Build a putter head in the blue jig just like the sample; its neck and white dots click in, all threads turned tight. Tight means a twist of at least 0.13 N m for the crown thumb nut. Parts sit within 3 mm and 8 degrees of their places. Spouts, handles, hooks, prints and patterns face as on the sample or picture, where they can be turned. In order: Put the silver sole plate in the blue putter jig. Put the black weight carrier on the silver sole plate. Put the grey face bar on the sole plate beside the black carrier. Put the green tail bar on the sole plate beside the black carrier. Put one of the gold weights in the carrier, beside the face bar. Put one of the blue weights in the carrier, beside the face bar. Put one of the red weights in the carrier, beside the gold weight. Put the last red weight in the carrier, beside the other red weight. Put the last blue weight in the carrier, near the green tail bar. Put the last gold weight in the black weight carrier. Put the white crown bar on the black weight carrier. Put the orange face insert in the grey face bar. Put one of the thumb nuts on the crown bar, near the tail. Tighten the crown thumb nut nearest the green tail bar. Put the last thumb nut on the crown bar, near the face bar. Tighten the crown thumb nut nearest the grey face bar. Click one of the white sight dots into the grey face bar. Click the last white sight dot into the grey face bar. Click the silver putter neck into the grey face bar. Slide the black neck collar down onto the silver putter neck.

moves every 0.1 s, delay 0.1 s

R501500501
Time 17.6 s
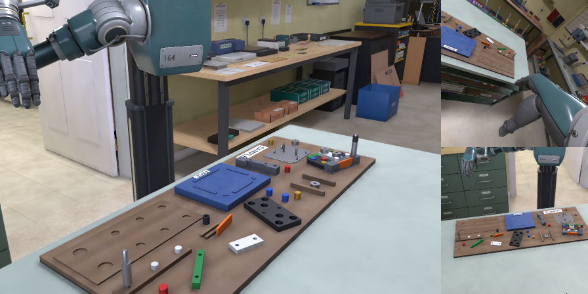C521 R408547451500600501554501416096t515488623i521606624m504606625r487607622l472604602e354552516

Rm500498500
Ri498500500m500481499r500489501l500498501
R501499501i496500500m500456485r500458494l502476507
Ri495500500m502445462r502437467l506446496
Rm502459456r503449447l507439468
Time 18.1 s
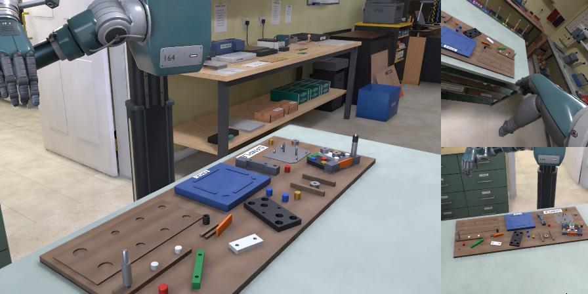C521 R408547451500600501554501416086t515488623i518605624m504572617r487577620l473589608e354552516

Ri498500500m502482469r502477457l505461455
Rl501488464
Rm500499494r500500496l500500486
Rm500500495r500500498l501500497
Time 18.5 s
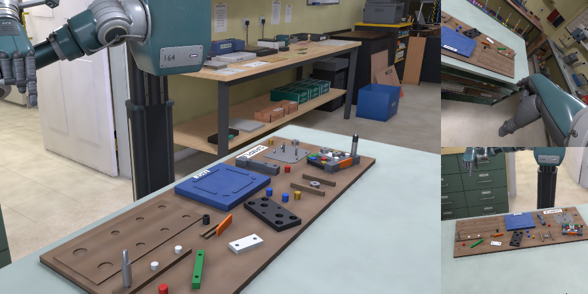C521 R408547451500600501554501416071t515488623i516605624m506543579r490540571l478538564e354552516

Rr500500498l501500498
R502501500r500500498
R504502500501500499500r500500498
R506503500501500498500r500500498l500501499e503506499
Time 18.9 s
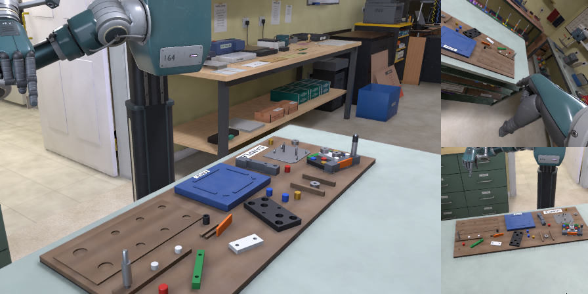C521 R409547451500600501554501416072t515488623i516605624m506544574r490540569l479538561e354552516

R508505499502501496500r500500498e505509497
R511507499502501496500l500501499e506510497
R513508498503501495500r500501499e506511496
R516508498503500494500e508512494
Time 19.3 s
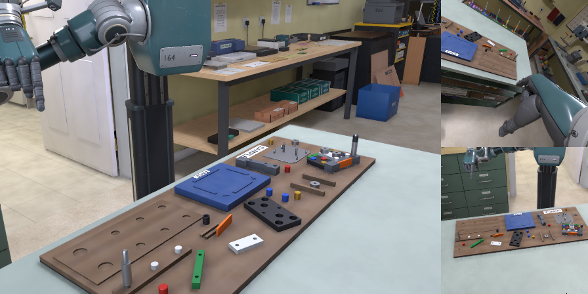C521 R412550450505600504554500416072t515488623i516605624m506544574r490540567l479539560e356555515

R519509498504500493500e509513493
R522510497504500493500e511514492
R526510497505500492500e513515490
R529510498505500492500e515516488
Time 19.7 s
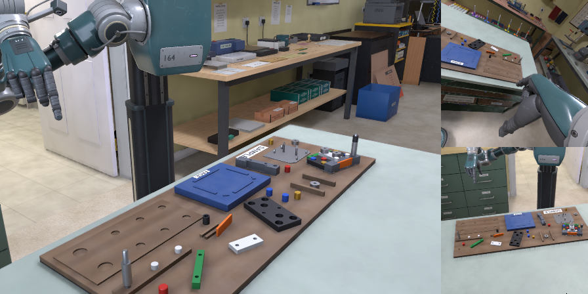C521 R421554449515598510554500416072t515488623i515605624m506544574r490540566l479539560e359560511

R532509498505499492500e516516487
R536508499506498491500e518516485
R540507500506498491500e520515483
R543506501506498491500e522515482
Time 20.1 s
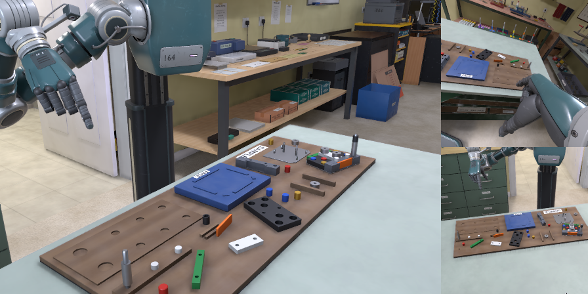C521 R436558448527594519555501417072t515488623i515605624m506544574r490540566l479539560e366566505

R546503502506497492500e524513480
R549501504506496492500e526511478
R552499507506495493500e527509476
R553497510506494494500e528507475
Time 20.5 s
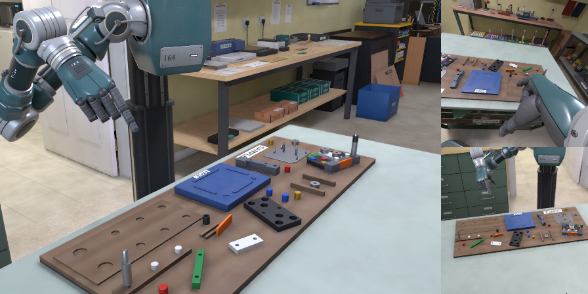C521 R456559449536589529560502420072t515488623i515605624m506544574r490540566l479539560e376570496

R554495512505494494500e530505475
R556494515505494495500e533504475
R558493519506493496500
R560492522506493496500
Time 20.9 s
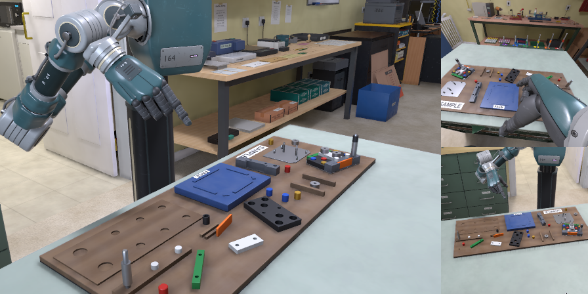C521 R479557455539583540567504426072t515488623i515605624m506544574r490540566l479539560e389572485

R560490525505493497500e543498475
R559489530503493499500e543492475
R557488533501493501500e543487475
R554488536500493502500e543483477
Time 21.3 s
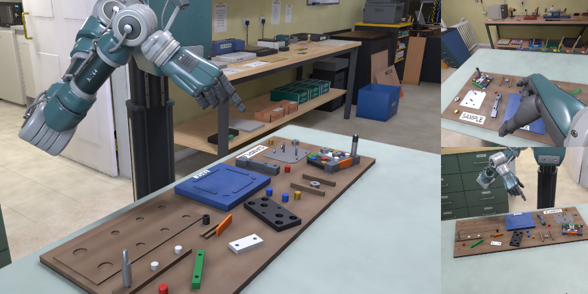C521 R504553466535580549575507434072t515488623i515605624m506544574r490540566l479539560e408571473

R550489538499493503500e542479478
R545491539497493504500e540475480
R541493539495494504500e539472482
R536496538494495505500e538469485
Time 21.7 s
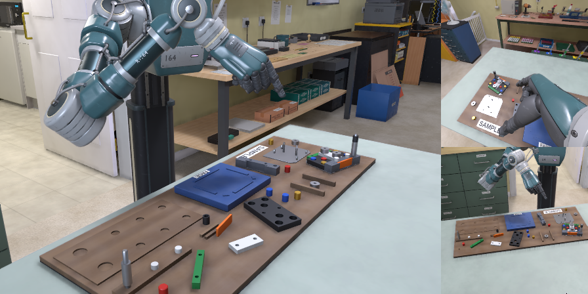C521 R524549482526583550581510442072t515488623i515605624m506544574r490540566l479539560e426561464

R531499536492495506500e535467487
R526502533491496506500e531464489
R522504530490497506500e529464492
R519506525490498506500e528464495
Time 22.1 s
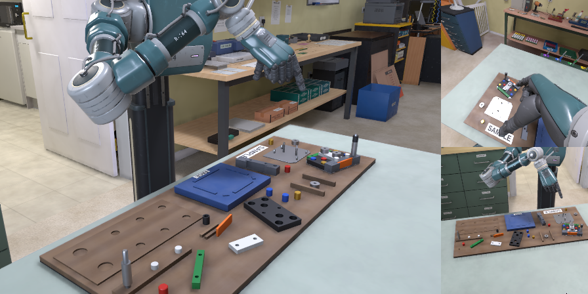C521 R536550496515590540584510446072t515488623i515605624m506544574r490540566l479539560e442547458

R516508521489499505500e523465496
R512509517489500505500e522466499
R510509513489501505500e518467499
R508509509489501504500e516469501
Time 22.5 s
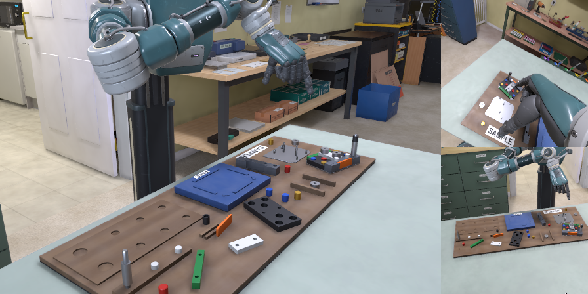C521 R542553503507596526584508446072t515488623i515605624m506544574r490540566l479539560e453532457

R506509505489501503500e513472502
R505508502490501503500e512474503
R504507501491501503500e511476504
R503506500492502502500e509479504
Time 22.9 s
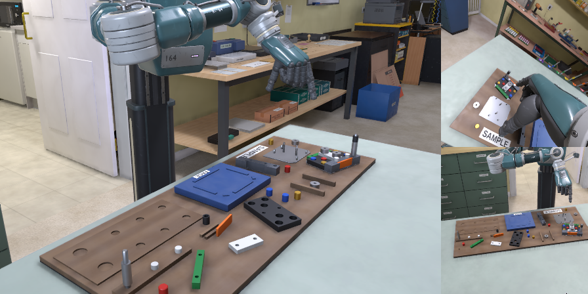C521 R545557503503599511582504443072t515488623i515605624m506544574r490540566l479539560e459520458

R502505499494502502500e506484503
R501504499495501502500e504488502
R501503499496500501500e503491502
R501502500497500500500
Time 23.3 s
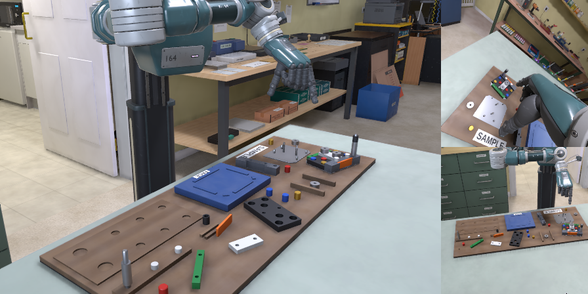C521 R545559502500600502581501442072t515488623i515605624m506544574r490540566l479539560e463512459

hold
hold
hold
R500500501
hold
R500500502
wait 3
R500501502t500505501i500495501
R501503501t500511501i500490501
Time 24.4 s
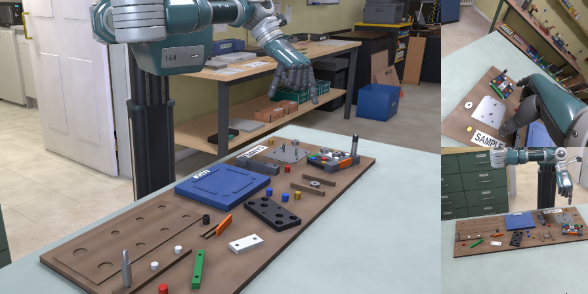C521 R545560502500600500581500442072t515488623i515605624m506544574r490540566l479539560e463511460

R501506501t500512501i500489501
R501509501t500511500i500487496
R501512501t500510494i500487488
R501514501t500512487i500486483
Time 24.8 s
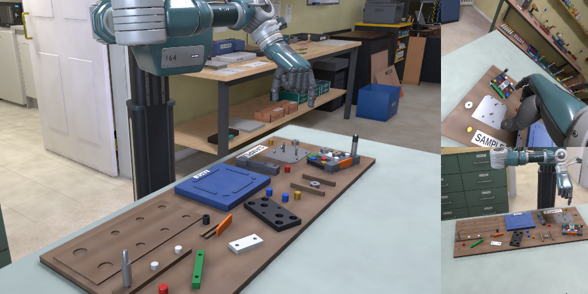C521 R545562502500600500581500442052t515501624i516592625m506544574r490540566l479539560e463512459

R500515501499501501500t501511484i500496492
R500516501t499504491i500497494
R500515502t499501497i500500499
R500515502t499502500i500496498m500500499r500500499l500500499
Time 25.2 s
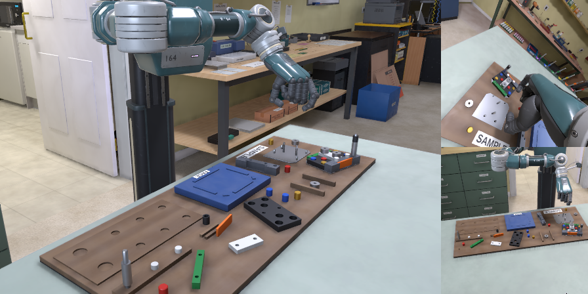C521 R545568502499600500581500441032t516514610i516580611m506544574r490540566l479539560e464516460

R500515501t501502497i500499498m501500500e499506499
R501515501t500502500i500499499
R500516501t501504499i501496498m500500498r500500498l501500498
R500516502t500500499i500501500m499500500r500500501l501500501
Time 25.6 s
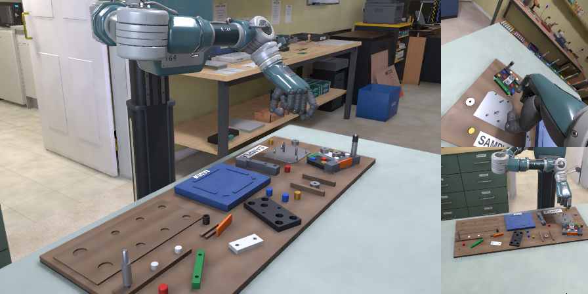C521 R545575502499600500581500441029t516516608i516577608m507544574r490540566l478539559e464519460

R500515501r500500501
R500515501l500500501
R500515501m500500501
R501515501
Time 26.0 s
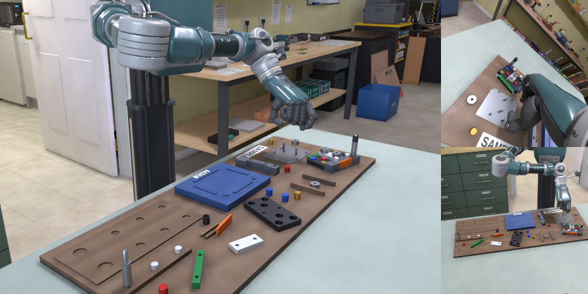C521 R545582502499600500581500441029t516516607i516578608m506544574r490540566l479539560e464523460

R501514501
R500511502e500503500
R500507502
R500504501
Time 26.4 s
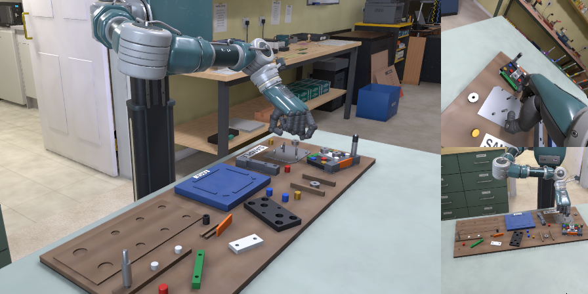C521 R545587502499600500581500441030t516516607i516578608m506544574r490540566l479539559e465527460

hold
hold
hold
R500503502
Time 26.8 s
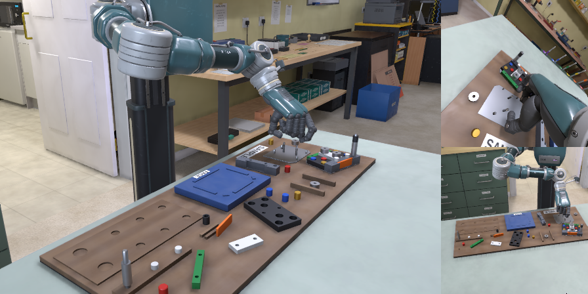C521 R545589501500600499581500441030t516516607i516578608m506544574r490540566l479539559e465527460

R500506502t500502499i500498500
R500508502t500501500i500498499
R500507501t500501500i500499500
R500504501
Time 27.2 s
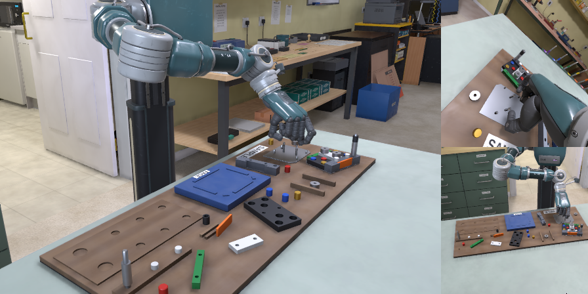C521 R545591502499600500581500441028t516517607i516576607m506544574r490540566l479539559e465528460

R500502501
hold
Rt501506499i501495500
hold
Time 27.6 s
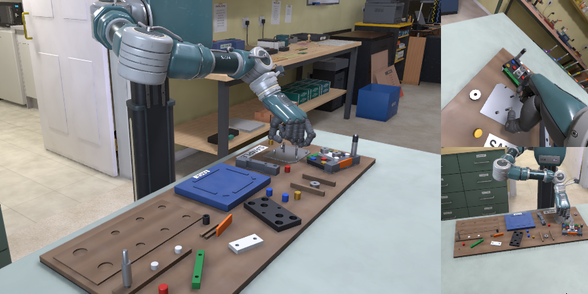C521 R545592502500600500581500441028t516517607i516577608m506544574r490540566l479539559e465529460

Ri501495500
Ri500495500
Rt500499500i500498499
Rt500502499i500496498m500500498r500500498l500500498
Rt500505498i501494497m500500497r500500497
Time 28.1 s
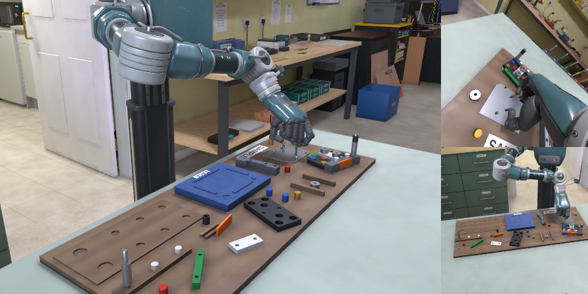C521 R545592502500600499581500441022t516521607i517571607m506544574r490540566l479539559e465529460

Rt500506498i501495498r500500497l501500497
R501497501t500508498i501492498m500500497r500500497
R501493501m501500497r500500497l501501498
R498486499m501500497r500500497l501500498
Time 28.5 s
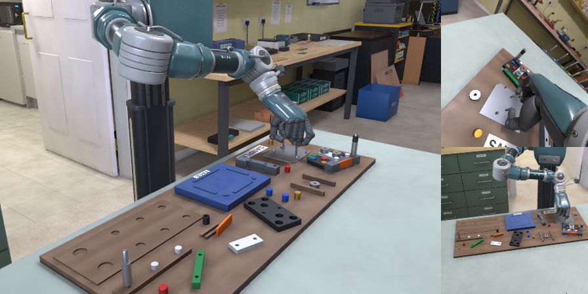C521 R545591502499600500581500441021t516521607i517571608m506544570r490540562l479539556e465529460

R493478494t501507498m500500497r500500497l500500498
R486477484
R477483473m500500497r500501497l500500498e465486487
R471490466e455488486
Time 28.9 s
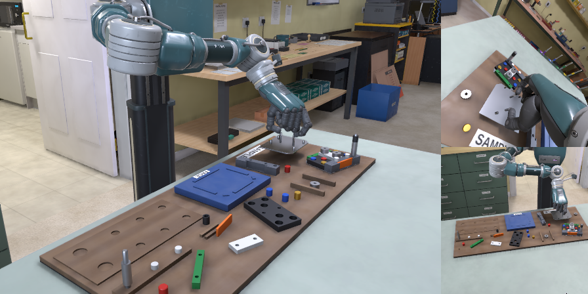C521 R541583497500600499581500441021t516521607i517571608m506544567r490540559l479540554e460525458

R468495463m500500497l500501498e450491488
R468499463
R468500463m500501498r500501499
R469499463
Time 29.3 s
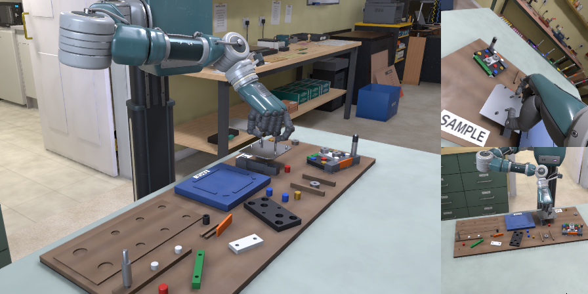C521 R528582480500600500581500441021t517521607i517571608m506544564r490541557l478541552e440521453

R469499463m500501499l500501499e450495501
R469499463r499501499e453493504
R469500463
R471501465
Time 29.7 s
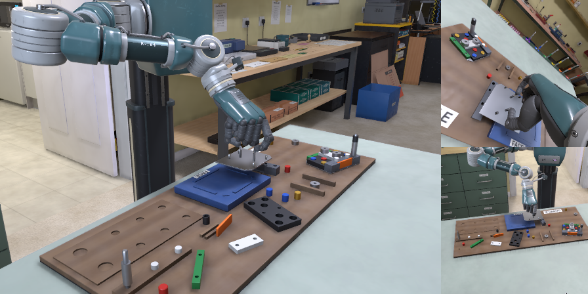C521 R514582464499600500581500441022t517521607i517571608m506545563r490542556l478541551e419519453

R475503470
R482505479
R490506488
R496505495
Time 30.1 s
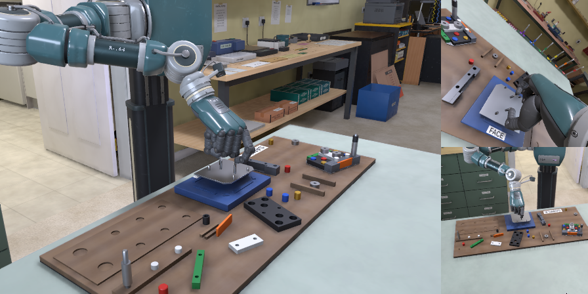C521 R505583452499600500581501441022t517521607i517571608m506545563r490542556l478542551e404520456

hold
R500500501499501500500
hold
hold
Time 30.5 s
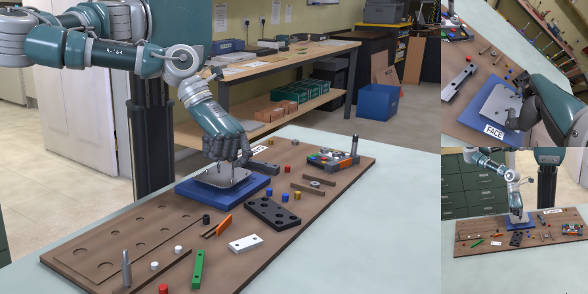C521 R504585451499600499580500441022t517521607i517571608m506545563r490542556l478542551e403520456

hold
hold
hold
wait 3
R501502501501500499500
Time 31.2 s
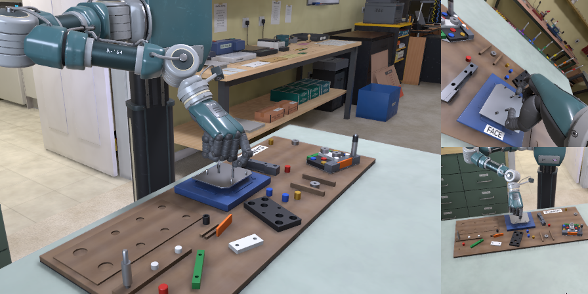C521 R504585451499600499580500440022t517521607i517571608m506545563r490542556l478542551e403520456

R500504500
R500505500
R500504501
R501504502
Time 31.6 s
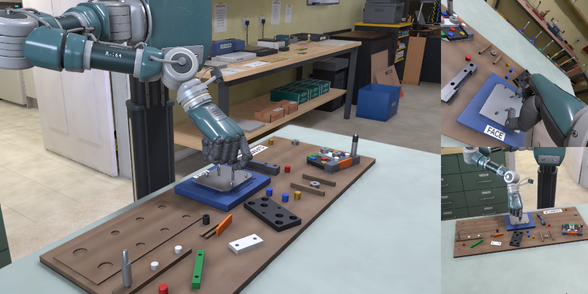C521 R504586451500600500580500441022t517521607i517571608m506545563r490542556l478542551e403521457

R500503502
R500502501
R500500501
hold
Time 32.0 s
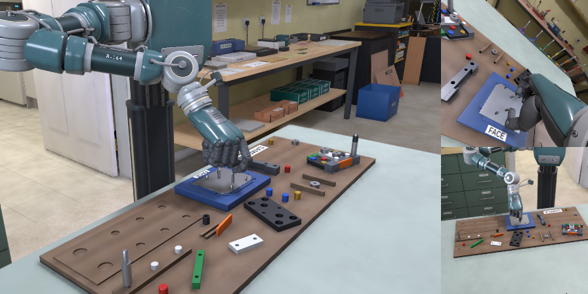C521 R504588451500600500580500441022t517521607i517571608m506545563r490542556l478542551e403522457

hold
Rt500504499i501496499
Rt500501500i500499500
Rt500499500i500501500
Rt500498500i500502500
Rt500497500i500503500
Rt499496500i499506500m500499504r500498502l500499501
Rm500498507r500498506l501498505
Rm500498508l500499504
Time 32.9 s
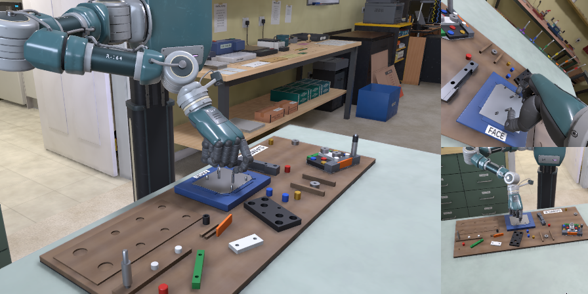C521 R504588451500600500580500440026t516518607i517575608m506545563r490542556l478541551e403522457

Rm500500506l500499503
Rm500501504r500500502l500500502
Rm500501503r500500502
Ri500499500l501500502
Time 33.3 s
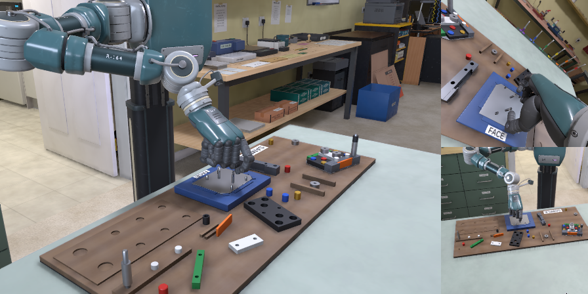C521 R504588451500600500580500440029t516516607i516578608m506543572r490540562l478540556e403522457

Rr500500502
Rr500500502l501500502
Rr500500502
R500497501
R500490502l500499501
R501483502e498490500
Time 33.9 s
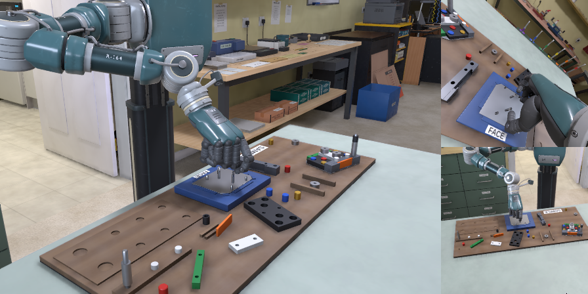C521 R504587451500600500580500440029t516516607i516577608m506544574r490540566l479540559e403522457

R501481502l500500501e498489500
R501485502
R500492501
hold
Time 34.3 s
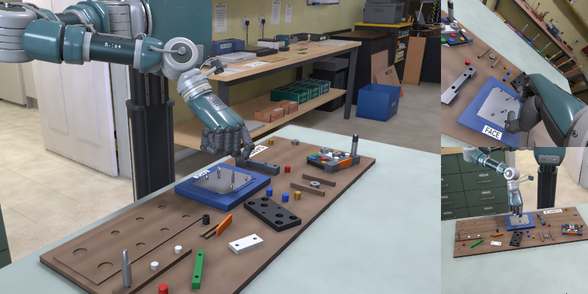C521 R504581451500600500580500440029t515516607i516577608m506544574r490540566l478539560e403518457

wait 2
Rt501500500i500501501
Rt502497507i499506509
Rt502488514i498517515
Rt499478515i499521514
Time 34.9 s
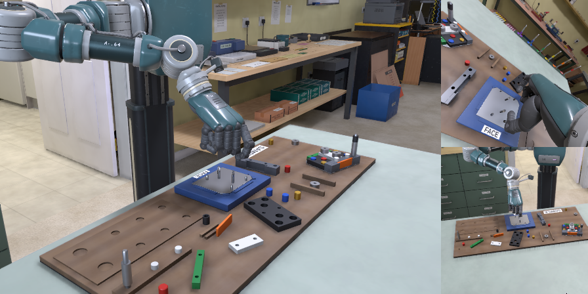C521 R504580451500600500580500440031t516516609i516579611m506544574r490540566l478539560e402518457

Rt497477509i501520506
Rt498484502
hold
Rt500497499
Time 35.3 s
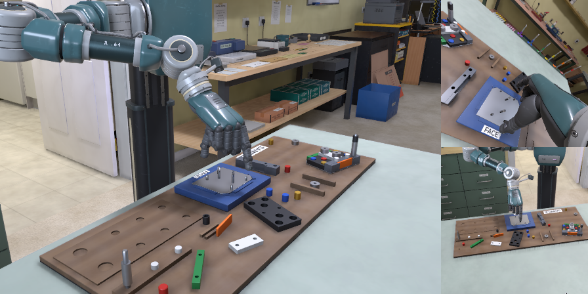C521 R504580451500600500580500440068t515491624i515605624m506544574r490540566l478539560e402518457

hold
Rt500499500
hold
R501499501500499500500t500509502i500498501
R502497500500496500500t500512502i499492502
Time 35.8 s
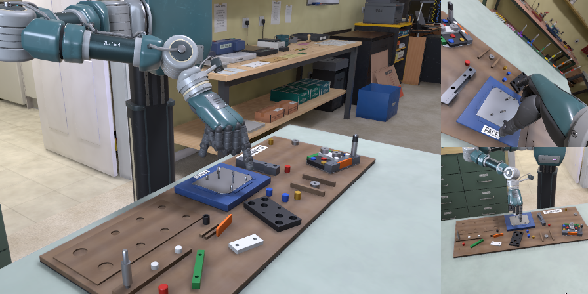C521 R504580451500600500580500440072t515487623i515605624m506544574r490540566l478539560e402518457

R504494497500491500500t500512501i500488501
R509493490500483500500t500511500i500489500
R515494483500476500500t500508500
R521496476500472500500t500504500
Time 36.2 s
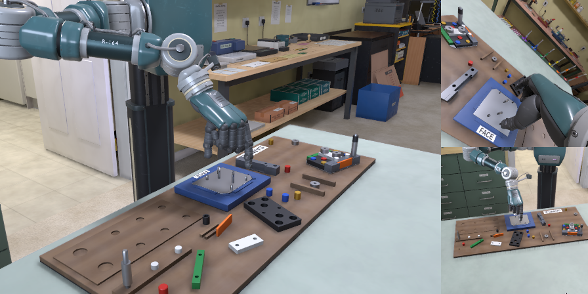C521 R506578449500600501588500452051t515502625i515592626m506544574r490540566l478539560e403517457

R525497471499471500500i500499500
R526498469499471500500t500505500i500494501m500500499r500500499l501500499
R526501470499471499500t500501500i500497500m500500501r500500501
R524509472499470499500t500502500i500496500m500499500r501500500
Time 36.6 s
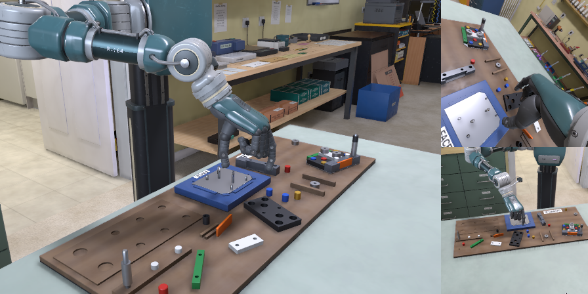C521 R516577437499600500600501491045t515506625i515589626m506544574r490540566l479539560e413518454

R521516475499470500500t500508500i500491500m500500498r500500498l500500498
R515522482499471500500t500499500i500501500m499500500r500500501l500500501
R509523490499473499500m500500501r500500501l500500501
R503519496499479499500e529513503
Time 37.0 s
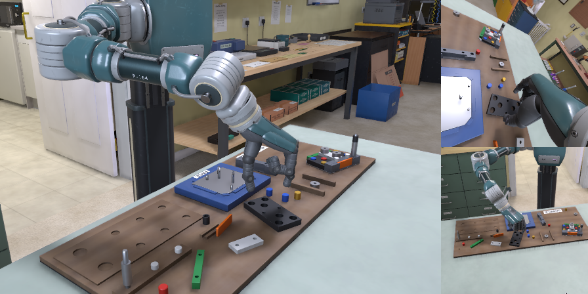C521 R525584426499600500594501533035t515512625i515581626m506544573r490540565l479539558e431527453

R501512500499486500500
R500505501
R500501501500498500500
hold
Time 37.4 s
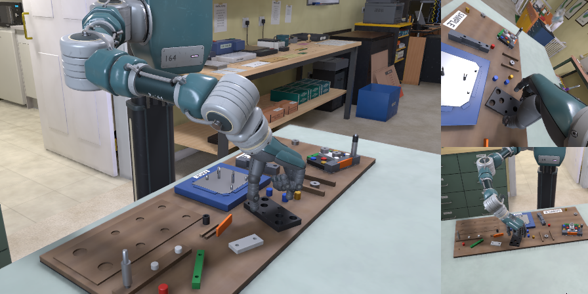C521 R526589425499600500585501553043t515507625i515587626m506543574r490540566l479539560e440531454

hold
R500504502
R499508502t500501500i500498500
R499510501t500503500i500496500m500500499r500500499
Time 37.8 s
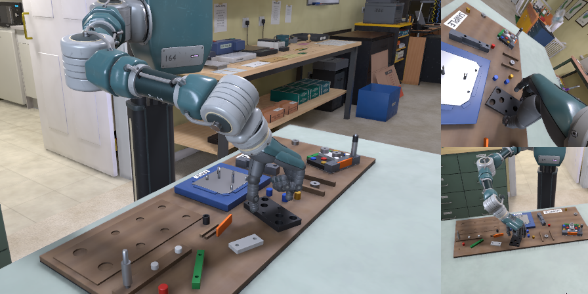C521 R526590425500600500585500553043t515507625i515587626m506543574r490540566l479539560e440531454

R500508501t500501500i500499500m500501500r499500500
R500506502t500504500i500496500r500500499
R500503502499500501500t500499500i500501500r500500501
Rt500499500r500500501
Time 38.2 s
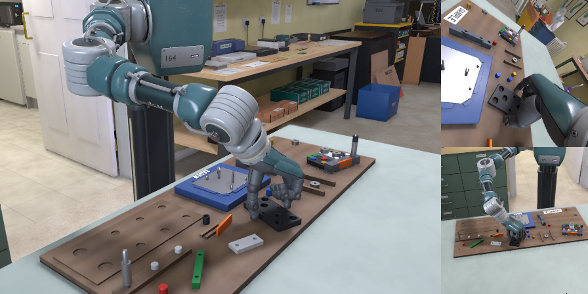C521 R525594425500600500585500553040t515509625i515584626m506544574r490540566l479539560e440533454

Rm500499500r500500501
Rr500500499
Rt500503500i500495500r500500499
hold
hold
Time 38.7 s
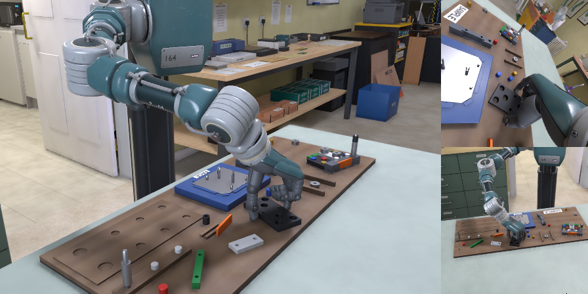C521 R525594425499600500585501553040t515509625i515584626m506543574r490540566l479539560e440533454

Rt500503500i500495500
Rt500503500i500495500
Rt500503500i500495500
Rt500500499i500499500
Rt500507499i500493499m500500499r500500499l500500499
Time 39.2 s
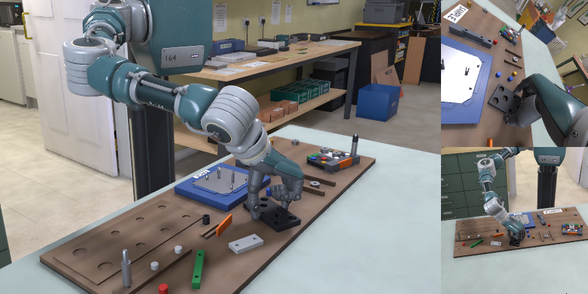C521 R525594425499600500585501553033t515512625i515578626m506543574r490540566l479539560e440533454

Rt501514499i501486498m500500497r500500497l500500497
Rt501517498i502483497
Rm500500497r500500497l501500497
Rt501519497i502481496m500500497r500500497l501501498
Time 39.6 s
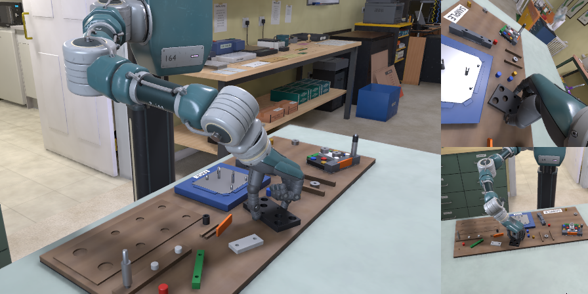C521 R525594425499600500585501553031t515514624i515576625m506543572r490540564l479539557e440533454

Rm500500497l501501498
Rm500500497r500500497l500500498
Rm500500497l500500498
R500497502m500500497r500501497l500500498
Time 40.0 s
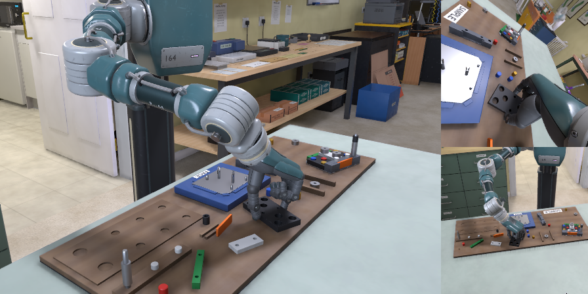C521 R525594425499600500585501553030t515514624i515576625m506543568r490540560l479540554e440533454

R500493502
R500485502500503500500m500500497r500501498l500501498
R499476503500507500500
R494468508500514500500e474482496
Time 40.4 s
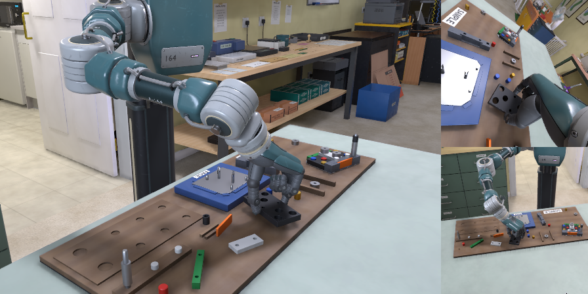C521 R525590425499600500586501551031t515514624i515576625m506543564r490541557l479541552e439532454

R488466517499524500500m500501499r499501499l500501499e457474496
R481472525499531500500e446474500
R477483532500533500500e448476503
R476492536501533500500m500501500r500502499e454479507
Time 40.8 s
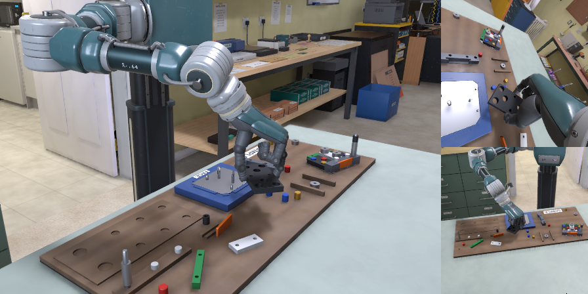C521 R519578432498600499599502517031t515514624i515576625m506544563r490542556l478542551e423522453

R477498536501531500500e464481508
R478500535501531500500e469493508
R479503531501532500500e476505507
R482505525501532500500e486509504
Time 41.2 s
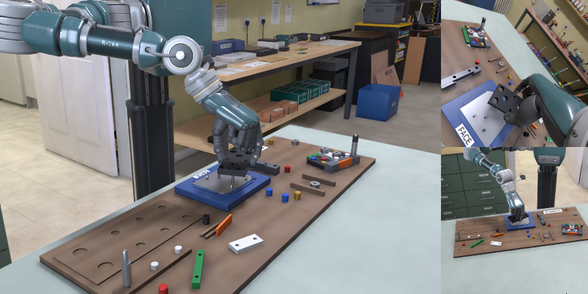C521 R509577446499600500596501472031t515514624i515576625m506545563r490543556l478542551e406515456

R489505516500526500500
R495504509500518500500
R499504505500509500500
R500501502
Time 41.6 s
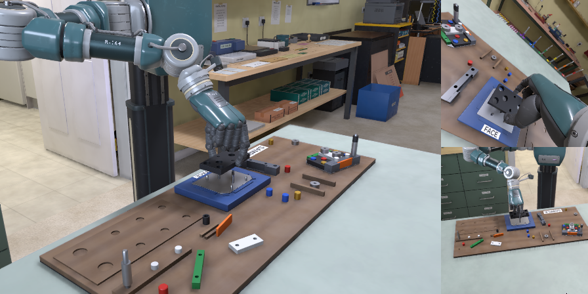C521 R505580452499600500581501442031t515514624i515576625m506545563r490543556l478542551e403518457

hold
hold
hold
R501502501499500501500
R502504501
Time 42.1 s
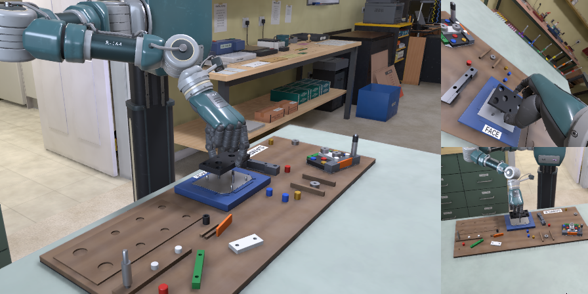C521 R505580452499600500581501441031t515514624i515576625m506545563r490543556l478542551e403518456

R502505502
R501505502
R500505502
R500505501
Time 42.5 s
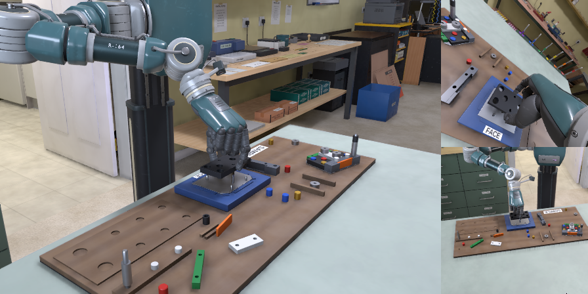C521 R505582452498600499581501441031t515514624i515576625m506545563r490543556l478542551e404519456

R500505501
R500505501
R500504501
R500504501
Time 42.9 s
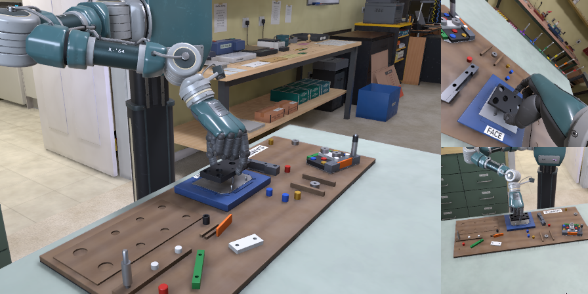C521 R505584452498600499581501441031t515514624i515576625m506545563r490543556l478542551e404520456

R500505502
R500505502
R501505501
R500505501
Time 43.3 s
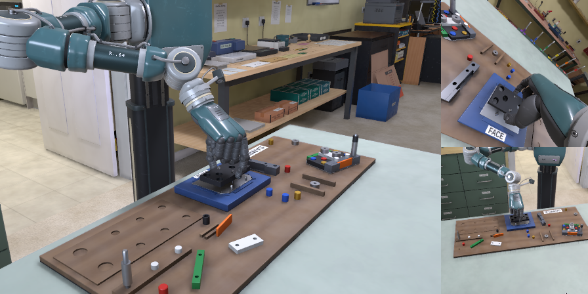C521 R505586452498600499581501441031t515514624i515576625m506545563r490543556l478542551e404521456

R500505501
R500504501t500513499i501486498
Rt500504500i500496500
Rt500499500i500501500
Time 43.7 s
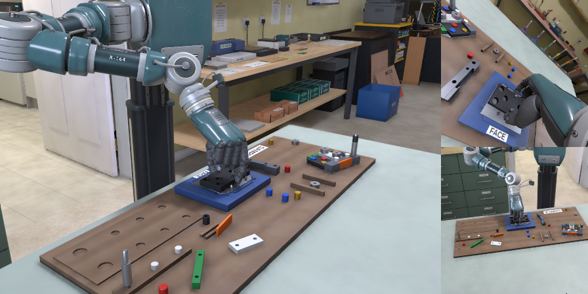C521 R505589452498600499581501441031t515514624i515576625m506545563r490543556l478542551e405523456

Rt500499500i500501500
Rt500498500i500502500
Rt500498500i500502500
Rt500495500i500507500m500499502r500499502l500499501
Rt500496500m500499506r500498504l500498504
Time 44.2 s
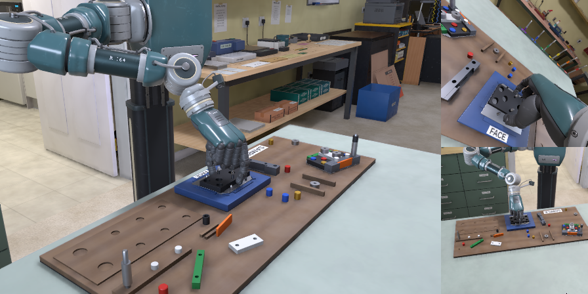C521 R505589452498600499581501441036t515511625i515579626m506545563r490543556l478542551e405523456

Rt500498500r500497505l501497504
Rm500500506r500499506l501499505
Rt500501500m500500506
Rr500500504l500500503
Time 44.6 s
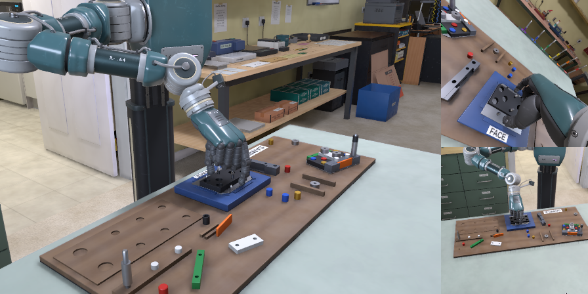C521 R505589451498600499581501441042t515508625i515585626m506544569r490540561l479539555e405523456

hold
Rr500500502l500500502
Rr500500502
hold
R500497502
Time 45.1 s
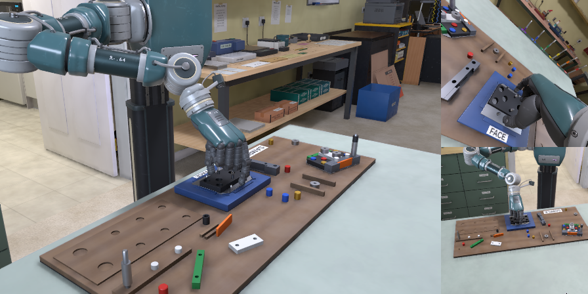C521 R505589451498600499581501441041t515508625i515585626m506544574r490541566l478539559e405523456

R501494502
R502490503500498500500
R504487506500494500500
R508488511500486500500e501490499
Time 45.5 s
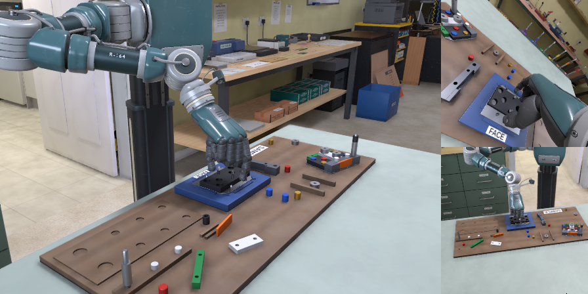C521 R505586452499600499582501443041t515508625i515585626m506544574r490540566l478539559e404522456

R513491516500479500500t500502500i500497500
R515493519500474500500i500498500r500500499
R515495520500470500500t500506500i500493500m500500498r500500498l501500499
R515498520500468500500t500503500i500496500m500500501r500499500l501500500
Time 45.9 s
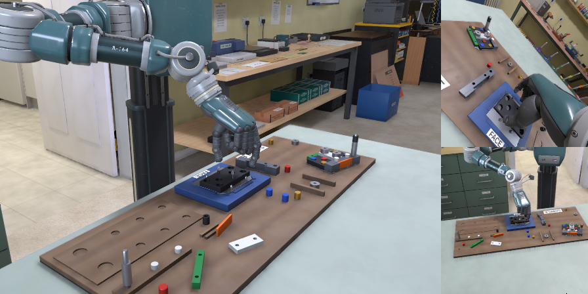C521 R510582458498600499596501472038t515510625i515583626m506544574r490541566l478539559e406518455

R516499519500468499500t500506500i500493500r500500501
R516500519500468499500t500510500i500490500r500500501
R515500519500468500500t500510500i500492500
R515501520500467500500t500509500i500494500e525506495
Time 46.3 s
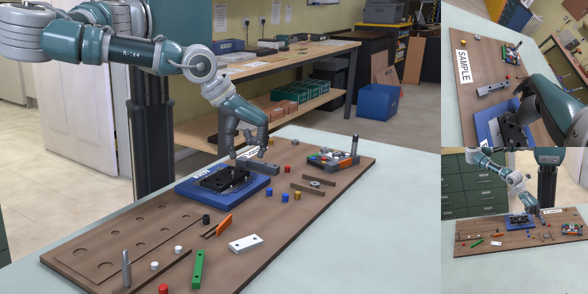C521 R517582466499600499598501518025t515519625i515573626m506544575r490540566l479539559e413518454

R515502520501467500500t500504500i500496500
R515503519501468500500t500501499i500496499
R514505518500468500500t500505498i501492498m500500498r500500499
R511508515500470500500t500501500i500499500m500500499r499500500
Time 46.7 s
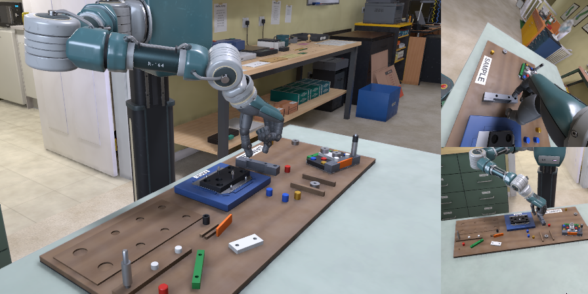C521 R523583473499600500580501561016t515524624i515567625m506544575r490540566l479539559e424522452

R508510511500474500500r499500500e527511501
R504509506500481500500m500500501r500500501
R502506503500488500500
R500503502500494500500i500501500
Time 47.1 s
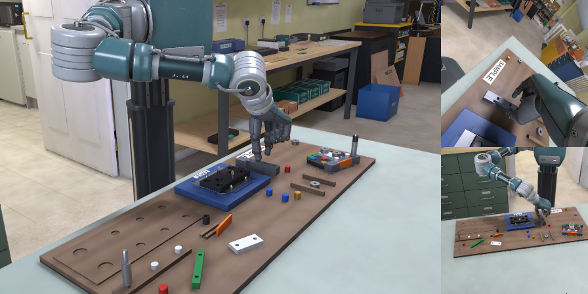C521 R526587477499600500555501584015t515525624i515567626m506544574r490540566l479539559e435527453

hold
R500499501r500500499
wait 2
R500501501
R500505501
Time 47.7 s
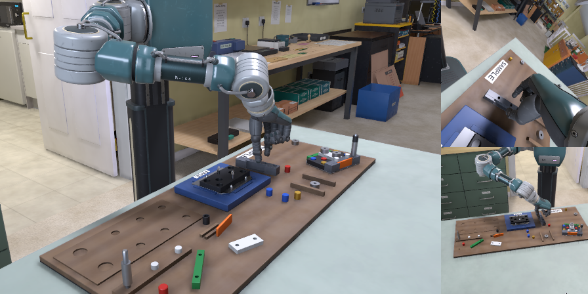C521 R526588477499600500552501585015t515525625i515568626m506544574r490540566l479539559e437527453

R500510501t500501500i500499500
R501511501t500506499i500495499m500500499
R501510501t500502500i500498500m499500500
R500507501t500506499i500494499m500500499
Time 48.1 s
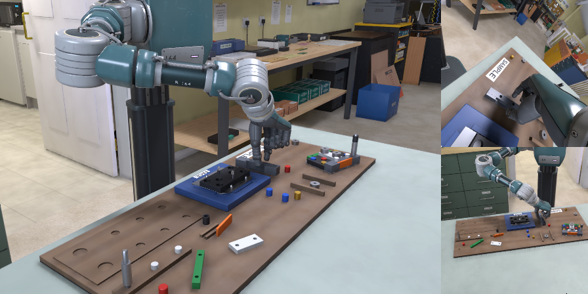C521 R526591477499600500552501585013t515527624i515567625m506544574r490540566l479539559e437529453

R500504501t500499500i500501500m500500501
hold
hold
Rt500501500i500499500
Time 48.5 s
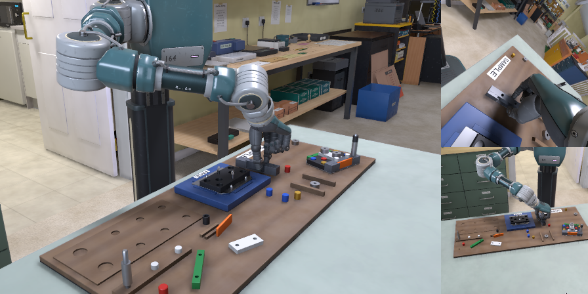C521 R526593477499600500552501585010t515529624i516565625m506544574r490540566l479539559e437531453

Rt500504500i500497500
hold
Rt500504500i500497500
Rt500503500i500496500
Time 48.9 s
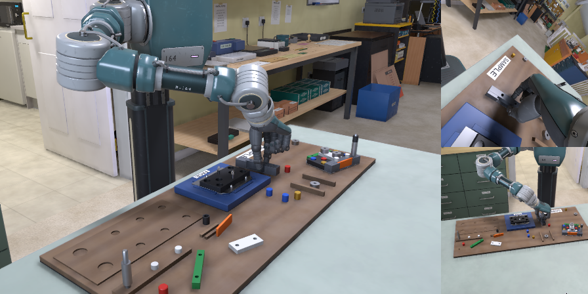C521 R526593477499600500552501585006t515532624i516563625m506544575r490540566l479539559e437531453

Rt500503500
Rt500503500i500496500
Rt500502499i500498499
Rt500508497i501492497m500500498r500500498l500500499
Rt501514495i502486495m500500497r500500497l500500497
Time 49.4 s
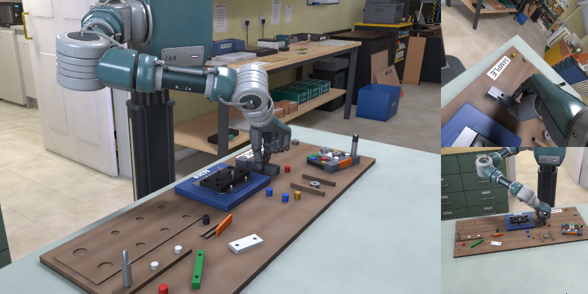C521 R526593477499600500552501585003t515534624i516560625m506544575r490540566l479539559e437531453

Rt502516495i503485495m500500497r500500497
R500499502m500500497r500500497l501500497
Rm500500497r500500497
Ri502485494m500500497r500500497l501501498
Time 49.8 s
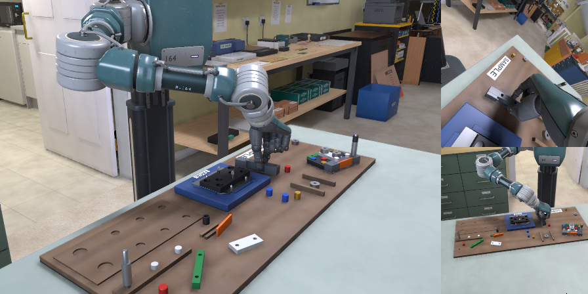C521 R526593477499600500552501585001t515535624i517559625m506544571r490540562l479539556e437531453

Rm500500497r500500497l500500498
hold
R500497501m500500497r500501497l500500498
R500493501
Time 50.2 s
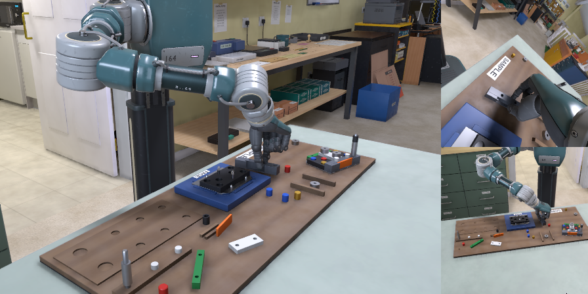C521 R526593477499600500552501585001t515535624i517559625m506544567r490540559l479540553e437531453

R500486501500502500500m500500497
R499480501500505500500m500500497r499501499l500501499
R496475498500511500500e487484498
R492473495500518501500e479481498
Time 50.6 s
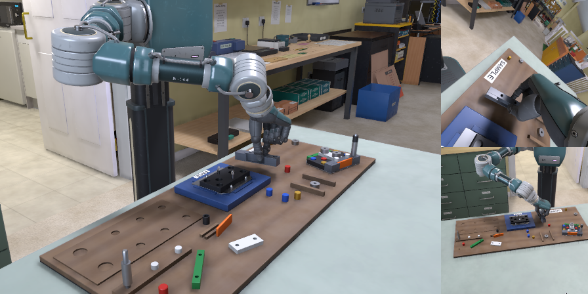C521 R526587477499600500556500583001t515535624i517559625m507544564r490541557l479541552e435528453

R486476491500525501500m500501499r500502499l500501499e469481499
R480482488501530501500e462482500
R477488484501532501500
R476493483501532501500
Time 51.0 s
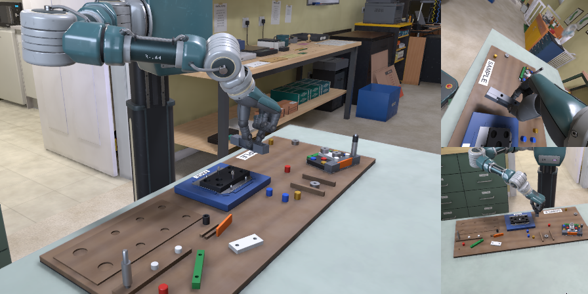C521 R519578472498600501583501556002t515535624i516559625m507545563r490543556l478542551e423520453

R476497483501533501500
R476499483501533501500
R475500483501533501500
R475501482501533501500
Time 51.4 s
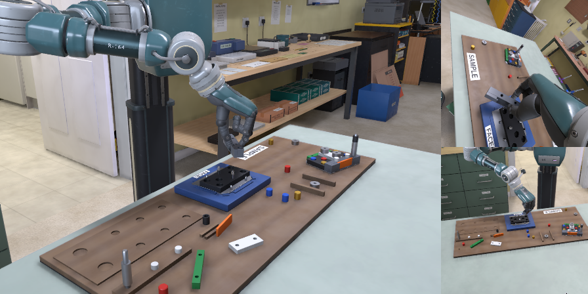C521 R508577464498600503599501511002t515535624i516559625m507545562r490543556l478542551e407516455

R476503482501533501500e474498510
R477506484501532500500e476499510
R481509487501530500500
R486512491501528500500
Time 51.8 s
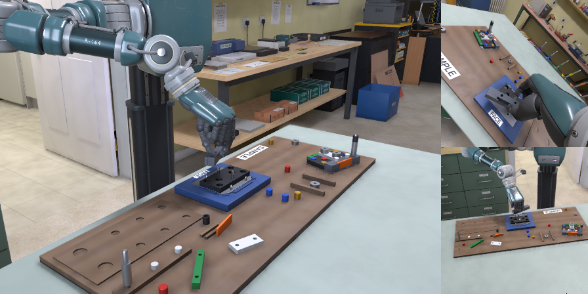C521 R497579455500600505592502460002t515535624i516559625m507545562r490543556l478542551e393515460

R493511495501521500500
R498509499501513500500
R500504501500506500500
hold
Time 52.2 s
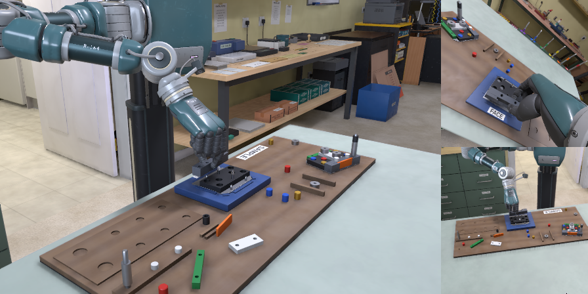C521 R496583454502600507581502442002t515535624i516559625m507545562r490543556l478542551e393517461

R500499502
R500499502500500501500
hold
R501499501500500500500t503515495i502486495
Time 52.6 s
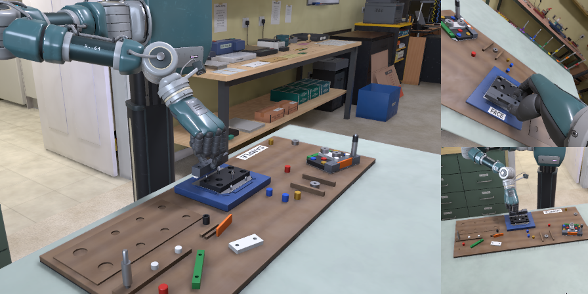C521 R495583454501600506581503441002t515535624i516559625m507545562r490543556l478542551e393517460

hold
R500501502499502499500
R500502502498503499500
R500502502498503499500
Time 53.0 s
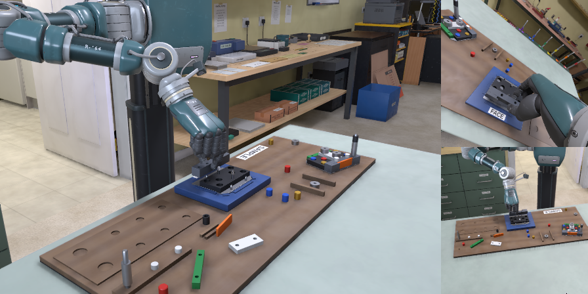C521 R495584454502600505580501440002t516535624i517559625m507545562r490543556l478542551e393518460

R500502502498503499500
R500503502
R500504502
R501505501
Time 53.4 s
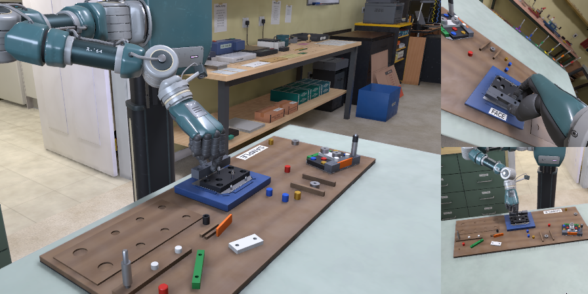C521 R495585454504600503578499437002t516535624i517559625m507545562r490543556l478542551e393519460

R501505501t502511496i501489496
R500503502t500504499i500496499
R500501502t500499500i500501500
Rt500499500i500502500
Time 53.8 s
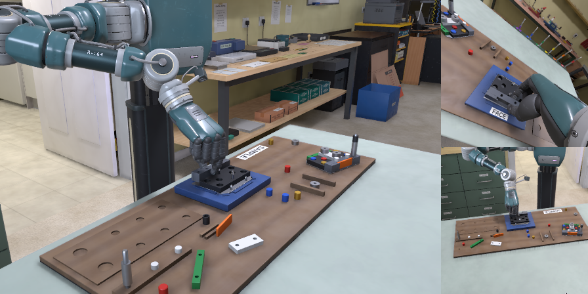C521 R495587454504600503578499437003t516534624i516559625m507545562r490543556l478542551e394520460

Rt500499500i500502500
Rt500498500i500503500
Rt500497499i500505500
Rt501497499i500506500
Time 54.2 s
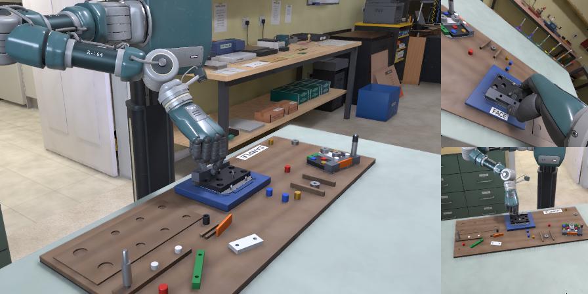C521 R495587454504600503578499437006t515532624i516561625m507545562r490543556l478542551e393520460

Ri500506501
hold
hold
Rt500500501
Ri499503501
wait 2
R500500501
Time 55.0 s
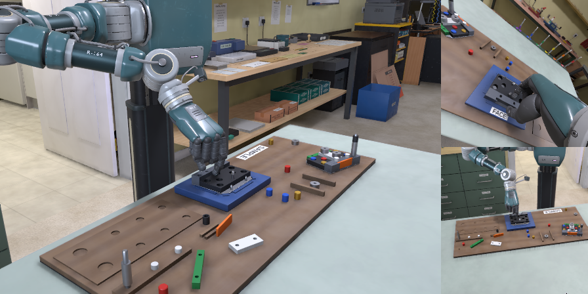C521 R495586454504600503578499437011t516529624i516565625m507545562r490543556l478542551e393520460

hold
R500499501t499494500i499509501m500499505r500499502l500499501
R500496501t499488500i499516500m500499506r500498506l501498505
R501491500t499484500i499523499m500500506r500499504l500498504
R501485497500501500500t500482500i500518499m500500506r500497504l501498504
R500483490500503500500t500482500i500514500m500500505r500498504l501499504
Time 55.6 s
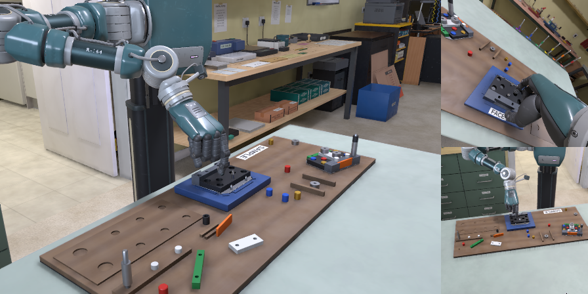C521 R495584454504600503578499437033t515516624i515585625m507544569r490541561l478540555e393519460

R500484480499506500500t500481500i500512500m500499504l501500504
R500489471499508501500t500486500i500509500
R500493466500510501500r500501502
R500496464500512500500l500500501
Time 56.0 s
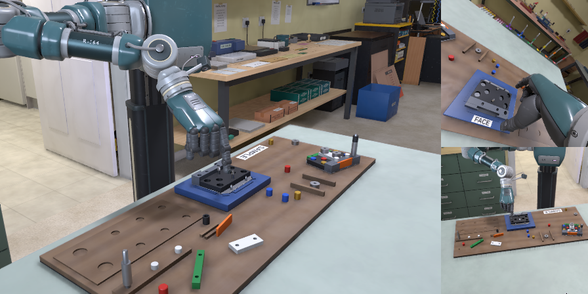C521 R495579444503600502572500430062t515495625i515600625m507543574r490539564l479539559e393517460

R500498464499513500500e510497496
R500500464499514501500
R500500464499514501500
R500500464499513501500
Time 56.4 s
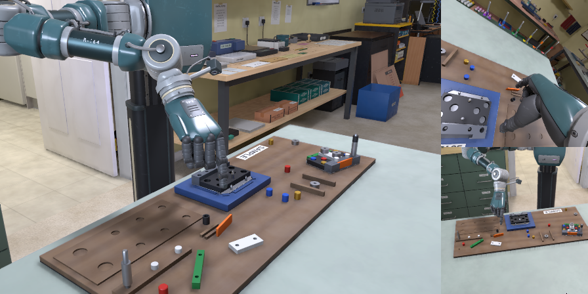C521 R495578428503600502557500418063t515493625i515601625m507543574r490540566l479539560e397516459

R499499464499513501500
R500499464499513501500
R500499465499513501500e519499494
R500499465499514501500e518497495
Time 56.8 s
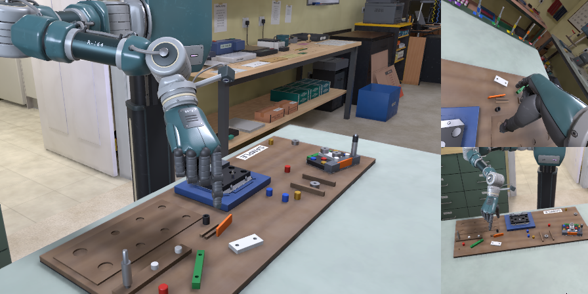C521 R495578412502600501540500408063t515493625i515601625m507543574r490540566l479539560e403516456

R500499464499514500500
R500500464500513500500
R499502464500513501500
R499506466499513501500
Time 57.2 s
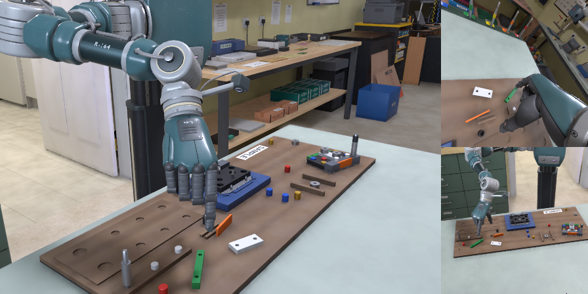C521 R495579396501600501521500402063t515493625i515601625m507543574r490540566l479539560e412516454

R500513470499513501500
R500518477499512501500
R500519486499510501500
R500517494499508501500e516506499
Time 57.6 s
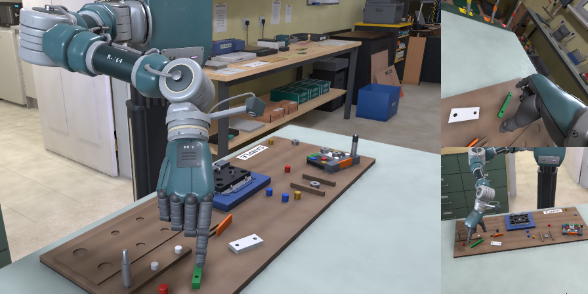C521 R494585384499600500503500400063t515493625i515601625m507543574r490540566l479539560e422519453

R500512499500506500500
R501506501
hold
R500500501
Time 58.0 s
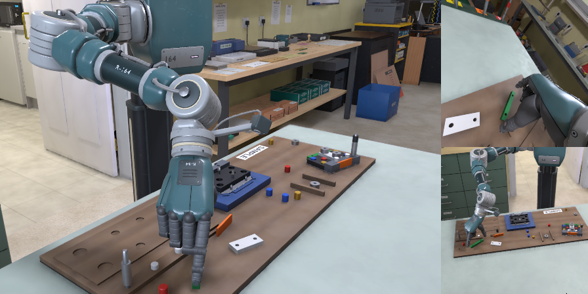C521 R495589383499600500496500400063t515493625i515601625m507543574r490540566l479539560e427521452

hold
hold
R500503502
R499507502t500502500i500498500
R499509502t500504501i500495501
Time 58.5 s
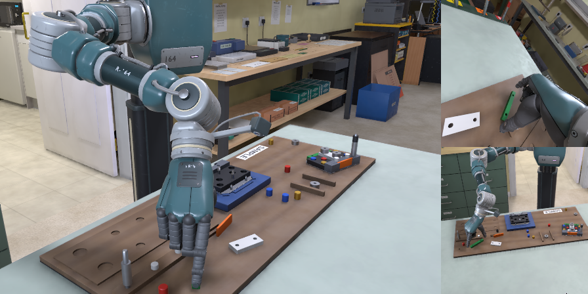C521 R494591383499600500497500400063t515494625i515600625m507543574r490540566l479539560e427522452

R500508501499501500500t500501500i500499500
R500506501
R500503502
hold
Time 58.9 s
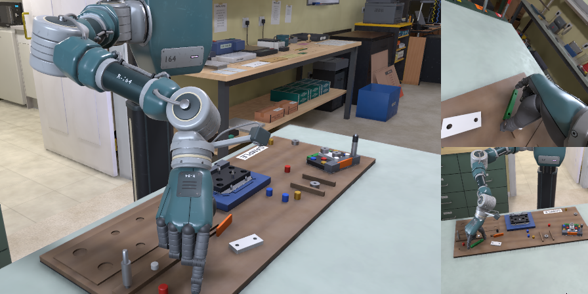C521 R494594382499600500496499400060t515495625i515598625m507543574r490540566l479539560e427524452

hold
Rt500502500i500497500
Rt500504500i500495500
Rt500504500i500495500
Rt500504500i500495500
Rt500504500i500495500
Ri500495500
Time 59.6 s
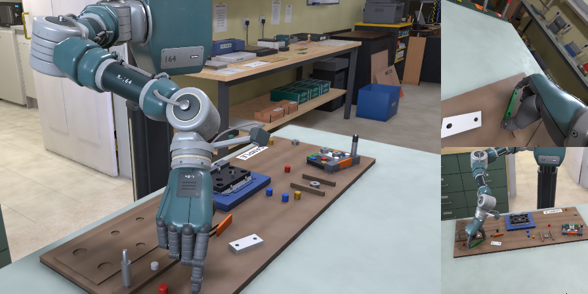C521 R494594383499600499496499400053t515500625i515593625m507543574r490540566l479539560e427524452

Ri500497500
Rt500507501i500493501m500500498r500500498l500500498
Rt500512501i501489501m500500497r500500497l501500497
Rm500500497
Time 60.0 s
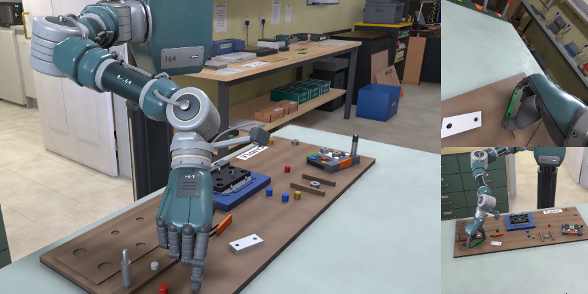C521 R494594383499600499496499400051t515500625i515591625m507543573r490540565l479539559e427524452

Rt500512500i501488500m500500497r500500497l501501497
Rm500500497r500500497
Rm500500497l500500498
Rm500500497r500500497l500500498
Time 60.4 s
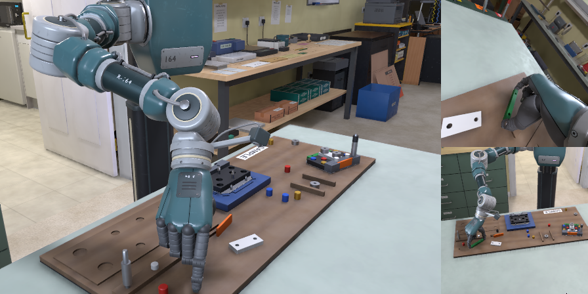C521 R494594383499600499496499400051t515501624i516590625m507543569r490540561l479540555e427524452

hold
R500498501t501512501m500500497r500501497l500501498
R500494501
R501488502
R502479507500501500500i500489501m500501498r499501499l500501498
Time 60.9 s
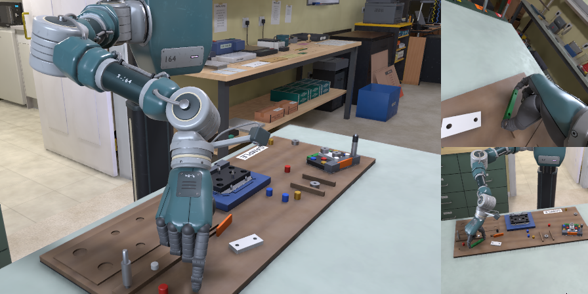C521 R494593382499600499496499400051t515501624i516590625m507544565r490541558l479541553e427523452

R503472514500503501500
R507474528500506500500
R511481542500509500500m500501499r500502499e500488500
R514490549500512500500e505491500
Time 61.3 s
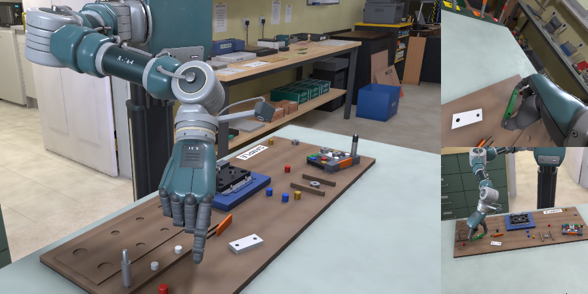C521 R496584388499600499491499400051t515501625i515590626m507544563r490541557l478542551e425519452

R514496552500513500500e509494500
R514500552501513500500
R514500552501513501500
R514499552501513501500
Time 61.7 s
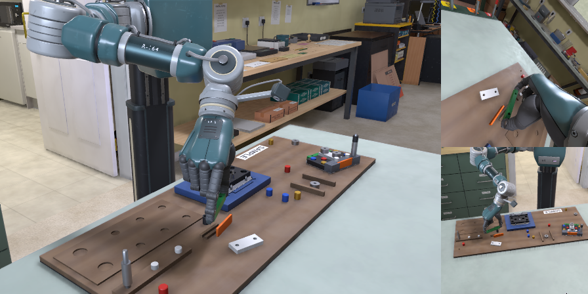C521 R501581409500600499474499403052t516501625i515590626m507545562r490543556l478542551e427516452

R514500553500513500500
R514501553500513500500e524503501
R514502551501513500500e527502502
R513503546501513500500e528497503
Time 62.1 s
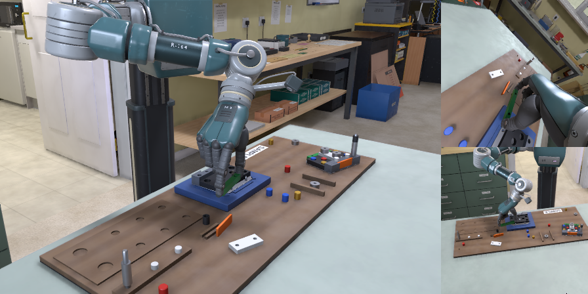C521 R507581430500600498456498410052t516501625i515590626m507545562r490543556l478542551e436517453

R510505538501512501500e529489505
R507507526500508501500e521491504
R504507514500505500500e513496503
R501504506
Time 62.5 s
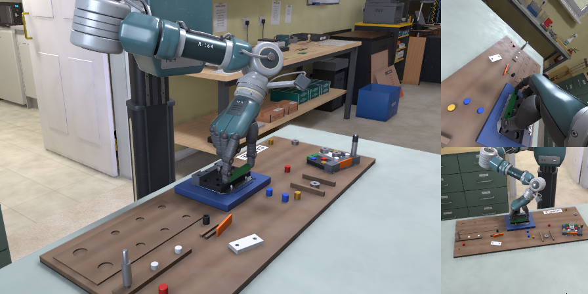C521 R511583445499600498443498418052t516501625i515590626m507545562r490543556l478542551e447514454

hold
hold
R501499502
hold
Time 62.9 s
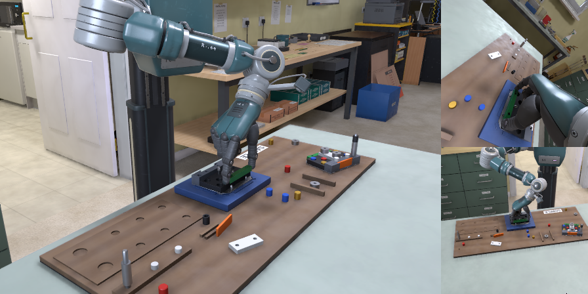C521 R511584446500600499441499419052t516501625i515590626m507545562r490543556l478542551e448514454

R501502502501501502500e507498502
R501504501502501504500e510495503
R502504501e507496502
R501504501e503495501
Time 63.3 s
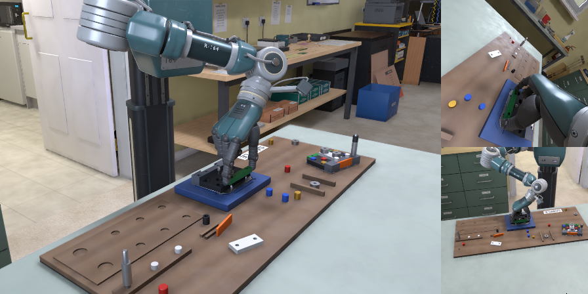C521 R511585447497600500440499420052t516501625i515590626m507545562r490543556l478542551e450513455

R500506501
R500505501
R500505501
R500505501t500509500i500491500
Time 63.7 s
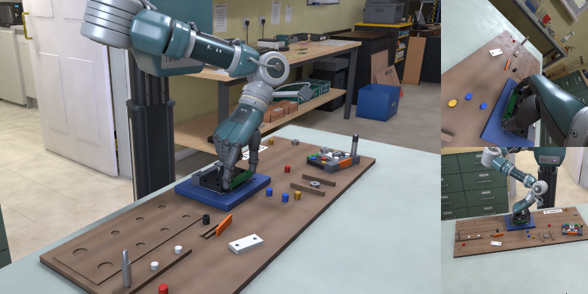C521 R511587446496600501440498420051t516501625i515590626m507545562r490543556l478542551e451512455

Rt500503500i500497500
Rt500499500i500501500
Rt500499500i500501500
Rt500498500i500502500
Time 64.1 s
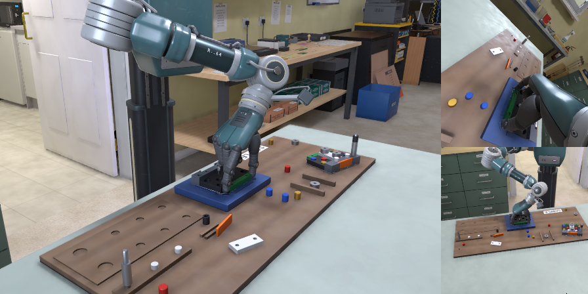C521 R511589446496600501440498420053t515500624i515591626m507545562r490543556l478542551e451513455

Rt500498500i500502500
Rt500497500i500504500
Rt500497500i500504500m500499504r500499502l500499501
Rm500499506r500500504l500498505
Ri500502500r500499504l500499504
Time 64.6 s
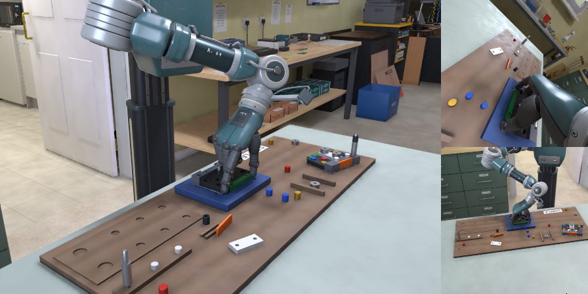C521 R511589446497600501440498420060t515496624i515597626m507545564r490542557l478541551e451513455

Rm500500506r500498506l501498504
Rm500500506r500498505l501499504
Rm500499505r500500503l501499504
Rr500500502
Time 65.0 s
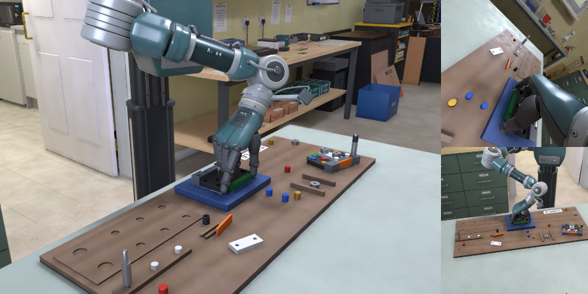C521 R511589446497600501440498420061t515495624i515598626m507544572r490541564l479539557e451513455

Rr500500502
R500499502l500500501
R500494502
R501488502
R501484501
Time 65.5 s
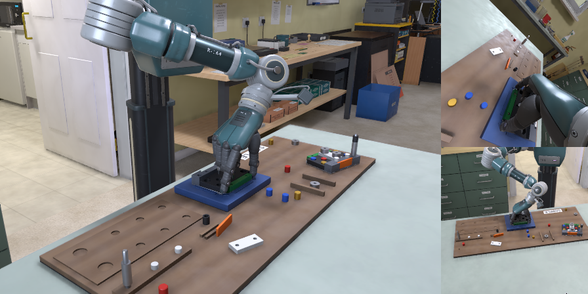C521 R511588446497600501440498420060t515495624i515598626m507543574r490541566l479539559e451512455

R500485501
R500491502
hold
hold
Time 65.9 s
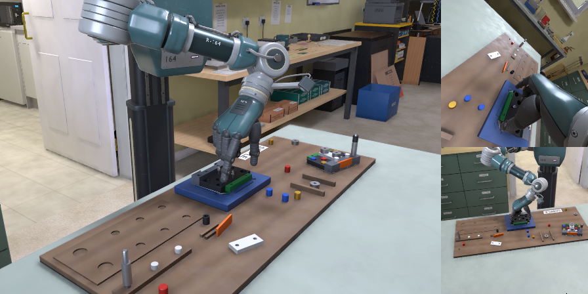C521 R511583446497600501440498420060t515495624i515598626m507543574r490541566l479539560e450510455

R500499501
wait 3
Rt499498500i500502500
Rt500495500i501505499
Rt500494499i501506498
Rt500495499
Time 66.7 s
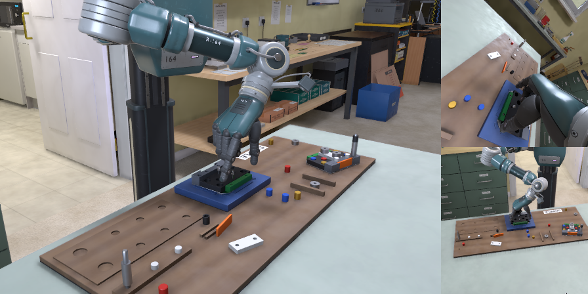C521 R511583446497600501440498420064t515493624i515601625m507543574r490541566l479539560e450510455

hold
hold
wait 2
R501499501t500505501i499496500
R501498501500499500500t500511501i499490500
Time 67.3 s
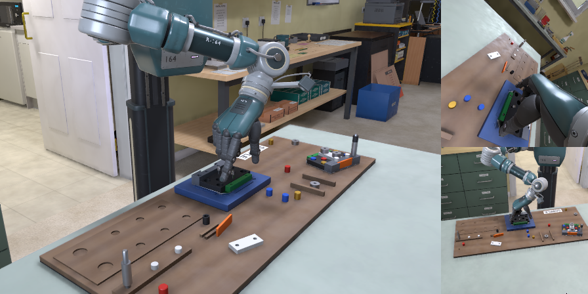C521 R511583446497600501440498420069t515488623i516601625m507543574r490541566l479539560e450510455

R503496501500498500500t500514501
R505495501500498500500t500512497i500495498
R508495500499498500500t500511491i500493490
R511496500499497500500t501513483i501488483
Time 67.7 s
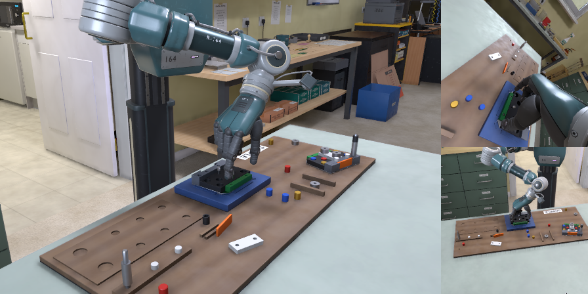C521 R512581446497600501442499419049t515502624i515590625m507543574r490541566l479539560e451509456

R513496499500496500500t501510486i501489484
R514497499500496500500t501511491i502491491
R514498499500496499500t501511497i502490498
R514499499500496499500t501510499i502489500
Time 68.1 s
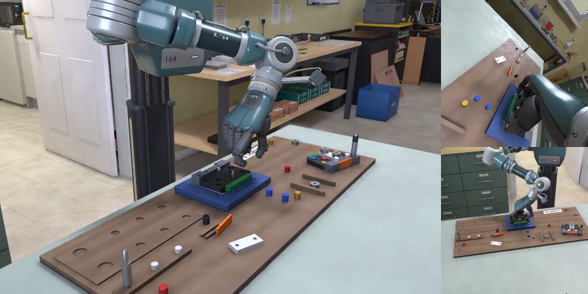C521 R517580445496600500446498416028t516517608i516576608m507543574r490541566l479539560e454509457

R514499499500496499500i500499500
R515499499499496500500t500500499i500499499m500500499r500500499l500501499e511499504
R515499499499496500500t499495500i500497500m500500501r500499500l501500500e510498504
R514499499500496500500t500500499i500495500e510499504
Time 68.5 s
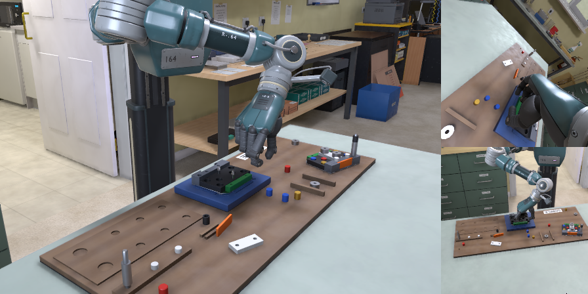C521 R524580444497600500451499413015t517526607i517570608m507543574r490541566l478539559e458509458

R514500499500496499500t500503500i500496500l500500501
R514501498500496499500
R514503498499496499500t500504500
R514504499499496500500t500501499i500498499m500500499
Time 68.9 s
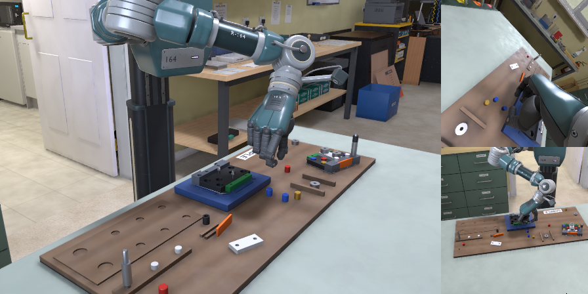C521 R530580443498600500456499410012t517526606i518564608m507543575r490540566l479539560e462509459

R513505499500496500500t500503498i501495498m500500497r500501498l501500498
R513506499500496499500t500501500i500499500m499500500r500501500l501500500
R511509499500496499500t500502500i500499500m499500500l500500499
R509510500500497500500t500500501i499503501m500500502r500500501l500500501
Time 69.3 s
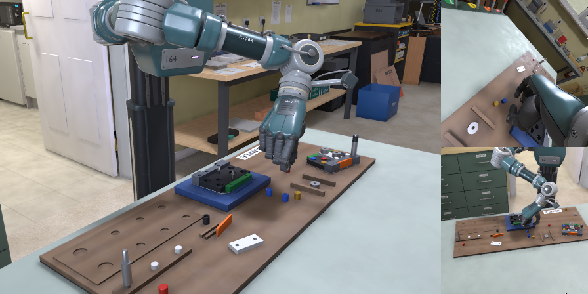C521 R535582442498600500462499408008t517529605i518561607m506543573r490540565l479539559e466511461

R508511500499496500500
R507512500499496499500
R504513501500496499500
R502512501500497500500
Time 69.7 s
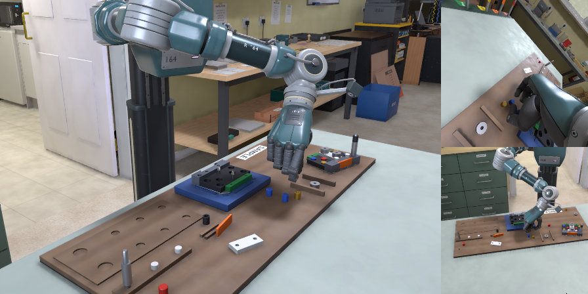C521 R539587441499600499467499406009t517530606i518564608m506543575r490540566l479539560e468514462

R501509501500498500500
R501507501500498499500
R501505501
R500503501500499500500
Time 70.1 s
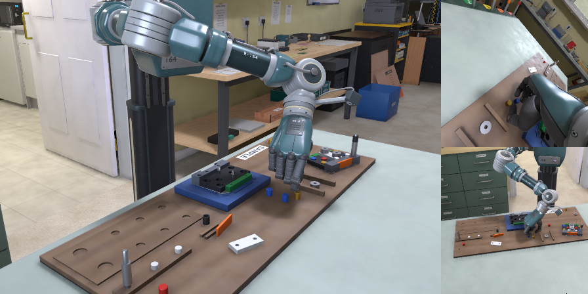C521 R540591441499600499470499404009t517530606i518564608m506543575r490540566l479539560e468516462

hold
hold
hold
R500502501499500500500
R500505501t500502500i500498500e502502501
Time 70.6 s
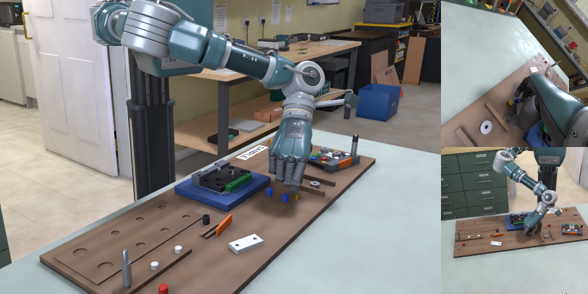C521 R539592441499600500471499404009t517530606i518564608m506543575r490540566l479539560e468517462

R500507502t501502499m500500499l500500499
R500506501t500502500l501500500
R500505501t500501500i500498499
Rt500500501i500499500m500501500l500500501
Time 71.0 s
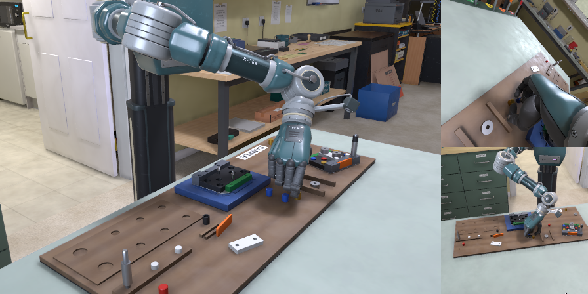C521 R539595441499600499471499404006t517531606i518563608m507543574r490540566l479539559e469518462

R500500502i500500501
Rt500502500i500498500
Rt500505500i500495500
Ri501495500l500500499
Ri500495500
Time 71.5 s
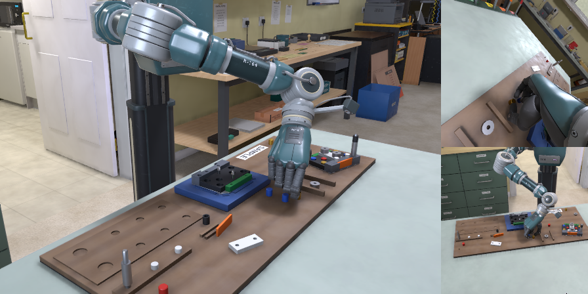C521 R539596441499600499471499404003t517533606i518560608m507544574r490540566l479539560e469518462

Rt500498499i500499499
Rt501500498i501497498m500500499r500500499l501500499
R500499501t501502498i501497498m500500497r500500497l501500497
R500495501i501497499
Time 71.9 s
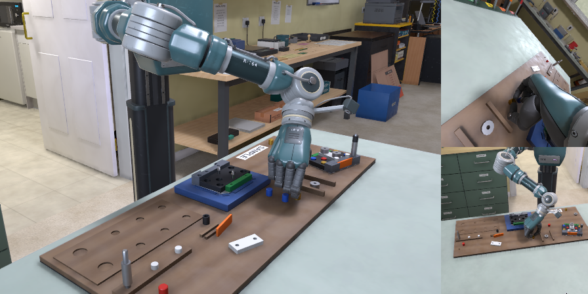C521 R539596441499600499471499404002t517534606i519557607m507544574r490540566l479539559e469518462

R500489502t500504499i500496499m500500497r500500497
R497481504m500500497r500500497l500500498
R492474507500501500500m500500497l500500498e491483497
R481474513500502500500i501496498m500500497r500500497l500501498e486480495
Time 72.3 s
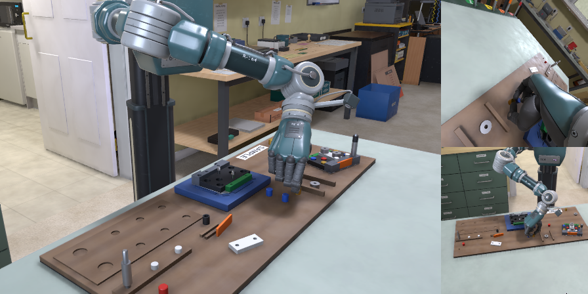C521 R539592441499600499471499404001t518534606i518557608m507544570r490540562l479539556e467516461

R471480521500503500500
R464488525500504500500m500500497r500501498l500501498
R461495526500504500500
R461499526501504501500e477497493
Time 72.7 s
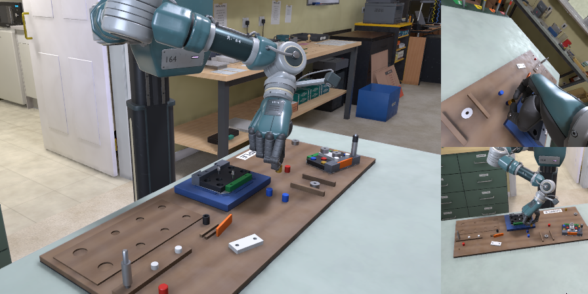C521 R528583449500600499468499405001t517534607i519557608m507544566r490540559l479540554e459509458

R462501526501504501500t500505498r499501499l500501499e478497494
R466504524500504501500e481499495
R471506520500504501500
R482507513500503500500
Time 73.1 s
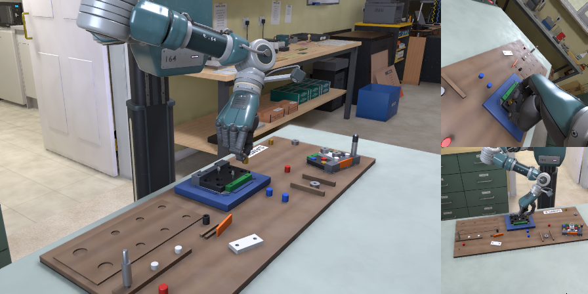C521 R512583459500600499462499407001t517534607i519557608m507544565r490542558l478541552e449508455

R491506507500502500500t501504498
R497504504t501503499i500497499m500500501r500500501l501499501
R499502502501501501500m500500502
Ri500497498r500500502l501499502
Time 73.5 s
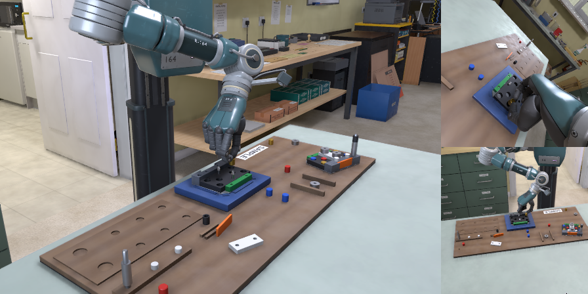C521 R507586462500600499459499409001t517534607i519557608m507544565r490542558l478541552e447509455

R500499501m500500502
hold
R500501502498500500500
R500503503497500500500
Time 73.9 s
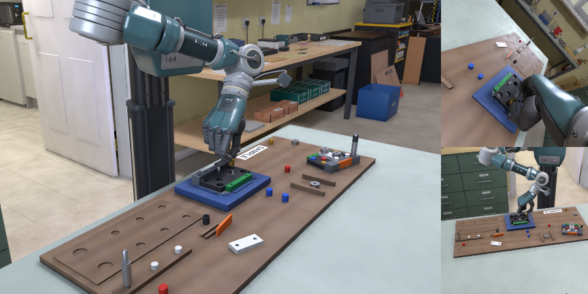C521 R507586462499600500459499409001t518534607i518557608m507544567r490542560l479540554e447510455

R500504503497500500500
R500505501
R500505501
R500505501
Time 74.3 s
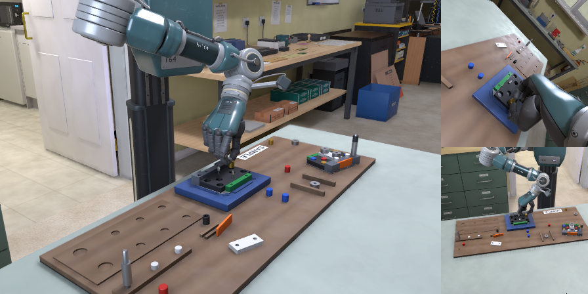C521 R506588462499600496459496409001t518534607i518557608m507544567r490542560l479540554e448511455

R500505502
R500506502t500502499i500498499
Rt500501500i500499500
R500501501t500499500i500501500
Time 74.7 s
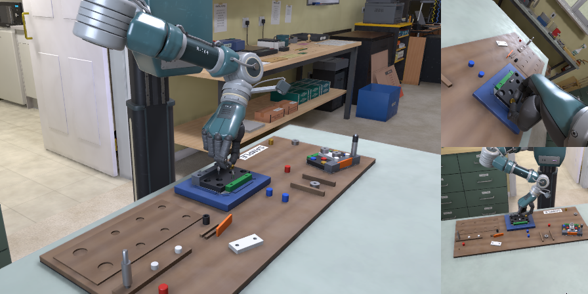C521 R506590462499600496459496409001t518534607i518557608m507544567r490542560l479540554e448512455

Rt500498500i500502500
Rt500497500i500503500
Rt500497500
Rt500496500i499505500m500500501r500500501
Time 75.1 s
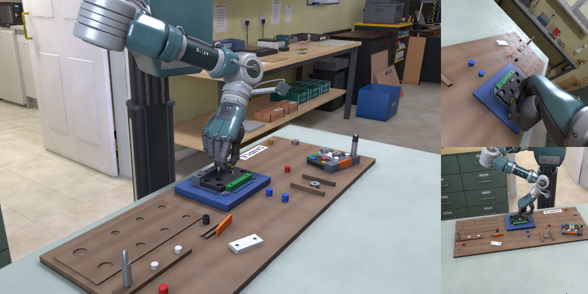C521 R506591462499600496459496409004t518532607i518559608m507544568r490542560l479540554e448512455

Rt500499500m500500503r500499503l500500502
Rm500500504
Ri500503500r500500502
Rr500500502l500500501
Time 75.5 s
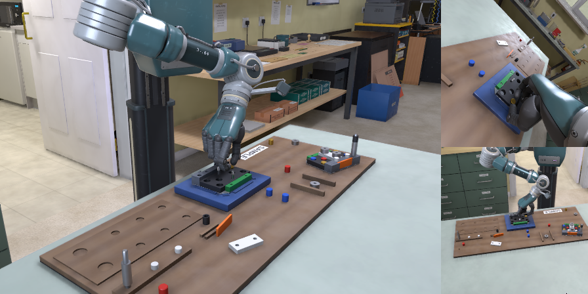C521 R506590462499600496459496409008t518530607i518562608m507544570r490541562l478540556e449512455

hold
hold
R500494501t500499500i499502500m500500501r500500501l500500501
R502489500m500500502r500500501
R511484492i499502500r500500501l500500501
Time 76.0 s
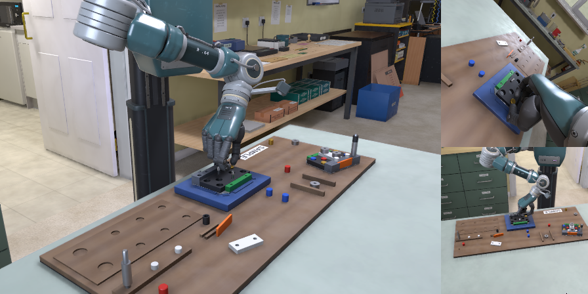C521 R506590462499600496459496409008t518530607i518564608m507544572r490541564l478540557e448512455

R521484483501501500500i500499500r500499501l501500501e508490503
R532490473501502500500i500499500e517494505
R538499467501502500500e523502506
R534511470501501500500l500499501
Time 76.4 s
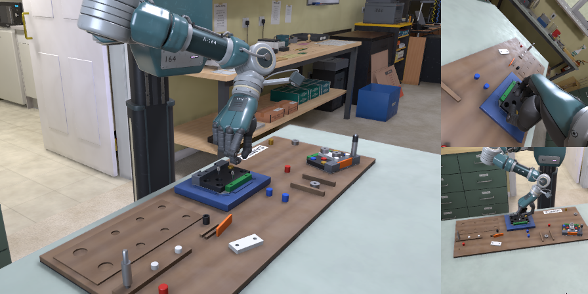C521 R514584455499600497457497410010t518529607i518565608m507544573r490540566l479540558e452509456

R525518478501501499500m499500501
R514519489500501499500
R505514496
R501508501500501500500
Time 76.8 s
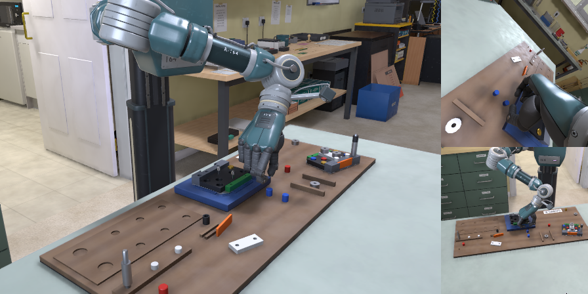C521 R525590445499600499456499410010t518529607i518565608m506544574r490540566l478539559e459514458

hold
hold
hold
R500503501
R500506501t500502500i500498500
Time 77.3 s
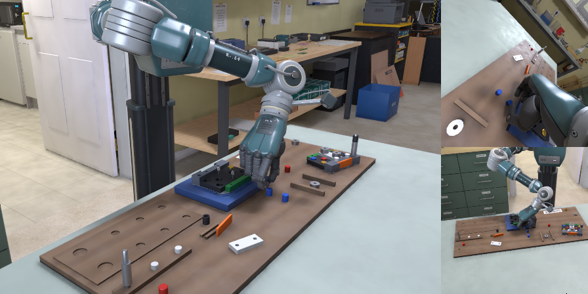C521 R526592445499600499455499411010t518529607i518565608m506544574r490540566l478539559e460515458

R501507501t500503499i500498499m500500499
R501505501t500502500i500498500m501500500
R500503501t500501499i500498499
R500502502t500503499i500497499m500500497r500501498l501501498
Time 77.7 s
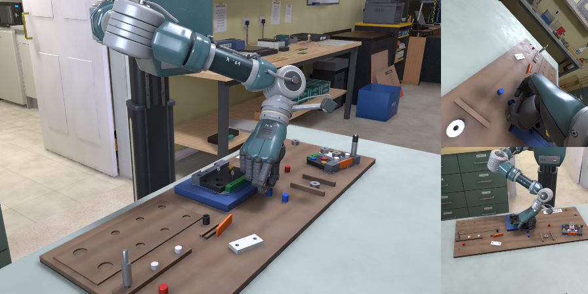C521 R526595445499600499455499411007t518532606i518563607m506544574r490540566l478539559e461517458

Rt500499500i500499500m499500500r500501500l501500500
Rt500499501i500501501r500500501
R500499501t500501501i500499501m500500502
Rt500504500i501496500l500500501
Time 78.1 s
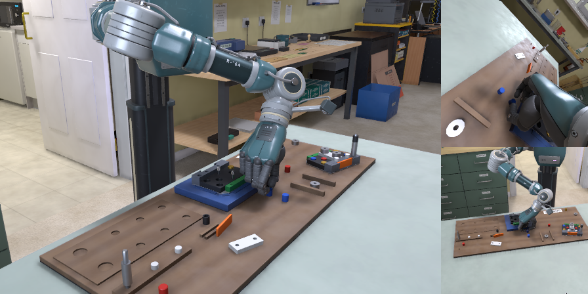C521 R526596445499600499455499411006t518532607i518562608m506543573r490540566l479539559e461517458

Rt500505500i500495500
Ri500495500
Rt500502500i500495500
Rt500499498i500498498r500500499l500500499
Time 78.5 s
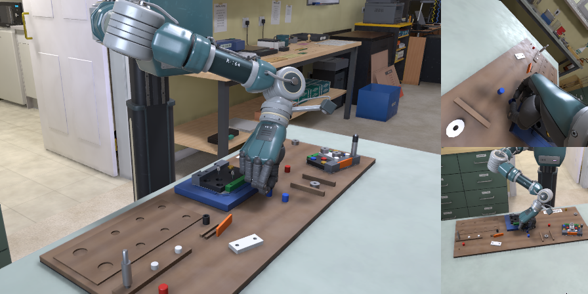C521 R526595445499600499455499411001t517535607i518558608m506543574r490540566l479539560e461517458

Rt501502497i501497497m500500497r500500497l500500497
hold
Rt500505498i500497499m500500497r500500497l501500497
R500494502m500500497r500500497l501501498
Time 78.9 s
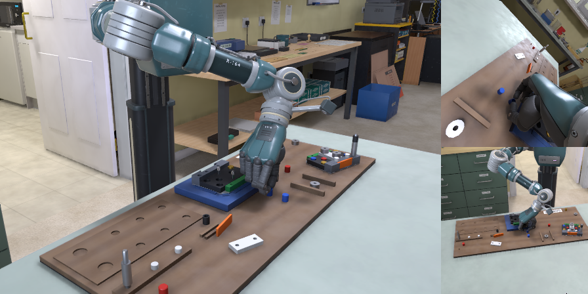C521 R526595445499600499455499411001t518534606i519557607m506544571r490540564l479539557e461517458

R500487502t500504498m500500497r500500497l501501498
R497476501499503500500i501496498m500500497r500500497l500500498e497485500
R491468501500506500500m500500497l500500498
R476467502500511500500
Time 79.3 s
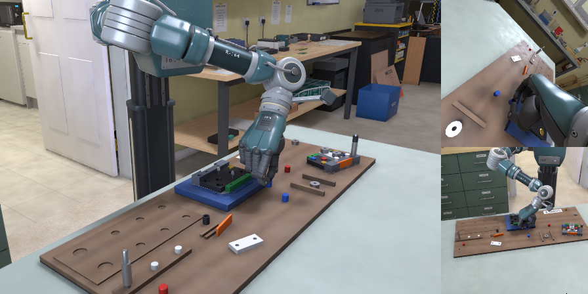C521 R525589445499600499452498412001t518535606i518558608m506544568r490540560l479540554e460514458

R460473503500514500500m500501497r500501498l500501498
R450486503500516500500e465489492
R447497503500516500500e464486494
R454507503500517500500r500502499e472492496
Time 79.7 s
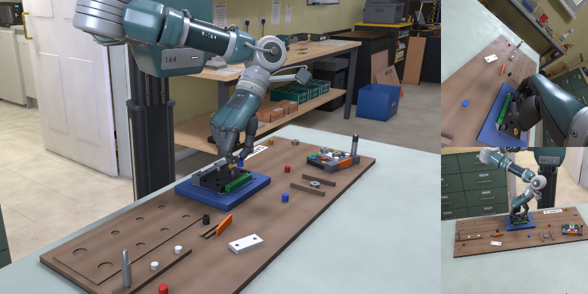C521 R508580445500600499436499423001t518535606i519558608m506545565r490541558l478541552e448508455

R464513503500516501500e480501497
R479515502500513501500e489510497
R490512501500510501500e497510498
R497507501e500506499
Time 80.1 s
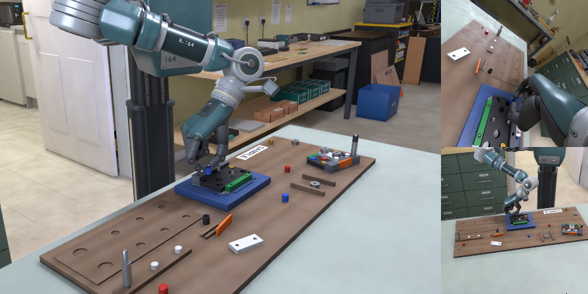C521 R494585446500600499421499438001t518535606i519558608m506545564r490542557l478541552e439507454

Re501502500
R501499501500500500500
hold
hold
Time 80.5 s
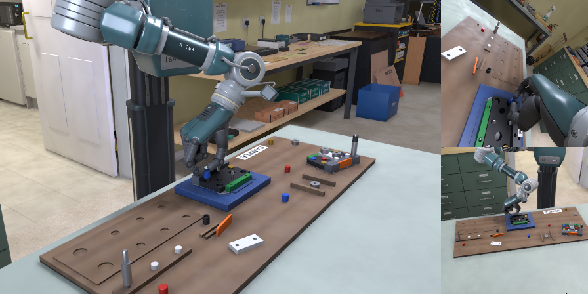C521 R494586446499600499419499441001t518535606i519558608m506545564r490542557l478541552e439508454

R500501502500500502500
R501501502499500503500
R502502502499500504500
R502502502499500504500
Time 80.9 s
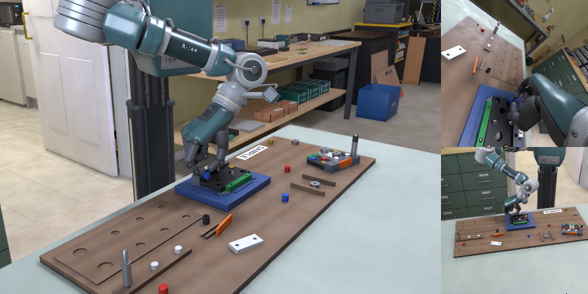C521 R494586446496600498420496441001t518535606i519558608m506545564r490542557l478541552e441509454

R500503502
R499503502500500501500
R499504502
R500504501
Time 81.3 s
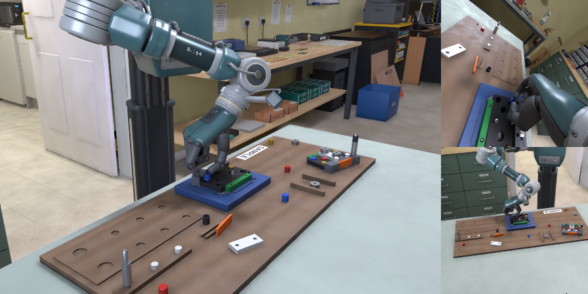C521 R494588446493600498420493441001t518535606i519558608m506545564r490542557l478541552e443509454

R501504501
R501504501
R500504502
R500504502t500502499
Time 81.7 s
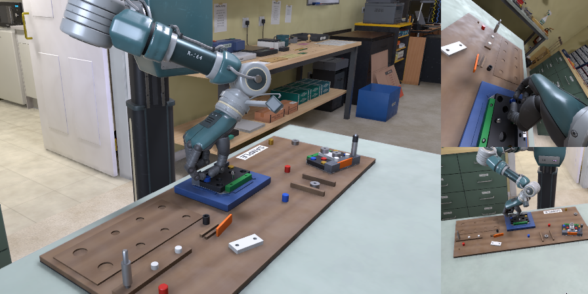C521 R494590446493600498420493441001t518535606i519558608m506545564r490542557l478541552e443511454

Rt500501500i500499500
Rt500499500i500501500
Rt500499500i500502500
Rt500497500i500503500
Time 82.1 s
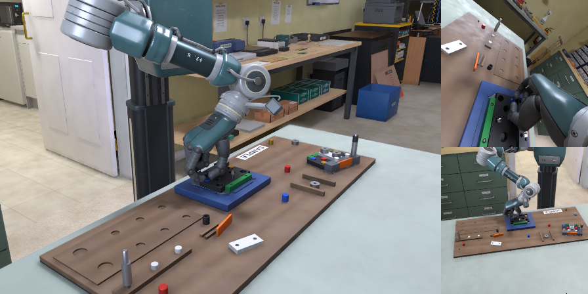C521 R494591446493600498420493441002t518534606i519558608m506545564r490542557l478541552e444511454

Rt500497500i500503500
Rt500496500i500503500
Rt500496500
hold
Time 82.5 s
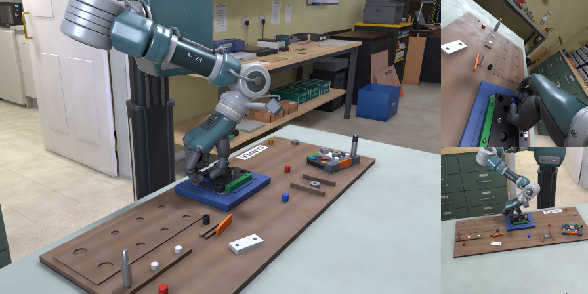C521 R494591446493600498420494441007t518531606i519561608m506545564r490542557l478541552e444511454

Rt500498500
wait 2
R501495501t499499501i499501500
R502489502t499500500
R509482507500497500500e507485503
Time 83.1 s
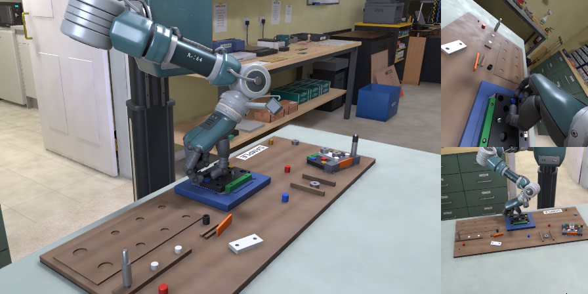C521 R494590446493600498420494441010t518528606i518562608m506545564r490542557l478541552e443511454

R517480513500493500500t500502500i500501500m500499504r500499504l500499503e515477506
R530484520500490499500i500501500m500499507e526480509
R539491526500487499500m500499507
R543496528500485499500m500500505r500500502l500500502
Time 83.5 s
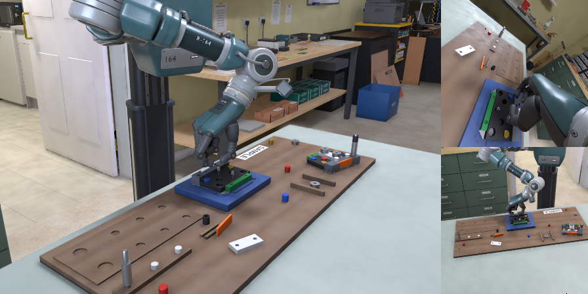C521 R501583450494600498425494434009t517530606i518564608m506544568r490541560l478540554e449504456

R543498529501485499500m500500503r500500502
R543500529501485498500m500500502l500500502e533501513
R544501529501484498500r499500502e534502515
R543503528501484498500l500500502e533504516
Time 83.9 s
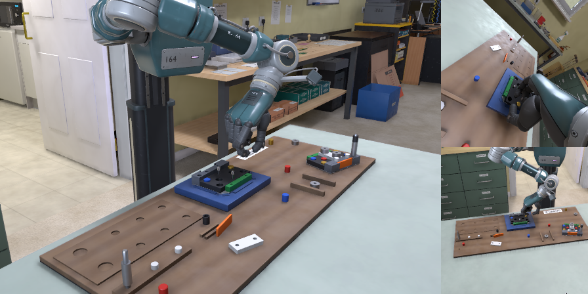C521 R520582462496600498441496419008t517530606i518564608m506543573r490541563l478540556e464504461

R541508527501485498500r500500502e530506516
R532516521501485498500e523516511
R522522515500486499500l501500501e513521505
R510520507500490499500r500499501e505516501
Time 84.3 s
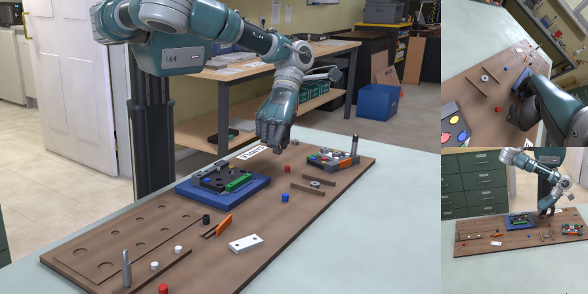C521 R537586473498600499461498408008t517530606i518564608m506543574r490541565l478540558e477507468

R503514504500493499500
R500507502l500499501
hold
hold
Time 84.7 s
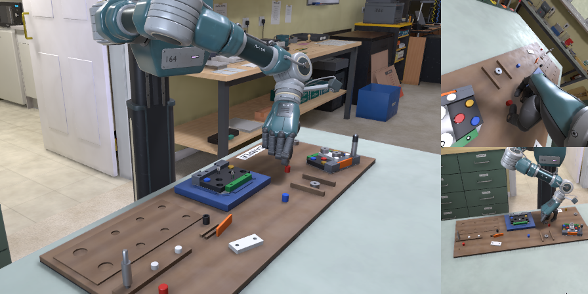C521 R539592475499600499471499404008t517530606i518564608m506543574r490540566l479540559e478511468

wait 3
R499499500
hold
hold
R500500501
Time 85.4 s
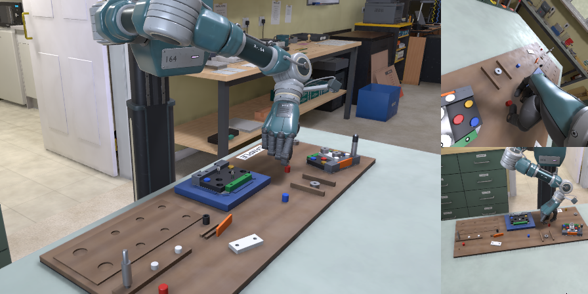C521 R539592474499600499471499404008t517530606i518564608m506543574r490540566l478539560e478511468

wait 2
R500503501
R500506502
R500507502t500503499i500497499r500500499l501500499
R500506501t500501500i500498500r500500501l501500500
R500504501t500502499i500498499r500500499l500500499
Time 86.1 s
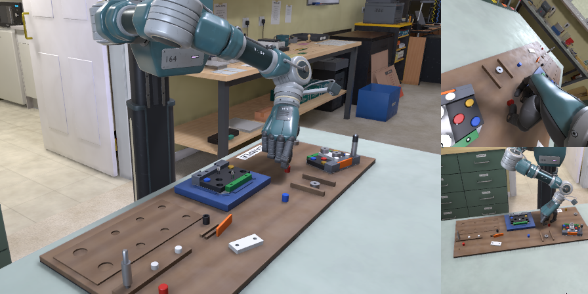C521 R539594474499600499471499404008t517531606i518564608m506543574r490540566l479539560e478513468

R500502501t500500501i500500501r500500501l500500501
Ri500501500
Rt500501500i500498500
Rt500504500i500495500
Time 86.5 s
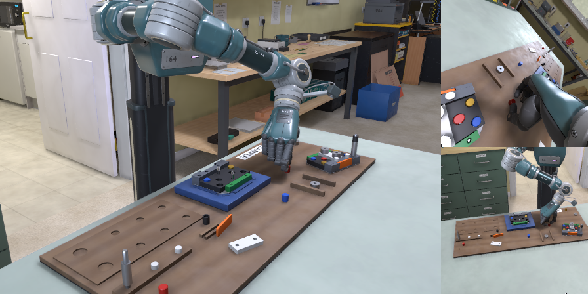C521 R539595474499600499471499404006t517532606i518563608m506543574r490540566l479539560e478513468

Rt500504500l500500499
Ri500495500
Rt501497500i501495500
Rt500499499i500498499r500500499
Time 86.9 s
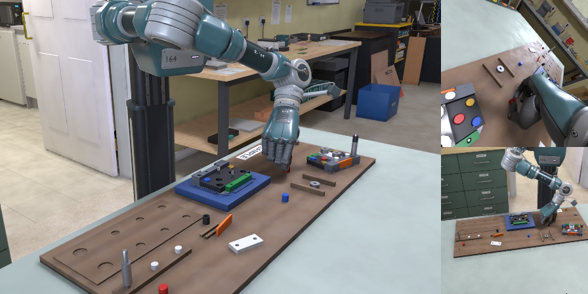C521 R539595474499600499471499404001t517535607i518558608m506543574r490540566l479539560e478513468

Rt501503497i501497497m500500498r500500497l500501498
Ri500499498m500500497l501500497
R500499501t500505498i500497499m500500497r500500497l501501497
R500494502i501496499m500500497r500500497l501501498
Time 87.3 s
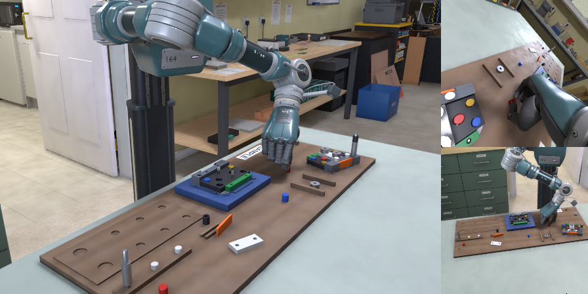C521 R539595474499600499471499404001t518534606i519557608m507543572r490540564l479539558e478513468

R499488501m500500497r500500497l500500498
R494478498500501500500m500500497r500500497l500500498
R486471494500504500500t500503499i500497498m500500497l500500498e485481493
R472474486500507500500t501502499m500501498r500501499l500501499e474482487
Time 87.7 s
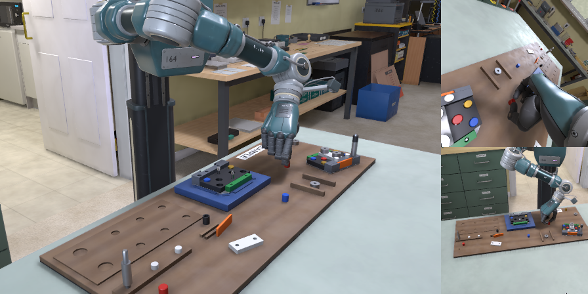C521 R538591474499600499471499404001t517534606i519557609m507543568r490540561l479540555e477511467

R459483478500509500500m500501500e465487483
R452493473500510500500l500500501e457491481
R451498473500510500500m500500501e456494483
R457502477500510500500
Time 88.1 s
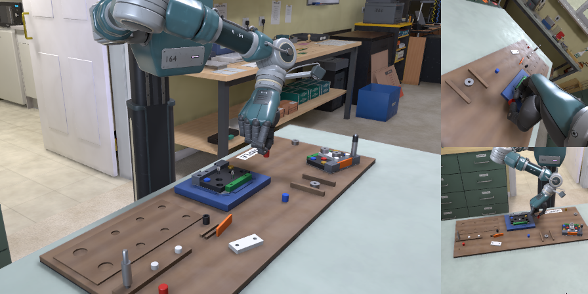C521 R523583465500600499459499409001t518534606i518557608m507544567r490541560l479540554e463504460

R465504481500510501500
R477507488500509501500t500503499
R488507494500506501500
R496504499500503500500
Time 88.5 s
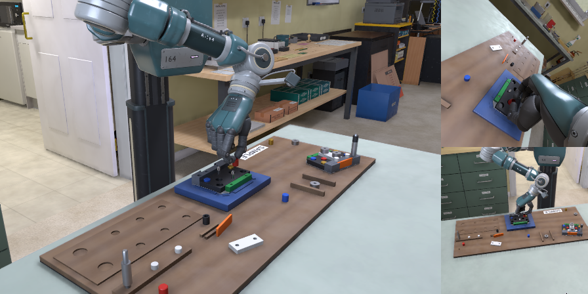C521 R508585456500600499447499415001t518534606i518557608m507544567r490541560l478540555e449505456

R499501501
hold
hold
hold
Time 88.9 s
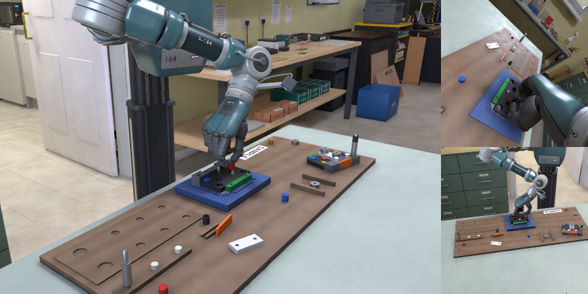C521 R507586456500600499445499417001t518534606i518557608m507544567r490541560l478540555e448506456

R501501501499500501500
R501503502499500502500
R501504502
R500504501
R500504501
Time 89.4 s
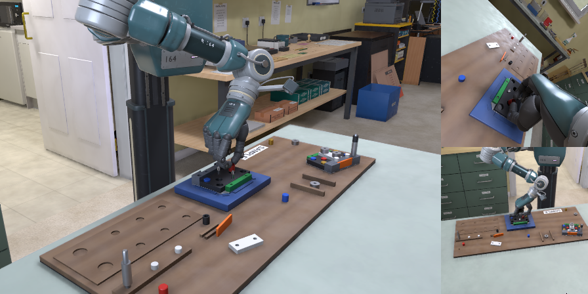C521 R507587456498600499445498417001t518534606i518557608m507544567r490541560l478540555e450506456

R500504501
R500504502
R500504502
R500504501
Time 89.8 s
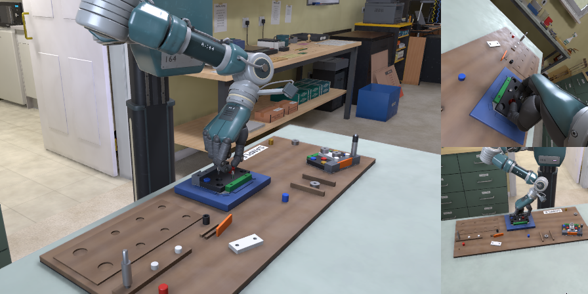C521 R507589456498600499445498417001t518534606i518557608m507544567r490541560l478540555e450508456

R501504501t500502499i500498499
Rt500501500i500499500
Rt500499500i500501500
Rt500498500i500502500
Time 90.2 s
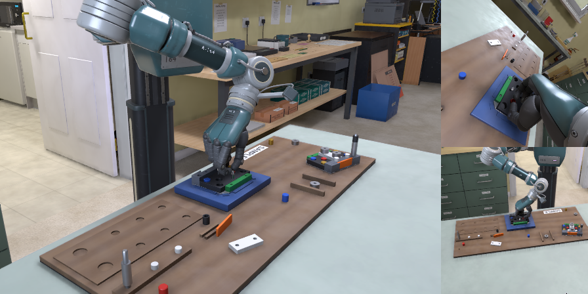C521 R507591456498600499445498417001t518534607i518557608m507544567r490541560l478540555e451509456

Rt500497500i500503500
Rt500496500i499506500m500500502r500500502l500500502
Rt500498500m500500505l501499503
Rm500500505l500499504
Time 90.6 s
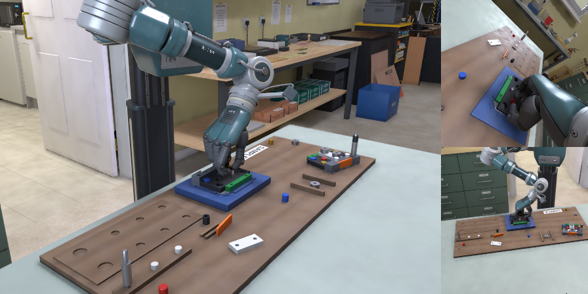C521 R507591456498600499445498417007t518530606i518562608m507544569r490541561l478540556e451509456

Rm500500504r500500502
Rl500500502
Rr500500502
Rm500500501r500500502
hold
R500499501t500499500r500500502
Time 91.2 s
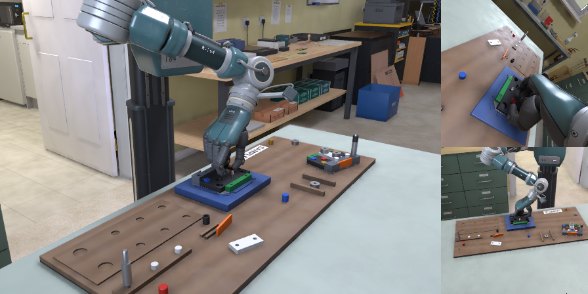C521 R507591456498600499445498417008t518530606i518564608m507544574r490541565l478539559e451509456

R500494501
R499489500e498491501
R497483491500498500500
R495480480500496500500
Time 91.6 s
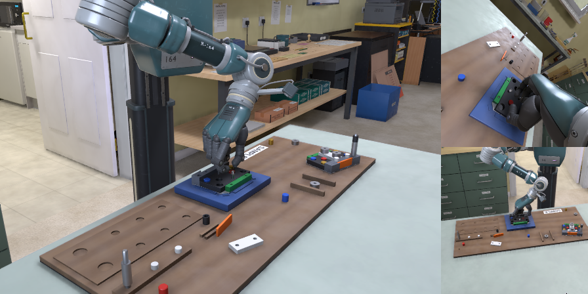C521 R506588455498600499445498416009t518530606i518564608m507544574r490541566l479539559e450507456

R490484466500493500500
R487491456500490500500
R485496450500487500500e467496497
R485498449500486500500e469498498
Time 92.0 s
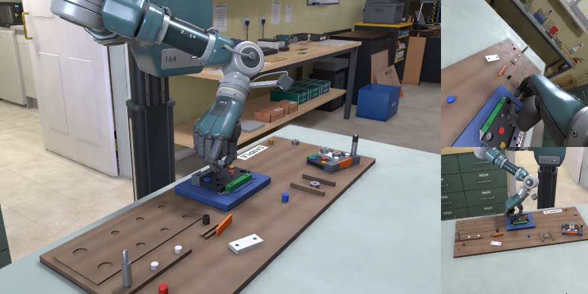C521 R502582439498600499455498411009t518530606i518564608m507544574r490541566l479539559e440503455

R486499449499486499500e471501499
R486499449499487499500e473502500
R486499449499487500500
R486499449500486500500
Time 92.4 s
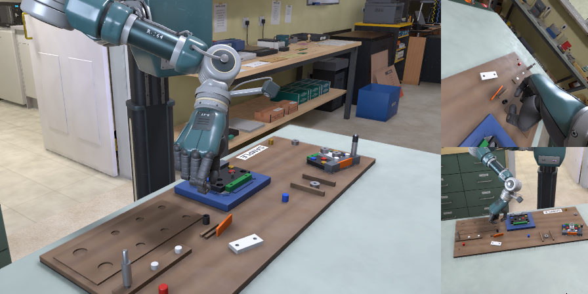C521 R496582417498600499474499404009t518530606i518564608m507544574r490541566l479539559e427502454

R486500450500486499500
R485499450500486499500
R486499449499486499500e493508499
R486500449499487499500e498508499
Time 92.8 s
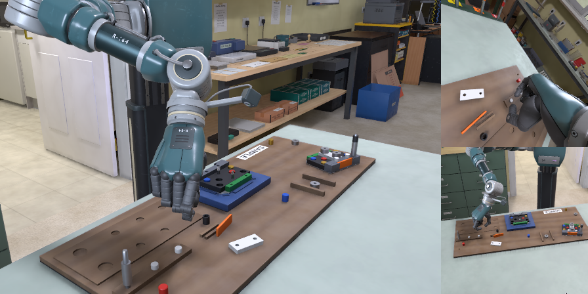C521 R489582395498600500494500400009t518530606i518564608m507544574r490541566l479539559e420506454

R486503450499487500500
R487507452500487500500
R490516462500488499500
R493522475499489499500
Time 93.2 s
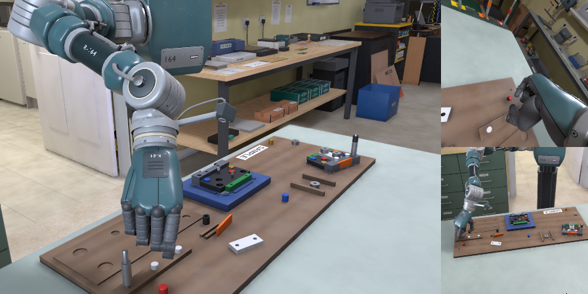C521 R483584374498600500513500401009t518530606i518564608m507544574r490541566l479539559e421510453

R497521488499492499500
R500514497499496499500
R501507501499498500500
hold
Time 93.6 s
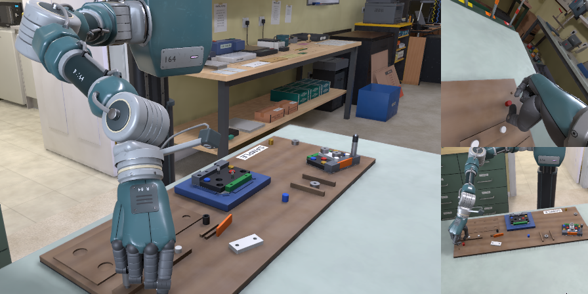C521 R482592369499600500523500403009t518530606i518564608m507544574r490541566l479539559e423518453

R501499502500500500500
hold
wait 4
R501499503
hold
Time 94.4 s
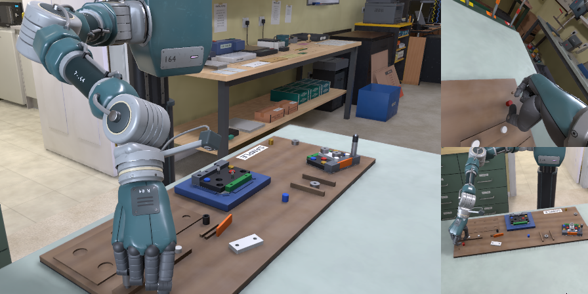C521 R482592369499600500523500403009t518530606i518564608m507544574r490541566l479539559e423518453

hold
hold
R499502502
R499505502t500501500
R499506502t500503499i501497499m500500499r500500499l500500499
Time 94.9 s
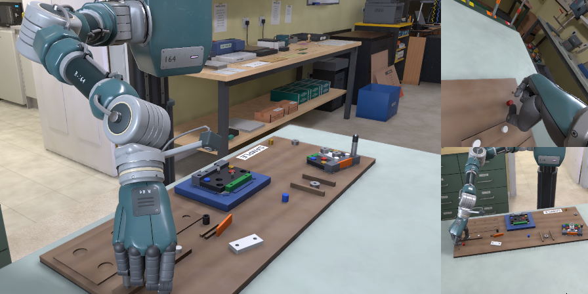C521 R482593369499600500523500403009t518530606i518564608m507544574r490541566l479539559e423518452

R500505502t500502500i500499500m499500500r500499500l501500500
R500503502t500502499i500498499r500500499
R500502502t500500501i499500500m500500501r500500501l500500501
hold
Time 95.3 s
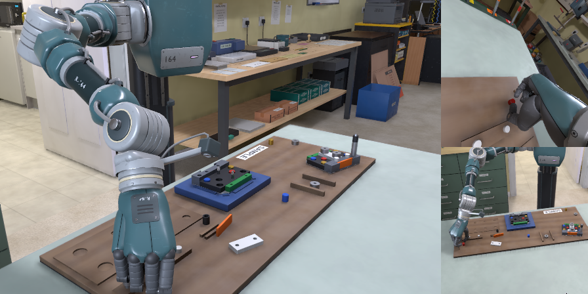C521 R482595369499600500523500403006t518532606i518562607m506544574r491540566l479539559e423520452

hold
Rt500502500i500497500
Rt500505499i501495500
hold
Rt500503500i501495500
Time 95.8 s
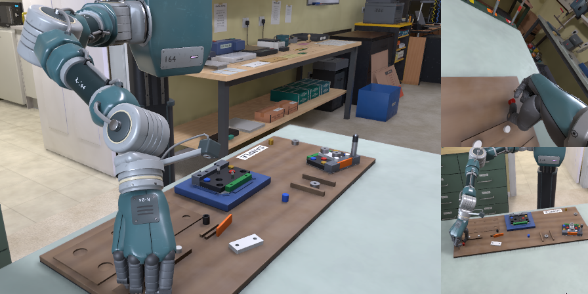C521 R482596369499600500523500403003t518533607i518560608m507544574r491540566l478539560e424520452

Rt500498500i500499500
Rt500500498i500498498m500500499r500500499l500500499
R501498502t500502498i500497498m500500497r500500497l501500497
R501494502t500504498i500496498
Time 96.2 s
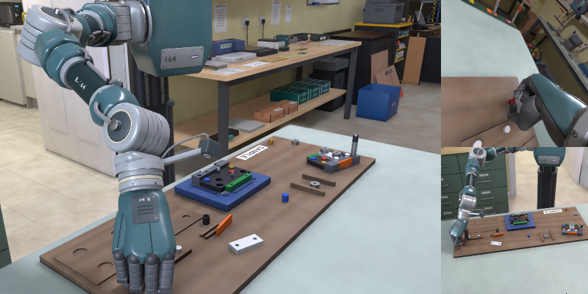C521 R482596369499600500523500403001t518534606i519557608m507544574r491540566l478539560e424520452

R501487503m500500497r499500497
R501478508500501500500m500500497r499500497l500500498e496485501
R503471515500503500500m500500497l500500498
R507474530500507500500m500500497r500500497l500500498
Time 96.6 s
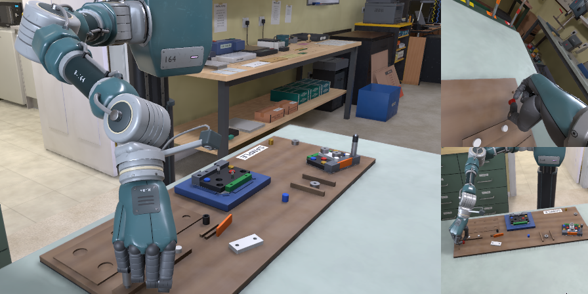C521 R482591370499600500523500403001t517534606i518557608m507544570r490540563l479539557e422517453

R510482544500510500500m500500497r500501497l501501498
R512491552500512500500
R513496554500513500500i501496498m500500497r500501498l500501498
R513500554501514501500
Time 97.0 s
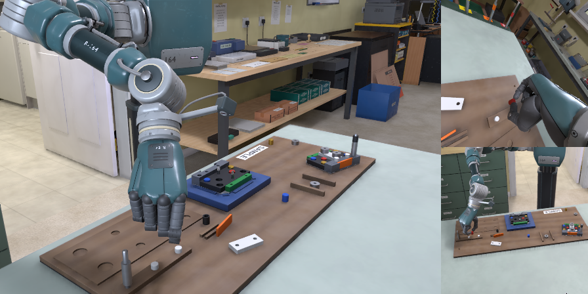C521 R486583385500600499510499400001t517534606i518557608m507544567r490541559l479540554e416508454

R513500554501514501500e508491500
R513501554500514500500m500501499r500501499e513493499
R513500555500514500500e515494499
R513501555501514501500e520495499
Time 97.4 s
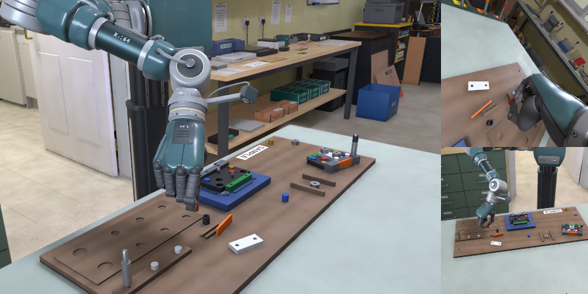C521 R491583407500600499489499401001t517534606i519557608m507544564r490541558l478541553e418504454

R513500554501514501500
R513501554501514501500
R512502553501514500500
R511504548501514500500
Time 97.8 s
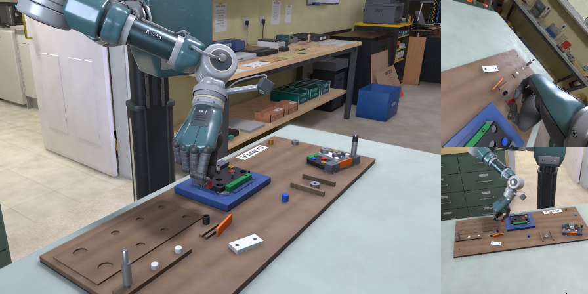C521 R496583429499600499470498405002t517534606i519557608m507545564r490542558l478541553e427502454

R509505540501512500500
R507506527501509501500
R504507515501505501500e513504500
R501505506500502500500e506502500
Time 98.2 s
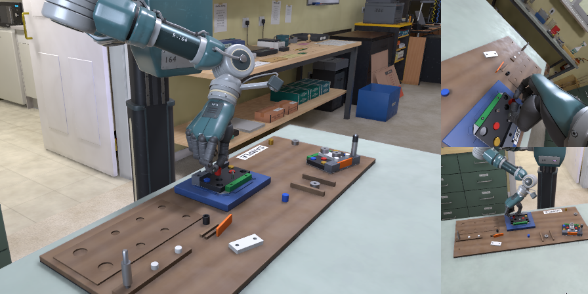C521 R500585446500600499454499411002t517534606i519557608m507545564r490542558l478541553e437504454

R500502503500501500500e502500500
hold
hold
hold
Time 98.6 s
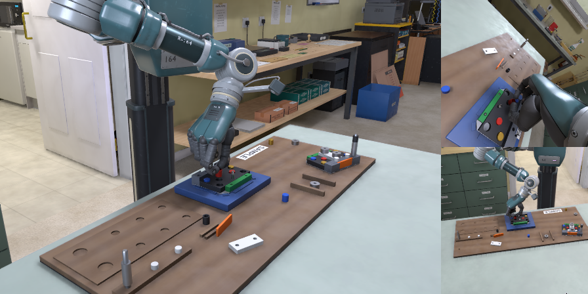C521 R500586447499600499452499412002t517534606i519557608m507545564r490542558l478541553e439505454

hold
hold
R501500501
hold
R500500501
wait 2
R500500501
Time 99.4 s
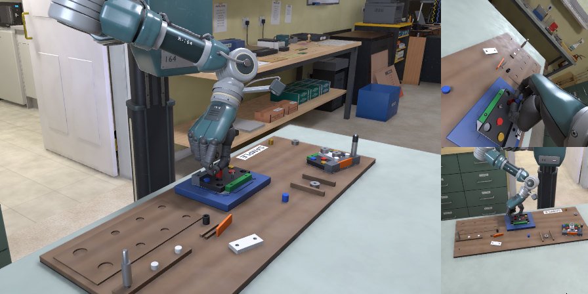C521 R500586447499600499452499412002t517534606i519557608m507545564r490542558l478541553e439505454

R500502501499500499500
R500503502498500498500
R500504502
R500504501
R500504501
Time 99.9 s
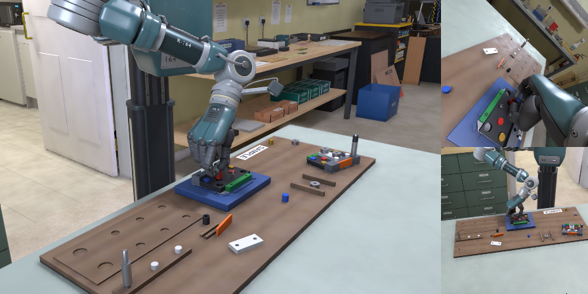C521 R500587447501600498452498412002t517534606i519557608m507545564r490542558l478541553e438505454

R500504501
R500504501
R500504501
R500504501
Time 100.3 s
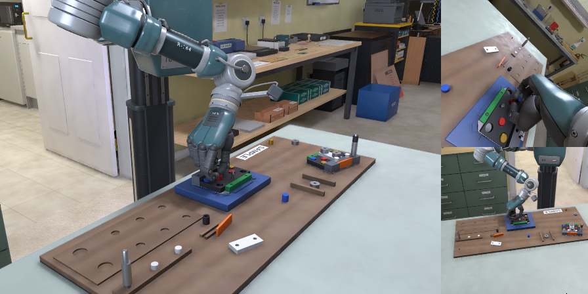C521 R500589447501600498452499412002t517534606i519557608m507545564r490542558l478541553e439507454

R500503501t501502499i500498499
Rt500501500i500499500
Rt500499500i500501500
Rt500498500i500502500
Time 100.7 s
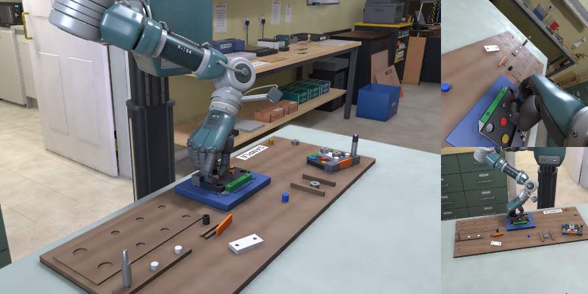C521 R500591447501600498452498412002t518534606i519557608m507545564r490542558l478541553e439507454

Rt500497500i500503500
Rt500496500i499506500m500499503r500500502l500500502
Rt500498500m500499506
Rm500499507r500497504l501498503
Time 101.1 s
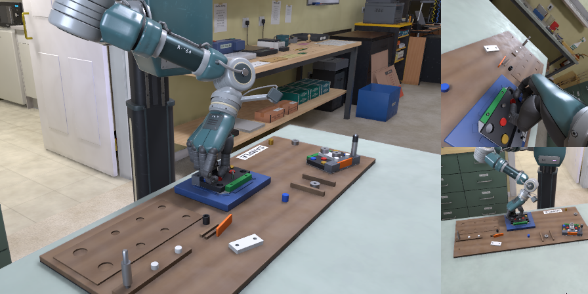C521 R500591446501600498452498412006t517531606i518560608m507544564r490542558l478541553e439508454

Rm500500506r500497504l501498503
Rm500500504l501499503
Rr500500502l500500502
Rm499500502r500500502l500500502
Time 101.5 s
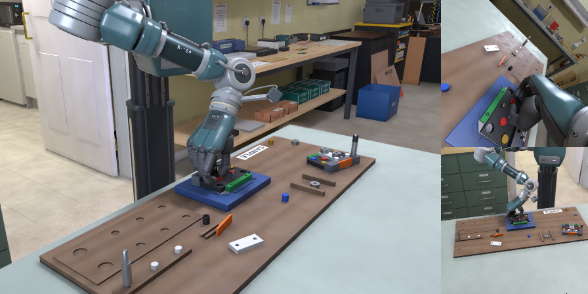C521 R500591447501600498452498412008t517530606i518564608m507543573r490539563l479539557e439508454

Rl500500502
R501497502m500500501r500501502
R501492502
R506485500500499500500
R516480497500497501500
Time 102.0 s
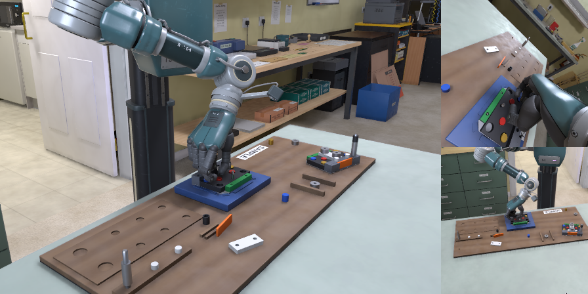C521 R500589447501600498452499412008t517530606i518564608m506543574r490540566l479539559e439507454

R530481494500495501500e521489505
R544488491500494501500
R551496489500493500500
R553503488501493500500
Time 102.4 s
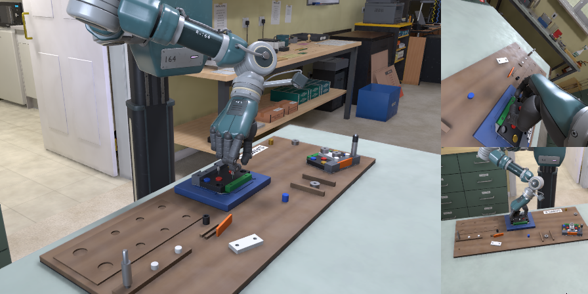C521 R514582443500600498458498409008t517530606i518564608m506543574r490540566l479539559e447503456

R546511490500493500500
R534520493500493500500
R521522496500494500500e518516505
R509518498500495500500e510509503
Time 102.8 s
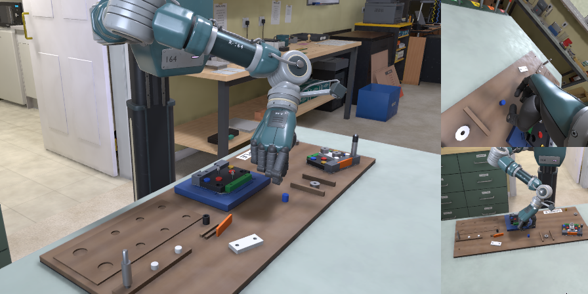C521 R532588439499600500468499405008t517530606i518564608m506543574r490540566l479539559e461509459

R502511500e503504501
Re501503500
R500501502
hold
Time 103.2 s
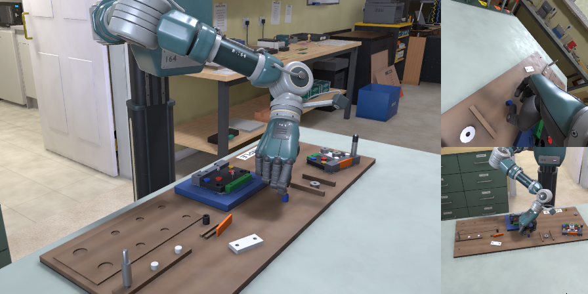C521 R533592439499600499471499404008t517530606i518564608m506543574r490540566l479539559e464511460

hold
R500503501
R500506501499499500500
R500507501t500503499i500497499m500500499r500500499
R501505501t500501500i500499500m499500500r499500500
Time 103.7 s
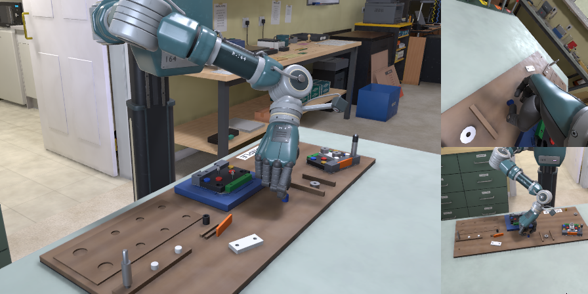C521 R533594438499600499472499404008t517530606i518564608m506543574r490540566l479539559e464512460

R500503501t500502499i500498499
R500502501t500500501i500500501m500500501r500500501
hold
hold
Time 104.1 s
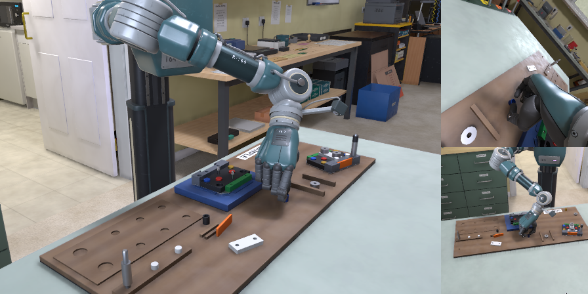C521 R533596438499600499472498404006t517532606i518562608m506543574r490540566l479539559e464513460

Rt500502500i500497500
Rt500505500i501494500
hold
Ri501494500
Rt500498499i500498499
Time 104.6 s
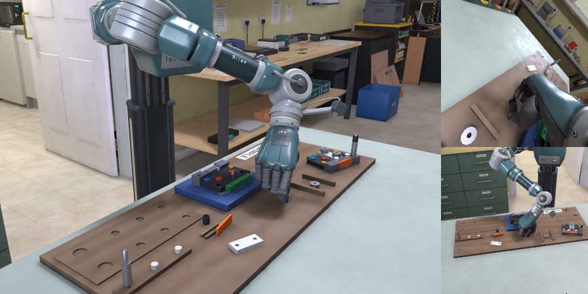C521 R533596438499600499472498404001t517535607i519559609m506543574r490540566l479539559e464513460

R500500502t500501498i500496497m500500498r500500498l500500499
R500500502m500500497r500500497l501500497
R500496502t501504498i501496498m500500497
R500490502m500500497r500500497l501501497
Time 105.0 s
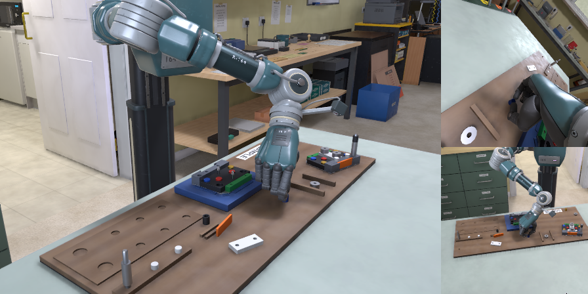C521 R533596438499600499472498404001t517534606i519557608m506543573r490540565l479539558e464513460

R498480503m500500497r500500497
R495474507500501500500m500500497r500500497l500500498
R485474516m500500497r500500497l500500498
R476480524500501500500e479483495
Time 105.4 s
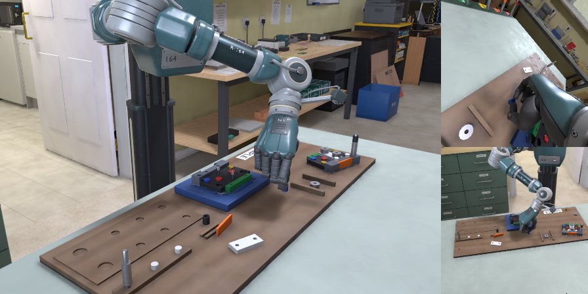C521 R532589440499600499471499404001t518534606i519557608m506543569r490540561l479540555e462510459

R470488529500501500500t500504498m500500497r500501498l500501498e479486495
R468496530500502500500e482491496
R471502528
R477505523m500501499r499501499l500501499
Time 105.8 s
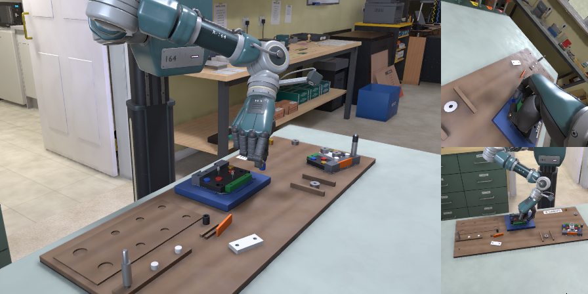C521 R520583450500600499470499405001t517534606i519557608m506543566r490540558l479540553e453504457

R485507515501501501500
R492507509
hold
R500501502
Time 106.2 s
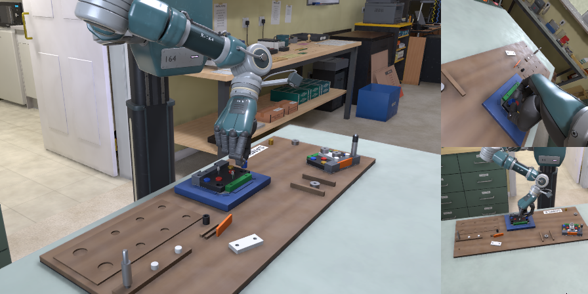C521 R513586457499600499468499405001t517534606i519557608m506544565r490541558l478541552e450504456

hold
hold
R500501502
R500502502499500501500
R500503501499500502500
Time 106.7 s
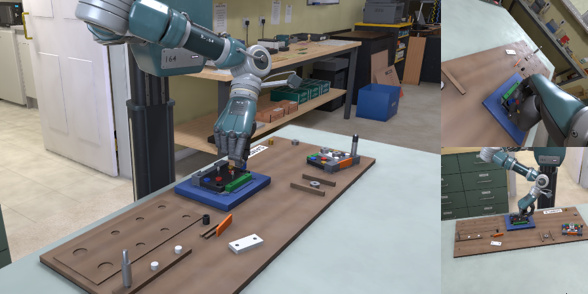C521 R513586457499600500468499405001t517534606i519557608m506544565r490541558l478541552e450505456

R501504501
R500504501
R500504501
R500504501
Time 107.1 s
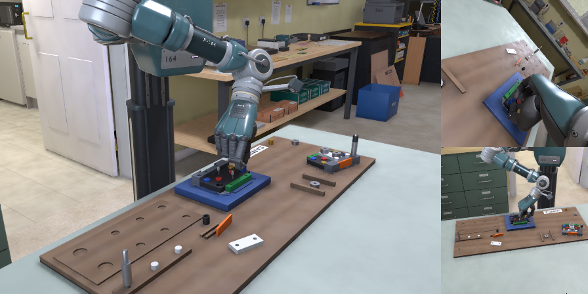C521 R513588457497600499468498405001t517534606i519557608m506544565r490541558l478541552e451506456

R500504502
R500504502
R500504501
R501503501t500502499i500498499
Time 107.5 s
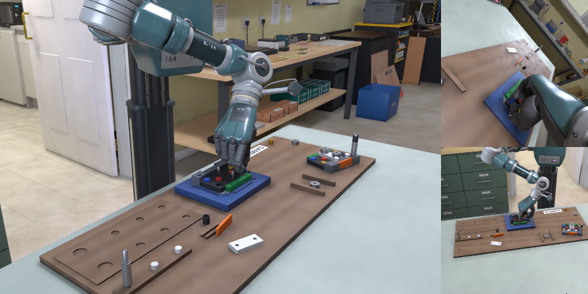C521 R513590457497600499468498405001t517534606i519557608m506544565r490541558l478541552e452507456

Rt501500500i500499500
R500500501t500499500i500501500
Rt500498500i500502500
Rt500497501i500503500
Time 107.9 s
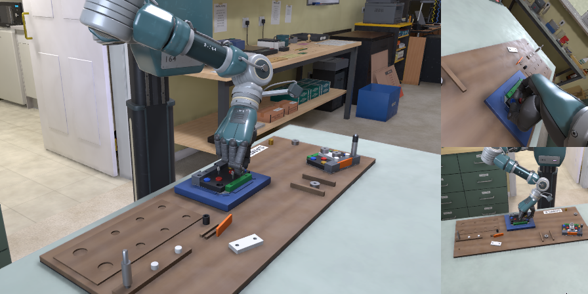C521 R513591457498600499468498405002t518534606i519557608m506544565r490541558l478541552e452508456

Rt500496500i500504500
Rt500498500i500505500
Ri500503500
hold
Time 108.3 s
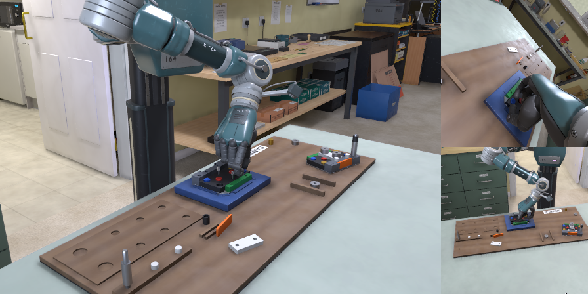C521 R513591457497600499468498405008t518530606i519561608m506544565r490541558l478541552e452508456

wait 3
R501495502i499502500m500499504r500500502l500498502
R501490504m500500506l501498503
R505488514499496500500m500500506r500499506l501498503e505491503
R509489527500492500500m500500505l501499505e511491505
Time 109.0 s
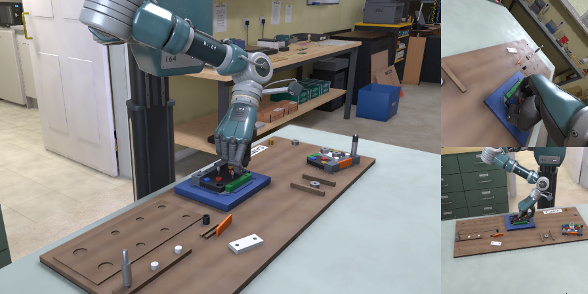C521 R513589457498600499468498405009t518530607i518564608m506544568r490541559l478540554e452507456

R514493539500486500500m500500504r500500504l500500504e516493506
R516496545500481500500r500500502
R517499548500478500500r500500502l500500502
R517500549501478500500
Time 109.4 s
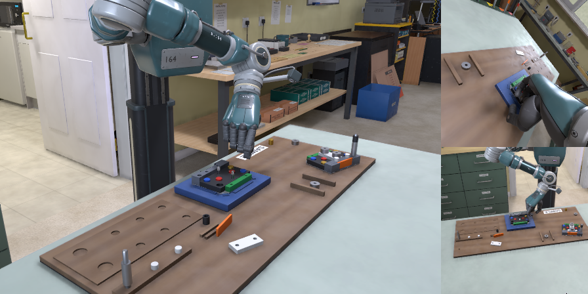C521 R518586471498600498487498401009t518530607i518564608m506544574r490541564l478539558e458504459

R517500549501478500500e525499511
R518500549501477499500e526496514
R518500549500477499500e526498514
R517501549500478500500e527501516
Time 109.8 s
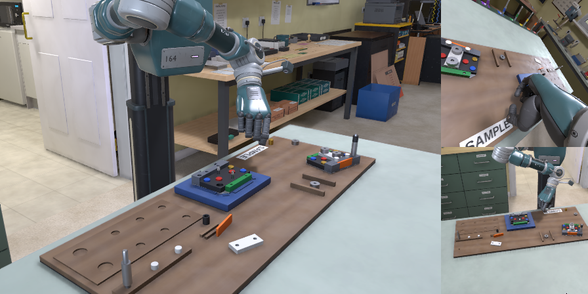C521 R525586492499600498519499402009t518530607i518565608m506544574r490540566l478539560e469503464

R517501549501478500500
R516503547501478500500
R514509540501478500500e516518507
R511514531501480500500e508531500
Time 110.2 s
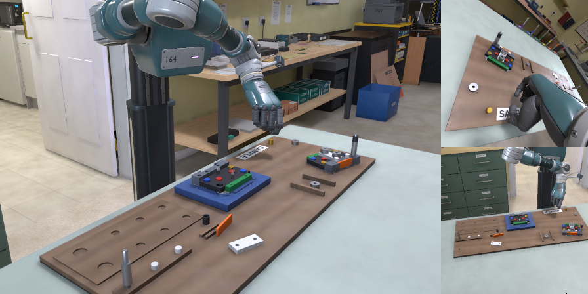C521 R532586512499600499550499413009t518530607i518565608m506544574r490540566l478539560e480504471

R506514518501486499500e500530495
R502511507500491499500e497522496
R500506502
hold
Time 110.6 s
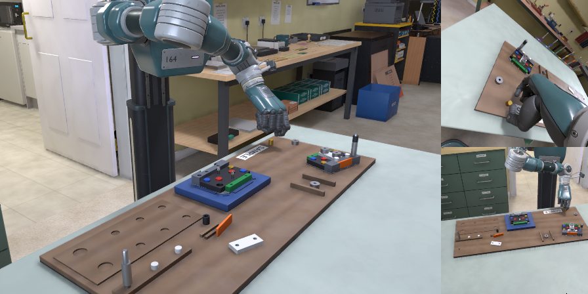C521 R536592520500600499568499427009t518530607i518565608m506544574r490540566l478539560e482514471

hold
R500503501
R500506501t500501500i500498500
R500507501t500502499i500498499l500500499
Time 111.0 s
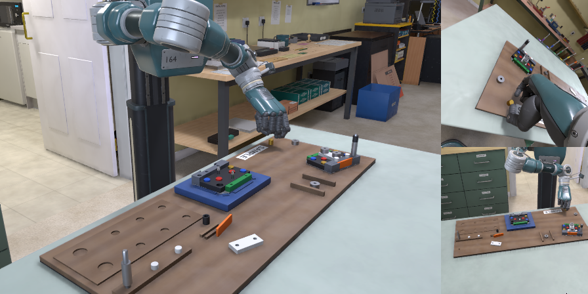C521 R536593520500600499569499427009t518530607i518564608m506544574r490540566l478539560e482516470

R500506501t500501500i500498500l501500500
R500504500t500502499i500498499
R500502500t500501500i500498500
R500501501t500504500i501496500
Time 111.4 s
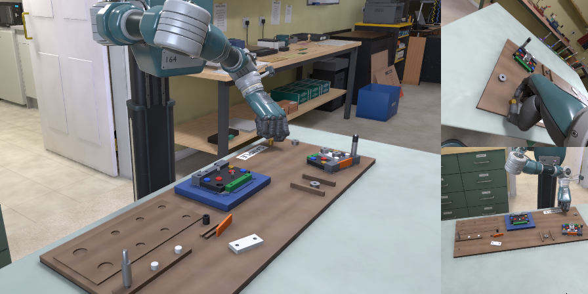C521 R536596520500600499569499427006t518532606i518562607m507544574r490540566l479539559e482517471

Ri501496501
Rt500503500i500496500
Rt500502500i500495500
Rt500499499i500499499
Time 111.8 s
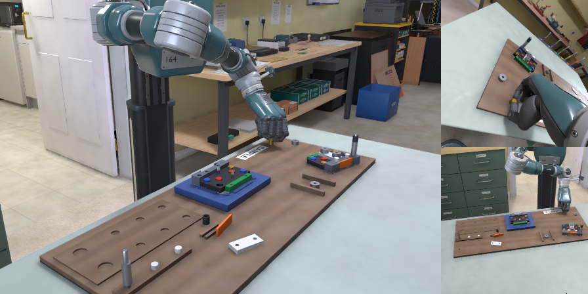C521 R536596520500600499568499427001t518535606i518558608m507544574r490540566l479539559e482518471

Rt501501498i501497498m500500498r500500498l500501499
Rt501502498m500500497r500500497l500500497
R500499501t500504499i500497499m500500497
R500495501m500500497r500500497l501500497
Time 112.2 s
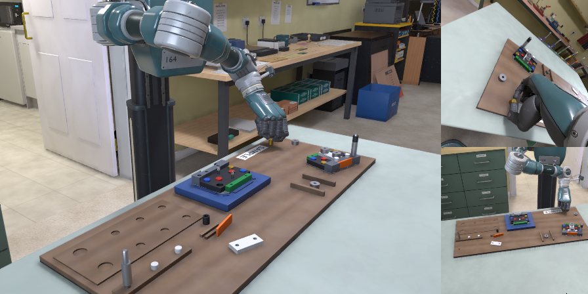C521 R536596520500600499568499427002t518534606i519558607m507544572r490540564l479539558e482518471

R499488500500499500500m500500497r500500497
R498478498500498500500t500502499m500500497l501501498
R497470494500495500500r500501498l500501499e484476490
R491469481500491500500e467471481
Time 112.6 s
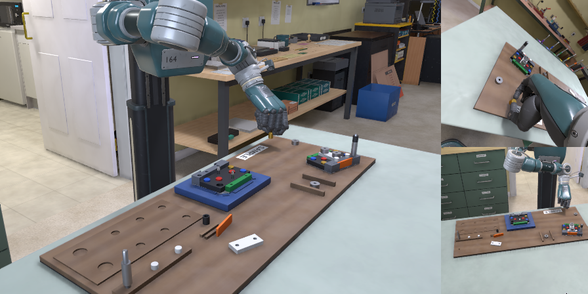C521 R535589520500600499570500429001t517534606i518557608m507544568r490540561l479540555e481515469

R485473468500486500500e448473474
R481483457500482500500e432482470
R479492453500479500500e425489474
R479498451500477500500e421492480
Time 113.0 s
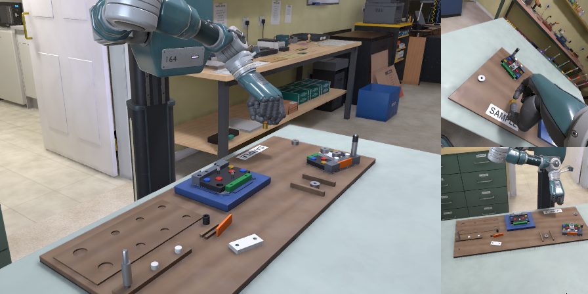C521 R529580505500600499584500445001t517534606i518557608m507544568r490541560l479540554e461504460

R479500452500477500500e424494488
R480500452500477500500e432494496
R480500454500477501500t500504498e444489502
R483500458500480500500i501496498m500500499l500500499e460486506
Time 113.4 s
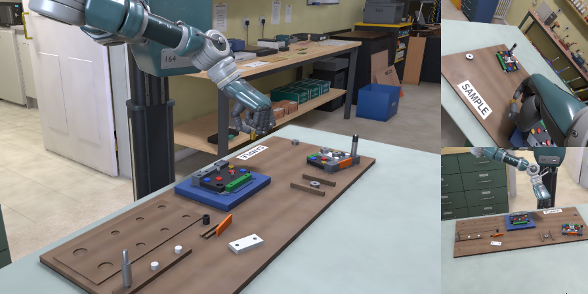C521 R520580484499600500597501476001t517534606i518557608m507544568r490541560l479540555e430501454

R485499463500482500500t501505498m500500498r500501498l500501499e474482508
R486499466500484500500l500501498
R487498467499484500500m500500498e478506502
R487499468499484500500e474529497
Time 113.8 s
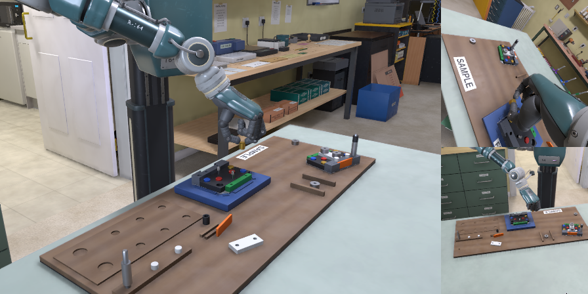C521 R513580467499600500600501501001t518534606i519557608m507544566r490542558l478541553e417495457

R485501466500483500500e475542496
R482502460500481500500e480540498
R481504458500479500500e489531499
R484508464500479500500
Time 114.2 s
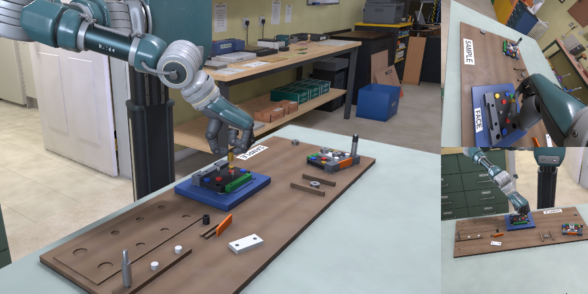C521 R506581451499600500597501526001t518534606i519557608m507544565r490542558l478541552e407508456

R489512473500482500500
R494514486499488500500
R498511495499493500500t500503498i500497498
R500505500i500497499m500500501l500500501
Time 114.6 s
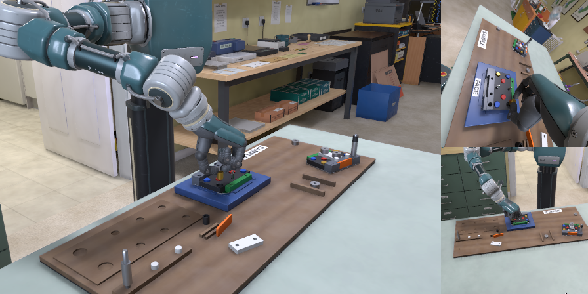C521 R502586441499600500589501546001t518534606i519557608m507544565r490542558l478541552e408517455

Rm500500502r500500501
Rt500503499r500500502l501499502
Rm500500502
R500500501
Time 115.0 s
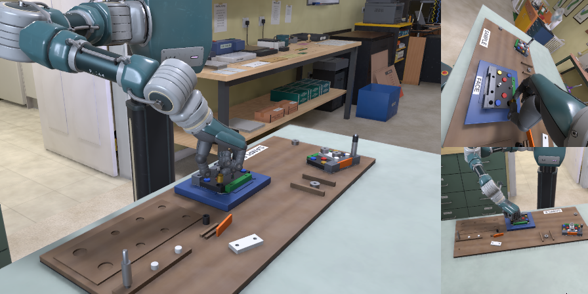C521 R502587441499600500588501548001t518534606i518557608m507544566r490542559l479541554e409518455

R500501501501499498500
R500501501501500497500
R499501501501500496500
R499501501501500497500
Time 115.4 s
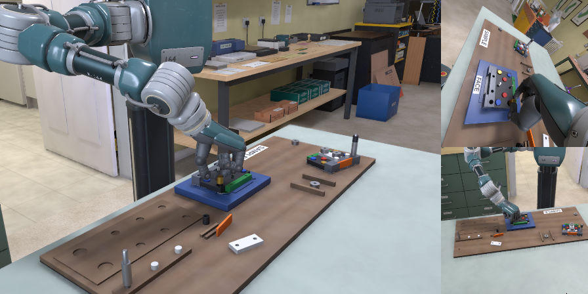C521 R502587440502600501588498548001t517534607i518557608m507544567r490542560l479540555e409519455

R500503501501500498500
R501503501
R501504502
R500504502
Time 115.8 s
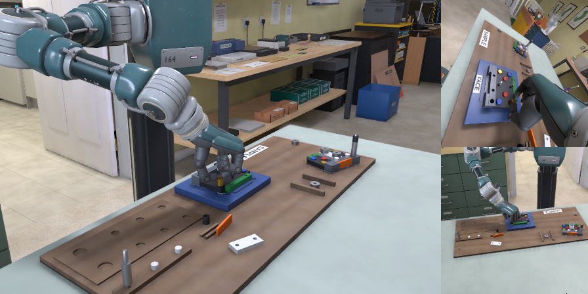C521 R502588440505600502587495548001t517534607i518557608m507544567r490542560l479540555e408521455

R500504501
R500504501
R500504502
R500503502t500502499i500498499
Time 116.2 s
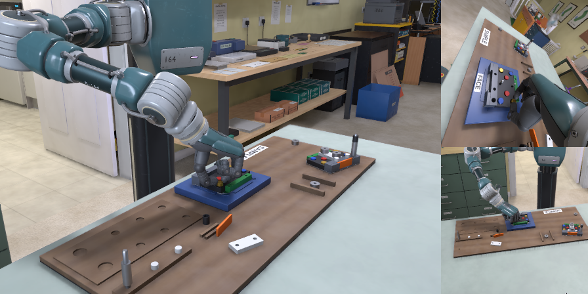C521 R502591440504600502587495548001t517534607i518557608m507544567r490542560l479540555e408522455

Rt500501500i500499500
Rt500499500i500501500
Rt500498500i500502500
Rt500497501i500503500
Rt500495501i499506500m500500501r500500501l500500501
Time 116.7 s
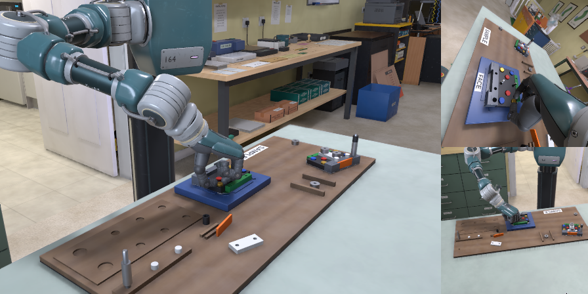C521 R502591440504600502587495548003t517533606i518559608m507544567r490542560l479540555e408522455

Rt500495501
Rt500496500
R500500501t500497500
hold
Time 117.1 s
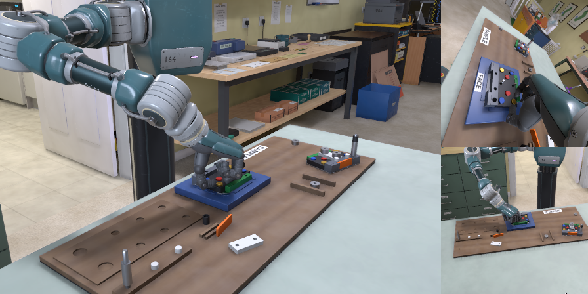C521 R502591440504600502587495548010t517528607i517564608m507544568r490542561l479540555e408522455

Ri500499499m500500503r500499503l500499502
Rt500502499i500498499m499500506r500498505l500499504
Rt500504498i501496498m500500503r500499502l500499502
Rm500500499r500500499l501500500
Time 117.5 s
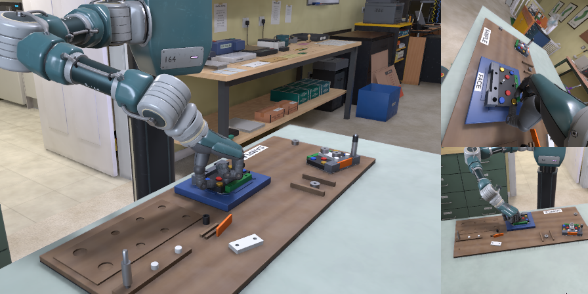C521 R502591440504600502587495548010t517528606i518563608m506544572r490540565l478539558e408522455

R501496502t500501500i500500499m500500499r500500499
R501492500500501500500t500496501i499506501m500500502r500500501l500500501
R503488493500504500500t499493501i498509501m500500502r500500502l500500502e502493499
R506488486500510500500i499507501m500500502r500500502e504492500
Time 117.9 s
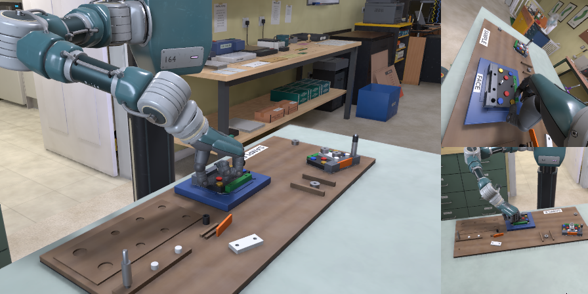C521 R502589440504600502588495547010t517529606i518564607m506544573r490540564l479539558e408522455

R509491478500518501500e504493499
R510495472499525501500e504493499
R511498470499529501500e506488499
R511499470499531501500
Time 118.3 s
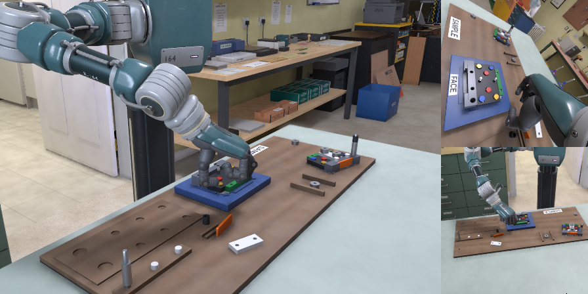C521 R506586429504600501598496520017t517524606i517569608m506544574r490540566l479539560e409518455

R512499470500532502500
R512499471500533501500
R512500471499533501500
R511502470499532501500e526486498
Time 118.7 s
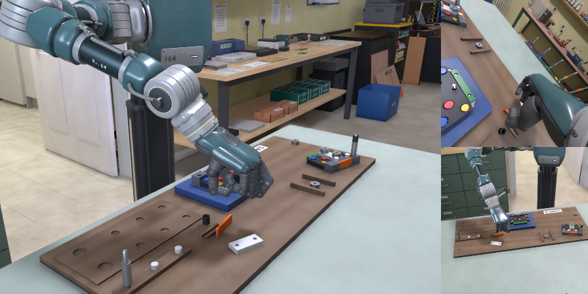C521 R510586416502600500596498474017t517524606i517569608m506544574r490540566l479539560e415511454

R511506471500532501500e527499497
R509511474500532501500e525508497
R507515481500531502500e525512497
R505516488500528501500e519515498
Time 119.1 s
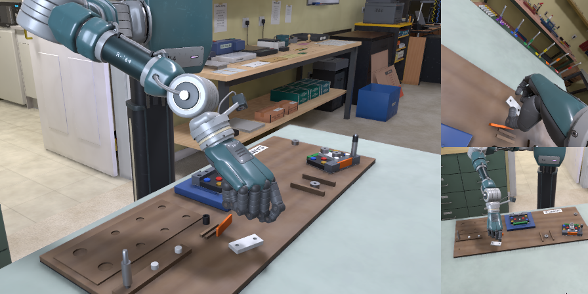C521 R514590404500600499575499434017t517524606i517570608m506544574r490540566l479539560e425508453

R503514495500520501500e513514499
R500509499500513501500
R500503502
hold
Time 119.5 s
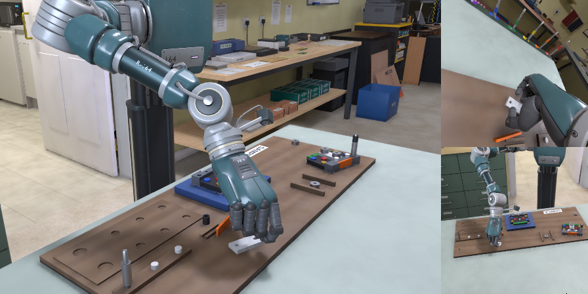C521 R515594401499600500555500416017t517524606i517570608m506544574r490540566l479539560e431513453

hold
hold
R500503501
R500506501t500502500i500498500
R500507501i500498499r500500499l500500499
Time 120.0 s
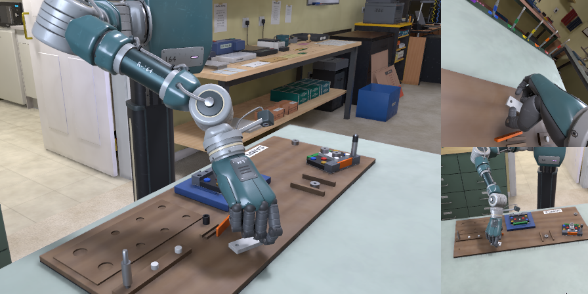C521 R515595401499600500555500416017t517524606i517569608m506544574r490540566l479539560e432513453

R500505501i500499500r499500500l501500500
R500503501i500498500l500500499
R500501502r500500501l500500501
R500500502t501504500i501495500
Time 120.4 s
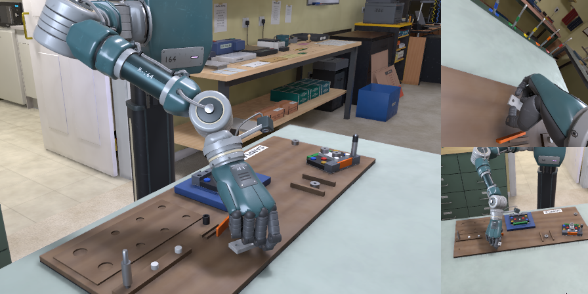C521 R515598401499600500555500416014t517526606i517567608m506544574r490540566l479539559e432515452

Ri501495500
Rt501504500i501495500
Rt500499500i500499500
Rt500501499i500498499m500500499r500500498l500500498
R500499502t500502499i500497498m500500497r500500497l501500497
R500495502t500504499i500496499
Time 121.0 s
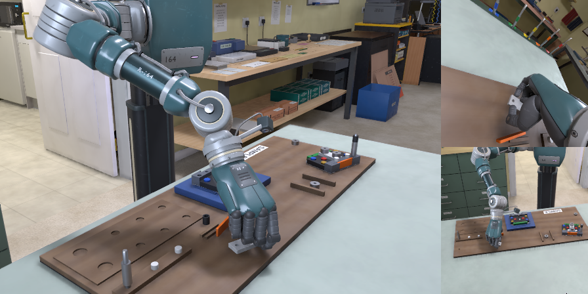C521 R515598401499600500555500416011t517528606i518564608m506544574r490540566l479539560e432515452

R500489502m500500497r500500497l501500497
R500478503499503500500m500500497r500500497
R499470508499508500500i501496498m500500497r500500497l500500498
R497466519500516500500m500500497r500500497l500501498e497476503
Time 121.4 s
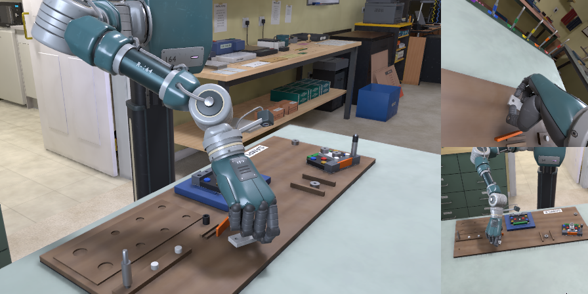C521 R515593401499600499554500416010t517529607i518564608m506544570r490540562l479539556e431512453

R496469531500523500500
R494479542500528500500m500501498r500501498
R493490548500530500500m500501498l500501499
R492497550500530501500e516491502
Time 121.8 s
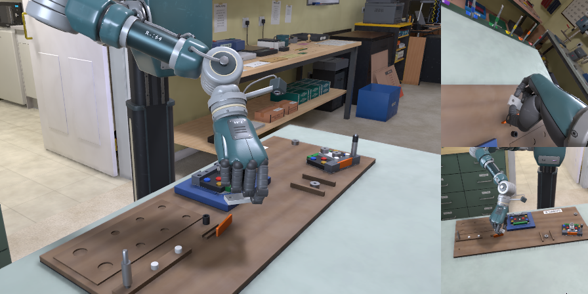C521 R513581413500600499526499403010t517529607i518564608m506544567r490540559l479540554e430503454

R492500551500530501500r499501499e521494502
R492501551501531501500e523497502
R492502550501531501500e526499503
R493503545501530501500
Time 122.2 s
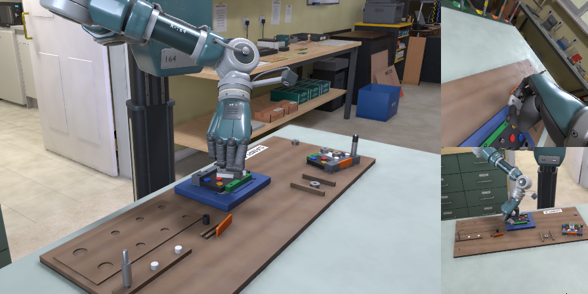C521 R510580433500600499482499402010t517529607i518564608m506545565r490541558l478541553e437500455

R494505538500528501500
R496507525501522501500
R498508514501515500500
hold
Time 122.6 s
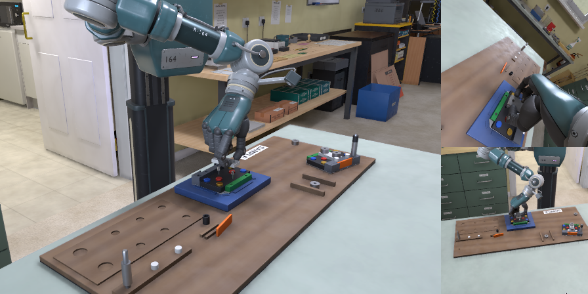C521 R507582448499600499446499416010t517529607i518564608m506545565r490542558l478541553e446502456

R500502503
R500500503500500501500
hold
hold
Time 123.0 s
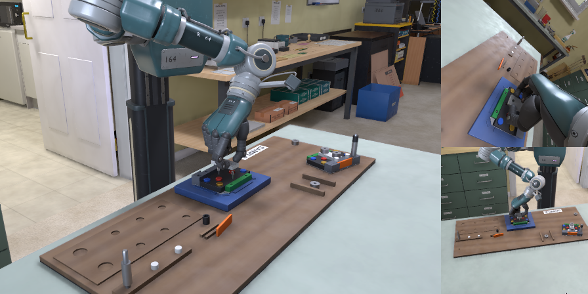C521 R507584449499600499441499419010t517529607i518564608m506545565r490542558l478541553e448503456

hold
R501500501500500498500
R501501501501500497500
R501502502501500497500
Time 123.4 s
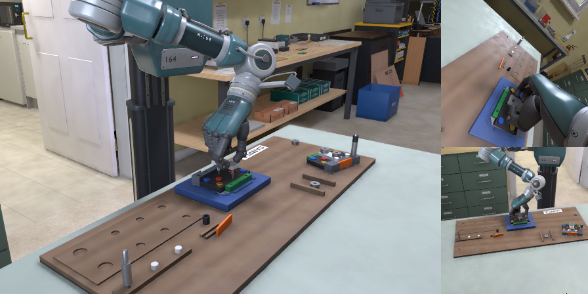C521 R507584449501600499441500419010t517529607i518564608m506545565r490542558l478541553e447504456

R501502502501500497500
R500503501
R500504501
R500505502
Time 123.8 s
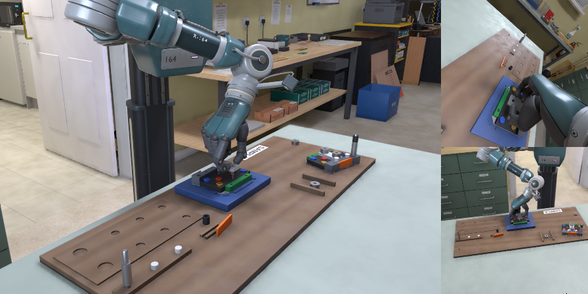C521 R507585449504600501441503419010t517529607i518564608m506545565r490542558l478541553e446504455

R501504502
R500504501
R500504501
R500504501
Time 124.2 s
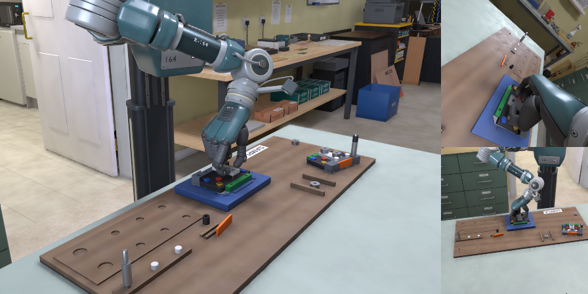C521 R507587449504600501441503419010t517529607i518564608m506545565r490542558l478541553e446506455

R501504501
R500505501e502501500
R500504502i500497499e502501500
R500502502t500501500i500499500e501501500
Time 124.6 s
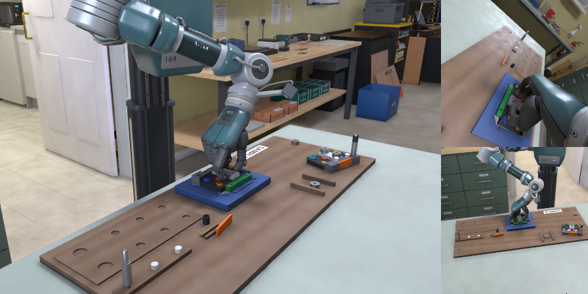C521 R507589449504600501441503419010t517529607i518564608m506545565r490542558l478541553e447507455

Rt500499500i500501500e500501500
R500500501t500498500
Rt500497500i500502500
Rt500497500i500503500
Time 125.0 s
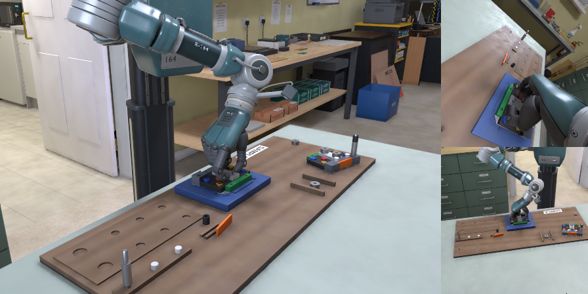C521 R507590449504600501441503419012t517527607i518565608m506545565r490542558l478541553e447507455

Ri500504500m500499504r500500502l500499502
Rm500500506r500500504l500499504
Rm500500506r500499503
Ri499501499m500500505r500500502l500500503
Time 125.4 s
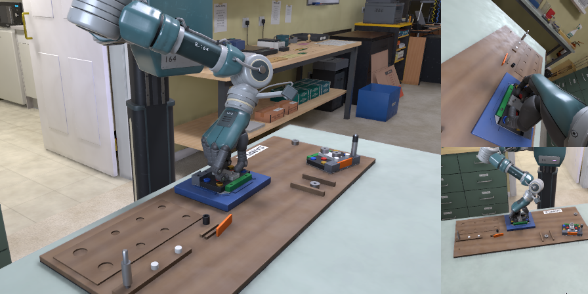C521 R507590449504600501441503419016t517525607i518569608m506544570r490541561l478540556e447507455

Rr500500502
Rr500500502
Rm500500501r500500502l501500501
Rr500500502
Rr500500502
Rl500499501
R500496501r500499501
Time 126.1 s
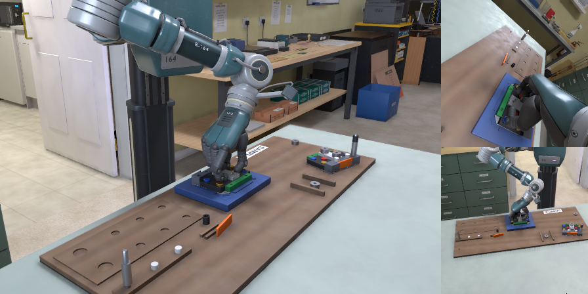C521 R507590449504600501441503419017t517525607i517569607m506544574r490541565l479540558e447507455

R500493501
R500487498499497500500
R499483494499493500500t500503499i500498500
R498483485499485501500t500505499i500495500l501500500
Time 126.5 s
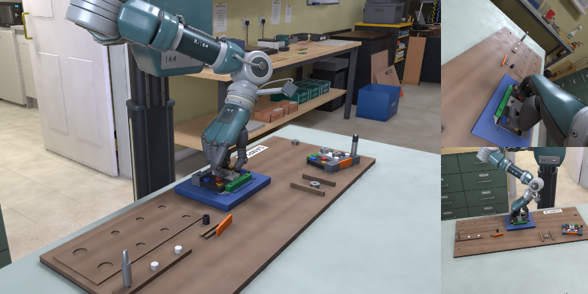C521 R507587449504600501442503418017t517525607i517569607m506544574r490540566l478539559e446505455

R497488477499478502500e478489499
R497492471498473501500t500503500i500495500e473491499
R497496470498470501500i500496500e469494499
R496498470497468501500t500501500e466499499
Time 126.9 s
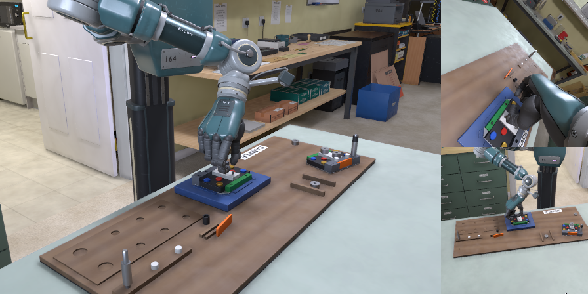C521 R506582439502600500468501405010t517529606i518564608m506544574r490540566l479539559e437501455

R496499470497467500500t500502500e465502500
R496500470497468500500t500500499i500498499e465503501
R496500470497468500500t501503498i501495498m500500498r500501498l500500498e467505502
R496501470497468499500t500499500i500499500m499500500r500501500l500500501e466512502
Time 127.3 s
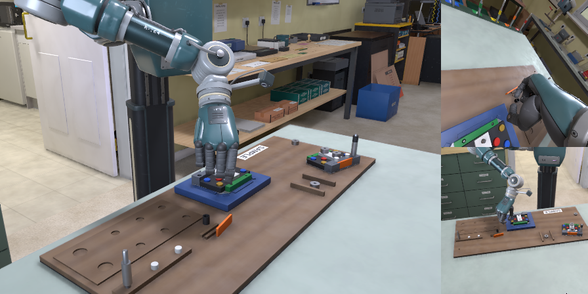C521 R504582426501600498514498401006t517531606i518562607m506544574r490540566l479539559e423501455

R496504470498468499500t500503500i500498500m500500499r500500499l500500499e470519501
R495510472498468499500t500500501i500503501m500500501r500500501l500500501e478517501
R496515475498468498500i500502501m500500501
R498518483498470497500r500500501e491516500
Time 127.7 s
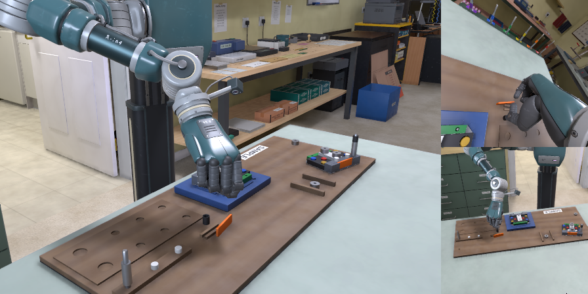C521 R502584413502600496558495418003t518533606i518560607m506544573r490540565l479539559e412506455

R499518490498473497500e494520499
R499515496498480498500
R499509498498488499500
R500503501499494499500
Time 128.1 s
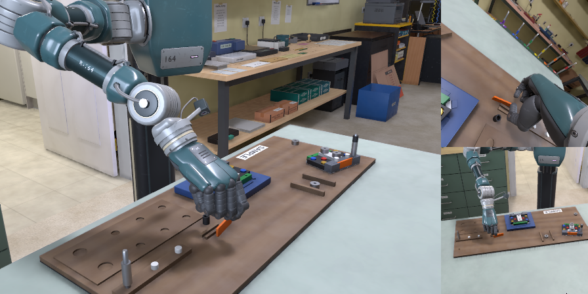C521 R501591408507600496584492446005t518532606i518561608m506544574r490540566l478539559e409512455

R501501502
hold
hold
hold
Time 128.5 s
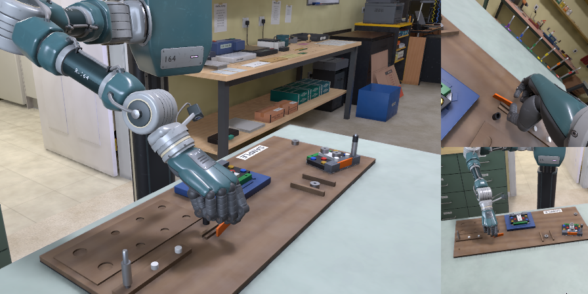C521 R502593407508600495586491450005t518532606i518561608m506544574r490540566l478539559e409514455

R500501502
R500504502
R500505501
R500505501
R501505502
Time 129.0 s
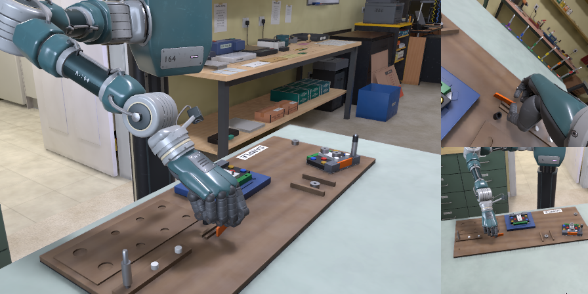C521 R501594407508600495586491450005t518532606i518561608m506544574r490540566l478539559e409514455

R501506502
R501505502
R500503501
hold
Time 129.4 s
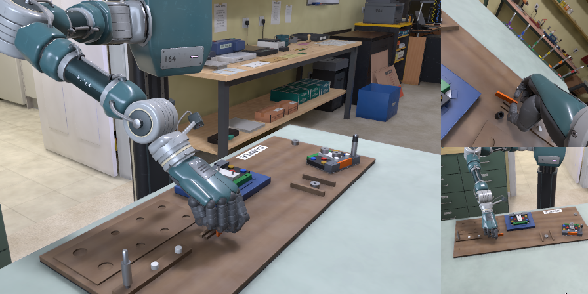C521 R502597407508600496586491450005t518532606i518561608m506544574r490540566l478539559e410516455

hold
Ri500499500
Rt500505500i500495500
hold
Ri501495500
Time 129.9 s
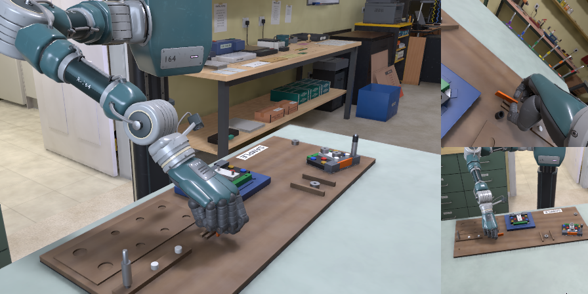C521 R502597407508600495586491450001t518535606i518559608m506544574r490540566l478539559e410516455

Ri501495500
Ri501495499
Rt500501500i500496499
Rt500498500i500499499
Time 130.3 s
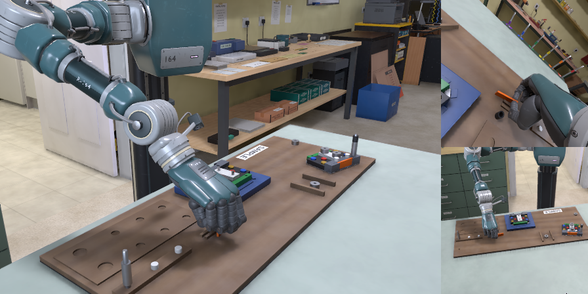C521 R502597407508600495586491450000t518537606i519554608m506544574r490540566l478539559e410516455

Rt500501498i500498498m500500498r500500498l501500499
Rt500502498i500497498m500500497r500500497l501500497
Rt500504498m500500497
Rm500500497r500500497l501500497
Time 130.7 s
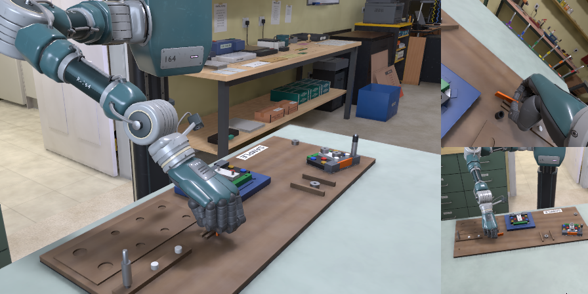C521 R502597407508600495586491450000t518537605i519552607m506544572r490540564l479539558e410516455

Rm500500497r500500497
Ri501497499m500500497l500500498
Rm500500497r500500497l500500498
Rm500500497
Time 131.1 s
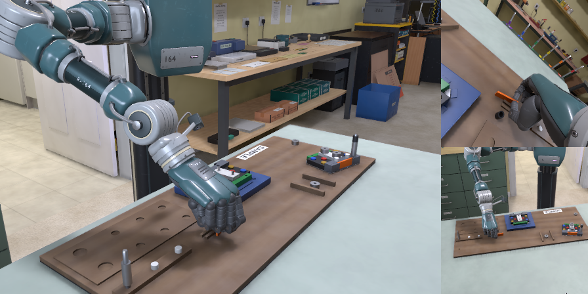C521 R502597407508600495586491450000t517537605i519552607m506544568r490540561l479539555e410516455

R501497502
R501492503t501503499m500501498r500501499l500501499
R500483504e498490501
R499473505500501500500
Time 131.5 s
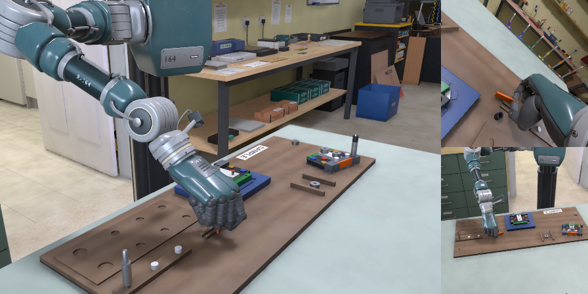C521 R502595407508600496586491450000t518537605i520552608m506544565r490541559l479540553e410515455

R498468514500502500500r499501499l500501499
R496467527500503501500
R494475538500503501500
R493486545500503500500
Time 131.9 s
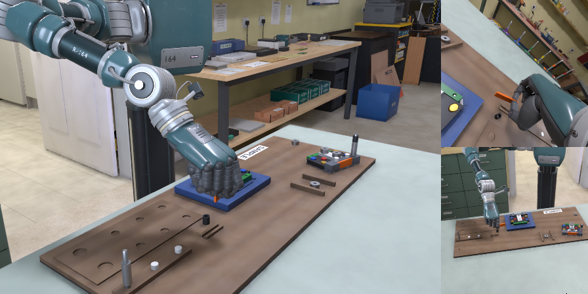C521 R500582414507600495585491447000t518537605i520552608m506545565r490542558l478541552e405508457

R492496549500504500500
R491498550500504500500
R491500550500504500500
R492501549501504500500e486505506
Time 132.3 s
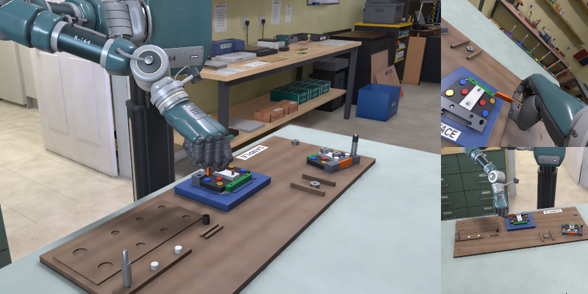C521 R496580434508600494582490443000t518537605i520552608m506545565r490542558l478541552e395508460

R493504544501504500500e490504504
R494507538500503500500e494507502
R495510527500503500500e498507500
R498511515
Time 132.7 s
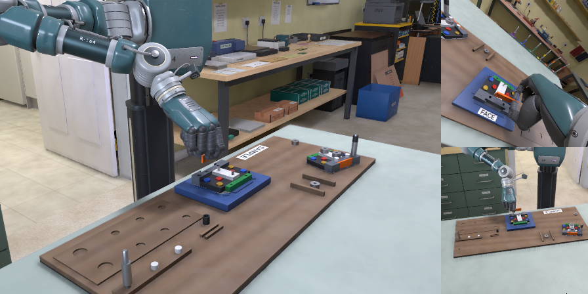C521 R493582451508599494578490439000t518537605i520552608m506545565r490542558l478541552e391511462

R500508506501501501500
hold
hold
hold
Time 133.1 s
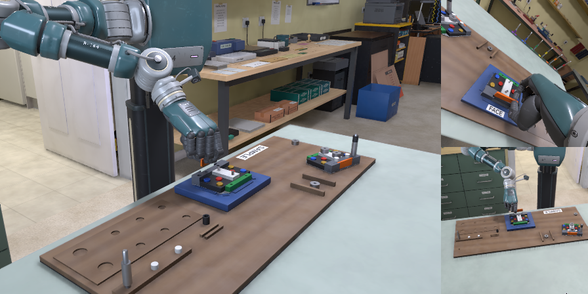C521 R493585453507600495577491437000t518537605i520552608m506545565r490542558l478541552e392512461

R500501501500501499500
R500503501500503498500
R499504501501504498500
R500503501501503499500
R500502501500502499500
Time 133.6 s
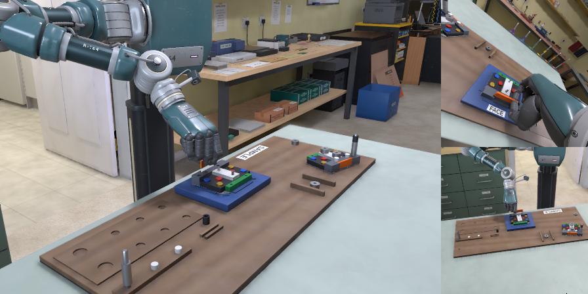C521 R493586453509599495575490435000t518537605i520552608m506545565r490542558l478541552e391513461

hold
R500500501
hold
hold
hold
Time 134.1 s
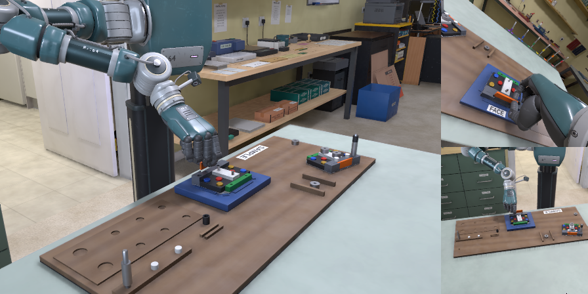C521 R493587453510599495574489433000t518537605i520552608m506545565r490542558l478541552e391514461

R500501502
R500502502
R500504502
R501505501
R501505501
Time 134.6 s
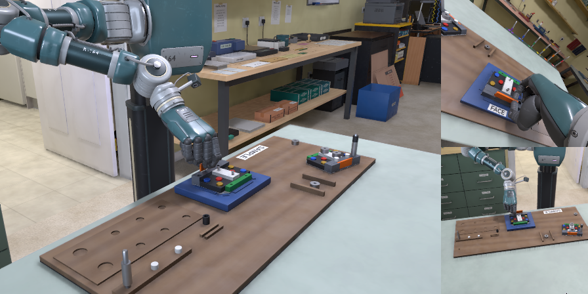C521 R493588453510599495574489433000t518537605i520552608m506545565r490542558l478541552e391515461

R500499501
hold
hold
hold
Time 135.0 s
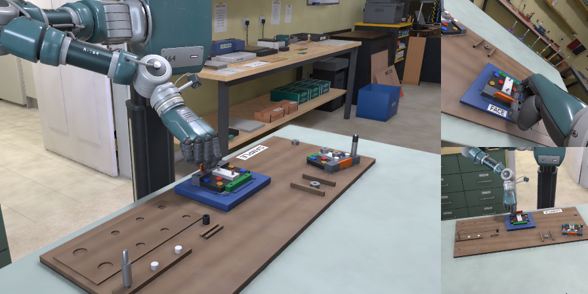C521 R493588453510599495574489433000t518537605i520552608m506545565r490542558l478541552e391515461

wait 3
R501499502
hold
R500501501
R500503501
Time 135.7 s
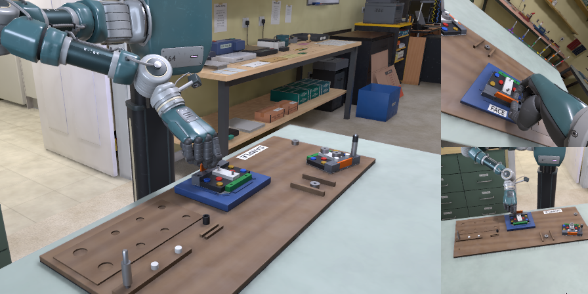C521 R493588453510599495574489433000t518537605i520552608m506545565r490542558l478541552e392515461

R500504501
hold
R500501502
hold
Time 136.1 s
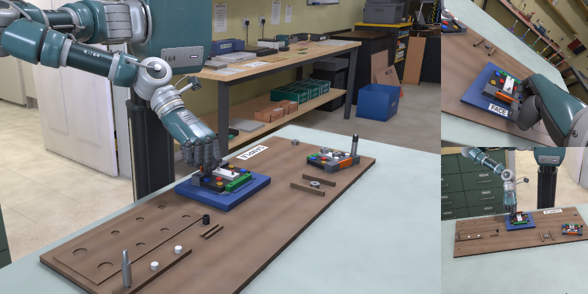C521 R493589453510599495574489433000t518537605i520552608m506545565r490542558l478541552e392515461

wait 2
Rt501502499i500498499
Rt500501500i500499500
R501499501t500499500i500501500
Rt500498500i500502500
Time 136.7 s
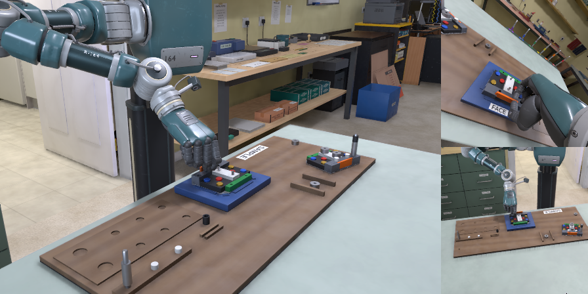C521 R493589453510599495574489433000t518537606i520553608m506545565r490542558l478541552e392516461

Rt500497500i500502500
Rt500497501i500503500
Rt500496500i499507500m500499503r500500502l500500502
Rt500498500m500499505r500500504l501498503
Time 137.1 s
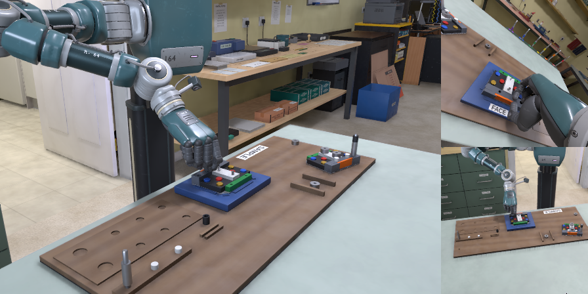C521 R493589453510599495574489433001t518534606i520555608m506545565r490542558l478541552e392515461

Ri499504500m500499507r500499503l501498503
Rm500500506r500500502l501499503
Rm500500504r500500502l500499503
Rr500500502
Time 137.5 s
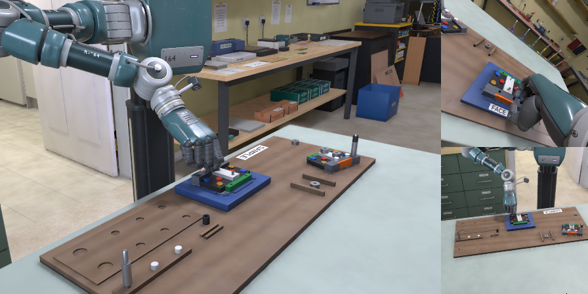C521 R493589453510599495574489433005t518532606i519561608m506544572r490541561l479539556e392515461

Rm500500501r500500502l500500502
Rr500500502
Rt500500501r500500502l501500502
R500498501t500496501i499505500
R500493502t499492501i498509500r500499501
R503488505500499500500t499492500
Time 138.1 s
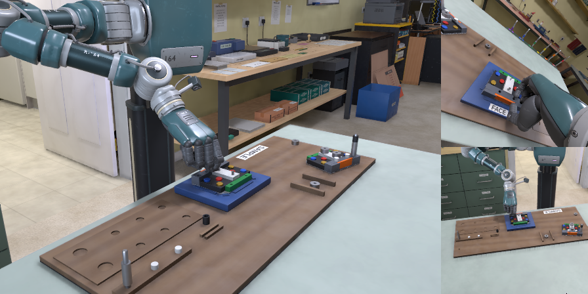C521 R493589453510599495574489433006t518532607i518562608m506544574r490541565l479539560e392515461

R511485514500496500500
R521486524500492501500
R530490533500488501500e529489488
R535495540500485502500
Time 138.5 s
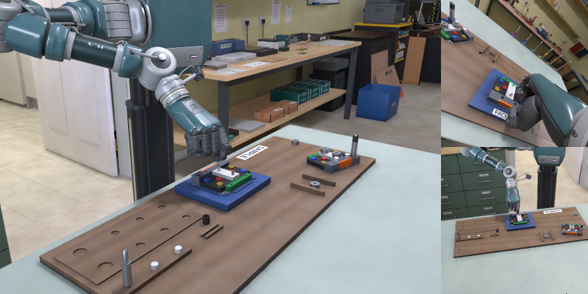C521 R497584458510599496577490438018t517524607i517570608m506544574r490540566l479539560e395513460

R536499543501483502500
R536500542501482502500
R536499542500481502500e546491492
R536499542500481501500e547490495
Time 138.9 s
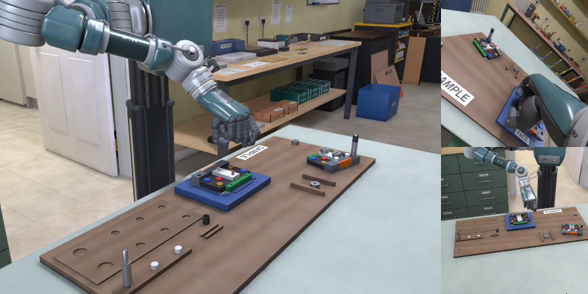C521 R512582475507600499590493458018t517524607i517570608m506544574r490540566l479539560e413510454

R536500542500481501500e550492499
R536500542500481502500
R537499542500481502500
R537499542500481501500
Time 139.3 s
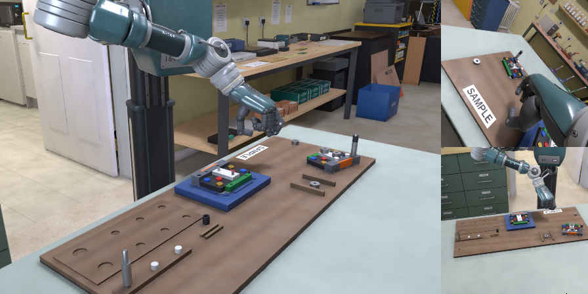C521 R527583492505600500599495484018t517524607i517570608m506544574r490540566l479539560e435506453

R536499542500481501500e550491512
R535502542500481502500e551490516
R535506541499481502500e550493519
R531513537499482501500e545501519
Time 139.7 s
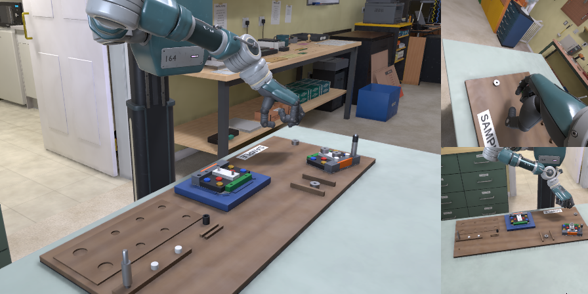C521 R542583510502600501599498512018t517524607i517570608m506544574r490540566l479539560e457502459

R523521527499484501500
R514524517500487500500
R506520508500492500500e512516504
R501512503500495500500e504514500
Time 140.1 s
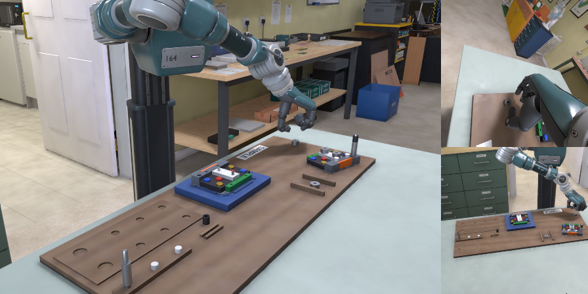C521 R552591521499600500593501536018t517524607i517570608m506544574r490540566l479539560e473504466

R499506501
hold
R500500501
hold
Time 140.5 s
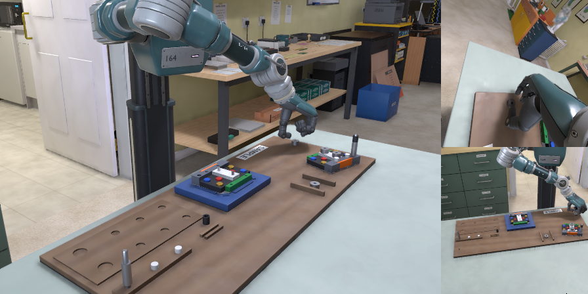C521 R553594522499600500592501540018t517524607i517570608m506544574r490540566l479539560e474508465

R500501501
R500505500
R500509500t500501499i500498499
R501510500t500504499i500496498m500500499r500500499l500501498
R500508501t500501500i500499500m500500501r500500501l500501500
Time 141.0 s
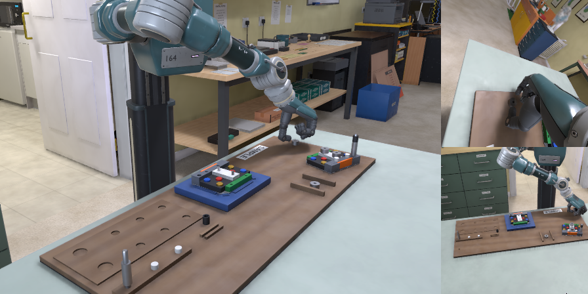C521 R553596521499600500592501540017t517524606i517569608m506544574r490540566l479539560e474510465

R500505502t500503500i500498500m500500499r500500499l500500499
Ri500497501m500500501r500500501l500500501
R500501501t501503500i501495500
Rt501503500i501495500
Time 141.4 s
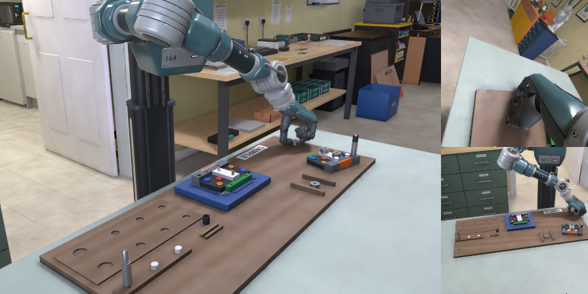C521 R553598522499600500592501540012t517528606i517566608m506543574r490540566l479539559e474512465

Rt501503500i501495500
Rt500503500i500495500
Rt500499499i500499499
Rt500502499i500497498m500500497r500501498l501500498
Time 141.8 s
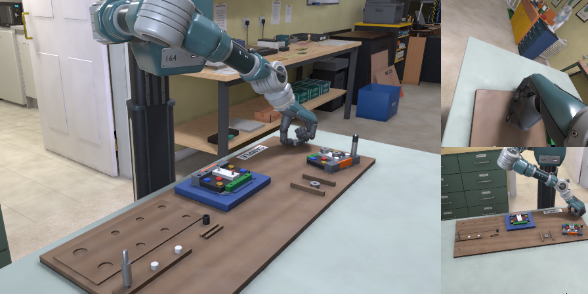C521 R553598521499600500592501540008t518530607i518562608m506543574r490540566l478539560e474512465

Rt500503498r500500497
R500498501t500505499i501496499m500500497r500500497l501500497
R499493501i501495499m500500497r500500497
R499486501i501494498m500500497r500500497l501500497
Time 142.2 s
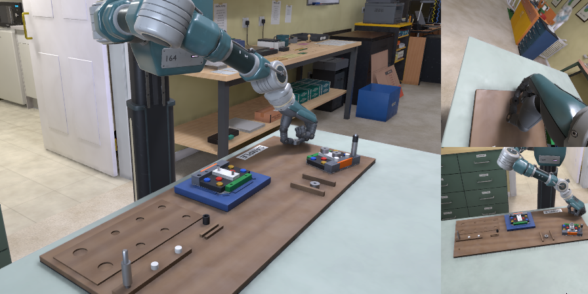C521 R553598521499600500592501540007t518531606i518562608m506544571r490540563l479539557e474512465

R498476499500497500500t500502499i500496498m500500497r500500497e491492496
R495469493500494500500t500501499i500497498m500500497r500500497l500500498e484488493
R487468480500489500500r500501498l500501499e474486489
R480473470500483500500e462502482
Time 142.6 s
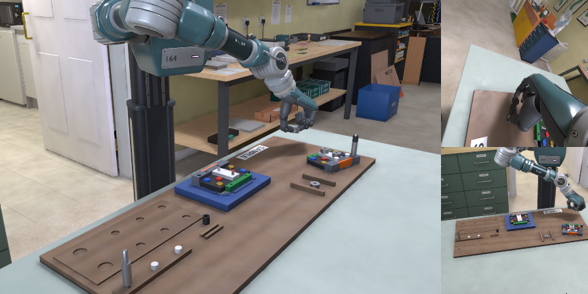C521 R551587519499600499589501545007t517531606i518562608m506544567r490540560l479540554e470507464

R475484462500479500500r500501500e455528478
R473495458500476500500t500502499m500500501
R472499456500475500500i501496499m500501500
R473500457500475500500t500503499i501495498m500501499r499501499l500500499
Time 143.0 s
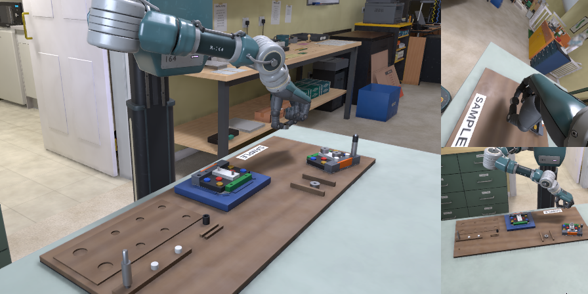C521 R541582502500600500572501570007t517531606i518562608m506544567r490541560l479540554e453514456

R473500458500475500500m500501498l500501498
R473500458499475501500i501494497m500500497r500501498e486512498
R473500457499476501500r500501498l500501498e492506499
R474501457499476501500t501503498m500500498r500501498e495503499
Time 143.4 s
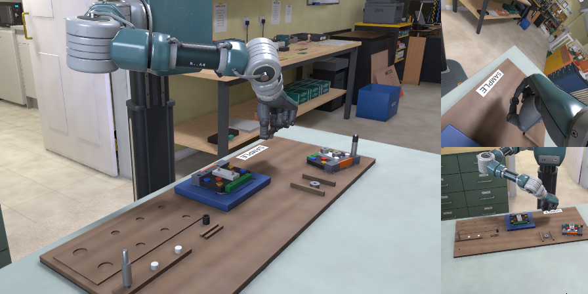C521 R529581484500600500543500590007t517531607i518562608m506545564r490542558l478541552e443523453

R473501457500475501500e497504500
R473500456499475501500e503500500
R474500457499476500500e505497501
R475502460499476501500e509495501
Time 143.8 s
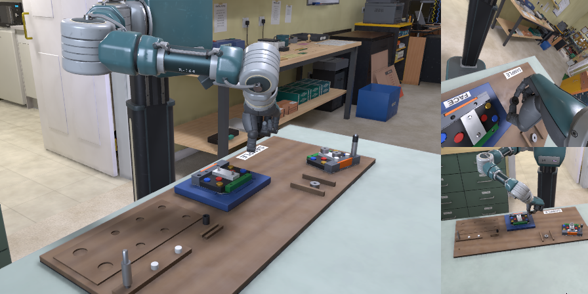C521 R518582465500600500509500600007t518531606i518562608m506545563r490542557l478542551e440524453

R478503465499478501500e511496501
R483506473499482501500e511501501
R490506483498488501500e510500501
R495506492498493501500t499503498i500495498r500501499
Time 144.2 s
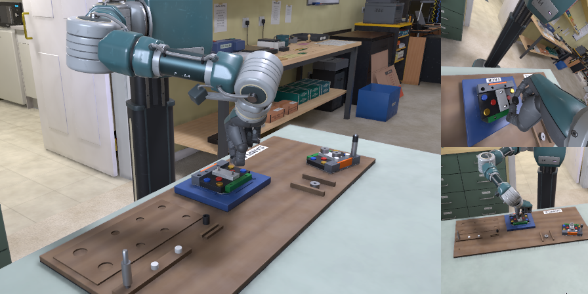C521 R509583451500600501481499598007t518531606i518562608m506545563r490542557l478542551e443523453

Rt499501499i500497499m500500501r500501500
Rm500500502r500499502l501499502
Rm500499503r500499503
Rm500499503r500499503l501499502
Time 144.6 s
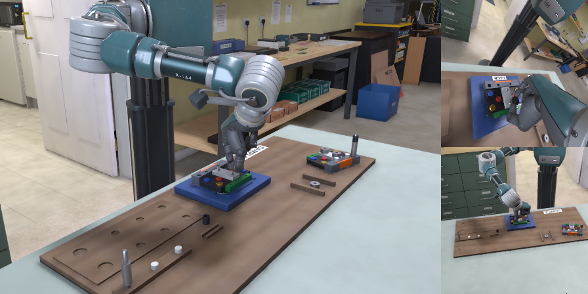C521 R508585450499600500477500597007t518531606i518562608m506545564r490542558l479541552e444523454

R500500501
R501502500501500500500
R501504500
R501504501
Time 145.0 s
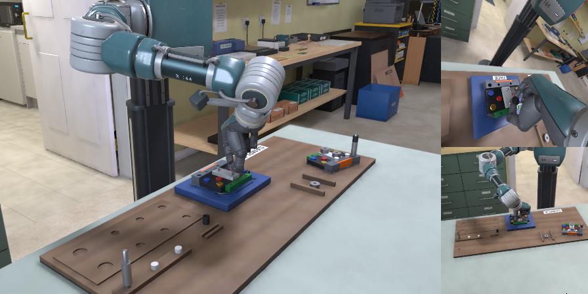C521 R508585449499600501477499597007t518531606i518562608m506544567r490542560l479540554e444523454

R500504501
R500504501
R500504501m500500501l500500501
R500504501
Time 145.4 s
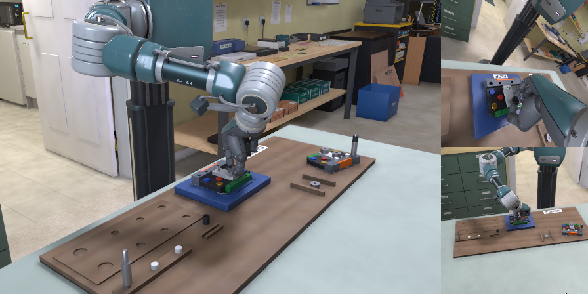C521 R508587449499600501477499597007t518531606i518562608m506544567r490542560l479540554e445524454

R500503501
hold
hold
R500500502500502500500
R500500503499506500500t500502499i501494498m500500499r500500499l500500499
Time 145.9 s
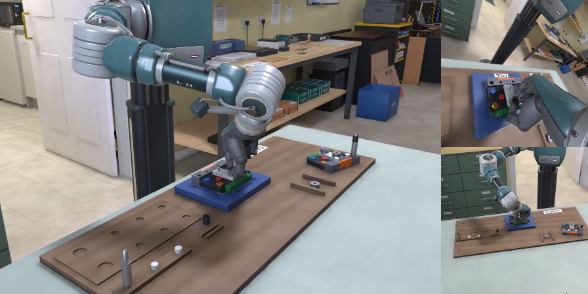C521 R508588449499600501477499597007t517531606i518562608m506544568r490542560l479540555e445525454

R500500502499519500500i501495498m500501498r500500498
R501500502499535500500l500501498e470502497
R500500501499548500500t500503498i501495497m500501498r500501498
R500500501499555500500t500504498i501494497m500500498l500501498e449499499
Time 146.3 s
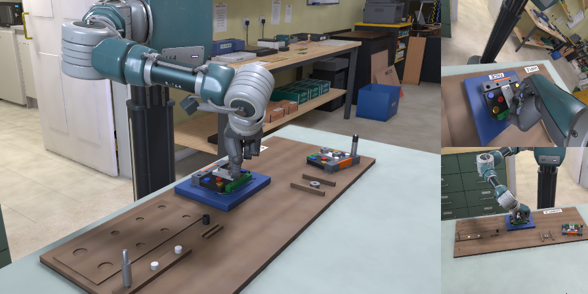C521 R509588449499600499504501600007t517531606i518561608m506544566r490542558l478541553e438525453

R500500500500558500500t500505498i501493497m500500498r500501498e447495502
R500500500500558499500i501492497m500500498
R500500501500554499500t501506497i502491496e457487506
R500500501499549499500
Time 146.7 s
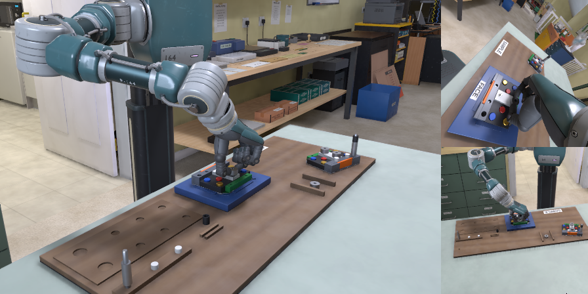C521 R508588449498600499575502566007t517531606i518562608m506545564r490543556l478542551e417523453

R500500501500538500500
R500500502500527500500i501492496e490480503
R500500502500514500500t500503499i500496499
R501500502499502500500t500499500i499500500
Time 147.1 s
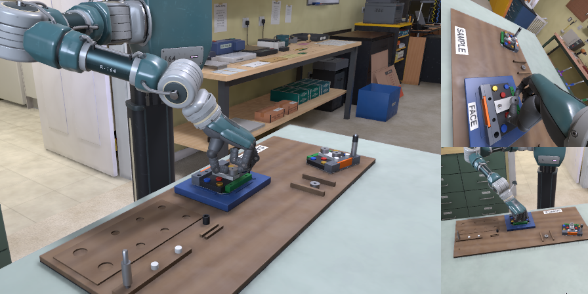C521 R508588448498600500599501515007t518531606i519562608m506545563r490543556l478542551e408516455

R501500502500486500500i500501500e501515499
R501500502500471500500t500498500i500502500
R501500501500458500500t500497500i500503500e519530496
R501500502500448500500t499496500i500503500
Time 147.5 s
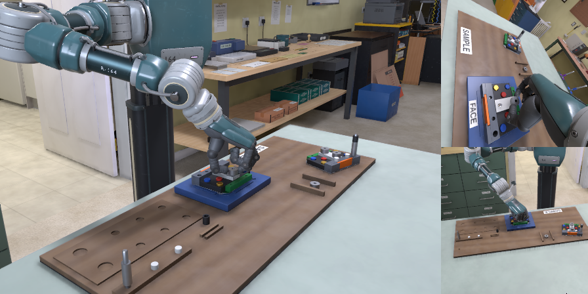C521 R508588449499600500595501531009t518530606i518563608m506545563r490543556l478542551e410519455

R501500502500443500500
R501499503500441500500t500499500i500502500m500499505r500499502l501498502
R501499503500442500500t500501500m500498507r500498506l500499503e555504499
R500499503500445500500t500501500i499499500m500499509r500498509l501498506e554496501
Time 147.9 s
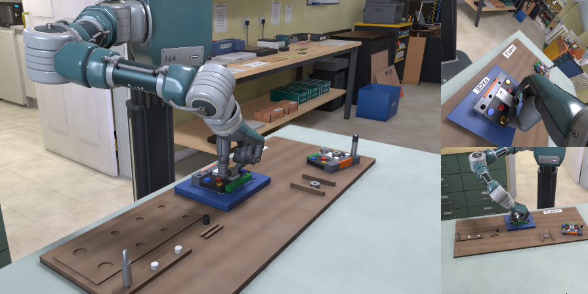C521 R509589449499600499545501589014t517526606i518566608m506544564r490543557l478541552e426528453

R500499502500456501500t501505500i500495500m500500507l501499507
R499499501499469501500t500502499i500498499l501499505e530494503
R499499501499484501500t501504498i501496498m500501500r499500500l500500501
R499499501499496501500t500506497i501495497m500500497r500500497l500500497
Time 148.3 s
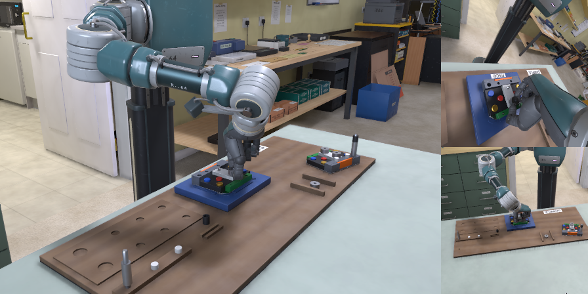C521 R509589450499600500483500598010t517529606i518564608m506543574r490541565l479539559e443526454

R500499501499512500500t501507497i501494497r500500497
R501499501499529500500t501508498i501494498m500500497r500500497
R500499501500544500500m500500497r500500497l501501498e462503497
R500499500500553500500i501494498m500500497l501501498
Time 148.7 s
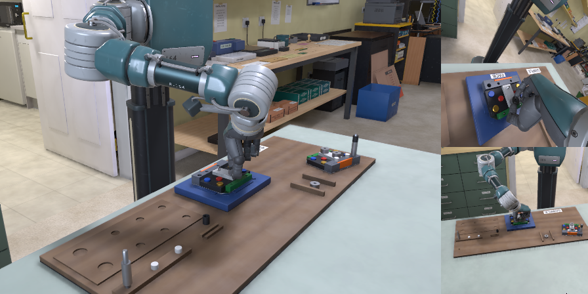C521 R509588449499600499497501600007t518531606i518562606m507543571r490540562l479539556e439526453

R500500500499558500500m500500497r500500497l501501498e446497501
R500500500499559500500m500500497l500500498
R499500500500556500500i501494498m500500497r500501497l500500498e453488506
R500500501500550499500t501506497i501495498m500500497l500500498
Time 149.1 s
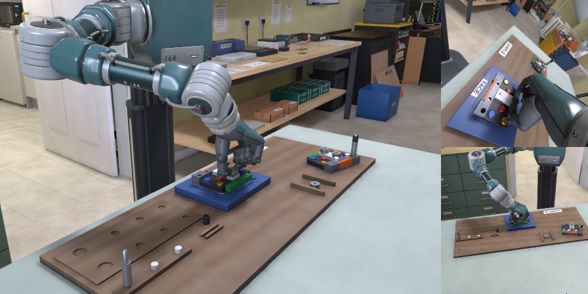C521 R509588449498600499570502572006t518531606i518562607m507544567r490540559l479540554e419525453

R500500501499543499500t500505498m500501498r500501498l500501498
R500500501499532499500t500504498i500496498m500501498
R500500502500519500500t500502499i500498499m500500499
R501500502500507500500t500501500i500499500m500499501r500500501l500499501
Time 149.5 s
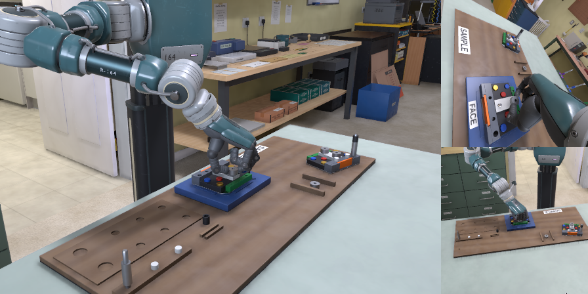C521 R508589448499600499598501518007t518531606i518562607m507544564r490541557l479541551e408519455

R501500502500494500500t500499500i500501500
R501500502500477500500t500498500i500502500e510506497
R501500501500463500500t500497500i500502500
R501499501500451500500t500497500i500502500
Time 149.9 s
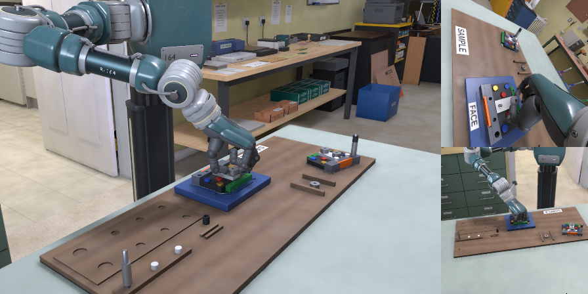C521 R508589449499600500597501525008t518530606i518564607m507543564r490541558l478540552e409520455

R501499502500444500500
R501499503500441500500m500500502r500499502l501500502
R501499504500442500500i500501500m500500506r500500503l500500503e554507498
R500500504500444501500m500500506r500500504e554501501
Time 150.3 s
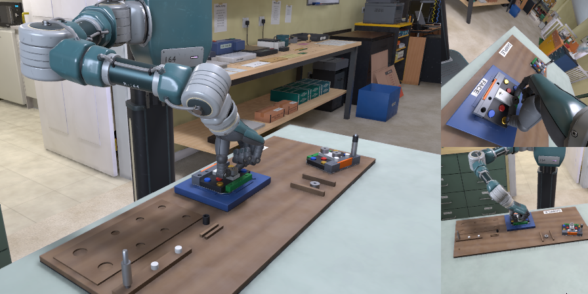C521 R509589449499600499552501585012t518527606i518566607m507543565r490541558l478540553e424527453

R500500503500450501500t500504500i500497501m500500508r500499506l500499506e549494503
R499500502500463501500t500502500i500498500m500500504l501499504
R499499501500478501500t500505498i500496498m500500501r500500501l501500502
R499499501499492501500t500507497i501495497m500500497r500500497l501500497
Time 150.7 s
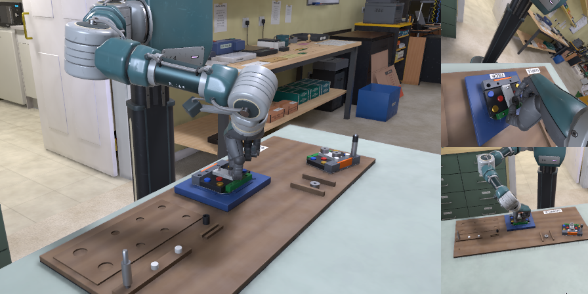C521 R509588450499600500485500599010t518529607i518564608m507543573r491540565l479539559e442526453

R500499501499505501500i501495498
R500499501499523500500t500506498m500500497r500500497l501500497e484499497
R500499501499538500500m500500497r499500497l500500498
R500499500499549500500m500500497l500500498
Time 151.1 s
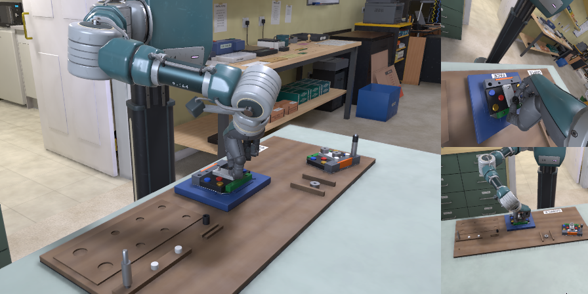C521 R509589449499600500492500600007t518531606i518562606m507543570r491540562l479539556e441525453

R500500500500556500500m500500497r500500497l500500498e448499500
R500499500500559499500t501506497i501495498m500500497l500501498
R500499500499558499500m500500497r500501498e450491505
R500499500499553500500t501508497i501493498m500500497l500501499
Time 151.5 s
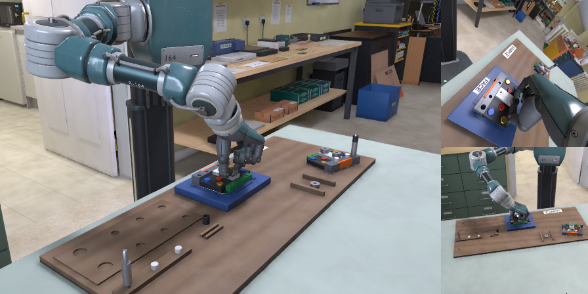C521 R508589449498600500563501577006t517531606i518562607m507543566r490540558l479539553e421524453

R500499501500547500500m500501498r500501499l500501499
R500500501500536499500
R500500501499525499500e492478503
R501500501500513500500t501505498i500496499m500501499r499501499l500501499
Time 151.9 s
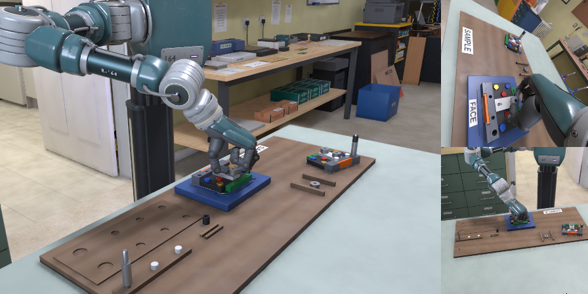C521 R508589449499600500598501521006t518531606i518562607m507544563r490541557l478541552e408519455

R501500501500505500500t501503499i500497499
Rt501502499i500499499m500500501r499501500l500500501
Rm500499503r500500502l501499502
Rt500502499i500499500
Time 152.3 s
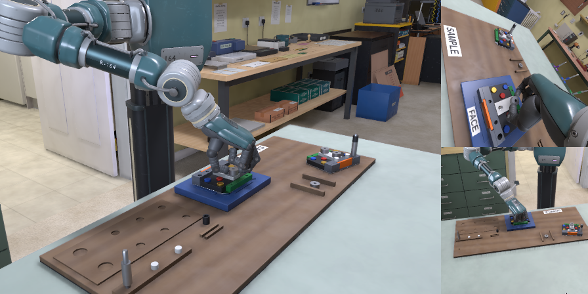C521 R508589448499600500600501509007t518531607i518562607m507545563r490542556l478542551e408515455

R501499502500498500500t500501500i500499500m500501500r501500500l500500499
R501499502500494500500t500499500i500500501m500501497r500500498
R501499502500482500500t500499500i500501500
R501500502500468501500t500498500i500502500
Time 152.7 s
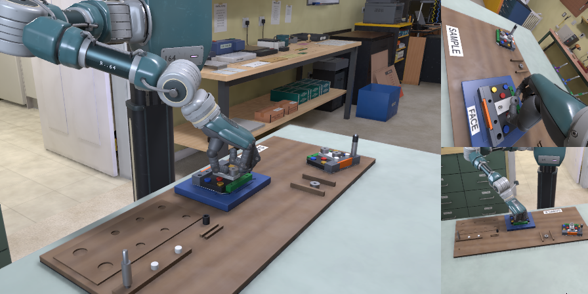C521 R508588448499600500599501513008t518530607i518563608m507545564r490542557l478541552e408515455

R501500502500455501500t500497500i500502499l500501500e524526495
R501500503500447500500i500502500
R501500503500442499500t499498500m500499503r500499502l500500501
R501499503500441500500m500499506r500499506l501498504e553508497
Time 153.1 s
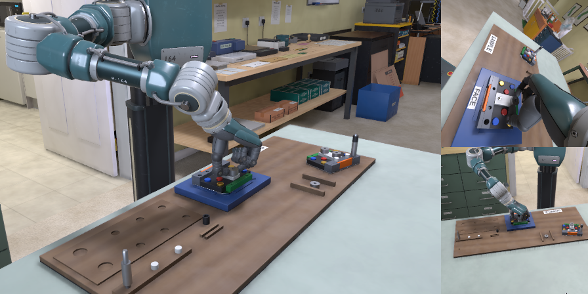C521 R509589449498600499575502566012t518527607i518565607m507545562r490541556l478542551e417524453

R501499503500443500500t499500499m500500507l501497505
R500499503500447500500t500502499i500499500m500500509r500500507l501498507e552494502
R499500502500458501500r500500505
R499499501499472501500t500504499i500497499m500500503r500500502l501500502
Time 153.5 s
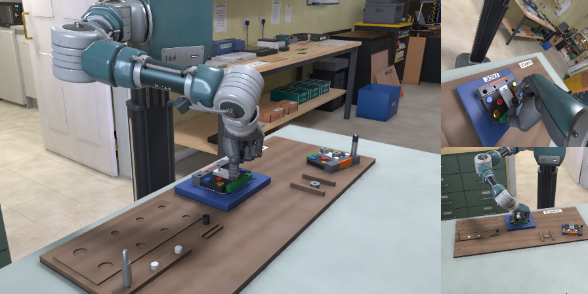C521 R509589450500600500503500600013t517527606i518566608m507544570r490540563l478539557e438526453

R499500501499487501500t500506498i500495498m500500497r500500497l501501498
R500500501499499501500t500508497i501494497r500500497
R500499501499515501500m500500497r500500497l501500497e489499499
R501499501499532500500t501507498i501495499m500500497r500500497l500500498
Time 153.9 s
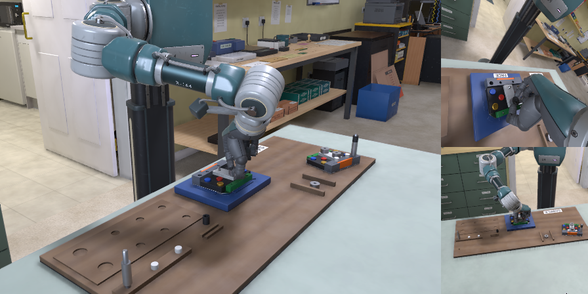C521 R509589449499600500479500598008t518530606i518562606m507544571r490540563l479540557e444525454

R500499501499546500500t501507498i501495499m500500497l500500498e460499496
R500499501500554500500m500500497r500500497l500500498
R500499500500558500500m500500497r500501497l500501498e447495501
R500500500499559500500m500500497l500501498
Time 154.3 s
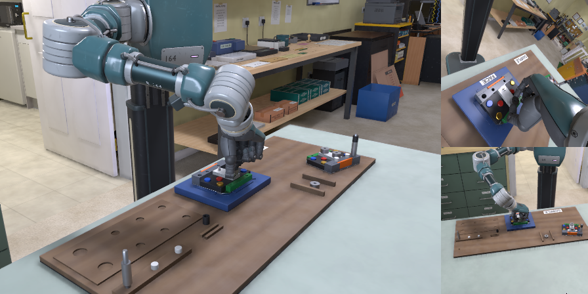C521 R509589449499600500537501593007t517531606i518562607m507544567r490540560l479540555e429525452

R499500501499555500500m500500497r500501498l500501498
R500500501500550499500t501505497i500496498m500501498r500501498l500501498
R500500501500541499500t501504498m500501498
R500499502499529499500r499501499l500501499
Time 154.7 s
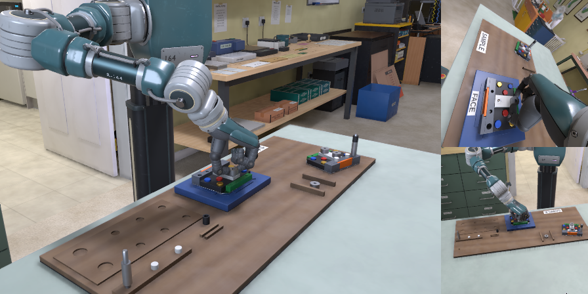C521 R508589449498600500592502539007t518531606i518562607m507544564r490541557l478541552e411520454

R501499502499516500500t500502499i500498499e499479501
R501499502500505500500t499500500i500499500m500499501r500500501l500499501
R501499502500490500500t500499500i500501500l500499501e503507499
R501500502500474500500t500498500i500502500
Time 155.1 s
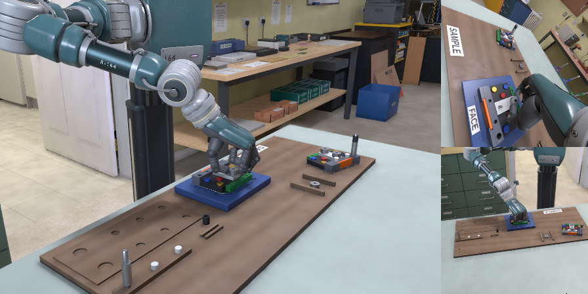C521 R508588449499600500599501512007t517531607i518562607m507545563r490542556l478542551e409514455

R501500501500460500500t500498500i500502500
R501500502500450500500t500497500i500502500e529529495
R501500503500444500500
R500500503500441500500m500500504r500499502l501499502
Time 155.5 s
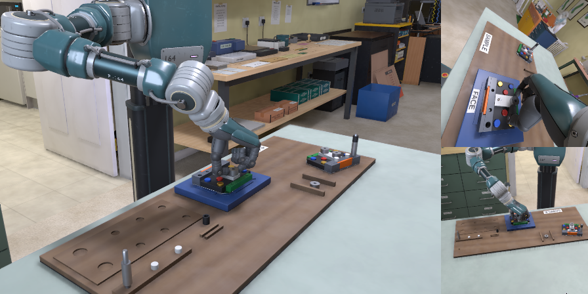C521 R509589449499600499580501560011t517528607i518565607m507544564r490542557l478541552e415523454

R501499503500442500500i500501500m500500506r500497503l501498503e556504498
R500499503500445501500m500499507r500499506l501499505e554495501
R500499502500453501500t500505500i500496501m499500507r500500507l500499506
R499499502500466501500t500503499i500498500r500501505l500500504e531496504
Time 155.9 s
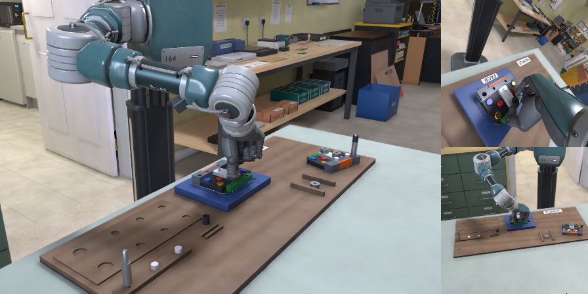C521 R509589450500600500510500599013t517527607i518566607m507543569r490540561l479539555e436527453

R499500501499481501500t500505498i500496498m500501500r500501500l500501500
R499500501499494500500t500507497i501495497m500500497r500500497l501501497
R500500501499509500500
R500499501499526501500t501508497i501495498m500500497r500500497l501501498
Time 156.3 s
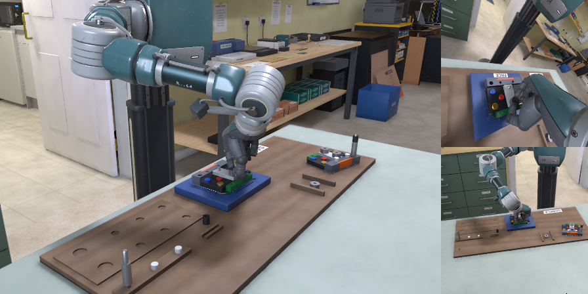C521 R509589450499600500478500598008t518530606i518562606m506544572r490541564l479540557e444526454

R500499501499540501500t501506498i501496499m500500497r500500497l500500498e466501497
R500499500499551500500t501507497i500495498m500500497l500500498
R500499500499557500500t501507497i501495498m500500497r500500497l500500498e447496500
R499499500500560500500t501508497i501493498m500500497l500501498
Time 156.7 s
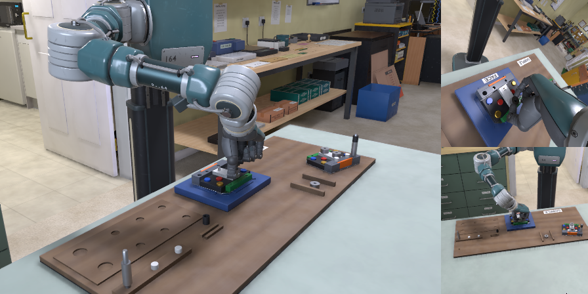C521 R509589449499600499529501596007t518531606i518562606m506544568r491540560l479540555e431526453

R500499501500557500500m500500497r499501497l500501498e453488505
R500499501500552499500
R500500501499545499500t501507497i501494498m500501498l500501498
R500500501499534499500t501506497i501496498r500501499e485480504
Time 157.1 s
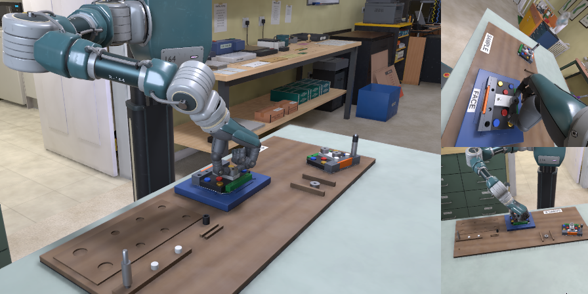C521 R509589449498600500589502545006t518531607i518562607m506544564r490541557l478541552e412522454

R500500502500522500500t500504498i500497499
Rt500501500i500499500m500499501l500500501
R501499502500497500500t500499500i500501500r500499501l500499501
R501499501499480500500t500498500
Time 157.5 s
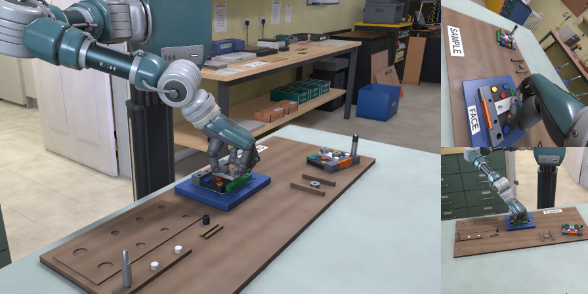C521 R508589449499600500599501512007t517531607i518562607m506544563r490542556l478542551e408516455

R501500501499466500500t500498500i500502500
R501500502500454500500t500497500i500502500
R501500502500445500500i500503500
R501500503500441500500m500500503r500500502l501500502
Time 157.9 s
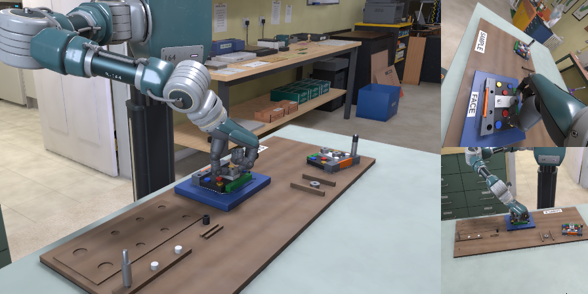C521 R508589449499600499585502553010t517528607i518564608m506543564r490541557l478541552e414522454

R501500503500441500500t500500499i499501500m500500506r500498503
R500499503500444500500i499501500m500500506r500499505l501499505e553503500
R500499503500449500500t500504499i500498500m500500507r500500507l500498506e551495502
R499499502500461501500t500502500i500499500
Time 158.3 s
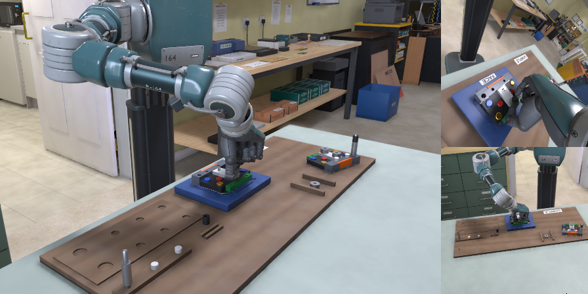C521 R509589449500600500518500598013t517527606i517566607m506543570r490539561l479540554e434527453

R499499501499474501500t500504499i500496499m500500501r500501502l500500501
R499500501499487501500t500506498i501495498m500500497r500500497l501501498
Rt500507497i501494497r500500497
Rt500507497i501494498m500500497r500500497l501501497
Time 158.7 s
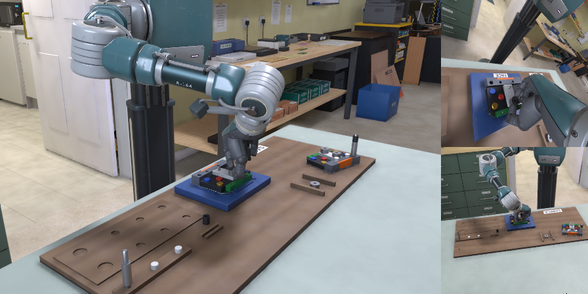C521 R509588450499600500476499597008t518530606i518563607m506543572r490540565l478540558e445525454

Rt501507497m500500497r500500497
Rm500500497l500500498
R500499502499502500500t501508497m500500497r500500497l500500498
R500500502499507500500m500500497l500500498
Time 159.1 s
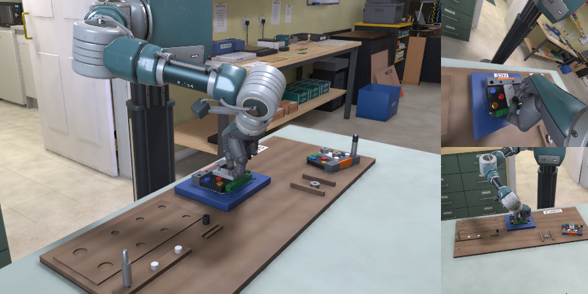C521 R509588449499600500476500597006t518531606i518562607m506543568r490540561l479540555e445525454

R500500501499521500500m500500497r500501497l500501498e486499497
R500500501500535500500
R500500500499548500500t500506497m500501498l500501498
R500500500499555500500r499501499e449499499
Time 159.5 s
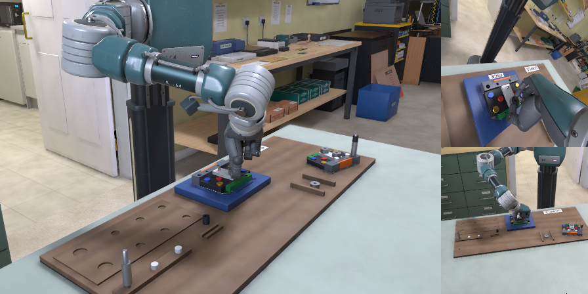C521 R509589449499600500504501600006t518531606i518562607m506543565r490541558l478541553e438525453

R500499500499559500500i501495498m500501499
R499499500500559500500m500501499r500501499e448490505
R499500501500554499500r500501499
R500500501499548499500
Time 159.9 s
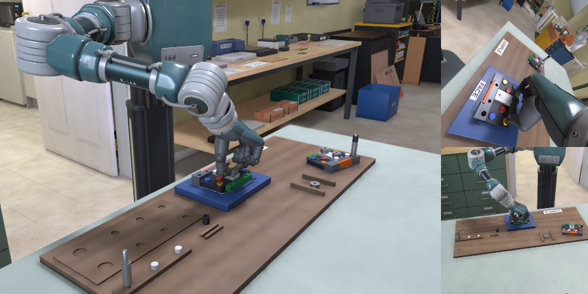C521 R508589449498600499575502566007t518531606i518562607m506544563r490542557l478542551e417523453

R500500501499538499500
R500500501500527499500t501505498i501495498r500501500
R501500502500514500500t500502499i500498499
R501499502500503500500t500499500i500501500r500499500
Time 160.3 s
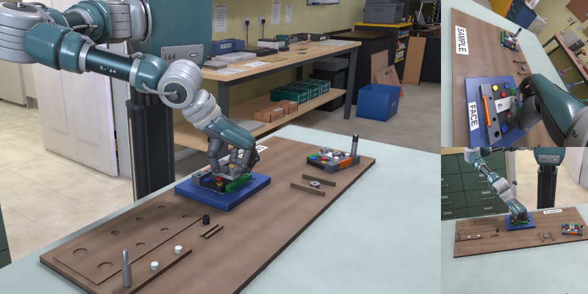C521 R508589449499600500599501515007t517532606i518562607m506545563r490542556l478542551e408518455

R501499502499487500500r500499500
R501499501499471500500t500498500i500502500
R501500501500457500500t500497500i500502500
R501500502500448500500i500502500
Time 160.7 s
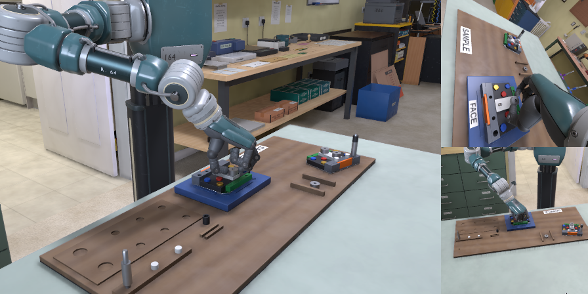C521 R508589449499600499595502531009t518530606i518564607m506545563r490542556l478542551e409520455

R501500503500443500500m500500501r500500501l500500501
R501499503500441500500m500499505r500500503l500499504
R501499503500442501500i499501501m500500506r500499503l500499503
R500500503500445501500t500501500i499500501m500499510r500499507l501498505e555497501
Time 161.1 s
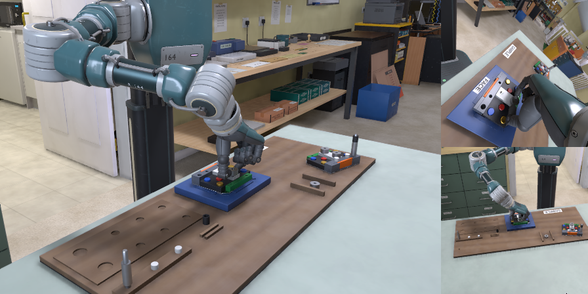C521 R509589449499600499545501589013t517527606i518566607m506545564r490542558l478541552e426527453

R500500503500456501500t500502500r500499507l501498506
R500499501500469501500t500503499i500497499m500499504r500500505l501499504
R499499501499484501500t500502500i500497500m500500501r500500503l500500502
R499500501499496501500t500501499i500498499r500500501
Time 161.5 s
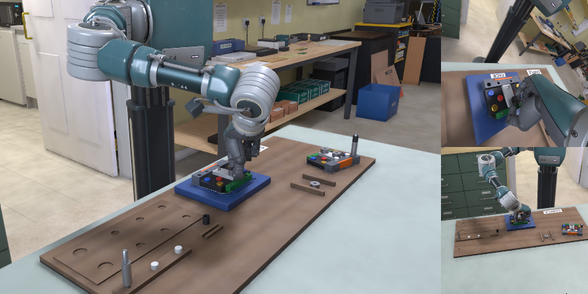C521 R509589450499600500482500598011t518529606i517566608m506543574r490540565l479539559e443526454

R500499501499512500500t500504498i501497498m500500498r500500498l500500499e491498499
R500499500499529500500t500507497i501494497m500500497r500500497l501500497
R500499500499544500500m500500497r500500497e463500496
R499499500500553500500t501507498i501494498m500500497r500500497l501501497
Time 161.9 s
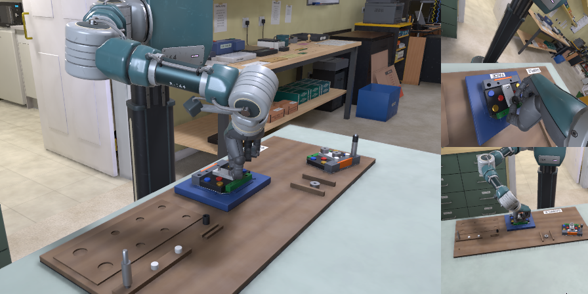C521 R509589449499600499497501600007t517531605i518562606m506543572r490541564l479539558e440526453

R499499500500558500500m500500497r500500497e448496500
R499499500499559500500m500500497r500500497l500500498
R499499501499556499500t502507497i501493498m500500497r500500497l500500498
R499500501500551499500t501507497m500500497l500500498e463484506
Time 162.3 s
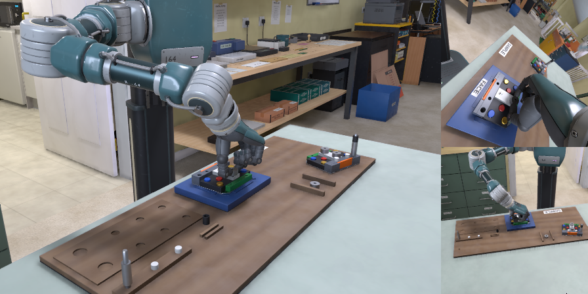C521 R509589449498600499570502572006t517532606i518563607m506543568r490540561l479540555e419524453

R500500501500543499500m500500497r500501497l500501498
R500500502499532500500e488482503
R500500502499520500500t501504498i501496498r500500499
R500500502500507499500t500501500i500499500m500500501r500499501l500499501
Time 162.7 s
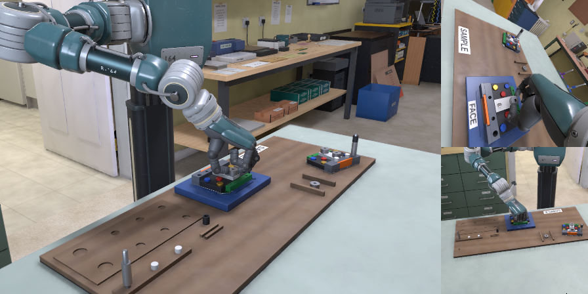C521 R508589448498600500598502518006t517532606i518562607m506543565r491541557l479540552e408517455

R501500502500493499500t500499500i500501500
R501500502500477500500i500502500r500500501e506519499
R501500502499463501500t500498500i500503500e517526496
R501500502500451501500t500497500
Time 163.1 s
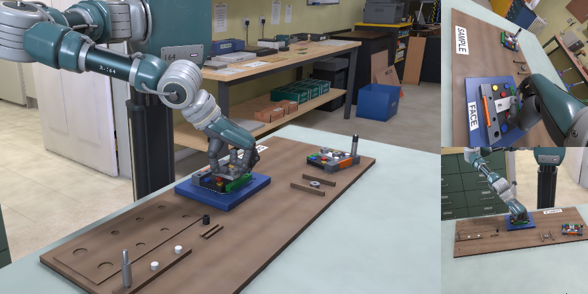C521 R508589448499600500597501525008t517530607i518564607m506543565r491540558l478540553e409519455

R501499502500444500500i500502500
R502498503501441500500m500500503r500500502l500500502
R501499503500442500500m500500505
R500500503500444500500i499500500m500500506e556499500
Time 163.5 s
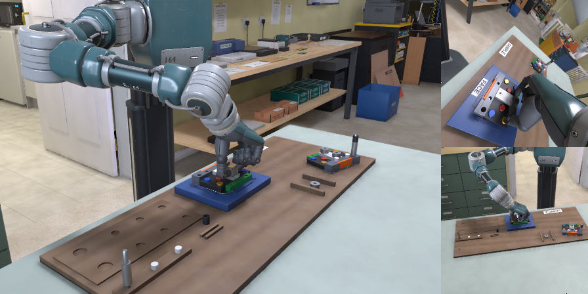C521 R509589449499600499552501585012t517527606i518566607m506543566r491540559l478539554e424527453

R499500503500450501500t500504500i500496500m500500506r499500506l501500505
R500499502500464501500t500502499i500499499
R500500501499478501500t501505498i501496498m500501500r500500502l500500502
R499499501499492501500t501507497i501495498m500500497r500500497l500500497e510496501
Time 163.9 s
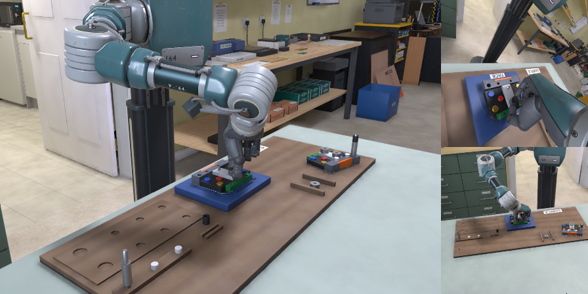C521 R509589450499600500486499599010t517529607i518564607m506543573r490540565l479539559e442527454

R500499501499505501500r500500497l501500497
R500499501499522500500t500507498i500495499m500500497r500500497l501501497
R500499501499538500500t500507497m500500497r500500497l501501498
R500499500499550500500t500508497i501494498m500500497l500500498e456500497
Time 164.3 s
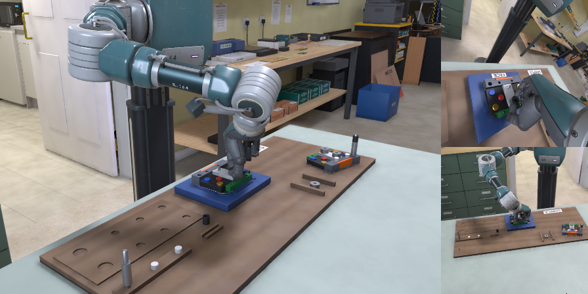C521 R509589449499600500491500600007t518531606i518562606m506543570r490540562l479540556e441527453

R500500500499556500500m500500497r500500497l500500498
R499499500499559500500m500500497l500500498e447493502
R499500500500558499500m500500497r500501497l500501498
R500500500500553499500
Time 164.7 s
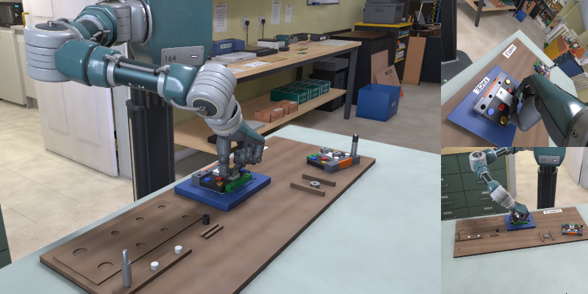C521 R509589449498600499563502577006t517532606i518563607m506544566r490540559l479540553e421526453

R500500501499547499500m500501498l500501499e472481505
R500500501499536500500t501507497r500501499l500501499
R500500501500525500500
R500500501500513500500
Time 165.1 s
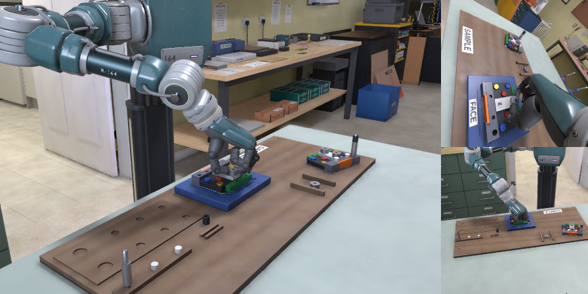C521 R508589449499600499598502521007t517532606i518563607m506544564r490541557l478541552e408519455

Rm500501499r499502499
R500499501500501500500
Rt501506497
hold
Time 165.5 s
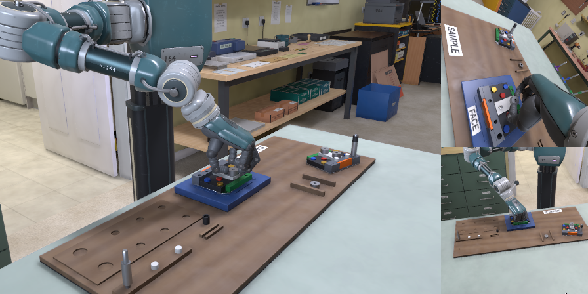C521 R508589448499600500600501510007t518532606i518562607m506545563r490543556l478542551e407518455

Rt501505498i501496498
R501500502500498500500t500502499i500498499
R501500502500495500500t499500500i500501500
R501500502500483500500t500499500
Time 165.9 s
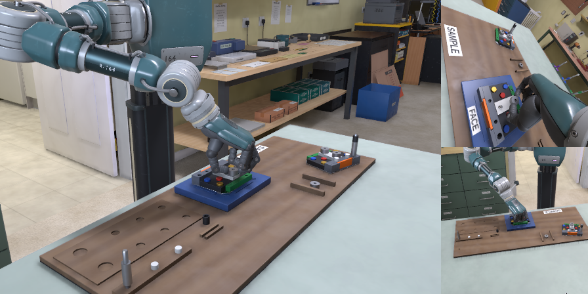C521 R508589448499600500599501510007t518531606i518562607m506545563r490543556l478542551e407518455

R501499501500468500500t500498500i500502500
R501500501500455500500t500497500i500502500
R501500502500446500500t499497500
R501500504500442500500i500502500
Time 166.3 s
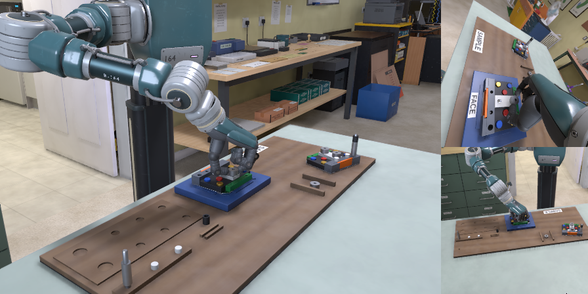C521 R508589448499600500587501549011t518529606i518565607m506545563r490543556l478542551e412523454

R501499504500441500500i500501500m500499502r500499502l500499501
R501499503500443500500m500498506r500498504l501498503e554503500
R500499502500447500500t500502500i499499501m500498511r500497510l501497508e551494502
R499500502499458500500t500501500i499500501
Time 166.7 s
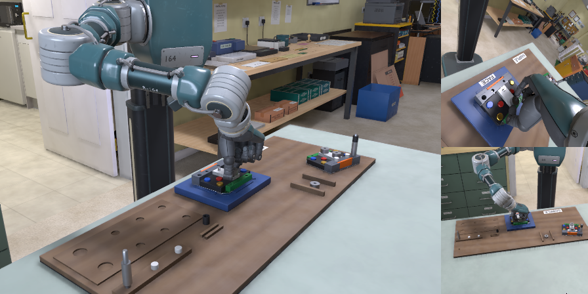C521 R509589449500600500522500598013t517527606i518566607m506544565r490542558l478541552e433528453

R499499502499472501500t500503499i500498499m500500504r500500505l500500504
R499500501499487501500t500503500i500496500m500501502r500500502l500500502
R500500501499499501500t500502499i500498499
R500500501499516501500t501504498i501496498m500500498r500500498l501501498e491499498
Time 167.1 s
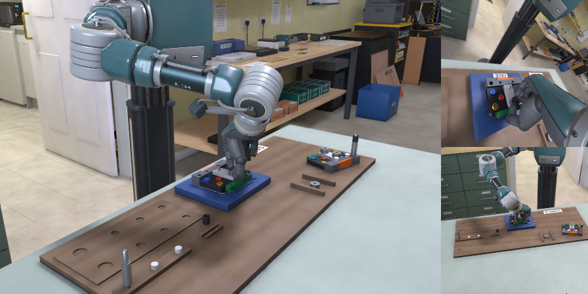C521 R509589450500600500478499598010t517529606i518565607m506543573r490540566l478539559e444526454

R500499501499532500500t501506497i501494497m500500497r500500497l501501497
R500499500500545500500i501495498m500500497e460499497
R500499500500554500500t501507498i501494499m500500497r500500497l501500498
R499499500499559500500i501494498m500500497r500500497l501500498
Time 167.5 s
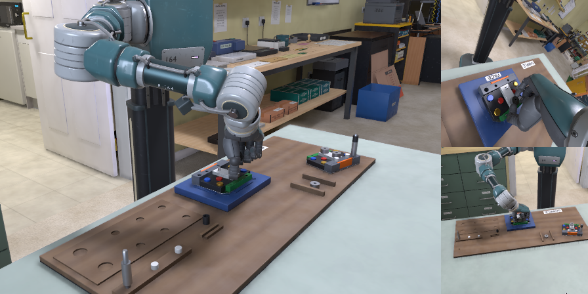C521 R509589449499600500518500598007t517531605i518562606m507544571r490540563l479540557e434526453

R499499500499560500500t501507498m500500497l500500498e445493505
R499499500500555499500t501507497i501493497m500500497r500500497l500500498
R499500500500550499500m500500497l500500498e467480505
R499500501500541499500i501494497m500500497r500501497l500501498
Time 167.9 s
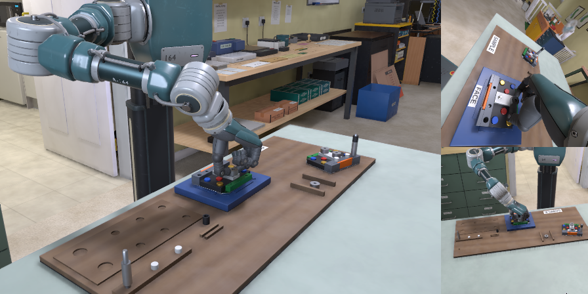C521 R508589449498600500584502554006t518531606i518562607m507544567r490540560l479540555e414523454

R500500501500530499500t500506498i501494498m500500497l500501498
R500500502500517500500t500503499i500497499m500500499r500500499l500500499
R500499502499505500500t501500500i500499500m500500502r500499501l500499501
R501500502499490500500t500499500i500501500
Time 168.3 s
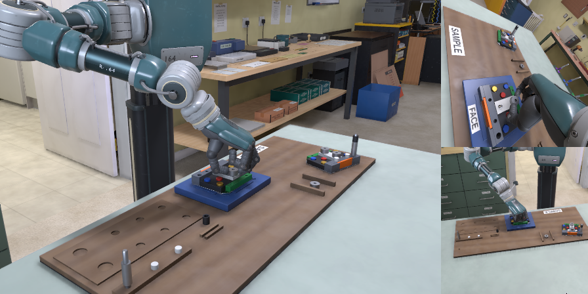C521 R508589448499600500599501512006t517531606i518562607m507544564r490541558l478540552e408517455

R501500502500474500500t500498500i500502500
R501500501500460500500t500497500i500502500r500500501
R501499502500450500500i500502500
R501499503500443500500
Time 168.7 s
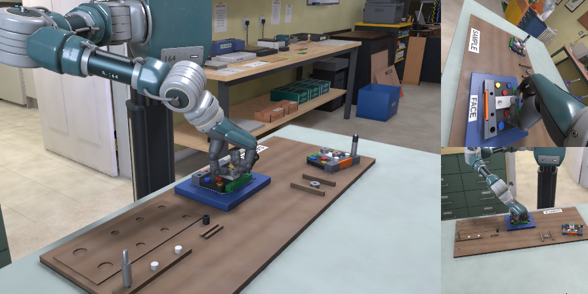C521 R508589448499600500590501543010t518529606i518565607m507544566r490540559l478539553e411521454

R501499503500441500500t500499500
R501499503500442500500m500500504r500500502l500500503e556506498
R500500503500445500500i500501500m500500506l501500504e553499501
R500499502500453500500t500503500i500499500m500500507r500501506l501500505e546494503
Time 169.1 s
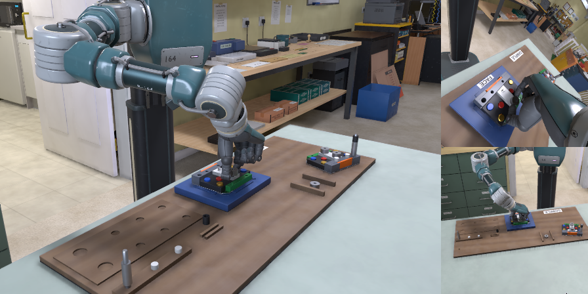C521 R509589449499600500530500595012t518528606i518566607m507544567r490540560l478539554e431527453

R499499502499466501500t500503499i500498499m500500504r500501504
R499499501499481501500t500505498i501495498m500500499r500501501l501500500
R499500501499494501500t500507497i501493497m500500497r500500497l500500497
R500500501499509500500m500500497
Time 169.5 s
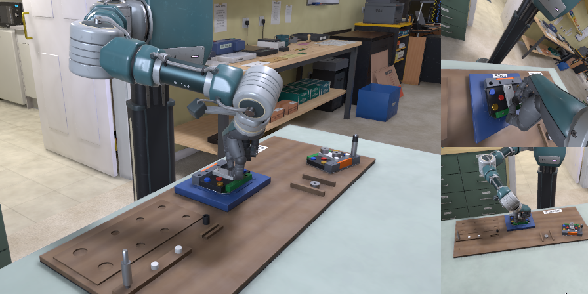C521 R509589450499600501479499598009t518529606i518564607m507543573r490541565l479539559e444525454

R501499501499526500500t500507498i500495499m500500497r500500497e481500497
R500499501499540500500i501495499m500500497r500500497l501501498
R500500500500551500500t501507497m500500497l501501498e456499497
R500500500500557500500t501508497i501493498m500500497r500500497l501501498
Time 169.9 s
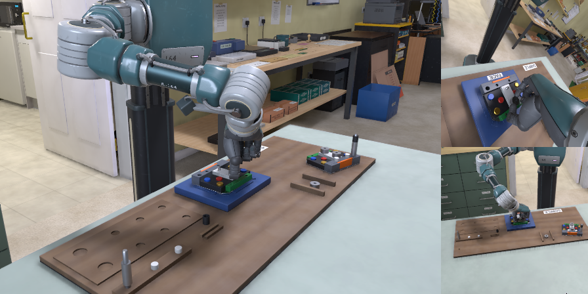C521 R508589449499600499511501599007t518531606i518562607m507544569r490540561l479540555e436525453

R500500500499559500500m500500497l500500498
R499500500499557500500e454490505
R499500500500551500500i501494498m500500497r499501498l500501498
R500500500500545499500t500507497m500501498
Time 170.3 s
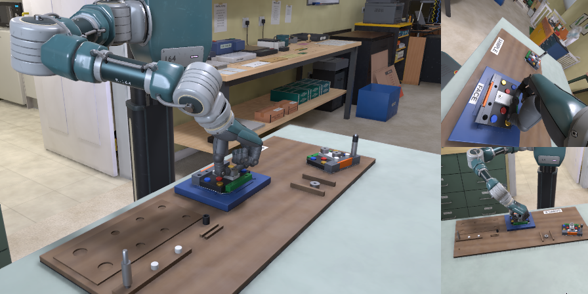C521 R508589449498600500580502559006t518531607i518562607m507544565r491540558l479540553e415523454

R500501501499534499500t500506497i501495498m500501498l500501499e486478504
R500501501500522500500t500504498i501497499
R500500501500509500500t500501500i500499500m500500501
R500500501500497500500t500499500i499501500m500499501r500500501
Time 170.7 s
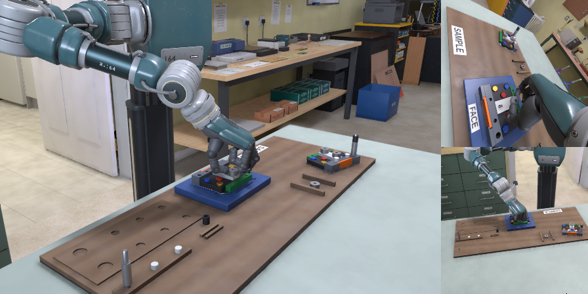C521 R508589449499600500599501513007t518531606i518562607m507545563r490541556l478541551e408515455

R500500501500480500500i499502500e503519498
R501500501500465501500t500498500i500502500
R501500502500453500500t500497501i500502500e525530495
R502500503500445500500t500497500i500502500
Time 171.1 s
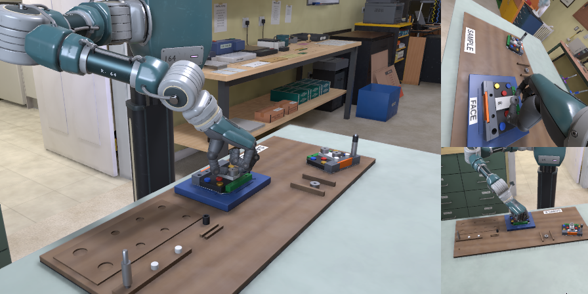C521 R508589448499600500593501536009t518530607i518565607m507544564r490541557l478541551e410520454

R501500503500442500500m500500501l500499501
R501498503500441500500m500500505r500498503l500498504
R500499503500443500500m500500506r500499506l500499503e555501500
R500499503500448500500t499503500i500498501m500500509r500500508l501499507e551493502
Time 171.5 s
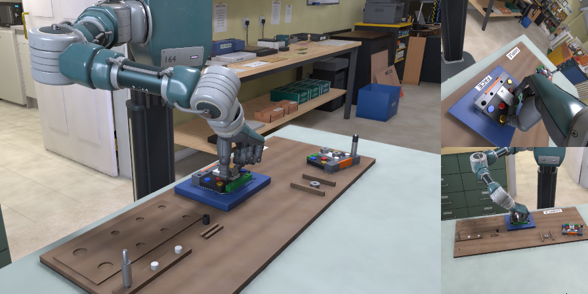C521 R508589449499600500537500593013t518527607i518567607m507543566r490541558l478540553e428528453

R500499502499461500500t499502499i500499500
R500499501499475501500t499504499i500497499m500500502r500501502l501500503
R499499501499488501500t500499500i500499500m499500501r500500501l500500501
Rt500502499i500497499m499500500r500500499
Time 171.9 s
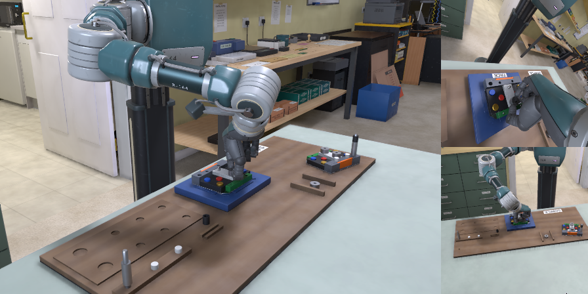C521 R509589450500600500480499598010t517529606i518565607m507543574r490540566l479539559e443526454

Rt501505498i501495498m500500497r500500497l500500498
Rt500507497i501493497
Ri501495498m500500497r500500497l501500497
R500499501499502500500t500507497i501494498m500500497r500500497l501501498
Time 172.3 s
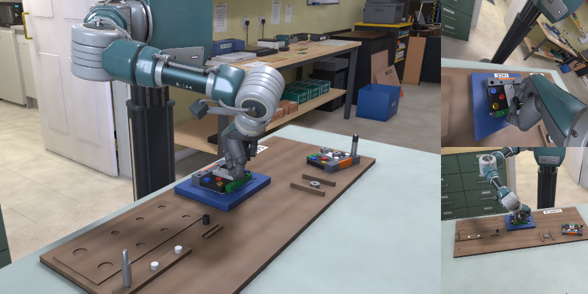C521 R508589449499600500477500597007t518530606i518562606m506543571r490541563l479539558e444526454

R500499501499506500500m500500497l501501498
R501499501499520500500t501508497m500500497r500500497l500500498e486500498
R501500500500535500500i501493498m500500497l500500498
R500500500500547500500m500500497r500501497l500500498e459499497
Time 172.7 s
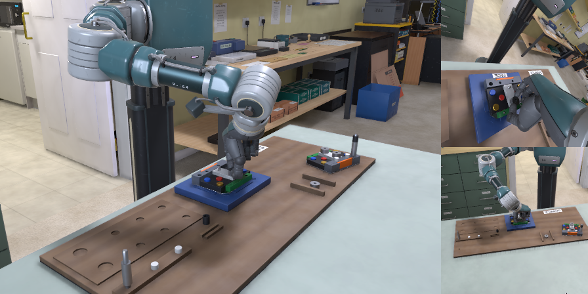C521 R509589449499600499490501599006t518531606i518562607m506543568r490541560l479540555e441526453

R500500500499555500500
R499500500499559500500t500506497i501494497m500501498r500501498l500501498
R499500500500558499500t500505498i501495498m500501498r500501498e448491505
R499500500500553499500
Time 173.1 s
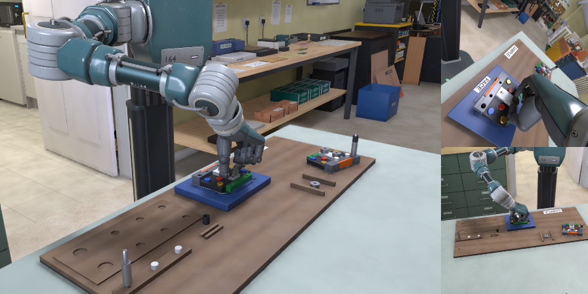C521 R509589449498600499561502579006t518531606i518562607m506544565r490541558l479540553e422526453

R499500500499548499500t500504498m500501499r499501499l500501499e469481505
R500500501499538500500i501495498r499501499
R500500501500527500500i500496498
R500500502500514500500t500502499i500498499
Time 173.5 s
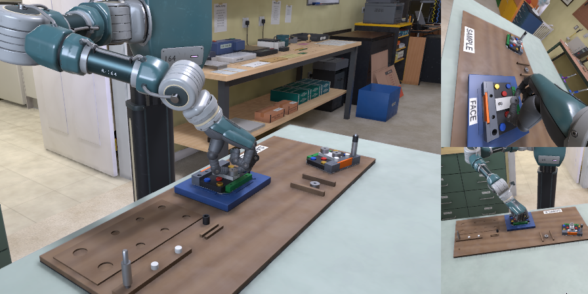C521 R508589448499600499597502523007t518531606i518562607m506545563r490542556l478542551e409518455

R500500502500503500500t500499500i500501500m500499500r501499500l500499500
R501499501500487500500
R501499501500471500500t500498500i500502500e509520498
R501500502500457500500t500497500i500502500e520529496
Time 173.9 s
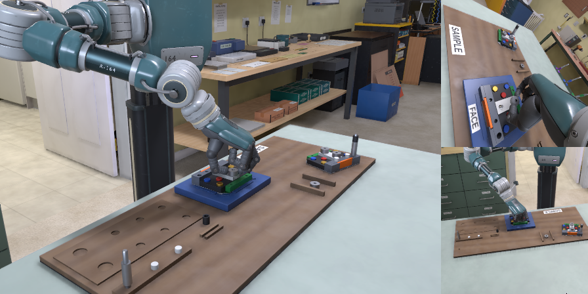C521 R508589448499600499598502518008t518530606i518564607m506544563r490542556l478541551e408518455

R501500502500448500500i500502500
R501500503500443500500m500500501r500500501l501500501
R501499503500441500500m500499506r500500504l501498503
R500499503500442501500m500498507r499501505l501499505e554503499
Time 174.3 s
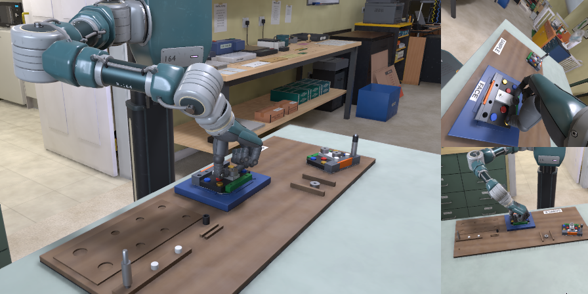C521 R508589449499600499563501577012t518527606i518566607m506544563r491541556l478541551e420527453

R500499503500445501500t499501500m500500509r499499506l501499507e554495501
R500499502500455501500t500502500m500501506r500499507
R499499502500469501500t500503499i500498499m500501503r500499504
R499499501499483501500t500506498i500495498m500500498r500500499l500500499
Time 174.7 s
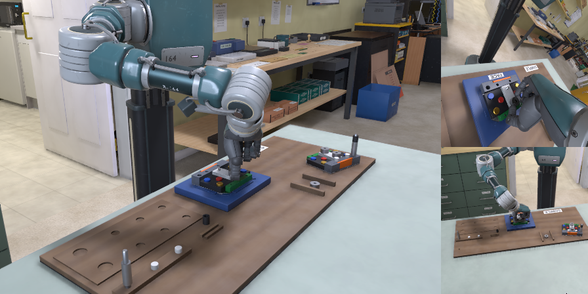C521 R509589449499600500492500600012t517528607i518566607m506543573r490541563l479539558e440528453

Rt501508497i501493498m500500497l500500497
Rm500500497r500500497
R500499502500500500500t501507498i501495499m500500497r500500497l501501498
Rt500507497m500500497l501501498
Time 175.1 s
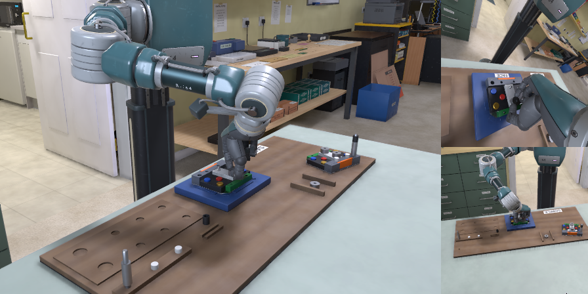C521 R508589449499600500477500597007t518531606i518562606m506543570r490541562l479539557e444527454

Rt500508497i500494498m500500497r500500497l501501498
Rt501514493i502488494m500500497l500500498
Rt503522488i504482489m500500497r500501498l500500498
R500500501499505500500t503523487i504481488r500501498l500500498e499498499
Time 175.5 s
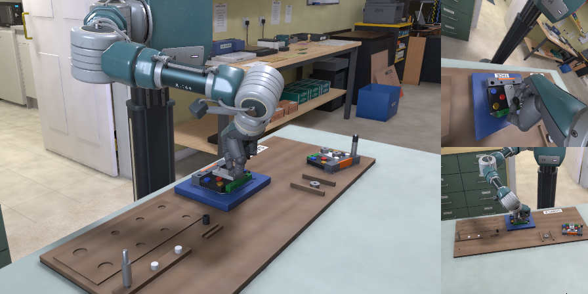C521 R508589449499600500477500597007t518531606i518562607m506544567r490541559l479540554e444527454

R500500501500512500500t503524486i504479488m500501498
R500500501500517500500r500501498l500501498
R500500501500519500500t503520489i503483490m500501498
R500500501500519500500
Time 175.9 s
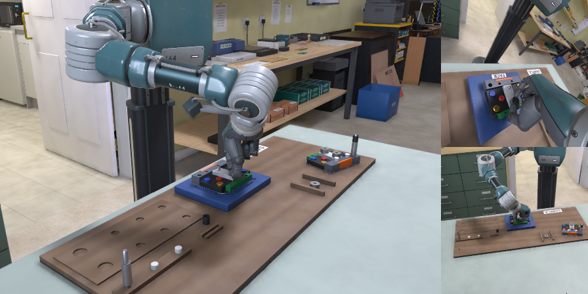C521 R508588449499600500491500600007t517531607i519562607m506544564r490542557l479541552e441527453

R500500501500519500500t503522487i503481488r499501499e483500499
R500500501500519500500t503524485i504479487
R500500501499519500500
R500500501500519500500t504524485
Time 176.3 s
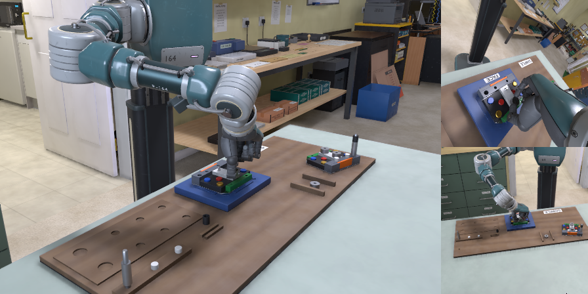C521 R508589449499600500519500598007t517531607i519562607m506545563r490543556l478541551e434527453

R500500501500519500500
R500500501500519500500e484499500
R500500501499519500500
R500500501499519500500
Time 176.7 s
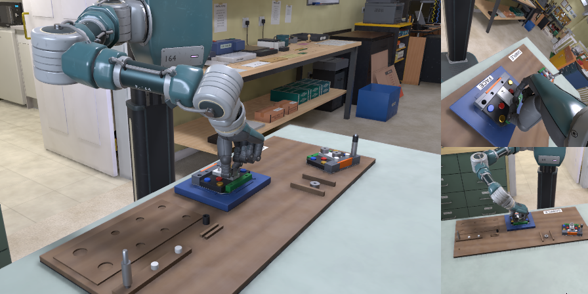C521 R508589449499600500545500589007t517532607i519562608m506545563r490543556l478541551e426527453

R500500501500519500500
R500501501500519500500e483498502
R499501501500519500500
R499500501500518500500t503522487i503481488
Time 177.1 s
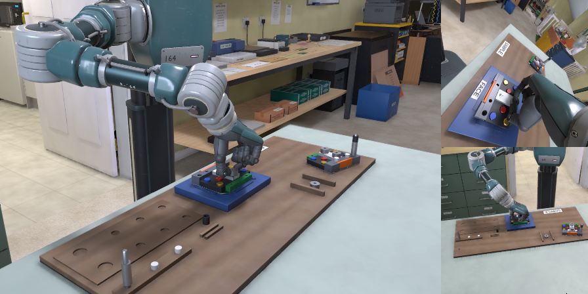C521 R508589449499600500568501573007t517532607i519562608m506545563r490543556l478541551e419526453

R500501501500518500500t504524485i504479486
R500501501499519500500e487493502
R499501501499519500500
R499501501500519500500
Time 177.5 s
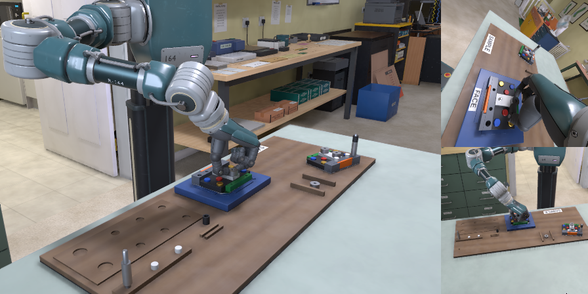C521 R508589449499600500586501552007t517532607i518562608m506545563r490543556l478541551e412524454

R499501501500519500500
R499501501500519501500
R499501501500519501500
R499501501499519500500
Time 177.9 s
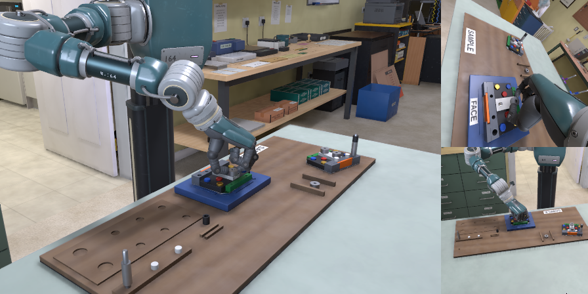C521 R508589449499600500597501526007t518532607i518562608m506545563r490543556l478541551e408522455

R499501501499519500500e496490501
R500501501500514500500
hold
Rt503522487i504481488
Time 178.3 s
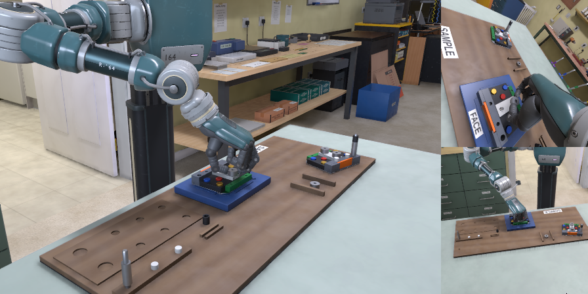C521 R508589449499600500600501501007t518531607i518562608m506545563r490543556l478541551e406518456

Rt503523486i504480487
hold
Rt502512494i502489495
Rt500499500i499500500
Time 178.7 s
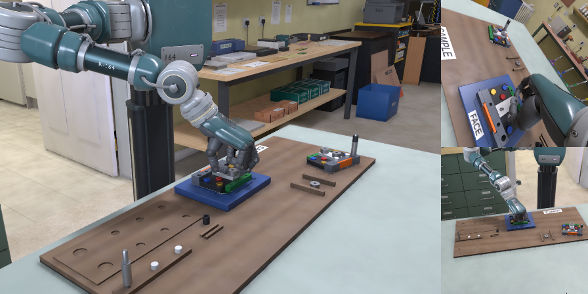C521 R508589449499600500600501500007t518532607i519562608m506545563r490543556l478541551e406518456

Ri499501500
Rt500498500i499502500
Rt500497500i500502500
Rt500496501i500503500
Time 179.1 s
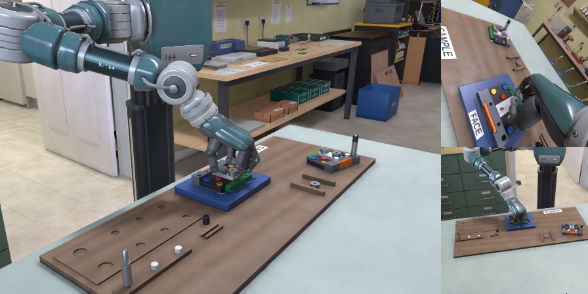C521 R508589449499600500600501500009t518530607i518564608m506545563r490543556l478541551e406518456

Rt500497500i500504500
Ri499502500m500500502r500499501l500499501
Rm500499505r500498503l501498503
Rm500498507r500498506l501498505
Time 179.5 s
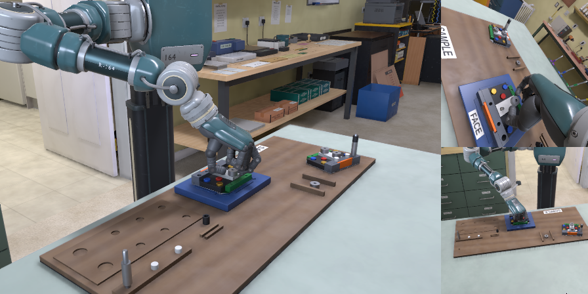C521 R508589449499600500600501500014t518526607i517567608m506545564r490542556l478541551e406518456

R500499502500496500500m500499507r500499504
R500499501500488500500m500500506
R500500501500478500500r500500502l500500502
R501499501500468500500t500500499m500500503
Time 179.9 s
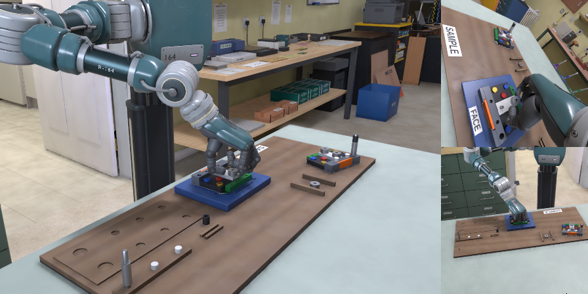C521 R508589449499600500599501512014t518526607i517567608m506543572r490541561l479539556e406519456

R501499502500460500500r500500502l500500502
R501499502500452500500m500500501r500500502
R501500502500447500500r500500502l501500502
R501500502500445500500r500500502e548508495
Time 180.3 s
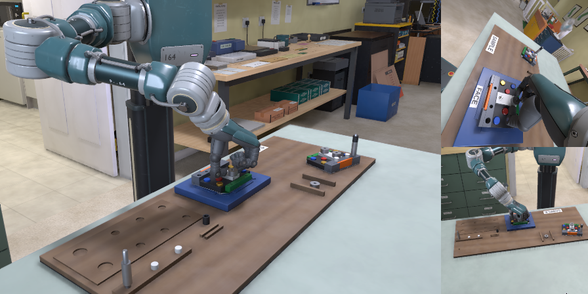C521 R508589449499600500575501567013t518526606i517567608m506543574r490540564l478539558e414525454

R501500503500445500500r500500502
R501499502499446500500
R500499502499451500500e548499502
R499499502499463501500
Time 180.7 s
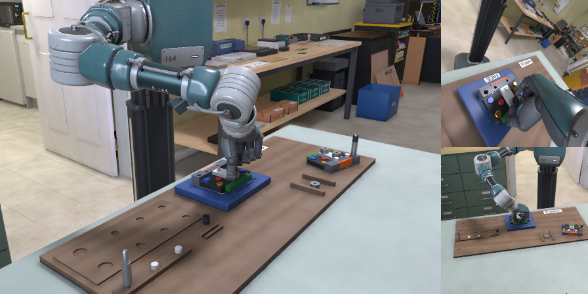C521 R508589449500600500506500600013t518526606i517567608m506543574r490540566l479539559e434528453

R499499501499476501500
R499500500500489501500
hold
hold
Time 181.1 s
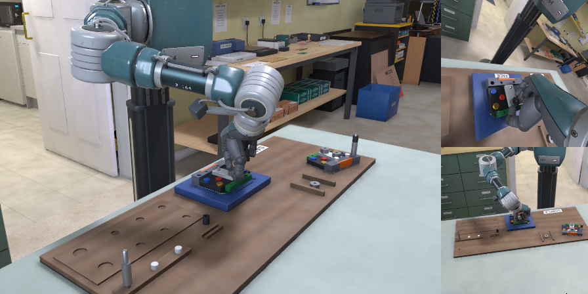C521 R508589449499600500476499597013t518526606i517567608m506543574r490540566l479539559e444527454

R501500502499500500500
hold
hold
R500499501t500503500i501497500
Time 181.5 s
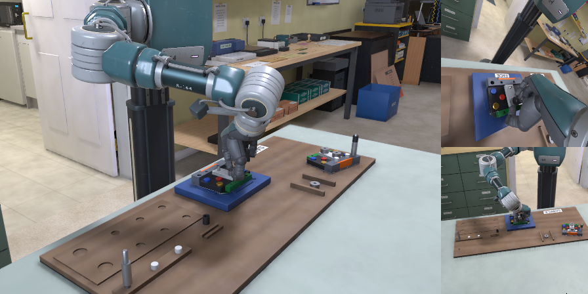C521 R508589449499600500476500597013t518526606i517567608m506543574r490540566l479539559e444527454

Rt500505500i501495500
hold
Rt500502500i500495500
Rt500500499i500498499
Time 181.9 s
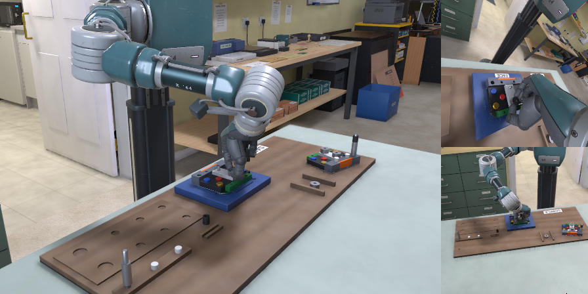C521 R508589449499600500476500597008t518530606i518562608m506543574r490540566l479539559e444527454

Rt501508496i502491495m500500498r500500498l500500498
Rt501516492i503485491m500500497r500500497
Rt502519491i504483489m500500497l501500497
R500500502500502500500t501516492i503484490m500500497r500500497
R500500502500508500500t501514494i503486493m500500497r500500497l501501497
R500500502499515500500t500510496i502489495m500500497
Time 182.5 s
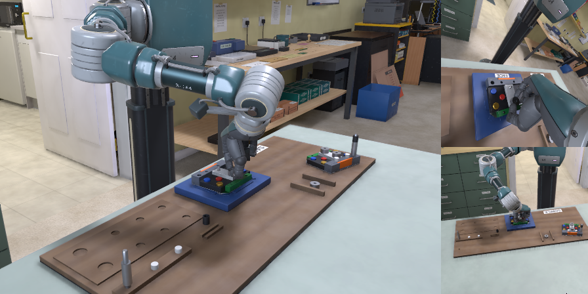C521 R508589449499600500477500597007t518531606i518562608m506543571r490540563l479539557e444527454

R500500501499518500500t500513494i502486493m500500497r500500497l500500498e486499498
R500500501500519500500t501515492i502484491m500500497l500500498
R501500501500520500500t502517491i504482490m500500497r500501497l500500498
R500500501500520500500i502483490m500500497r500501497l500501498
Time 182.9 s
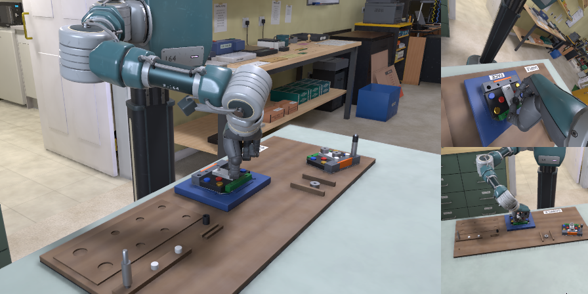C521 R508589449499600499501501600006t518531606i519562608m506543567r490540560l479540554e438527453

R499500501499519500500
R500500501499519500500t503519489i503481487m500501498r500501498l500501499
R500500501500519500500t503521488i502479486l500501499e482497500
R500500501500519500500t503522487m500501499r499501499
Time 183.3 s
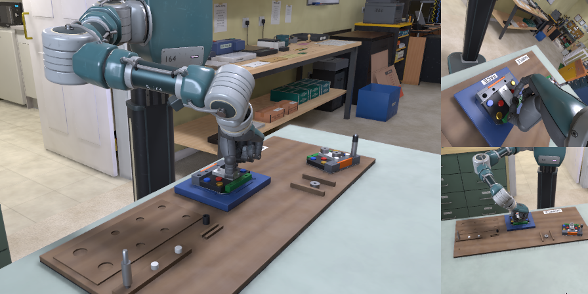C521 R508589449499600499529501596006t517531607i520562608m507544564r490541557l478541552e431528453

R500500501500519500500t502519489i503481487m500501499r499502499
R500500501499519500500t502521488i504479486
R499500501499519500500t502518490i503481488
R499500501500519500500t502519489i503481487
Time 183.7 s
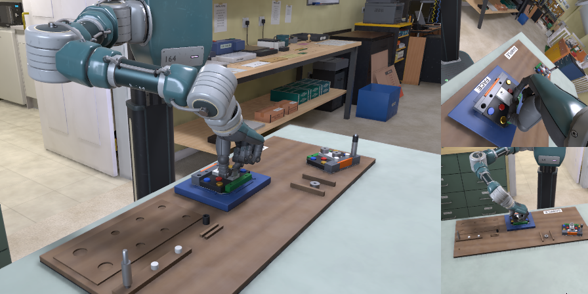C521 R508589449499600500554501584007t518531607i519562608m506545562r490543556l478542551e423527453

R500500501500519500500t502517491i503483489
R500500501500519500500t502519490i504481488
R500500501499519500500t502520489i504480487e486495502
R499500502499518500500
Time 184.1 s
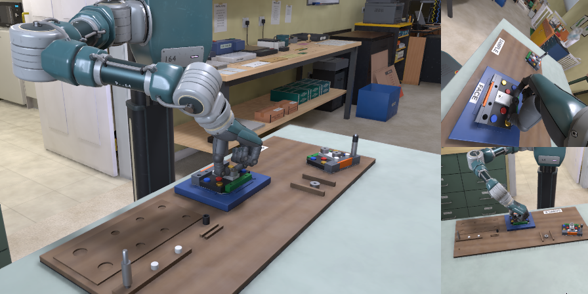C521 R508589449499600500576501566007t518531607i519562608m506545562r490543556l478542551e416526454

R500500501500518499500
R500500501500519499500
R500500501500519500500e489491502
R499500501500519501500
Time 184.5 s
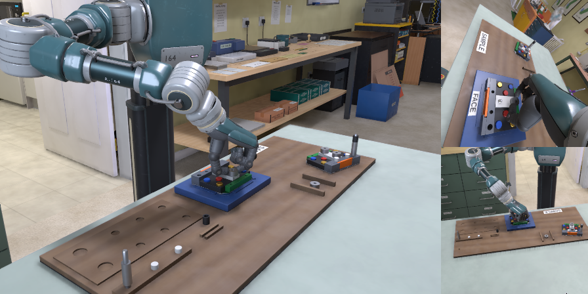C521 R508589449500600500590501543007t518531607i518562608m506545562r490543556l478542551e410524455

R499500501499519501500t501517490i504482488
R499500501499519500500t502519489i505480487
R499500501500519500500
R499500502500518500500t502520489
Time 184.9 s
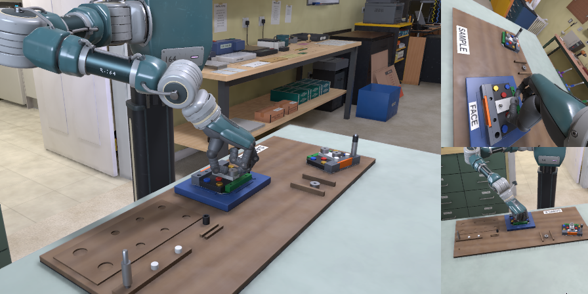C521 R508589449499600499599501516007t518531607i518562608m506545562r490543556l478542551e407520455

R500500502500511500500
hold
hold
Rt502519491i504481488
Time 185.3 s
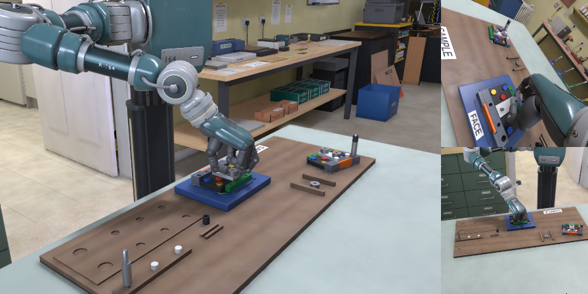C521 R508589449500600500600500500007t517531607i518562609m506545562r490543556l478542551e405519456

Rt501509496i502490495
Rt500499500i500499500
Ri500501500
Rt500498500i500502500
Rt500497500i500503500
Rt499496500i499503500
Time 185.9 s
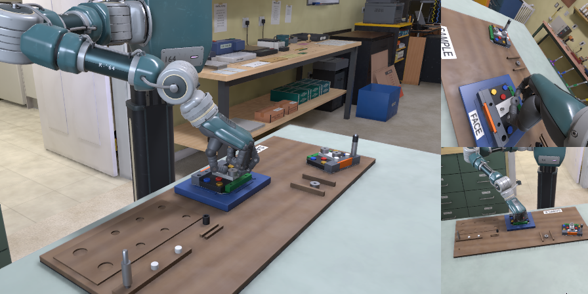C521 R508589449499600500600501500009t517530607i518563609m506545562r490543556l478542551e405519456

R500499501t500497500i499504500
Rt500499500m500499504r500498504l500499503
Ri500501499m500498507
Rm500499508r500498507l501498506
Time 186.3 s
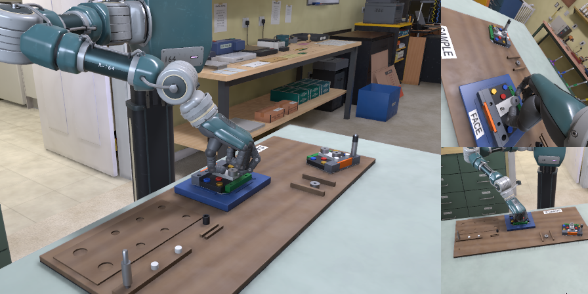C521 R508589449499600500600501500015t517526607i517567609m506545563r490543556l478541552e405519456

R501500502500495500500m500499507r500500504
R501500502500487500500m500500505r500500504l500500503
R501500501500477500500l500500502
R501499501500467500500r500500502e512528498
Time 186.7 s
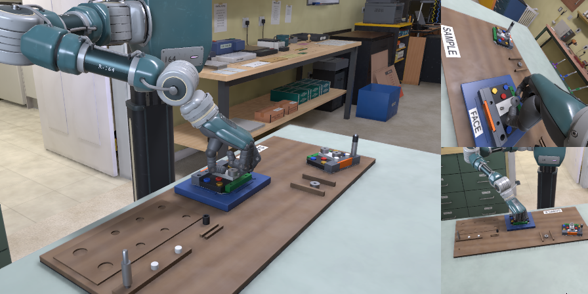C521 R508589449499600500600501509014t517526607i517567608m506543572r490541563l478539557e406520456

R501499501500459500500r500500502
R500500502500454500500m500500501l501500501
R501499502499451500500r500499501
R501499502499450500500
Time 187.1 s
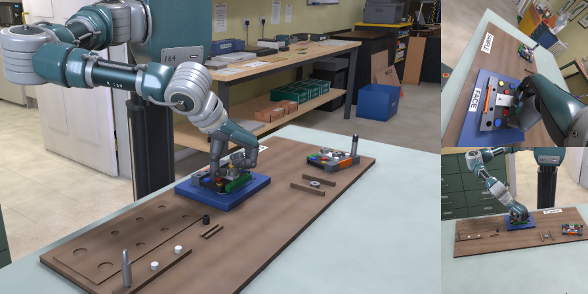C521 R508589449499600500580501560014t517526607i517567608m506543574r490541565l478539559e414529454

R501499502500453500500e544501497
R500500502500464501500
R500499501499477501500
R499500501499489501500
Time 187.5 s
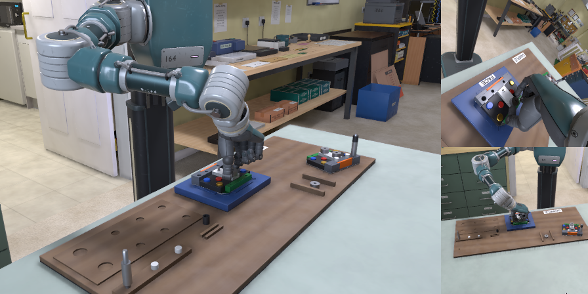C521 R508589449499600500528500596014t517526607i517567608m506543574r490540566l479539559e430530453

R499499501500496500500
hold
hold
R501500502t500504500i500496500
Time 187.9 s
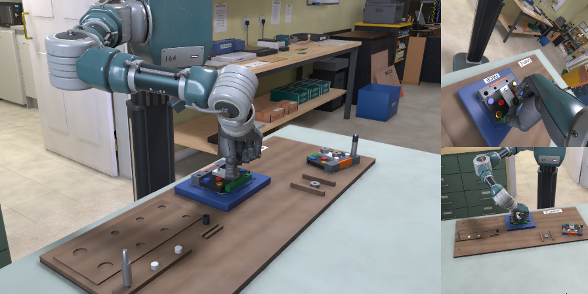C521 R508589449499600500518500598014t517526607i517567608m506543574r490540566l479539559e433530453

Rt500505500i500495500
Ri501495500
Rt500500499i501495500
Rt500504497i501495497m500500499
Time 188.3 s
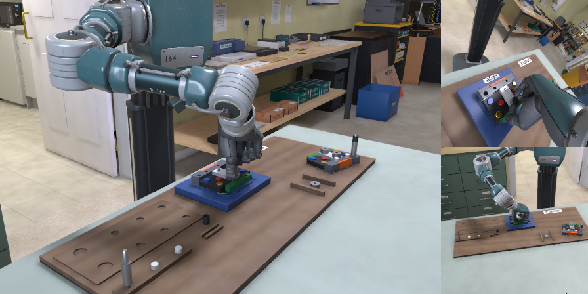C521 R508589449499600500518500598008t517530607i518563608m507543574r490540566l479539559e433530453

Rt501513493i502487492m500500497r500500497l500500498
Rt503521489i504481487
Rt503521488m500500497r500500497l501500497
R500500501500503500500t503521489i504481488m500500497r500500497
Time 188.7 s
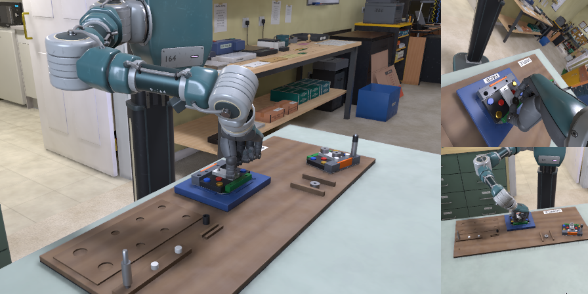C521 R508589449499600500518501598007t517531606i518561608m507543572r490540563l478539557e433530453

R500500501500509500500t502516492i503484491m500500497l501501498
R500500501500516500500t502512495i502488494m500500497r500500497l500500498
R499501501500519500500t502511495m500500497l500500498
R499501501500519500500t502513494i499487493m500500497r500501497l500500498
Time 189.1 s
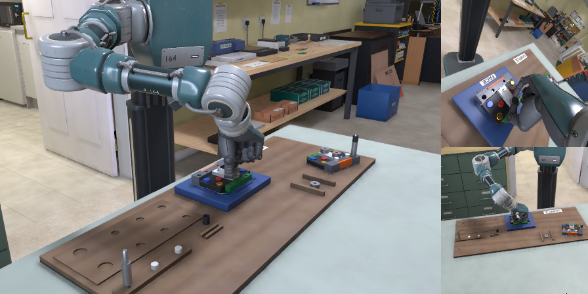C521 R508589449499600500534500594006t516531606i520561608m507543568r490540560l479540555e430531453

R500500501500519500500t503516492i502484491m500500497l500501498e485499500
R501500501500519500500t504518490i504482489m500500497r500501498l500501498
R500500501500519500500t505520489i504480487m500501498r500501498
R500501501500519500500t505522488i503479486l500501499
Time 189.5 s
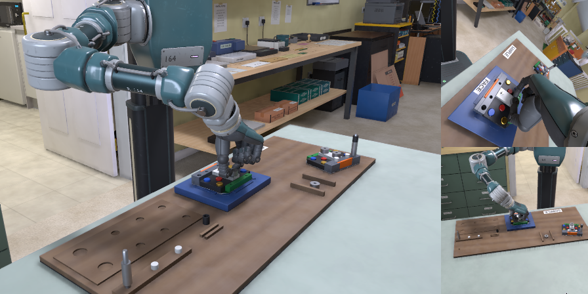C521 R508589449499600500558500582006t515531607i519562608m507543564r490541558l478541552e423530453

R500500501500520500500t506521488m500501499r500501499l500501499
R500500501500520500500i504479486m500501499r500501499e483495502
R500500501499519500500i504480487
R500500501499517500500
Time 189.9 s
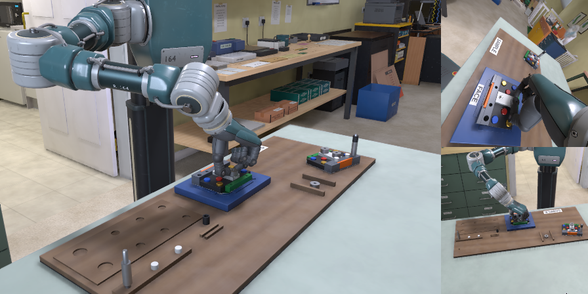C521 R508589449499600500578501563007t515531607i518562608m507545563r490542556l478542551e415529454

R500500501500513500500
R500500501500509500500
R500500501500507500500t507520489r499501500
R500500501500507500500
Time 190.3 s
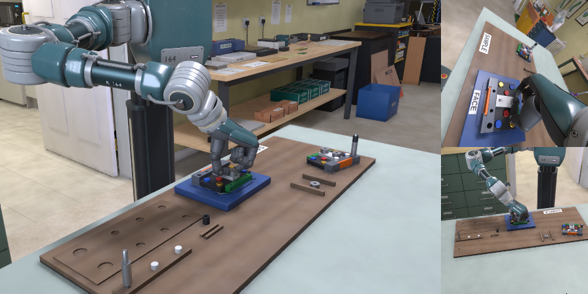C521 R508589449499600500587501549007t514531607i518562608m507545563r490542556l478542551e411528455

R500500501500499500500
hold
hold
hold
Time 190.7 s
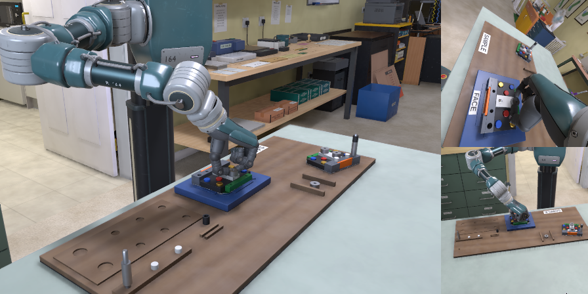C521 R508589449499600500587501549007t515531607i518562608m507545563r489543556l478542551e411528455

hold
Rt506516492i503484491
Rt503506497i501493497
Rt500499500i500501500
hold
Rt500497500i500502500
Rt500497501i500502500
R501499502t500495500i500506500m500500501r500500501l500500501
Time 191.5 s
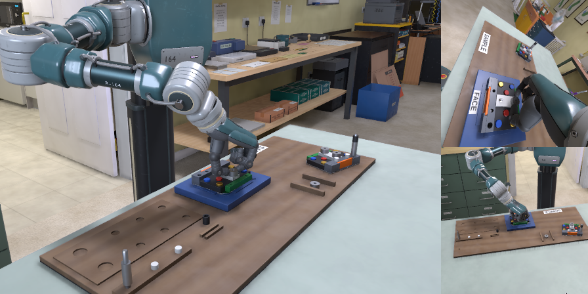C521 R508589449499600500587501548009t515530607i518563609m507545563r489543556l478542551e411528455

Rt501497500i499505500m500499505r500498503l501498503
Rt502499499i499503499m500499506r500499503l501497504
Ri499500499m500500506r500498506l501498505
Rm500500506r500500504
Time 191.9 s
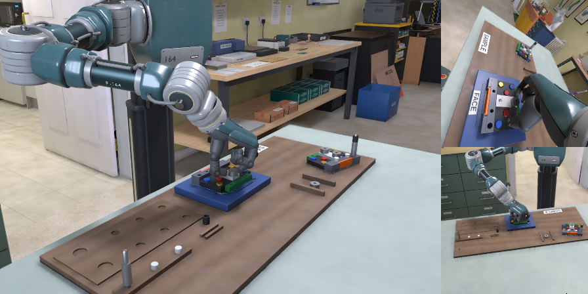C521 R508589449499600500588501548015t516526607i517569608m507544567r490542559l478540554e411528455

Rt501500500m500499505r500500504l500500503
Rm500499504r500500502
Rr500500502l501500502
Rr500500502l501500502
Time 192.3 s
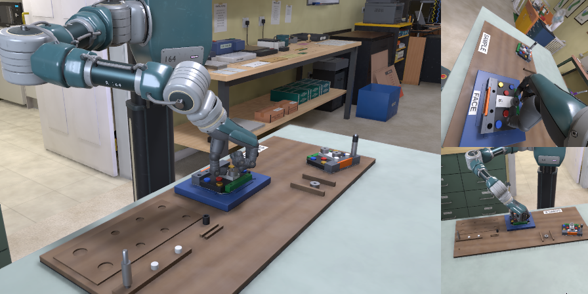C521 R508589449499600500588501548014t517526606i517568608m507543574r490541564l478539558e411528455

Rt500498500i500502500
R500495501r500499501
R501490502500501500500i500501500
R512485503499506500500
R524484504499513500500
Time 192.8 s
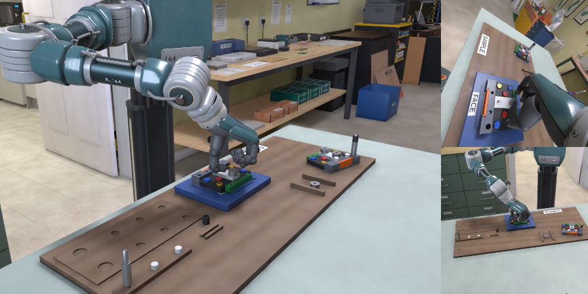C521 R509586449499600500588501547017t517524606i517570608m507543574r490540566l479539560e411528455

R539488506500519500500
R548494506500524500500e534486494
R553498507500526500500
R553499507499527500500
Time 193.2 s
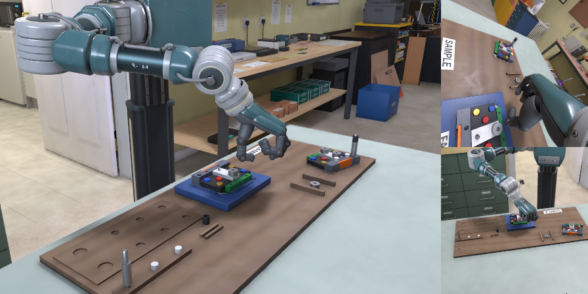C521 R526582451499600500598501519017t517524606i517570608m507543574r490540566l479539560e420523453

R552504507499527500500
R550511507499527499500
R539520505499527499500
R525527504499526499500
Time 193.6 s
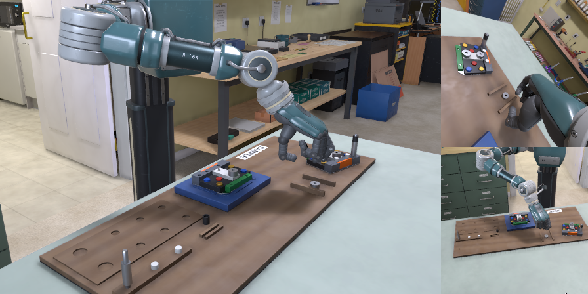C521 R547585453499600500598501481017t517524606i517570608m507543574r490540566l479539560e440519453

R512524502499521500500
R504517501499515500500
R500508500499508500500
hold
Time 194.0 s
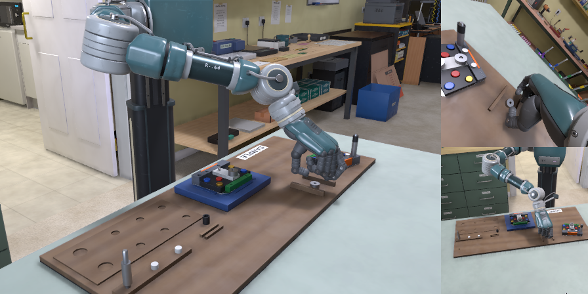C521 R552594454499600499590500455017t517524606i517570608m507543574r490540566l479539560e449523455

hold
R500500502500500500500
R501501502
R501504502
R500508502t500501500i500498500
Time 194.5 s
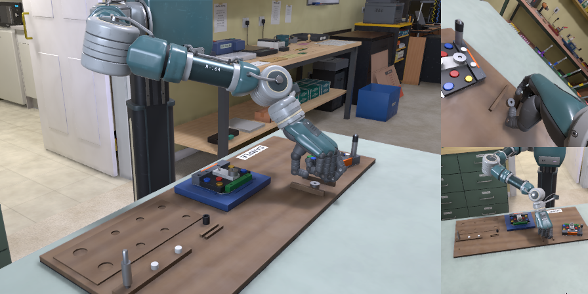C521 R552594454499600499589500455017t517524606i517570608m507543574r490540566l479539560e450524455

R499509501t500502499i500498499m500500499l500500499
R500508501t500501500i500499500m499500500l500500499
R500506501l501500500
R500504502t500501501i500498501m500500501l500500501
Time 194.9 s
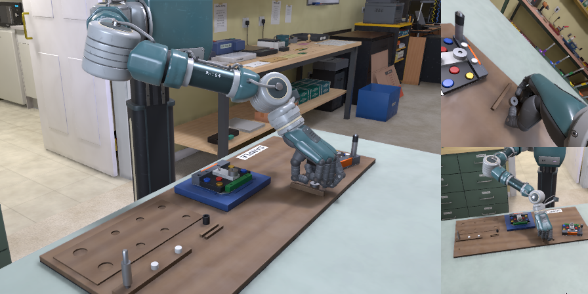C521 R552598454499600499589500455015t517526606i517568607m506543574r490540566l479539559e450526455

Rt500504500i500495500
R500500501t501505500i501495500
Ri501495500
Rt500502500i500495500l501500500
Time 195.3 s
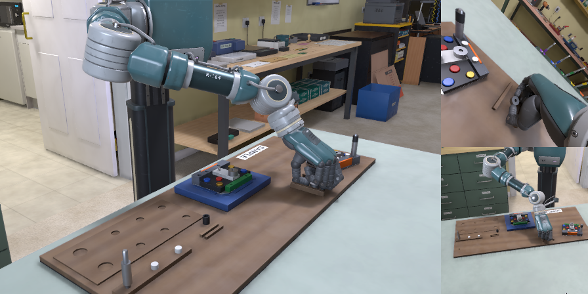C521 R551599454499600499589500455009t518529606i518564608m506543574r490540566l478539560e450527455

Rt500498499i500499499
Rt499500498i500498498m500500498r500500499l501500498
Rt500503498i501497498m500500497r500500497l501500497
Rm500500497
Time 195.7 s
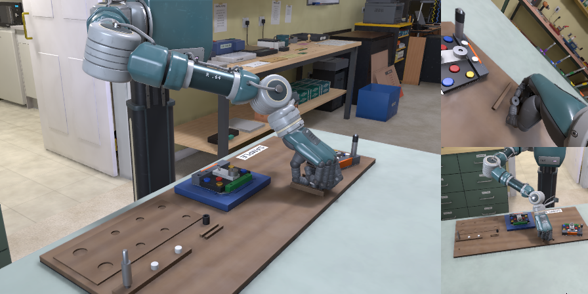C521 R551599454499600499589500455009t517529606i518562607m506543573r490540565l479539559e450527455

R500497502t501504499i501496499m500500497r500500497l501500497
R500495502i500495499m500500497r500500497
R500490501501499500500m500500497l500500497
R500485501501498500500m500500497r500500497
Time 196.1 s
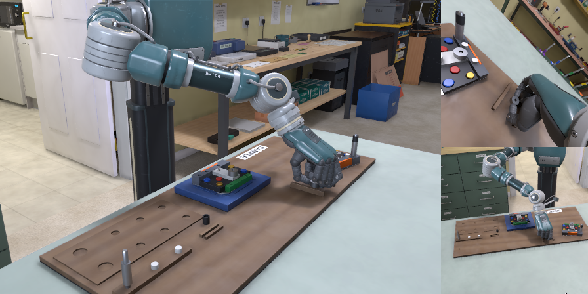C521 R551597454499600499589500455007t518531606i518562608m506543569r490540561l479539556e450526455

R498479501500495500500t499503499i501494497m500500497l500500498e496486499
R495476502499489500500m500500497r500501497l500501498
R490476502500482500500
R484480502500475501500m500501497r500501498l500501498
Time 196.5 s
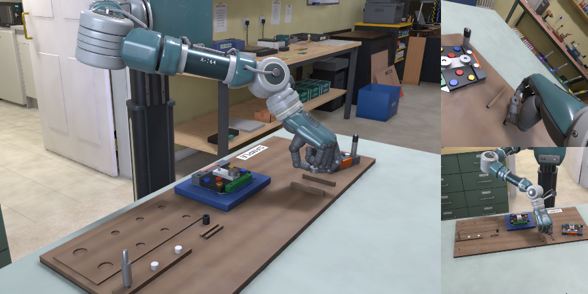C521 R550589454499600499594500466006t518531606i518562608m506543566r490540558l479540553e447521454

R479482502500470500500
R476487502500468500500
R474493502500466500500m500501499r500501499l500501499
R473497502500465500500
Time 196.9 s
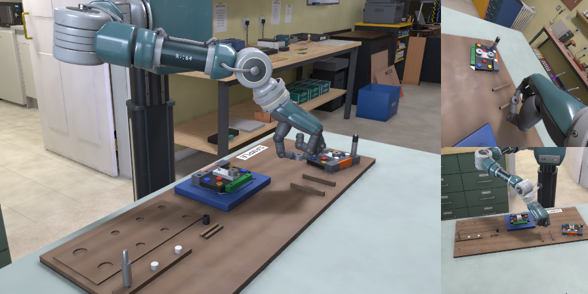C521 R541582454499600499600501508007t518531606i518562608m506544563r490541557l478540551e437519453

R472499503501465500500
R471499502501466500500r499502499l500501500
R472500502500466500500
R472500502500465501500
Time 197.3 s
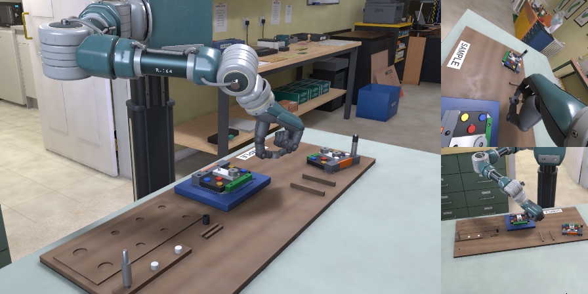C521 R529582454500600500584500554007t518531606i518562608m506545563r490543556l478542551e431526453

R472500502500465501500e503504500
R472500502500466501500e503501500
R472500502499466501500e504500500
R472500503500465501500e508500500
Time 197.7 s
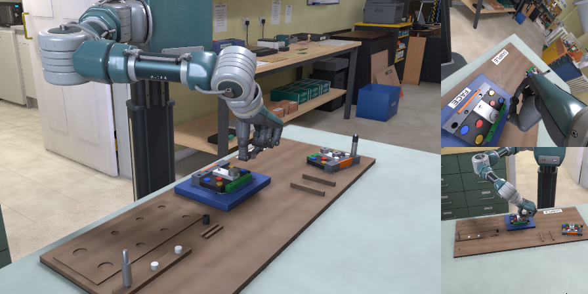C521 R517582454500600500548500588007t518531606i518562608m506545563r490543556l478542551e430528453

R473502503500466501500e507499500
R474503502500467501500
R477504501499470501500
R482506501499475501500
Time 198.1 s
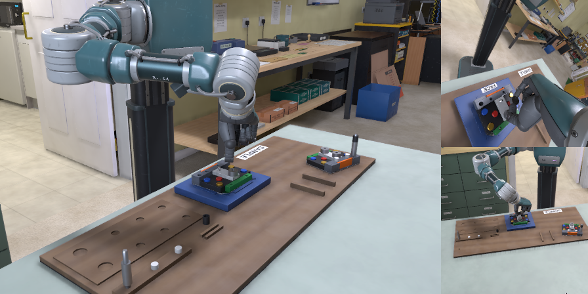C521 R506582455500600500501500600007t518531606i518562608m506545563r490543556l478542551e432528453

R489506502500482501500
R495505502500489501500
R499503501499495501500
hold
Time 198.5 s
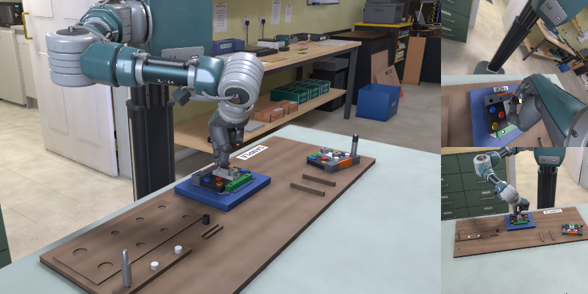C521 R501585455499600500478500598007t518531606i518562608m506545563r490543556l478542551e434529453

hold
hold
R501501501501500500500
R501503500
R501504500501500500500
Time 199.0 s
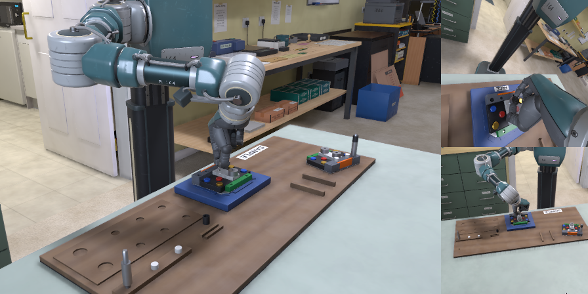C521 R501585455499600500478499598007t518531606i518562608m506545563r490543556l478542551e434529453

R501504501
R501504502
R500504502
R500503501
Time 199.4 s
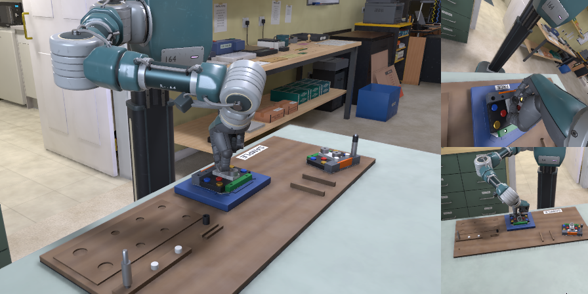C521 R502587455499600501478499598007t518531606i518562608m506545563r490543556l478542551e435530453

R500503501
hold
R500501502
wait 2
R500500502499502500500i501493497
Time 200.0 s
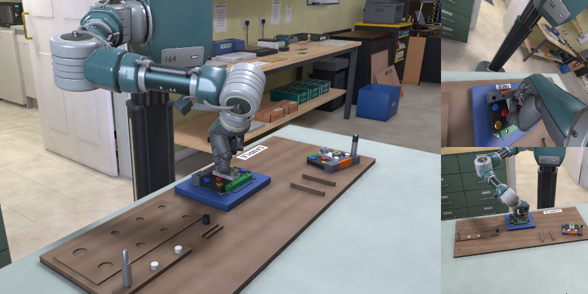C521 R502588455499600501478499598007t518531606i518562608m506545563r490543556l478542551e435531453

R499499502499506501500t500505498i502491496
R499499502499519501500e486498499
R500499501499535500500t500506497
R499499501499548500500
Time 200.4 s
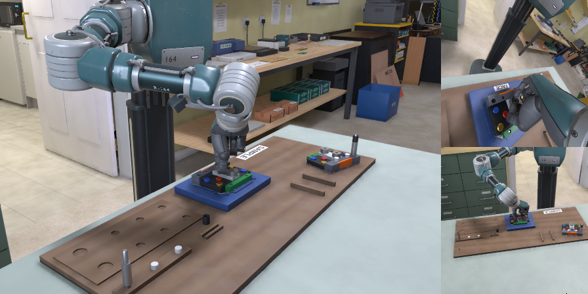C521 R502588455498600500497500600007t518531607i519561608m506545563r490543556l478542551e432530453

R499500501499555500500e449500505
R499500501499558500500
R499500501499558499500e450493510
R499500501500554499500
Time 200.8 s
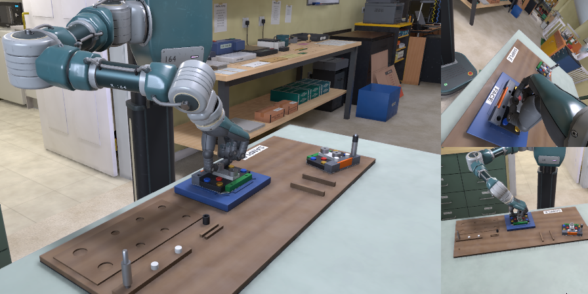C521 R502588454498600499569502573007t517531607i519561608m506545563r490543556l478542551e413530454

R499500501500549499500
R499500502500539500500
R499500502499527500500i501492496
R500500502499514500500t500503499i500496498e493494502
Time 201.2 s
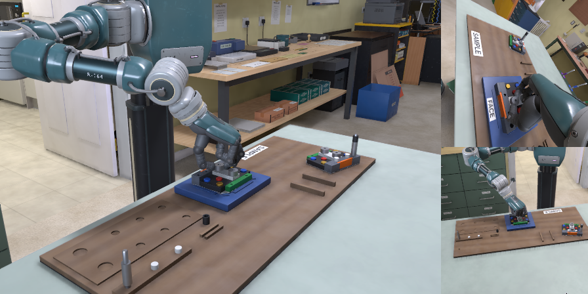C521 R501588454498600500598502518007t517531607i519562608m506545563r490543556l478542551e399527458

R500500502500503500500t500499500i501500500
R500500502500487500500i500501500
R501500502500471500500t500498500i500502500
R501500502500457500500t500497500i499502499e524515493
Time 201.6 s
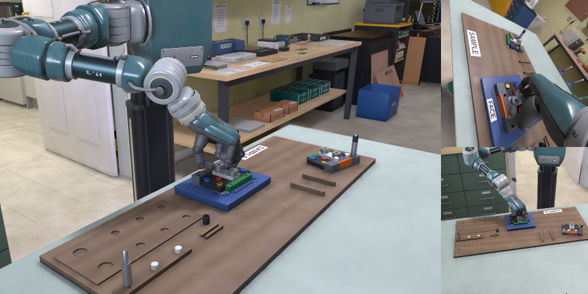C521 R501589454498600500597502523009t517530607i518563608m506545563r490543556l478542551e399525458

R501500502500448500500t500496500i500503500
R502499502500443500500t500498500i500502500
R502499502500441500500i500502500m500499505r500498504l501498503
R501499502500442500500m500499506r500499504l501497505
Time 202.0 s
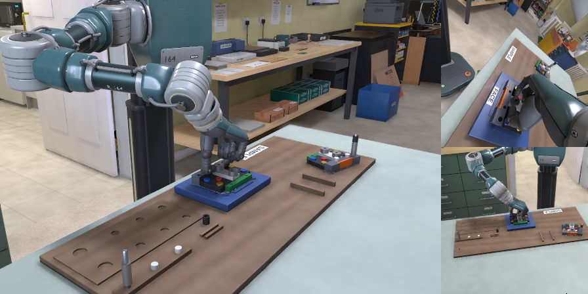C521 R501589454499600500555501583014t517526607i518566608m506545563r490543556l478542551e412531455

R500499502500445500500i499499500m500499511r500498507l501497508e551494495
R500499502500456501500t501504500i500498500r500499507
R500499502500469501500t501503499i500497499m500500504
R499500501499484501500t501503500i500497500m500500501
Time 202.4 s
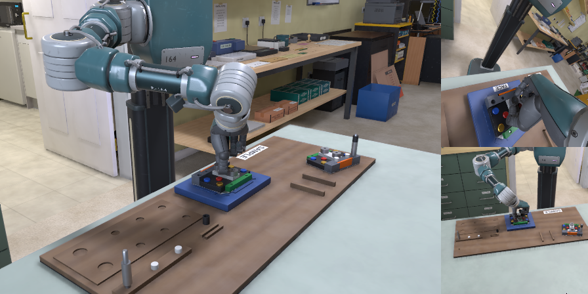C521 R502588455499600500488499599011t517528607i518565608m506544574r490541564l479538559e431530453

R499499501499496500500t500500499i500499499
R500499501499512500500t500503499i500497499m500500499r500500499l500501499
R500499501499529500500t500506497i501495497m500500497r500500497l501500497e479500499
R500500500499544500500t501507497i501494497l501501497
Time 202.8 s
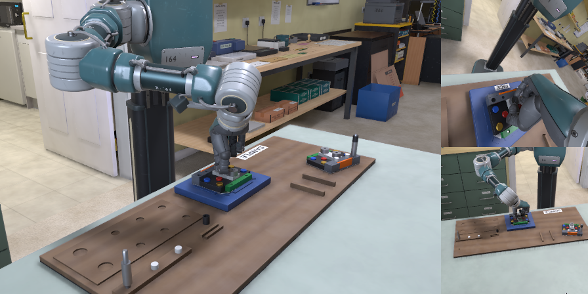C521 R502588455499600500491500600009t517529606i518563607m507544573r490541565l478539559e433531453

R499500500500553500500t501508497i501494498m500500497r500500497
R499499500500558500500m500500497r500500497l501501497e450498506
R499499501499559500500m500500497
R499500501499556500500i501493498m500500497r500501497l500500498
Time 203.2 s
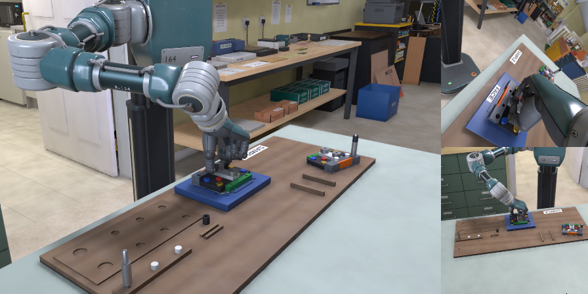C521 R501588454498600500562502578006t517531606i518562607m507544569r490541561l479540555e415531454

R499500502499551499500m500500497r500501497l500500498
R500500502500543499500e473489508
R500500502500532499500t502505498i501494498m500500497r500501497l500501498
R500500502500520500500t501503499i501496499m500500499r500500499l500500499
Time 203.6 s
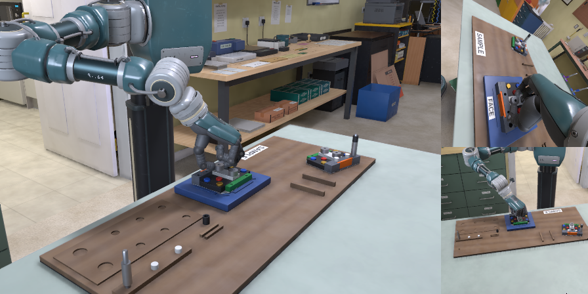C521 R501588454498600500598502521006t517531606i518562607m507544566r490541558l479540553e400527458

R500500502499507500500t500501500i500499500m500500501r500500501l500500501
R501500502499493500500t500499500i500501500
R501500502500477500500t500498500i500502500
R501500502500463500500t500497500i500502499
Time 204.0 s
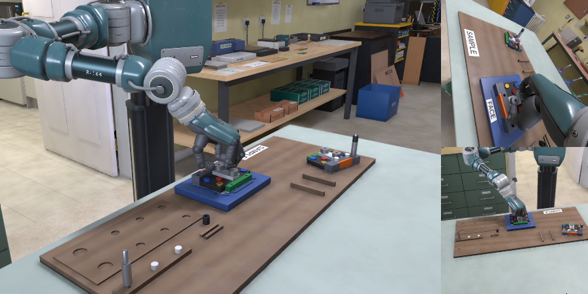C521 R501588454498600500598502519008t516530607i518563608m507544566r490541558l478540553e398526458

R501500502500452500500t500497500i500502499e530517492
R502499502500445500500
R502500503501441500500i499501501m500500504r500499503l500500502
R501499503500441500500i499501501m500500506r500498503
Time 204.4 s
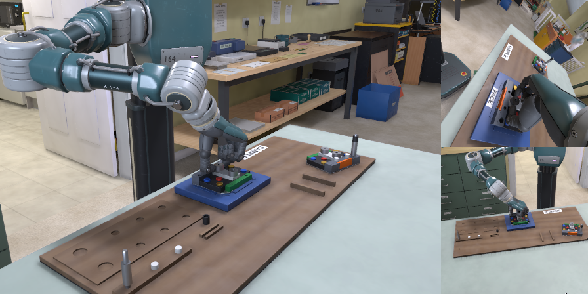C521 R501589454499600500562501578012t517527607i518566607m507544567r490541559l478540553e410531455

R500499503500444500500m500500506r500498504e551496494
R500499502500451501500t501504499i500497500m500500504r500500505l501499505
R500499501500464501500t501502499i500498499l501499504e534493499
R500500501499478501500t501505498i501496498m500500499r500501501l501500502
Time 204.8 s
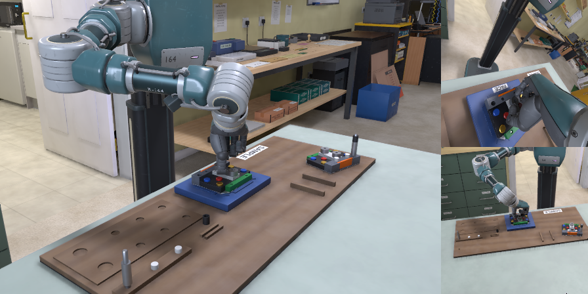C521 R502588455499600501492499600011t517528606i517565608m507543573r490540564l479539558e430531453

Rt501507497i501495497m500500497r500500497l500500497
R500500501499505500500i501494498m500500497r500500497l501500497
R500499501499523500500t501507498m500500497r500500497l501500498
R499499500499538500500i501495499m500500497r500500497l501501498
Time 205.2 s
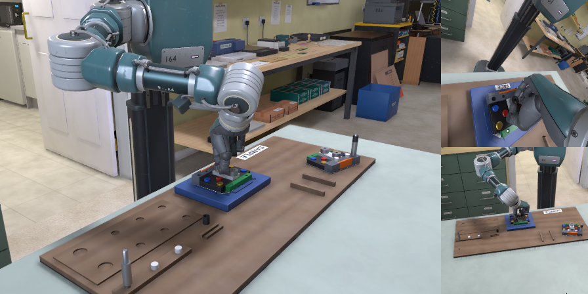C521 R502588455499600500486500599007t518531605i518562606m507543571r490540563l479539556e434531453

R499500500500549500500t501507497i501494498m500500497l500500498e457500502
R500500500500556500500t501507497m500500497r500500497l500500498
R499500500499559500500t501508497i501493498m500500497r500501497l500500498
R499500501499558500500e452493510
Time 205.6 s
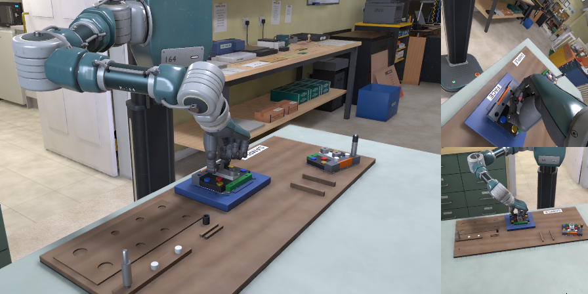C521 R502589454498600500555501583006t518531606i518562607m507544567r490540559l479540554e417531454

R499500501499553500500m500500497r500501498l500501498
R500500501499547499500
R500500502500536499500t501506498i501494498m500501498r499501499
R500501502500525499500t501505498i501495498r499501499l500501499
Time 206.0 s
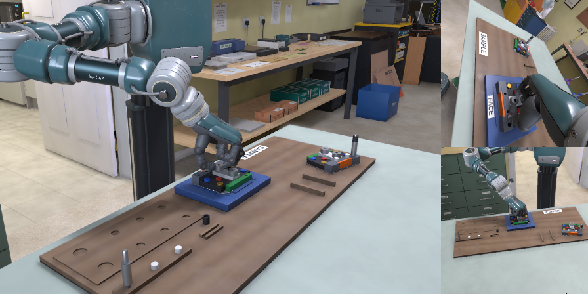C521 R501588454498600500597502525006t517531606i518562607m507544564r490541557l479541552e401527458

R500501502500513500500i501496498m500501499
R500500502499505500500t501504498i500497499r500501499
hold
Rm500500501r500501500
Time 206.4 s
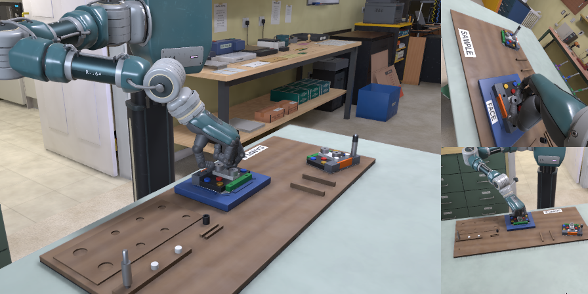C521 R501588454499600500600501508007t517531606i518562607m507545563r490542556l478542551e398526459

Rt501503499
R501500502500498500500t500501500i500499500m500500501
R500500503500494500500t500499500i500501500m500500499r500499500
R500500503500481500500t500499500
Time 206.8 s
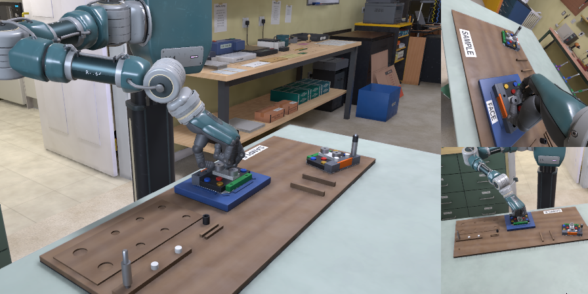C521 R501588454499600500599501511008t517531607i518562607m507545563r490543556l478542551e398526459

R501500502500468500500t500498500i500502500
R502500501500455500500t500497501i500502500
R501500501500446500500t500497500
R502499502500442500500m500499503r500499502l500499501
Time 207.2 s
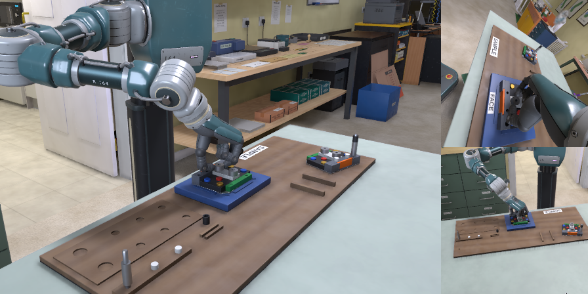C521 R501589454499600500581501558012t517528607i518565607m507545562r490542556l478542551e404529457

R502499503500441500500i500501500m500499507r500498503l500498505
R501499503500443500500m500499509r500499506l501498505
R500499502500447500500t500502500i500499500m499500509r500500508l501499507e549495496
R499499502499458500500t500501500i500499500
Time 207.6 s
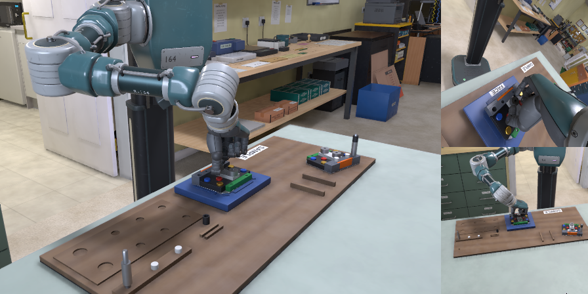C521 R502589455500600501512500599013t517527607i518566607m507543570r490540561l478539555e424533454

R500499501499472501500t500504499i500497499m500500501r500500503l500500502
R499500501499487501500t500502500i500497500m500500501r500500501l500500501
R500500501499499501500t500502499i500498499m501500500
R500499501500516500500t501504498i501497499m500500498r500500498l500500498
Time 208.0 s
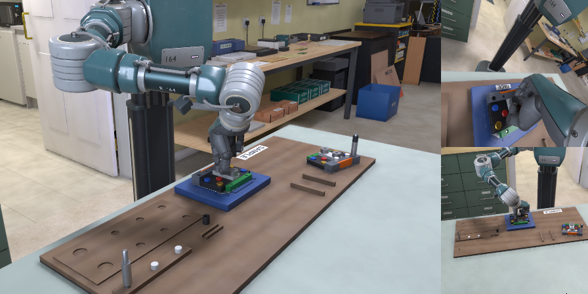C521 R501588455499600500478500598009t517529607i518564607m506543574r490540566l479539559e434531453

R500499501500532500500t501507497i501495497m500500497r500500497l501500497e474501500
R499500500499546500500m500500497
R499499501499554500500t501507497i501494498m500500497r500500497l501501497e451499504
R499499501500558500500t501507498m500500497r500500497
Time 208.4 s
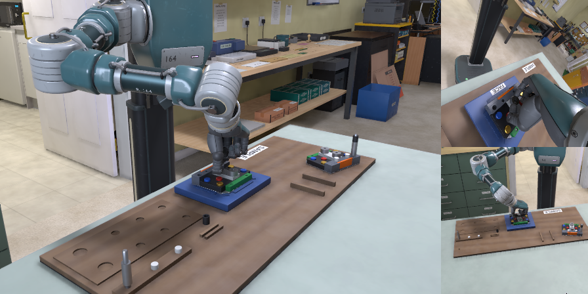C521 R502589454499600499528501596007t517531606i518562606m506543571r490540563l479539557e425532453

R499500501500559500500m500500497l500500498e451494509
R499500501500555500500t502507497m500500497r500500497l500500498
R499500502499550499500i501493498m500500497l500500498
R499500502499541499500
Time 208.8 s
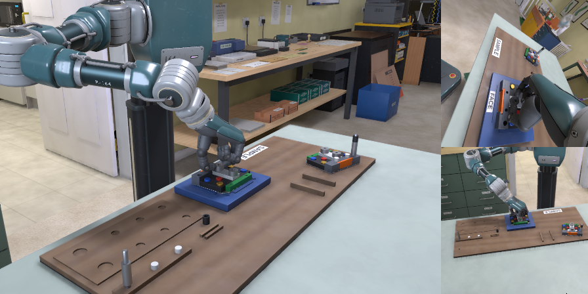C521 R501589454498600500588502547006t517531606i518562607m506543567r490540559l479540554e405529456

R499500502500530499500m500500497r500501498l500501498
R500500503500517500500t500503499i500497499m500500499r500500499l500500499
R500500503500505500500t499500500i500500499m500500501r500500501l500500501
R500500503500490500500t500499500i500501500e502500499
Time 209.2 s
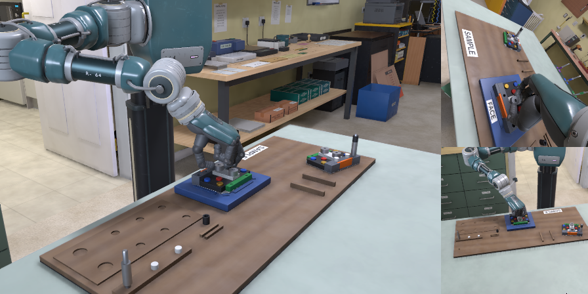C521 R501588454499600500599501512006t517531606i518562607m506543564r491540557l478540552e398527459

R501500502500474500500t501498500i500502500
R502500502499460500500t501497500i500502500
R502500502500450500500t500497500e534517491
R501499502500444500500
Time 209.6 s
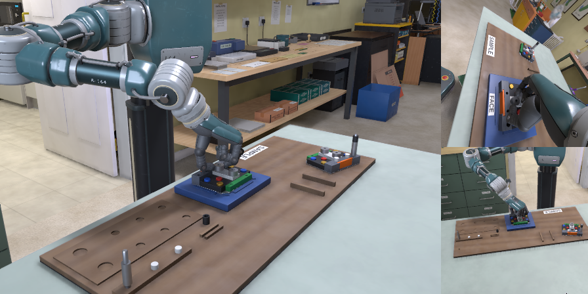C521 R501589454499600500586501551010t517529606i518565607m506543566r490540559l478540553e402529457

R501500502500441500500m500500503r500500502l500500502
R501499502500442500500i500501500m500500505r500500504l500500503
R501499503500445500500m500500506r500500504l500500503e553495494
R500499502500453500500t501504500i500496501m500500506r500500505l501499505
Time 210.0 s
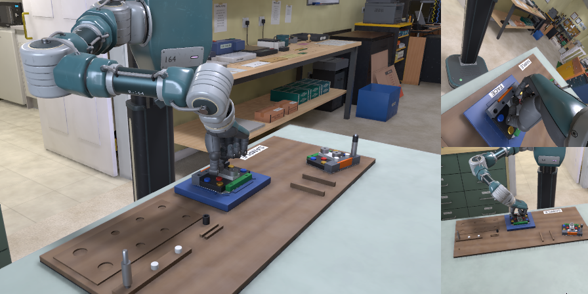C521 R502589455500600500520500598012t517527606i518566607m506543569r491540562l478540556e421534454

R500499501499466501500t501503499i500498499m500500503l501499503
R499500501499481501500t501505498i501496498m500500499r499500500l501500500e518496500
R500500501499494501500t501507497i501495497m500500497r500500497l500500497
R500499501499509500500m500500497r500500497
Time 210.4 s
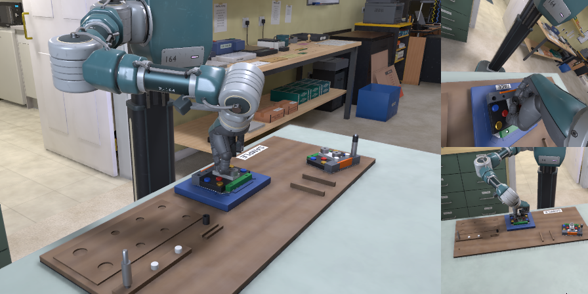C521 R502588455499600500478500598008t518530606i518563606m506543572r490540565l479540558e434531453

R500500502499526500500t500507498i500495499m500500497r500500497l500500498
R499500501500540500500i500494499m500500497r500500497l501501498
R499500501500551500500t501508497m500500497l501501498e455502503
R500500500499557500500i501494498m500500497r500500497l500501498
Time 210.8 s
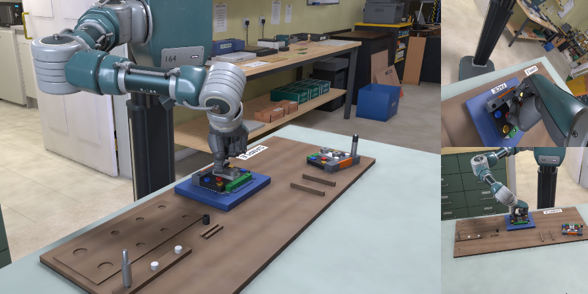C521 R501588455499600500519500598006t517531606i518562607m506543568r490540561l479540555e427532453

R499500500499560500500m500500497l500500498e447496509
R499500501500557500500m500500497r500501497l500500498
R499500501500552499500t501507497l500501498e462490510
R499500502500545499500t501506498i501495498m500501498
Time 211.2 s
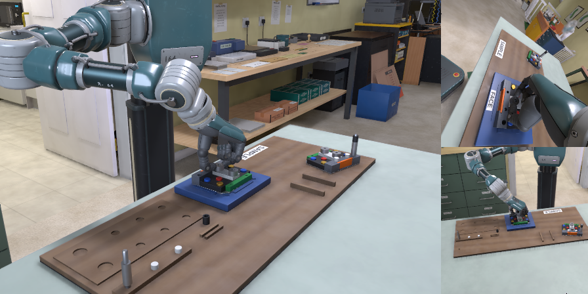C521 R501589454498600500585502553006t517531606i518562607m507543565r490541558l479540552e406530456

R500500502500534499500r499501499
R500501502500522500500t501504499i501496499
Rt500501500i500499500m500499501r500500501
R500500502499497500500t501499500i500501500r501499501
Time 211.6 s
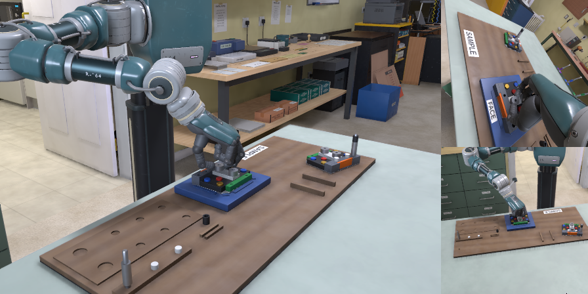C521 R501589454499600500599501512007t517531606i518562607m506544563r490541557l478542551e398527459

R500500502499480500500t500498500
R501500502500464500500t501498500i500502500
R502500502500451501500t500497500i500502500
R502499501500444500500
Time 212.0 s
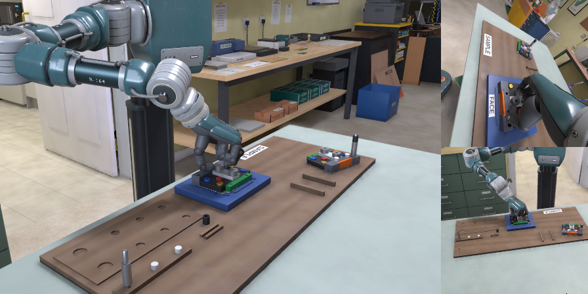C521 R501589454499600500589501546009t518529607i518564607m507543564r491541558l478542551e401529458

R502499502500441500500m500500503r500499502l500498502
R501499503500442500500m500500506r499500504l500499503e551504492
R501499503500444500500i500501500m500500506r499499504l501497504
R500499502500449500500t500504500i500497500m500501507r499500507l501499506
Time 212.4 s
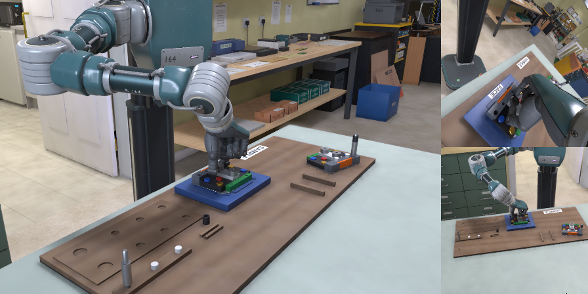C521 R502589455499600500526500597012t517527607i518566607m507543569r490540560l478540554e420533454

R500499502500462501500t500502500i500499500r500500505e535495499
R500499501499476501500t500504499i500496499m500500501r500501502l500501502
R500499501499489501500t500506497i500495498m500500497r500500497l500501498
R500500501t500507496i501494497r500500497
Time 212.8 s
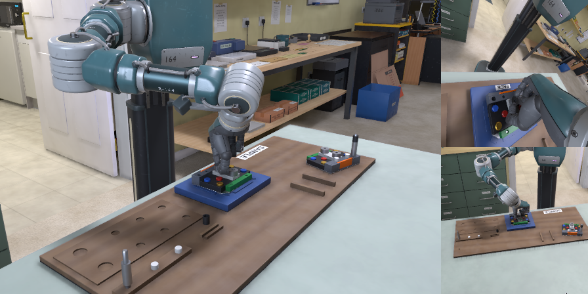C521 R502588455499600501477499597009t518529607i518563607m507543573r490540565l479539558e434531453

R500500501t500508497i501494498m500500497r500500497l501500497
R500500502499500500500m500500497r500500497l501501498
Rm500500497l500501498
R500500501t501508497m500500497r500500497l500500498
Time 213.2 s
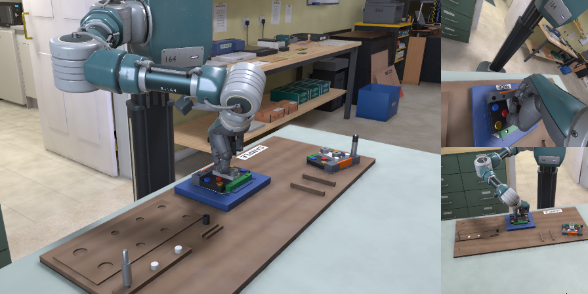C521 R501588455499600501476499597007t518530606i518561607m507544569r490540561l479540555e435531453

Rm500500497l500500498
R500500502499502501500t501507497i501496498m500500497r500501497l500501498
R500500502499508501500t500506497m500500497l500501498
R500500501499522500500t500505498i500497499m500501498
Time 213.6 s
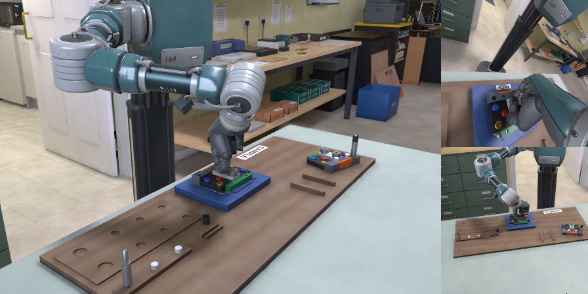C521 R502588455499600500478500598007t518531607i518562607m507544565r490540558l479541552e435531453

R500500501499536500500r500501499l500501499
R500500501499548500500t500504498m500501499e458502502
R500500500499556500500r499501499
R499500500499559500500i500498499r499501499
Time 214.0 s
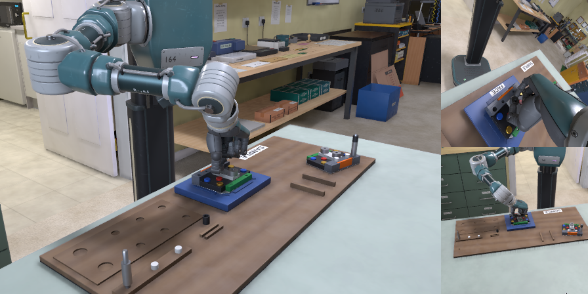C521 R502589455498600500533501594007t518531607i518562607m507545563r490541557l478542551e424532453

R499500501499559499500r500502499e451494510
R499500501499554499500r500501500
R499500501499549499500t501505498i501495499
R500500502500538499500t501506497i501494497
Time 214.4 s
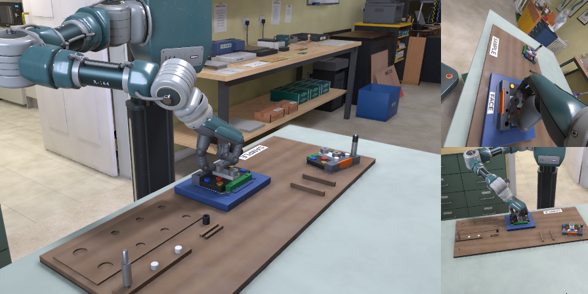C521 R501589454498600500591502541007t517531606i518563607m507545563r490543556l478542551e404530457

R500500502500525499500t501505498i501495498
Rt500502499i500498499
R500500502499500500500t500499500i500501500
R501500502499483500500i500502500
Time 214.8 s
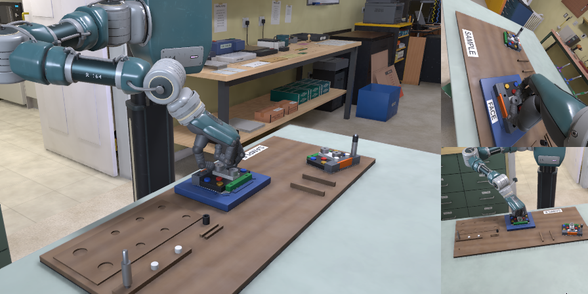C521 R501589454499600500599501513007t517531606i518563607m507545563r490543556l478542551e398528459

R501500502500467501500t500498500i500502500e517504494
R502500501500455501500t500497500i500502500
R502499501500448500500
R502499502500443500500e545506490
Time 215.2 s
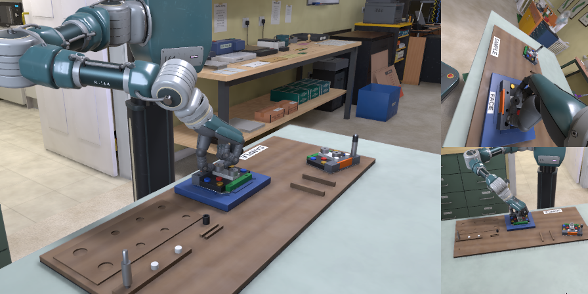C521 R501589454498600499581502559011t517528606i518565607m507545563r490543556l478542551e404530457

R501499502500442500500t500499500m500499504r500499502l501498502
R501498502500443500500m500499506r500498506l500499503
R500499503500447500500t501502500i500499501m500499511r500498509l501497508e549498496
R500499502500458501500t501501500i500500501
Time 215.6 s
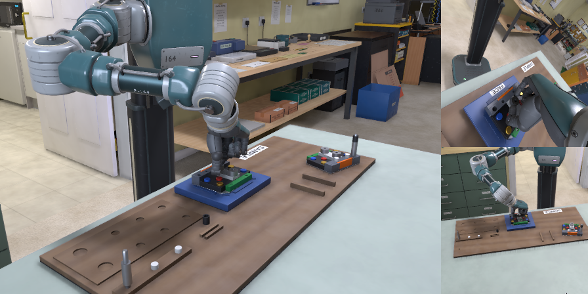C521 R502589455499600500512500599012t517527606i518566607m507544567r490541560l478541554e424532453

R499499501500472501500t500504499i500498499m500500504r500500503l501499504
R499499501500487501500t500506498i500495498m500500497r500501498l500501498
R500500501499499500500t500508497i501493497m500500497r500500497l501500497
R500500501499516500500i501495498m500500497r500500497l501500497
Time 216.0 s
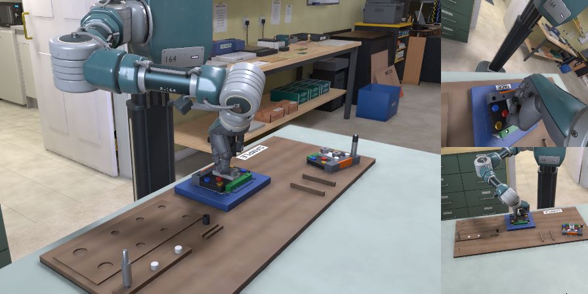C521 R501588455499600500478499598008t517530606i518562606m507543572r490541564l479540557e435531453

R500500501499532500500t501507497i501495498m500500497r500500497l501500498
R500500501499546500500t501507498m500500497l500500498e462501501
R500500501499554500500i501494498m500500497r500500497l500500498
R499500501500558500500m500500497l500500498e448498507
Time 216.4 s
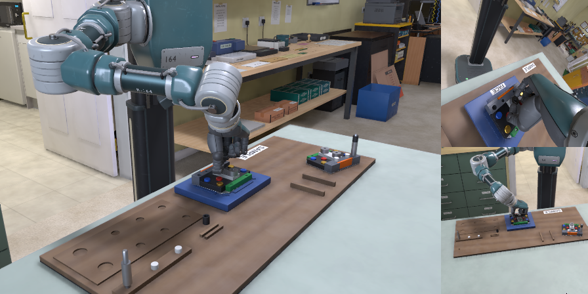C521 R502589454499600499527501596006t517531606i518562606m507543568r490541561l479539555e425532453

R499500501500559500500t501508497m500500497r500501497l500501498
R499500501499556500500m500500497l500501498
R499500501499552499500e464489510
R499500502500541499500m500501498r500501498l500501499
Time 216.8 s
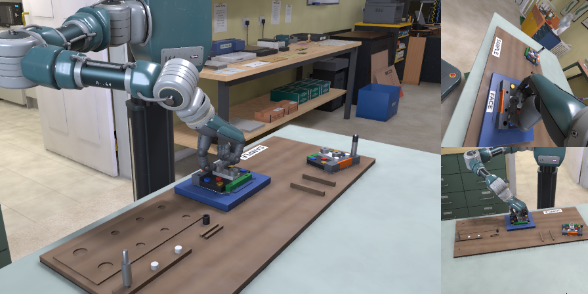C521 R501589454498600499589502546006t517531606i518562607m507543564r490541558l479540552e405530457

R500500502500529499500t502507497
R500501502500516500500t501503499i501497499r500501500
R500500503500505500500t500499500i500500499m500499501r500499501l500499501
R501500503500488500500i500501500
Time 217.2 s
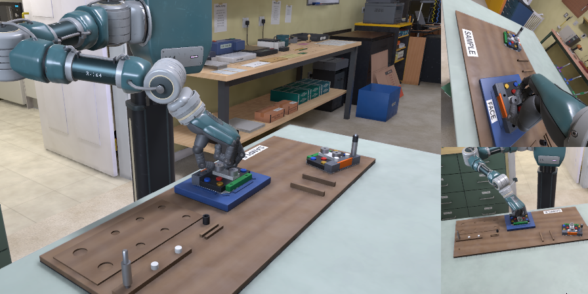C521 R501589454499600500599501512007t517531606i518562607m507544563r490542557l478541551e398527459

R501500502499471500500t500498500i500502500
R501500501500457500500t500497500i500502500
R502500501500448500500
R502499502500442500500t500498500m500500501
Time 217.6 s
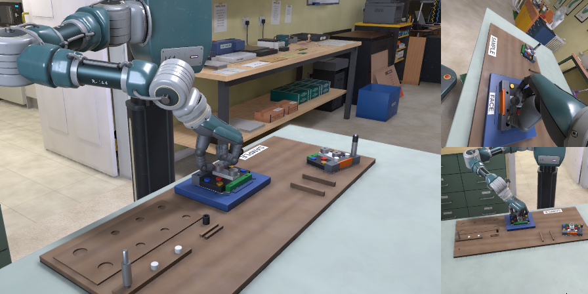C521 R501589454498600500584502554010t517529606i518565607m507543564r490541557l478540552e403529457

R502499503500441500500i499501501m500500505r500500503l500500502
R501499503500443500500m500500506r500499504l501499505e553503493
R500499503500445501500m499500509r500499508
R500499502500455501500t501502500l501499505e542495498
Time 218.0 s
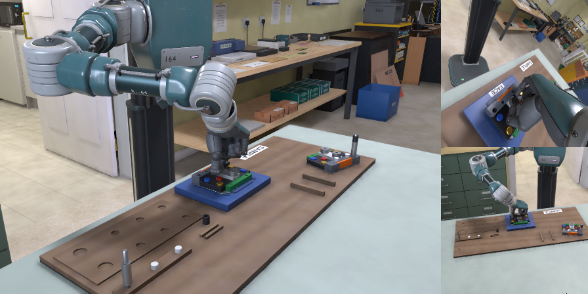C521 R502589455500600500516500599012t517527606i517566608m507543569r490540561l479539555e423533454

R500499501500469501500t501503499i501497499m500501503r500500503
R499499500499484501500t501506498i501495498m500500498r500501498l500501499
R499499501499496500500t500507497i501493497m500500497r500500497l501500497
R500500501499513500500m500500497r500500497l501500497
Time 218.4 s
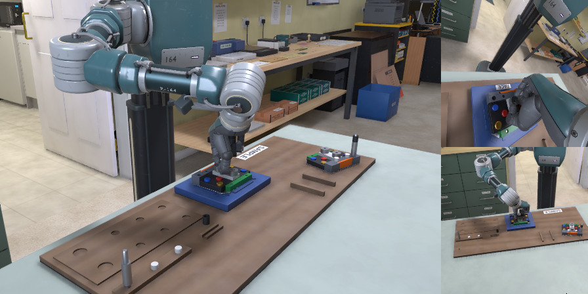C521 R502588455499600500477500597008t518530606i518563606m506543572r491540564l479539558e435532453

R500500501499529500500t501507498i501495499m500500497r500500497l501500498
R500499501499543500500t501507498m500500497l500500498e464502501
R500500500500553500500i501494499m500500497r499500497l500500498
R499500500500558500500t501508497i501493498m500500497r499500497l500500498
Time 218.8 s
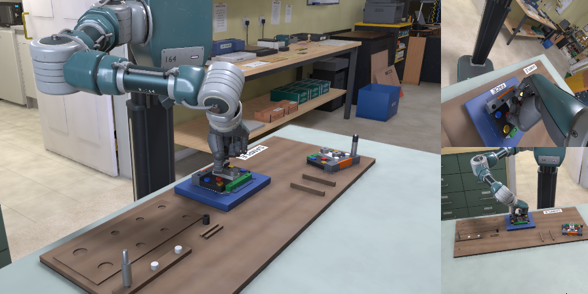C521 R502588455499600499523501597006t517531606i518562607m506543569r491540561l479539555e426532453

R499501501499559500500m500500497l500501498e448494509
R499501501499556500500t501507497i500494497m500500497r500501498l500501498
R499501501500552499500t501506498i500495498r500501498
R499501502500543499500t501505498i500496498m500501498l500501499
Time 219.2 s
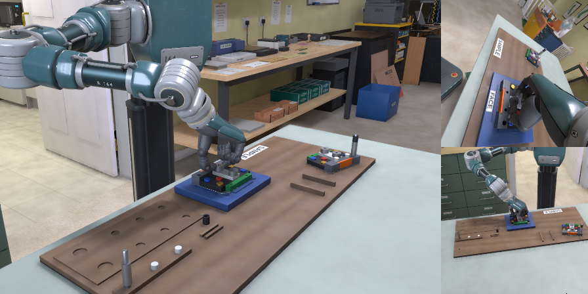C521 R501589454498600500587502549006t517531606i518562607m506543565r490540558l479540552e406530456

R499501502499531499500t501504498r500501499
R500501502499519500500i501496499m500501499r500502499
R500501502500509500500l500501500
hold
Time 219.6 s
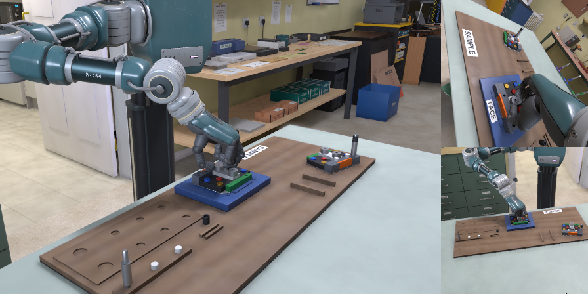C521 R501589454499600500599501511007t517531606i518562607m506544563r490542556l478541551e398528459

hold
R500501503499498500500t501503499i500497499
R501501503500494500500t500501500i500499500
R501500502500481501500t500499500i500501500
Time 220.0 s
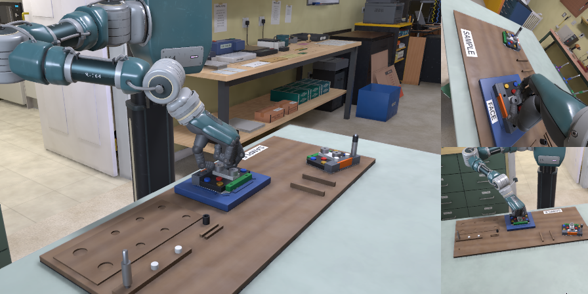C521 R501589454500600500599501512007t517531606i518562607m506545563r490543556l478542551e397528459

R501500502500466501500
R502501502500453500500t500498500i500502500e528506491
R502500502500446500500t500497500i500502500
R502499502500443499500i500502500
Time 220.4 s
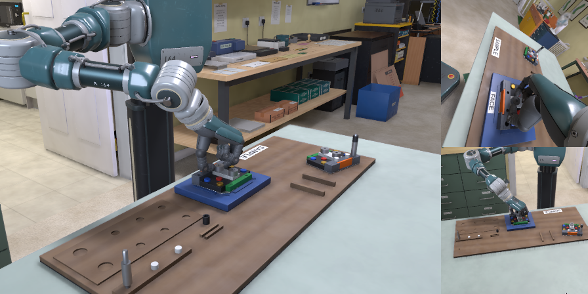C521 R501589454499600500580501560010t517530606i518564608m506545563r490543556l478542551e404530457

R501499502500442500500
R501499502500444500500e551499494
R501498503500448500500t501502500i500498500m500499511r500498510l501497508
R500498502500459500500i500499500
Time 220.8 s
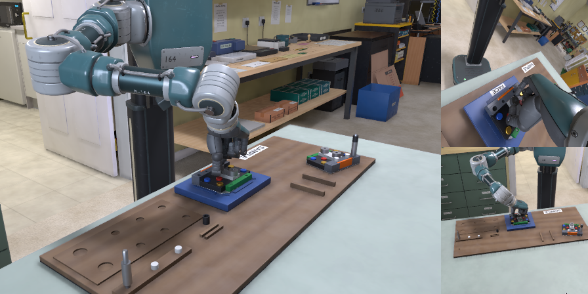C521 R502589455500600500511500599012t517528606i518566608m506544563r490542557l478542552e424532453

R499499501499473501500t501504499i500497499m500500507r500499506l501498505
Rt500507498i500495498m500501498r500501498l500501498
R500500501499500501500t500507497i501494497m500500497r500500497l501500497
R500500501499517500500t500508497i501494498m500500497r500500497l501501497
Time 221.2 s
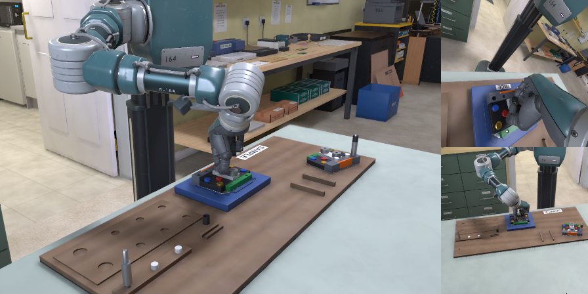C521 R502589455499600500479500598007t518530606i518562607m506544571r490541563l479539557e434532453

R500499501499534500500m500500497r500500497l501501498e472501500
R500500501500547500500m500500497l500500498
R500500501500555500500i501494498m500500497r500500497l500500498e452499504
R499500501500558500500m500500497l500500498
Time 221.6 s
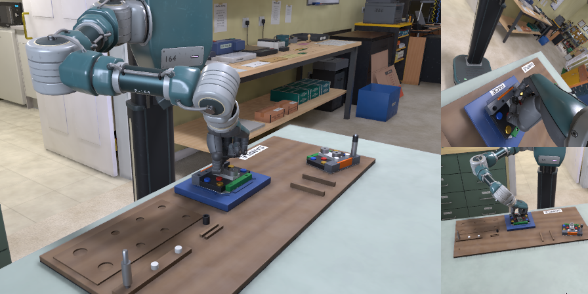C521 R502589455499600500530500595007t517531606i518562607m506544567r490541560l479540554e424532453

R499500501499558500500m500500497r500501497l500501498
R499500501500554500500e459492510
R499501501500549500500t502506497i501495498m500501498l500501499
R500501502500540500500t502505498r499501499l500501499
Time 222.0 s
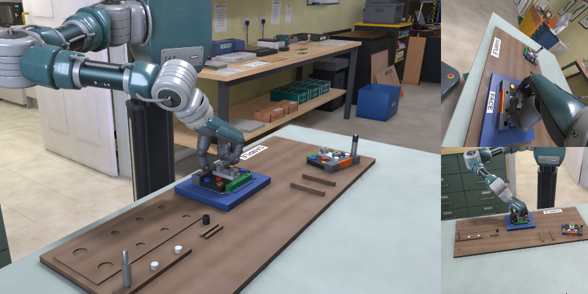C521 R501589454499600500589501545006t517531606i518562607m506544564r490542557l479541552e404530457

R500501502499529500500i500496498
R500500502499516500500t500502499i500498499
R500500502499504500500t499500500i500500501m500499501r501499500l500499501
R501500502500488500500t499499500i500501500
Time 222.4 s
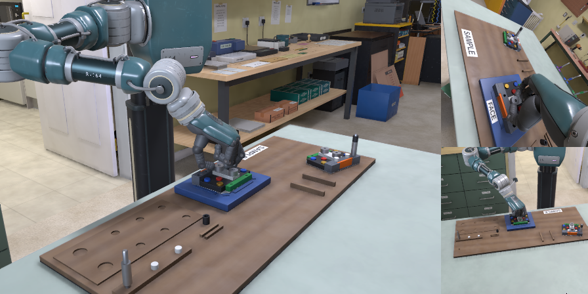C521 R501589454499600500599501511007t517531606i518562607m506545563r490542556l478542551e398528459

R501500502500471500500t500498500i500502500
R501500502500457500500t500497500i500502499
R501500502500447500500t500497500i500502500
R502500502500442500500
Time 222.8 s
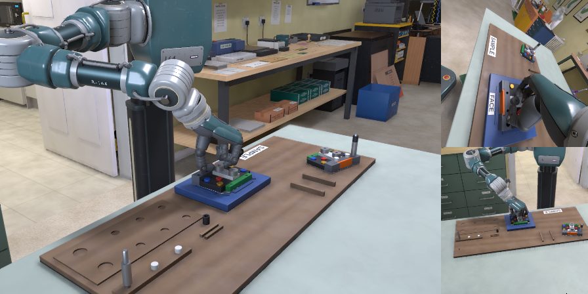C521 R501589454499600500584501554011t517529606i518565607m506544564r491541557l478540552e403530457

R502499502500441500500m500500504r500499502l500500502
R501499503500443500500i500501500m500500506r499499506l500500503e552501493
R500499503500445500500t500501500i499500501m500500509l501499507
R500499502500455500500t500503500m500500507r499500507
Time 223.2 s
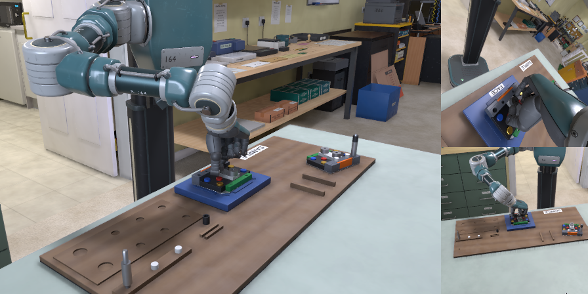C521 R502589455500600500516500599012t517527606i518566607m506544569r490540560l478540554e423533454

R500499501499469501500t500503499i500497499m500500503r500500504
R499499501499484501500t501506498i501495498m500500498r500501500l500500499
R500500501499496501500t500507497i501493497m500500497r500500497
R500500501499512500500m500500497r500500497l501500497e492497499
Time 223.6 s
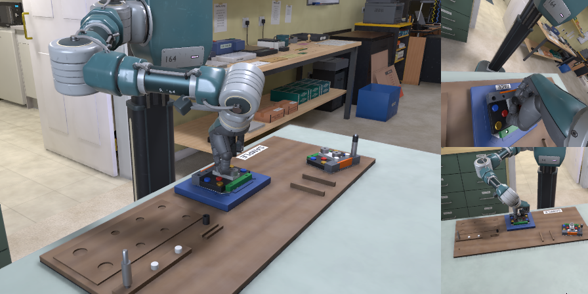C521 R502589455499600501478499598008t518530606i518563607m506543572r490541564l479539558e434533453

R500500501499529500500t501507497i501495498m500500497r500500497
R499499501499544500500m500500497r500500497l501501498
R500500501500553500500t501508497i501494498m500500497l500500498
R499500501500558500500m500500497r500501497l500500498e450499506
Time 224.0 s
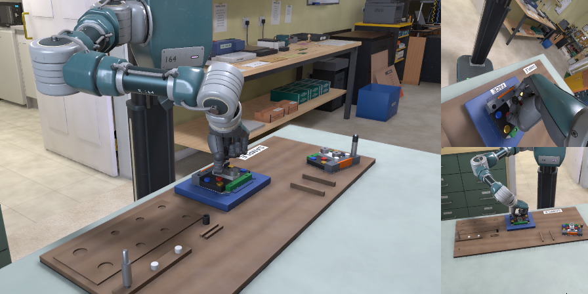C521 R502589455499600499524501597006t517531606i518562606m506543568r490540561l479540555e426533453

R499500501500559500500m500500497l500500498
R499500501500556500500m500500497r500501497l500501498
R499500501500552500500e463490510
R499500502500544499500
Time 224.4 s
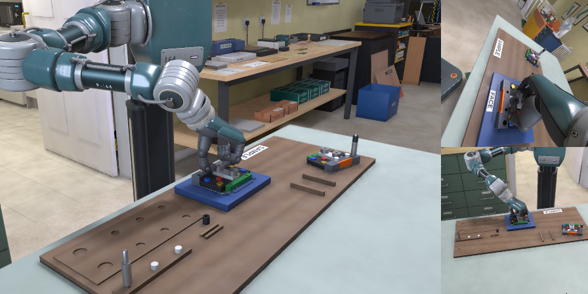C521 R501589454498600500587501549006t517532606i518562607m506544564r490541557l479540553e405531457

R500500502499532499500t502506497i501494498m500501499r500501499l500501499
R500501503499518500500t501503499i500497499
R500500503500506500500t500501500i500499500m500500501r500500501l500500501
R501500502500492500500t500499500i500501500m500499501r500499501l500499501
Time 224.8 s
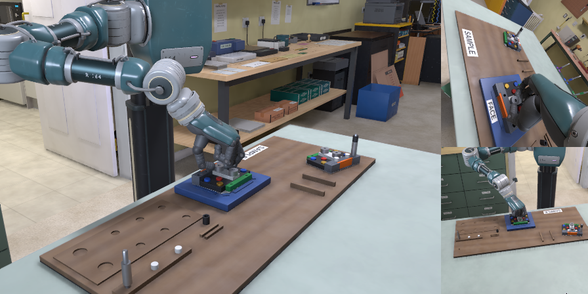C521 R501589454499600500599501511007t517531606i518562607m506544563r490542556l478541552e398528459

R501500502499475501500t500498500i500502500
R502501502499460501500t500497501i500502500
R502500502500450500500t500497500i500502499
R502499502501445500500i500501500e543506489
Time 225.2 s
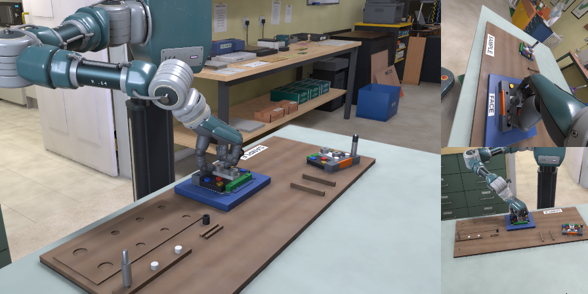C521 R501589454498600500586502550010t517529607i518565607m506543564r490541558l478541553e402530457

R501499502500442500500m500500501
R501499502500442500500m500500505r500499504l500500502
R500499503500444500500i499501500m500500506l500500503e552500495
R500499502500452500500t501504500i500497501m500500508r500500508l501499507
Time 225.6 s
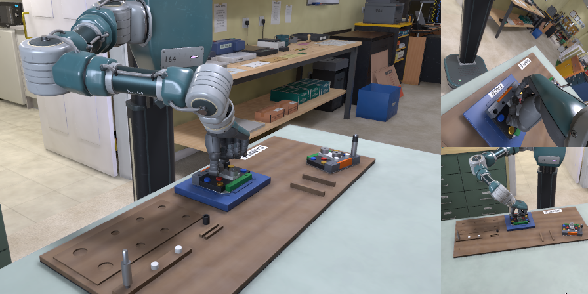C521 R502589455499600500522500598012t517527606i518566607m506543567r490540560l478540554e421533454

R500499502500465501500t501502500i500498500r500500505l501499505
R499500502499479501500t501501500i500499500r500500504
R500499501499490501500i500499500
R500499501t500503499i501496499m500500499r500500499l500500499
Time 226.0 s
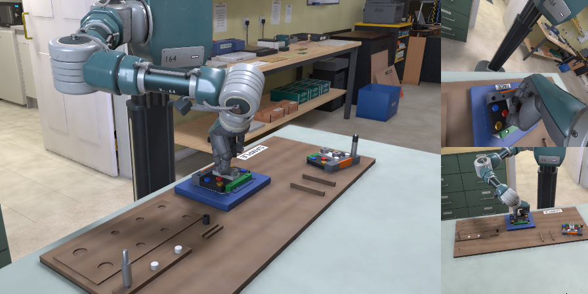C521 R502589455499600500477500597010t518529607i518564607m506543574r490540566l479539559e434532453

Rt500507497i501493497m500500497r500500497l500500497
Rt500507497i501493497l501500497
R500499501500501500500t500508497i501493497m500500497r500500497
R500499501499503500500m500500497r500500497l501501498
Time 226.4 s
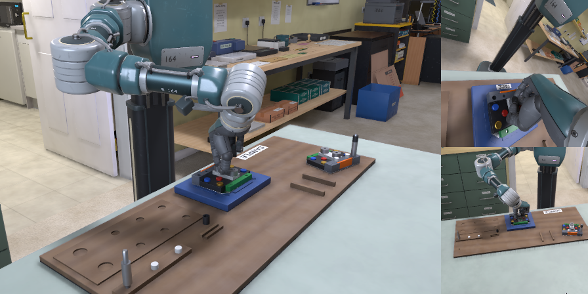C521 R502589455499600500476500597007t518530606i518561607m507543571r491540563l479539557e435532453

R500500501499510500500t501508497m500500497l500500498
R500500501499524500500t501507497m500500497r500500497l500500498e482499499
R500500501500539500500t501505498i501495498m500500497l500500498
R500500500500550500500m500500497r499500497l500501498
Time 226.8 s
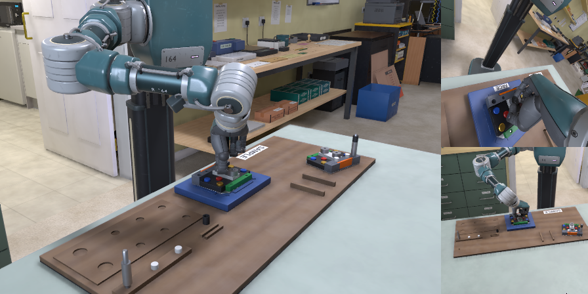C521 R502589455499600499500501600006t518531606i518562607m507543567r491540560l479540554e431532453

R500500500499556500500t500504498i500496499m500500497r499501498l500501498e448500506
R499500500499559500500t500503498i500497499m500501498
R499500501499558499500r500502499l500501499
R499500501499553499500t500502499m500501500e461491510
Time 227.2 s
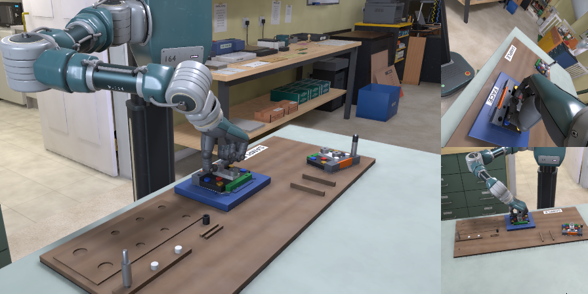C521 R501589454498600499573502569007t518531606i518562608m507544564r490541558l479541552e412532455

R500500502500546499500i500497499m500500502r500501501l500500501
R500500502500535499500
R500500502500523500500t500501499i500498499
R501500502499509500500i500499500m500500499r500500499l500500499
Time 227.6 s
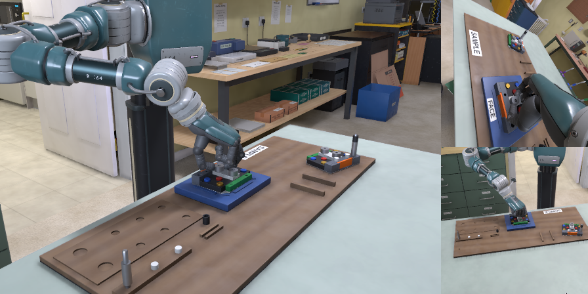C521 R501589454499600500599501516007t517531606i518562608m507544565r490542558l478541553e399528459

R501500502499496500500t500499500i500501500
R501500502500479500500i500502500
R501500502500464501500t500497500i500502500
R501500502500451500500t500497501i500503500
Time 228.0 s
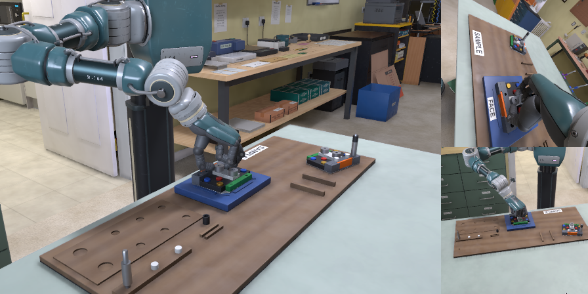C521 R501589454498600500595502530009t517530607i518564608m507544564r490542557l478541552e399529458

R501499502500444500500t500497500
R501499502501441500500m500500502r500500502l500500502
R501499503501441500500m500499506r500498503l500500503e552504492
R500500503500444500500m500499507r500499506l500499503
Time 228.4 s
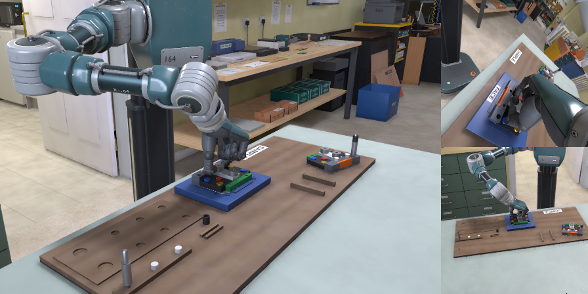C521 R501589454499600500545501589013t517527607i518566608m507544565r490541558l478541553e415533455

R500499502500449501500t500504500i500497500m500500508r500499507l501498506
R499499502500462501500t500502499i500499499e535497499
R499499501500476501500t500504499i500496499m500501501r500500501l501499502
R499499501499489501500t500499500i500499500m500500501r500500501l500500501
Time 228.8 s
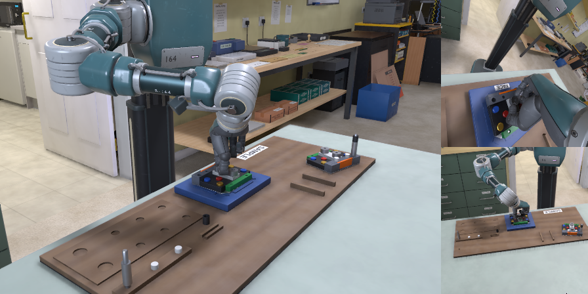C521 R502589455500600500483500598010t517529606i518565607m507543574r490540566l479539559e432533453

R500500501499496501500t500502499i500497499m500500499r500500499
Rt501505498i501495498m500500497r500500498l500501498
Rt501508497i501493497m500500497r500500497l501501497
Rt501509497i502491497m500500497r500500497
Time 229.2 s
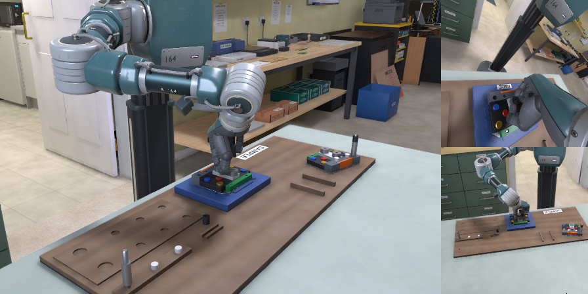C521 R501589455499600500476500597007t518531605i518562607m507544572r490540564l478540558e435532453

Rt502516493i503485492m500500497r500500497l501501498
R500499502500502500500t502521489i504481488m500500497r500500497l500500498
R500500501500509500500i504480487m500500497r500500497l500500498
R500500501500515500500t503523487i505478486m500500497r500500497l500500498
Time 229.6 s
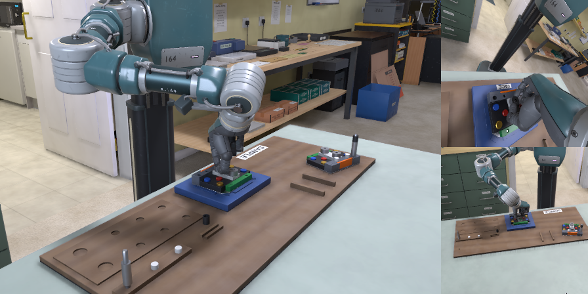C521 R501589455499600500479500598006t518532606i518562607m507544568r490540560l479540555e435532453

R500500502500519500500m500500497l500501498
R500500502500519500500i505478486m500500497r500501498l500501498
R500500501500519500500l500501498
R500500502500519500500e484498500
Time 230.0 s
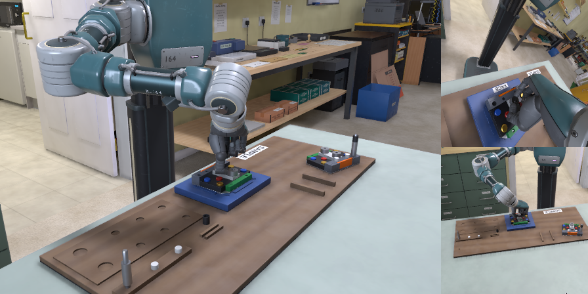C521 R501589455499600500505500600006t518532607i518562608m507544565r490540558l478541552e429533453

R500500502500519500500m500501499r499501499
R500501502500519500500
R500501502500519500500
R500501502499519500500m500501499r500502499
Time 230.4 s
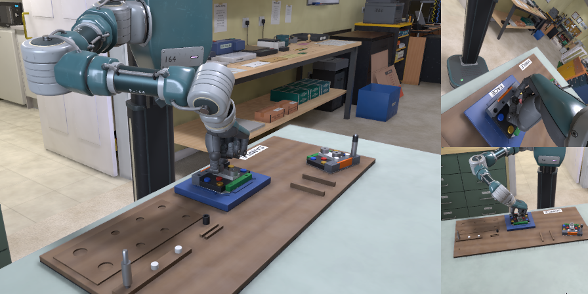C521 R501589454499600500533500595006t518532607i518562608m507545563r490541557l478542551e422533454

R500501502499519500500
R500501502500519500500
R500501502500519500500
R500501502500519500500
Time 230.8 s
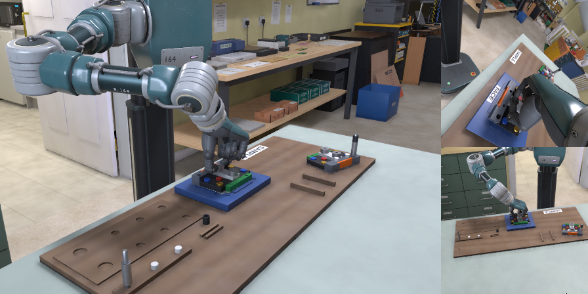C521 R501589454498600500557501582007t518532607i518562608m507545563r490543556l478542551e415533455

R500501502500519500500e484495503
R500501502500519500500
R500501502499519500500
R500501502499519500500
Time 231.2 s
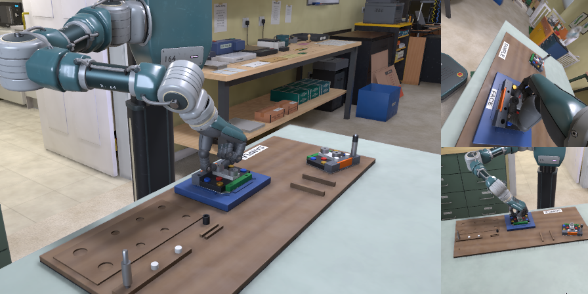C521 R501589454498600500578501563007t518532607i518562608m507545562r490543556l478542551e408531456

R500501502500519500500
R500501502500519500500
R500501502500519500500
R500501502500518500500
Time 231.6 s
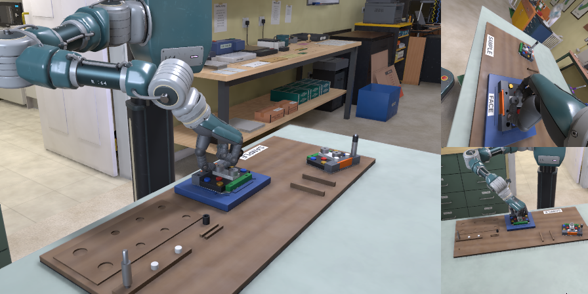C521 R501589454499600500592501539007t518532607i518562608m507545562r490543556l478542551e402530457

R500501503499518500500
R500501502499519500500
R500501502500519500500
R500501503500517500500e494495502
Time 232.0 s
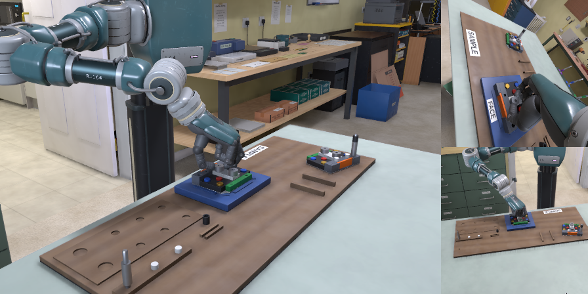C521 R501589454499600500599501513007t518532607i518562608m507545562r490543556l478542551e398529459

R500501503499511501500
hold
hold
R500499502500500500500
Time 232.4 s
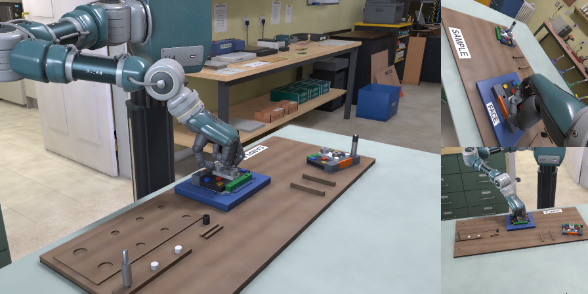C521 R501589454499600500600501499007t517532607i518562608m507545562r490543556l478542551e397527459

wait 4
R500499502500500500500
hold
hold
hold
Rt501515491i503485491
Rt501504498i501496498
Rt500499500i500501500
Rt500498500
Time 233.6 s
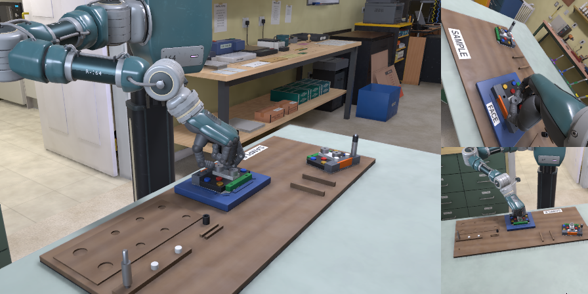C521 R501589454499600500600501499007t517532607i518562608m507545562r490543556l478542551e396528459

Rt500497501i500502500
R501500501t500497500i500502500
Rt500497500i500504500
Rm500499502r500499501l500499501
Rm500499505r500500503l500499504
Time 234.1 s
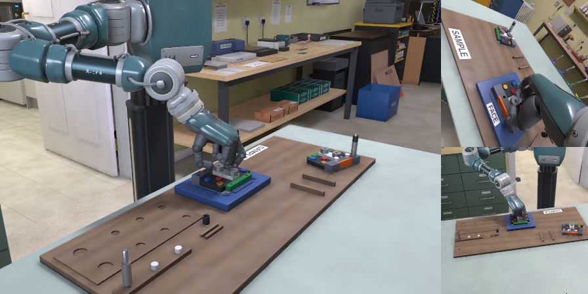C521 R501589454499600500600501499013t517528607i518566608m507545562r490543556l478542551e397528459

Ri500500499m500499506r500499504l500499503
R500500501500498500500t500500499m500500506r500498507l501499506
R500501502499490500500m500500506
R501501502499481500500m500499505r500501503l501499504
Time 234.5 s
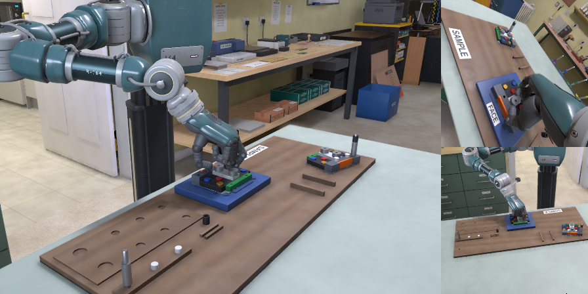C521 R501589454499600500600501500014t517527607i518567608m507544569r490541561l478540555e397528459

R501500502500470500500r500500502
R501499501501462500500r500500502
R502500502500454500500l500500501
R502499502500448500500r500499501
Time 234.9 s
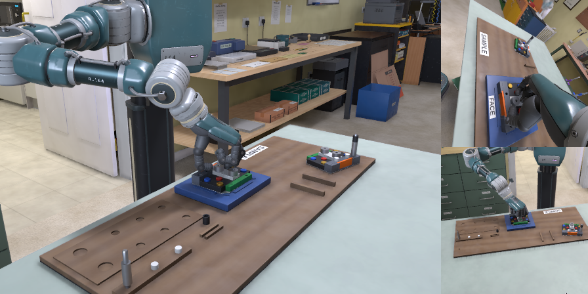C521 R501589454498600500592501539013t517527606i518567607m507543574r490541565l479539559e401530458

R501499502500445500500e545506490
R501499502500445500500
R500499502500446500500e549499494
R500500502500448501500m500500501
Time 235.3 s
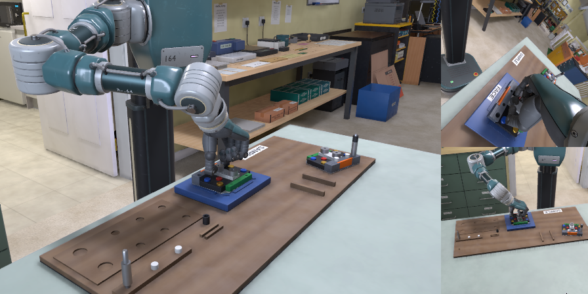C521 R501589455499600500539501592013t517527606i518567607m507543574r490540566l479539560e419533454

R500500501500459501500
R500500501499473501500
R499500501499486501500
hold
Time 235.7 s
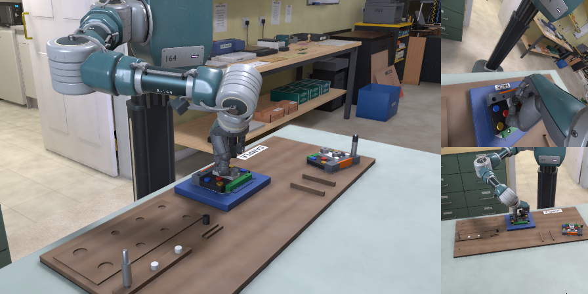C521 R502589455499600500481500598013t517527606i518567607m507543574r490540566l479539560e434532453

R500500501500499500500
hold
hold
Rt500501500i500499500
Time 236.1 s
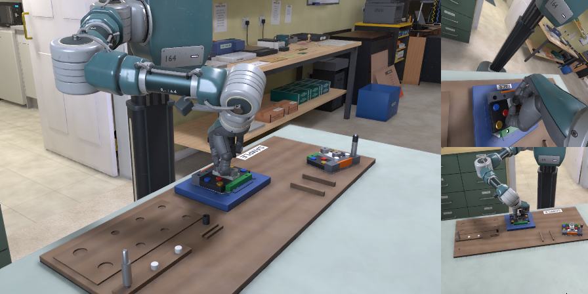C521 R501589455499600500476499597013t517527606i518567607m507543574r490540566l479539560e435532453

Rt500505500i500495500
hold
Ri500495500
Rt500497500i500498500
Rt500504498i501494497m500500499r500500499l500500499
Rt502514493i503486492m500500497r500500497l500500497
Rt503522489i505480487l501500497
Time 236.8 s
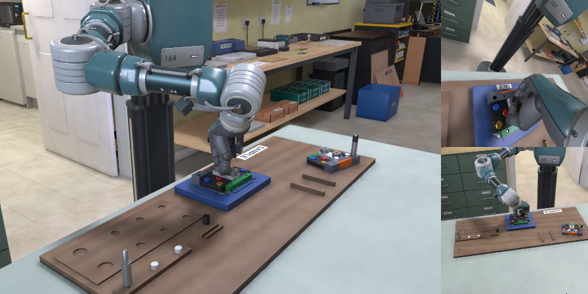C521 R501589455499600500476500597008t517529606i518562608m507543574r490540566l479539560e435532453

R500499501i504480487m500500497r500500497
R500499501499506500500t502522488i505478487m500500497r500500497l501501498e497497499
R499499501499514500500i505478486m500500497l501500498
R499499501499518500500t502522487m500500497r500500497l500500498
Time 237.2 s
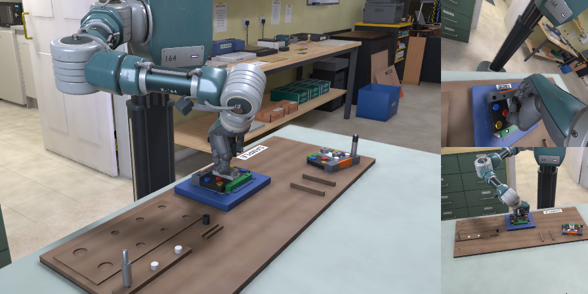C521 R502589455498600500479500598006t518531606i518562608m507543570r490540562l479539556e435532453

R500500501500519500500m500500497r500500497l500500498
R500500501500520500500
R499500501500520500500m500500497r500501498l500501498
R499500501499519500500e482499501
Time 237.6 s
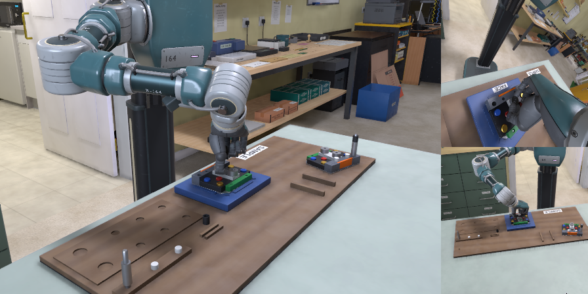C521 R502589455498600500506500600006t518532607i518562608m507543567r490540559l479540554e428532453

R499500502499519500500
R499500502500519500500t502521487m500501498r499501499l500501499
R499500502500519500500
R499500502499519500500i505479486l500501499
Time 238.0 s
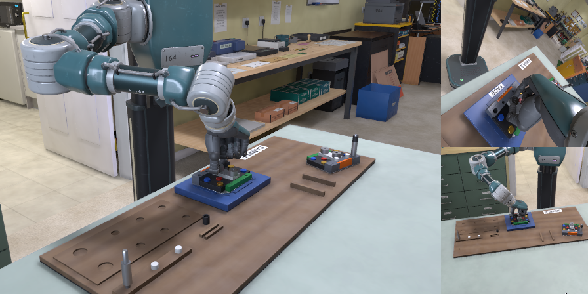C521 R502589454498600500534501594006t518532607i518562608m507544564r490541558l479541552e421532454

R499500502499519500500t502520488m500501499r500501499
R499500502500519500500e482498503
R499500502500519500500
R499500502499519500500i505480487r500501499
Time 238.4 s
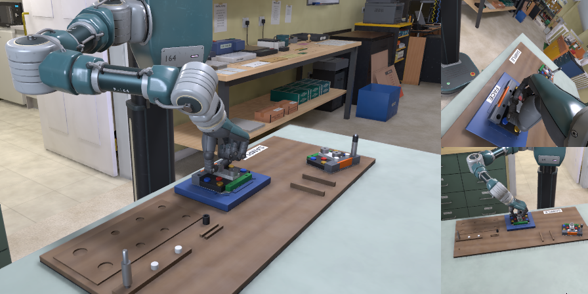C521 R501589454498600500558501581007t518532607i518562608m507545563r490542556l478542551e413532455

R499500502499519500500
R499500502500519500500
R499500502500519500500
R499500503499519500500e485495504
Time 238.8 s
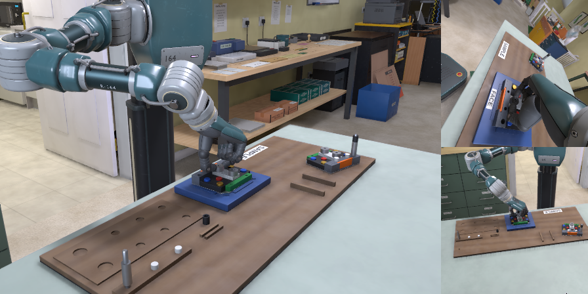C521 R501589454499600500578501562007t518532607i518562608m507545562r490543556l478542551e407531456

R500500503499519500500
R500500503500519500500
R500500503500519500500
R500500503499519500500
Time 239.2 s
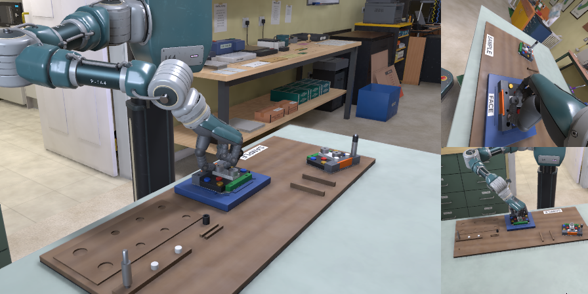C521 R501589454499600500592501538007t518532607i518562608m507545562r490543556l478542551e401530458

R499500503499520501500e493492502
R499500503500520501500
R500500503500519500500
R500500503499513500500
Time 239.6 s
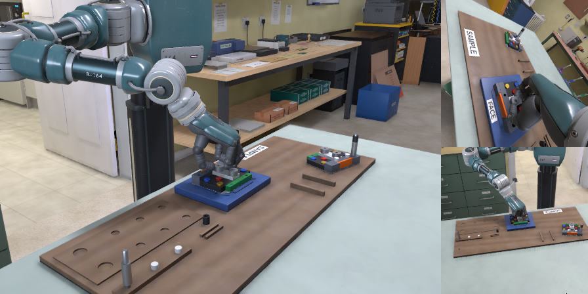C521 R501589454499600500599501511007t517532607i518562608m507545562r490543556l478542551e398527459

hold
hold
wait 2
Rt501513494i503487493
Rt500502499i500497499
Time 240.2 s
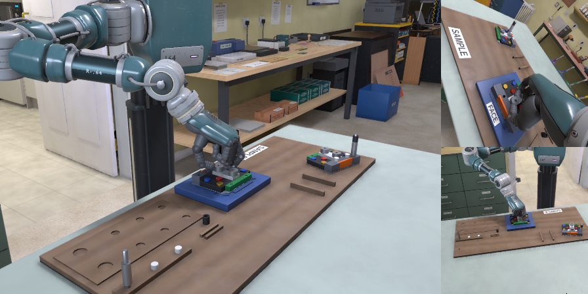C521 R501589454499600499600501499007t517532607i518562608m507545562r490543556l478542551e397527459

Rt500499500i500501500
Rt500498500i499502500
Rt500497500
Rt500497501i500502500
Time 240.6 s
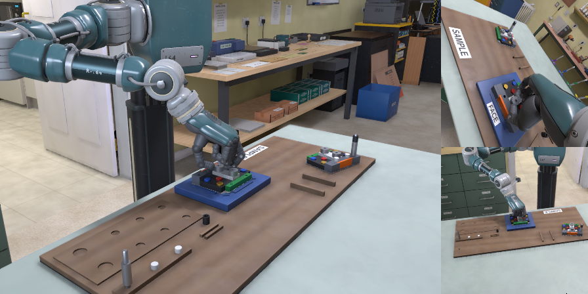C521 R501589454499600499600501499009t517530607i518563608m507545562r490543556l478542551e397527459

Rt500496501i499503500
R500500501t500498500i499503500m500499503r500499502l500499501
Rt500499499i500502499m500499506r500497503l500500503
Rr500498506l501498505
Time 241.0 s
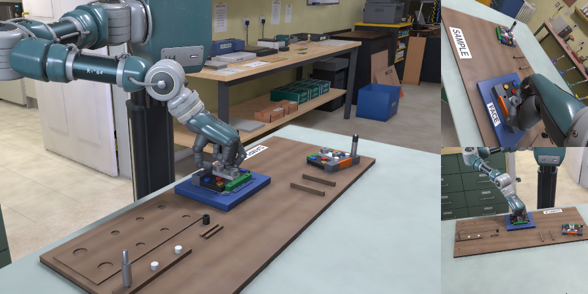C521 R501589455499600499600501500014t517526608i517566609m507545563r490542556l478542551e397527459

R500499501500497500500m500500506l500499503
R501499501500489500500m500500506r500500503l501498504
R501499501500480500500r500500502
R501500501500469500500r500500502l501499503
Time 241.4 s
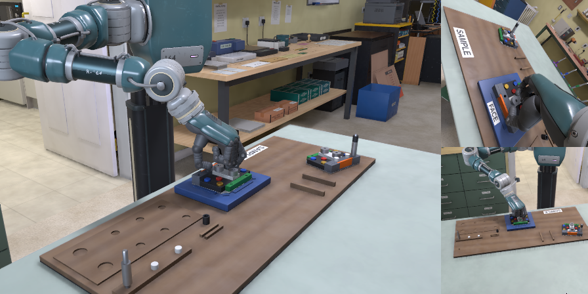C521 R501589454499600499600501506014t517526607i517567608m507544571r490540562l478540556e397527459

R501500501501462501500r500500502
R501499502501456500500m499500501r500500502
R501499502500451500500r500500502l500500501
R501499502500449500500e541505491
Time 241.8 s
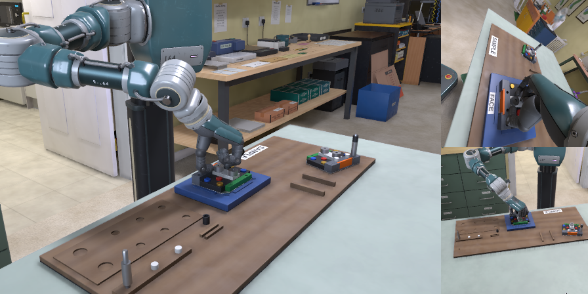C521 R501589454498600500584502555014t517526607i517567608m506544574r490540564l479539559e405530457

R501499502500451500500
R501499502500461500500
R500499502500473500500
R499499501500486500500
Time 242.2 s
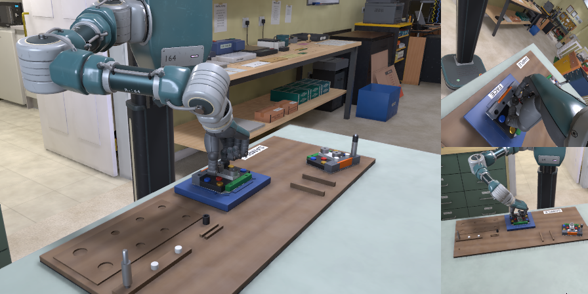C521 R502589455499600500531501595014t517526607i517567608m506544574r490540566l479539560e421532454

hold
R500500501499499501500
Re503496499
hold
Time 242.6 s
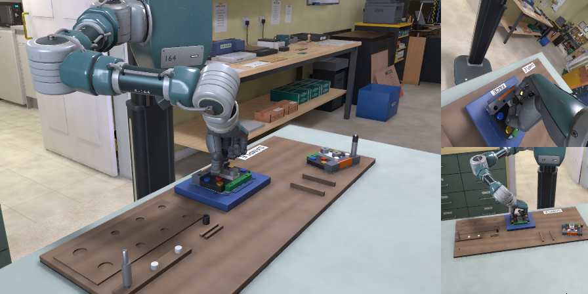C521 R501589455499600500519500598014t517526607i517567608m506544574r490540566l479539560e424532453

hold
Rt500503500i500498500
Rt500505500i500495500
Rt501505500
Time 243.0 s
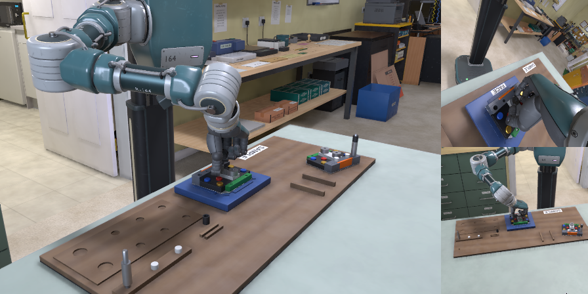C521 R501589455498600499518501598012t517528607i517567608m506544574r490540566l479539560e425531453

Ri501495500
Rt500497500i500495500
Rt500504497i501493497m500500499r500500499l500500499
Rt501514492i503486491m501500497r500500497l501500498
Rt503522488i505480486l501500497
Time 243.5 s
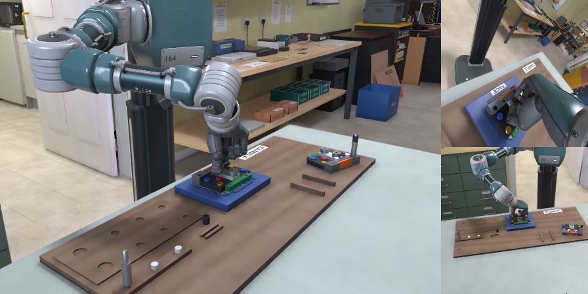C521 R501589455498600499518501598008t517529606i518562608m506544574r490540566l479539559e425531453

R501499501500501500500i504481487m500500497r500500497
R500499501500507500500t503522488i504479487m500500497r500500497l501500497
R500500502500514500500t502518491i503483490m500500497r500500497
R500500502500518500500t502513494i502486493m500500497r500500497l500500498
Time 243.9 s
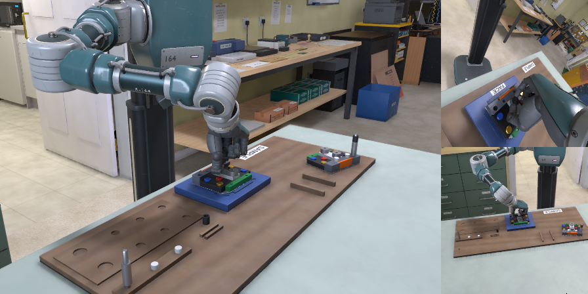C521 R501589455498600499522501597006t517531606i518562608m506544570r490540562l479539556e424531453

R500500502500519500500t502511494i501488493m500500497r500501497l500500498
R500500501500519500500t503513493i500486492m500500497l500500498
R501500501500519500500m500500497r500501498l500501498
R501500501500519500500t503511495i503488494m500500497r499501498e482496503
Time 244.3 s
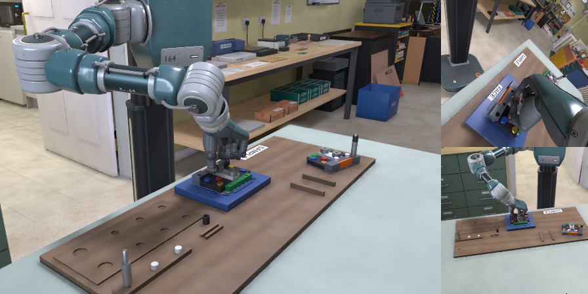C521 R501589455498600500547501588006t516531606i518562608m506544566r490540558l479539553e417532454

R500500502500519499500t503513493i503486492m500501498l500501499
R500500502500519500500t503516492i503484491r500501499l500501499
R500500502500519500500t503513493i502486492m500501499r500501499
R500500502499519500500t504515492i501484490r500502499l500501499
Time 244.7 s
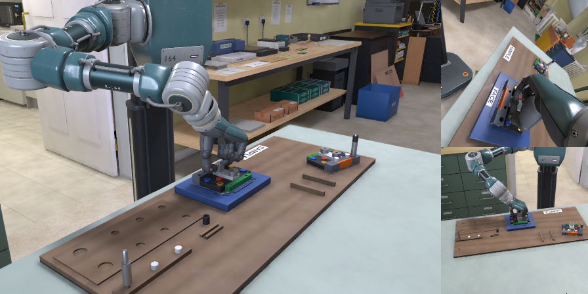C521 R501589454499600500570501572007t516531606i520561608m506545563r490541557l478540552e410530455

R499500503499519500500t504517491i499483489l500501499
R500500502500519500500t505519490i501481488
R500500501500519500500t506520488i503480486
R500500501499519500500t506520489i504480487
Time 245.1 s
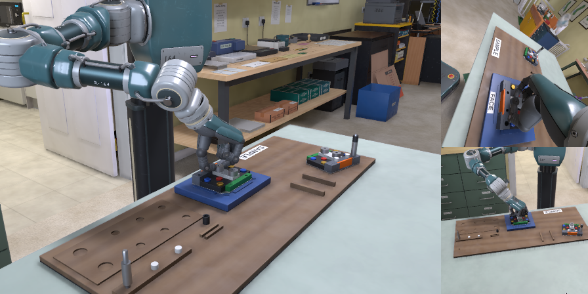C521 R501589455499600500587501550007t515531607i519561609m506545562r490543556l478541551e404530457

R500500501499519500500t506519489i503481487e489493503
R500500501500515500500
R500500501500510500500i504482488
R501500501500507500500
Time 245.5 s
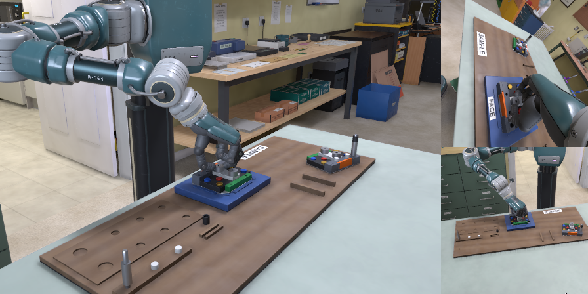C521 R501589454499600500596501527007t514531607i518562609m506545562r490543556l478542551e400527458

R500500501500507500500t508518490
R500500501499507500500
R501500501500498500500
hold
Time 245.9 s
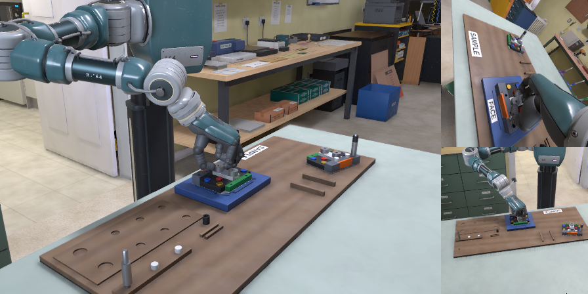C521 R501589455499600500598501517007t514531607i518562609m506545562r490543556l478542551e398527459

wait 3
Rt505512495i502489494
Rt501502499i500498499
Rt500499500i500501500
Rt500498500i500502500
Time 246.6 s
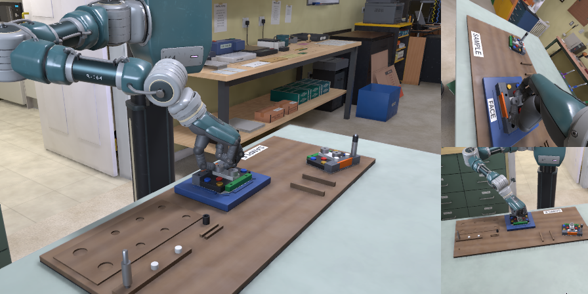C521 R501589455499600501598501522007t515531607i518562609m506545562r490543556l478542551e399527458

Rt500497500i500502500
R500499502t500497500i500503500
Rt501495501i499505500m500499503r500498502l500499502
Rt501497500m500498507r500499504l500499503
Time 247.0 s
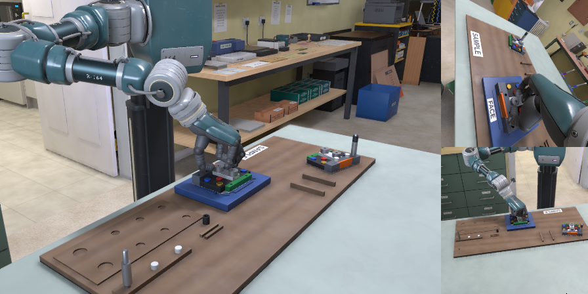C521 R501589454499600501598501521011t514528607i518564609m506545562r490543556l478542551e399527458

Rt502499499i499502499m500499508r500497505l501498506
Rt502501499i500500499m500499507r500499506l500500504
Rm500500505l500500502
Rr500500504l500500502
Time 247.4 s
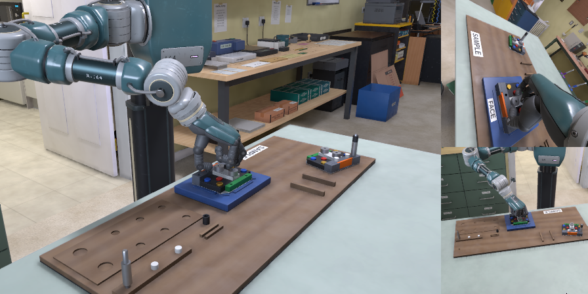C521 R501589454499600501598501521015t516526606i517568608m506543571r490540561l478540556e399527458

Rr500500502
Rr500500502
Rm500500501l501500502
R501498502r500500501
R500494502
R499488497499501500500l500499501
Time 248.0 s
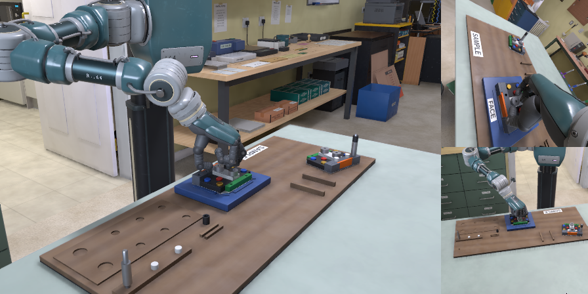C521 R501589454499600501598501521014t517526606i517568608m506543574r490540566l479540559e399527458

R496484486499502500500
R494485474500505500500t501504500i501496500
R491490462500508500500t500502499i500498499m500500499l500500499
R488495454500509500500t500501500i500499500m500501500l501500500
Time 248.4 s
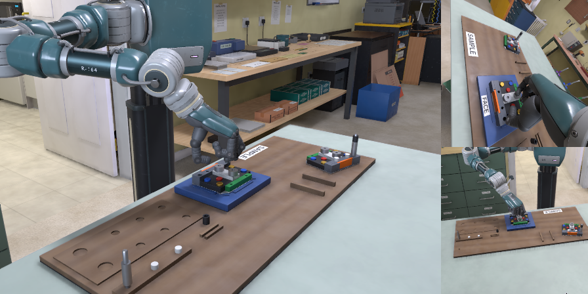C521 R500583449499600500598501518013t517527606i517567608m506543574r490540566l478539560e397526459

R487497451500510500500t500499500i500499500
R488499452499511500500t500502499i500496499m500500499r500500499l500500499e502498499
R488499452499511500500t500503500i500498500m499500500r500500501l500501500e506497497
R488498452499510500500t500502500i500498500r500500499
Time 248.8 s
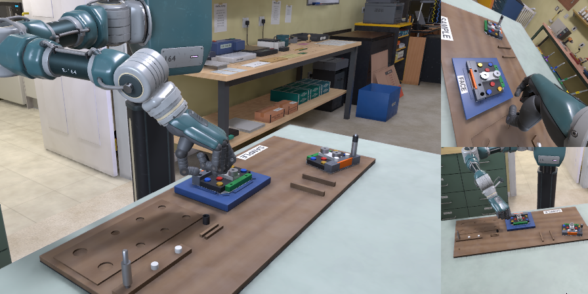C521 R495582428499600501600501503010t517528606i518564607m507544574r490540566l479539560e397525459

R488499452499510501500t500499501i500500501m500500501r500500501l500500501
R488501452499511501500t501500500i500499500
R488505453499511500500t500501500i500500501
R489512458499511500500t500501500i499500500
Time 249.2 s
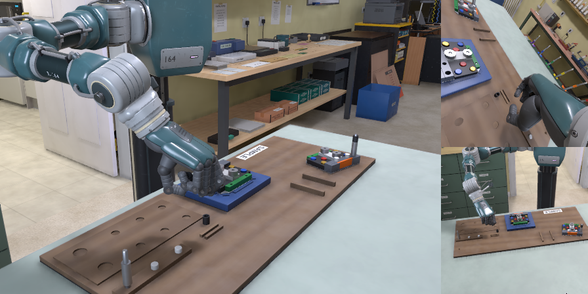C521 R489582404499600500599501486008t518530606i518563608m506543574r490540566l479539560e403526457

R492520469499510500500i500501500
R495523482499508500500i500500499
R498519493499506500500
R500511499499504500500
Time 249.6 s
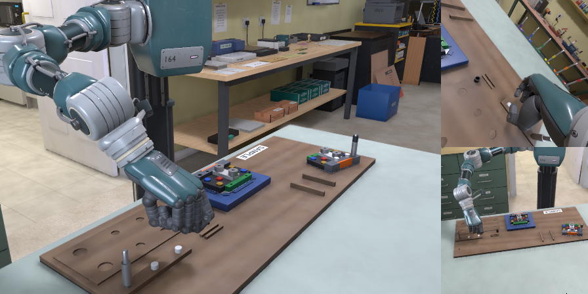C521 R486590393499600500597501474008t518531606i518564608m506543574r490540566l478539560e407529456

hold
R500501502
hold
hold
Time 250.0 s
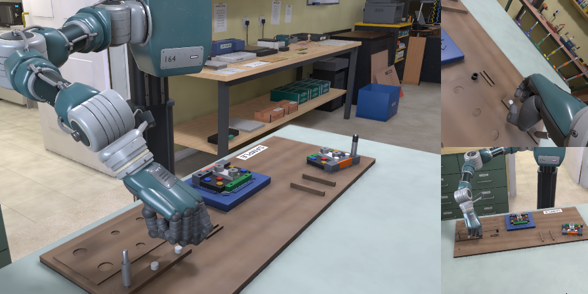C521 R485593392499600500596501471007t518531606i518563607m506543574r490540566l478539560e407531456

R501502502
R502505502t500501500i500498500e504499499
R501506502t500502499m500500499r500500499l500500499e505502498
R501505501500500500500t500501500m499500500e505504499
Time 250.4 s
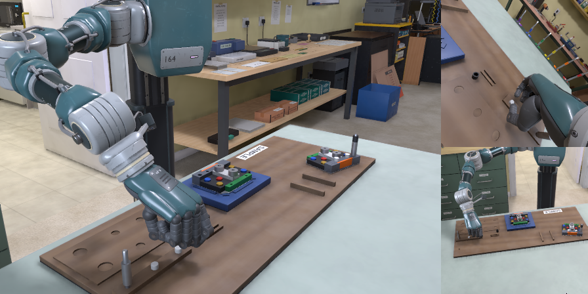C521 R486594392499600500596501471007t518531606i518563607m506543574r490540566l478539560e407531456

R500504502t500502500m500500499e504505499
R500502502t500500501m500500501l501500500e503503499
R500500502r500500501e501501500
Rt500504500i501495500
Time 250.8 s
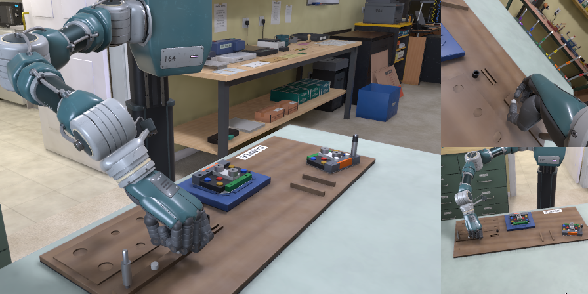C521 R486596392499600500596501471005t518533606i518562607m506543574r490540566l478539559e408531456

hold
hold
Rt500502500i500495500
Rt500498500i500499500
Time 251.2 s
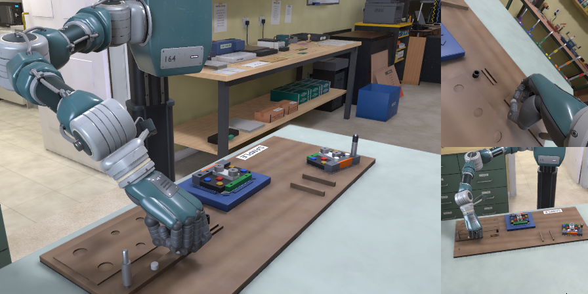C521 R486596392499600500596501471000t518536607i519558608m506543574r490540566l479539559e408531456

Rt500500498i500498498m500500498r500500498l500500499
R500497502i500499498m500500497r500500497l500500497
R500492502t500503499i500497499m500500497
R501481503m500500497r500500497l500500497
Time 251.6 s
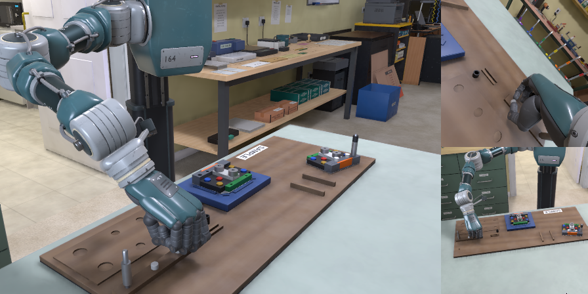C521 R486596392499600500596501471000t518535606i519556607m506543573r490540565l479539558e408531456

R502470507t500502500m500500497l500501498
R504465518r500501498
R508469535m500500498
R511479548i500498499
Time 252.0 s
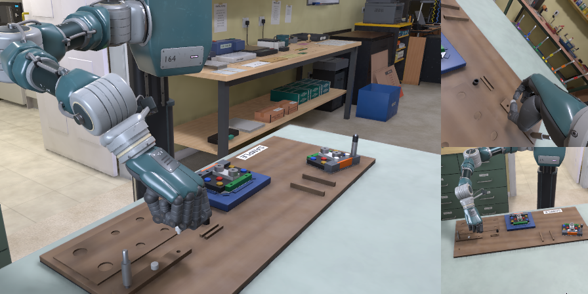C521 R487585395499600500596501471000t517534607i519556608m506543569r490540562l479540555e404527456

R512490555e480488507
R513496557e485493506
R513499557e488495505
R513500557
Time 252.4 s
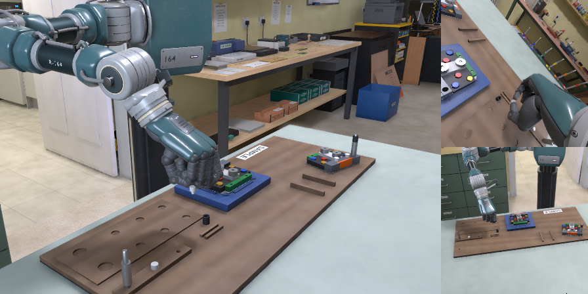C521 R491580416499600499596501471000t517534607i519556608m506543568r490541561l479540555e396522459

R513500557t500503498r499501499
R513500558i500497499l500500499
R513501557
R512503553m500501499r500500499
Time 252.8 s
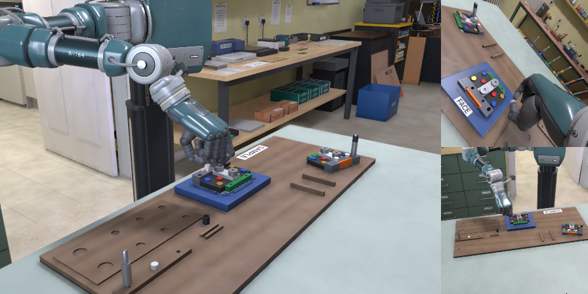C521 R497580440499600499596501471000t517535606i519556608m506543568r490541561l478540555e393521461

R510506545
R507509533
R504511519
R502509509
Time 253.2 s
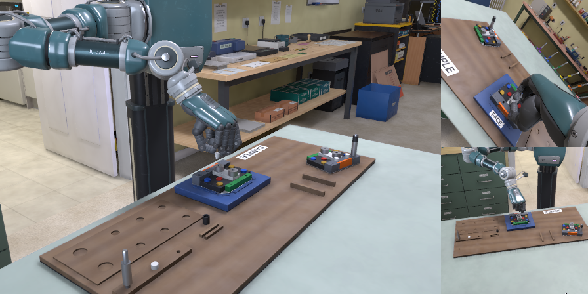C521 R501582458499600499596501471000t517535606i519556608m506544567r490541560l478540554e396523459

hold
hold
hold
R500500501500500499500
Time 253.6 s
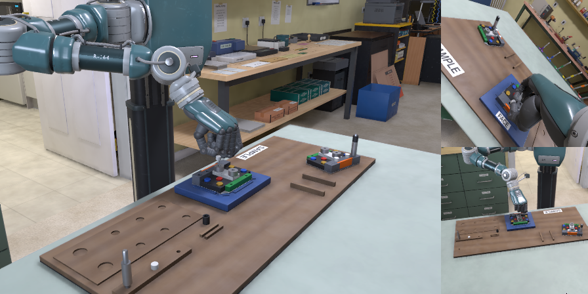C521 R501585461499600500596501471000t517535606i519556608m506544567r490541560l478540554e396524459

R500501500501500497500
R500501500502500496500
R501501500502500496500
R501502501502500497500
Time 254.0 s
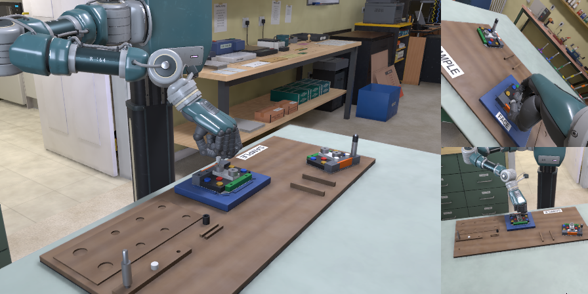C521 R501585460503600502596497471000t517535606i519556608m506544567r490541560l478540554e395525460

R501504501
R500506501
R500506502
R500504502
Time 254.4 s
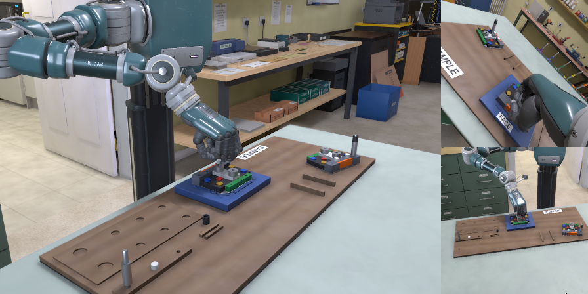C521 R501587460505600503596496471000t517535606i519556608m506544567r490541560l478540554e394526460

hold
hold
R501502502t501504499i501495497
R500504502t501505498i501494496m500500498r500501498l500501499
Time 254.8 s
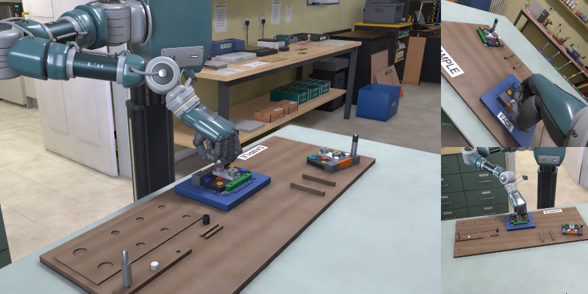C521 R501588460505600503596496471000t517535606i519556608m506544567r490541560l478540554e394527460

R500506502t501507498m500500497l501501498e501500500
R500506502500500500500t501508497i501492495r500501497e500499500
R501506502t502509496i502491495m500500498l500501498
Rt502510496i502490495r500501498
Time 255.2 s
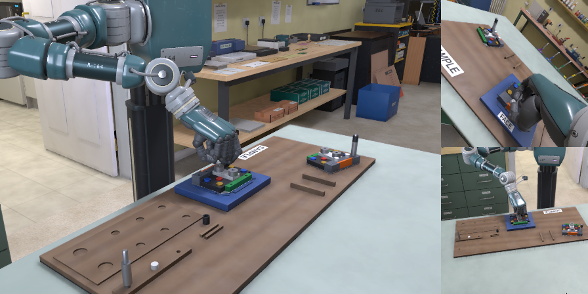C521 R501588460506600503595495471000t517535606i519556607m506544564r490542557l479541552e394526460

Rt501512495i502489494m500501499
Rt501513495i502488493
hold
R501504503t502513495
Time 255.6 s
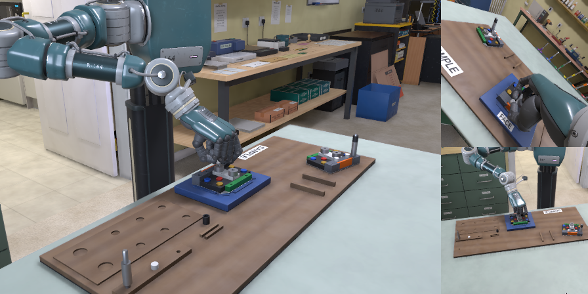C521 R501588460506600503595495471001t517535606i521555607m506545563r490543556l478542551e394526460

R501503502
R501502502
R501500502t502510496i500490494
Rt501503499i500497498
Rt500499500i501500500
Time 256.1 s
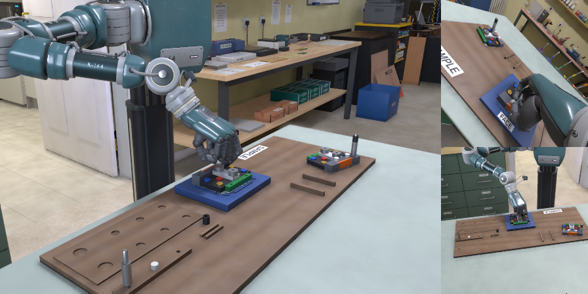C521 R501588460506600503596496471001t516535606i519555608m506545563r490543556l478542551e394526460

Ri501501500
Rt500497500i501503500
Rt500497500i500504500
Rt500496500i500504500
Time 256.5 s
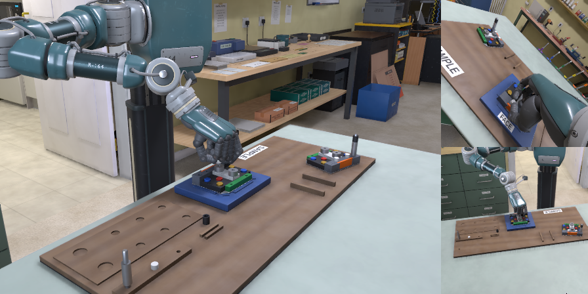C521 R501588460505600503596496471002t516533606i520556608m506545563r490543556l478542551e394526460

Rt500499500i499504500m500499504r500499502l500499501
Rt501501500m500498507r500500504l501498505
Ri498502500m500498508r500499504l500499503
Rm500500506r500497504l501499505
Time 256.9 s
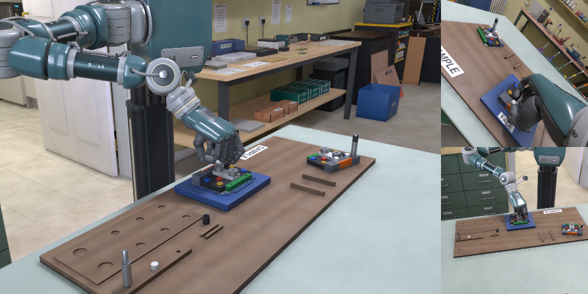C521 R502588460506600503596496471007t516531606i520561608m507544567r490542558l478541553e394526460

Rm500500504r500498504l501499504
Rr500499505
R500499501t501499500i500501500l500500502
R500494501m500500501l500500501
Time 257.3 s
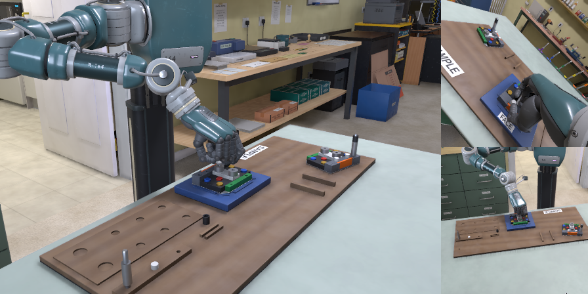C521 R501588460506600503596496471006t517532606i518562608m507543573r490540564l479539558e394526460

R499489499r500500501l500500501
R497485489
R493484476
R489488462499500501500
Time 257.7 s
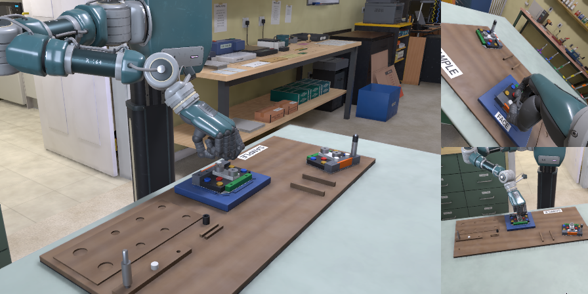C521 R501585458505600503596496471007t518531606i518563608m507543574r490540566l479539559e393524461

R486494453
R485498449
R484499448499500501500
R484499448499500502500e504499498
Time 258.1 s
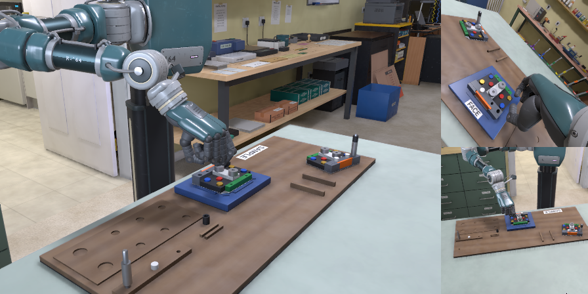C521 R495582439504600503596497471007t518531606i518563608m507543574r490540566l479539560e390523462

R485499448e506499497
R485500448499500501500e510501495
R484500448498500501500
R484498448498500502500
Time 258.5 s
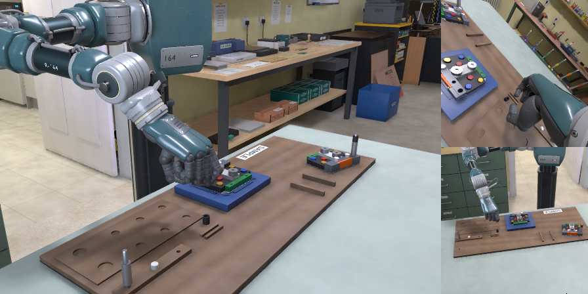C521 R488582417502600502596498471007t518531606i518563608m507543574r490540566l479539560e393523461

R485499449
R485503449
R485509452499500501500
R488518463498500502500
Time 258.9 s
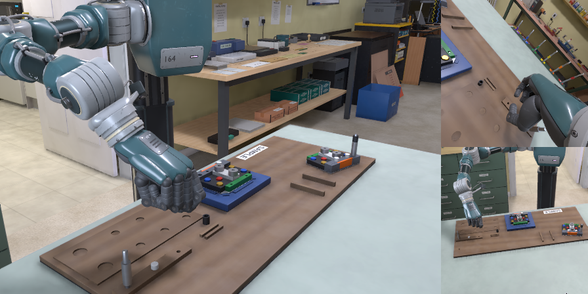C521 R482582394501600502596500471007t518531606i518563608m507543574r490540566l479539560e402525457

R493525476
R496522489
R498515497
R499507501
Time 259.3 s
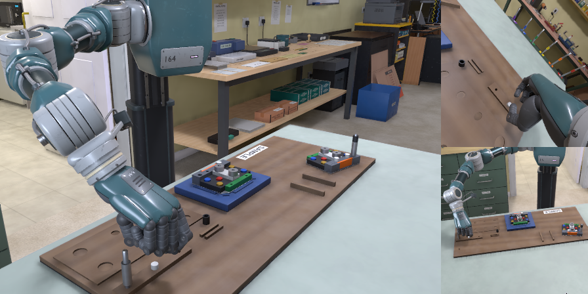C521 R478591382499600501596501471007t518531606i518563608m507543574r490540566l479539560e411530455

Re504499499
hold
hold
R501502501
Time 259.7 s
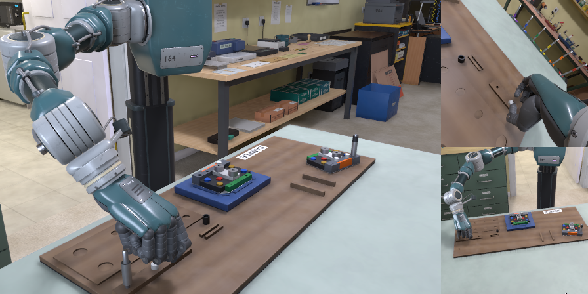C521 R478593382499600500596501471007t518531606i518563608m507543574r490540566l479539560e412531455

R501505501
R501506502t500502500i500497499m500500499r500500499l500500499
R501505502i500498500m500501500r500500501l501500500
R500503502i500498499m500500499r500500499l500500499
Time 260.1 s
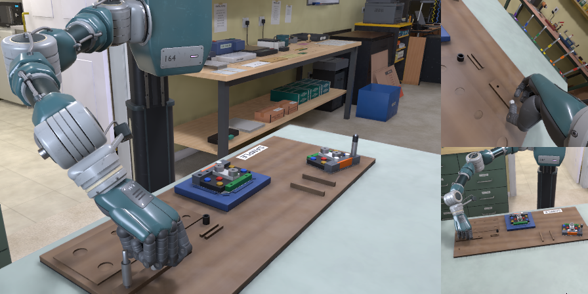C521 R478595382499600500596501471007t518531606i518563608m507543574r490540566l479539559e413532455

R500501502i500499500m500500501r500500501l500500501
R500500502t499503500i500495500
Rt499503501i500496501
Rt500504500i501496500
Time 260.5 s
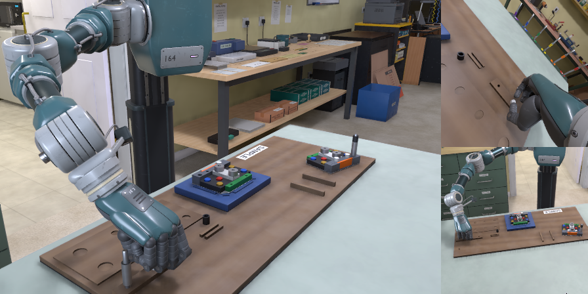C521 R478596382499600500596501471003t518533606i518560607m507543574r490540566l478539560e413532455

Rt500501500i500495500
Rt500498500
Rt500499499i500499499r500500499l500500499
Rt500502498i500499498m500500497r500500497l501500498
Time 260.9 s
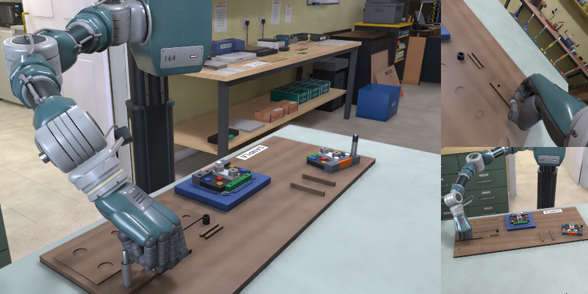C521 R478596382499600500596501471000t517534607i519555608m507543574r490540566l478539560e413532455

R500499502l501500497
R500493502t500503499i500497499m500500497r500500497
R500486503m500500497r500500497l500500498
R501476507500502500500m500500497l500500498
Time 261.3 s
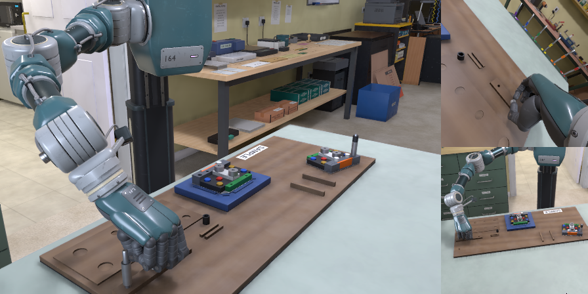C521 R478595382499600500596501471000t517535606i519556608m507543571r490540563l479539557e413532455

R503468513500506501500r500501498l500501498
R507470527499512501500
R510478541500516500500e466478509
R511488551500519500500
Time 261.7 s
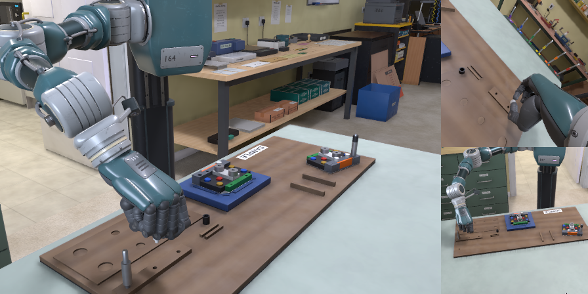C521 R480585387498600500593502463000t517534606i519556608m507543569r490541561l479540555e405526456

R513495555500521500500
R514500558501523499500
R514500558501524499500
R514500558500524500500m500501499
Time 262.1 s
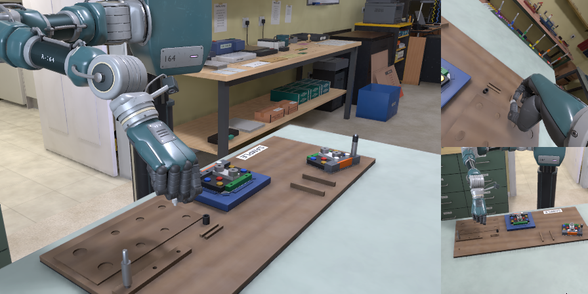C521 R484582409498600499578501437000t517534606i519556608m507543569r490541561l479540555e393519461

R514500558500524500500r499501499
R515500557500524500500l500500499
R514500556500524500500
R513501552500523500500e531501487
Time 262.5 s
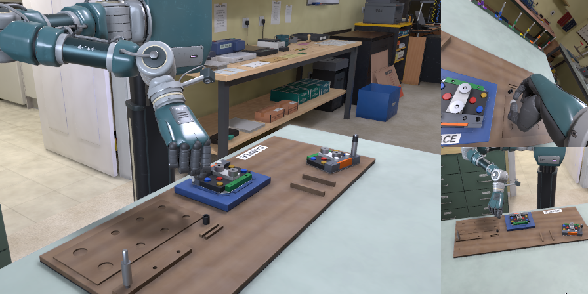C521 R490582432499600499552500414001t517534606i519556608m507544568r490541560l479540555e395519460

R510504545501522500500e534501488
R507506532501517500500
R504507519500512500500
R502506509500507500500
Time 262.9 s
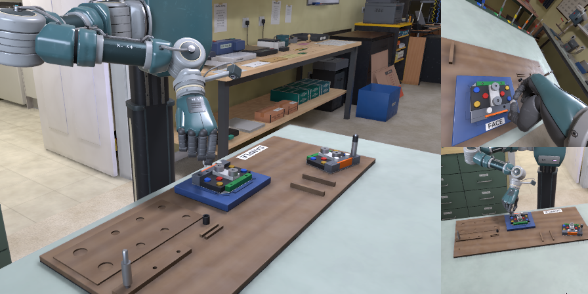C521 R494583450500600499524499403001t517534606i519556608m507544568r490542560l478540554e408520455

hold
R500500501501500501500
hold
hold
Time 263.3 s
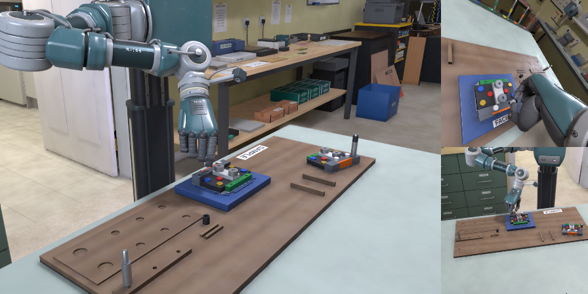C521 R494584452499600499518499402001t517534606i519556608m507544568r490542560l478540554e411522454

hold
R501501501499500499500
R501503501499500497500
R501505502
R500505502
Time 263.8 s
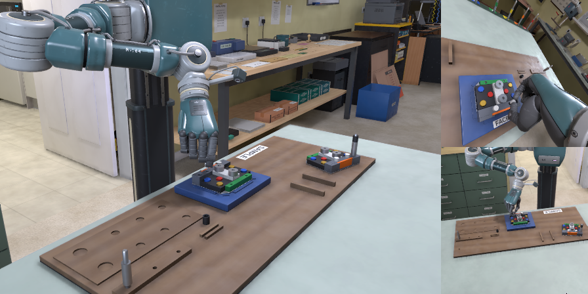C521 R495585452501600499518499402001t517534606i519556608m507544568r490542560l478540554e411522454

R501505501
R501505501
R500504501
hold
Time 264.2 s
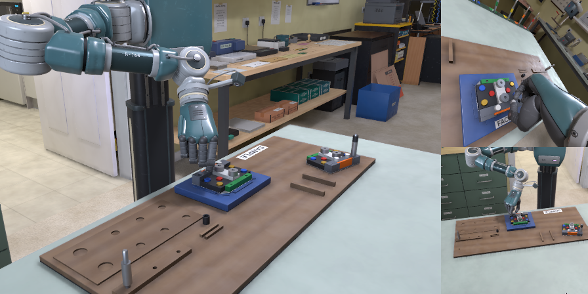C521 R495587452502600499518499402001t517534606i519556608m507544568r490542560l478540554e411524454

hold
R500502501
R500504501t501505498i501494497r500500501l501500501
R501506501t501509496i502491494m500500499r500500499l501500500
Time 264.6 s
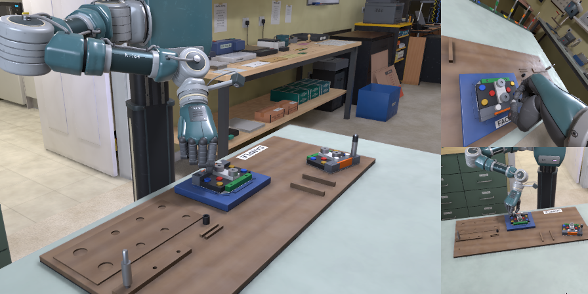C521 R495588452502600499518499402001t517534606i519556608m507544568r490542560l478540554e410524455

R501507501t502512494i503488492m500500498r500501498l500500499
Rm500500497l500500498
Rm500500497r500501497l500501498
Ri503488493l500501498
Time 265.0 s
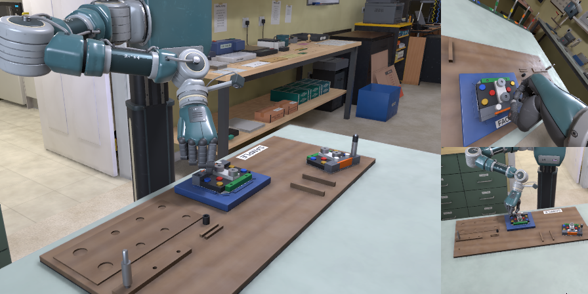C521 R495588452502600499518498402001t517534606i519556607m507544566r490542558l478541553e411524455

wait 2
R500505501
R500503501m500501499
R501502501
R501500501t501509496i502491495
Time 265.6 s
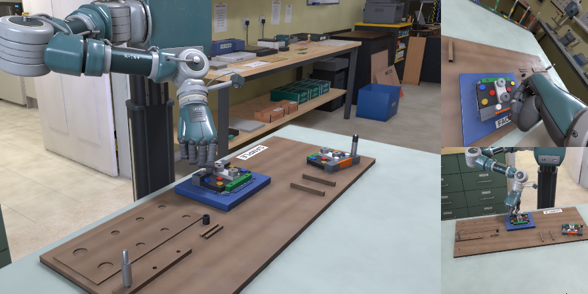C521 R495588452502600499519498402001t517534606i519556607m507545564r490543556l478541551e410524455

Rt501503499i501497499m500499500
Rt500499500i500501500m500499501
Rt500498500
Rt500497500i499503499
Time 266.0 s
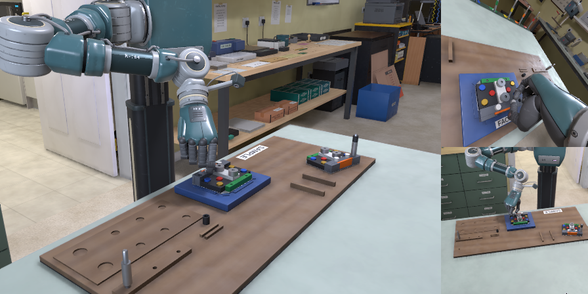C521 R495588452502600499518499402001t517534606i519556608m507544563r490543556l478542551e411524455

Rt500497501i499503500
Rt500497500i499504500
Rt500499500i499504501m500499505r500498504l501499504
Rt500501500m500500506r500499504l500499503
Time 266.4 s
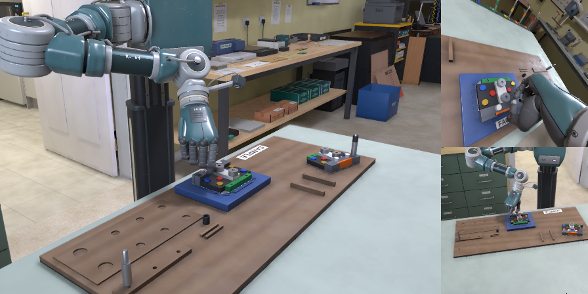C521 R495588452502600499518499402006t517531606i518559607m507544564r490543556l478541551e411524454

Rm499500506r500497505l501497504
Ri500501500m499500506r500499505l501499504
Rm500499504r500499505l501499504
Rm500500502r500501503
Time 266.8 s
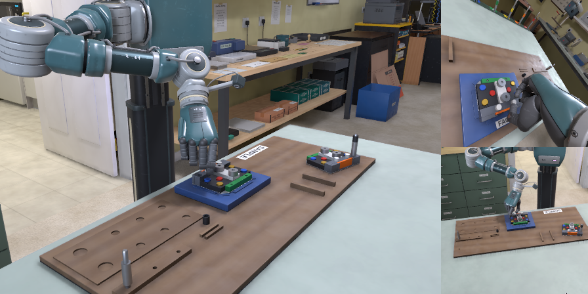C521 R495588452502600499518499402006t517531606i518562608m506544571r490540562l479539556e411524454

R500499502t501498500i500501500m500500501r500500502l500500502
R500494502
R500488500t500499500
R498479493
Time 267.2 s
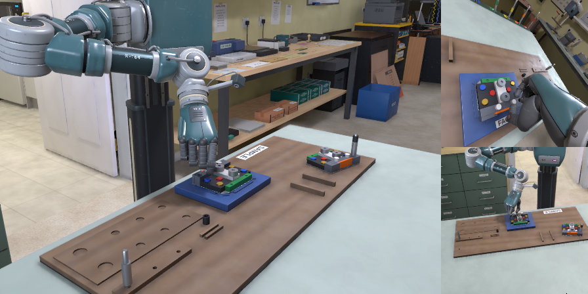C521 R495587452502600499518499402008t518530606i518564608m506543574r490540566l479539559e411524455

R495474484500501500500e488485502
R490477470500502500500e480487505
R486486457500502500500e478492507
R484493449500502500500
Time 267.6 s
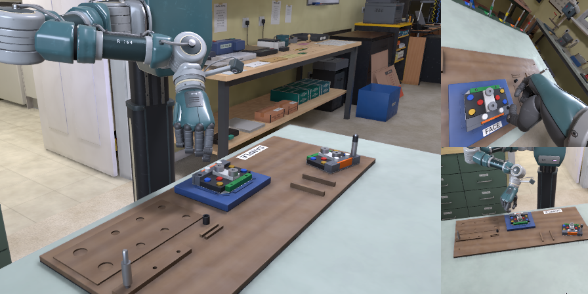C521 R493578445502600499517499401008t517530606i518564608m506543574r490540566l479539560e406519456

R484497448500502500500
R484499448500502501500
R484499448499503501500
R484499448
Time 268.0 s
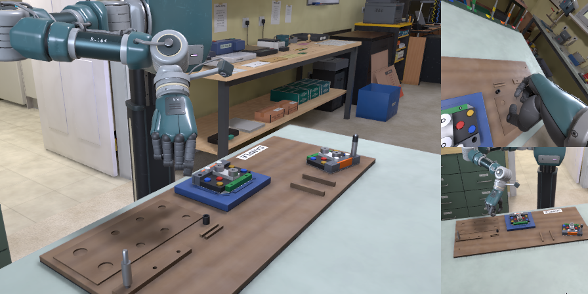C521 R486577423501600500514500401008t517530606i518564608m506543574r490540566l479539560e399518458

R484499448499502500500
R484499448499503500500
R484499448499503501500
R484499449500502501500
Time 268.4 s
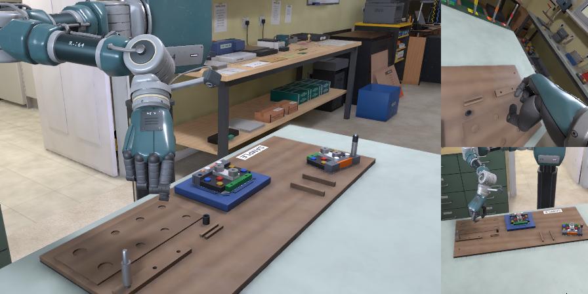C521 R479577400500600500511500401008t517530606i518564608m506543574r490540566l479539560e399519458

R485499450500502500500
R487501455499502500500
R489504464499502500500e518499494
R493506477499502500500e515497495
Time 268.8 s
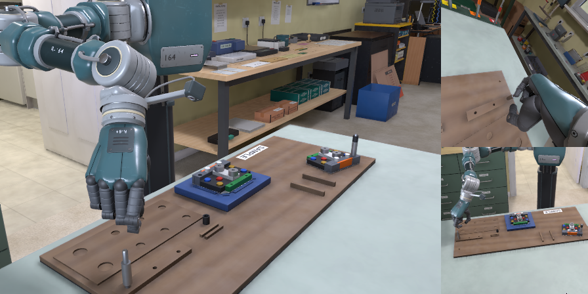C521 R472577378499600500507500400008t517530606i518564608m506543574r490540566l478539560e405520456

R496505488e510500497
R499503497e506504498
R500501501
hold
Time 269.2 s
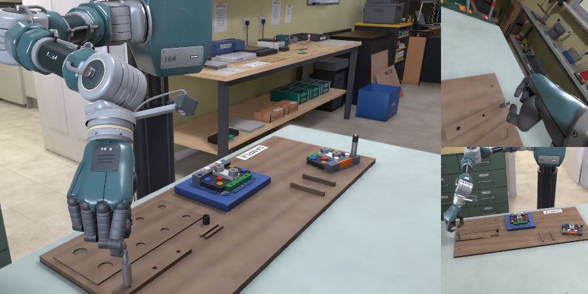C521 R470579371499600500506500400008t517530606i518564608m506543574r490540566l479539560e409520455

hold
R500507502
R500515502i500499500
R500517501t500503499i500497499r500500499l500500499
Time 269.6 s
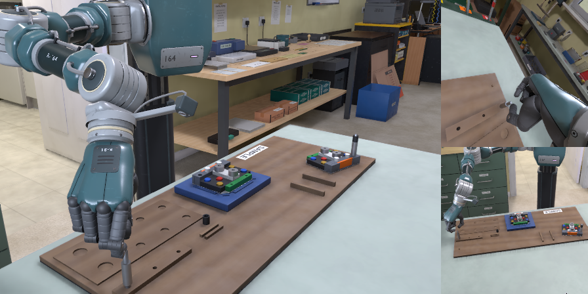C521 R470581371499600500506500400008t517530606i518564608m506543574r490540566l479539560e409521455

R501514501t500501500i500499500r500501500l501500500
R501509502t500502499i500498499
R501505502t500500501i500501500r500500501
Ri499500500
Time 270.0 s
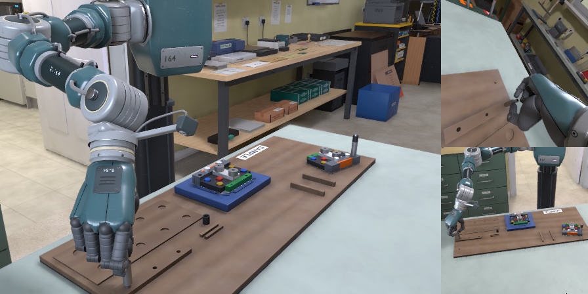C521 R470587371499600500506500400006t517532606i518562608m506543574r490540566l479539559e410523455

R500500502i500500501
Rt500502500i500497500
Rt500505500i501495500
Ri501494500
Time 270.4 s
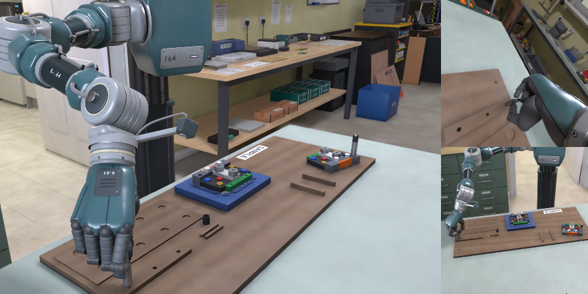C521 R470588371499600500506500400004t517533607i518561608m506543574r490540566l479539560e410524455

Ri501495500
Rt500498499i500499499
Rt500501497i500497497m500500499r500500498l500500499
R500499501t501502497m500500497r500500497l500500498
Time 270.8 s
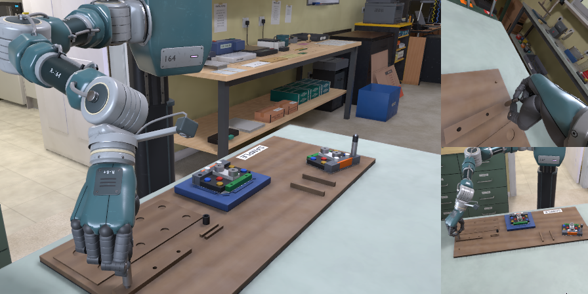C521 R470588371499600500506500400001t517534607i519558608m506543574r490540566l479539560e410524455

R500494502t501503498i501496498r500500497l500500497
R501487503t501504499m500500497r500500497
R502477506t500505498i501495498m500500497r500500497l501500497
R503469512t500506498i501494498m500500497r500500497
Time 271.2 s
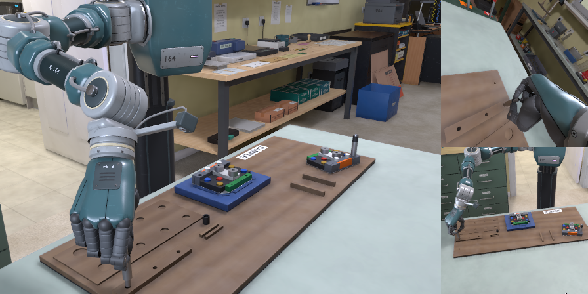C521 R470585372499600500506500400001t518534606i519557607m506543570r490540563l479539557e409523455

R507469526i501494497m500500497r500500497l501501498
R511476541m500500497r500500497l500500498e485486505
R514487550
R515495553t501507497i501493497m500500497r500501498l500501498
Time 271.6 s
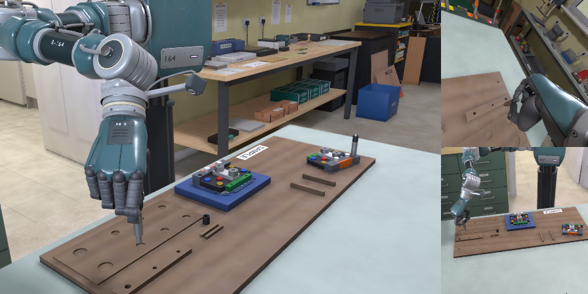C521 R473573384499600499506499400001t517534607i519557608m506543566r490540559l479539554e404518456

R515500554
R515500554
R515500555m500501499r499501499l500501499
R515500555e501497500
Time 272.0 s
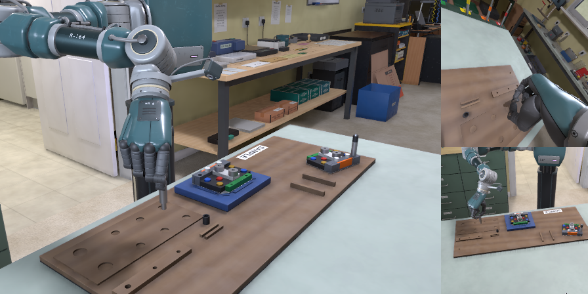C521 R479573406500600499506499400001t518534607i519557608m506543564r491541558l479541552e399517458

R515501554
R516501554m500501499r500501499l500501499
R516501554
R515501553
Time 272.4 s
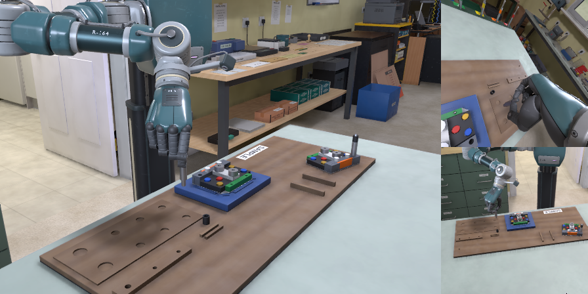C521 R485573428500600499506499400001t518534607i519557608m506545563r490542557l478542551e400516458

R513502547
R511505538e516501495
R507507525e514500497
R504507515
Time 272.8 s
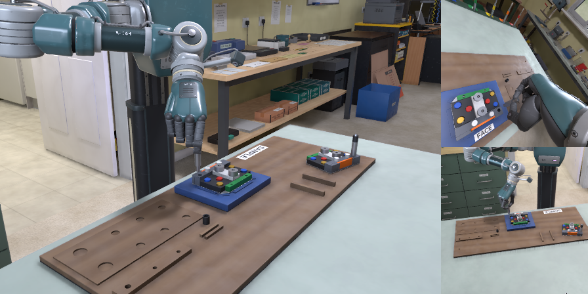C521 R490575446500600499506499400002t518534607i519557608m506545562r490542556l478542551e407517455

R501504507
hold
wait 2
R501500501
R501502501498500501500
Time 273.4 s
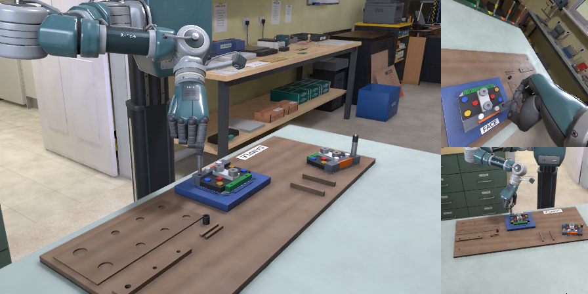C521 R491576448500600499506499400002t518534607i519557608m506545562r490542556l478542551e409517455

R501503501
R501504502
R500504501
R500504501
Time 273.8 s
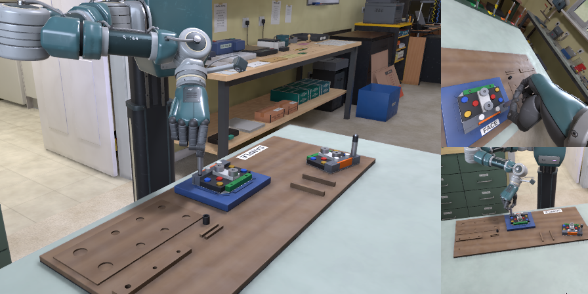C521 R491578448499600498506498400002t518534607i519557608m506545562r490542556l478542551e410518455

R500504501
R500504502
R500504502
R500504501
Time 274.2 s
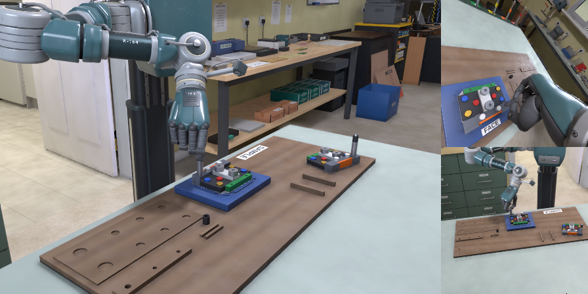C521 R491580448499600498506498400002t518534607i519557608m506545562r490542556l478542551e410519455

R501503501
hold
R500501502
hold
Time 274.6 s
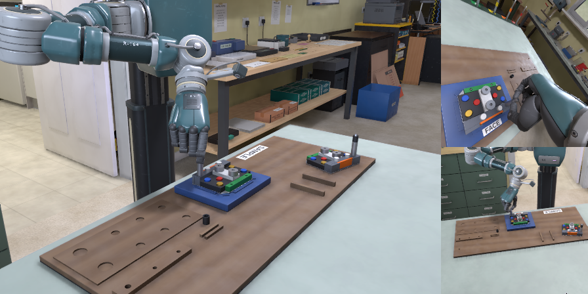C521 R491581448499600498506498400002t518534607i519557608m506545562r490542556l478542551e410519454

hold
R500503501t501510495i502491494m500500501r500501500
R500505501t501513493i502488492
R500506501
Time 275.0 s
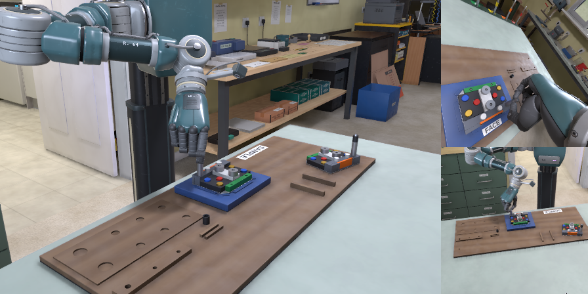C521 R491581448499600498506498400002t518534607i519557608m506545563r490542556l478542551e410520455

R500507501
R501507502500500500500m500500499
hold
hold
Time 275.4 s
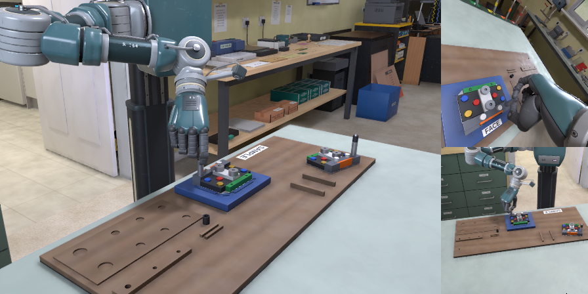C521 R491581447500600497505497400001t518534606i522557608m506545563r490543556l478542551e410520455

R500505502
R500503502
R500502502
R500500502t502510496i499490495
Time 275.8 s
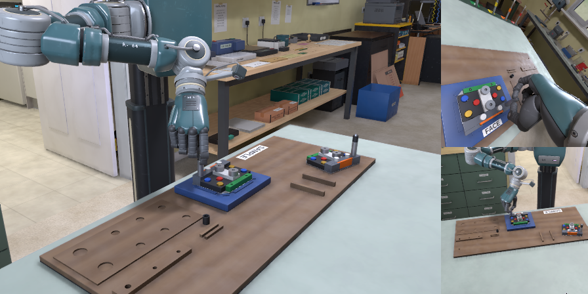C521 R491581448500600497505497400001t518534606i522557608m506545562r490543556l478542551e410520455

Rt500503499i499497499
Rt500499500i500501500
Rt500498500
Rt501497500i501502500
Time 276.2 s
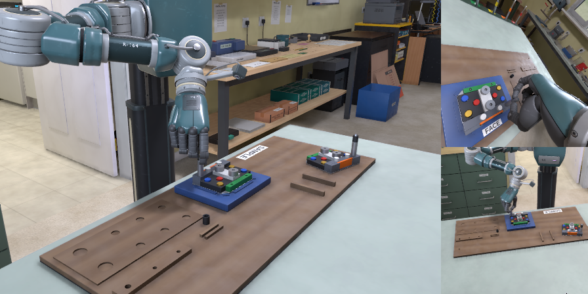C521 R491581448499600498506498400002t517534606i522557608m506545562r490543556l478542551e410520455

Rt500497500i500503500
Ri500505500m500500501r500500501l500500501
Ri499504500m500499504r500499502l500498503
Ri498503500m500498507r500497504l500499503
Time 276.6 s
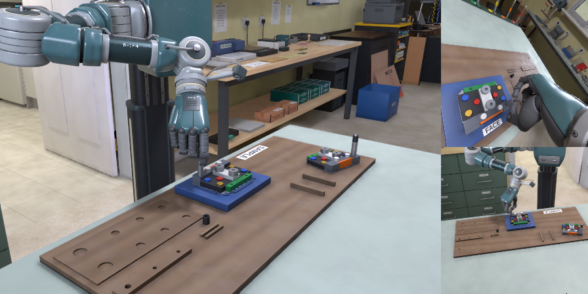C521 R491581448499600498506498400007t517531606i522561608m506545563r490543557l478542551e410520455

Ri497501500m500498508r500498505l501498505
Ri498501500m500500506l500500503
Ri498500500m500501505l500500503
Rr500500502l500500502
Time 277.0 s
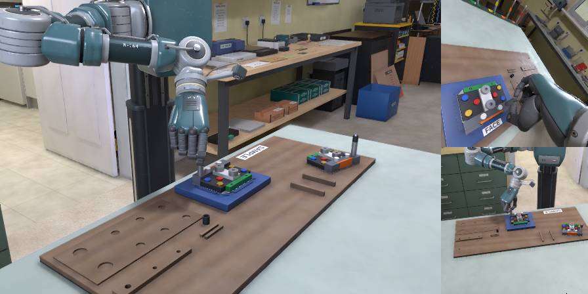C521 R491581448499600498506498400007t517531606i519563608m506543572r490540562l478540556e410520455

R501499501t500499500i499501500m500500502r500499503
R501495501i499501500r500500502
R501489501r500500502l500500501
R501479498500501500500
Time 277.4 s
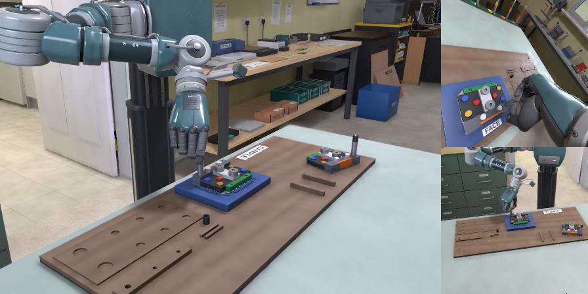C521 R491580448499600498506498400008t517530606i518564608m506544574r490540565l478540558e410520455

R501472493500502500500e497486501
R503472480500503500500r500500501l501499501e497484501
R505476467500503500500
R506486458500504500500
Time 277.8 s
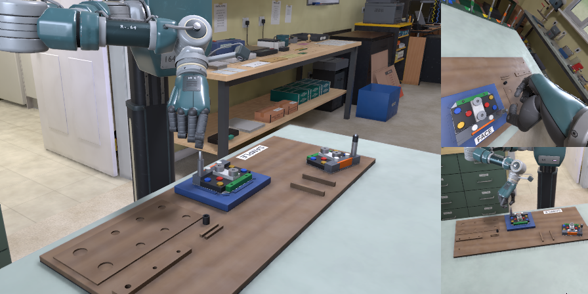C521 R492570441499600498502498400009t517530606i518564608m506543574r490540566l479540559e409515455

R507497455500504500500
R506510457500504500500
R505522463500504500500
R503535475500504500500e510514497
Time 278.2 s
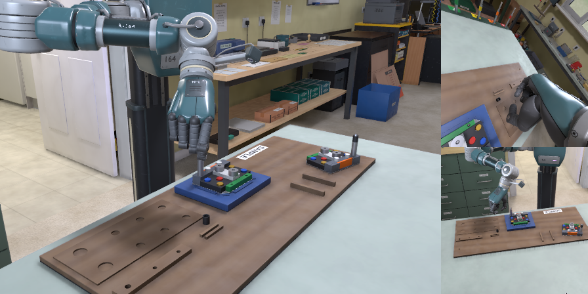C521 R494570423499600499496499400009t517530606i518564608m506543574r490540566l479539559e412515454

R502542486500504499500e509516498
R501541495499504499500e507517499
R500535500499504500500e508517499
R500524502500503500500e504512500
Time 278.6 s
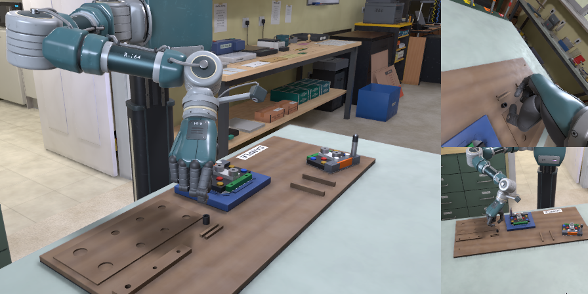C521 R495587417499600499491499400009t517530606i518564608m506543574r490540566l479539559e416521453

R500515502e502508500
R500506501e501503500
hold
hold
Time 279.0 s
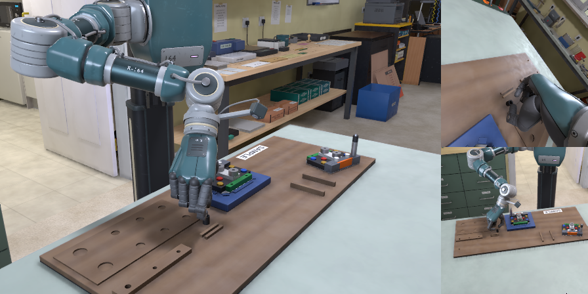C521 R495593417499600500489500401009t517530606i518564608m506543574r490540566l479539559e417524453

hold
R501502502
R501505502t500502500i500498500
R500506502i500498499m500500499r500500499
R500505502i500499500m499500500r499500500
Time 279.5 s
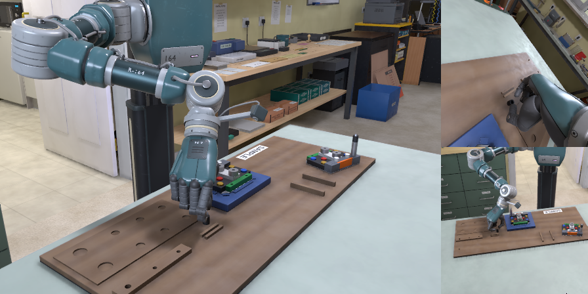C521 R495594417499600500489499401008t517531606i518563608m506543574r490540566l479539559e417525453

R500504502i500498499m500500499r500500499
Ri500500501m500500501r500500501
Rt500501500i500498500m501500500r500500499
Rt500502500m500500501r500501500
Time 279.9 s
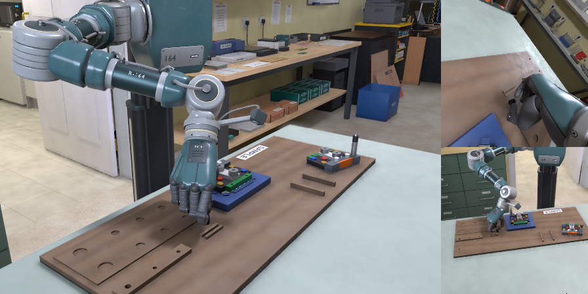C521 R495596417499600500489499401005t517532606i518562608m506543574r490540566l479539559e418526453

Rt500504500i501495500
Ri501495500r500500501
Rt500503500i500495500
Rt500498500i500499500
R500500501t500500498i500498498m500500499r500500499l500500499
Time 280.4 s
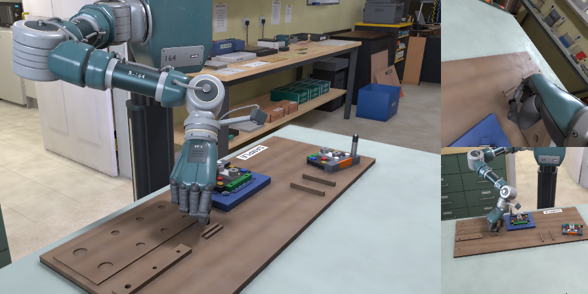C521 R495596417499600500489499401001t517535607i518558608m506543574r490540566l479539559e418526453

R500499501t501501498m500500497r500500497l500500497
R500495501t500503499i500497499
R500488502m500500497r500500497
R501477502t500501500m500500497r500500497l501501498
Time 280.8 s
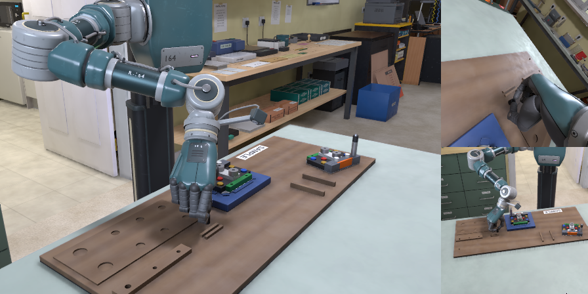C521 R495595417499600500489499401001t518534606i518557607m506543572r490540564l479539557e417526453

R501466502t500502499m500500497
R500456504r500501498l500501498
R499453511
R498457524e492477502
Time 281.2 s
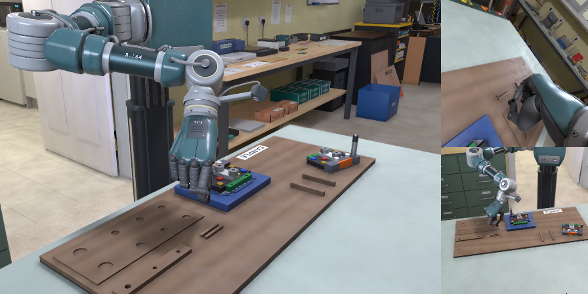C521 R495582417499600499489499401001t517534606i518557608m506543569r490540561l479540555e416521453

R496468537
R494481546
R494493550
R494502546500499500500
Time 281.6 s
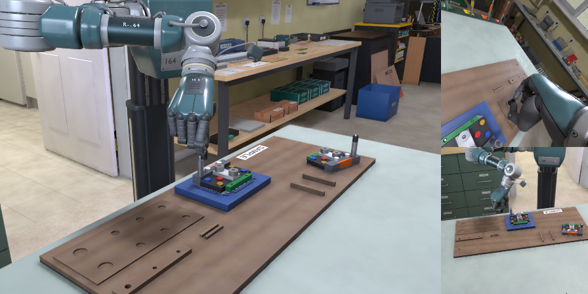C521 R493568431499600499489499401001t517534606i518557608m506543568r490541560l478540554e413514454

R496506539m500501499
R497507526t501504499i501496498r500501499
R499507515t500503499i500497499
R500505507
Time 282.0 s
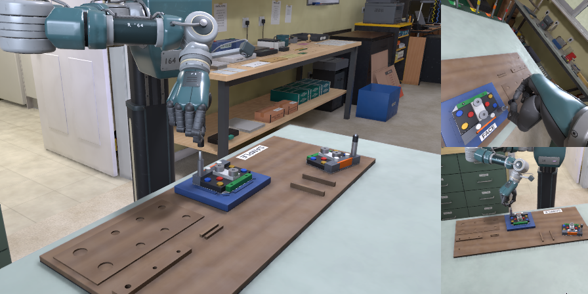C521 R491570446500600499490499401001t517534606i518557608m506544568r490541560l478540554e413515454

hold
Rm500500501r500500501
hold
hold
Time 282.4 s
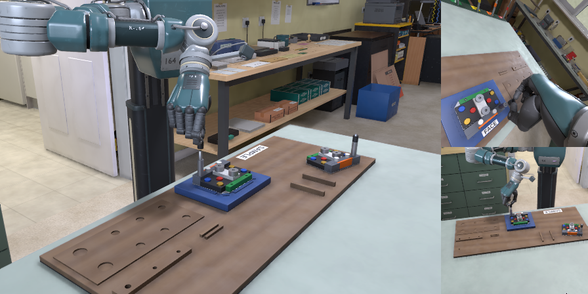C521 R491571448500600499490499401001t517534606i518557608m506544568r490542560l478540554e413516454

R500500501499500500500
R500501502498500499500
R500501502497500499500
R500501502497500499500
R500503502498500499500
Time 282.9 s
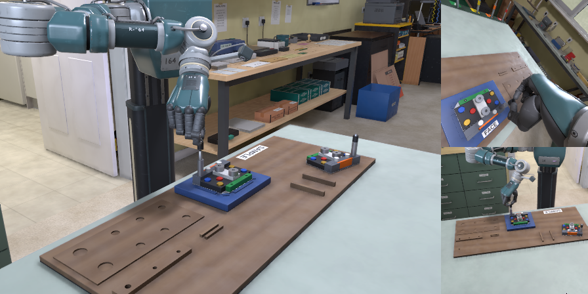C521 R491571448501600496490496401001t517534606i518557608m506544568r490542561l479540554e413516454

R500504501
R500504501
R500503501
hold
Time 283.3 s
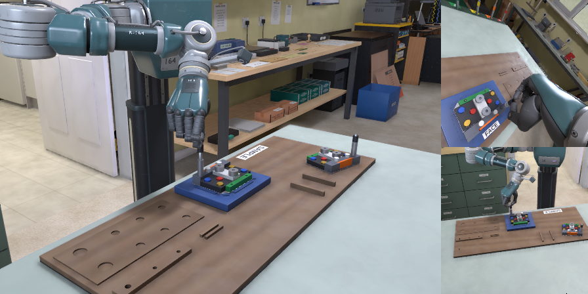C521 R491573448502600495490495401001t517534606i518557608m506544568r490542561l479540554e413517454

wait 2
R500500502
Ri501497498
R501501501i501496498m500500499r500500499
R501502501
hold
R500502502m500500499l500500499
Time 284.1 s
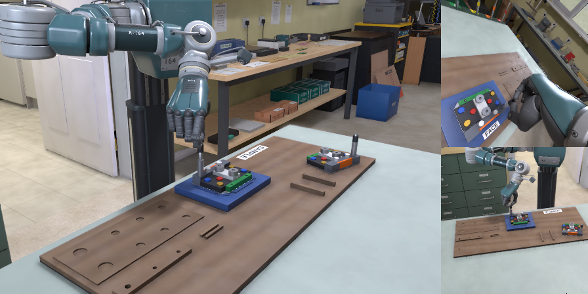C521 R491573448502600495490495401001t517534606i519556608m506544567r490542560l479540554e413517454

hold
R500500501
hold
hold
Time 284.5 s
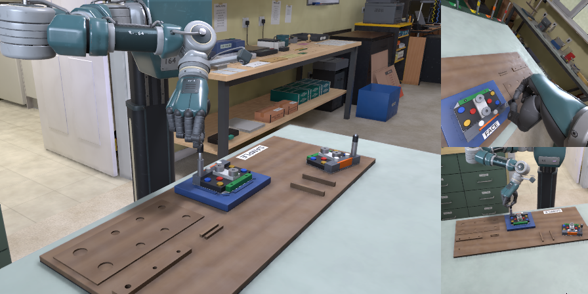C521 R491573448502600495490495401001t517534606i519556608m506544567r490541560l478540553e413517454

R501500502
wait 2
R500498502
R500496502
R500495502
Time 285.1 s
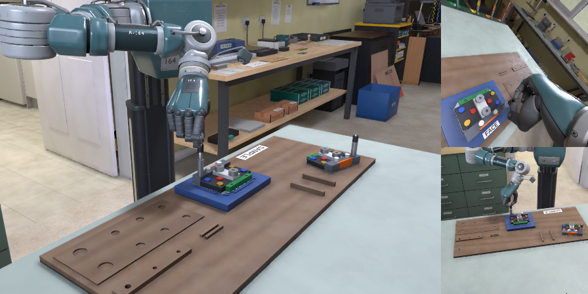C521 R491573448501600495490496401001t517534607i519556608m506544567r490541560l478540553e413517454

R501495501
R500496501t501503499r499500499
R500498501
Rt500503501i500498501m500499508r500499507l501499506
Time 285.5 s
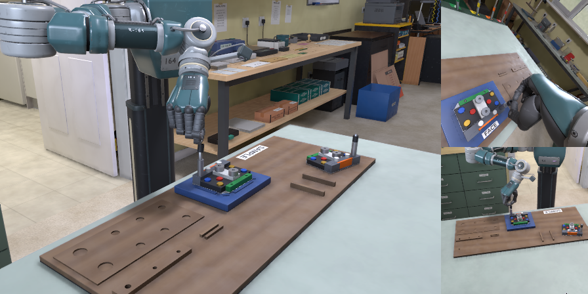C521 R491571448501600495490495401000t518538605i519553606m507544566r490541559l478540553e413517454

Rt500503501
hold
Rt500496500i499507500
R500498502t500490501i499512500
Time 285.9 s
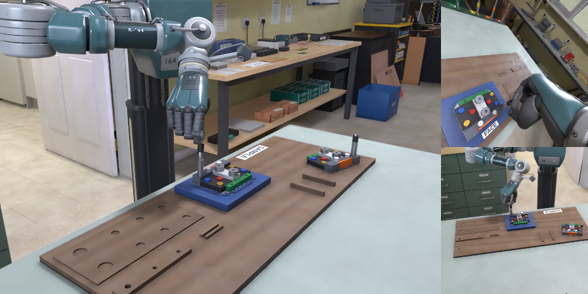C521 R491571448502600495490495401000t518540606i519552608m507543574r490540566l479539559e413517454

R500497502
R500494501i499506500
R501494501t500498499
R502498501501500501500
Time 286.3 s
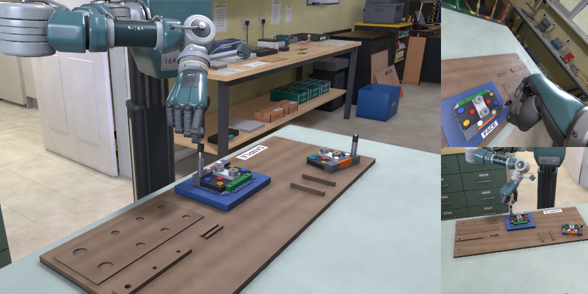C521 R491570448502600495490495401008t518530607i518564608m507543574r490540566l479539559e413516454

R502503501502500501500
R501504501503500502500
R500502501503500502500
hold
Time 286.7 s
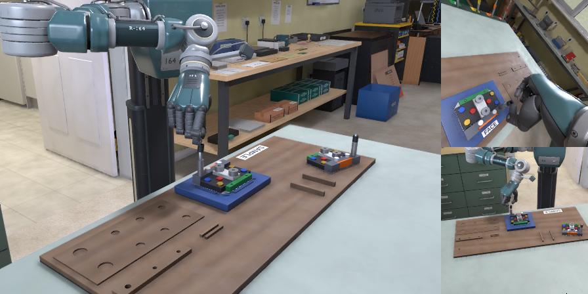C521 R491571448499600499490499401008t518530606i518564608m507543574r490540566l479539559e413516454

hold
R501502502
R501504502
R500505502
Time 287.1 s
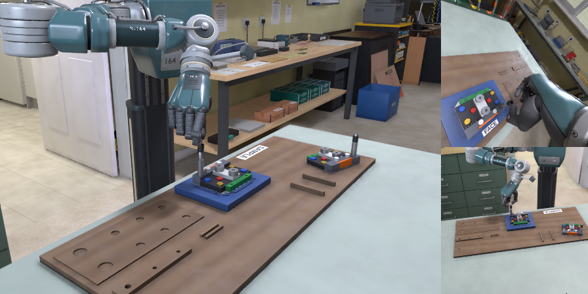C521 R491571448499600500490499401008t518530606i518564608m507543574r490540566l479539559e414517454

R500505501
hold
R500501502500500499500
hold
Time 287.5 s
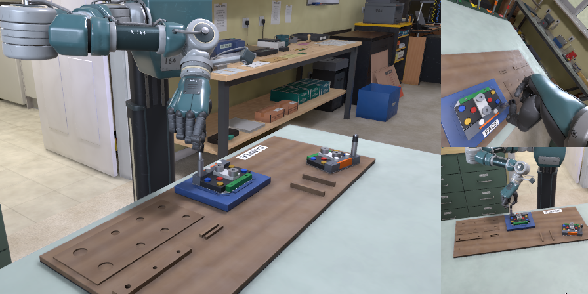C521 R491573448499600499490499401008t518530606i518564608m507543574r490540566l479539559e414518454

Rt500504500i501495500
R501499501
hold
Rt500502500i500495500
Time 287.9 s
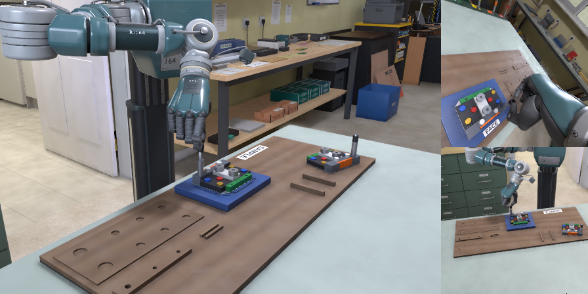C521 R491573448500600500490500401003t518533606i519560608m507543574r490540566l479539559e413518454

Rt500497500i500495500
Ri500495500
Rt500500499i500499499
Rt500504499i500498498m500500498r500500498l500500499
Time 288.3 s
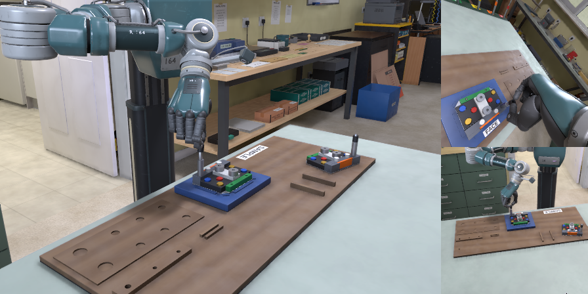C521 R491573448500600500490500401003t518531606i519555608m507543574r490540566l479539559e413518454

Rm500500497r500500497l500500497
Rt500505498i501496498m500500497
Rt500505498i501495498m500500497r500500497
Rt500506497i501494497m500500497r500500497l501501498
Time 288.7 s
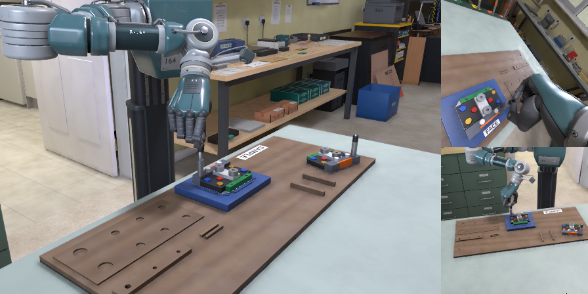C521 R491573448500600500490500401001t518534606i519556608m507543571r490540563l479539557e413518454

Ri501493497m500500497l501501498
Rm500500497r500500497l501501498
Rm500500497l500500498
R500501501t501509495i502491495m500500497r500500497l500500498
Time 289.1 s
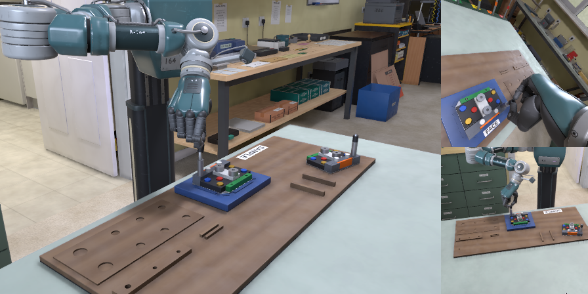C521 R491573448500600500490500401001t518534607i519556608m507543568r490540560l479540554e413518454

R500502501m500501498r499501498l500501498
R500504501t501510495i502490494l500501499
R500507501r500502500
R500509502t501511494i502489494r500501500
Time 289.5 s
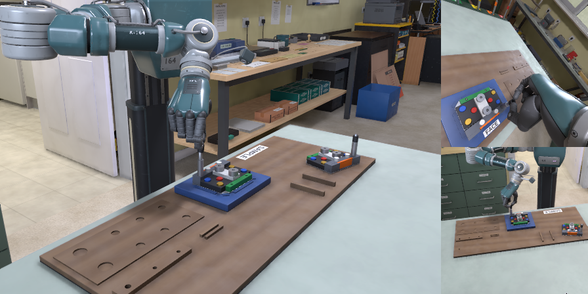C521 R491573448500600499490499401001t518534606i519556608m507544565r490541558l479541552e413518454

R500512502
R500514501t501512494i500488493
R499514500
R498513501t502513494i495488493m500500499r500501499
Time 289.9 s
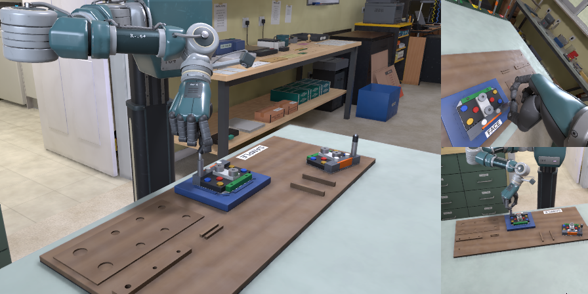C521 R492575448501600499490499401000t517534605i525555607m507544565r490542558l479541552e414519454

R498513501
Rt502514493l500500499
Rt503514493i500485492m500501499r500500499
hold
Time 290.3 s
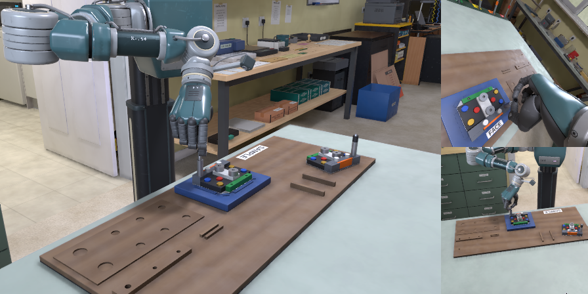C521 R492577448501600499490499401001t516535605i521557608m507544564r490543557l478541552e414520454

hold
hold
R497509502
Rt503517491i504481488
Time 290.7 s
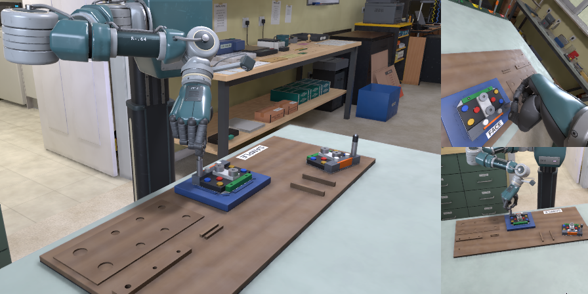C521 R492577448501600499490499401002t516535605i518558608m507545563r490543557l478541551e414520454

R497511502
R497513502t503518491i504480487
R497516502i504480487
R497519501t503519490i504479486
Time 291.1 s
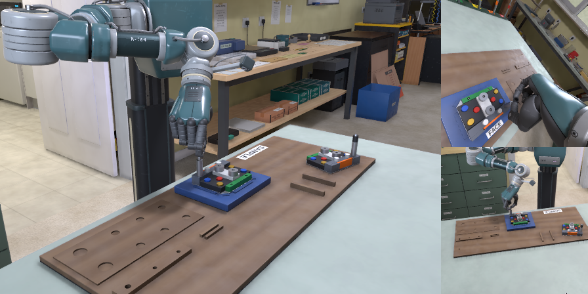C521 R492577448501600499490499401002t517535604i519558608m507545563r490542557l478541551e414520454

R498519501
R498512502t503516492i503487492
R498509503t503517491i503487492r500501499e500501500
Rm500499501
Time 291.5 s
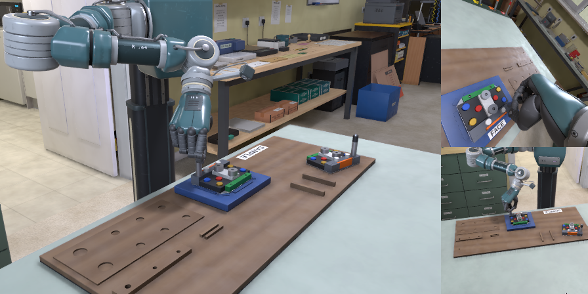C521 R492581448501600499490499401000t518539604i520550605m507546562r490543556l478541551e414522454

Rt502518490i503486491
Ri503485490
Rt503519489
Rm500500501
hold
R497506502i503485489
R497504502
R496502503
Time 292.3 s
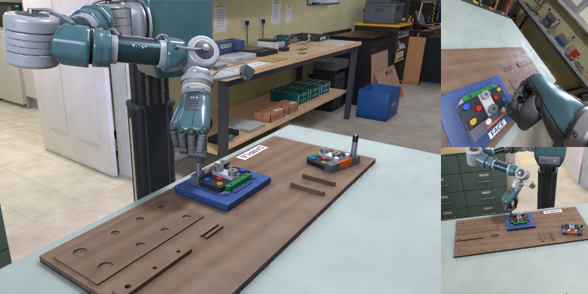C521 R492581448501600499490499401000t518539604i520549605m507545562r490543556l478541551e414521454

R496501503t503517491i503487491m500499501r499500500
Rt501507497i501497497m500500502r499500503l500499501
Rt500496501i499509501m500497507r500496506l501498506
Rt499491503i498514502m500499510r501496507l501498507
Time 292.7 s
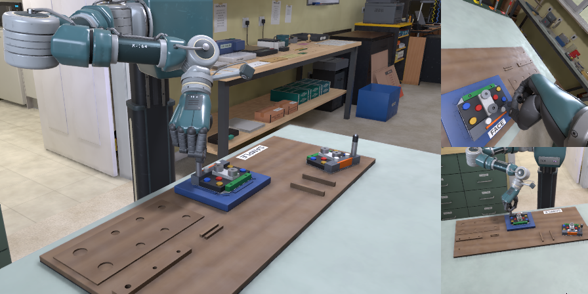C521 R492581448500600499490499401000t518540605i520550606m507545563r490543557l478541551e414521454

Rt499490503m500499510r500498506
Rt499493501i497512503m500500510r500500504l500500503
Rt500498499i497511502m499501509r500500502
Ri497510502m499500508r500500502l500500501
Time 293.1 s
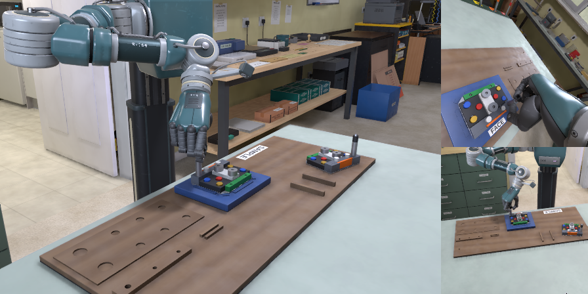C521 R492580449500600499490499400005t518531607i519559606m507543570r490540565l479539558e414521454

Ri499500500m500501502
Ri500496500m500500499
Rm500500498
Rm500500498
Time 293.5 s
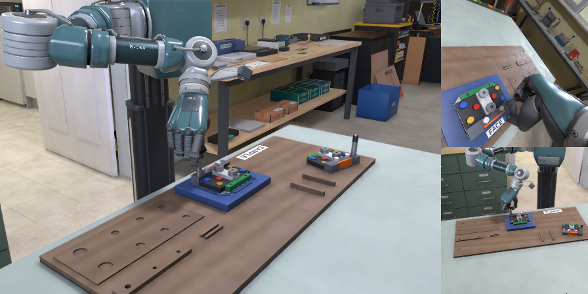C521 R490582448500600500490500401009t518531606i517566608m506544577r490540566l479539559e413521454

hold
R500498501t500498500i500501499
R500497502
R500494502
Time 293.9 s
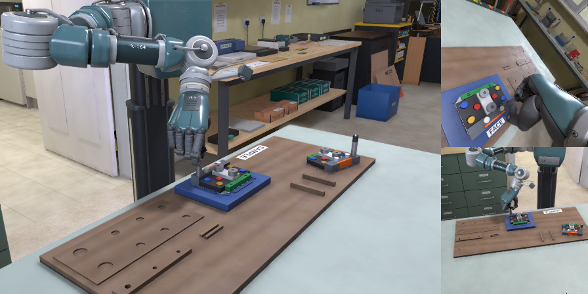C521 R491581448500600500490500401009t518530606i518564608m506544574r490540566l479539559e414521454

R500490502
R500488501500500502500
R501488501500500504500
R503488501500499507500
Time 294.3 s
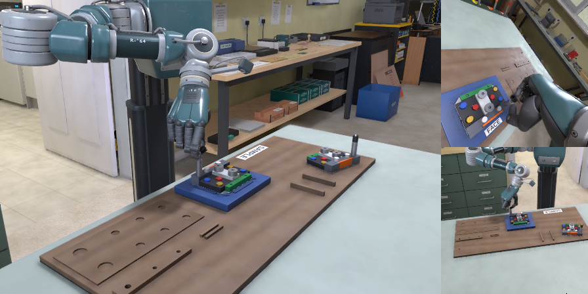C521 R490577448498600500490499401010t518529606i518565607m506544574r490540566l479539559e414520454

R505488501500498511500e520484498
R505490501501498514500e525480498
R505495501501498517500e530478499
R505499502501497517500e532478501
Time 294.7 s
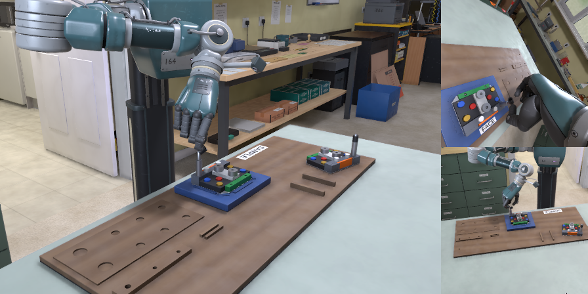C521 R492573448482598500492499400010t518529606i518565607m506544574r490540566l479539559e421514453

R505501502501497517500e533478503
R504500501500498517500e532480504
R504500501500498517500e534482506
R504501501501497517500e532484507
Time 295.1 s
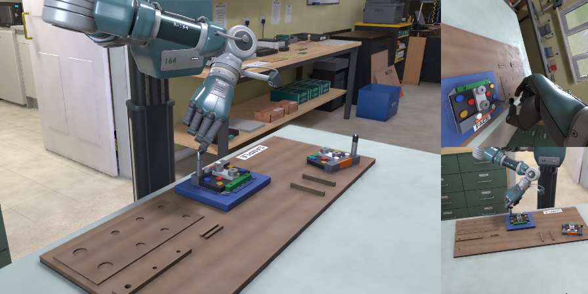C521 R492573448457590500496498400010t518529606i518565607m506544574r490540566l479539559e435505454

R504501501501497517500e534485509
R504501501501498517500e535486511
R504501501501498516500e533488512
R503501501500498513500e527491511
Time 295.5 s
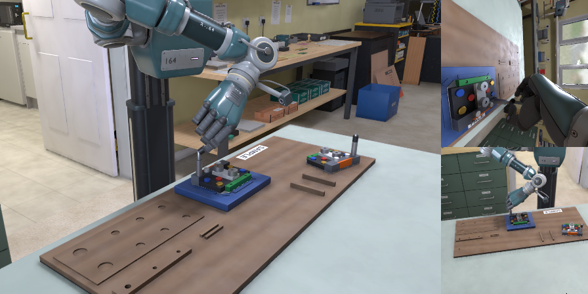C521 R493573448436577500500499400010t518529606i518565607m506544574r490540566l479539559e449498458

R502501501500498509500e521493509
R501500502500499505500
hold
hold
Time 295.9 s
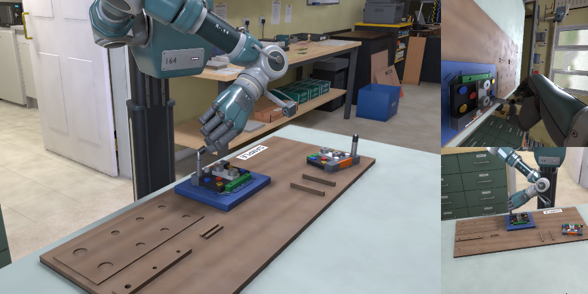C521 R494573448428569498502499400010t518529606i518565607m506544574r490540566l479539559e458495462

hold
R499501501t500501500i500499500r500501500
R498501500t500504499i500497499m500500498r500501498l500500498
R498501500t500501500i500500501m500500499r500501500l501500500
R498501501t500502500i500498500r500500499
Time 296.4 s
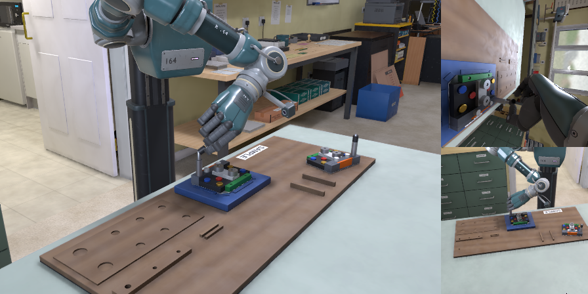C521 R493573447428569498502499400009t518530606i518564607m506544574r490540566l479539559e458495461

Rt500500501i500499501m500500501r500500501l500500501
Rt500501500i500498499
Rt501503499i501496499m500500498r500500498l500500498
Rt500500499i500499500m500500501r500499500l501500500
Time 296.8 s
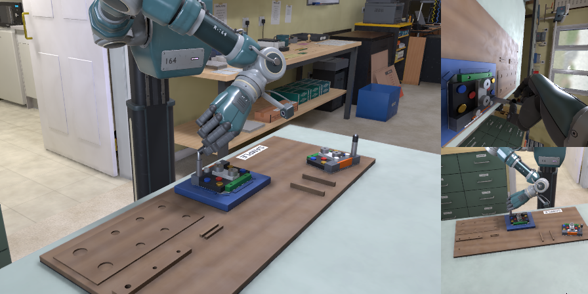C521 R492574447428569498502499400006t518532606i518562607m506543574r490541566l479539559e457495461

Rt500502499i500497499m500500499r500500499l500500499
Rt499503501i500497501m500500502r500500501l500500501
Ri501496500l500500501
Rt500503501i501496501
Rt500498500i500495500
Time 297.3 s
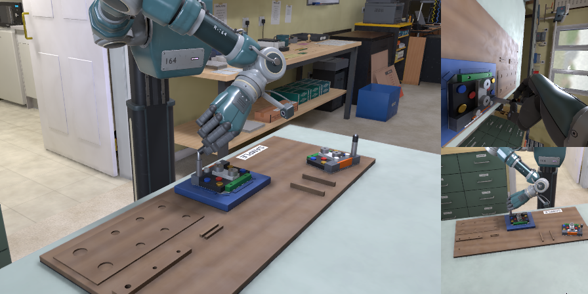C521 R492574447428569498502499400001t517535606i518558608m506543574r490540566l479539559e457495461

Rt501500499i500498499
Rt501503497i501497497m500500498r500500498l500500498
Rt501505497m500500497r500500497
R500500501t501506498i501495498m500500497l501500497
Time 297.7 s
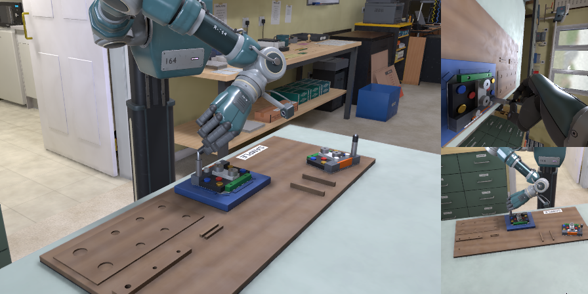C521 R492574447428569498502499400001t518534606i519557608m506543574r490540565l479539559e457495461

Rt500506498i500494498m500500497r500500497
Ri500493497m500500497r500500497l501501497
Rt501507497m500500497
Rm500500497r500500497l500500498
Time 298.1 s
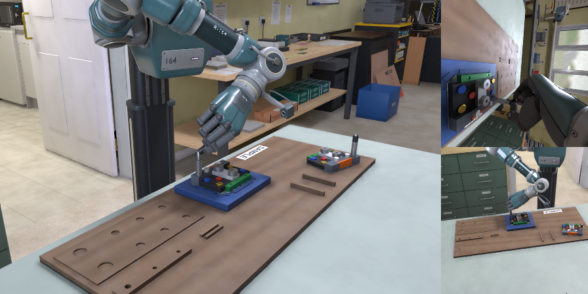C521 R493574447428569498502499400001t517534606i518557608m506543570r490540562l479539556e457495461

Rm500500497l500500498
R499499501500500498500m500500497r500501497l500500498
R499499501500500496500
R498498501500500493500i501494496m500500497l500501498
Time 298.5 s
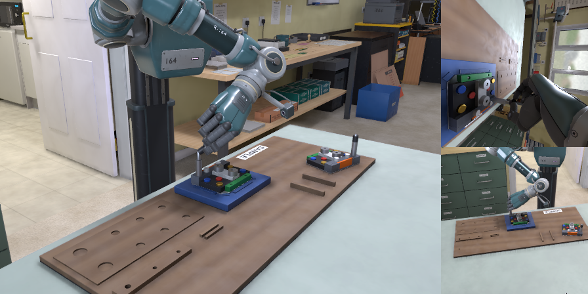C521 R493574447429570498502500400001t517534606i518557608m507543566r490540559l479540553e457495461

R498498502500500489500m500501498r499501498
R497497502500500486500
R497497501500500485500
R497497501500501485500t500507497m500501499r500502499l500501500
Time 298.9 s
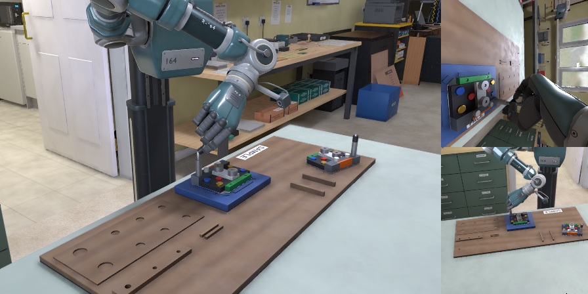C521 R492574447440580499502500400001t518534606i518557608m507544563r490542556l478541551e449494459

R497498502500501485500e473496497
R496498502499500485500
R496498501499500485500
R496498501500500484500
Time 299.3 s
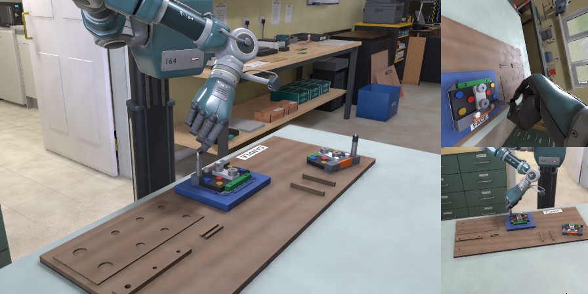C521 R492573447458591499501499400001t518534606i519557608m506545563r490543556l478542551e438492458

R496498501500500484500
R496498501500500484500
R497499502500500485500
R498499502500500486500i501495498
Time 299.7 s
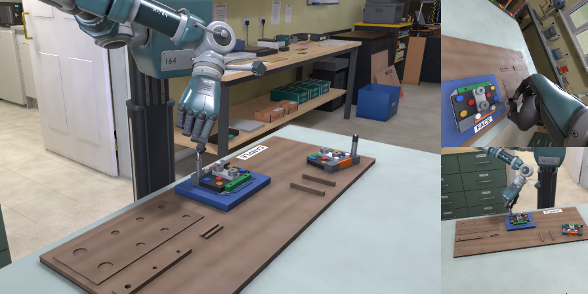C521 R491573447480598499501499400000t518535606i519556607m506545563r490543556l478542551e425494457

R498500502500500487500t500501500i500499500
R498500501500501490500i500500501m500499502r500499501l501500501
R499500501500501494500t500499502i500501502m500498512r500497510l501497509
Rt500503502i500498502r500497510
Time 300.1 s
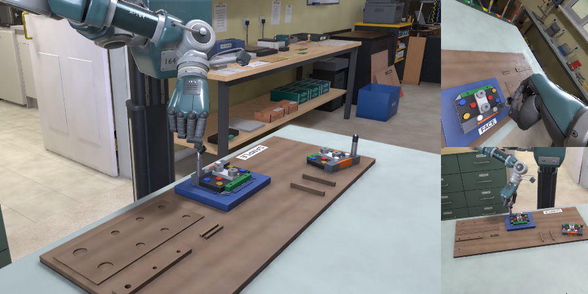C521 R490573447498600499500499400000t518539605i519553606m507545563r490543556l478542551e414497457

hold
Rt500504500
Rt500502498i500497498m500501500l500501500
R500500501t501505497i501495497m500500498r500500498l500501498
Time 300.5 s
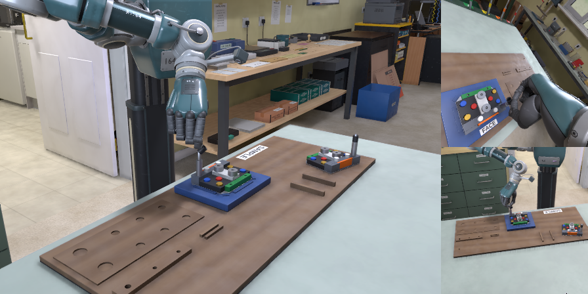C521 R490573447500600499500499400000t518540607i519552608m507543574r490540566l479539560e413497457

Rt501507496i502493496m500500497r500500497l501500497
Ri501494497m500500497l501500497
Rm500500497r500500497
R501499502m500500497l500500498e502495499
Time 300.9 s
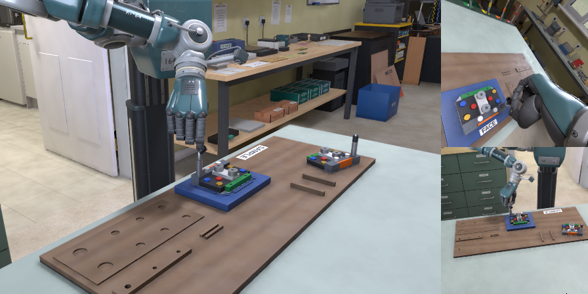C521 R490573447500600499500499400000t518541606i521551607m507543571r490540563l479539557e413497457

R501496502t501503498i501497498m500500499e500495499
R500492502t501495501i500505500m500500502r500500502l500500501e497497500
R500489501t500489500i499512500m500499503l500500504e496496502
R500485501t500488501i498513500m499500505
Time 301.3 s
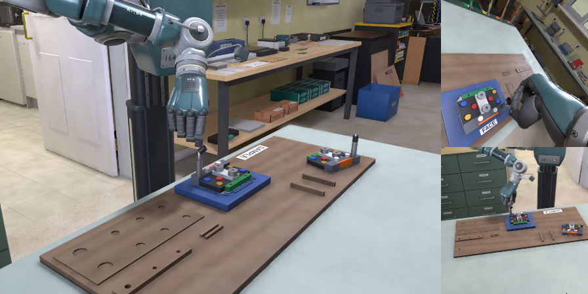C521 R490572448500600499500499400000t518540606i520552607m507543570r490540562l479539556e414496457

R501484502r500500502l500500502
R501487502t500497500m500501502r500500502
R500492501r500500502
R500496501
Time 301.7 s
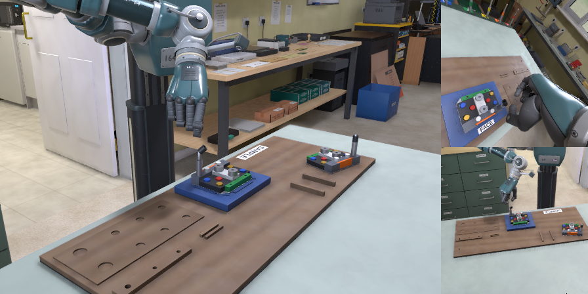C521 R491566448500600499500499400010t518529607i518565607m506543574r490540565l478539559e412493458

Ri500499500
hold
hold
Rt500499502i499502504
Rt501491511i498512513
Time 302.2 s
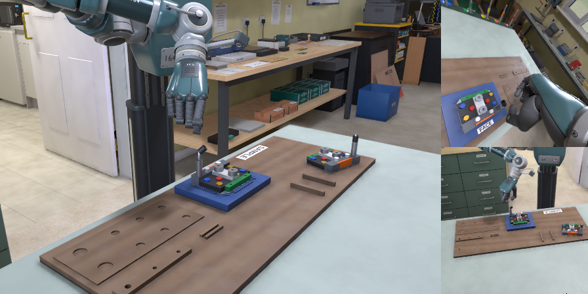C521 R490565447500600499500499400010t518529607i518565608m506543574r490540566l478539559e412493458

Rt502479517i497527517
Rt498465514i499535511
Rt499469506i500524503
Rt497481500i501513498
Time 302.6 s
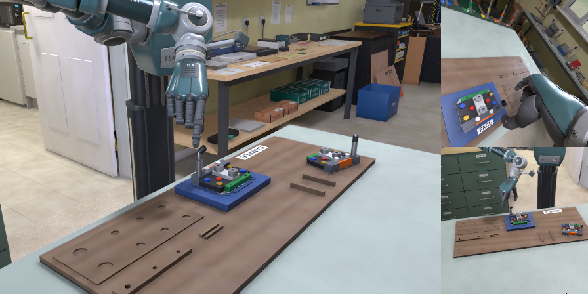C521 R490565447500600499500499400055t518501625i515598625m506544574r490540566l478539559e412493458

Rt498492498
hold
hold
hold
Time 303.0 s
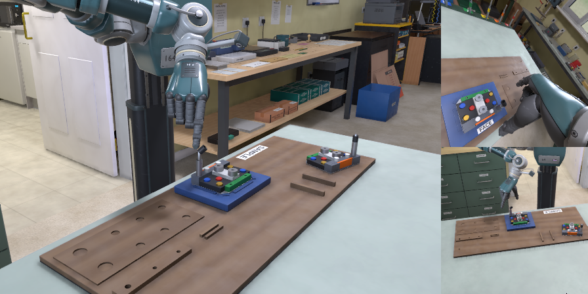C521 R490565447500600499500499400071t515488623i515605624m506544574r490540566l478539559e412493458

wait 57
R500499501500499500500t500506502i500494502
R500498501501497500500t500512502i500487502
R500497501503494500500t500515501i500483501
R501497501505490500500t500511500
R502496500506487501500t500508499i500490499
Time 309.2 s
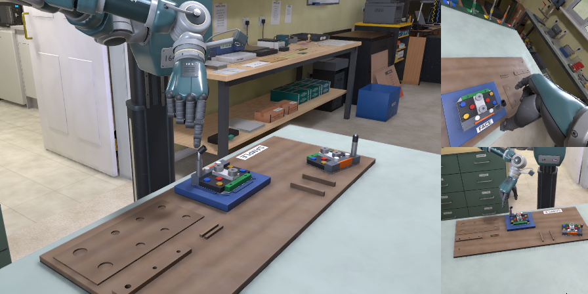C521 R490565447500600501505501400054t515499625i515592626m506544574r490540566l478539559e410493459

R503495500507485501500t500510500i500488500
R504495501509483502500t500513500i500487500
R505496501509481502500t500512500i500488500e492500503
R507497500509481503500t500510500i500494500e497500501
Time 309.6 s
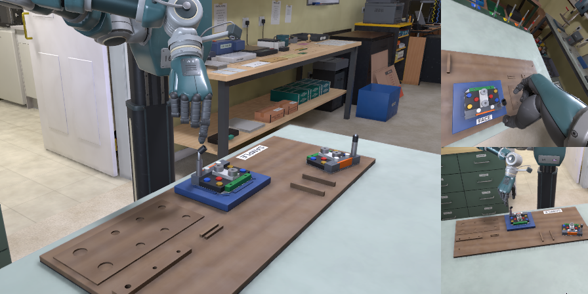C521 R491563447496599512525512404034t515511625i515577625m506544574r490540566l478539559e405495460

R507498500509481504500t500509500i500496500e501502499
R507501501508481505500t500501500i499500500
R507502501508481505500t500502499i500494499m500500499r500500499
R506504502508481505500t500502500i500499500m499500500r500501500
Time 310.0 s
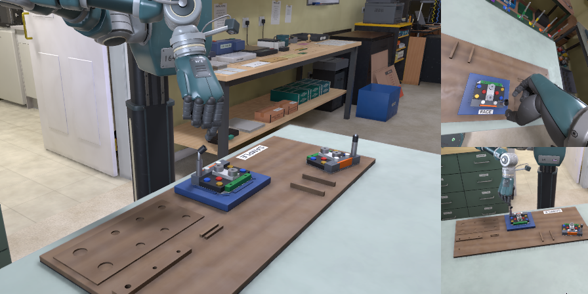C521 R493563447486596522549526417020t515522625i515571625m507544574r490540566l478539559e406495459

R505505501507481506500t500503500i500499500
R504505501506481507500t500508499i500495499m500500498r500500499l501500499
R504505502506481507500t499500500i500501500m501500500r500500501l500500501
R503506502506481507500t500505499i500496499r500499500l501500500
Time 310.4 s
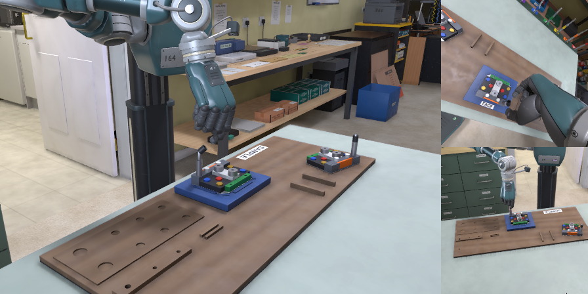C521 R495565447470592527567540437016t515525624i515568625m506543574r490541566l479539559e411497457

R503506502505481508500t500498501i500502501m500500502r500500501l500500501e519502496
R503506502505481509500t500503500i500498500m499500500e522502496
R503506502504481509500t501508498i501493499m500500497r500500498l500500498e521501497
R503506503503481509500t500499500i500501500m500501500r499500500l501500500
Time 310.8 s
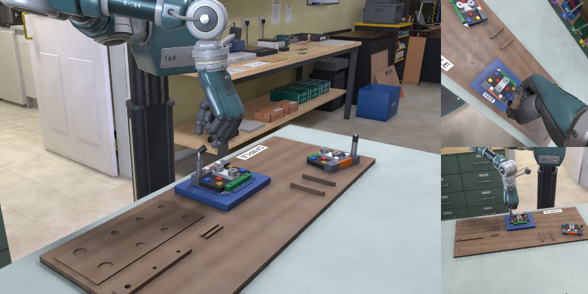C521 R496567448453585523575553461014t515527624i515568625m506543574r490540566l479539560e419498456

R502506503503481509500i499503501m500500501l500500501
R502506503502482509500r500500501l500500501
R501506503502484508500
R501505503501486507500
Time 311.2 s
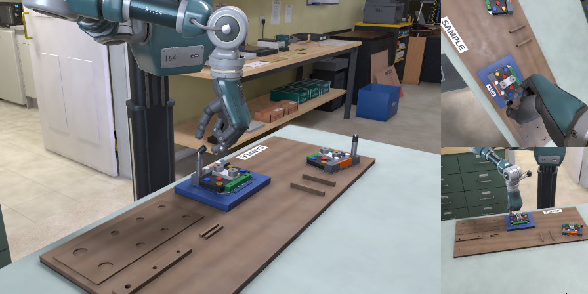C521 R496570448437577512575564484014t515527624i515568625m506543574r490540566l479539560e428499455

R501503502500489506500
R501502502500492504500
R500501502500496502500
R500500502500498501500
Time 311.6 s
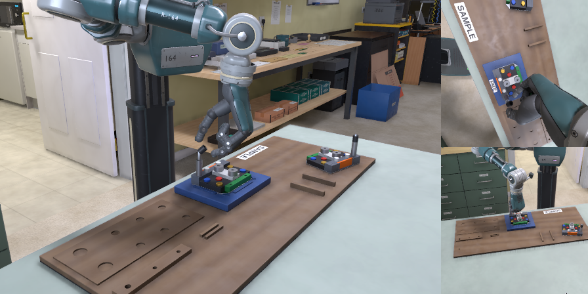C521 R496571448429571502571571498015t515526624i515568626m506543574r490540566l479539560e434500455

hold
hold
R499501501t500502500i500498500
R498502501t500503500i500496500
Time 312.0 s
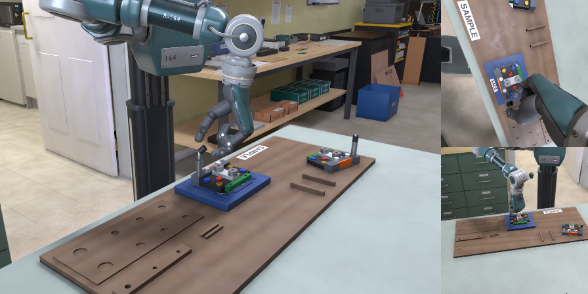C521 R496571448429570500570571499015t515526624i515568626m506543574r490540566l479539560e435500455

R496503502t501506499i501494499
R496503502t500502500i500497500
R497503502t500503499i500496499
R498502501t500509498i501490497m500500498r500500498l500500498
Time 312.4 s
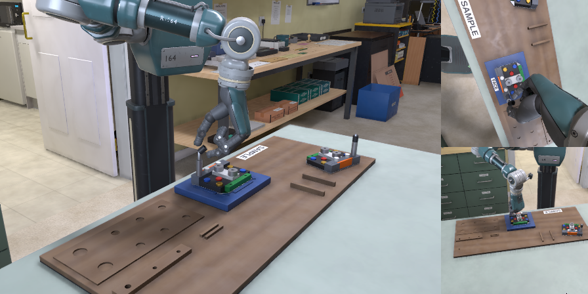C521 R494573448429570500570571499008t515530624i516564625m506543574r490540566l479539560e433500454

Rt500499500i500499500m500500501r499500500l501500500
Rt501506498i501494498m500500499r500500499l500500499
Rt501513496i502488496m500500497r500500497l500501498
Rt502519494i503482493l501500497
Rm500500497r500500497l501501497
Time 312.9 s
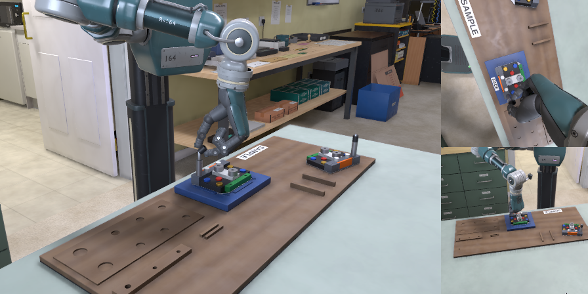C521 R494573448429570500570571499001t516534623i516557624m506543572r490540564l478539558e433501454

Rt501518493i503483493m500500497r500500497l501501498
Rt501515495i503486495m500500497l500500498
Rt500508498i501493498m500500497r500500497l500500498
Rt500506499i501495499m500500497l500500498
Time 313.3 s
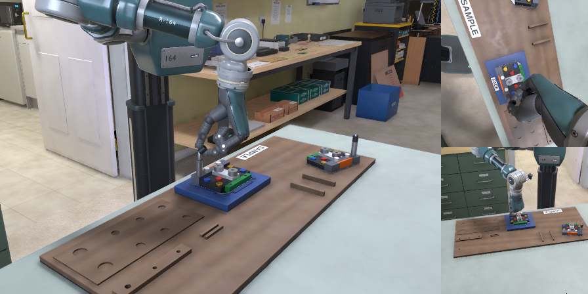C521 R494573448429570501570571499000t516535623i516557624m506544568r490540560l479540555e433501454

Rm500500497r500501497l500501498
R499499502499500497500m500500497l500501498
R498499502499500494500t501509498i501492498m500501498
R498498501500500490500e480500500
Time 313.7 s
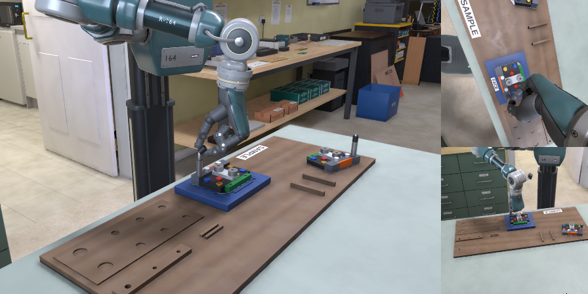C521 R494573448430571500571570499001t515534624i517557625m507544565r490541557l478541552e432501454

R498498501500500487500t501510497i501491497m500501499r500501499l500501499
R497498501499500486500t501512496i501488496
R497498501499500485500t502514495i502486494r500502499
R497498501499500485500t502516494i503484493
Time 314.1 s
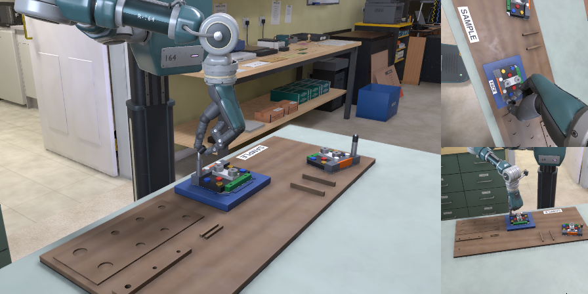C521 R493573448443582500582557498001t516535624i516557625m507545563r490541556l478542551e422501454

R497498501499500486500t502518493i503482492r499501500
R498499502499500489500t502520492i503480491
R498499502500500492500
R499499501500500496500
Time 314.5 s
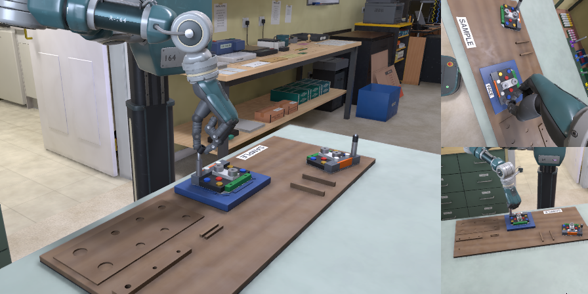C521 R493572448460592499592540498000t516536623i516557625m507545563r490543556l478542551e410504456

R500500501t502516494i503484493
Rt501509497i502490496r500501499
Rt501512496i502488495
R500500501500500499500t501511496i502489496
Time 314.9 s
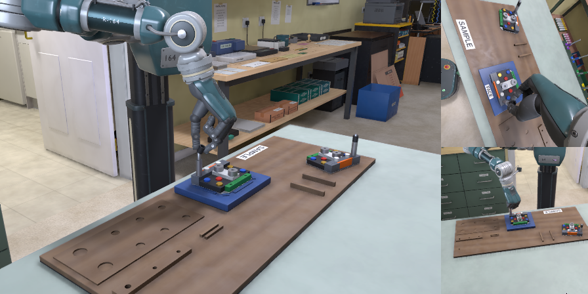C521 R493572448463593499593537498000t516535624i516557624m507545563r490543556l478542551e408505456

R500500502499500497500t501508498i501492498
R499499502498500495500t501510497i501490497
R497499502496500491500t502513496i502488496
R497500502495500488500t502511497i502490496
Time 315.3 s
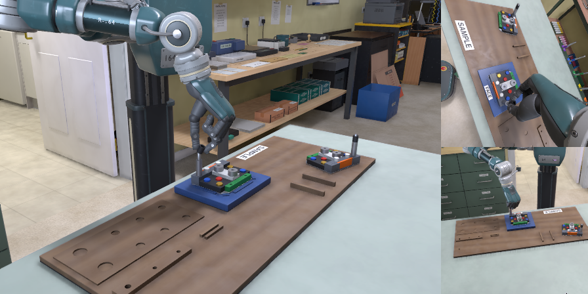C521 R493572448468595497595532497001t515535624i516557625m507545563r490543555l478542551e406505457

R496499503495500486500t501509497i501491496e472506510
R496500503495500486500t502511496i502488495
R497500503494500486500t502514496i502486495
R497500502494500486500t502515495i503484494
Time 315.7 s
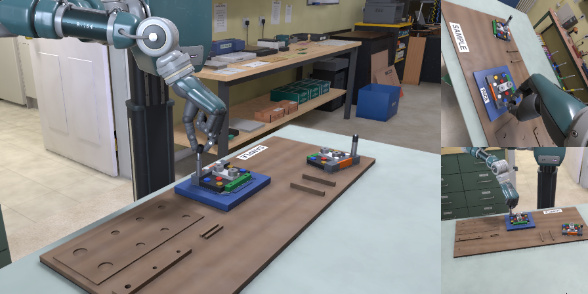C521 R492572448488599490599512496000t516536623i516557625m507545563r490543555l478542551e395508461

R497500502495500485500t502517494i503482493
R497500503495500486500t503520492i504480491
R497500503496500489500
R498501502497500493500
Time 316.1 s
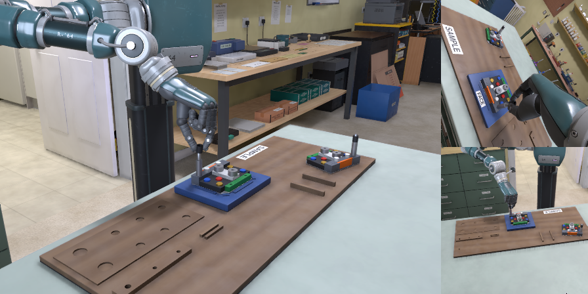C521 R491572448508598482600492496000t515536623i516557625m507545563r490543555l478542551e384513466

Rt502512496i503486495
R501500501499500499500t501506498i501492497
R501500501t502509497i502489496
Rt502512496i502487495
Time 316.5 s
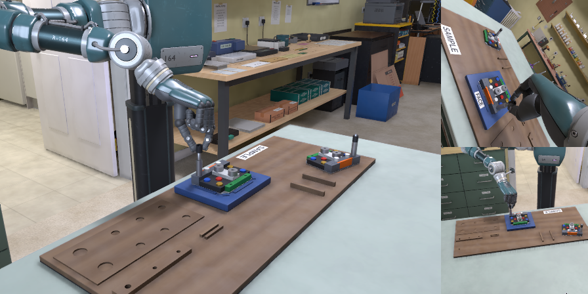C521 R491572448512597480599487496000t515536624i516557625m507545563r490543555l478542551e381514467

Rt501509497i501490496
Rt501510497
R500500502i501489496
Rt502510497
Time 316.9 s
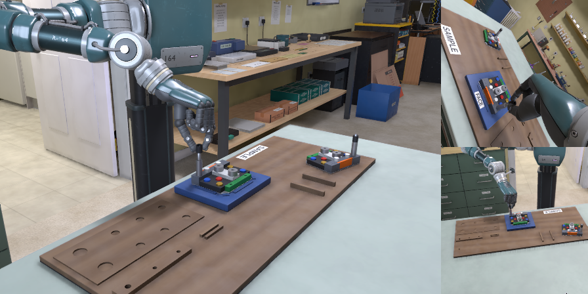C521 R491572448512597480599487496000t515536623i516557625m507545563r490543555l478542551e381514468

R500500502
R500501502
R500502502
hold
R500503501t502513496i502487495
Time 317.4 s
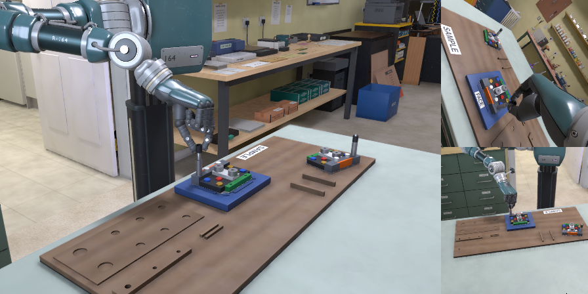C521 R491572449512597480599487496000t515536623i516557625m507545563r490543555l478542551e381514468

R501504501t503516495i503484494
R501504502t503518493i504481492
R500505501t503520492i504479490
R500505501t503523491i501478489
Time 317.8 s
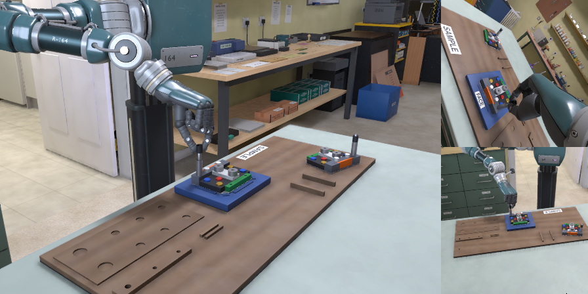C521 R491573449512597480599487496000t515539623i522552624m507545563r490543555l478542551e381515468

Rt503518492
Ri501486493
Rt504492503i497511505m500499511r500497511l501497509
Ri498508505
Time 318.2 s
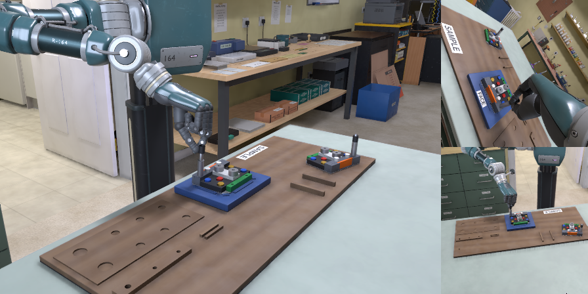C521 R491574449512597480599487496000t510543621i519546621m507545563r490543556l478542551e381515468

Ri498506504
R501500500i499503503
R500500500t503509498i500499499r500500499l501500500
R500499501t503518495i502492495m500500497r500500497l501500497
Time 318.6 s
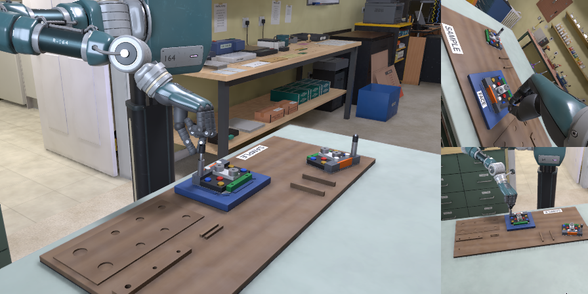C521 R491574449512597480599487496000t514535624i518547624m507544574r490540566l479539559e381515468

Rt503519495i502489495
Rt502516496i501491496m500500497r500500497
R500500502t502512497i499492497m500500497r500500497l500500497
Rt502508498i498494498m500500497
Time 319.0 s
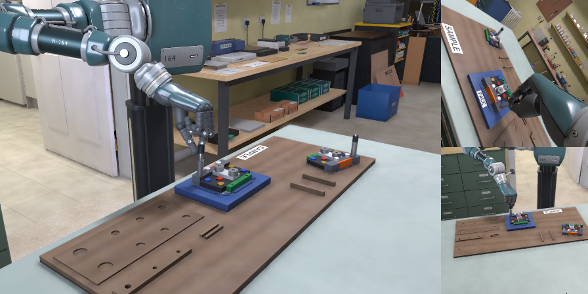C521 R491574449512597480599487496000t514540624i519549625m507544571r490540563l479539557e381515468

R500499502t502508498i500494498m500500497r500500497
R499499501m500500497r500501497l500501498
R498499502i501495498m500500497
R497499504t503507499i501496499m500500499r500501500l500501500
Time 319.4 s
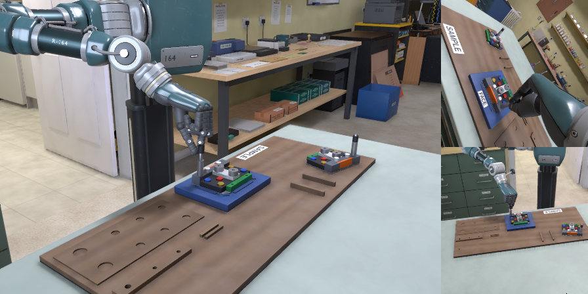C521 R490574450512597480599487496000t513540625i517550625m507544567r490541559l479540553e380515468

R497498505t503510497i502492497m500500501
R498497505501500500500t502504500i499502501m500500504r500500503l500499503
R499494504502501501500t502504499m500500506r500499504l501499504
R500492503504503503500t502503499m500500505r500499505l501499504
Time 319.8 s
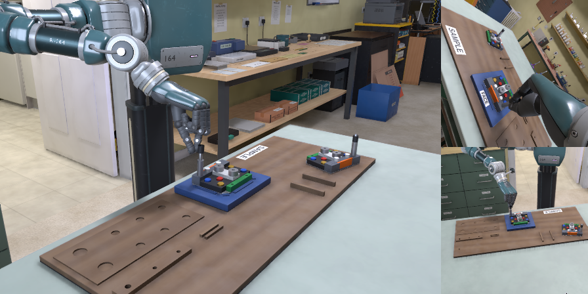C521 R489573451512597481599487496000t513540625i517551625m507544568r490541561l478540555e379515469

R501489502506505504500t502507498i501495498r500500502
R501487500508506504500t502507498i501493498m500500499l500501500
R502486499509507505500i501495498m500500498r500501498l500501498
R503487499509507505500t502506498m500500497r500500497
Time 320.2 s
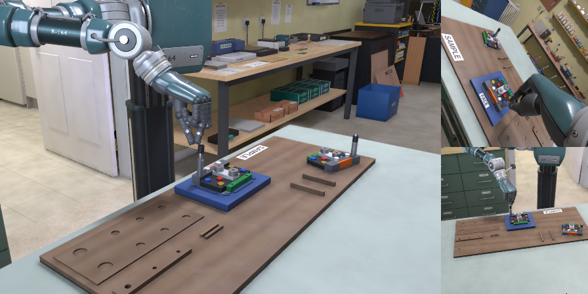C521 R489569451506599490599493487000t513541625i517552626m507544571r490541564l479540558e381513468

R503490499508505505500t502505499i501496499r500500498
R502493499506504504500t501502499i500502500m500500501r500500501l500499501
Rm500500503r500500503l500499502
Rt501504499i500499500
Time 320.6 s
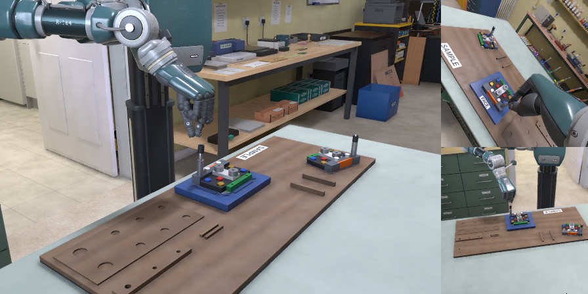C521 R489565450499600500598501480000t513540625i517551625m507544570r490541562l479540557e385511466

Rt501503499i500501500m500500502
Rt502505498i501499499r500500501l501500501
Rt502506498i501496499m500500499r500500499l501500499
Ri500496499
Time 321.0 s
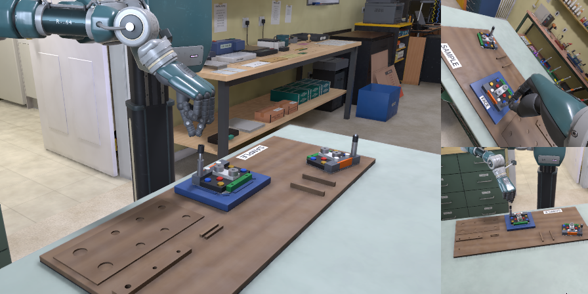C521 R489565450499600500598501480000t514541624i518552626m507544572r490541565l479539558e385511465

Rt501496501i499507502
Rt500478503i498525503m500500501
Rt498458501i498546500m500500502r500500501l500500501
Rt501454498i499546496m500500503r500500502l500500502
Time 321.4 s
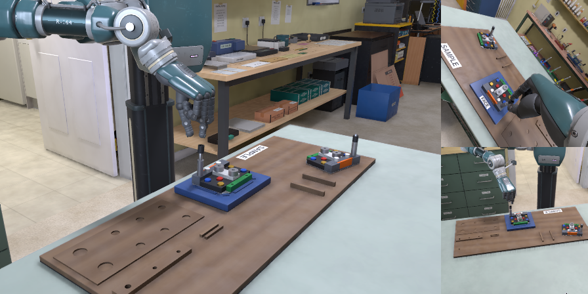C521 R489565450499600500598501480011t514529626i516567629m507544572r490541563l479539557e385511465

Rt501467496i500530495
Rt502483496i500513496r500500502
Rt501493498l500500501
hold
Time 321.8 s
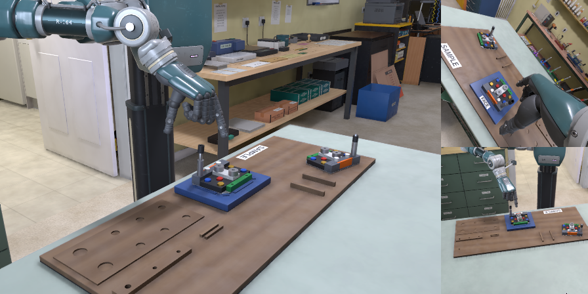C521 R489565450499600500598501480070t515489623i515605624m507544574r490541566l479539559e385511465

Rt500499500
hold
Rt500505502i500495502
Rt500512502i500486502
R501500501500501500500i500482498
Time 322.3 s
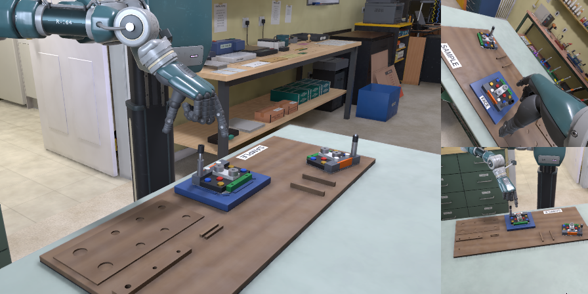C521 R489565450499600500598501480071t515488623i515605624m507544574r490541566l479539560e385511465

R502500501500502500500t500511500
R502501500500502500500t500509496i500491489
R501502500499503501500t500510491i501489485
R501502499499505501500t501512483i501489487
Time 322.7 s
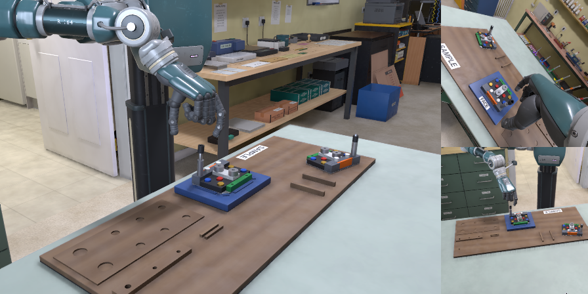C521 R490565450499600500597501478046t515503624i515586620m507544574r490541566l479539560e385511465

R502502499500505501500t501509485i501490493
R503503499500506501500t501511490i501491498
R503503499499506501500t500510497i501490500
R503503499499506501500t501512499i501495500
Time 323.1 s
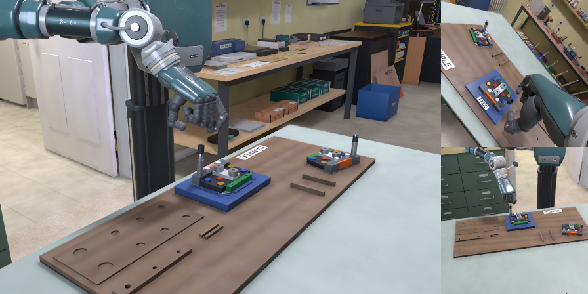C521 R490567449497600500595502470026t516517607i517571608m507544574r490541566l479539560e387510464

R503503499500506501500t501509500i501496500
R502504498500506501500t500499500i500499500
R502503498500506501500t500494500e504498498
R503503499499506501500t500499500i500499500
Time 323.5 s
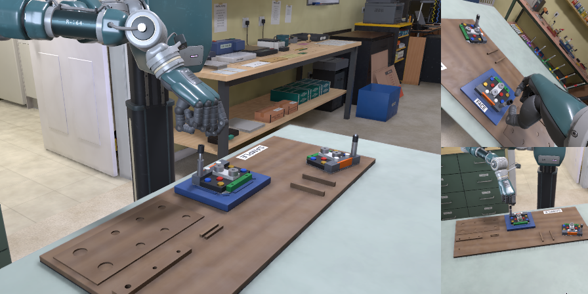C521 R491568448496600500592504462011t517528607i518565608m507544574r490541566l479539560e388510463

R503503499499506501500t500503500
R502504500500506501500
R501503500500506501500
R500503501499506501500t500503499i500496499m500500499r500500499l500500499
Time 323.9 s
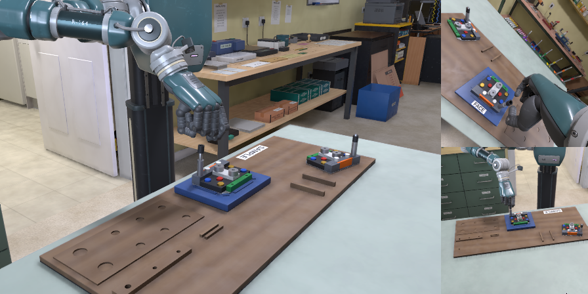C521 R492570447495600500589505454012t517527607i518564608m507544574r490541566l479539560e391510462

R500503502499506501500i500499500m499500500r500499500l501500500
R501502502500505501500i500498499r500500499l500500499
R501502501500504500500i500502501r499500500l500500501
R501501501500504500500
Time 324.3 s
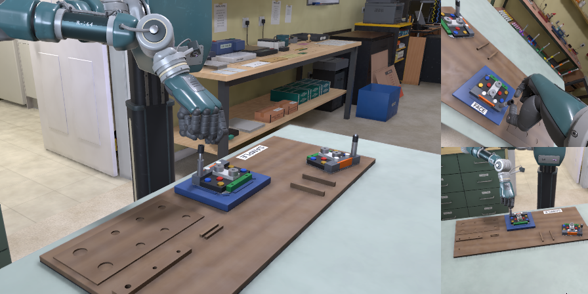C521 R492571447493600500584506447008t517530606i518562607m506544574r490540566l479539559e392510461

R500501501r500500501
R500500501499502501500t501500501
hold
R500500502500500500500
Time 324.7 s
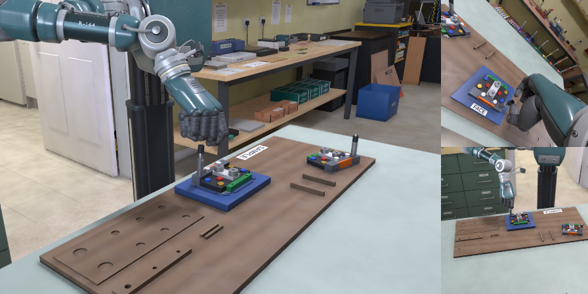C521 R492572446493600500582506443009t517530606i518564608m506544574r490540566l479539560e393510461

hold
hold
R501501501
R501503501t500501500i500499500l500500499
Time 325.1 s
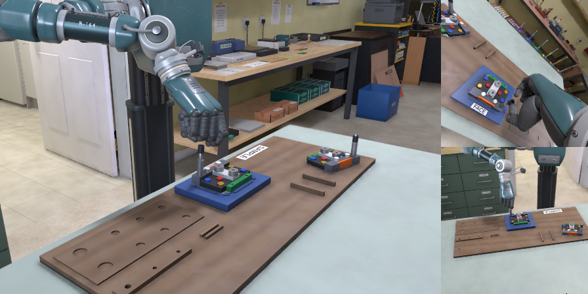C521 R492572447493600500582506443009t518530607i518564608m506544574r490540567l479539560e393510461

R500504501t500503499i500497499m500500499r500500499
R500503501t500502500i500498500m501500500
Rt500502499i500498499
Rt499500500i499500500m500500501
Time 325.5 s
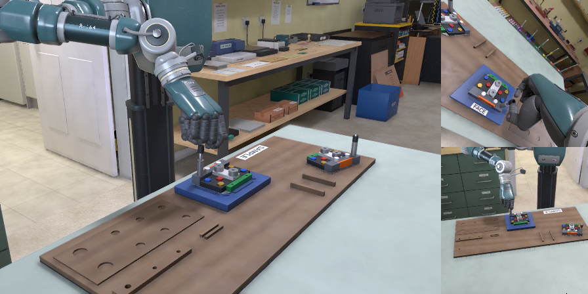C521 R492573446493600500582506443006t518532606i518562608m506544574r490540566l478539559e393511461

R500500502t499501500i500497500
Rt500503500i501495500
Rt500504500
Ri500495500
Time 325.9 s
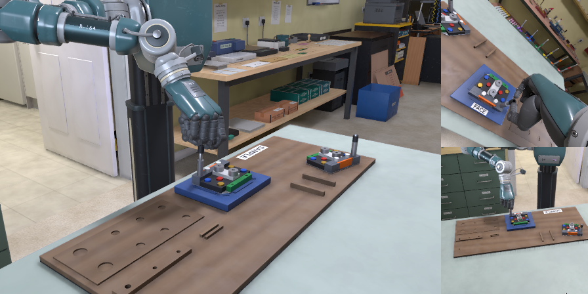C521 R492574446493600500582506443002t518534606i518559608m506543574r490540566l478539559e393511461

Rt500498500i500499500
Rt500500499i500498499m500500499
Rt501503498i501497498m500500497r500500498l501501498
Rt500503498r500500497
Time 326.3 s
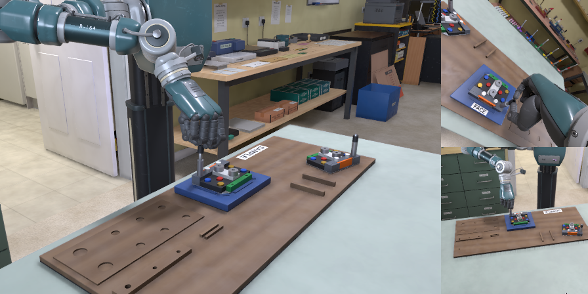C521 R492574446493600500582506443001t517534606i519557608m506543574r490540566l478539559e393511461

R500499501t500504498i500496498m500500497r500500497l501500497
Rt500505498i500495498m500500497r500500497l500500498
Ri501494498m500500497r500500497l500500498
Rt500506497i501494497m500500497r500500497l500500498
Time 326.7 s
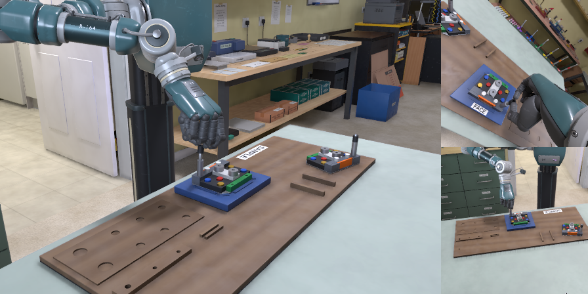C521 R492573446493600500582506443001t518534606i518557608m506544570r490540562l479540556e393511461

Rt500507497i501493497m500500497r500500497l500501498
R500500501t501508496i502493496m500500497l500501498
R500501501t501509496i502492496m500500497r500501498l500501498
R500502501i502492495m500501498
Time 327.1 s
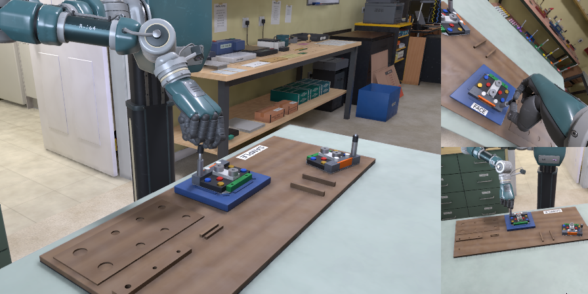C521 R492573446493600500582506443001t518534606i519557608m506544566r490540559l478541553e393511461

R500503502t500510495i501491495r500501499
R500505502r499501499
Rt501511494i501490494m500500499
R500506501
Rt501512494r500501499l500501499e501500500
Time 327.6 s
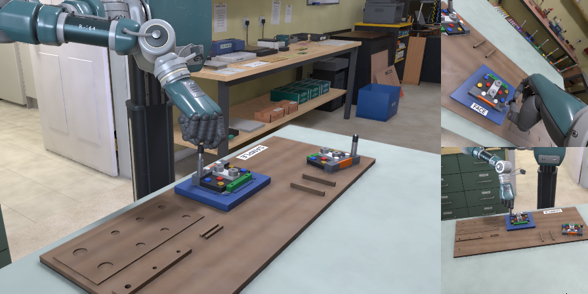C521 R492574446493600500582505443001t518534606i519557608m506545564r490542557l478541552e393511461

hold
hold
hold
R498506502t502514493i503486492m500501499r500501499
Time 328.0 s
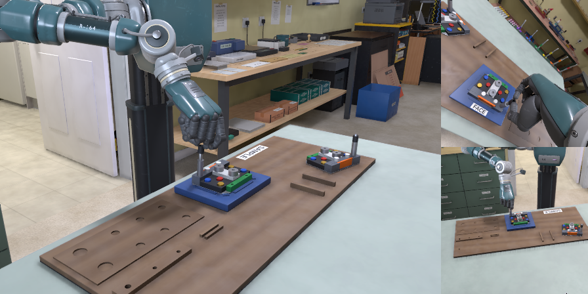C521 R492574446493600500582505443001t518534606i519557608m506544563r490542556l478542551e393510461

Rt502515493
R498507502t502516492i503485491
R498508502
R498509503
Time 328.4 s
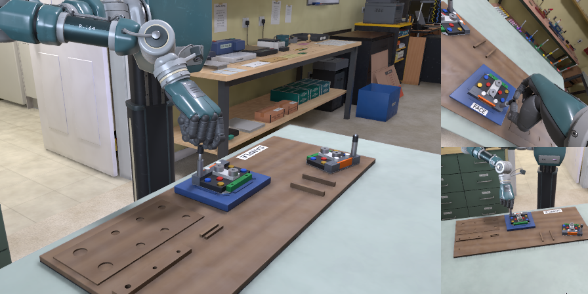C521 R492574446494600500582505443002t517534606i518557608m506545563r490543556l478542551e393510461

R498510503
hold
hold
hold
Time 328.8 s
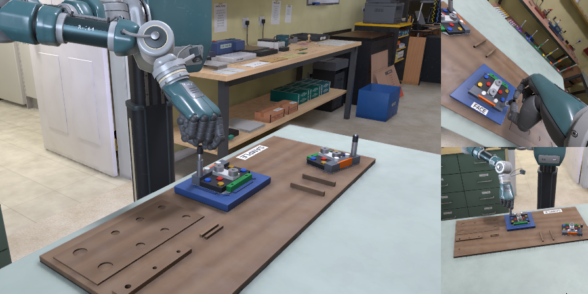C521 R491574446494600500582505443002t517534606i519557608m506545563r490543556l478542551e392511461

Rt503517491i503484490
R499510502
R498511502
R498512502t503517491
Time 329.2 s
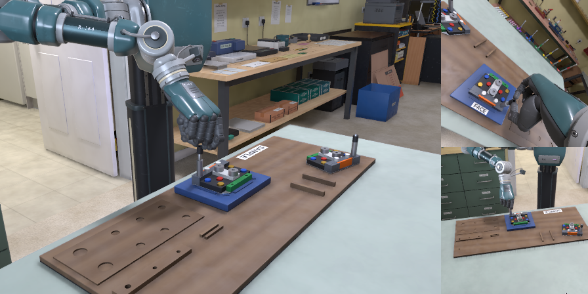C521 R491574447494600500582505443002t517534606i518557607m506545563r490543556l478542551e392511461

R498513502
R498514502
hold
R499514502
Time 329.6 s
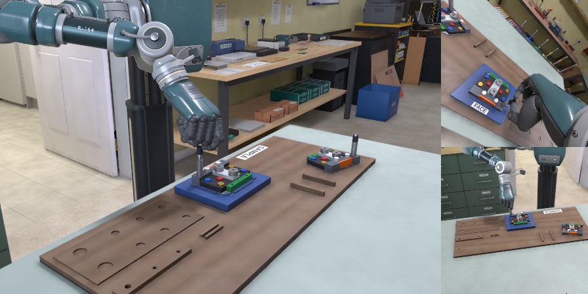C521 R491575447494600499582504443002t517534605i519557607m506545563r490543556l478542551e392511461

hold
hold
hold
Rt503520489i504481488
R498513502t503521489i504480488
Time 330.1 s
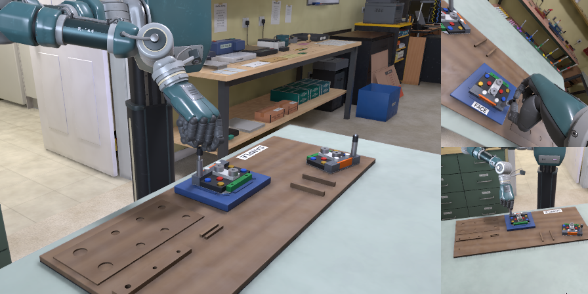C521 R491575447494600499582504443002t517534605i519558607m506545563r490543556l478542551e392511461

R498514502
R498515503
R498515503t504521488
R498515502
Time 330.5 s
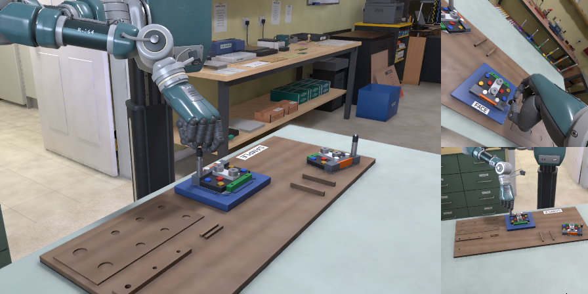C521 R491576447494600499582504443002t516534605i519557607m506545563r490543556l478542551e392512461

R498515502
R498515502
hold
hold
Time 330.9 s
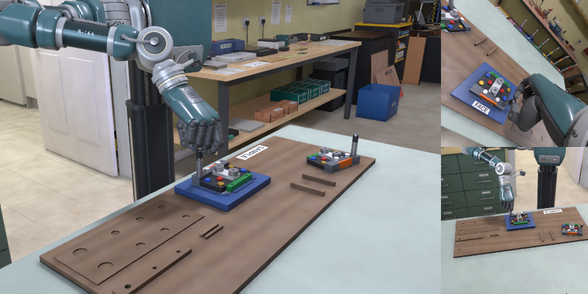C521 R491577447494600499582504443002t516534605i519557607m506545563r490543556l478542551e392512461

hold
R498513503
R498514503
R498515503
R498516503
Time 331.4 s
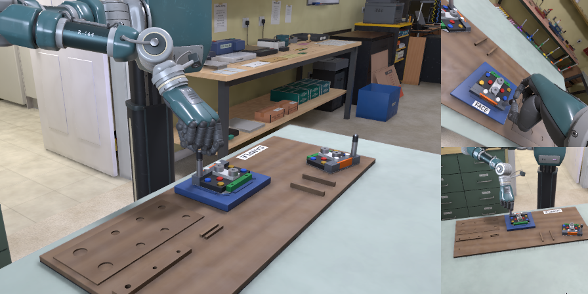C521 R491577447494600499582504443002t516534605i519557607m506545563r490543556l478542551e392512461

R498516503
R498515503
R498515503
hold
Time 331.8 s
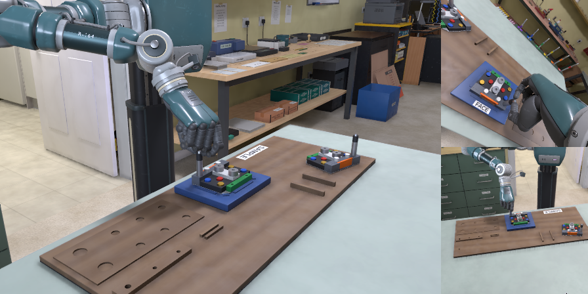C521 R491578447494600499582504443002t516534605i519557606m506545563r490543556l478542551e392513461

hold
R498513503
R499511502
R499508502
R500505502
R500503502
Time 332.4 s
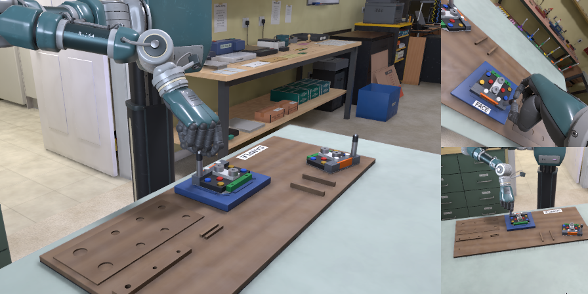C521 R491578447494600500582505443002t516534606i519557607m506545563r490543556l478542551e392513461

R500501501t503517491i503484491
Rt501506497i501494497
Rt500500499i500501499
Rt500499499i500502499
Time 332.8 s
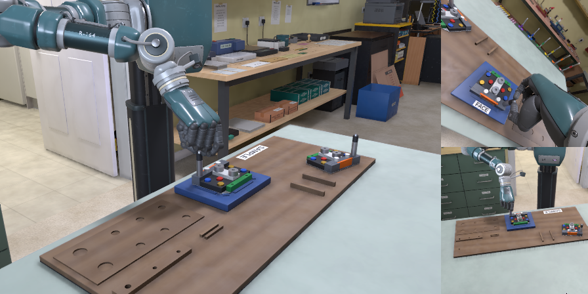C521 R491578447493600500582506443002t516534607i519556608m506545563r490543556l478542551e392512461

Rt500497500i500503499
Rt500496501i500503500
Rt500496500i500504500m500500501r500500501
Rt500499500i499504501m500499505r500499502l500500503
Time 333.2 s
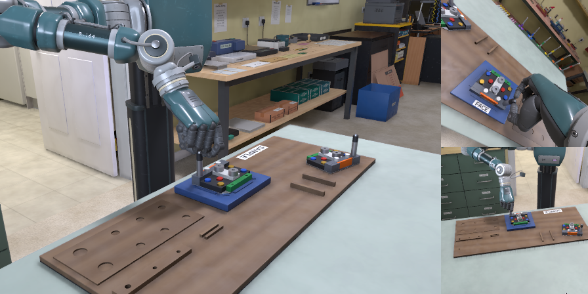C521 R491578447493600500582506443006t516531606i519559606m506545563r490543556l478542551e392512461

Rt501500500m500499506r500498506l501498505
Rm500500506r500499504l501497504
Rm500500506r500497504l501498504
Rm500499505r500498504l501499503
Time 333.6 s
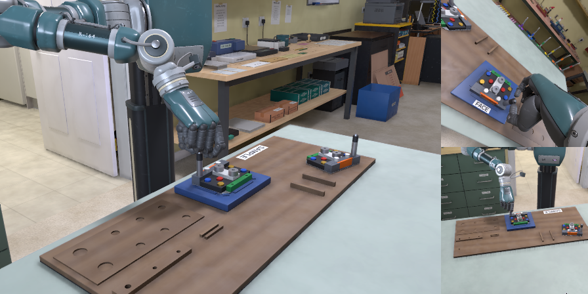C521 R491578447493600500582506443009t517530606i518563607m506544568r490541561l479540556e392512461

Rm500499504l500500502
R500499502l500500502
R500495502r500501501
R501488502r500501501e500494501
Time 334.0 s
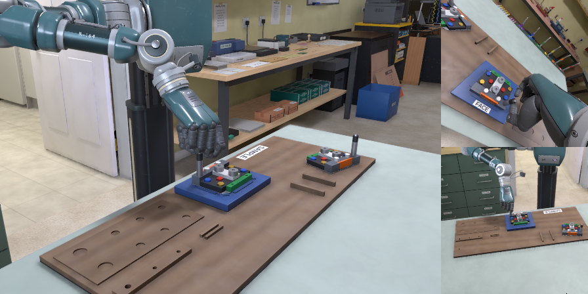C521 R491578447493600500582506443008t517530606i518563607m506543574r490539564l479539559e392512461

R501478502r500501501e499490502
R501468502e498488503
R499458501e495486505
R496452501e494486506
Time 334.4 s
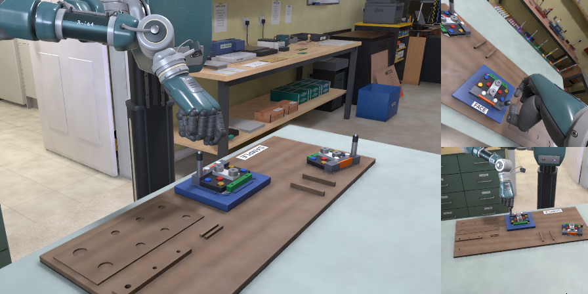C521 R491570447493600500582506443008t517530606i518563607m506543574r490540566l479539559e392509462

R487454498e486489510
R477462496
R470479494
R469496493
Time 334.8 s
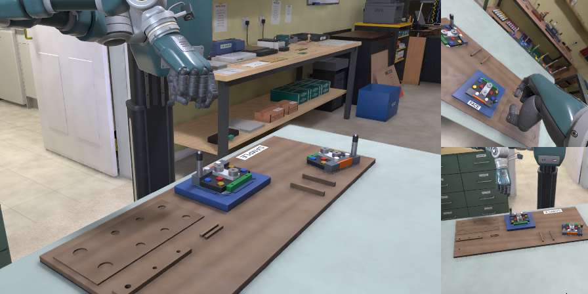C521 R486551446493600500582506443008t517530606i518563607m506543574r490540566l479539559e386504466

R478506495
R489508498
R498505501
hold
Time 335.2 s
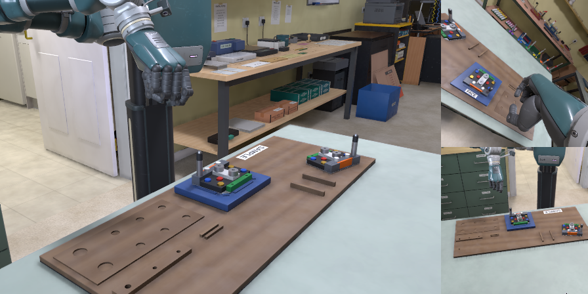C521 R476551443493600501582506443008t517530606i518563607m506543574r490540566l479539559e378508471

hold
R500500501
hold
hold
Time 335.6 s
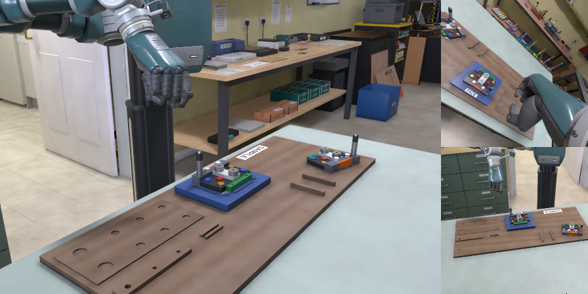C521 R476552443493600500582506443008t517530606i518563607m506543574r490540566l479539559e378508471

hold
hold
hold
hold
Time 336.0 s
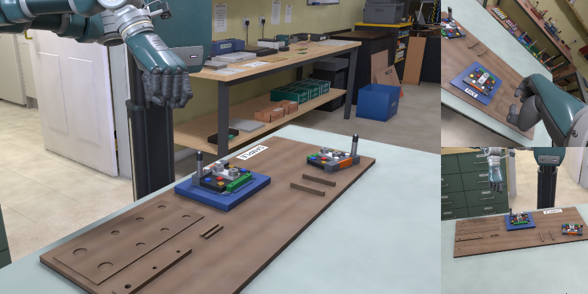C521 R476552443493600500582506443008t517530606i518563607m506543574r490540566l479539559e378508471

hold
hold
hold
hold
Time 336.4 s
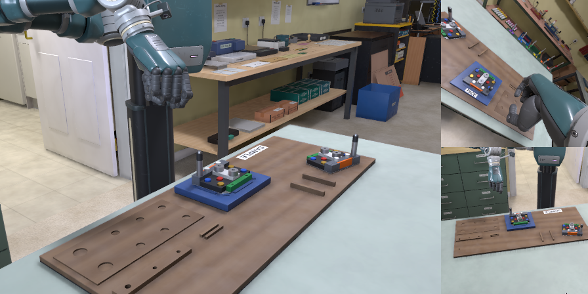C521 R476552443493600500582506443008t517530606i518563607m506543574r490540566l479539559e378508471

done
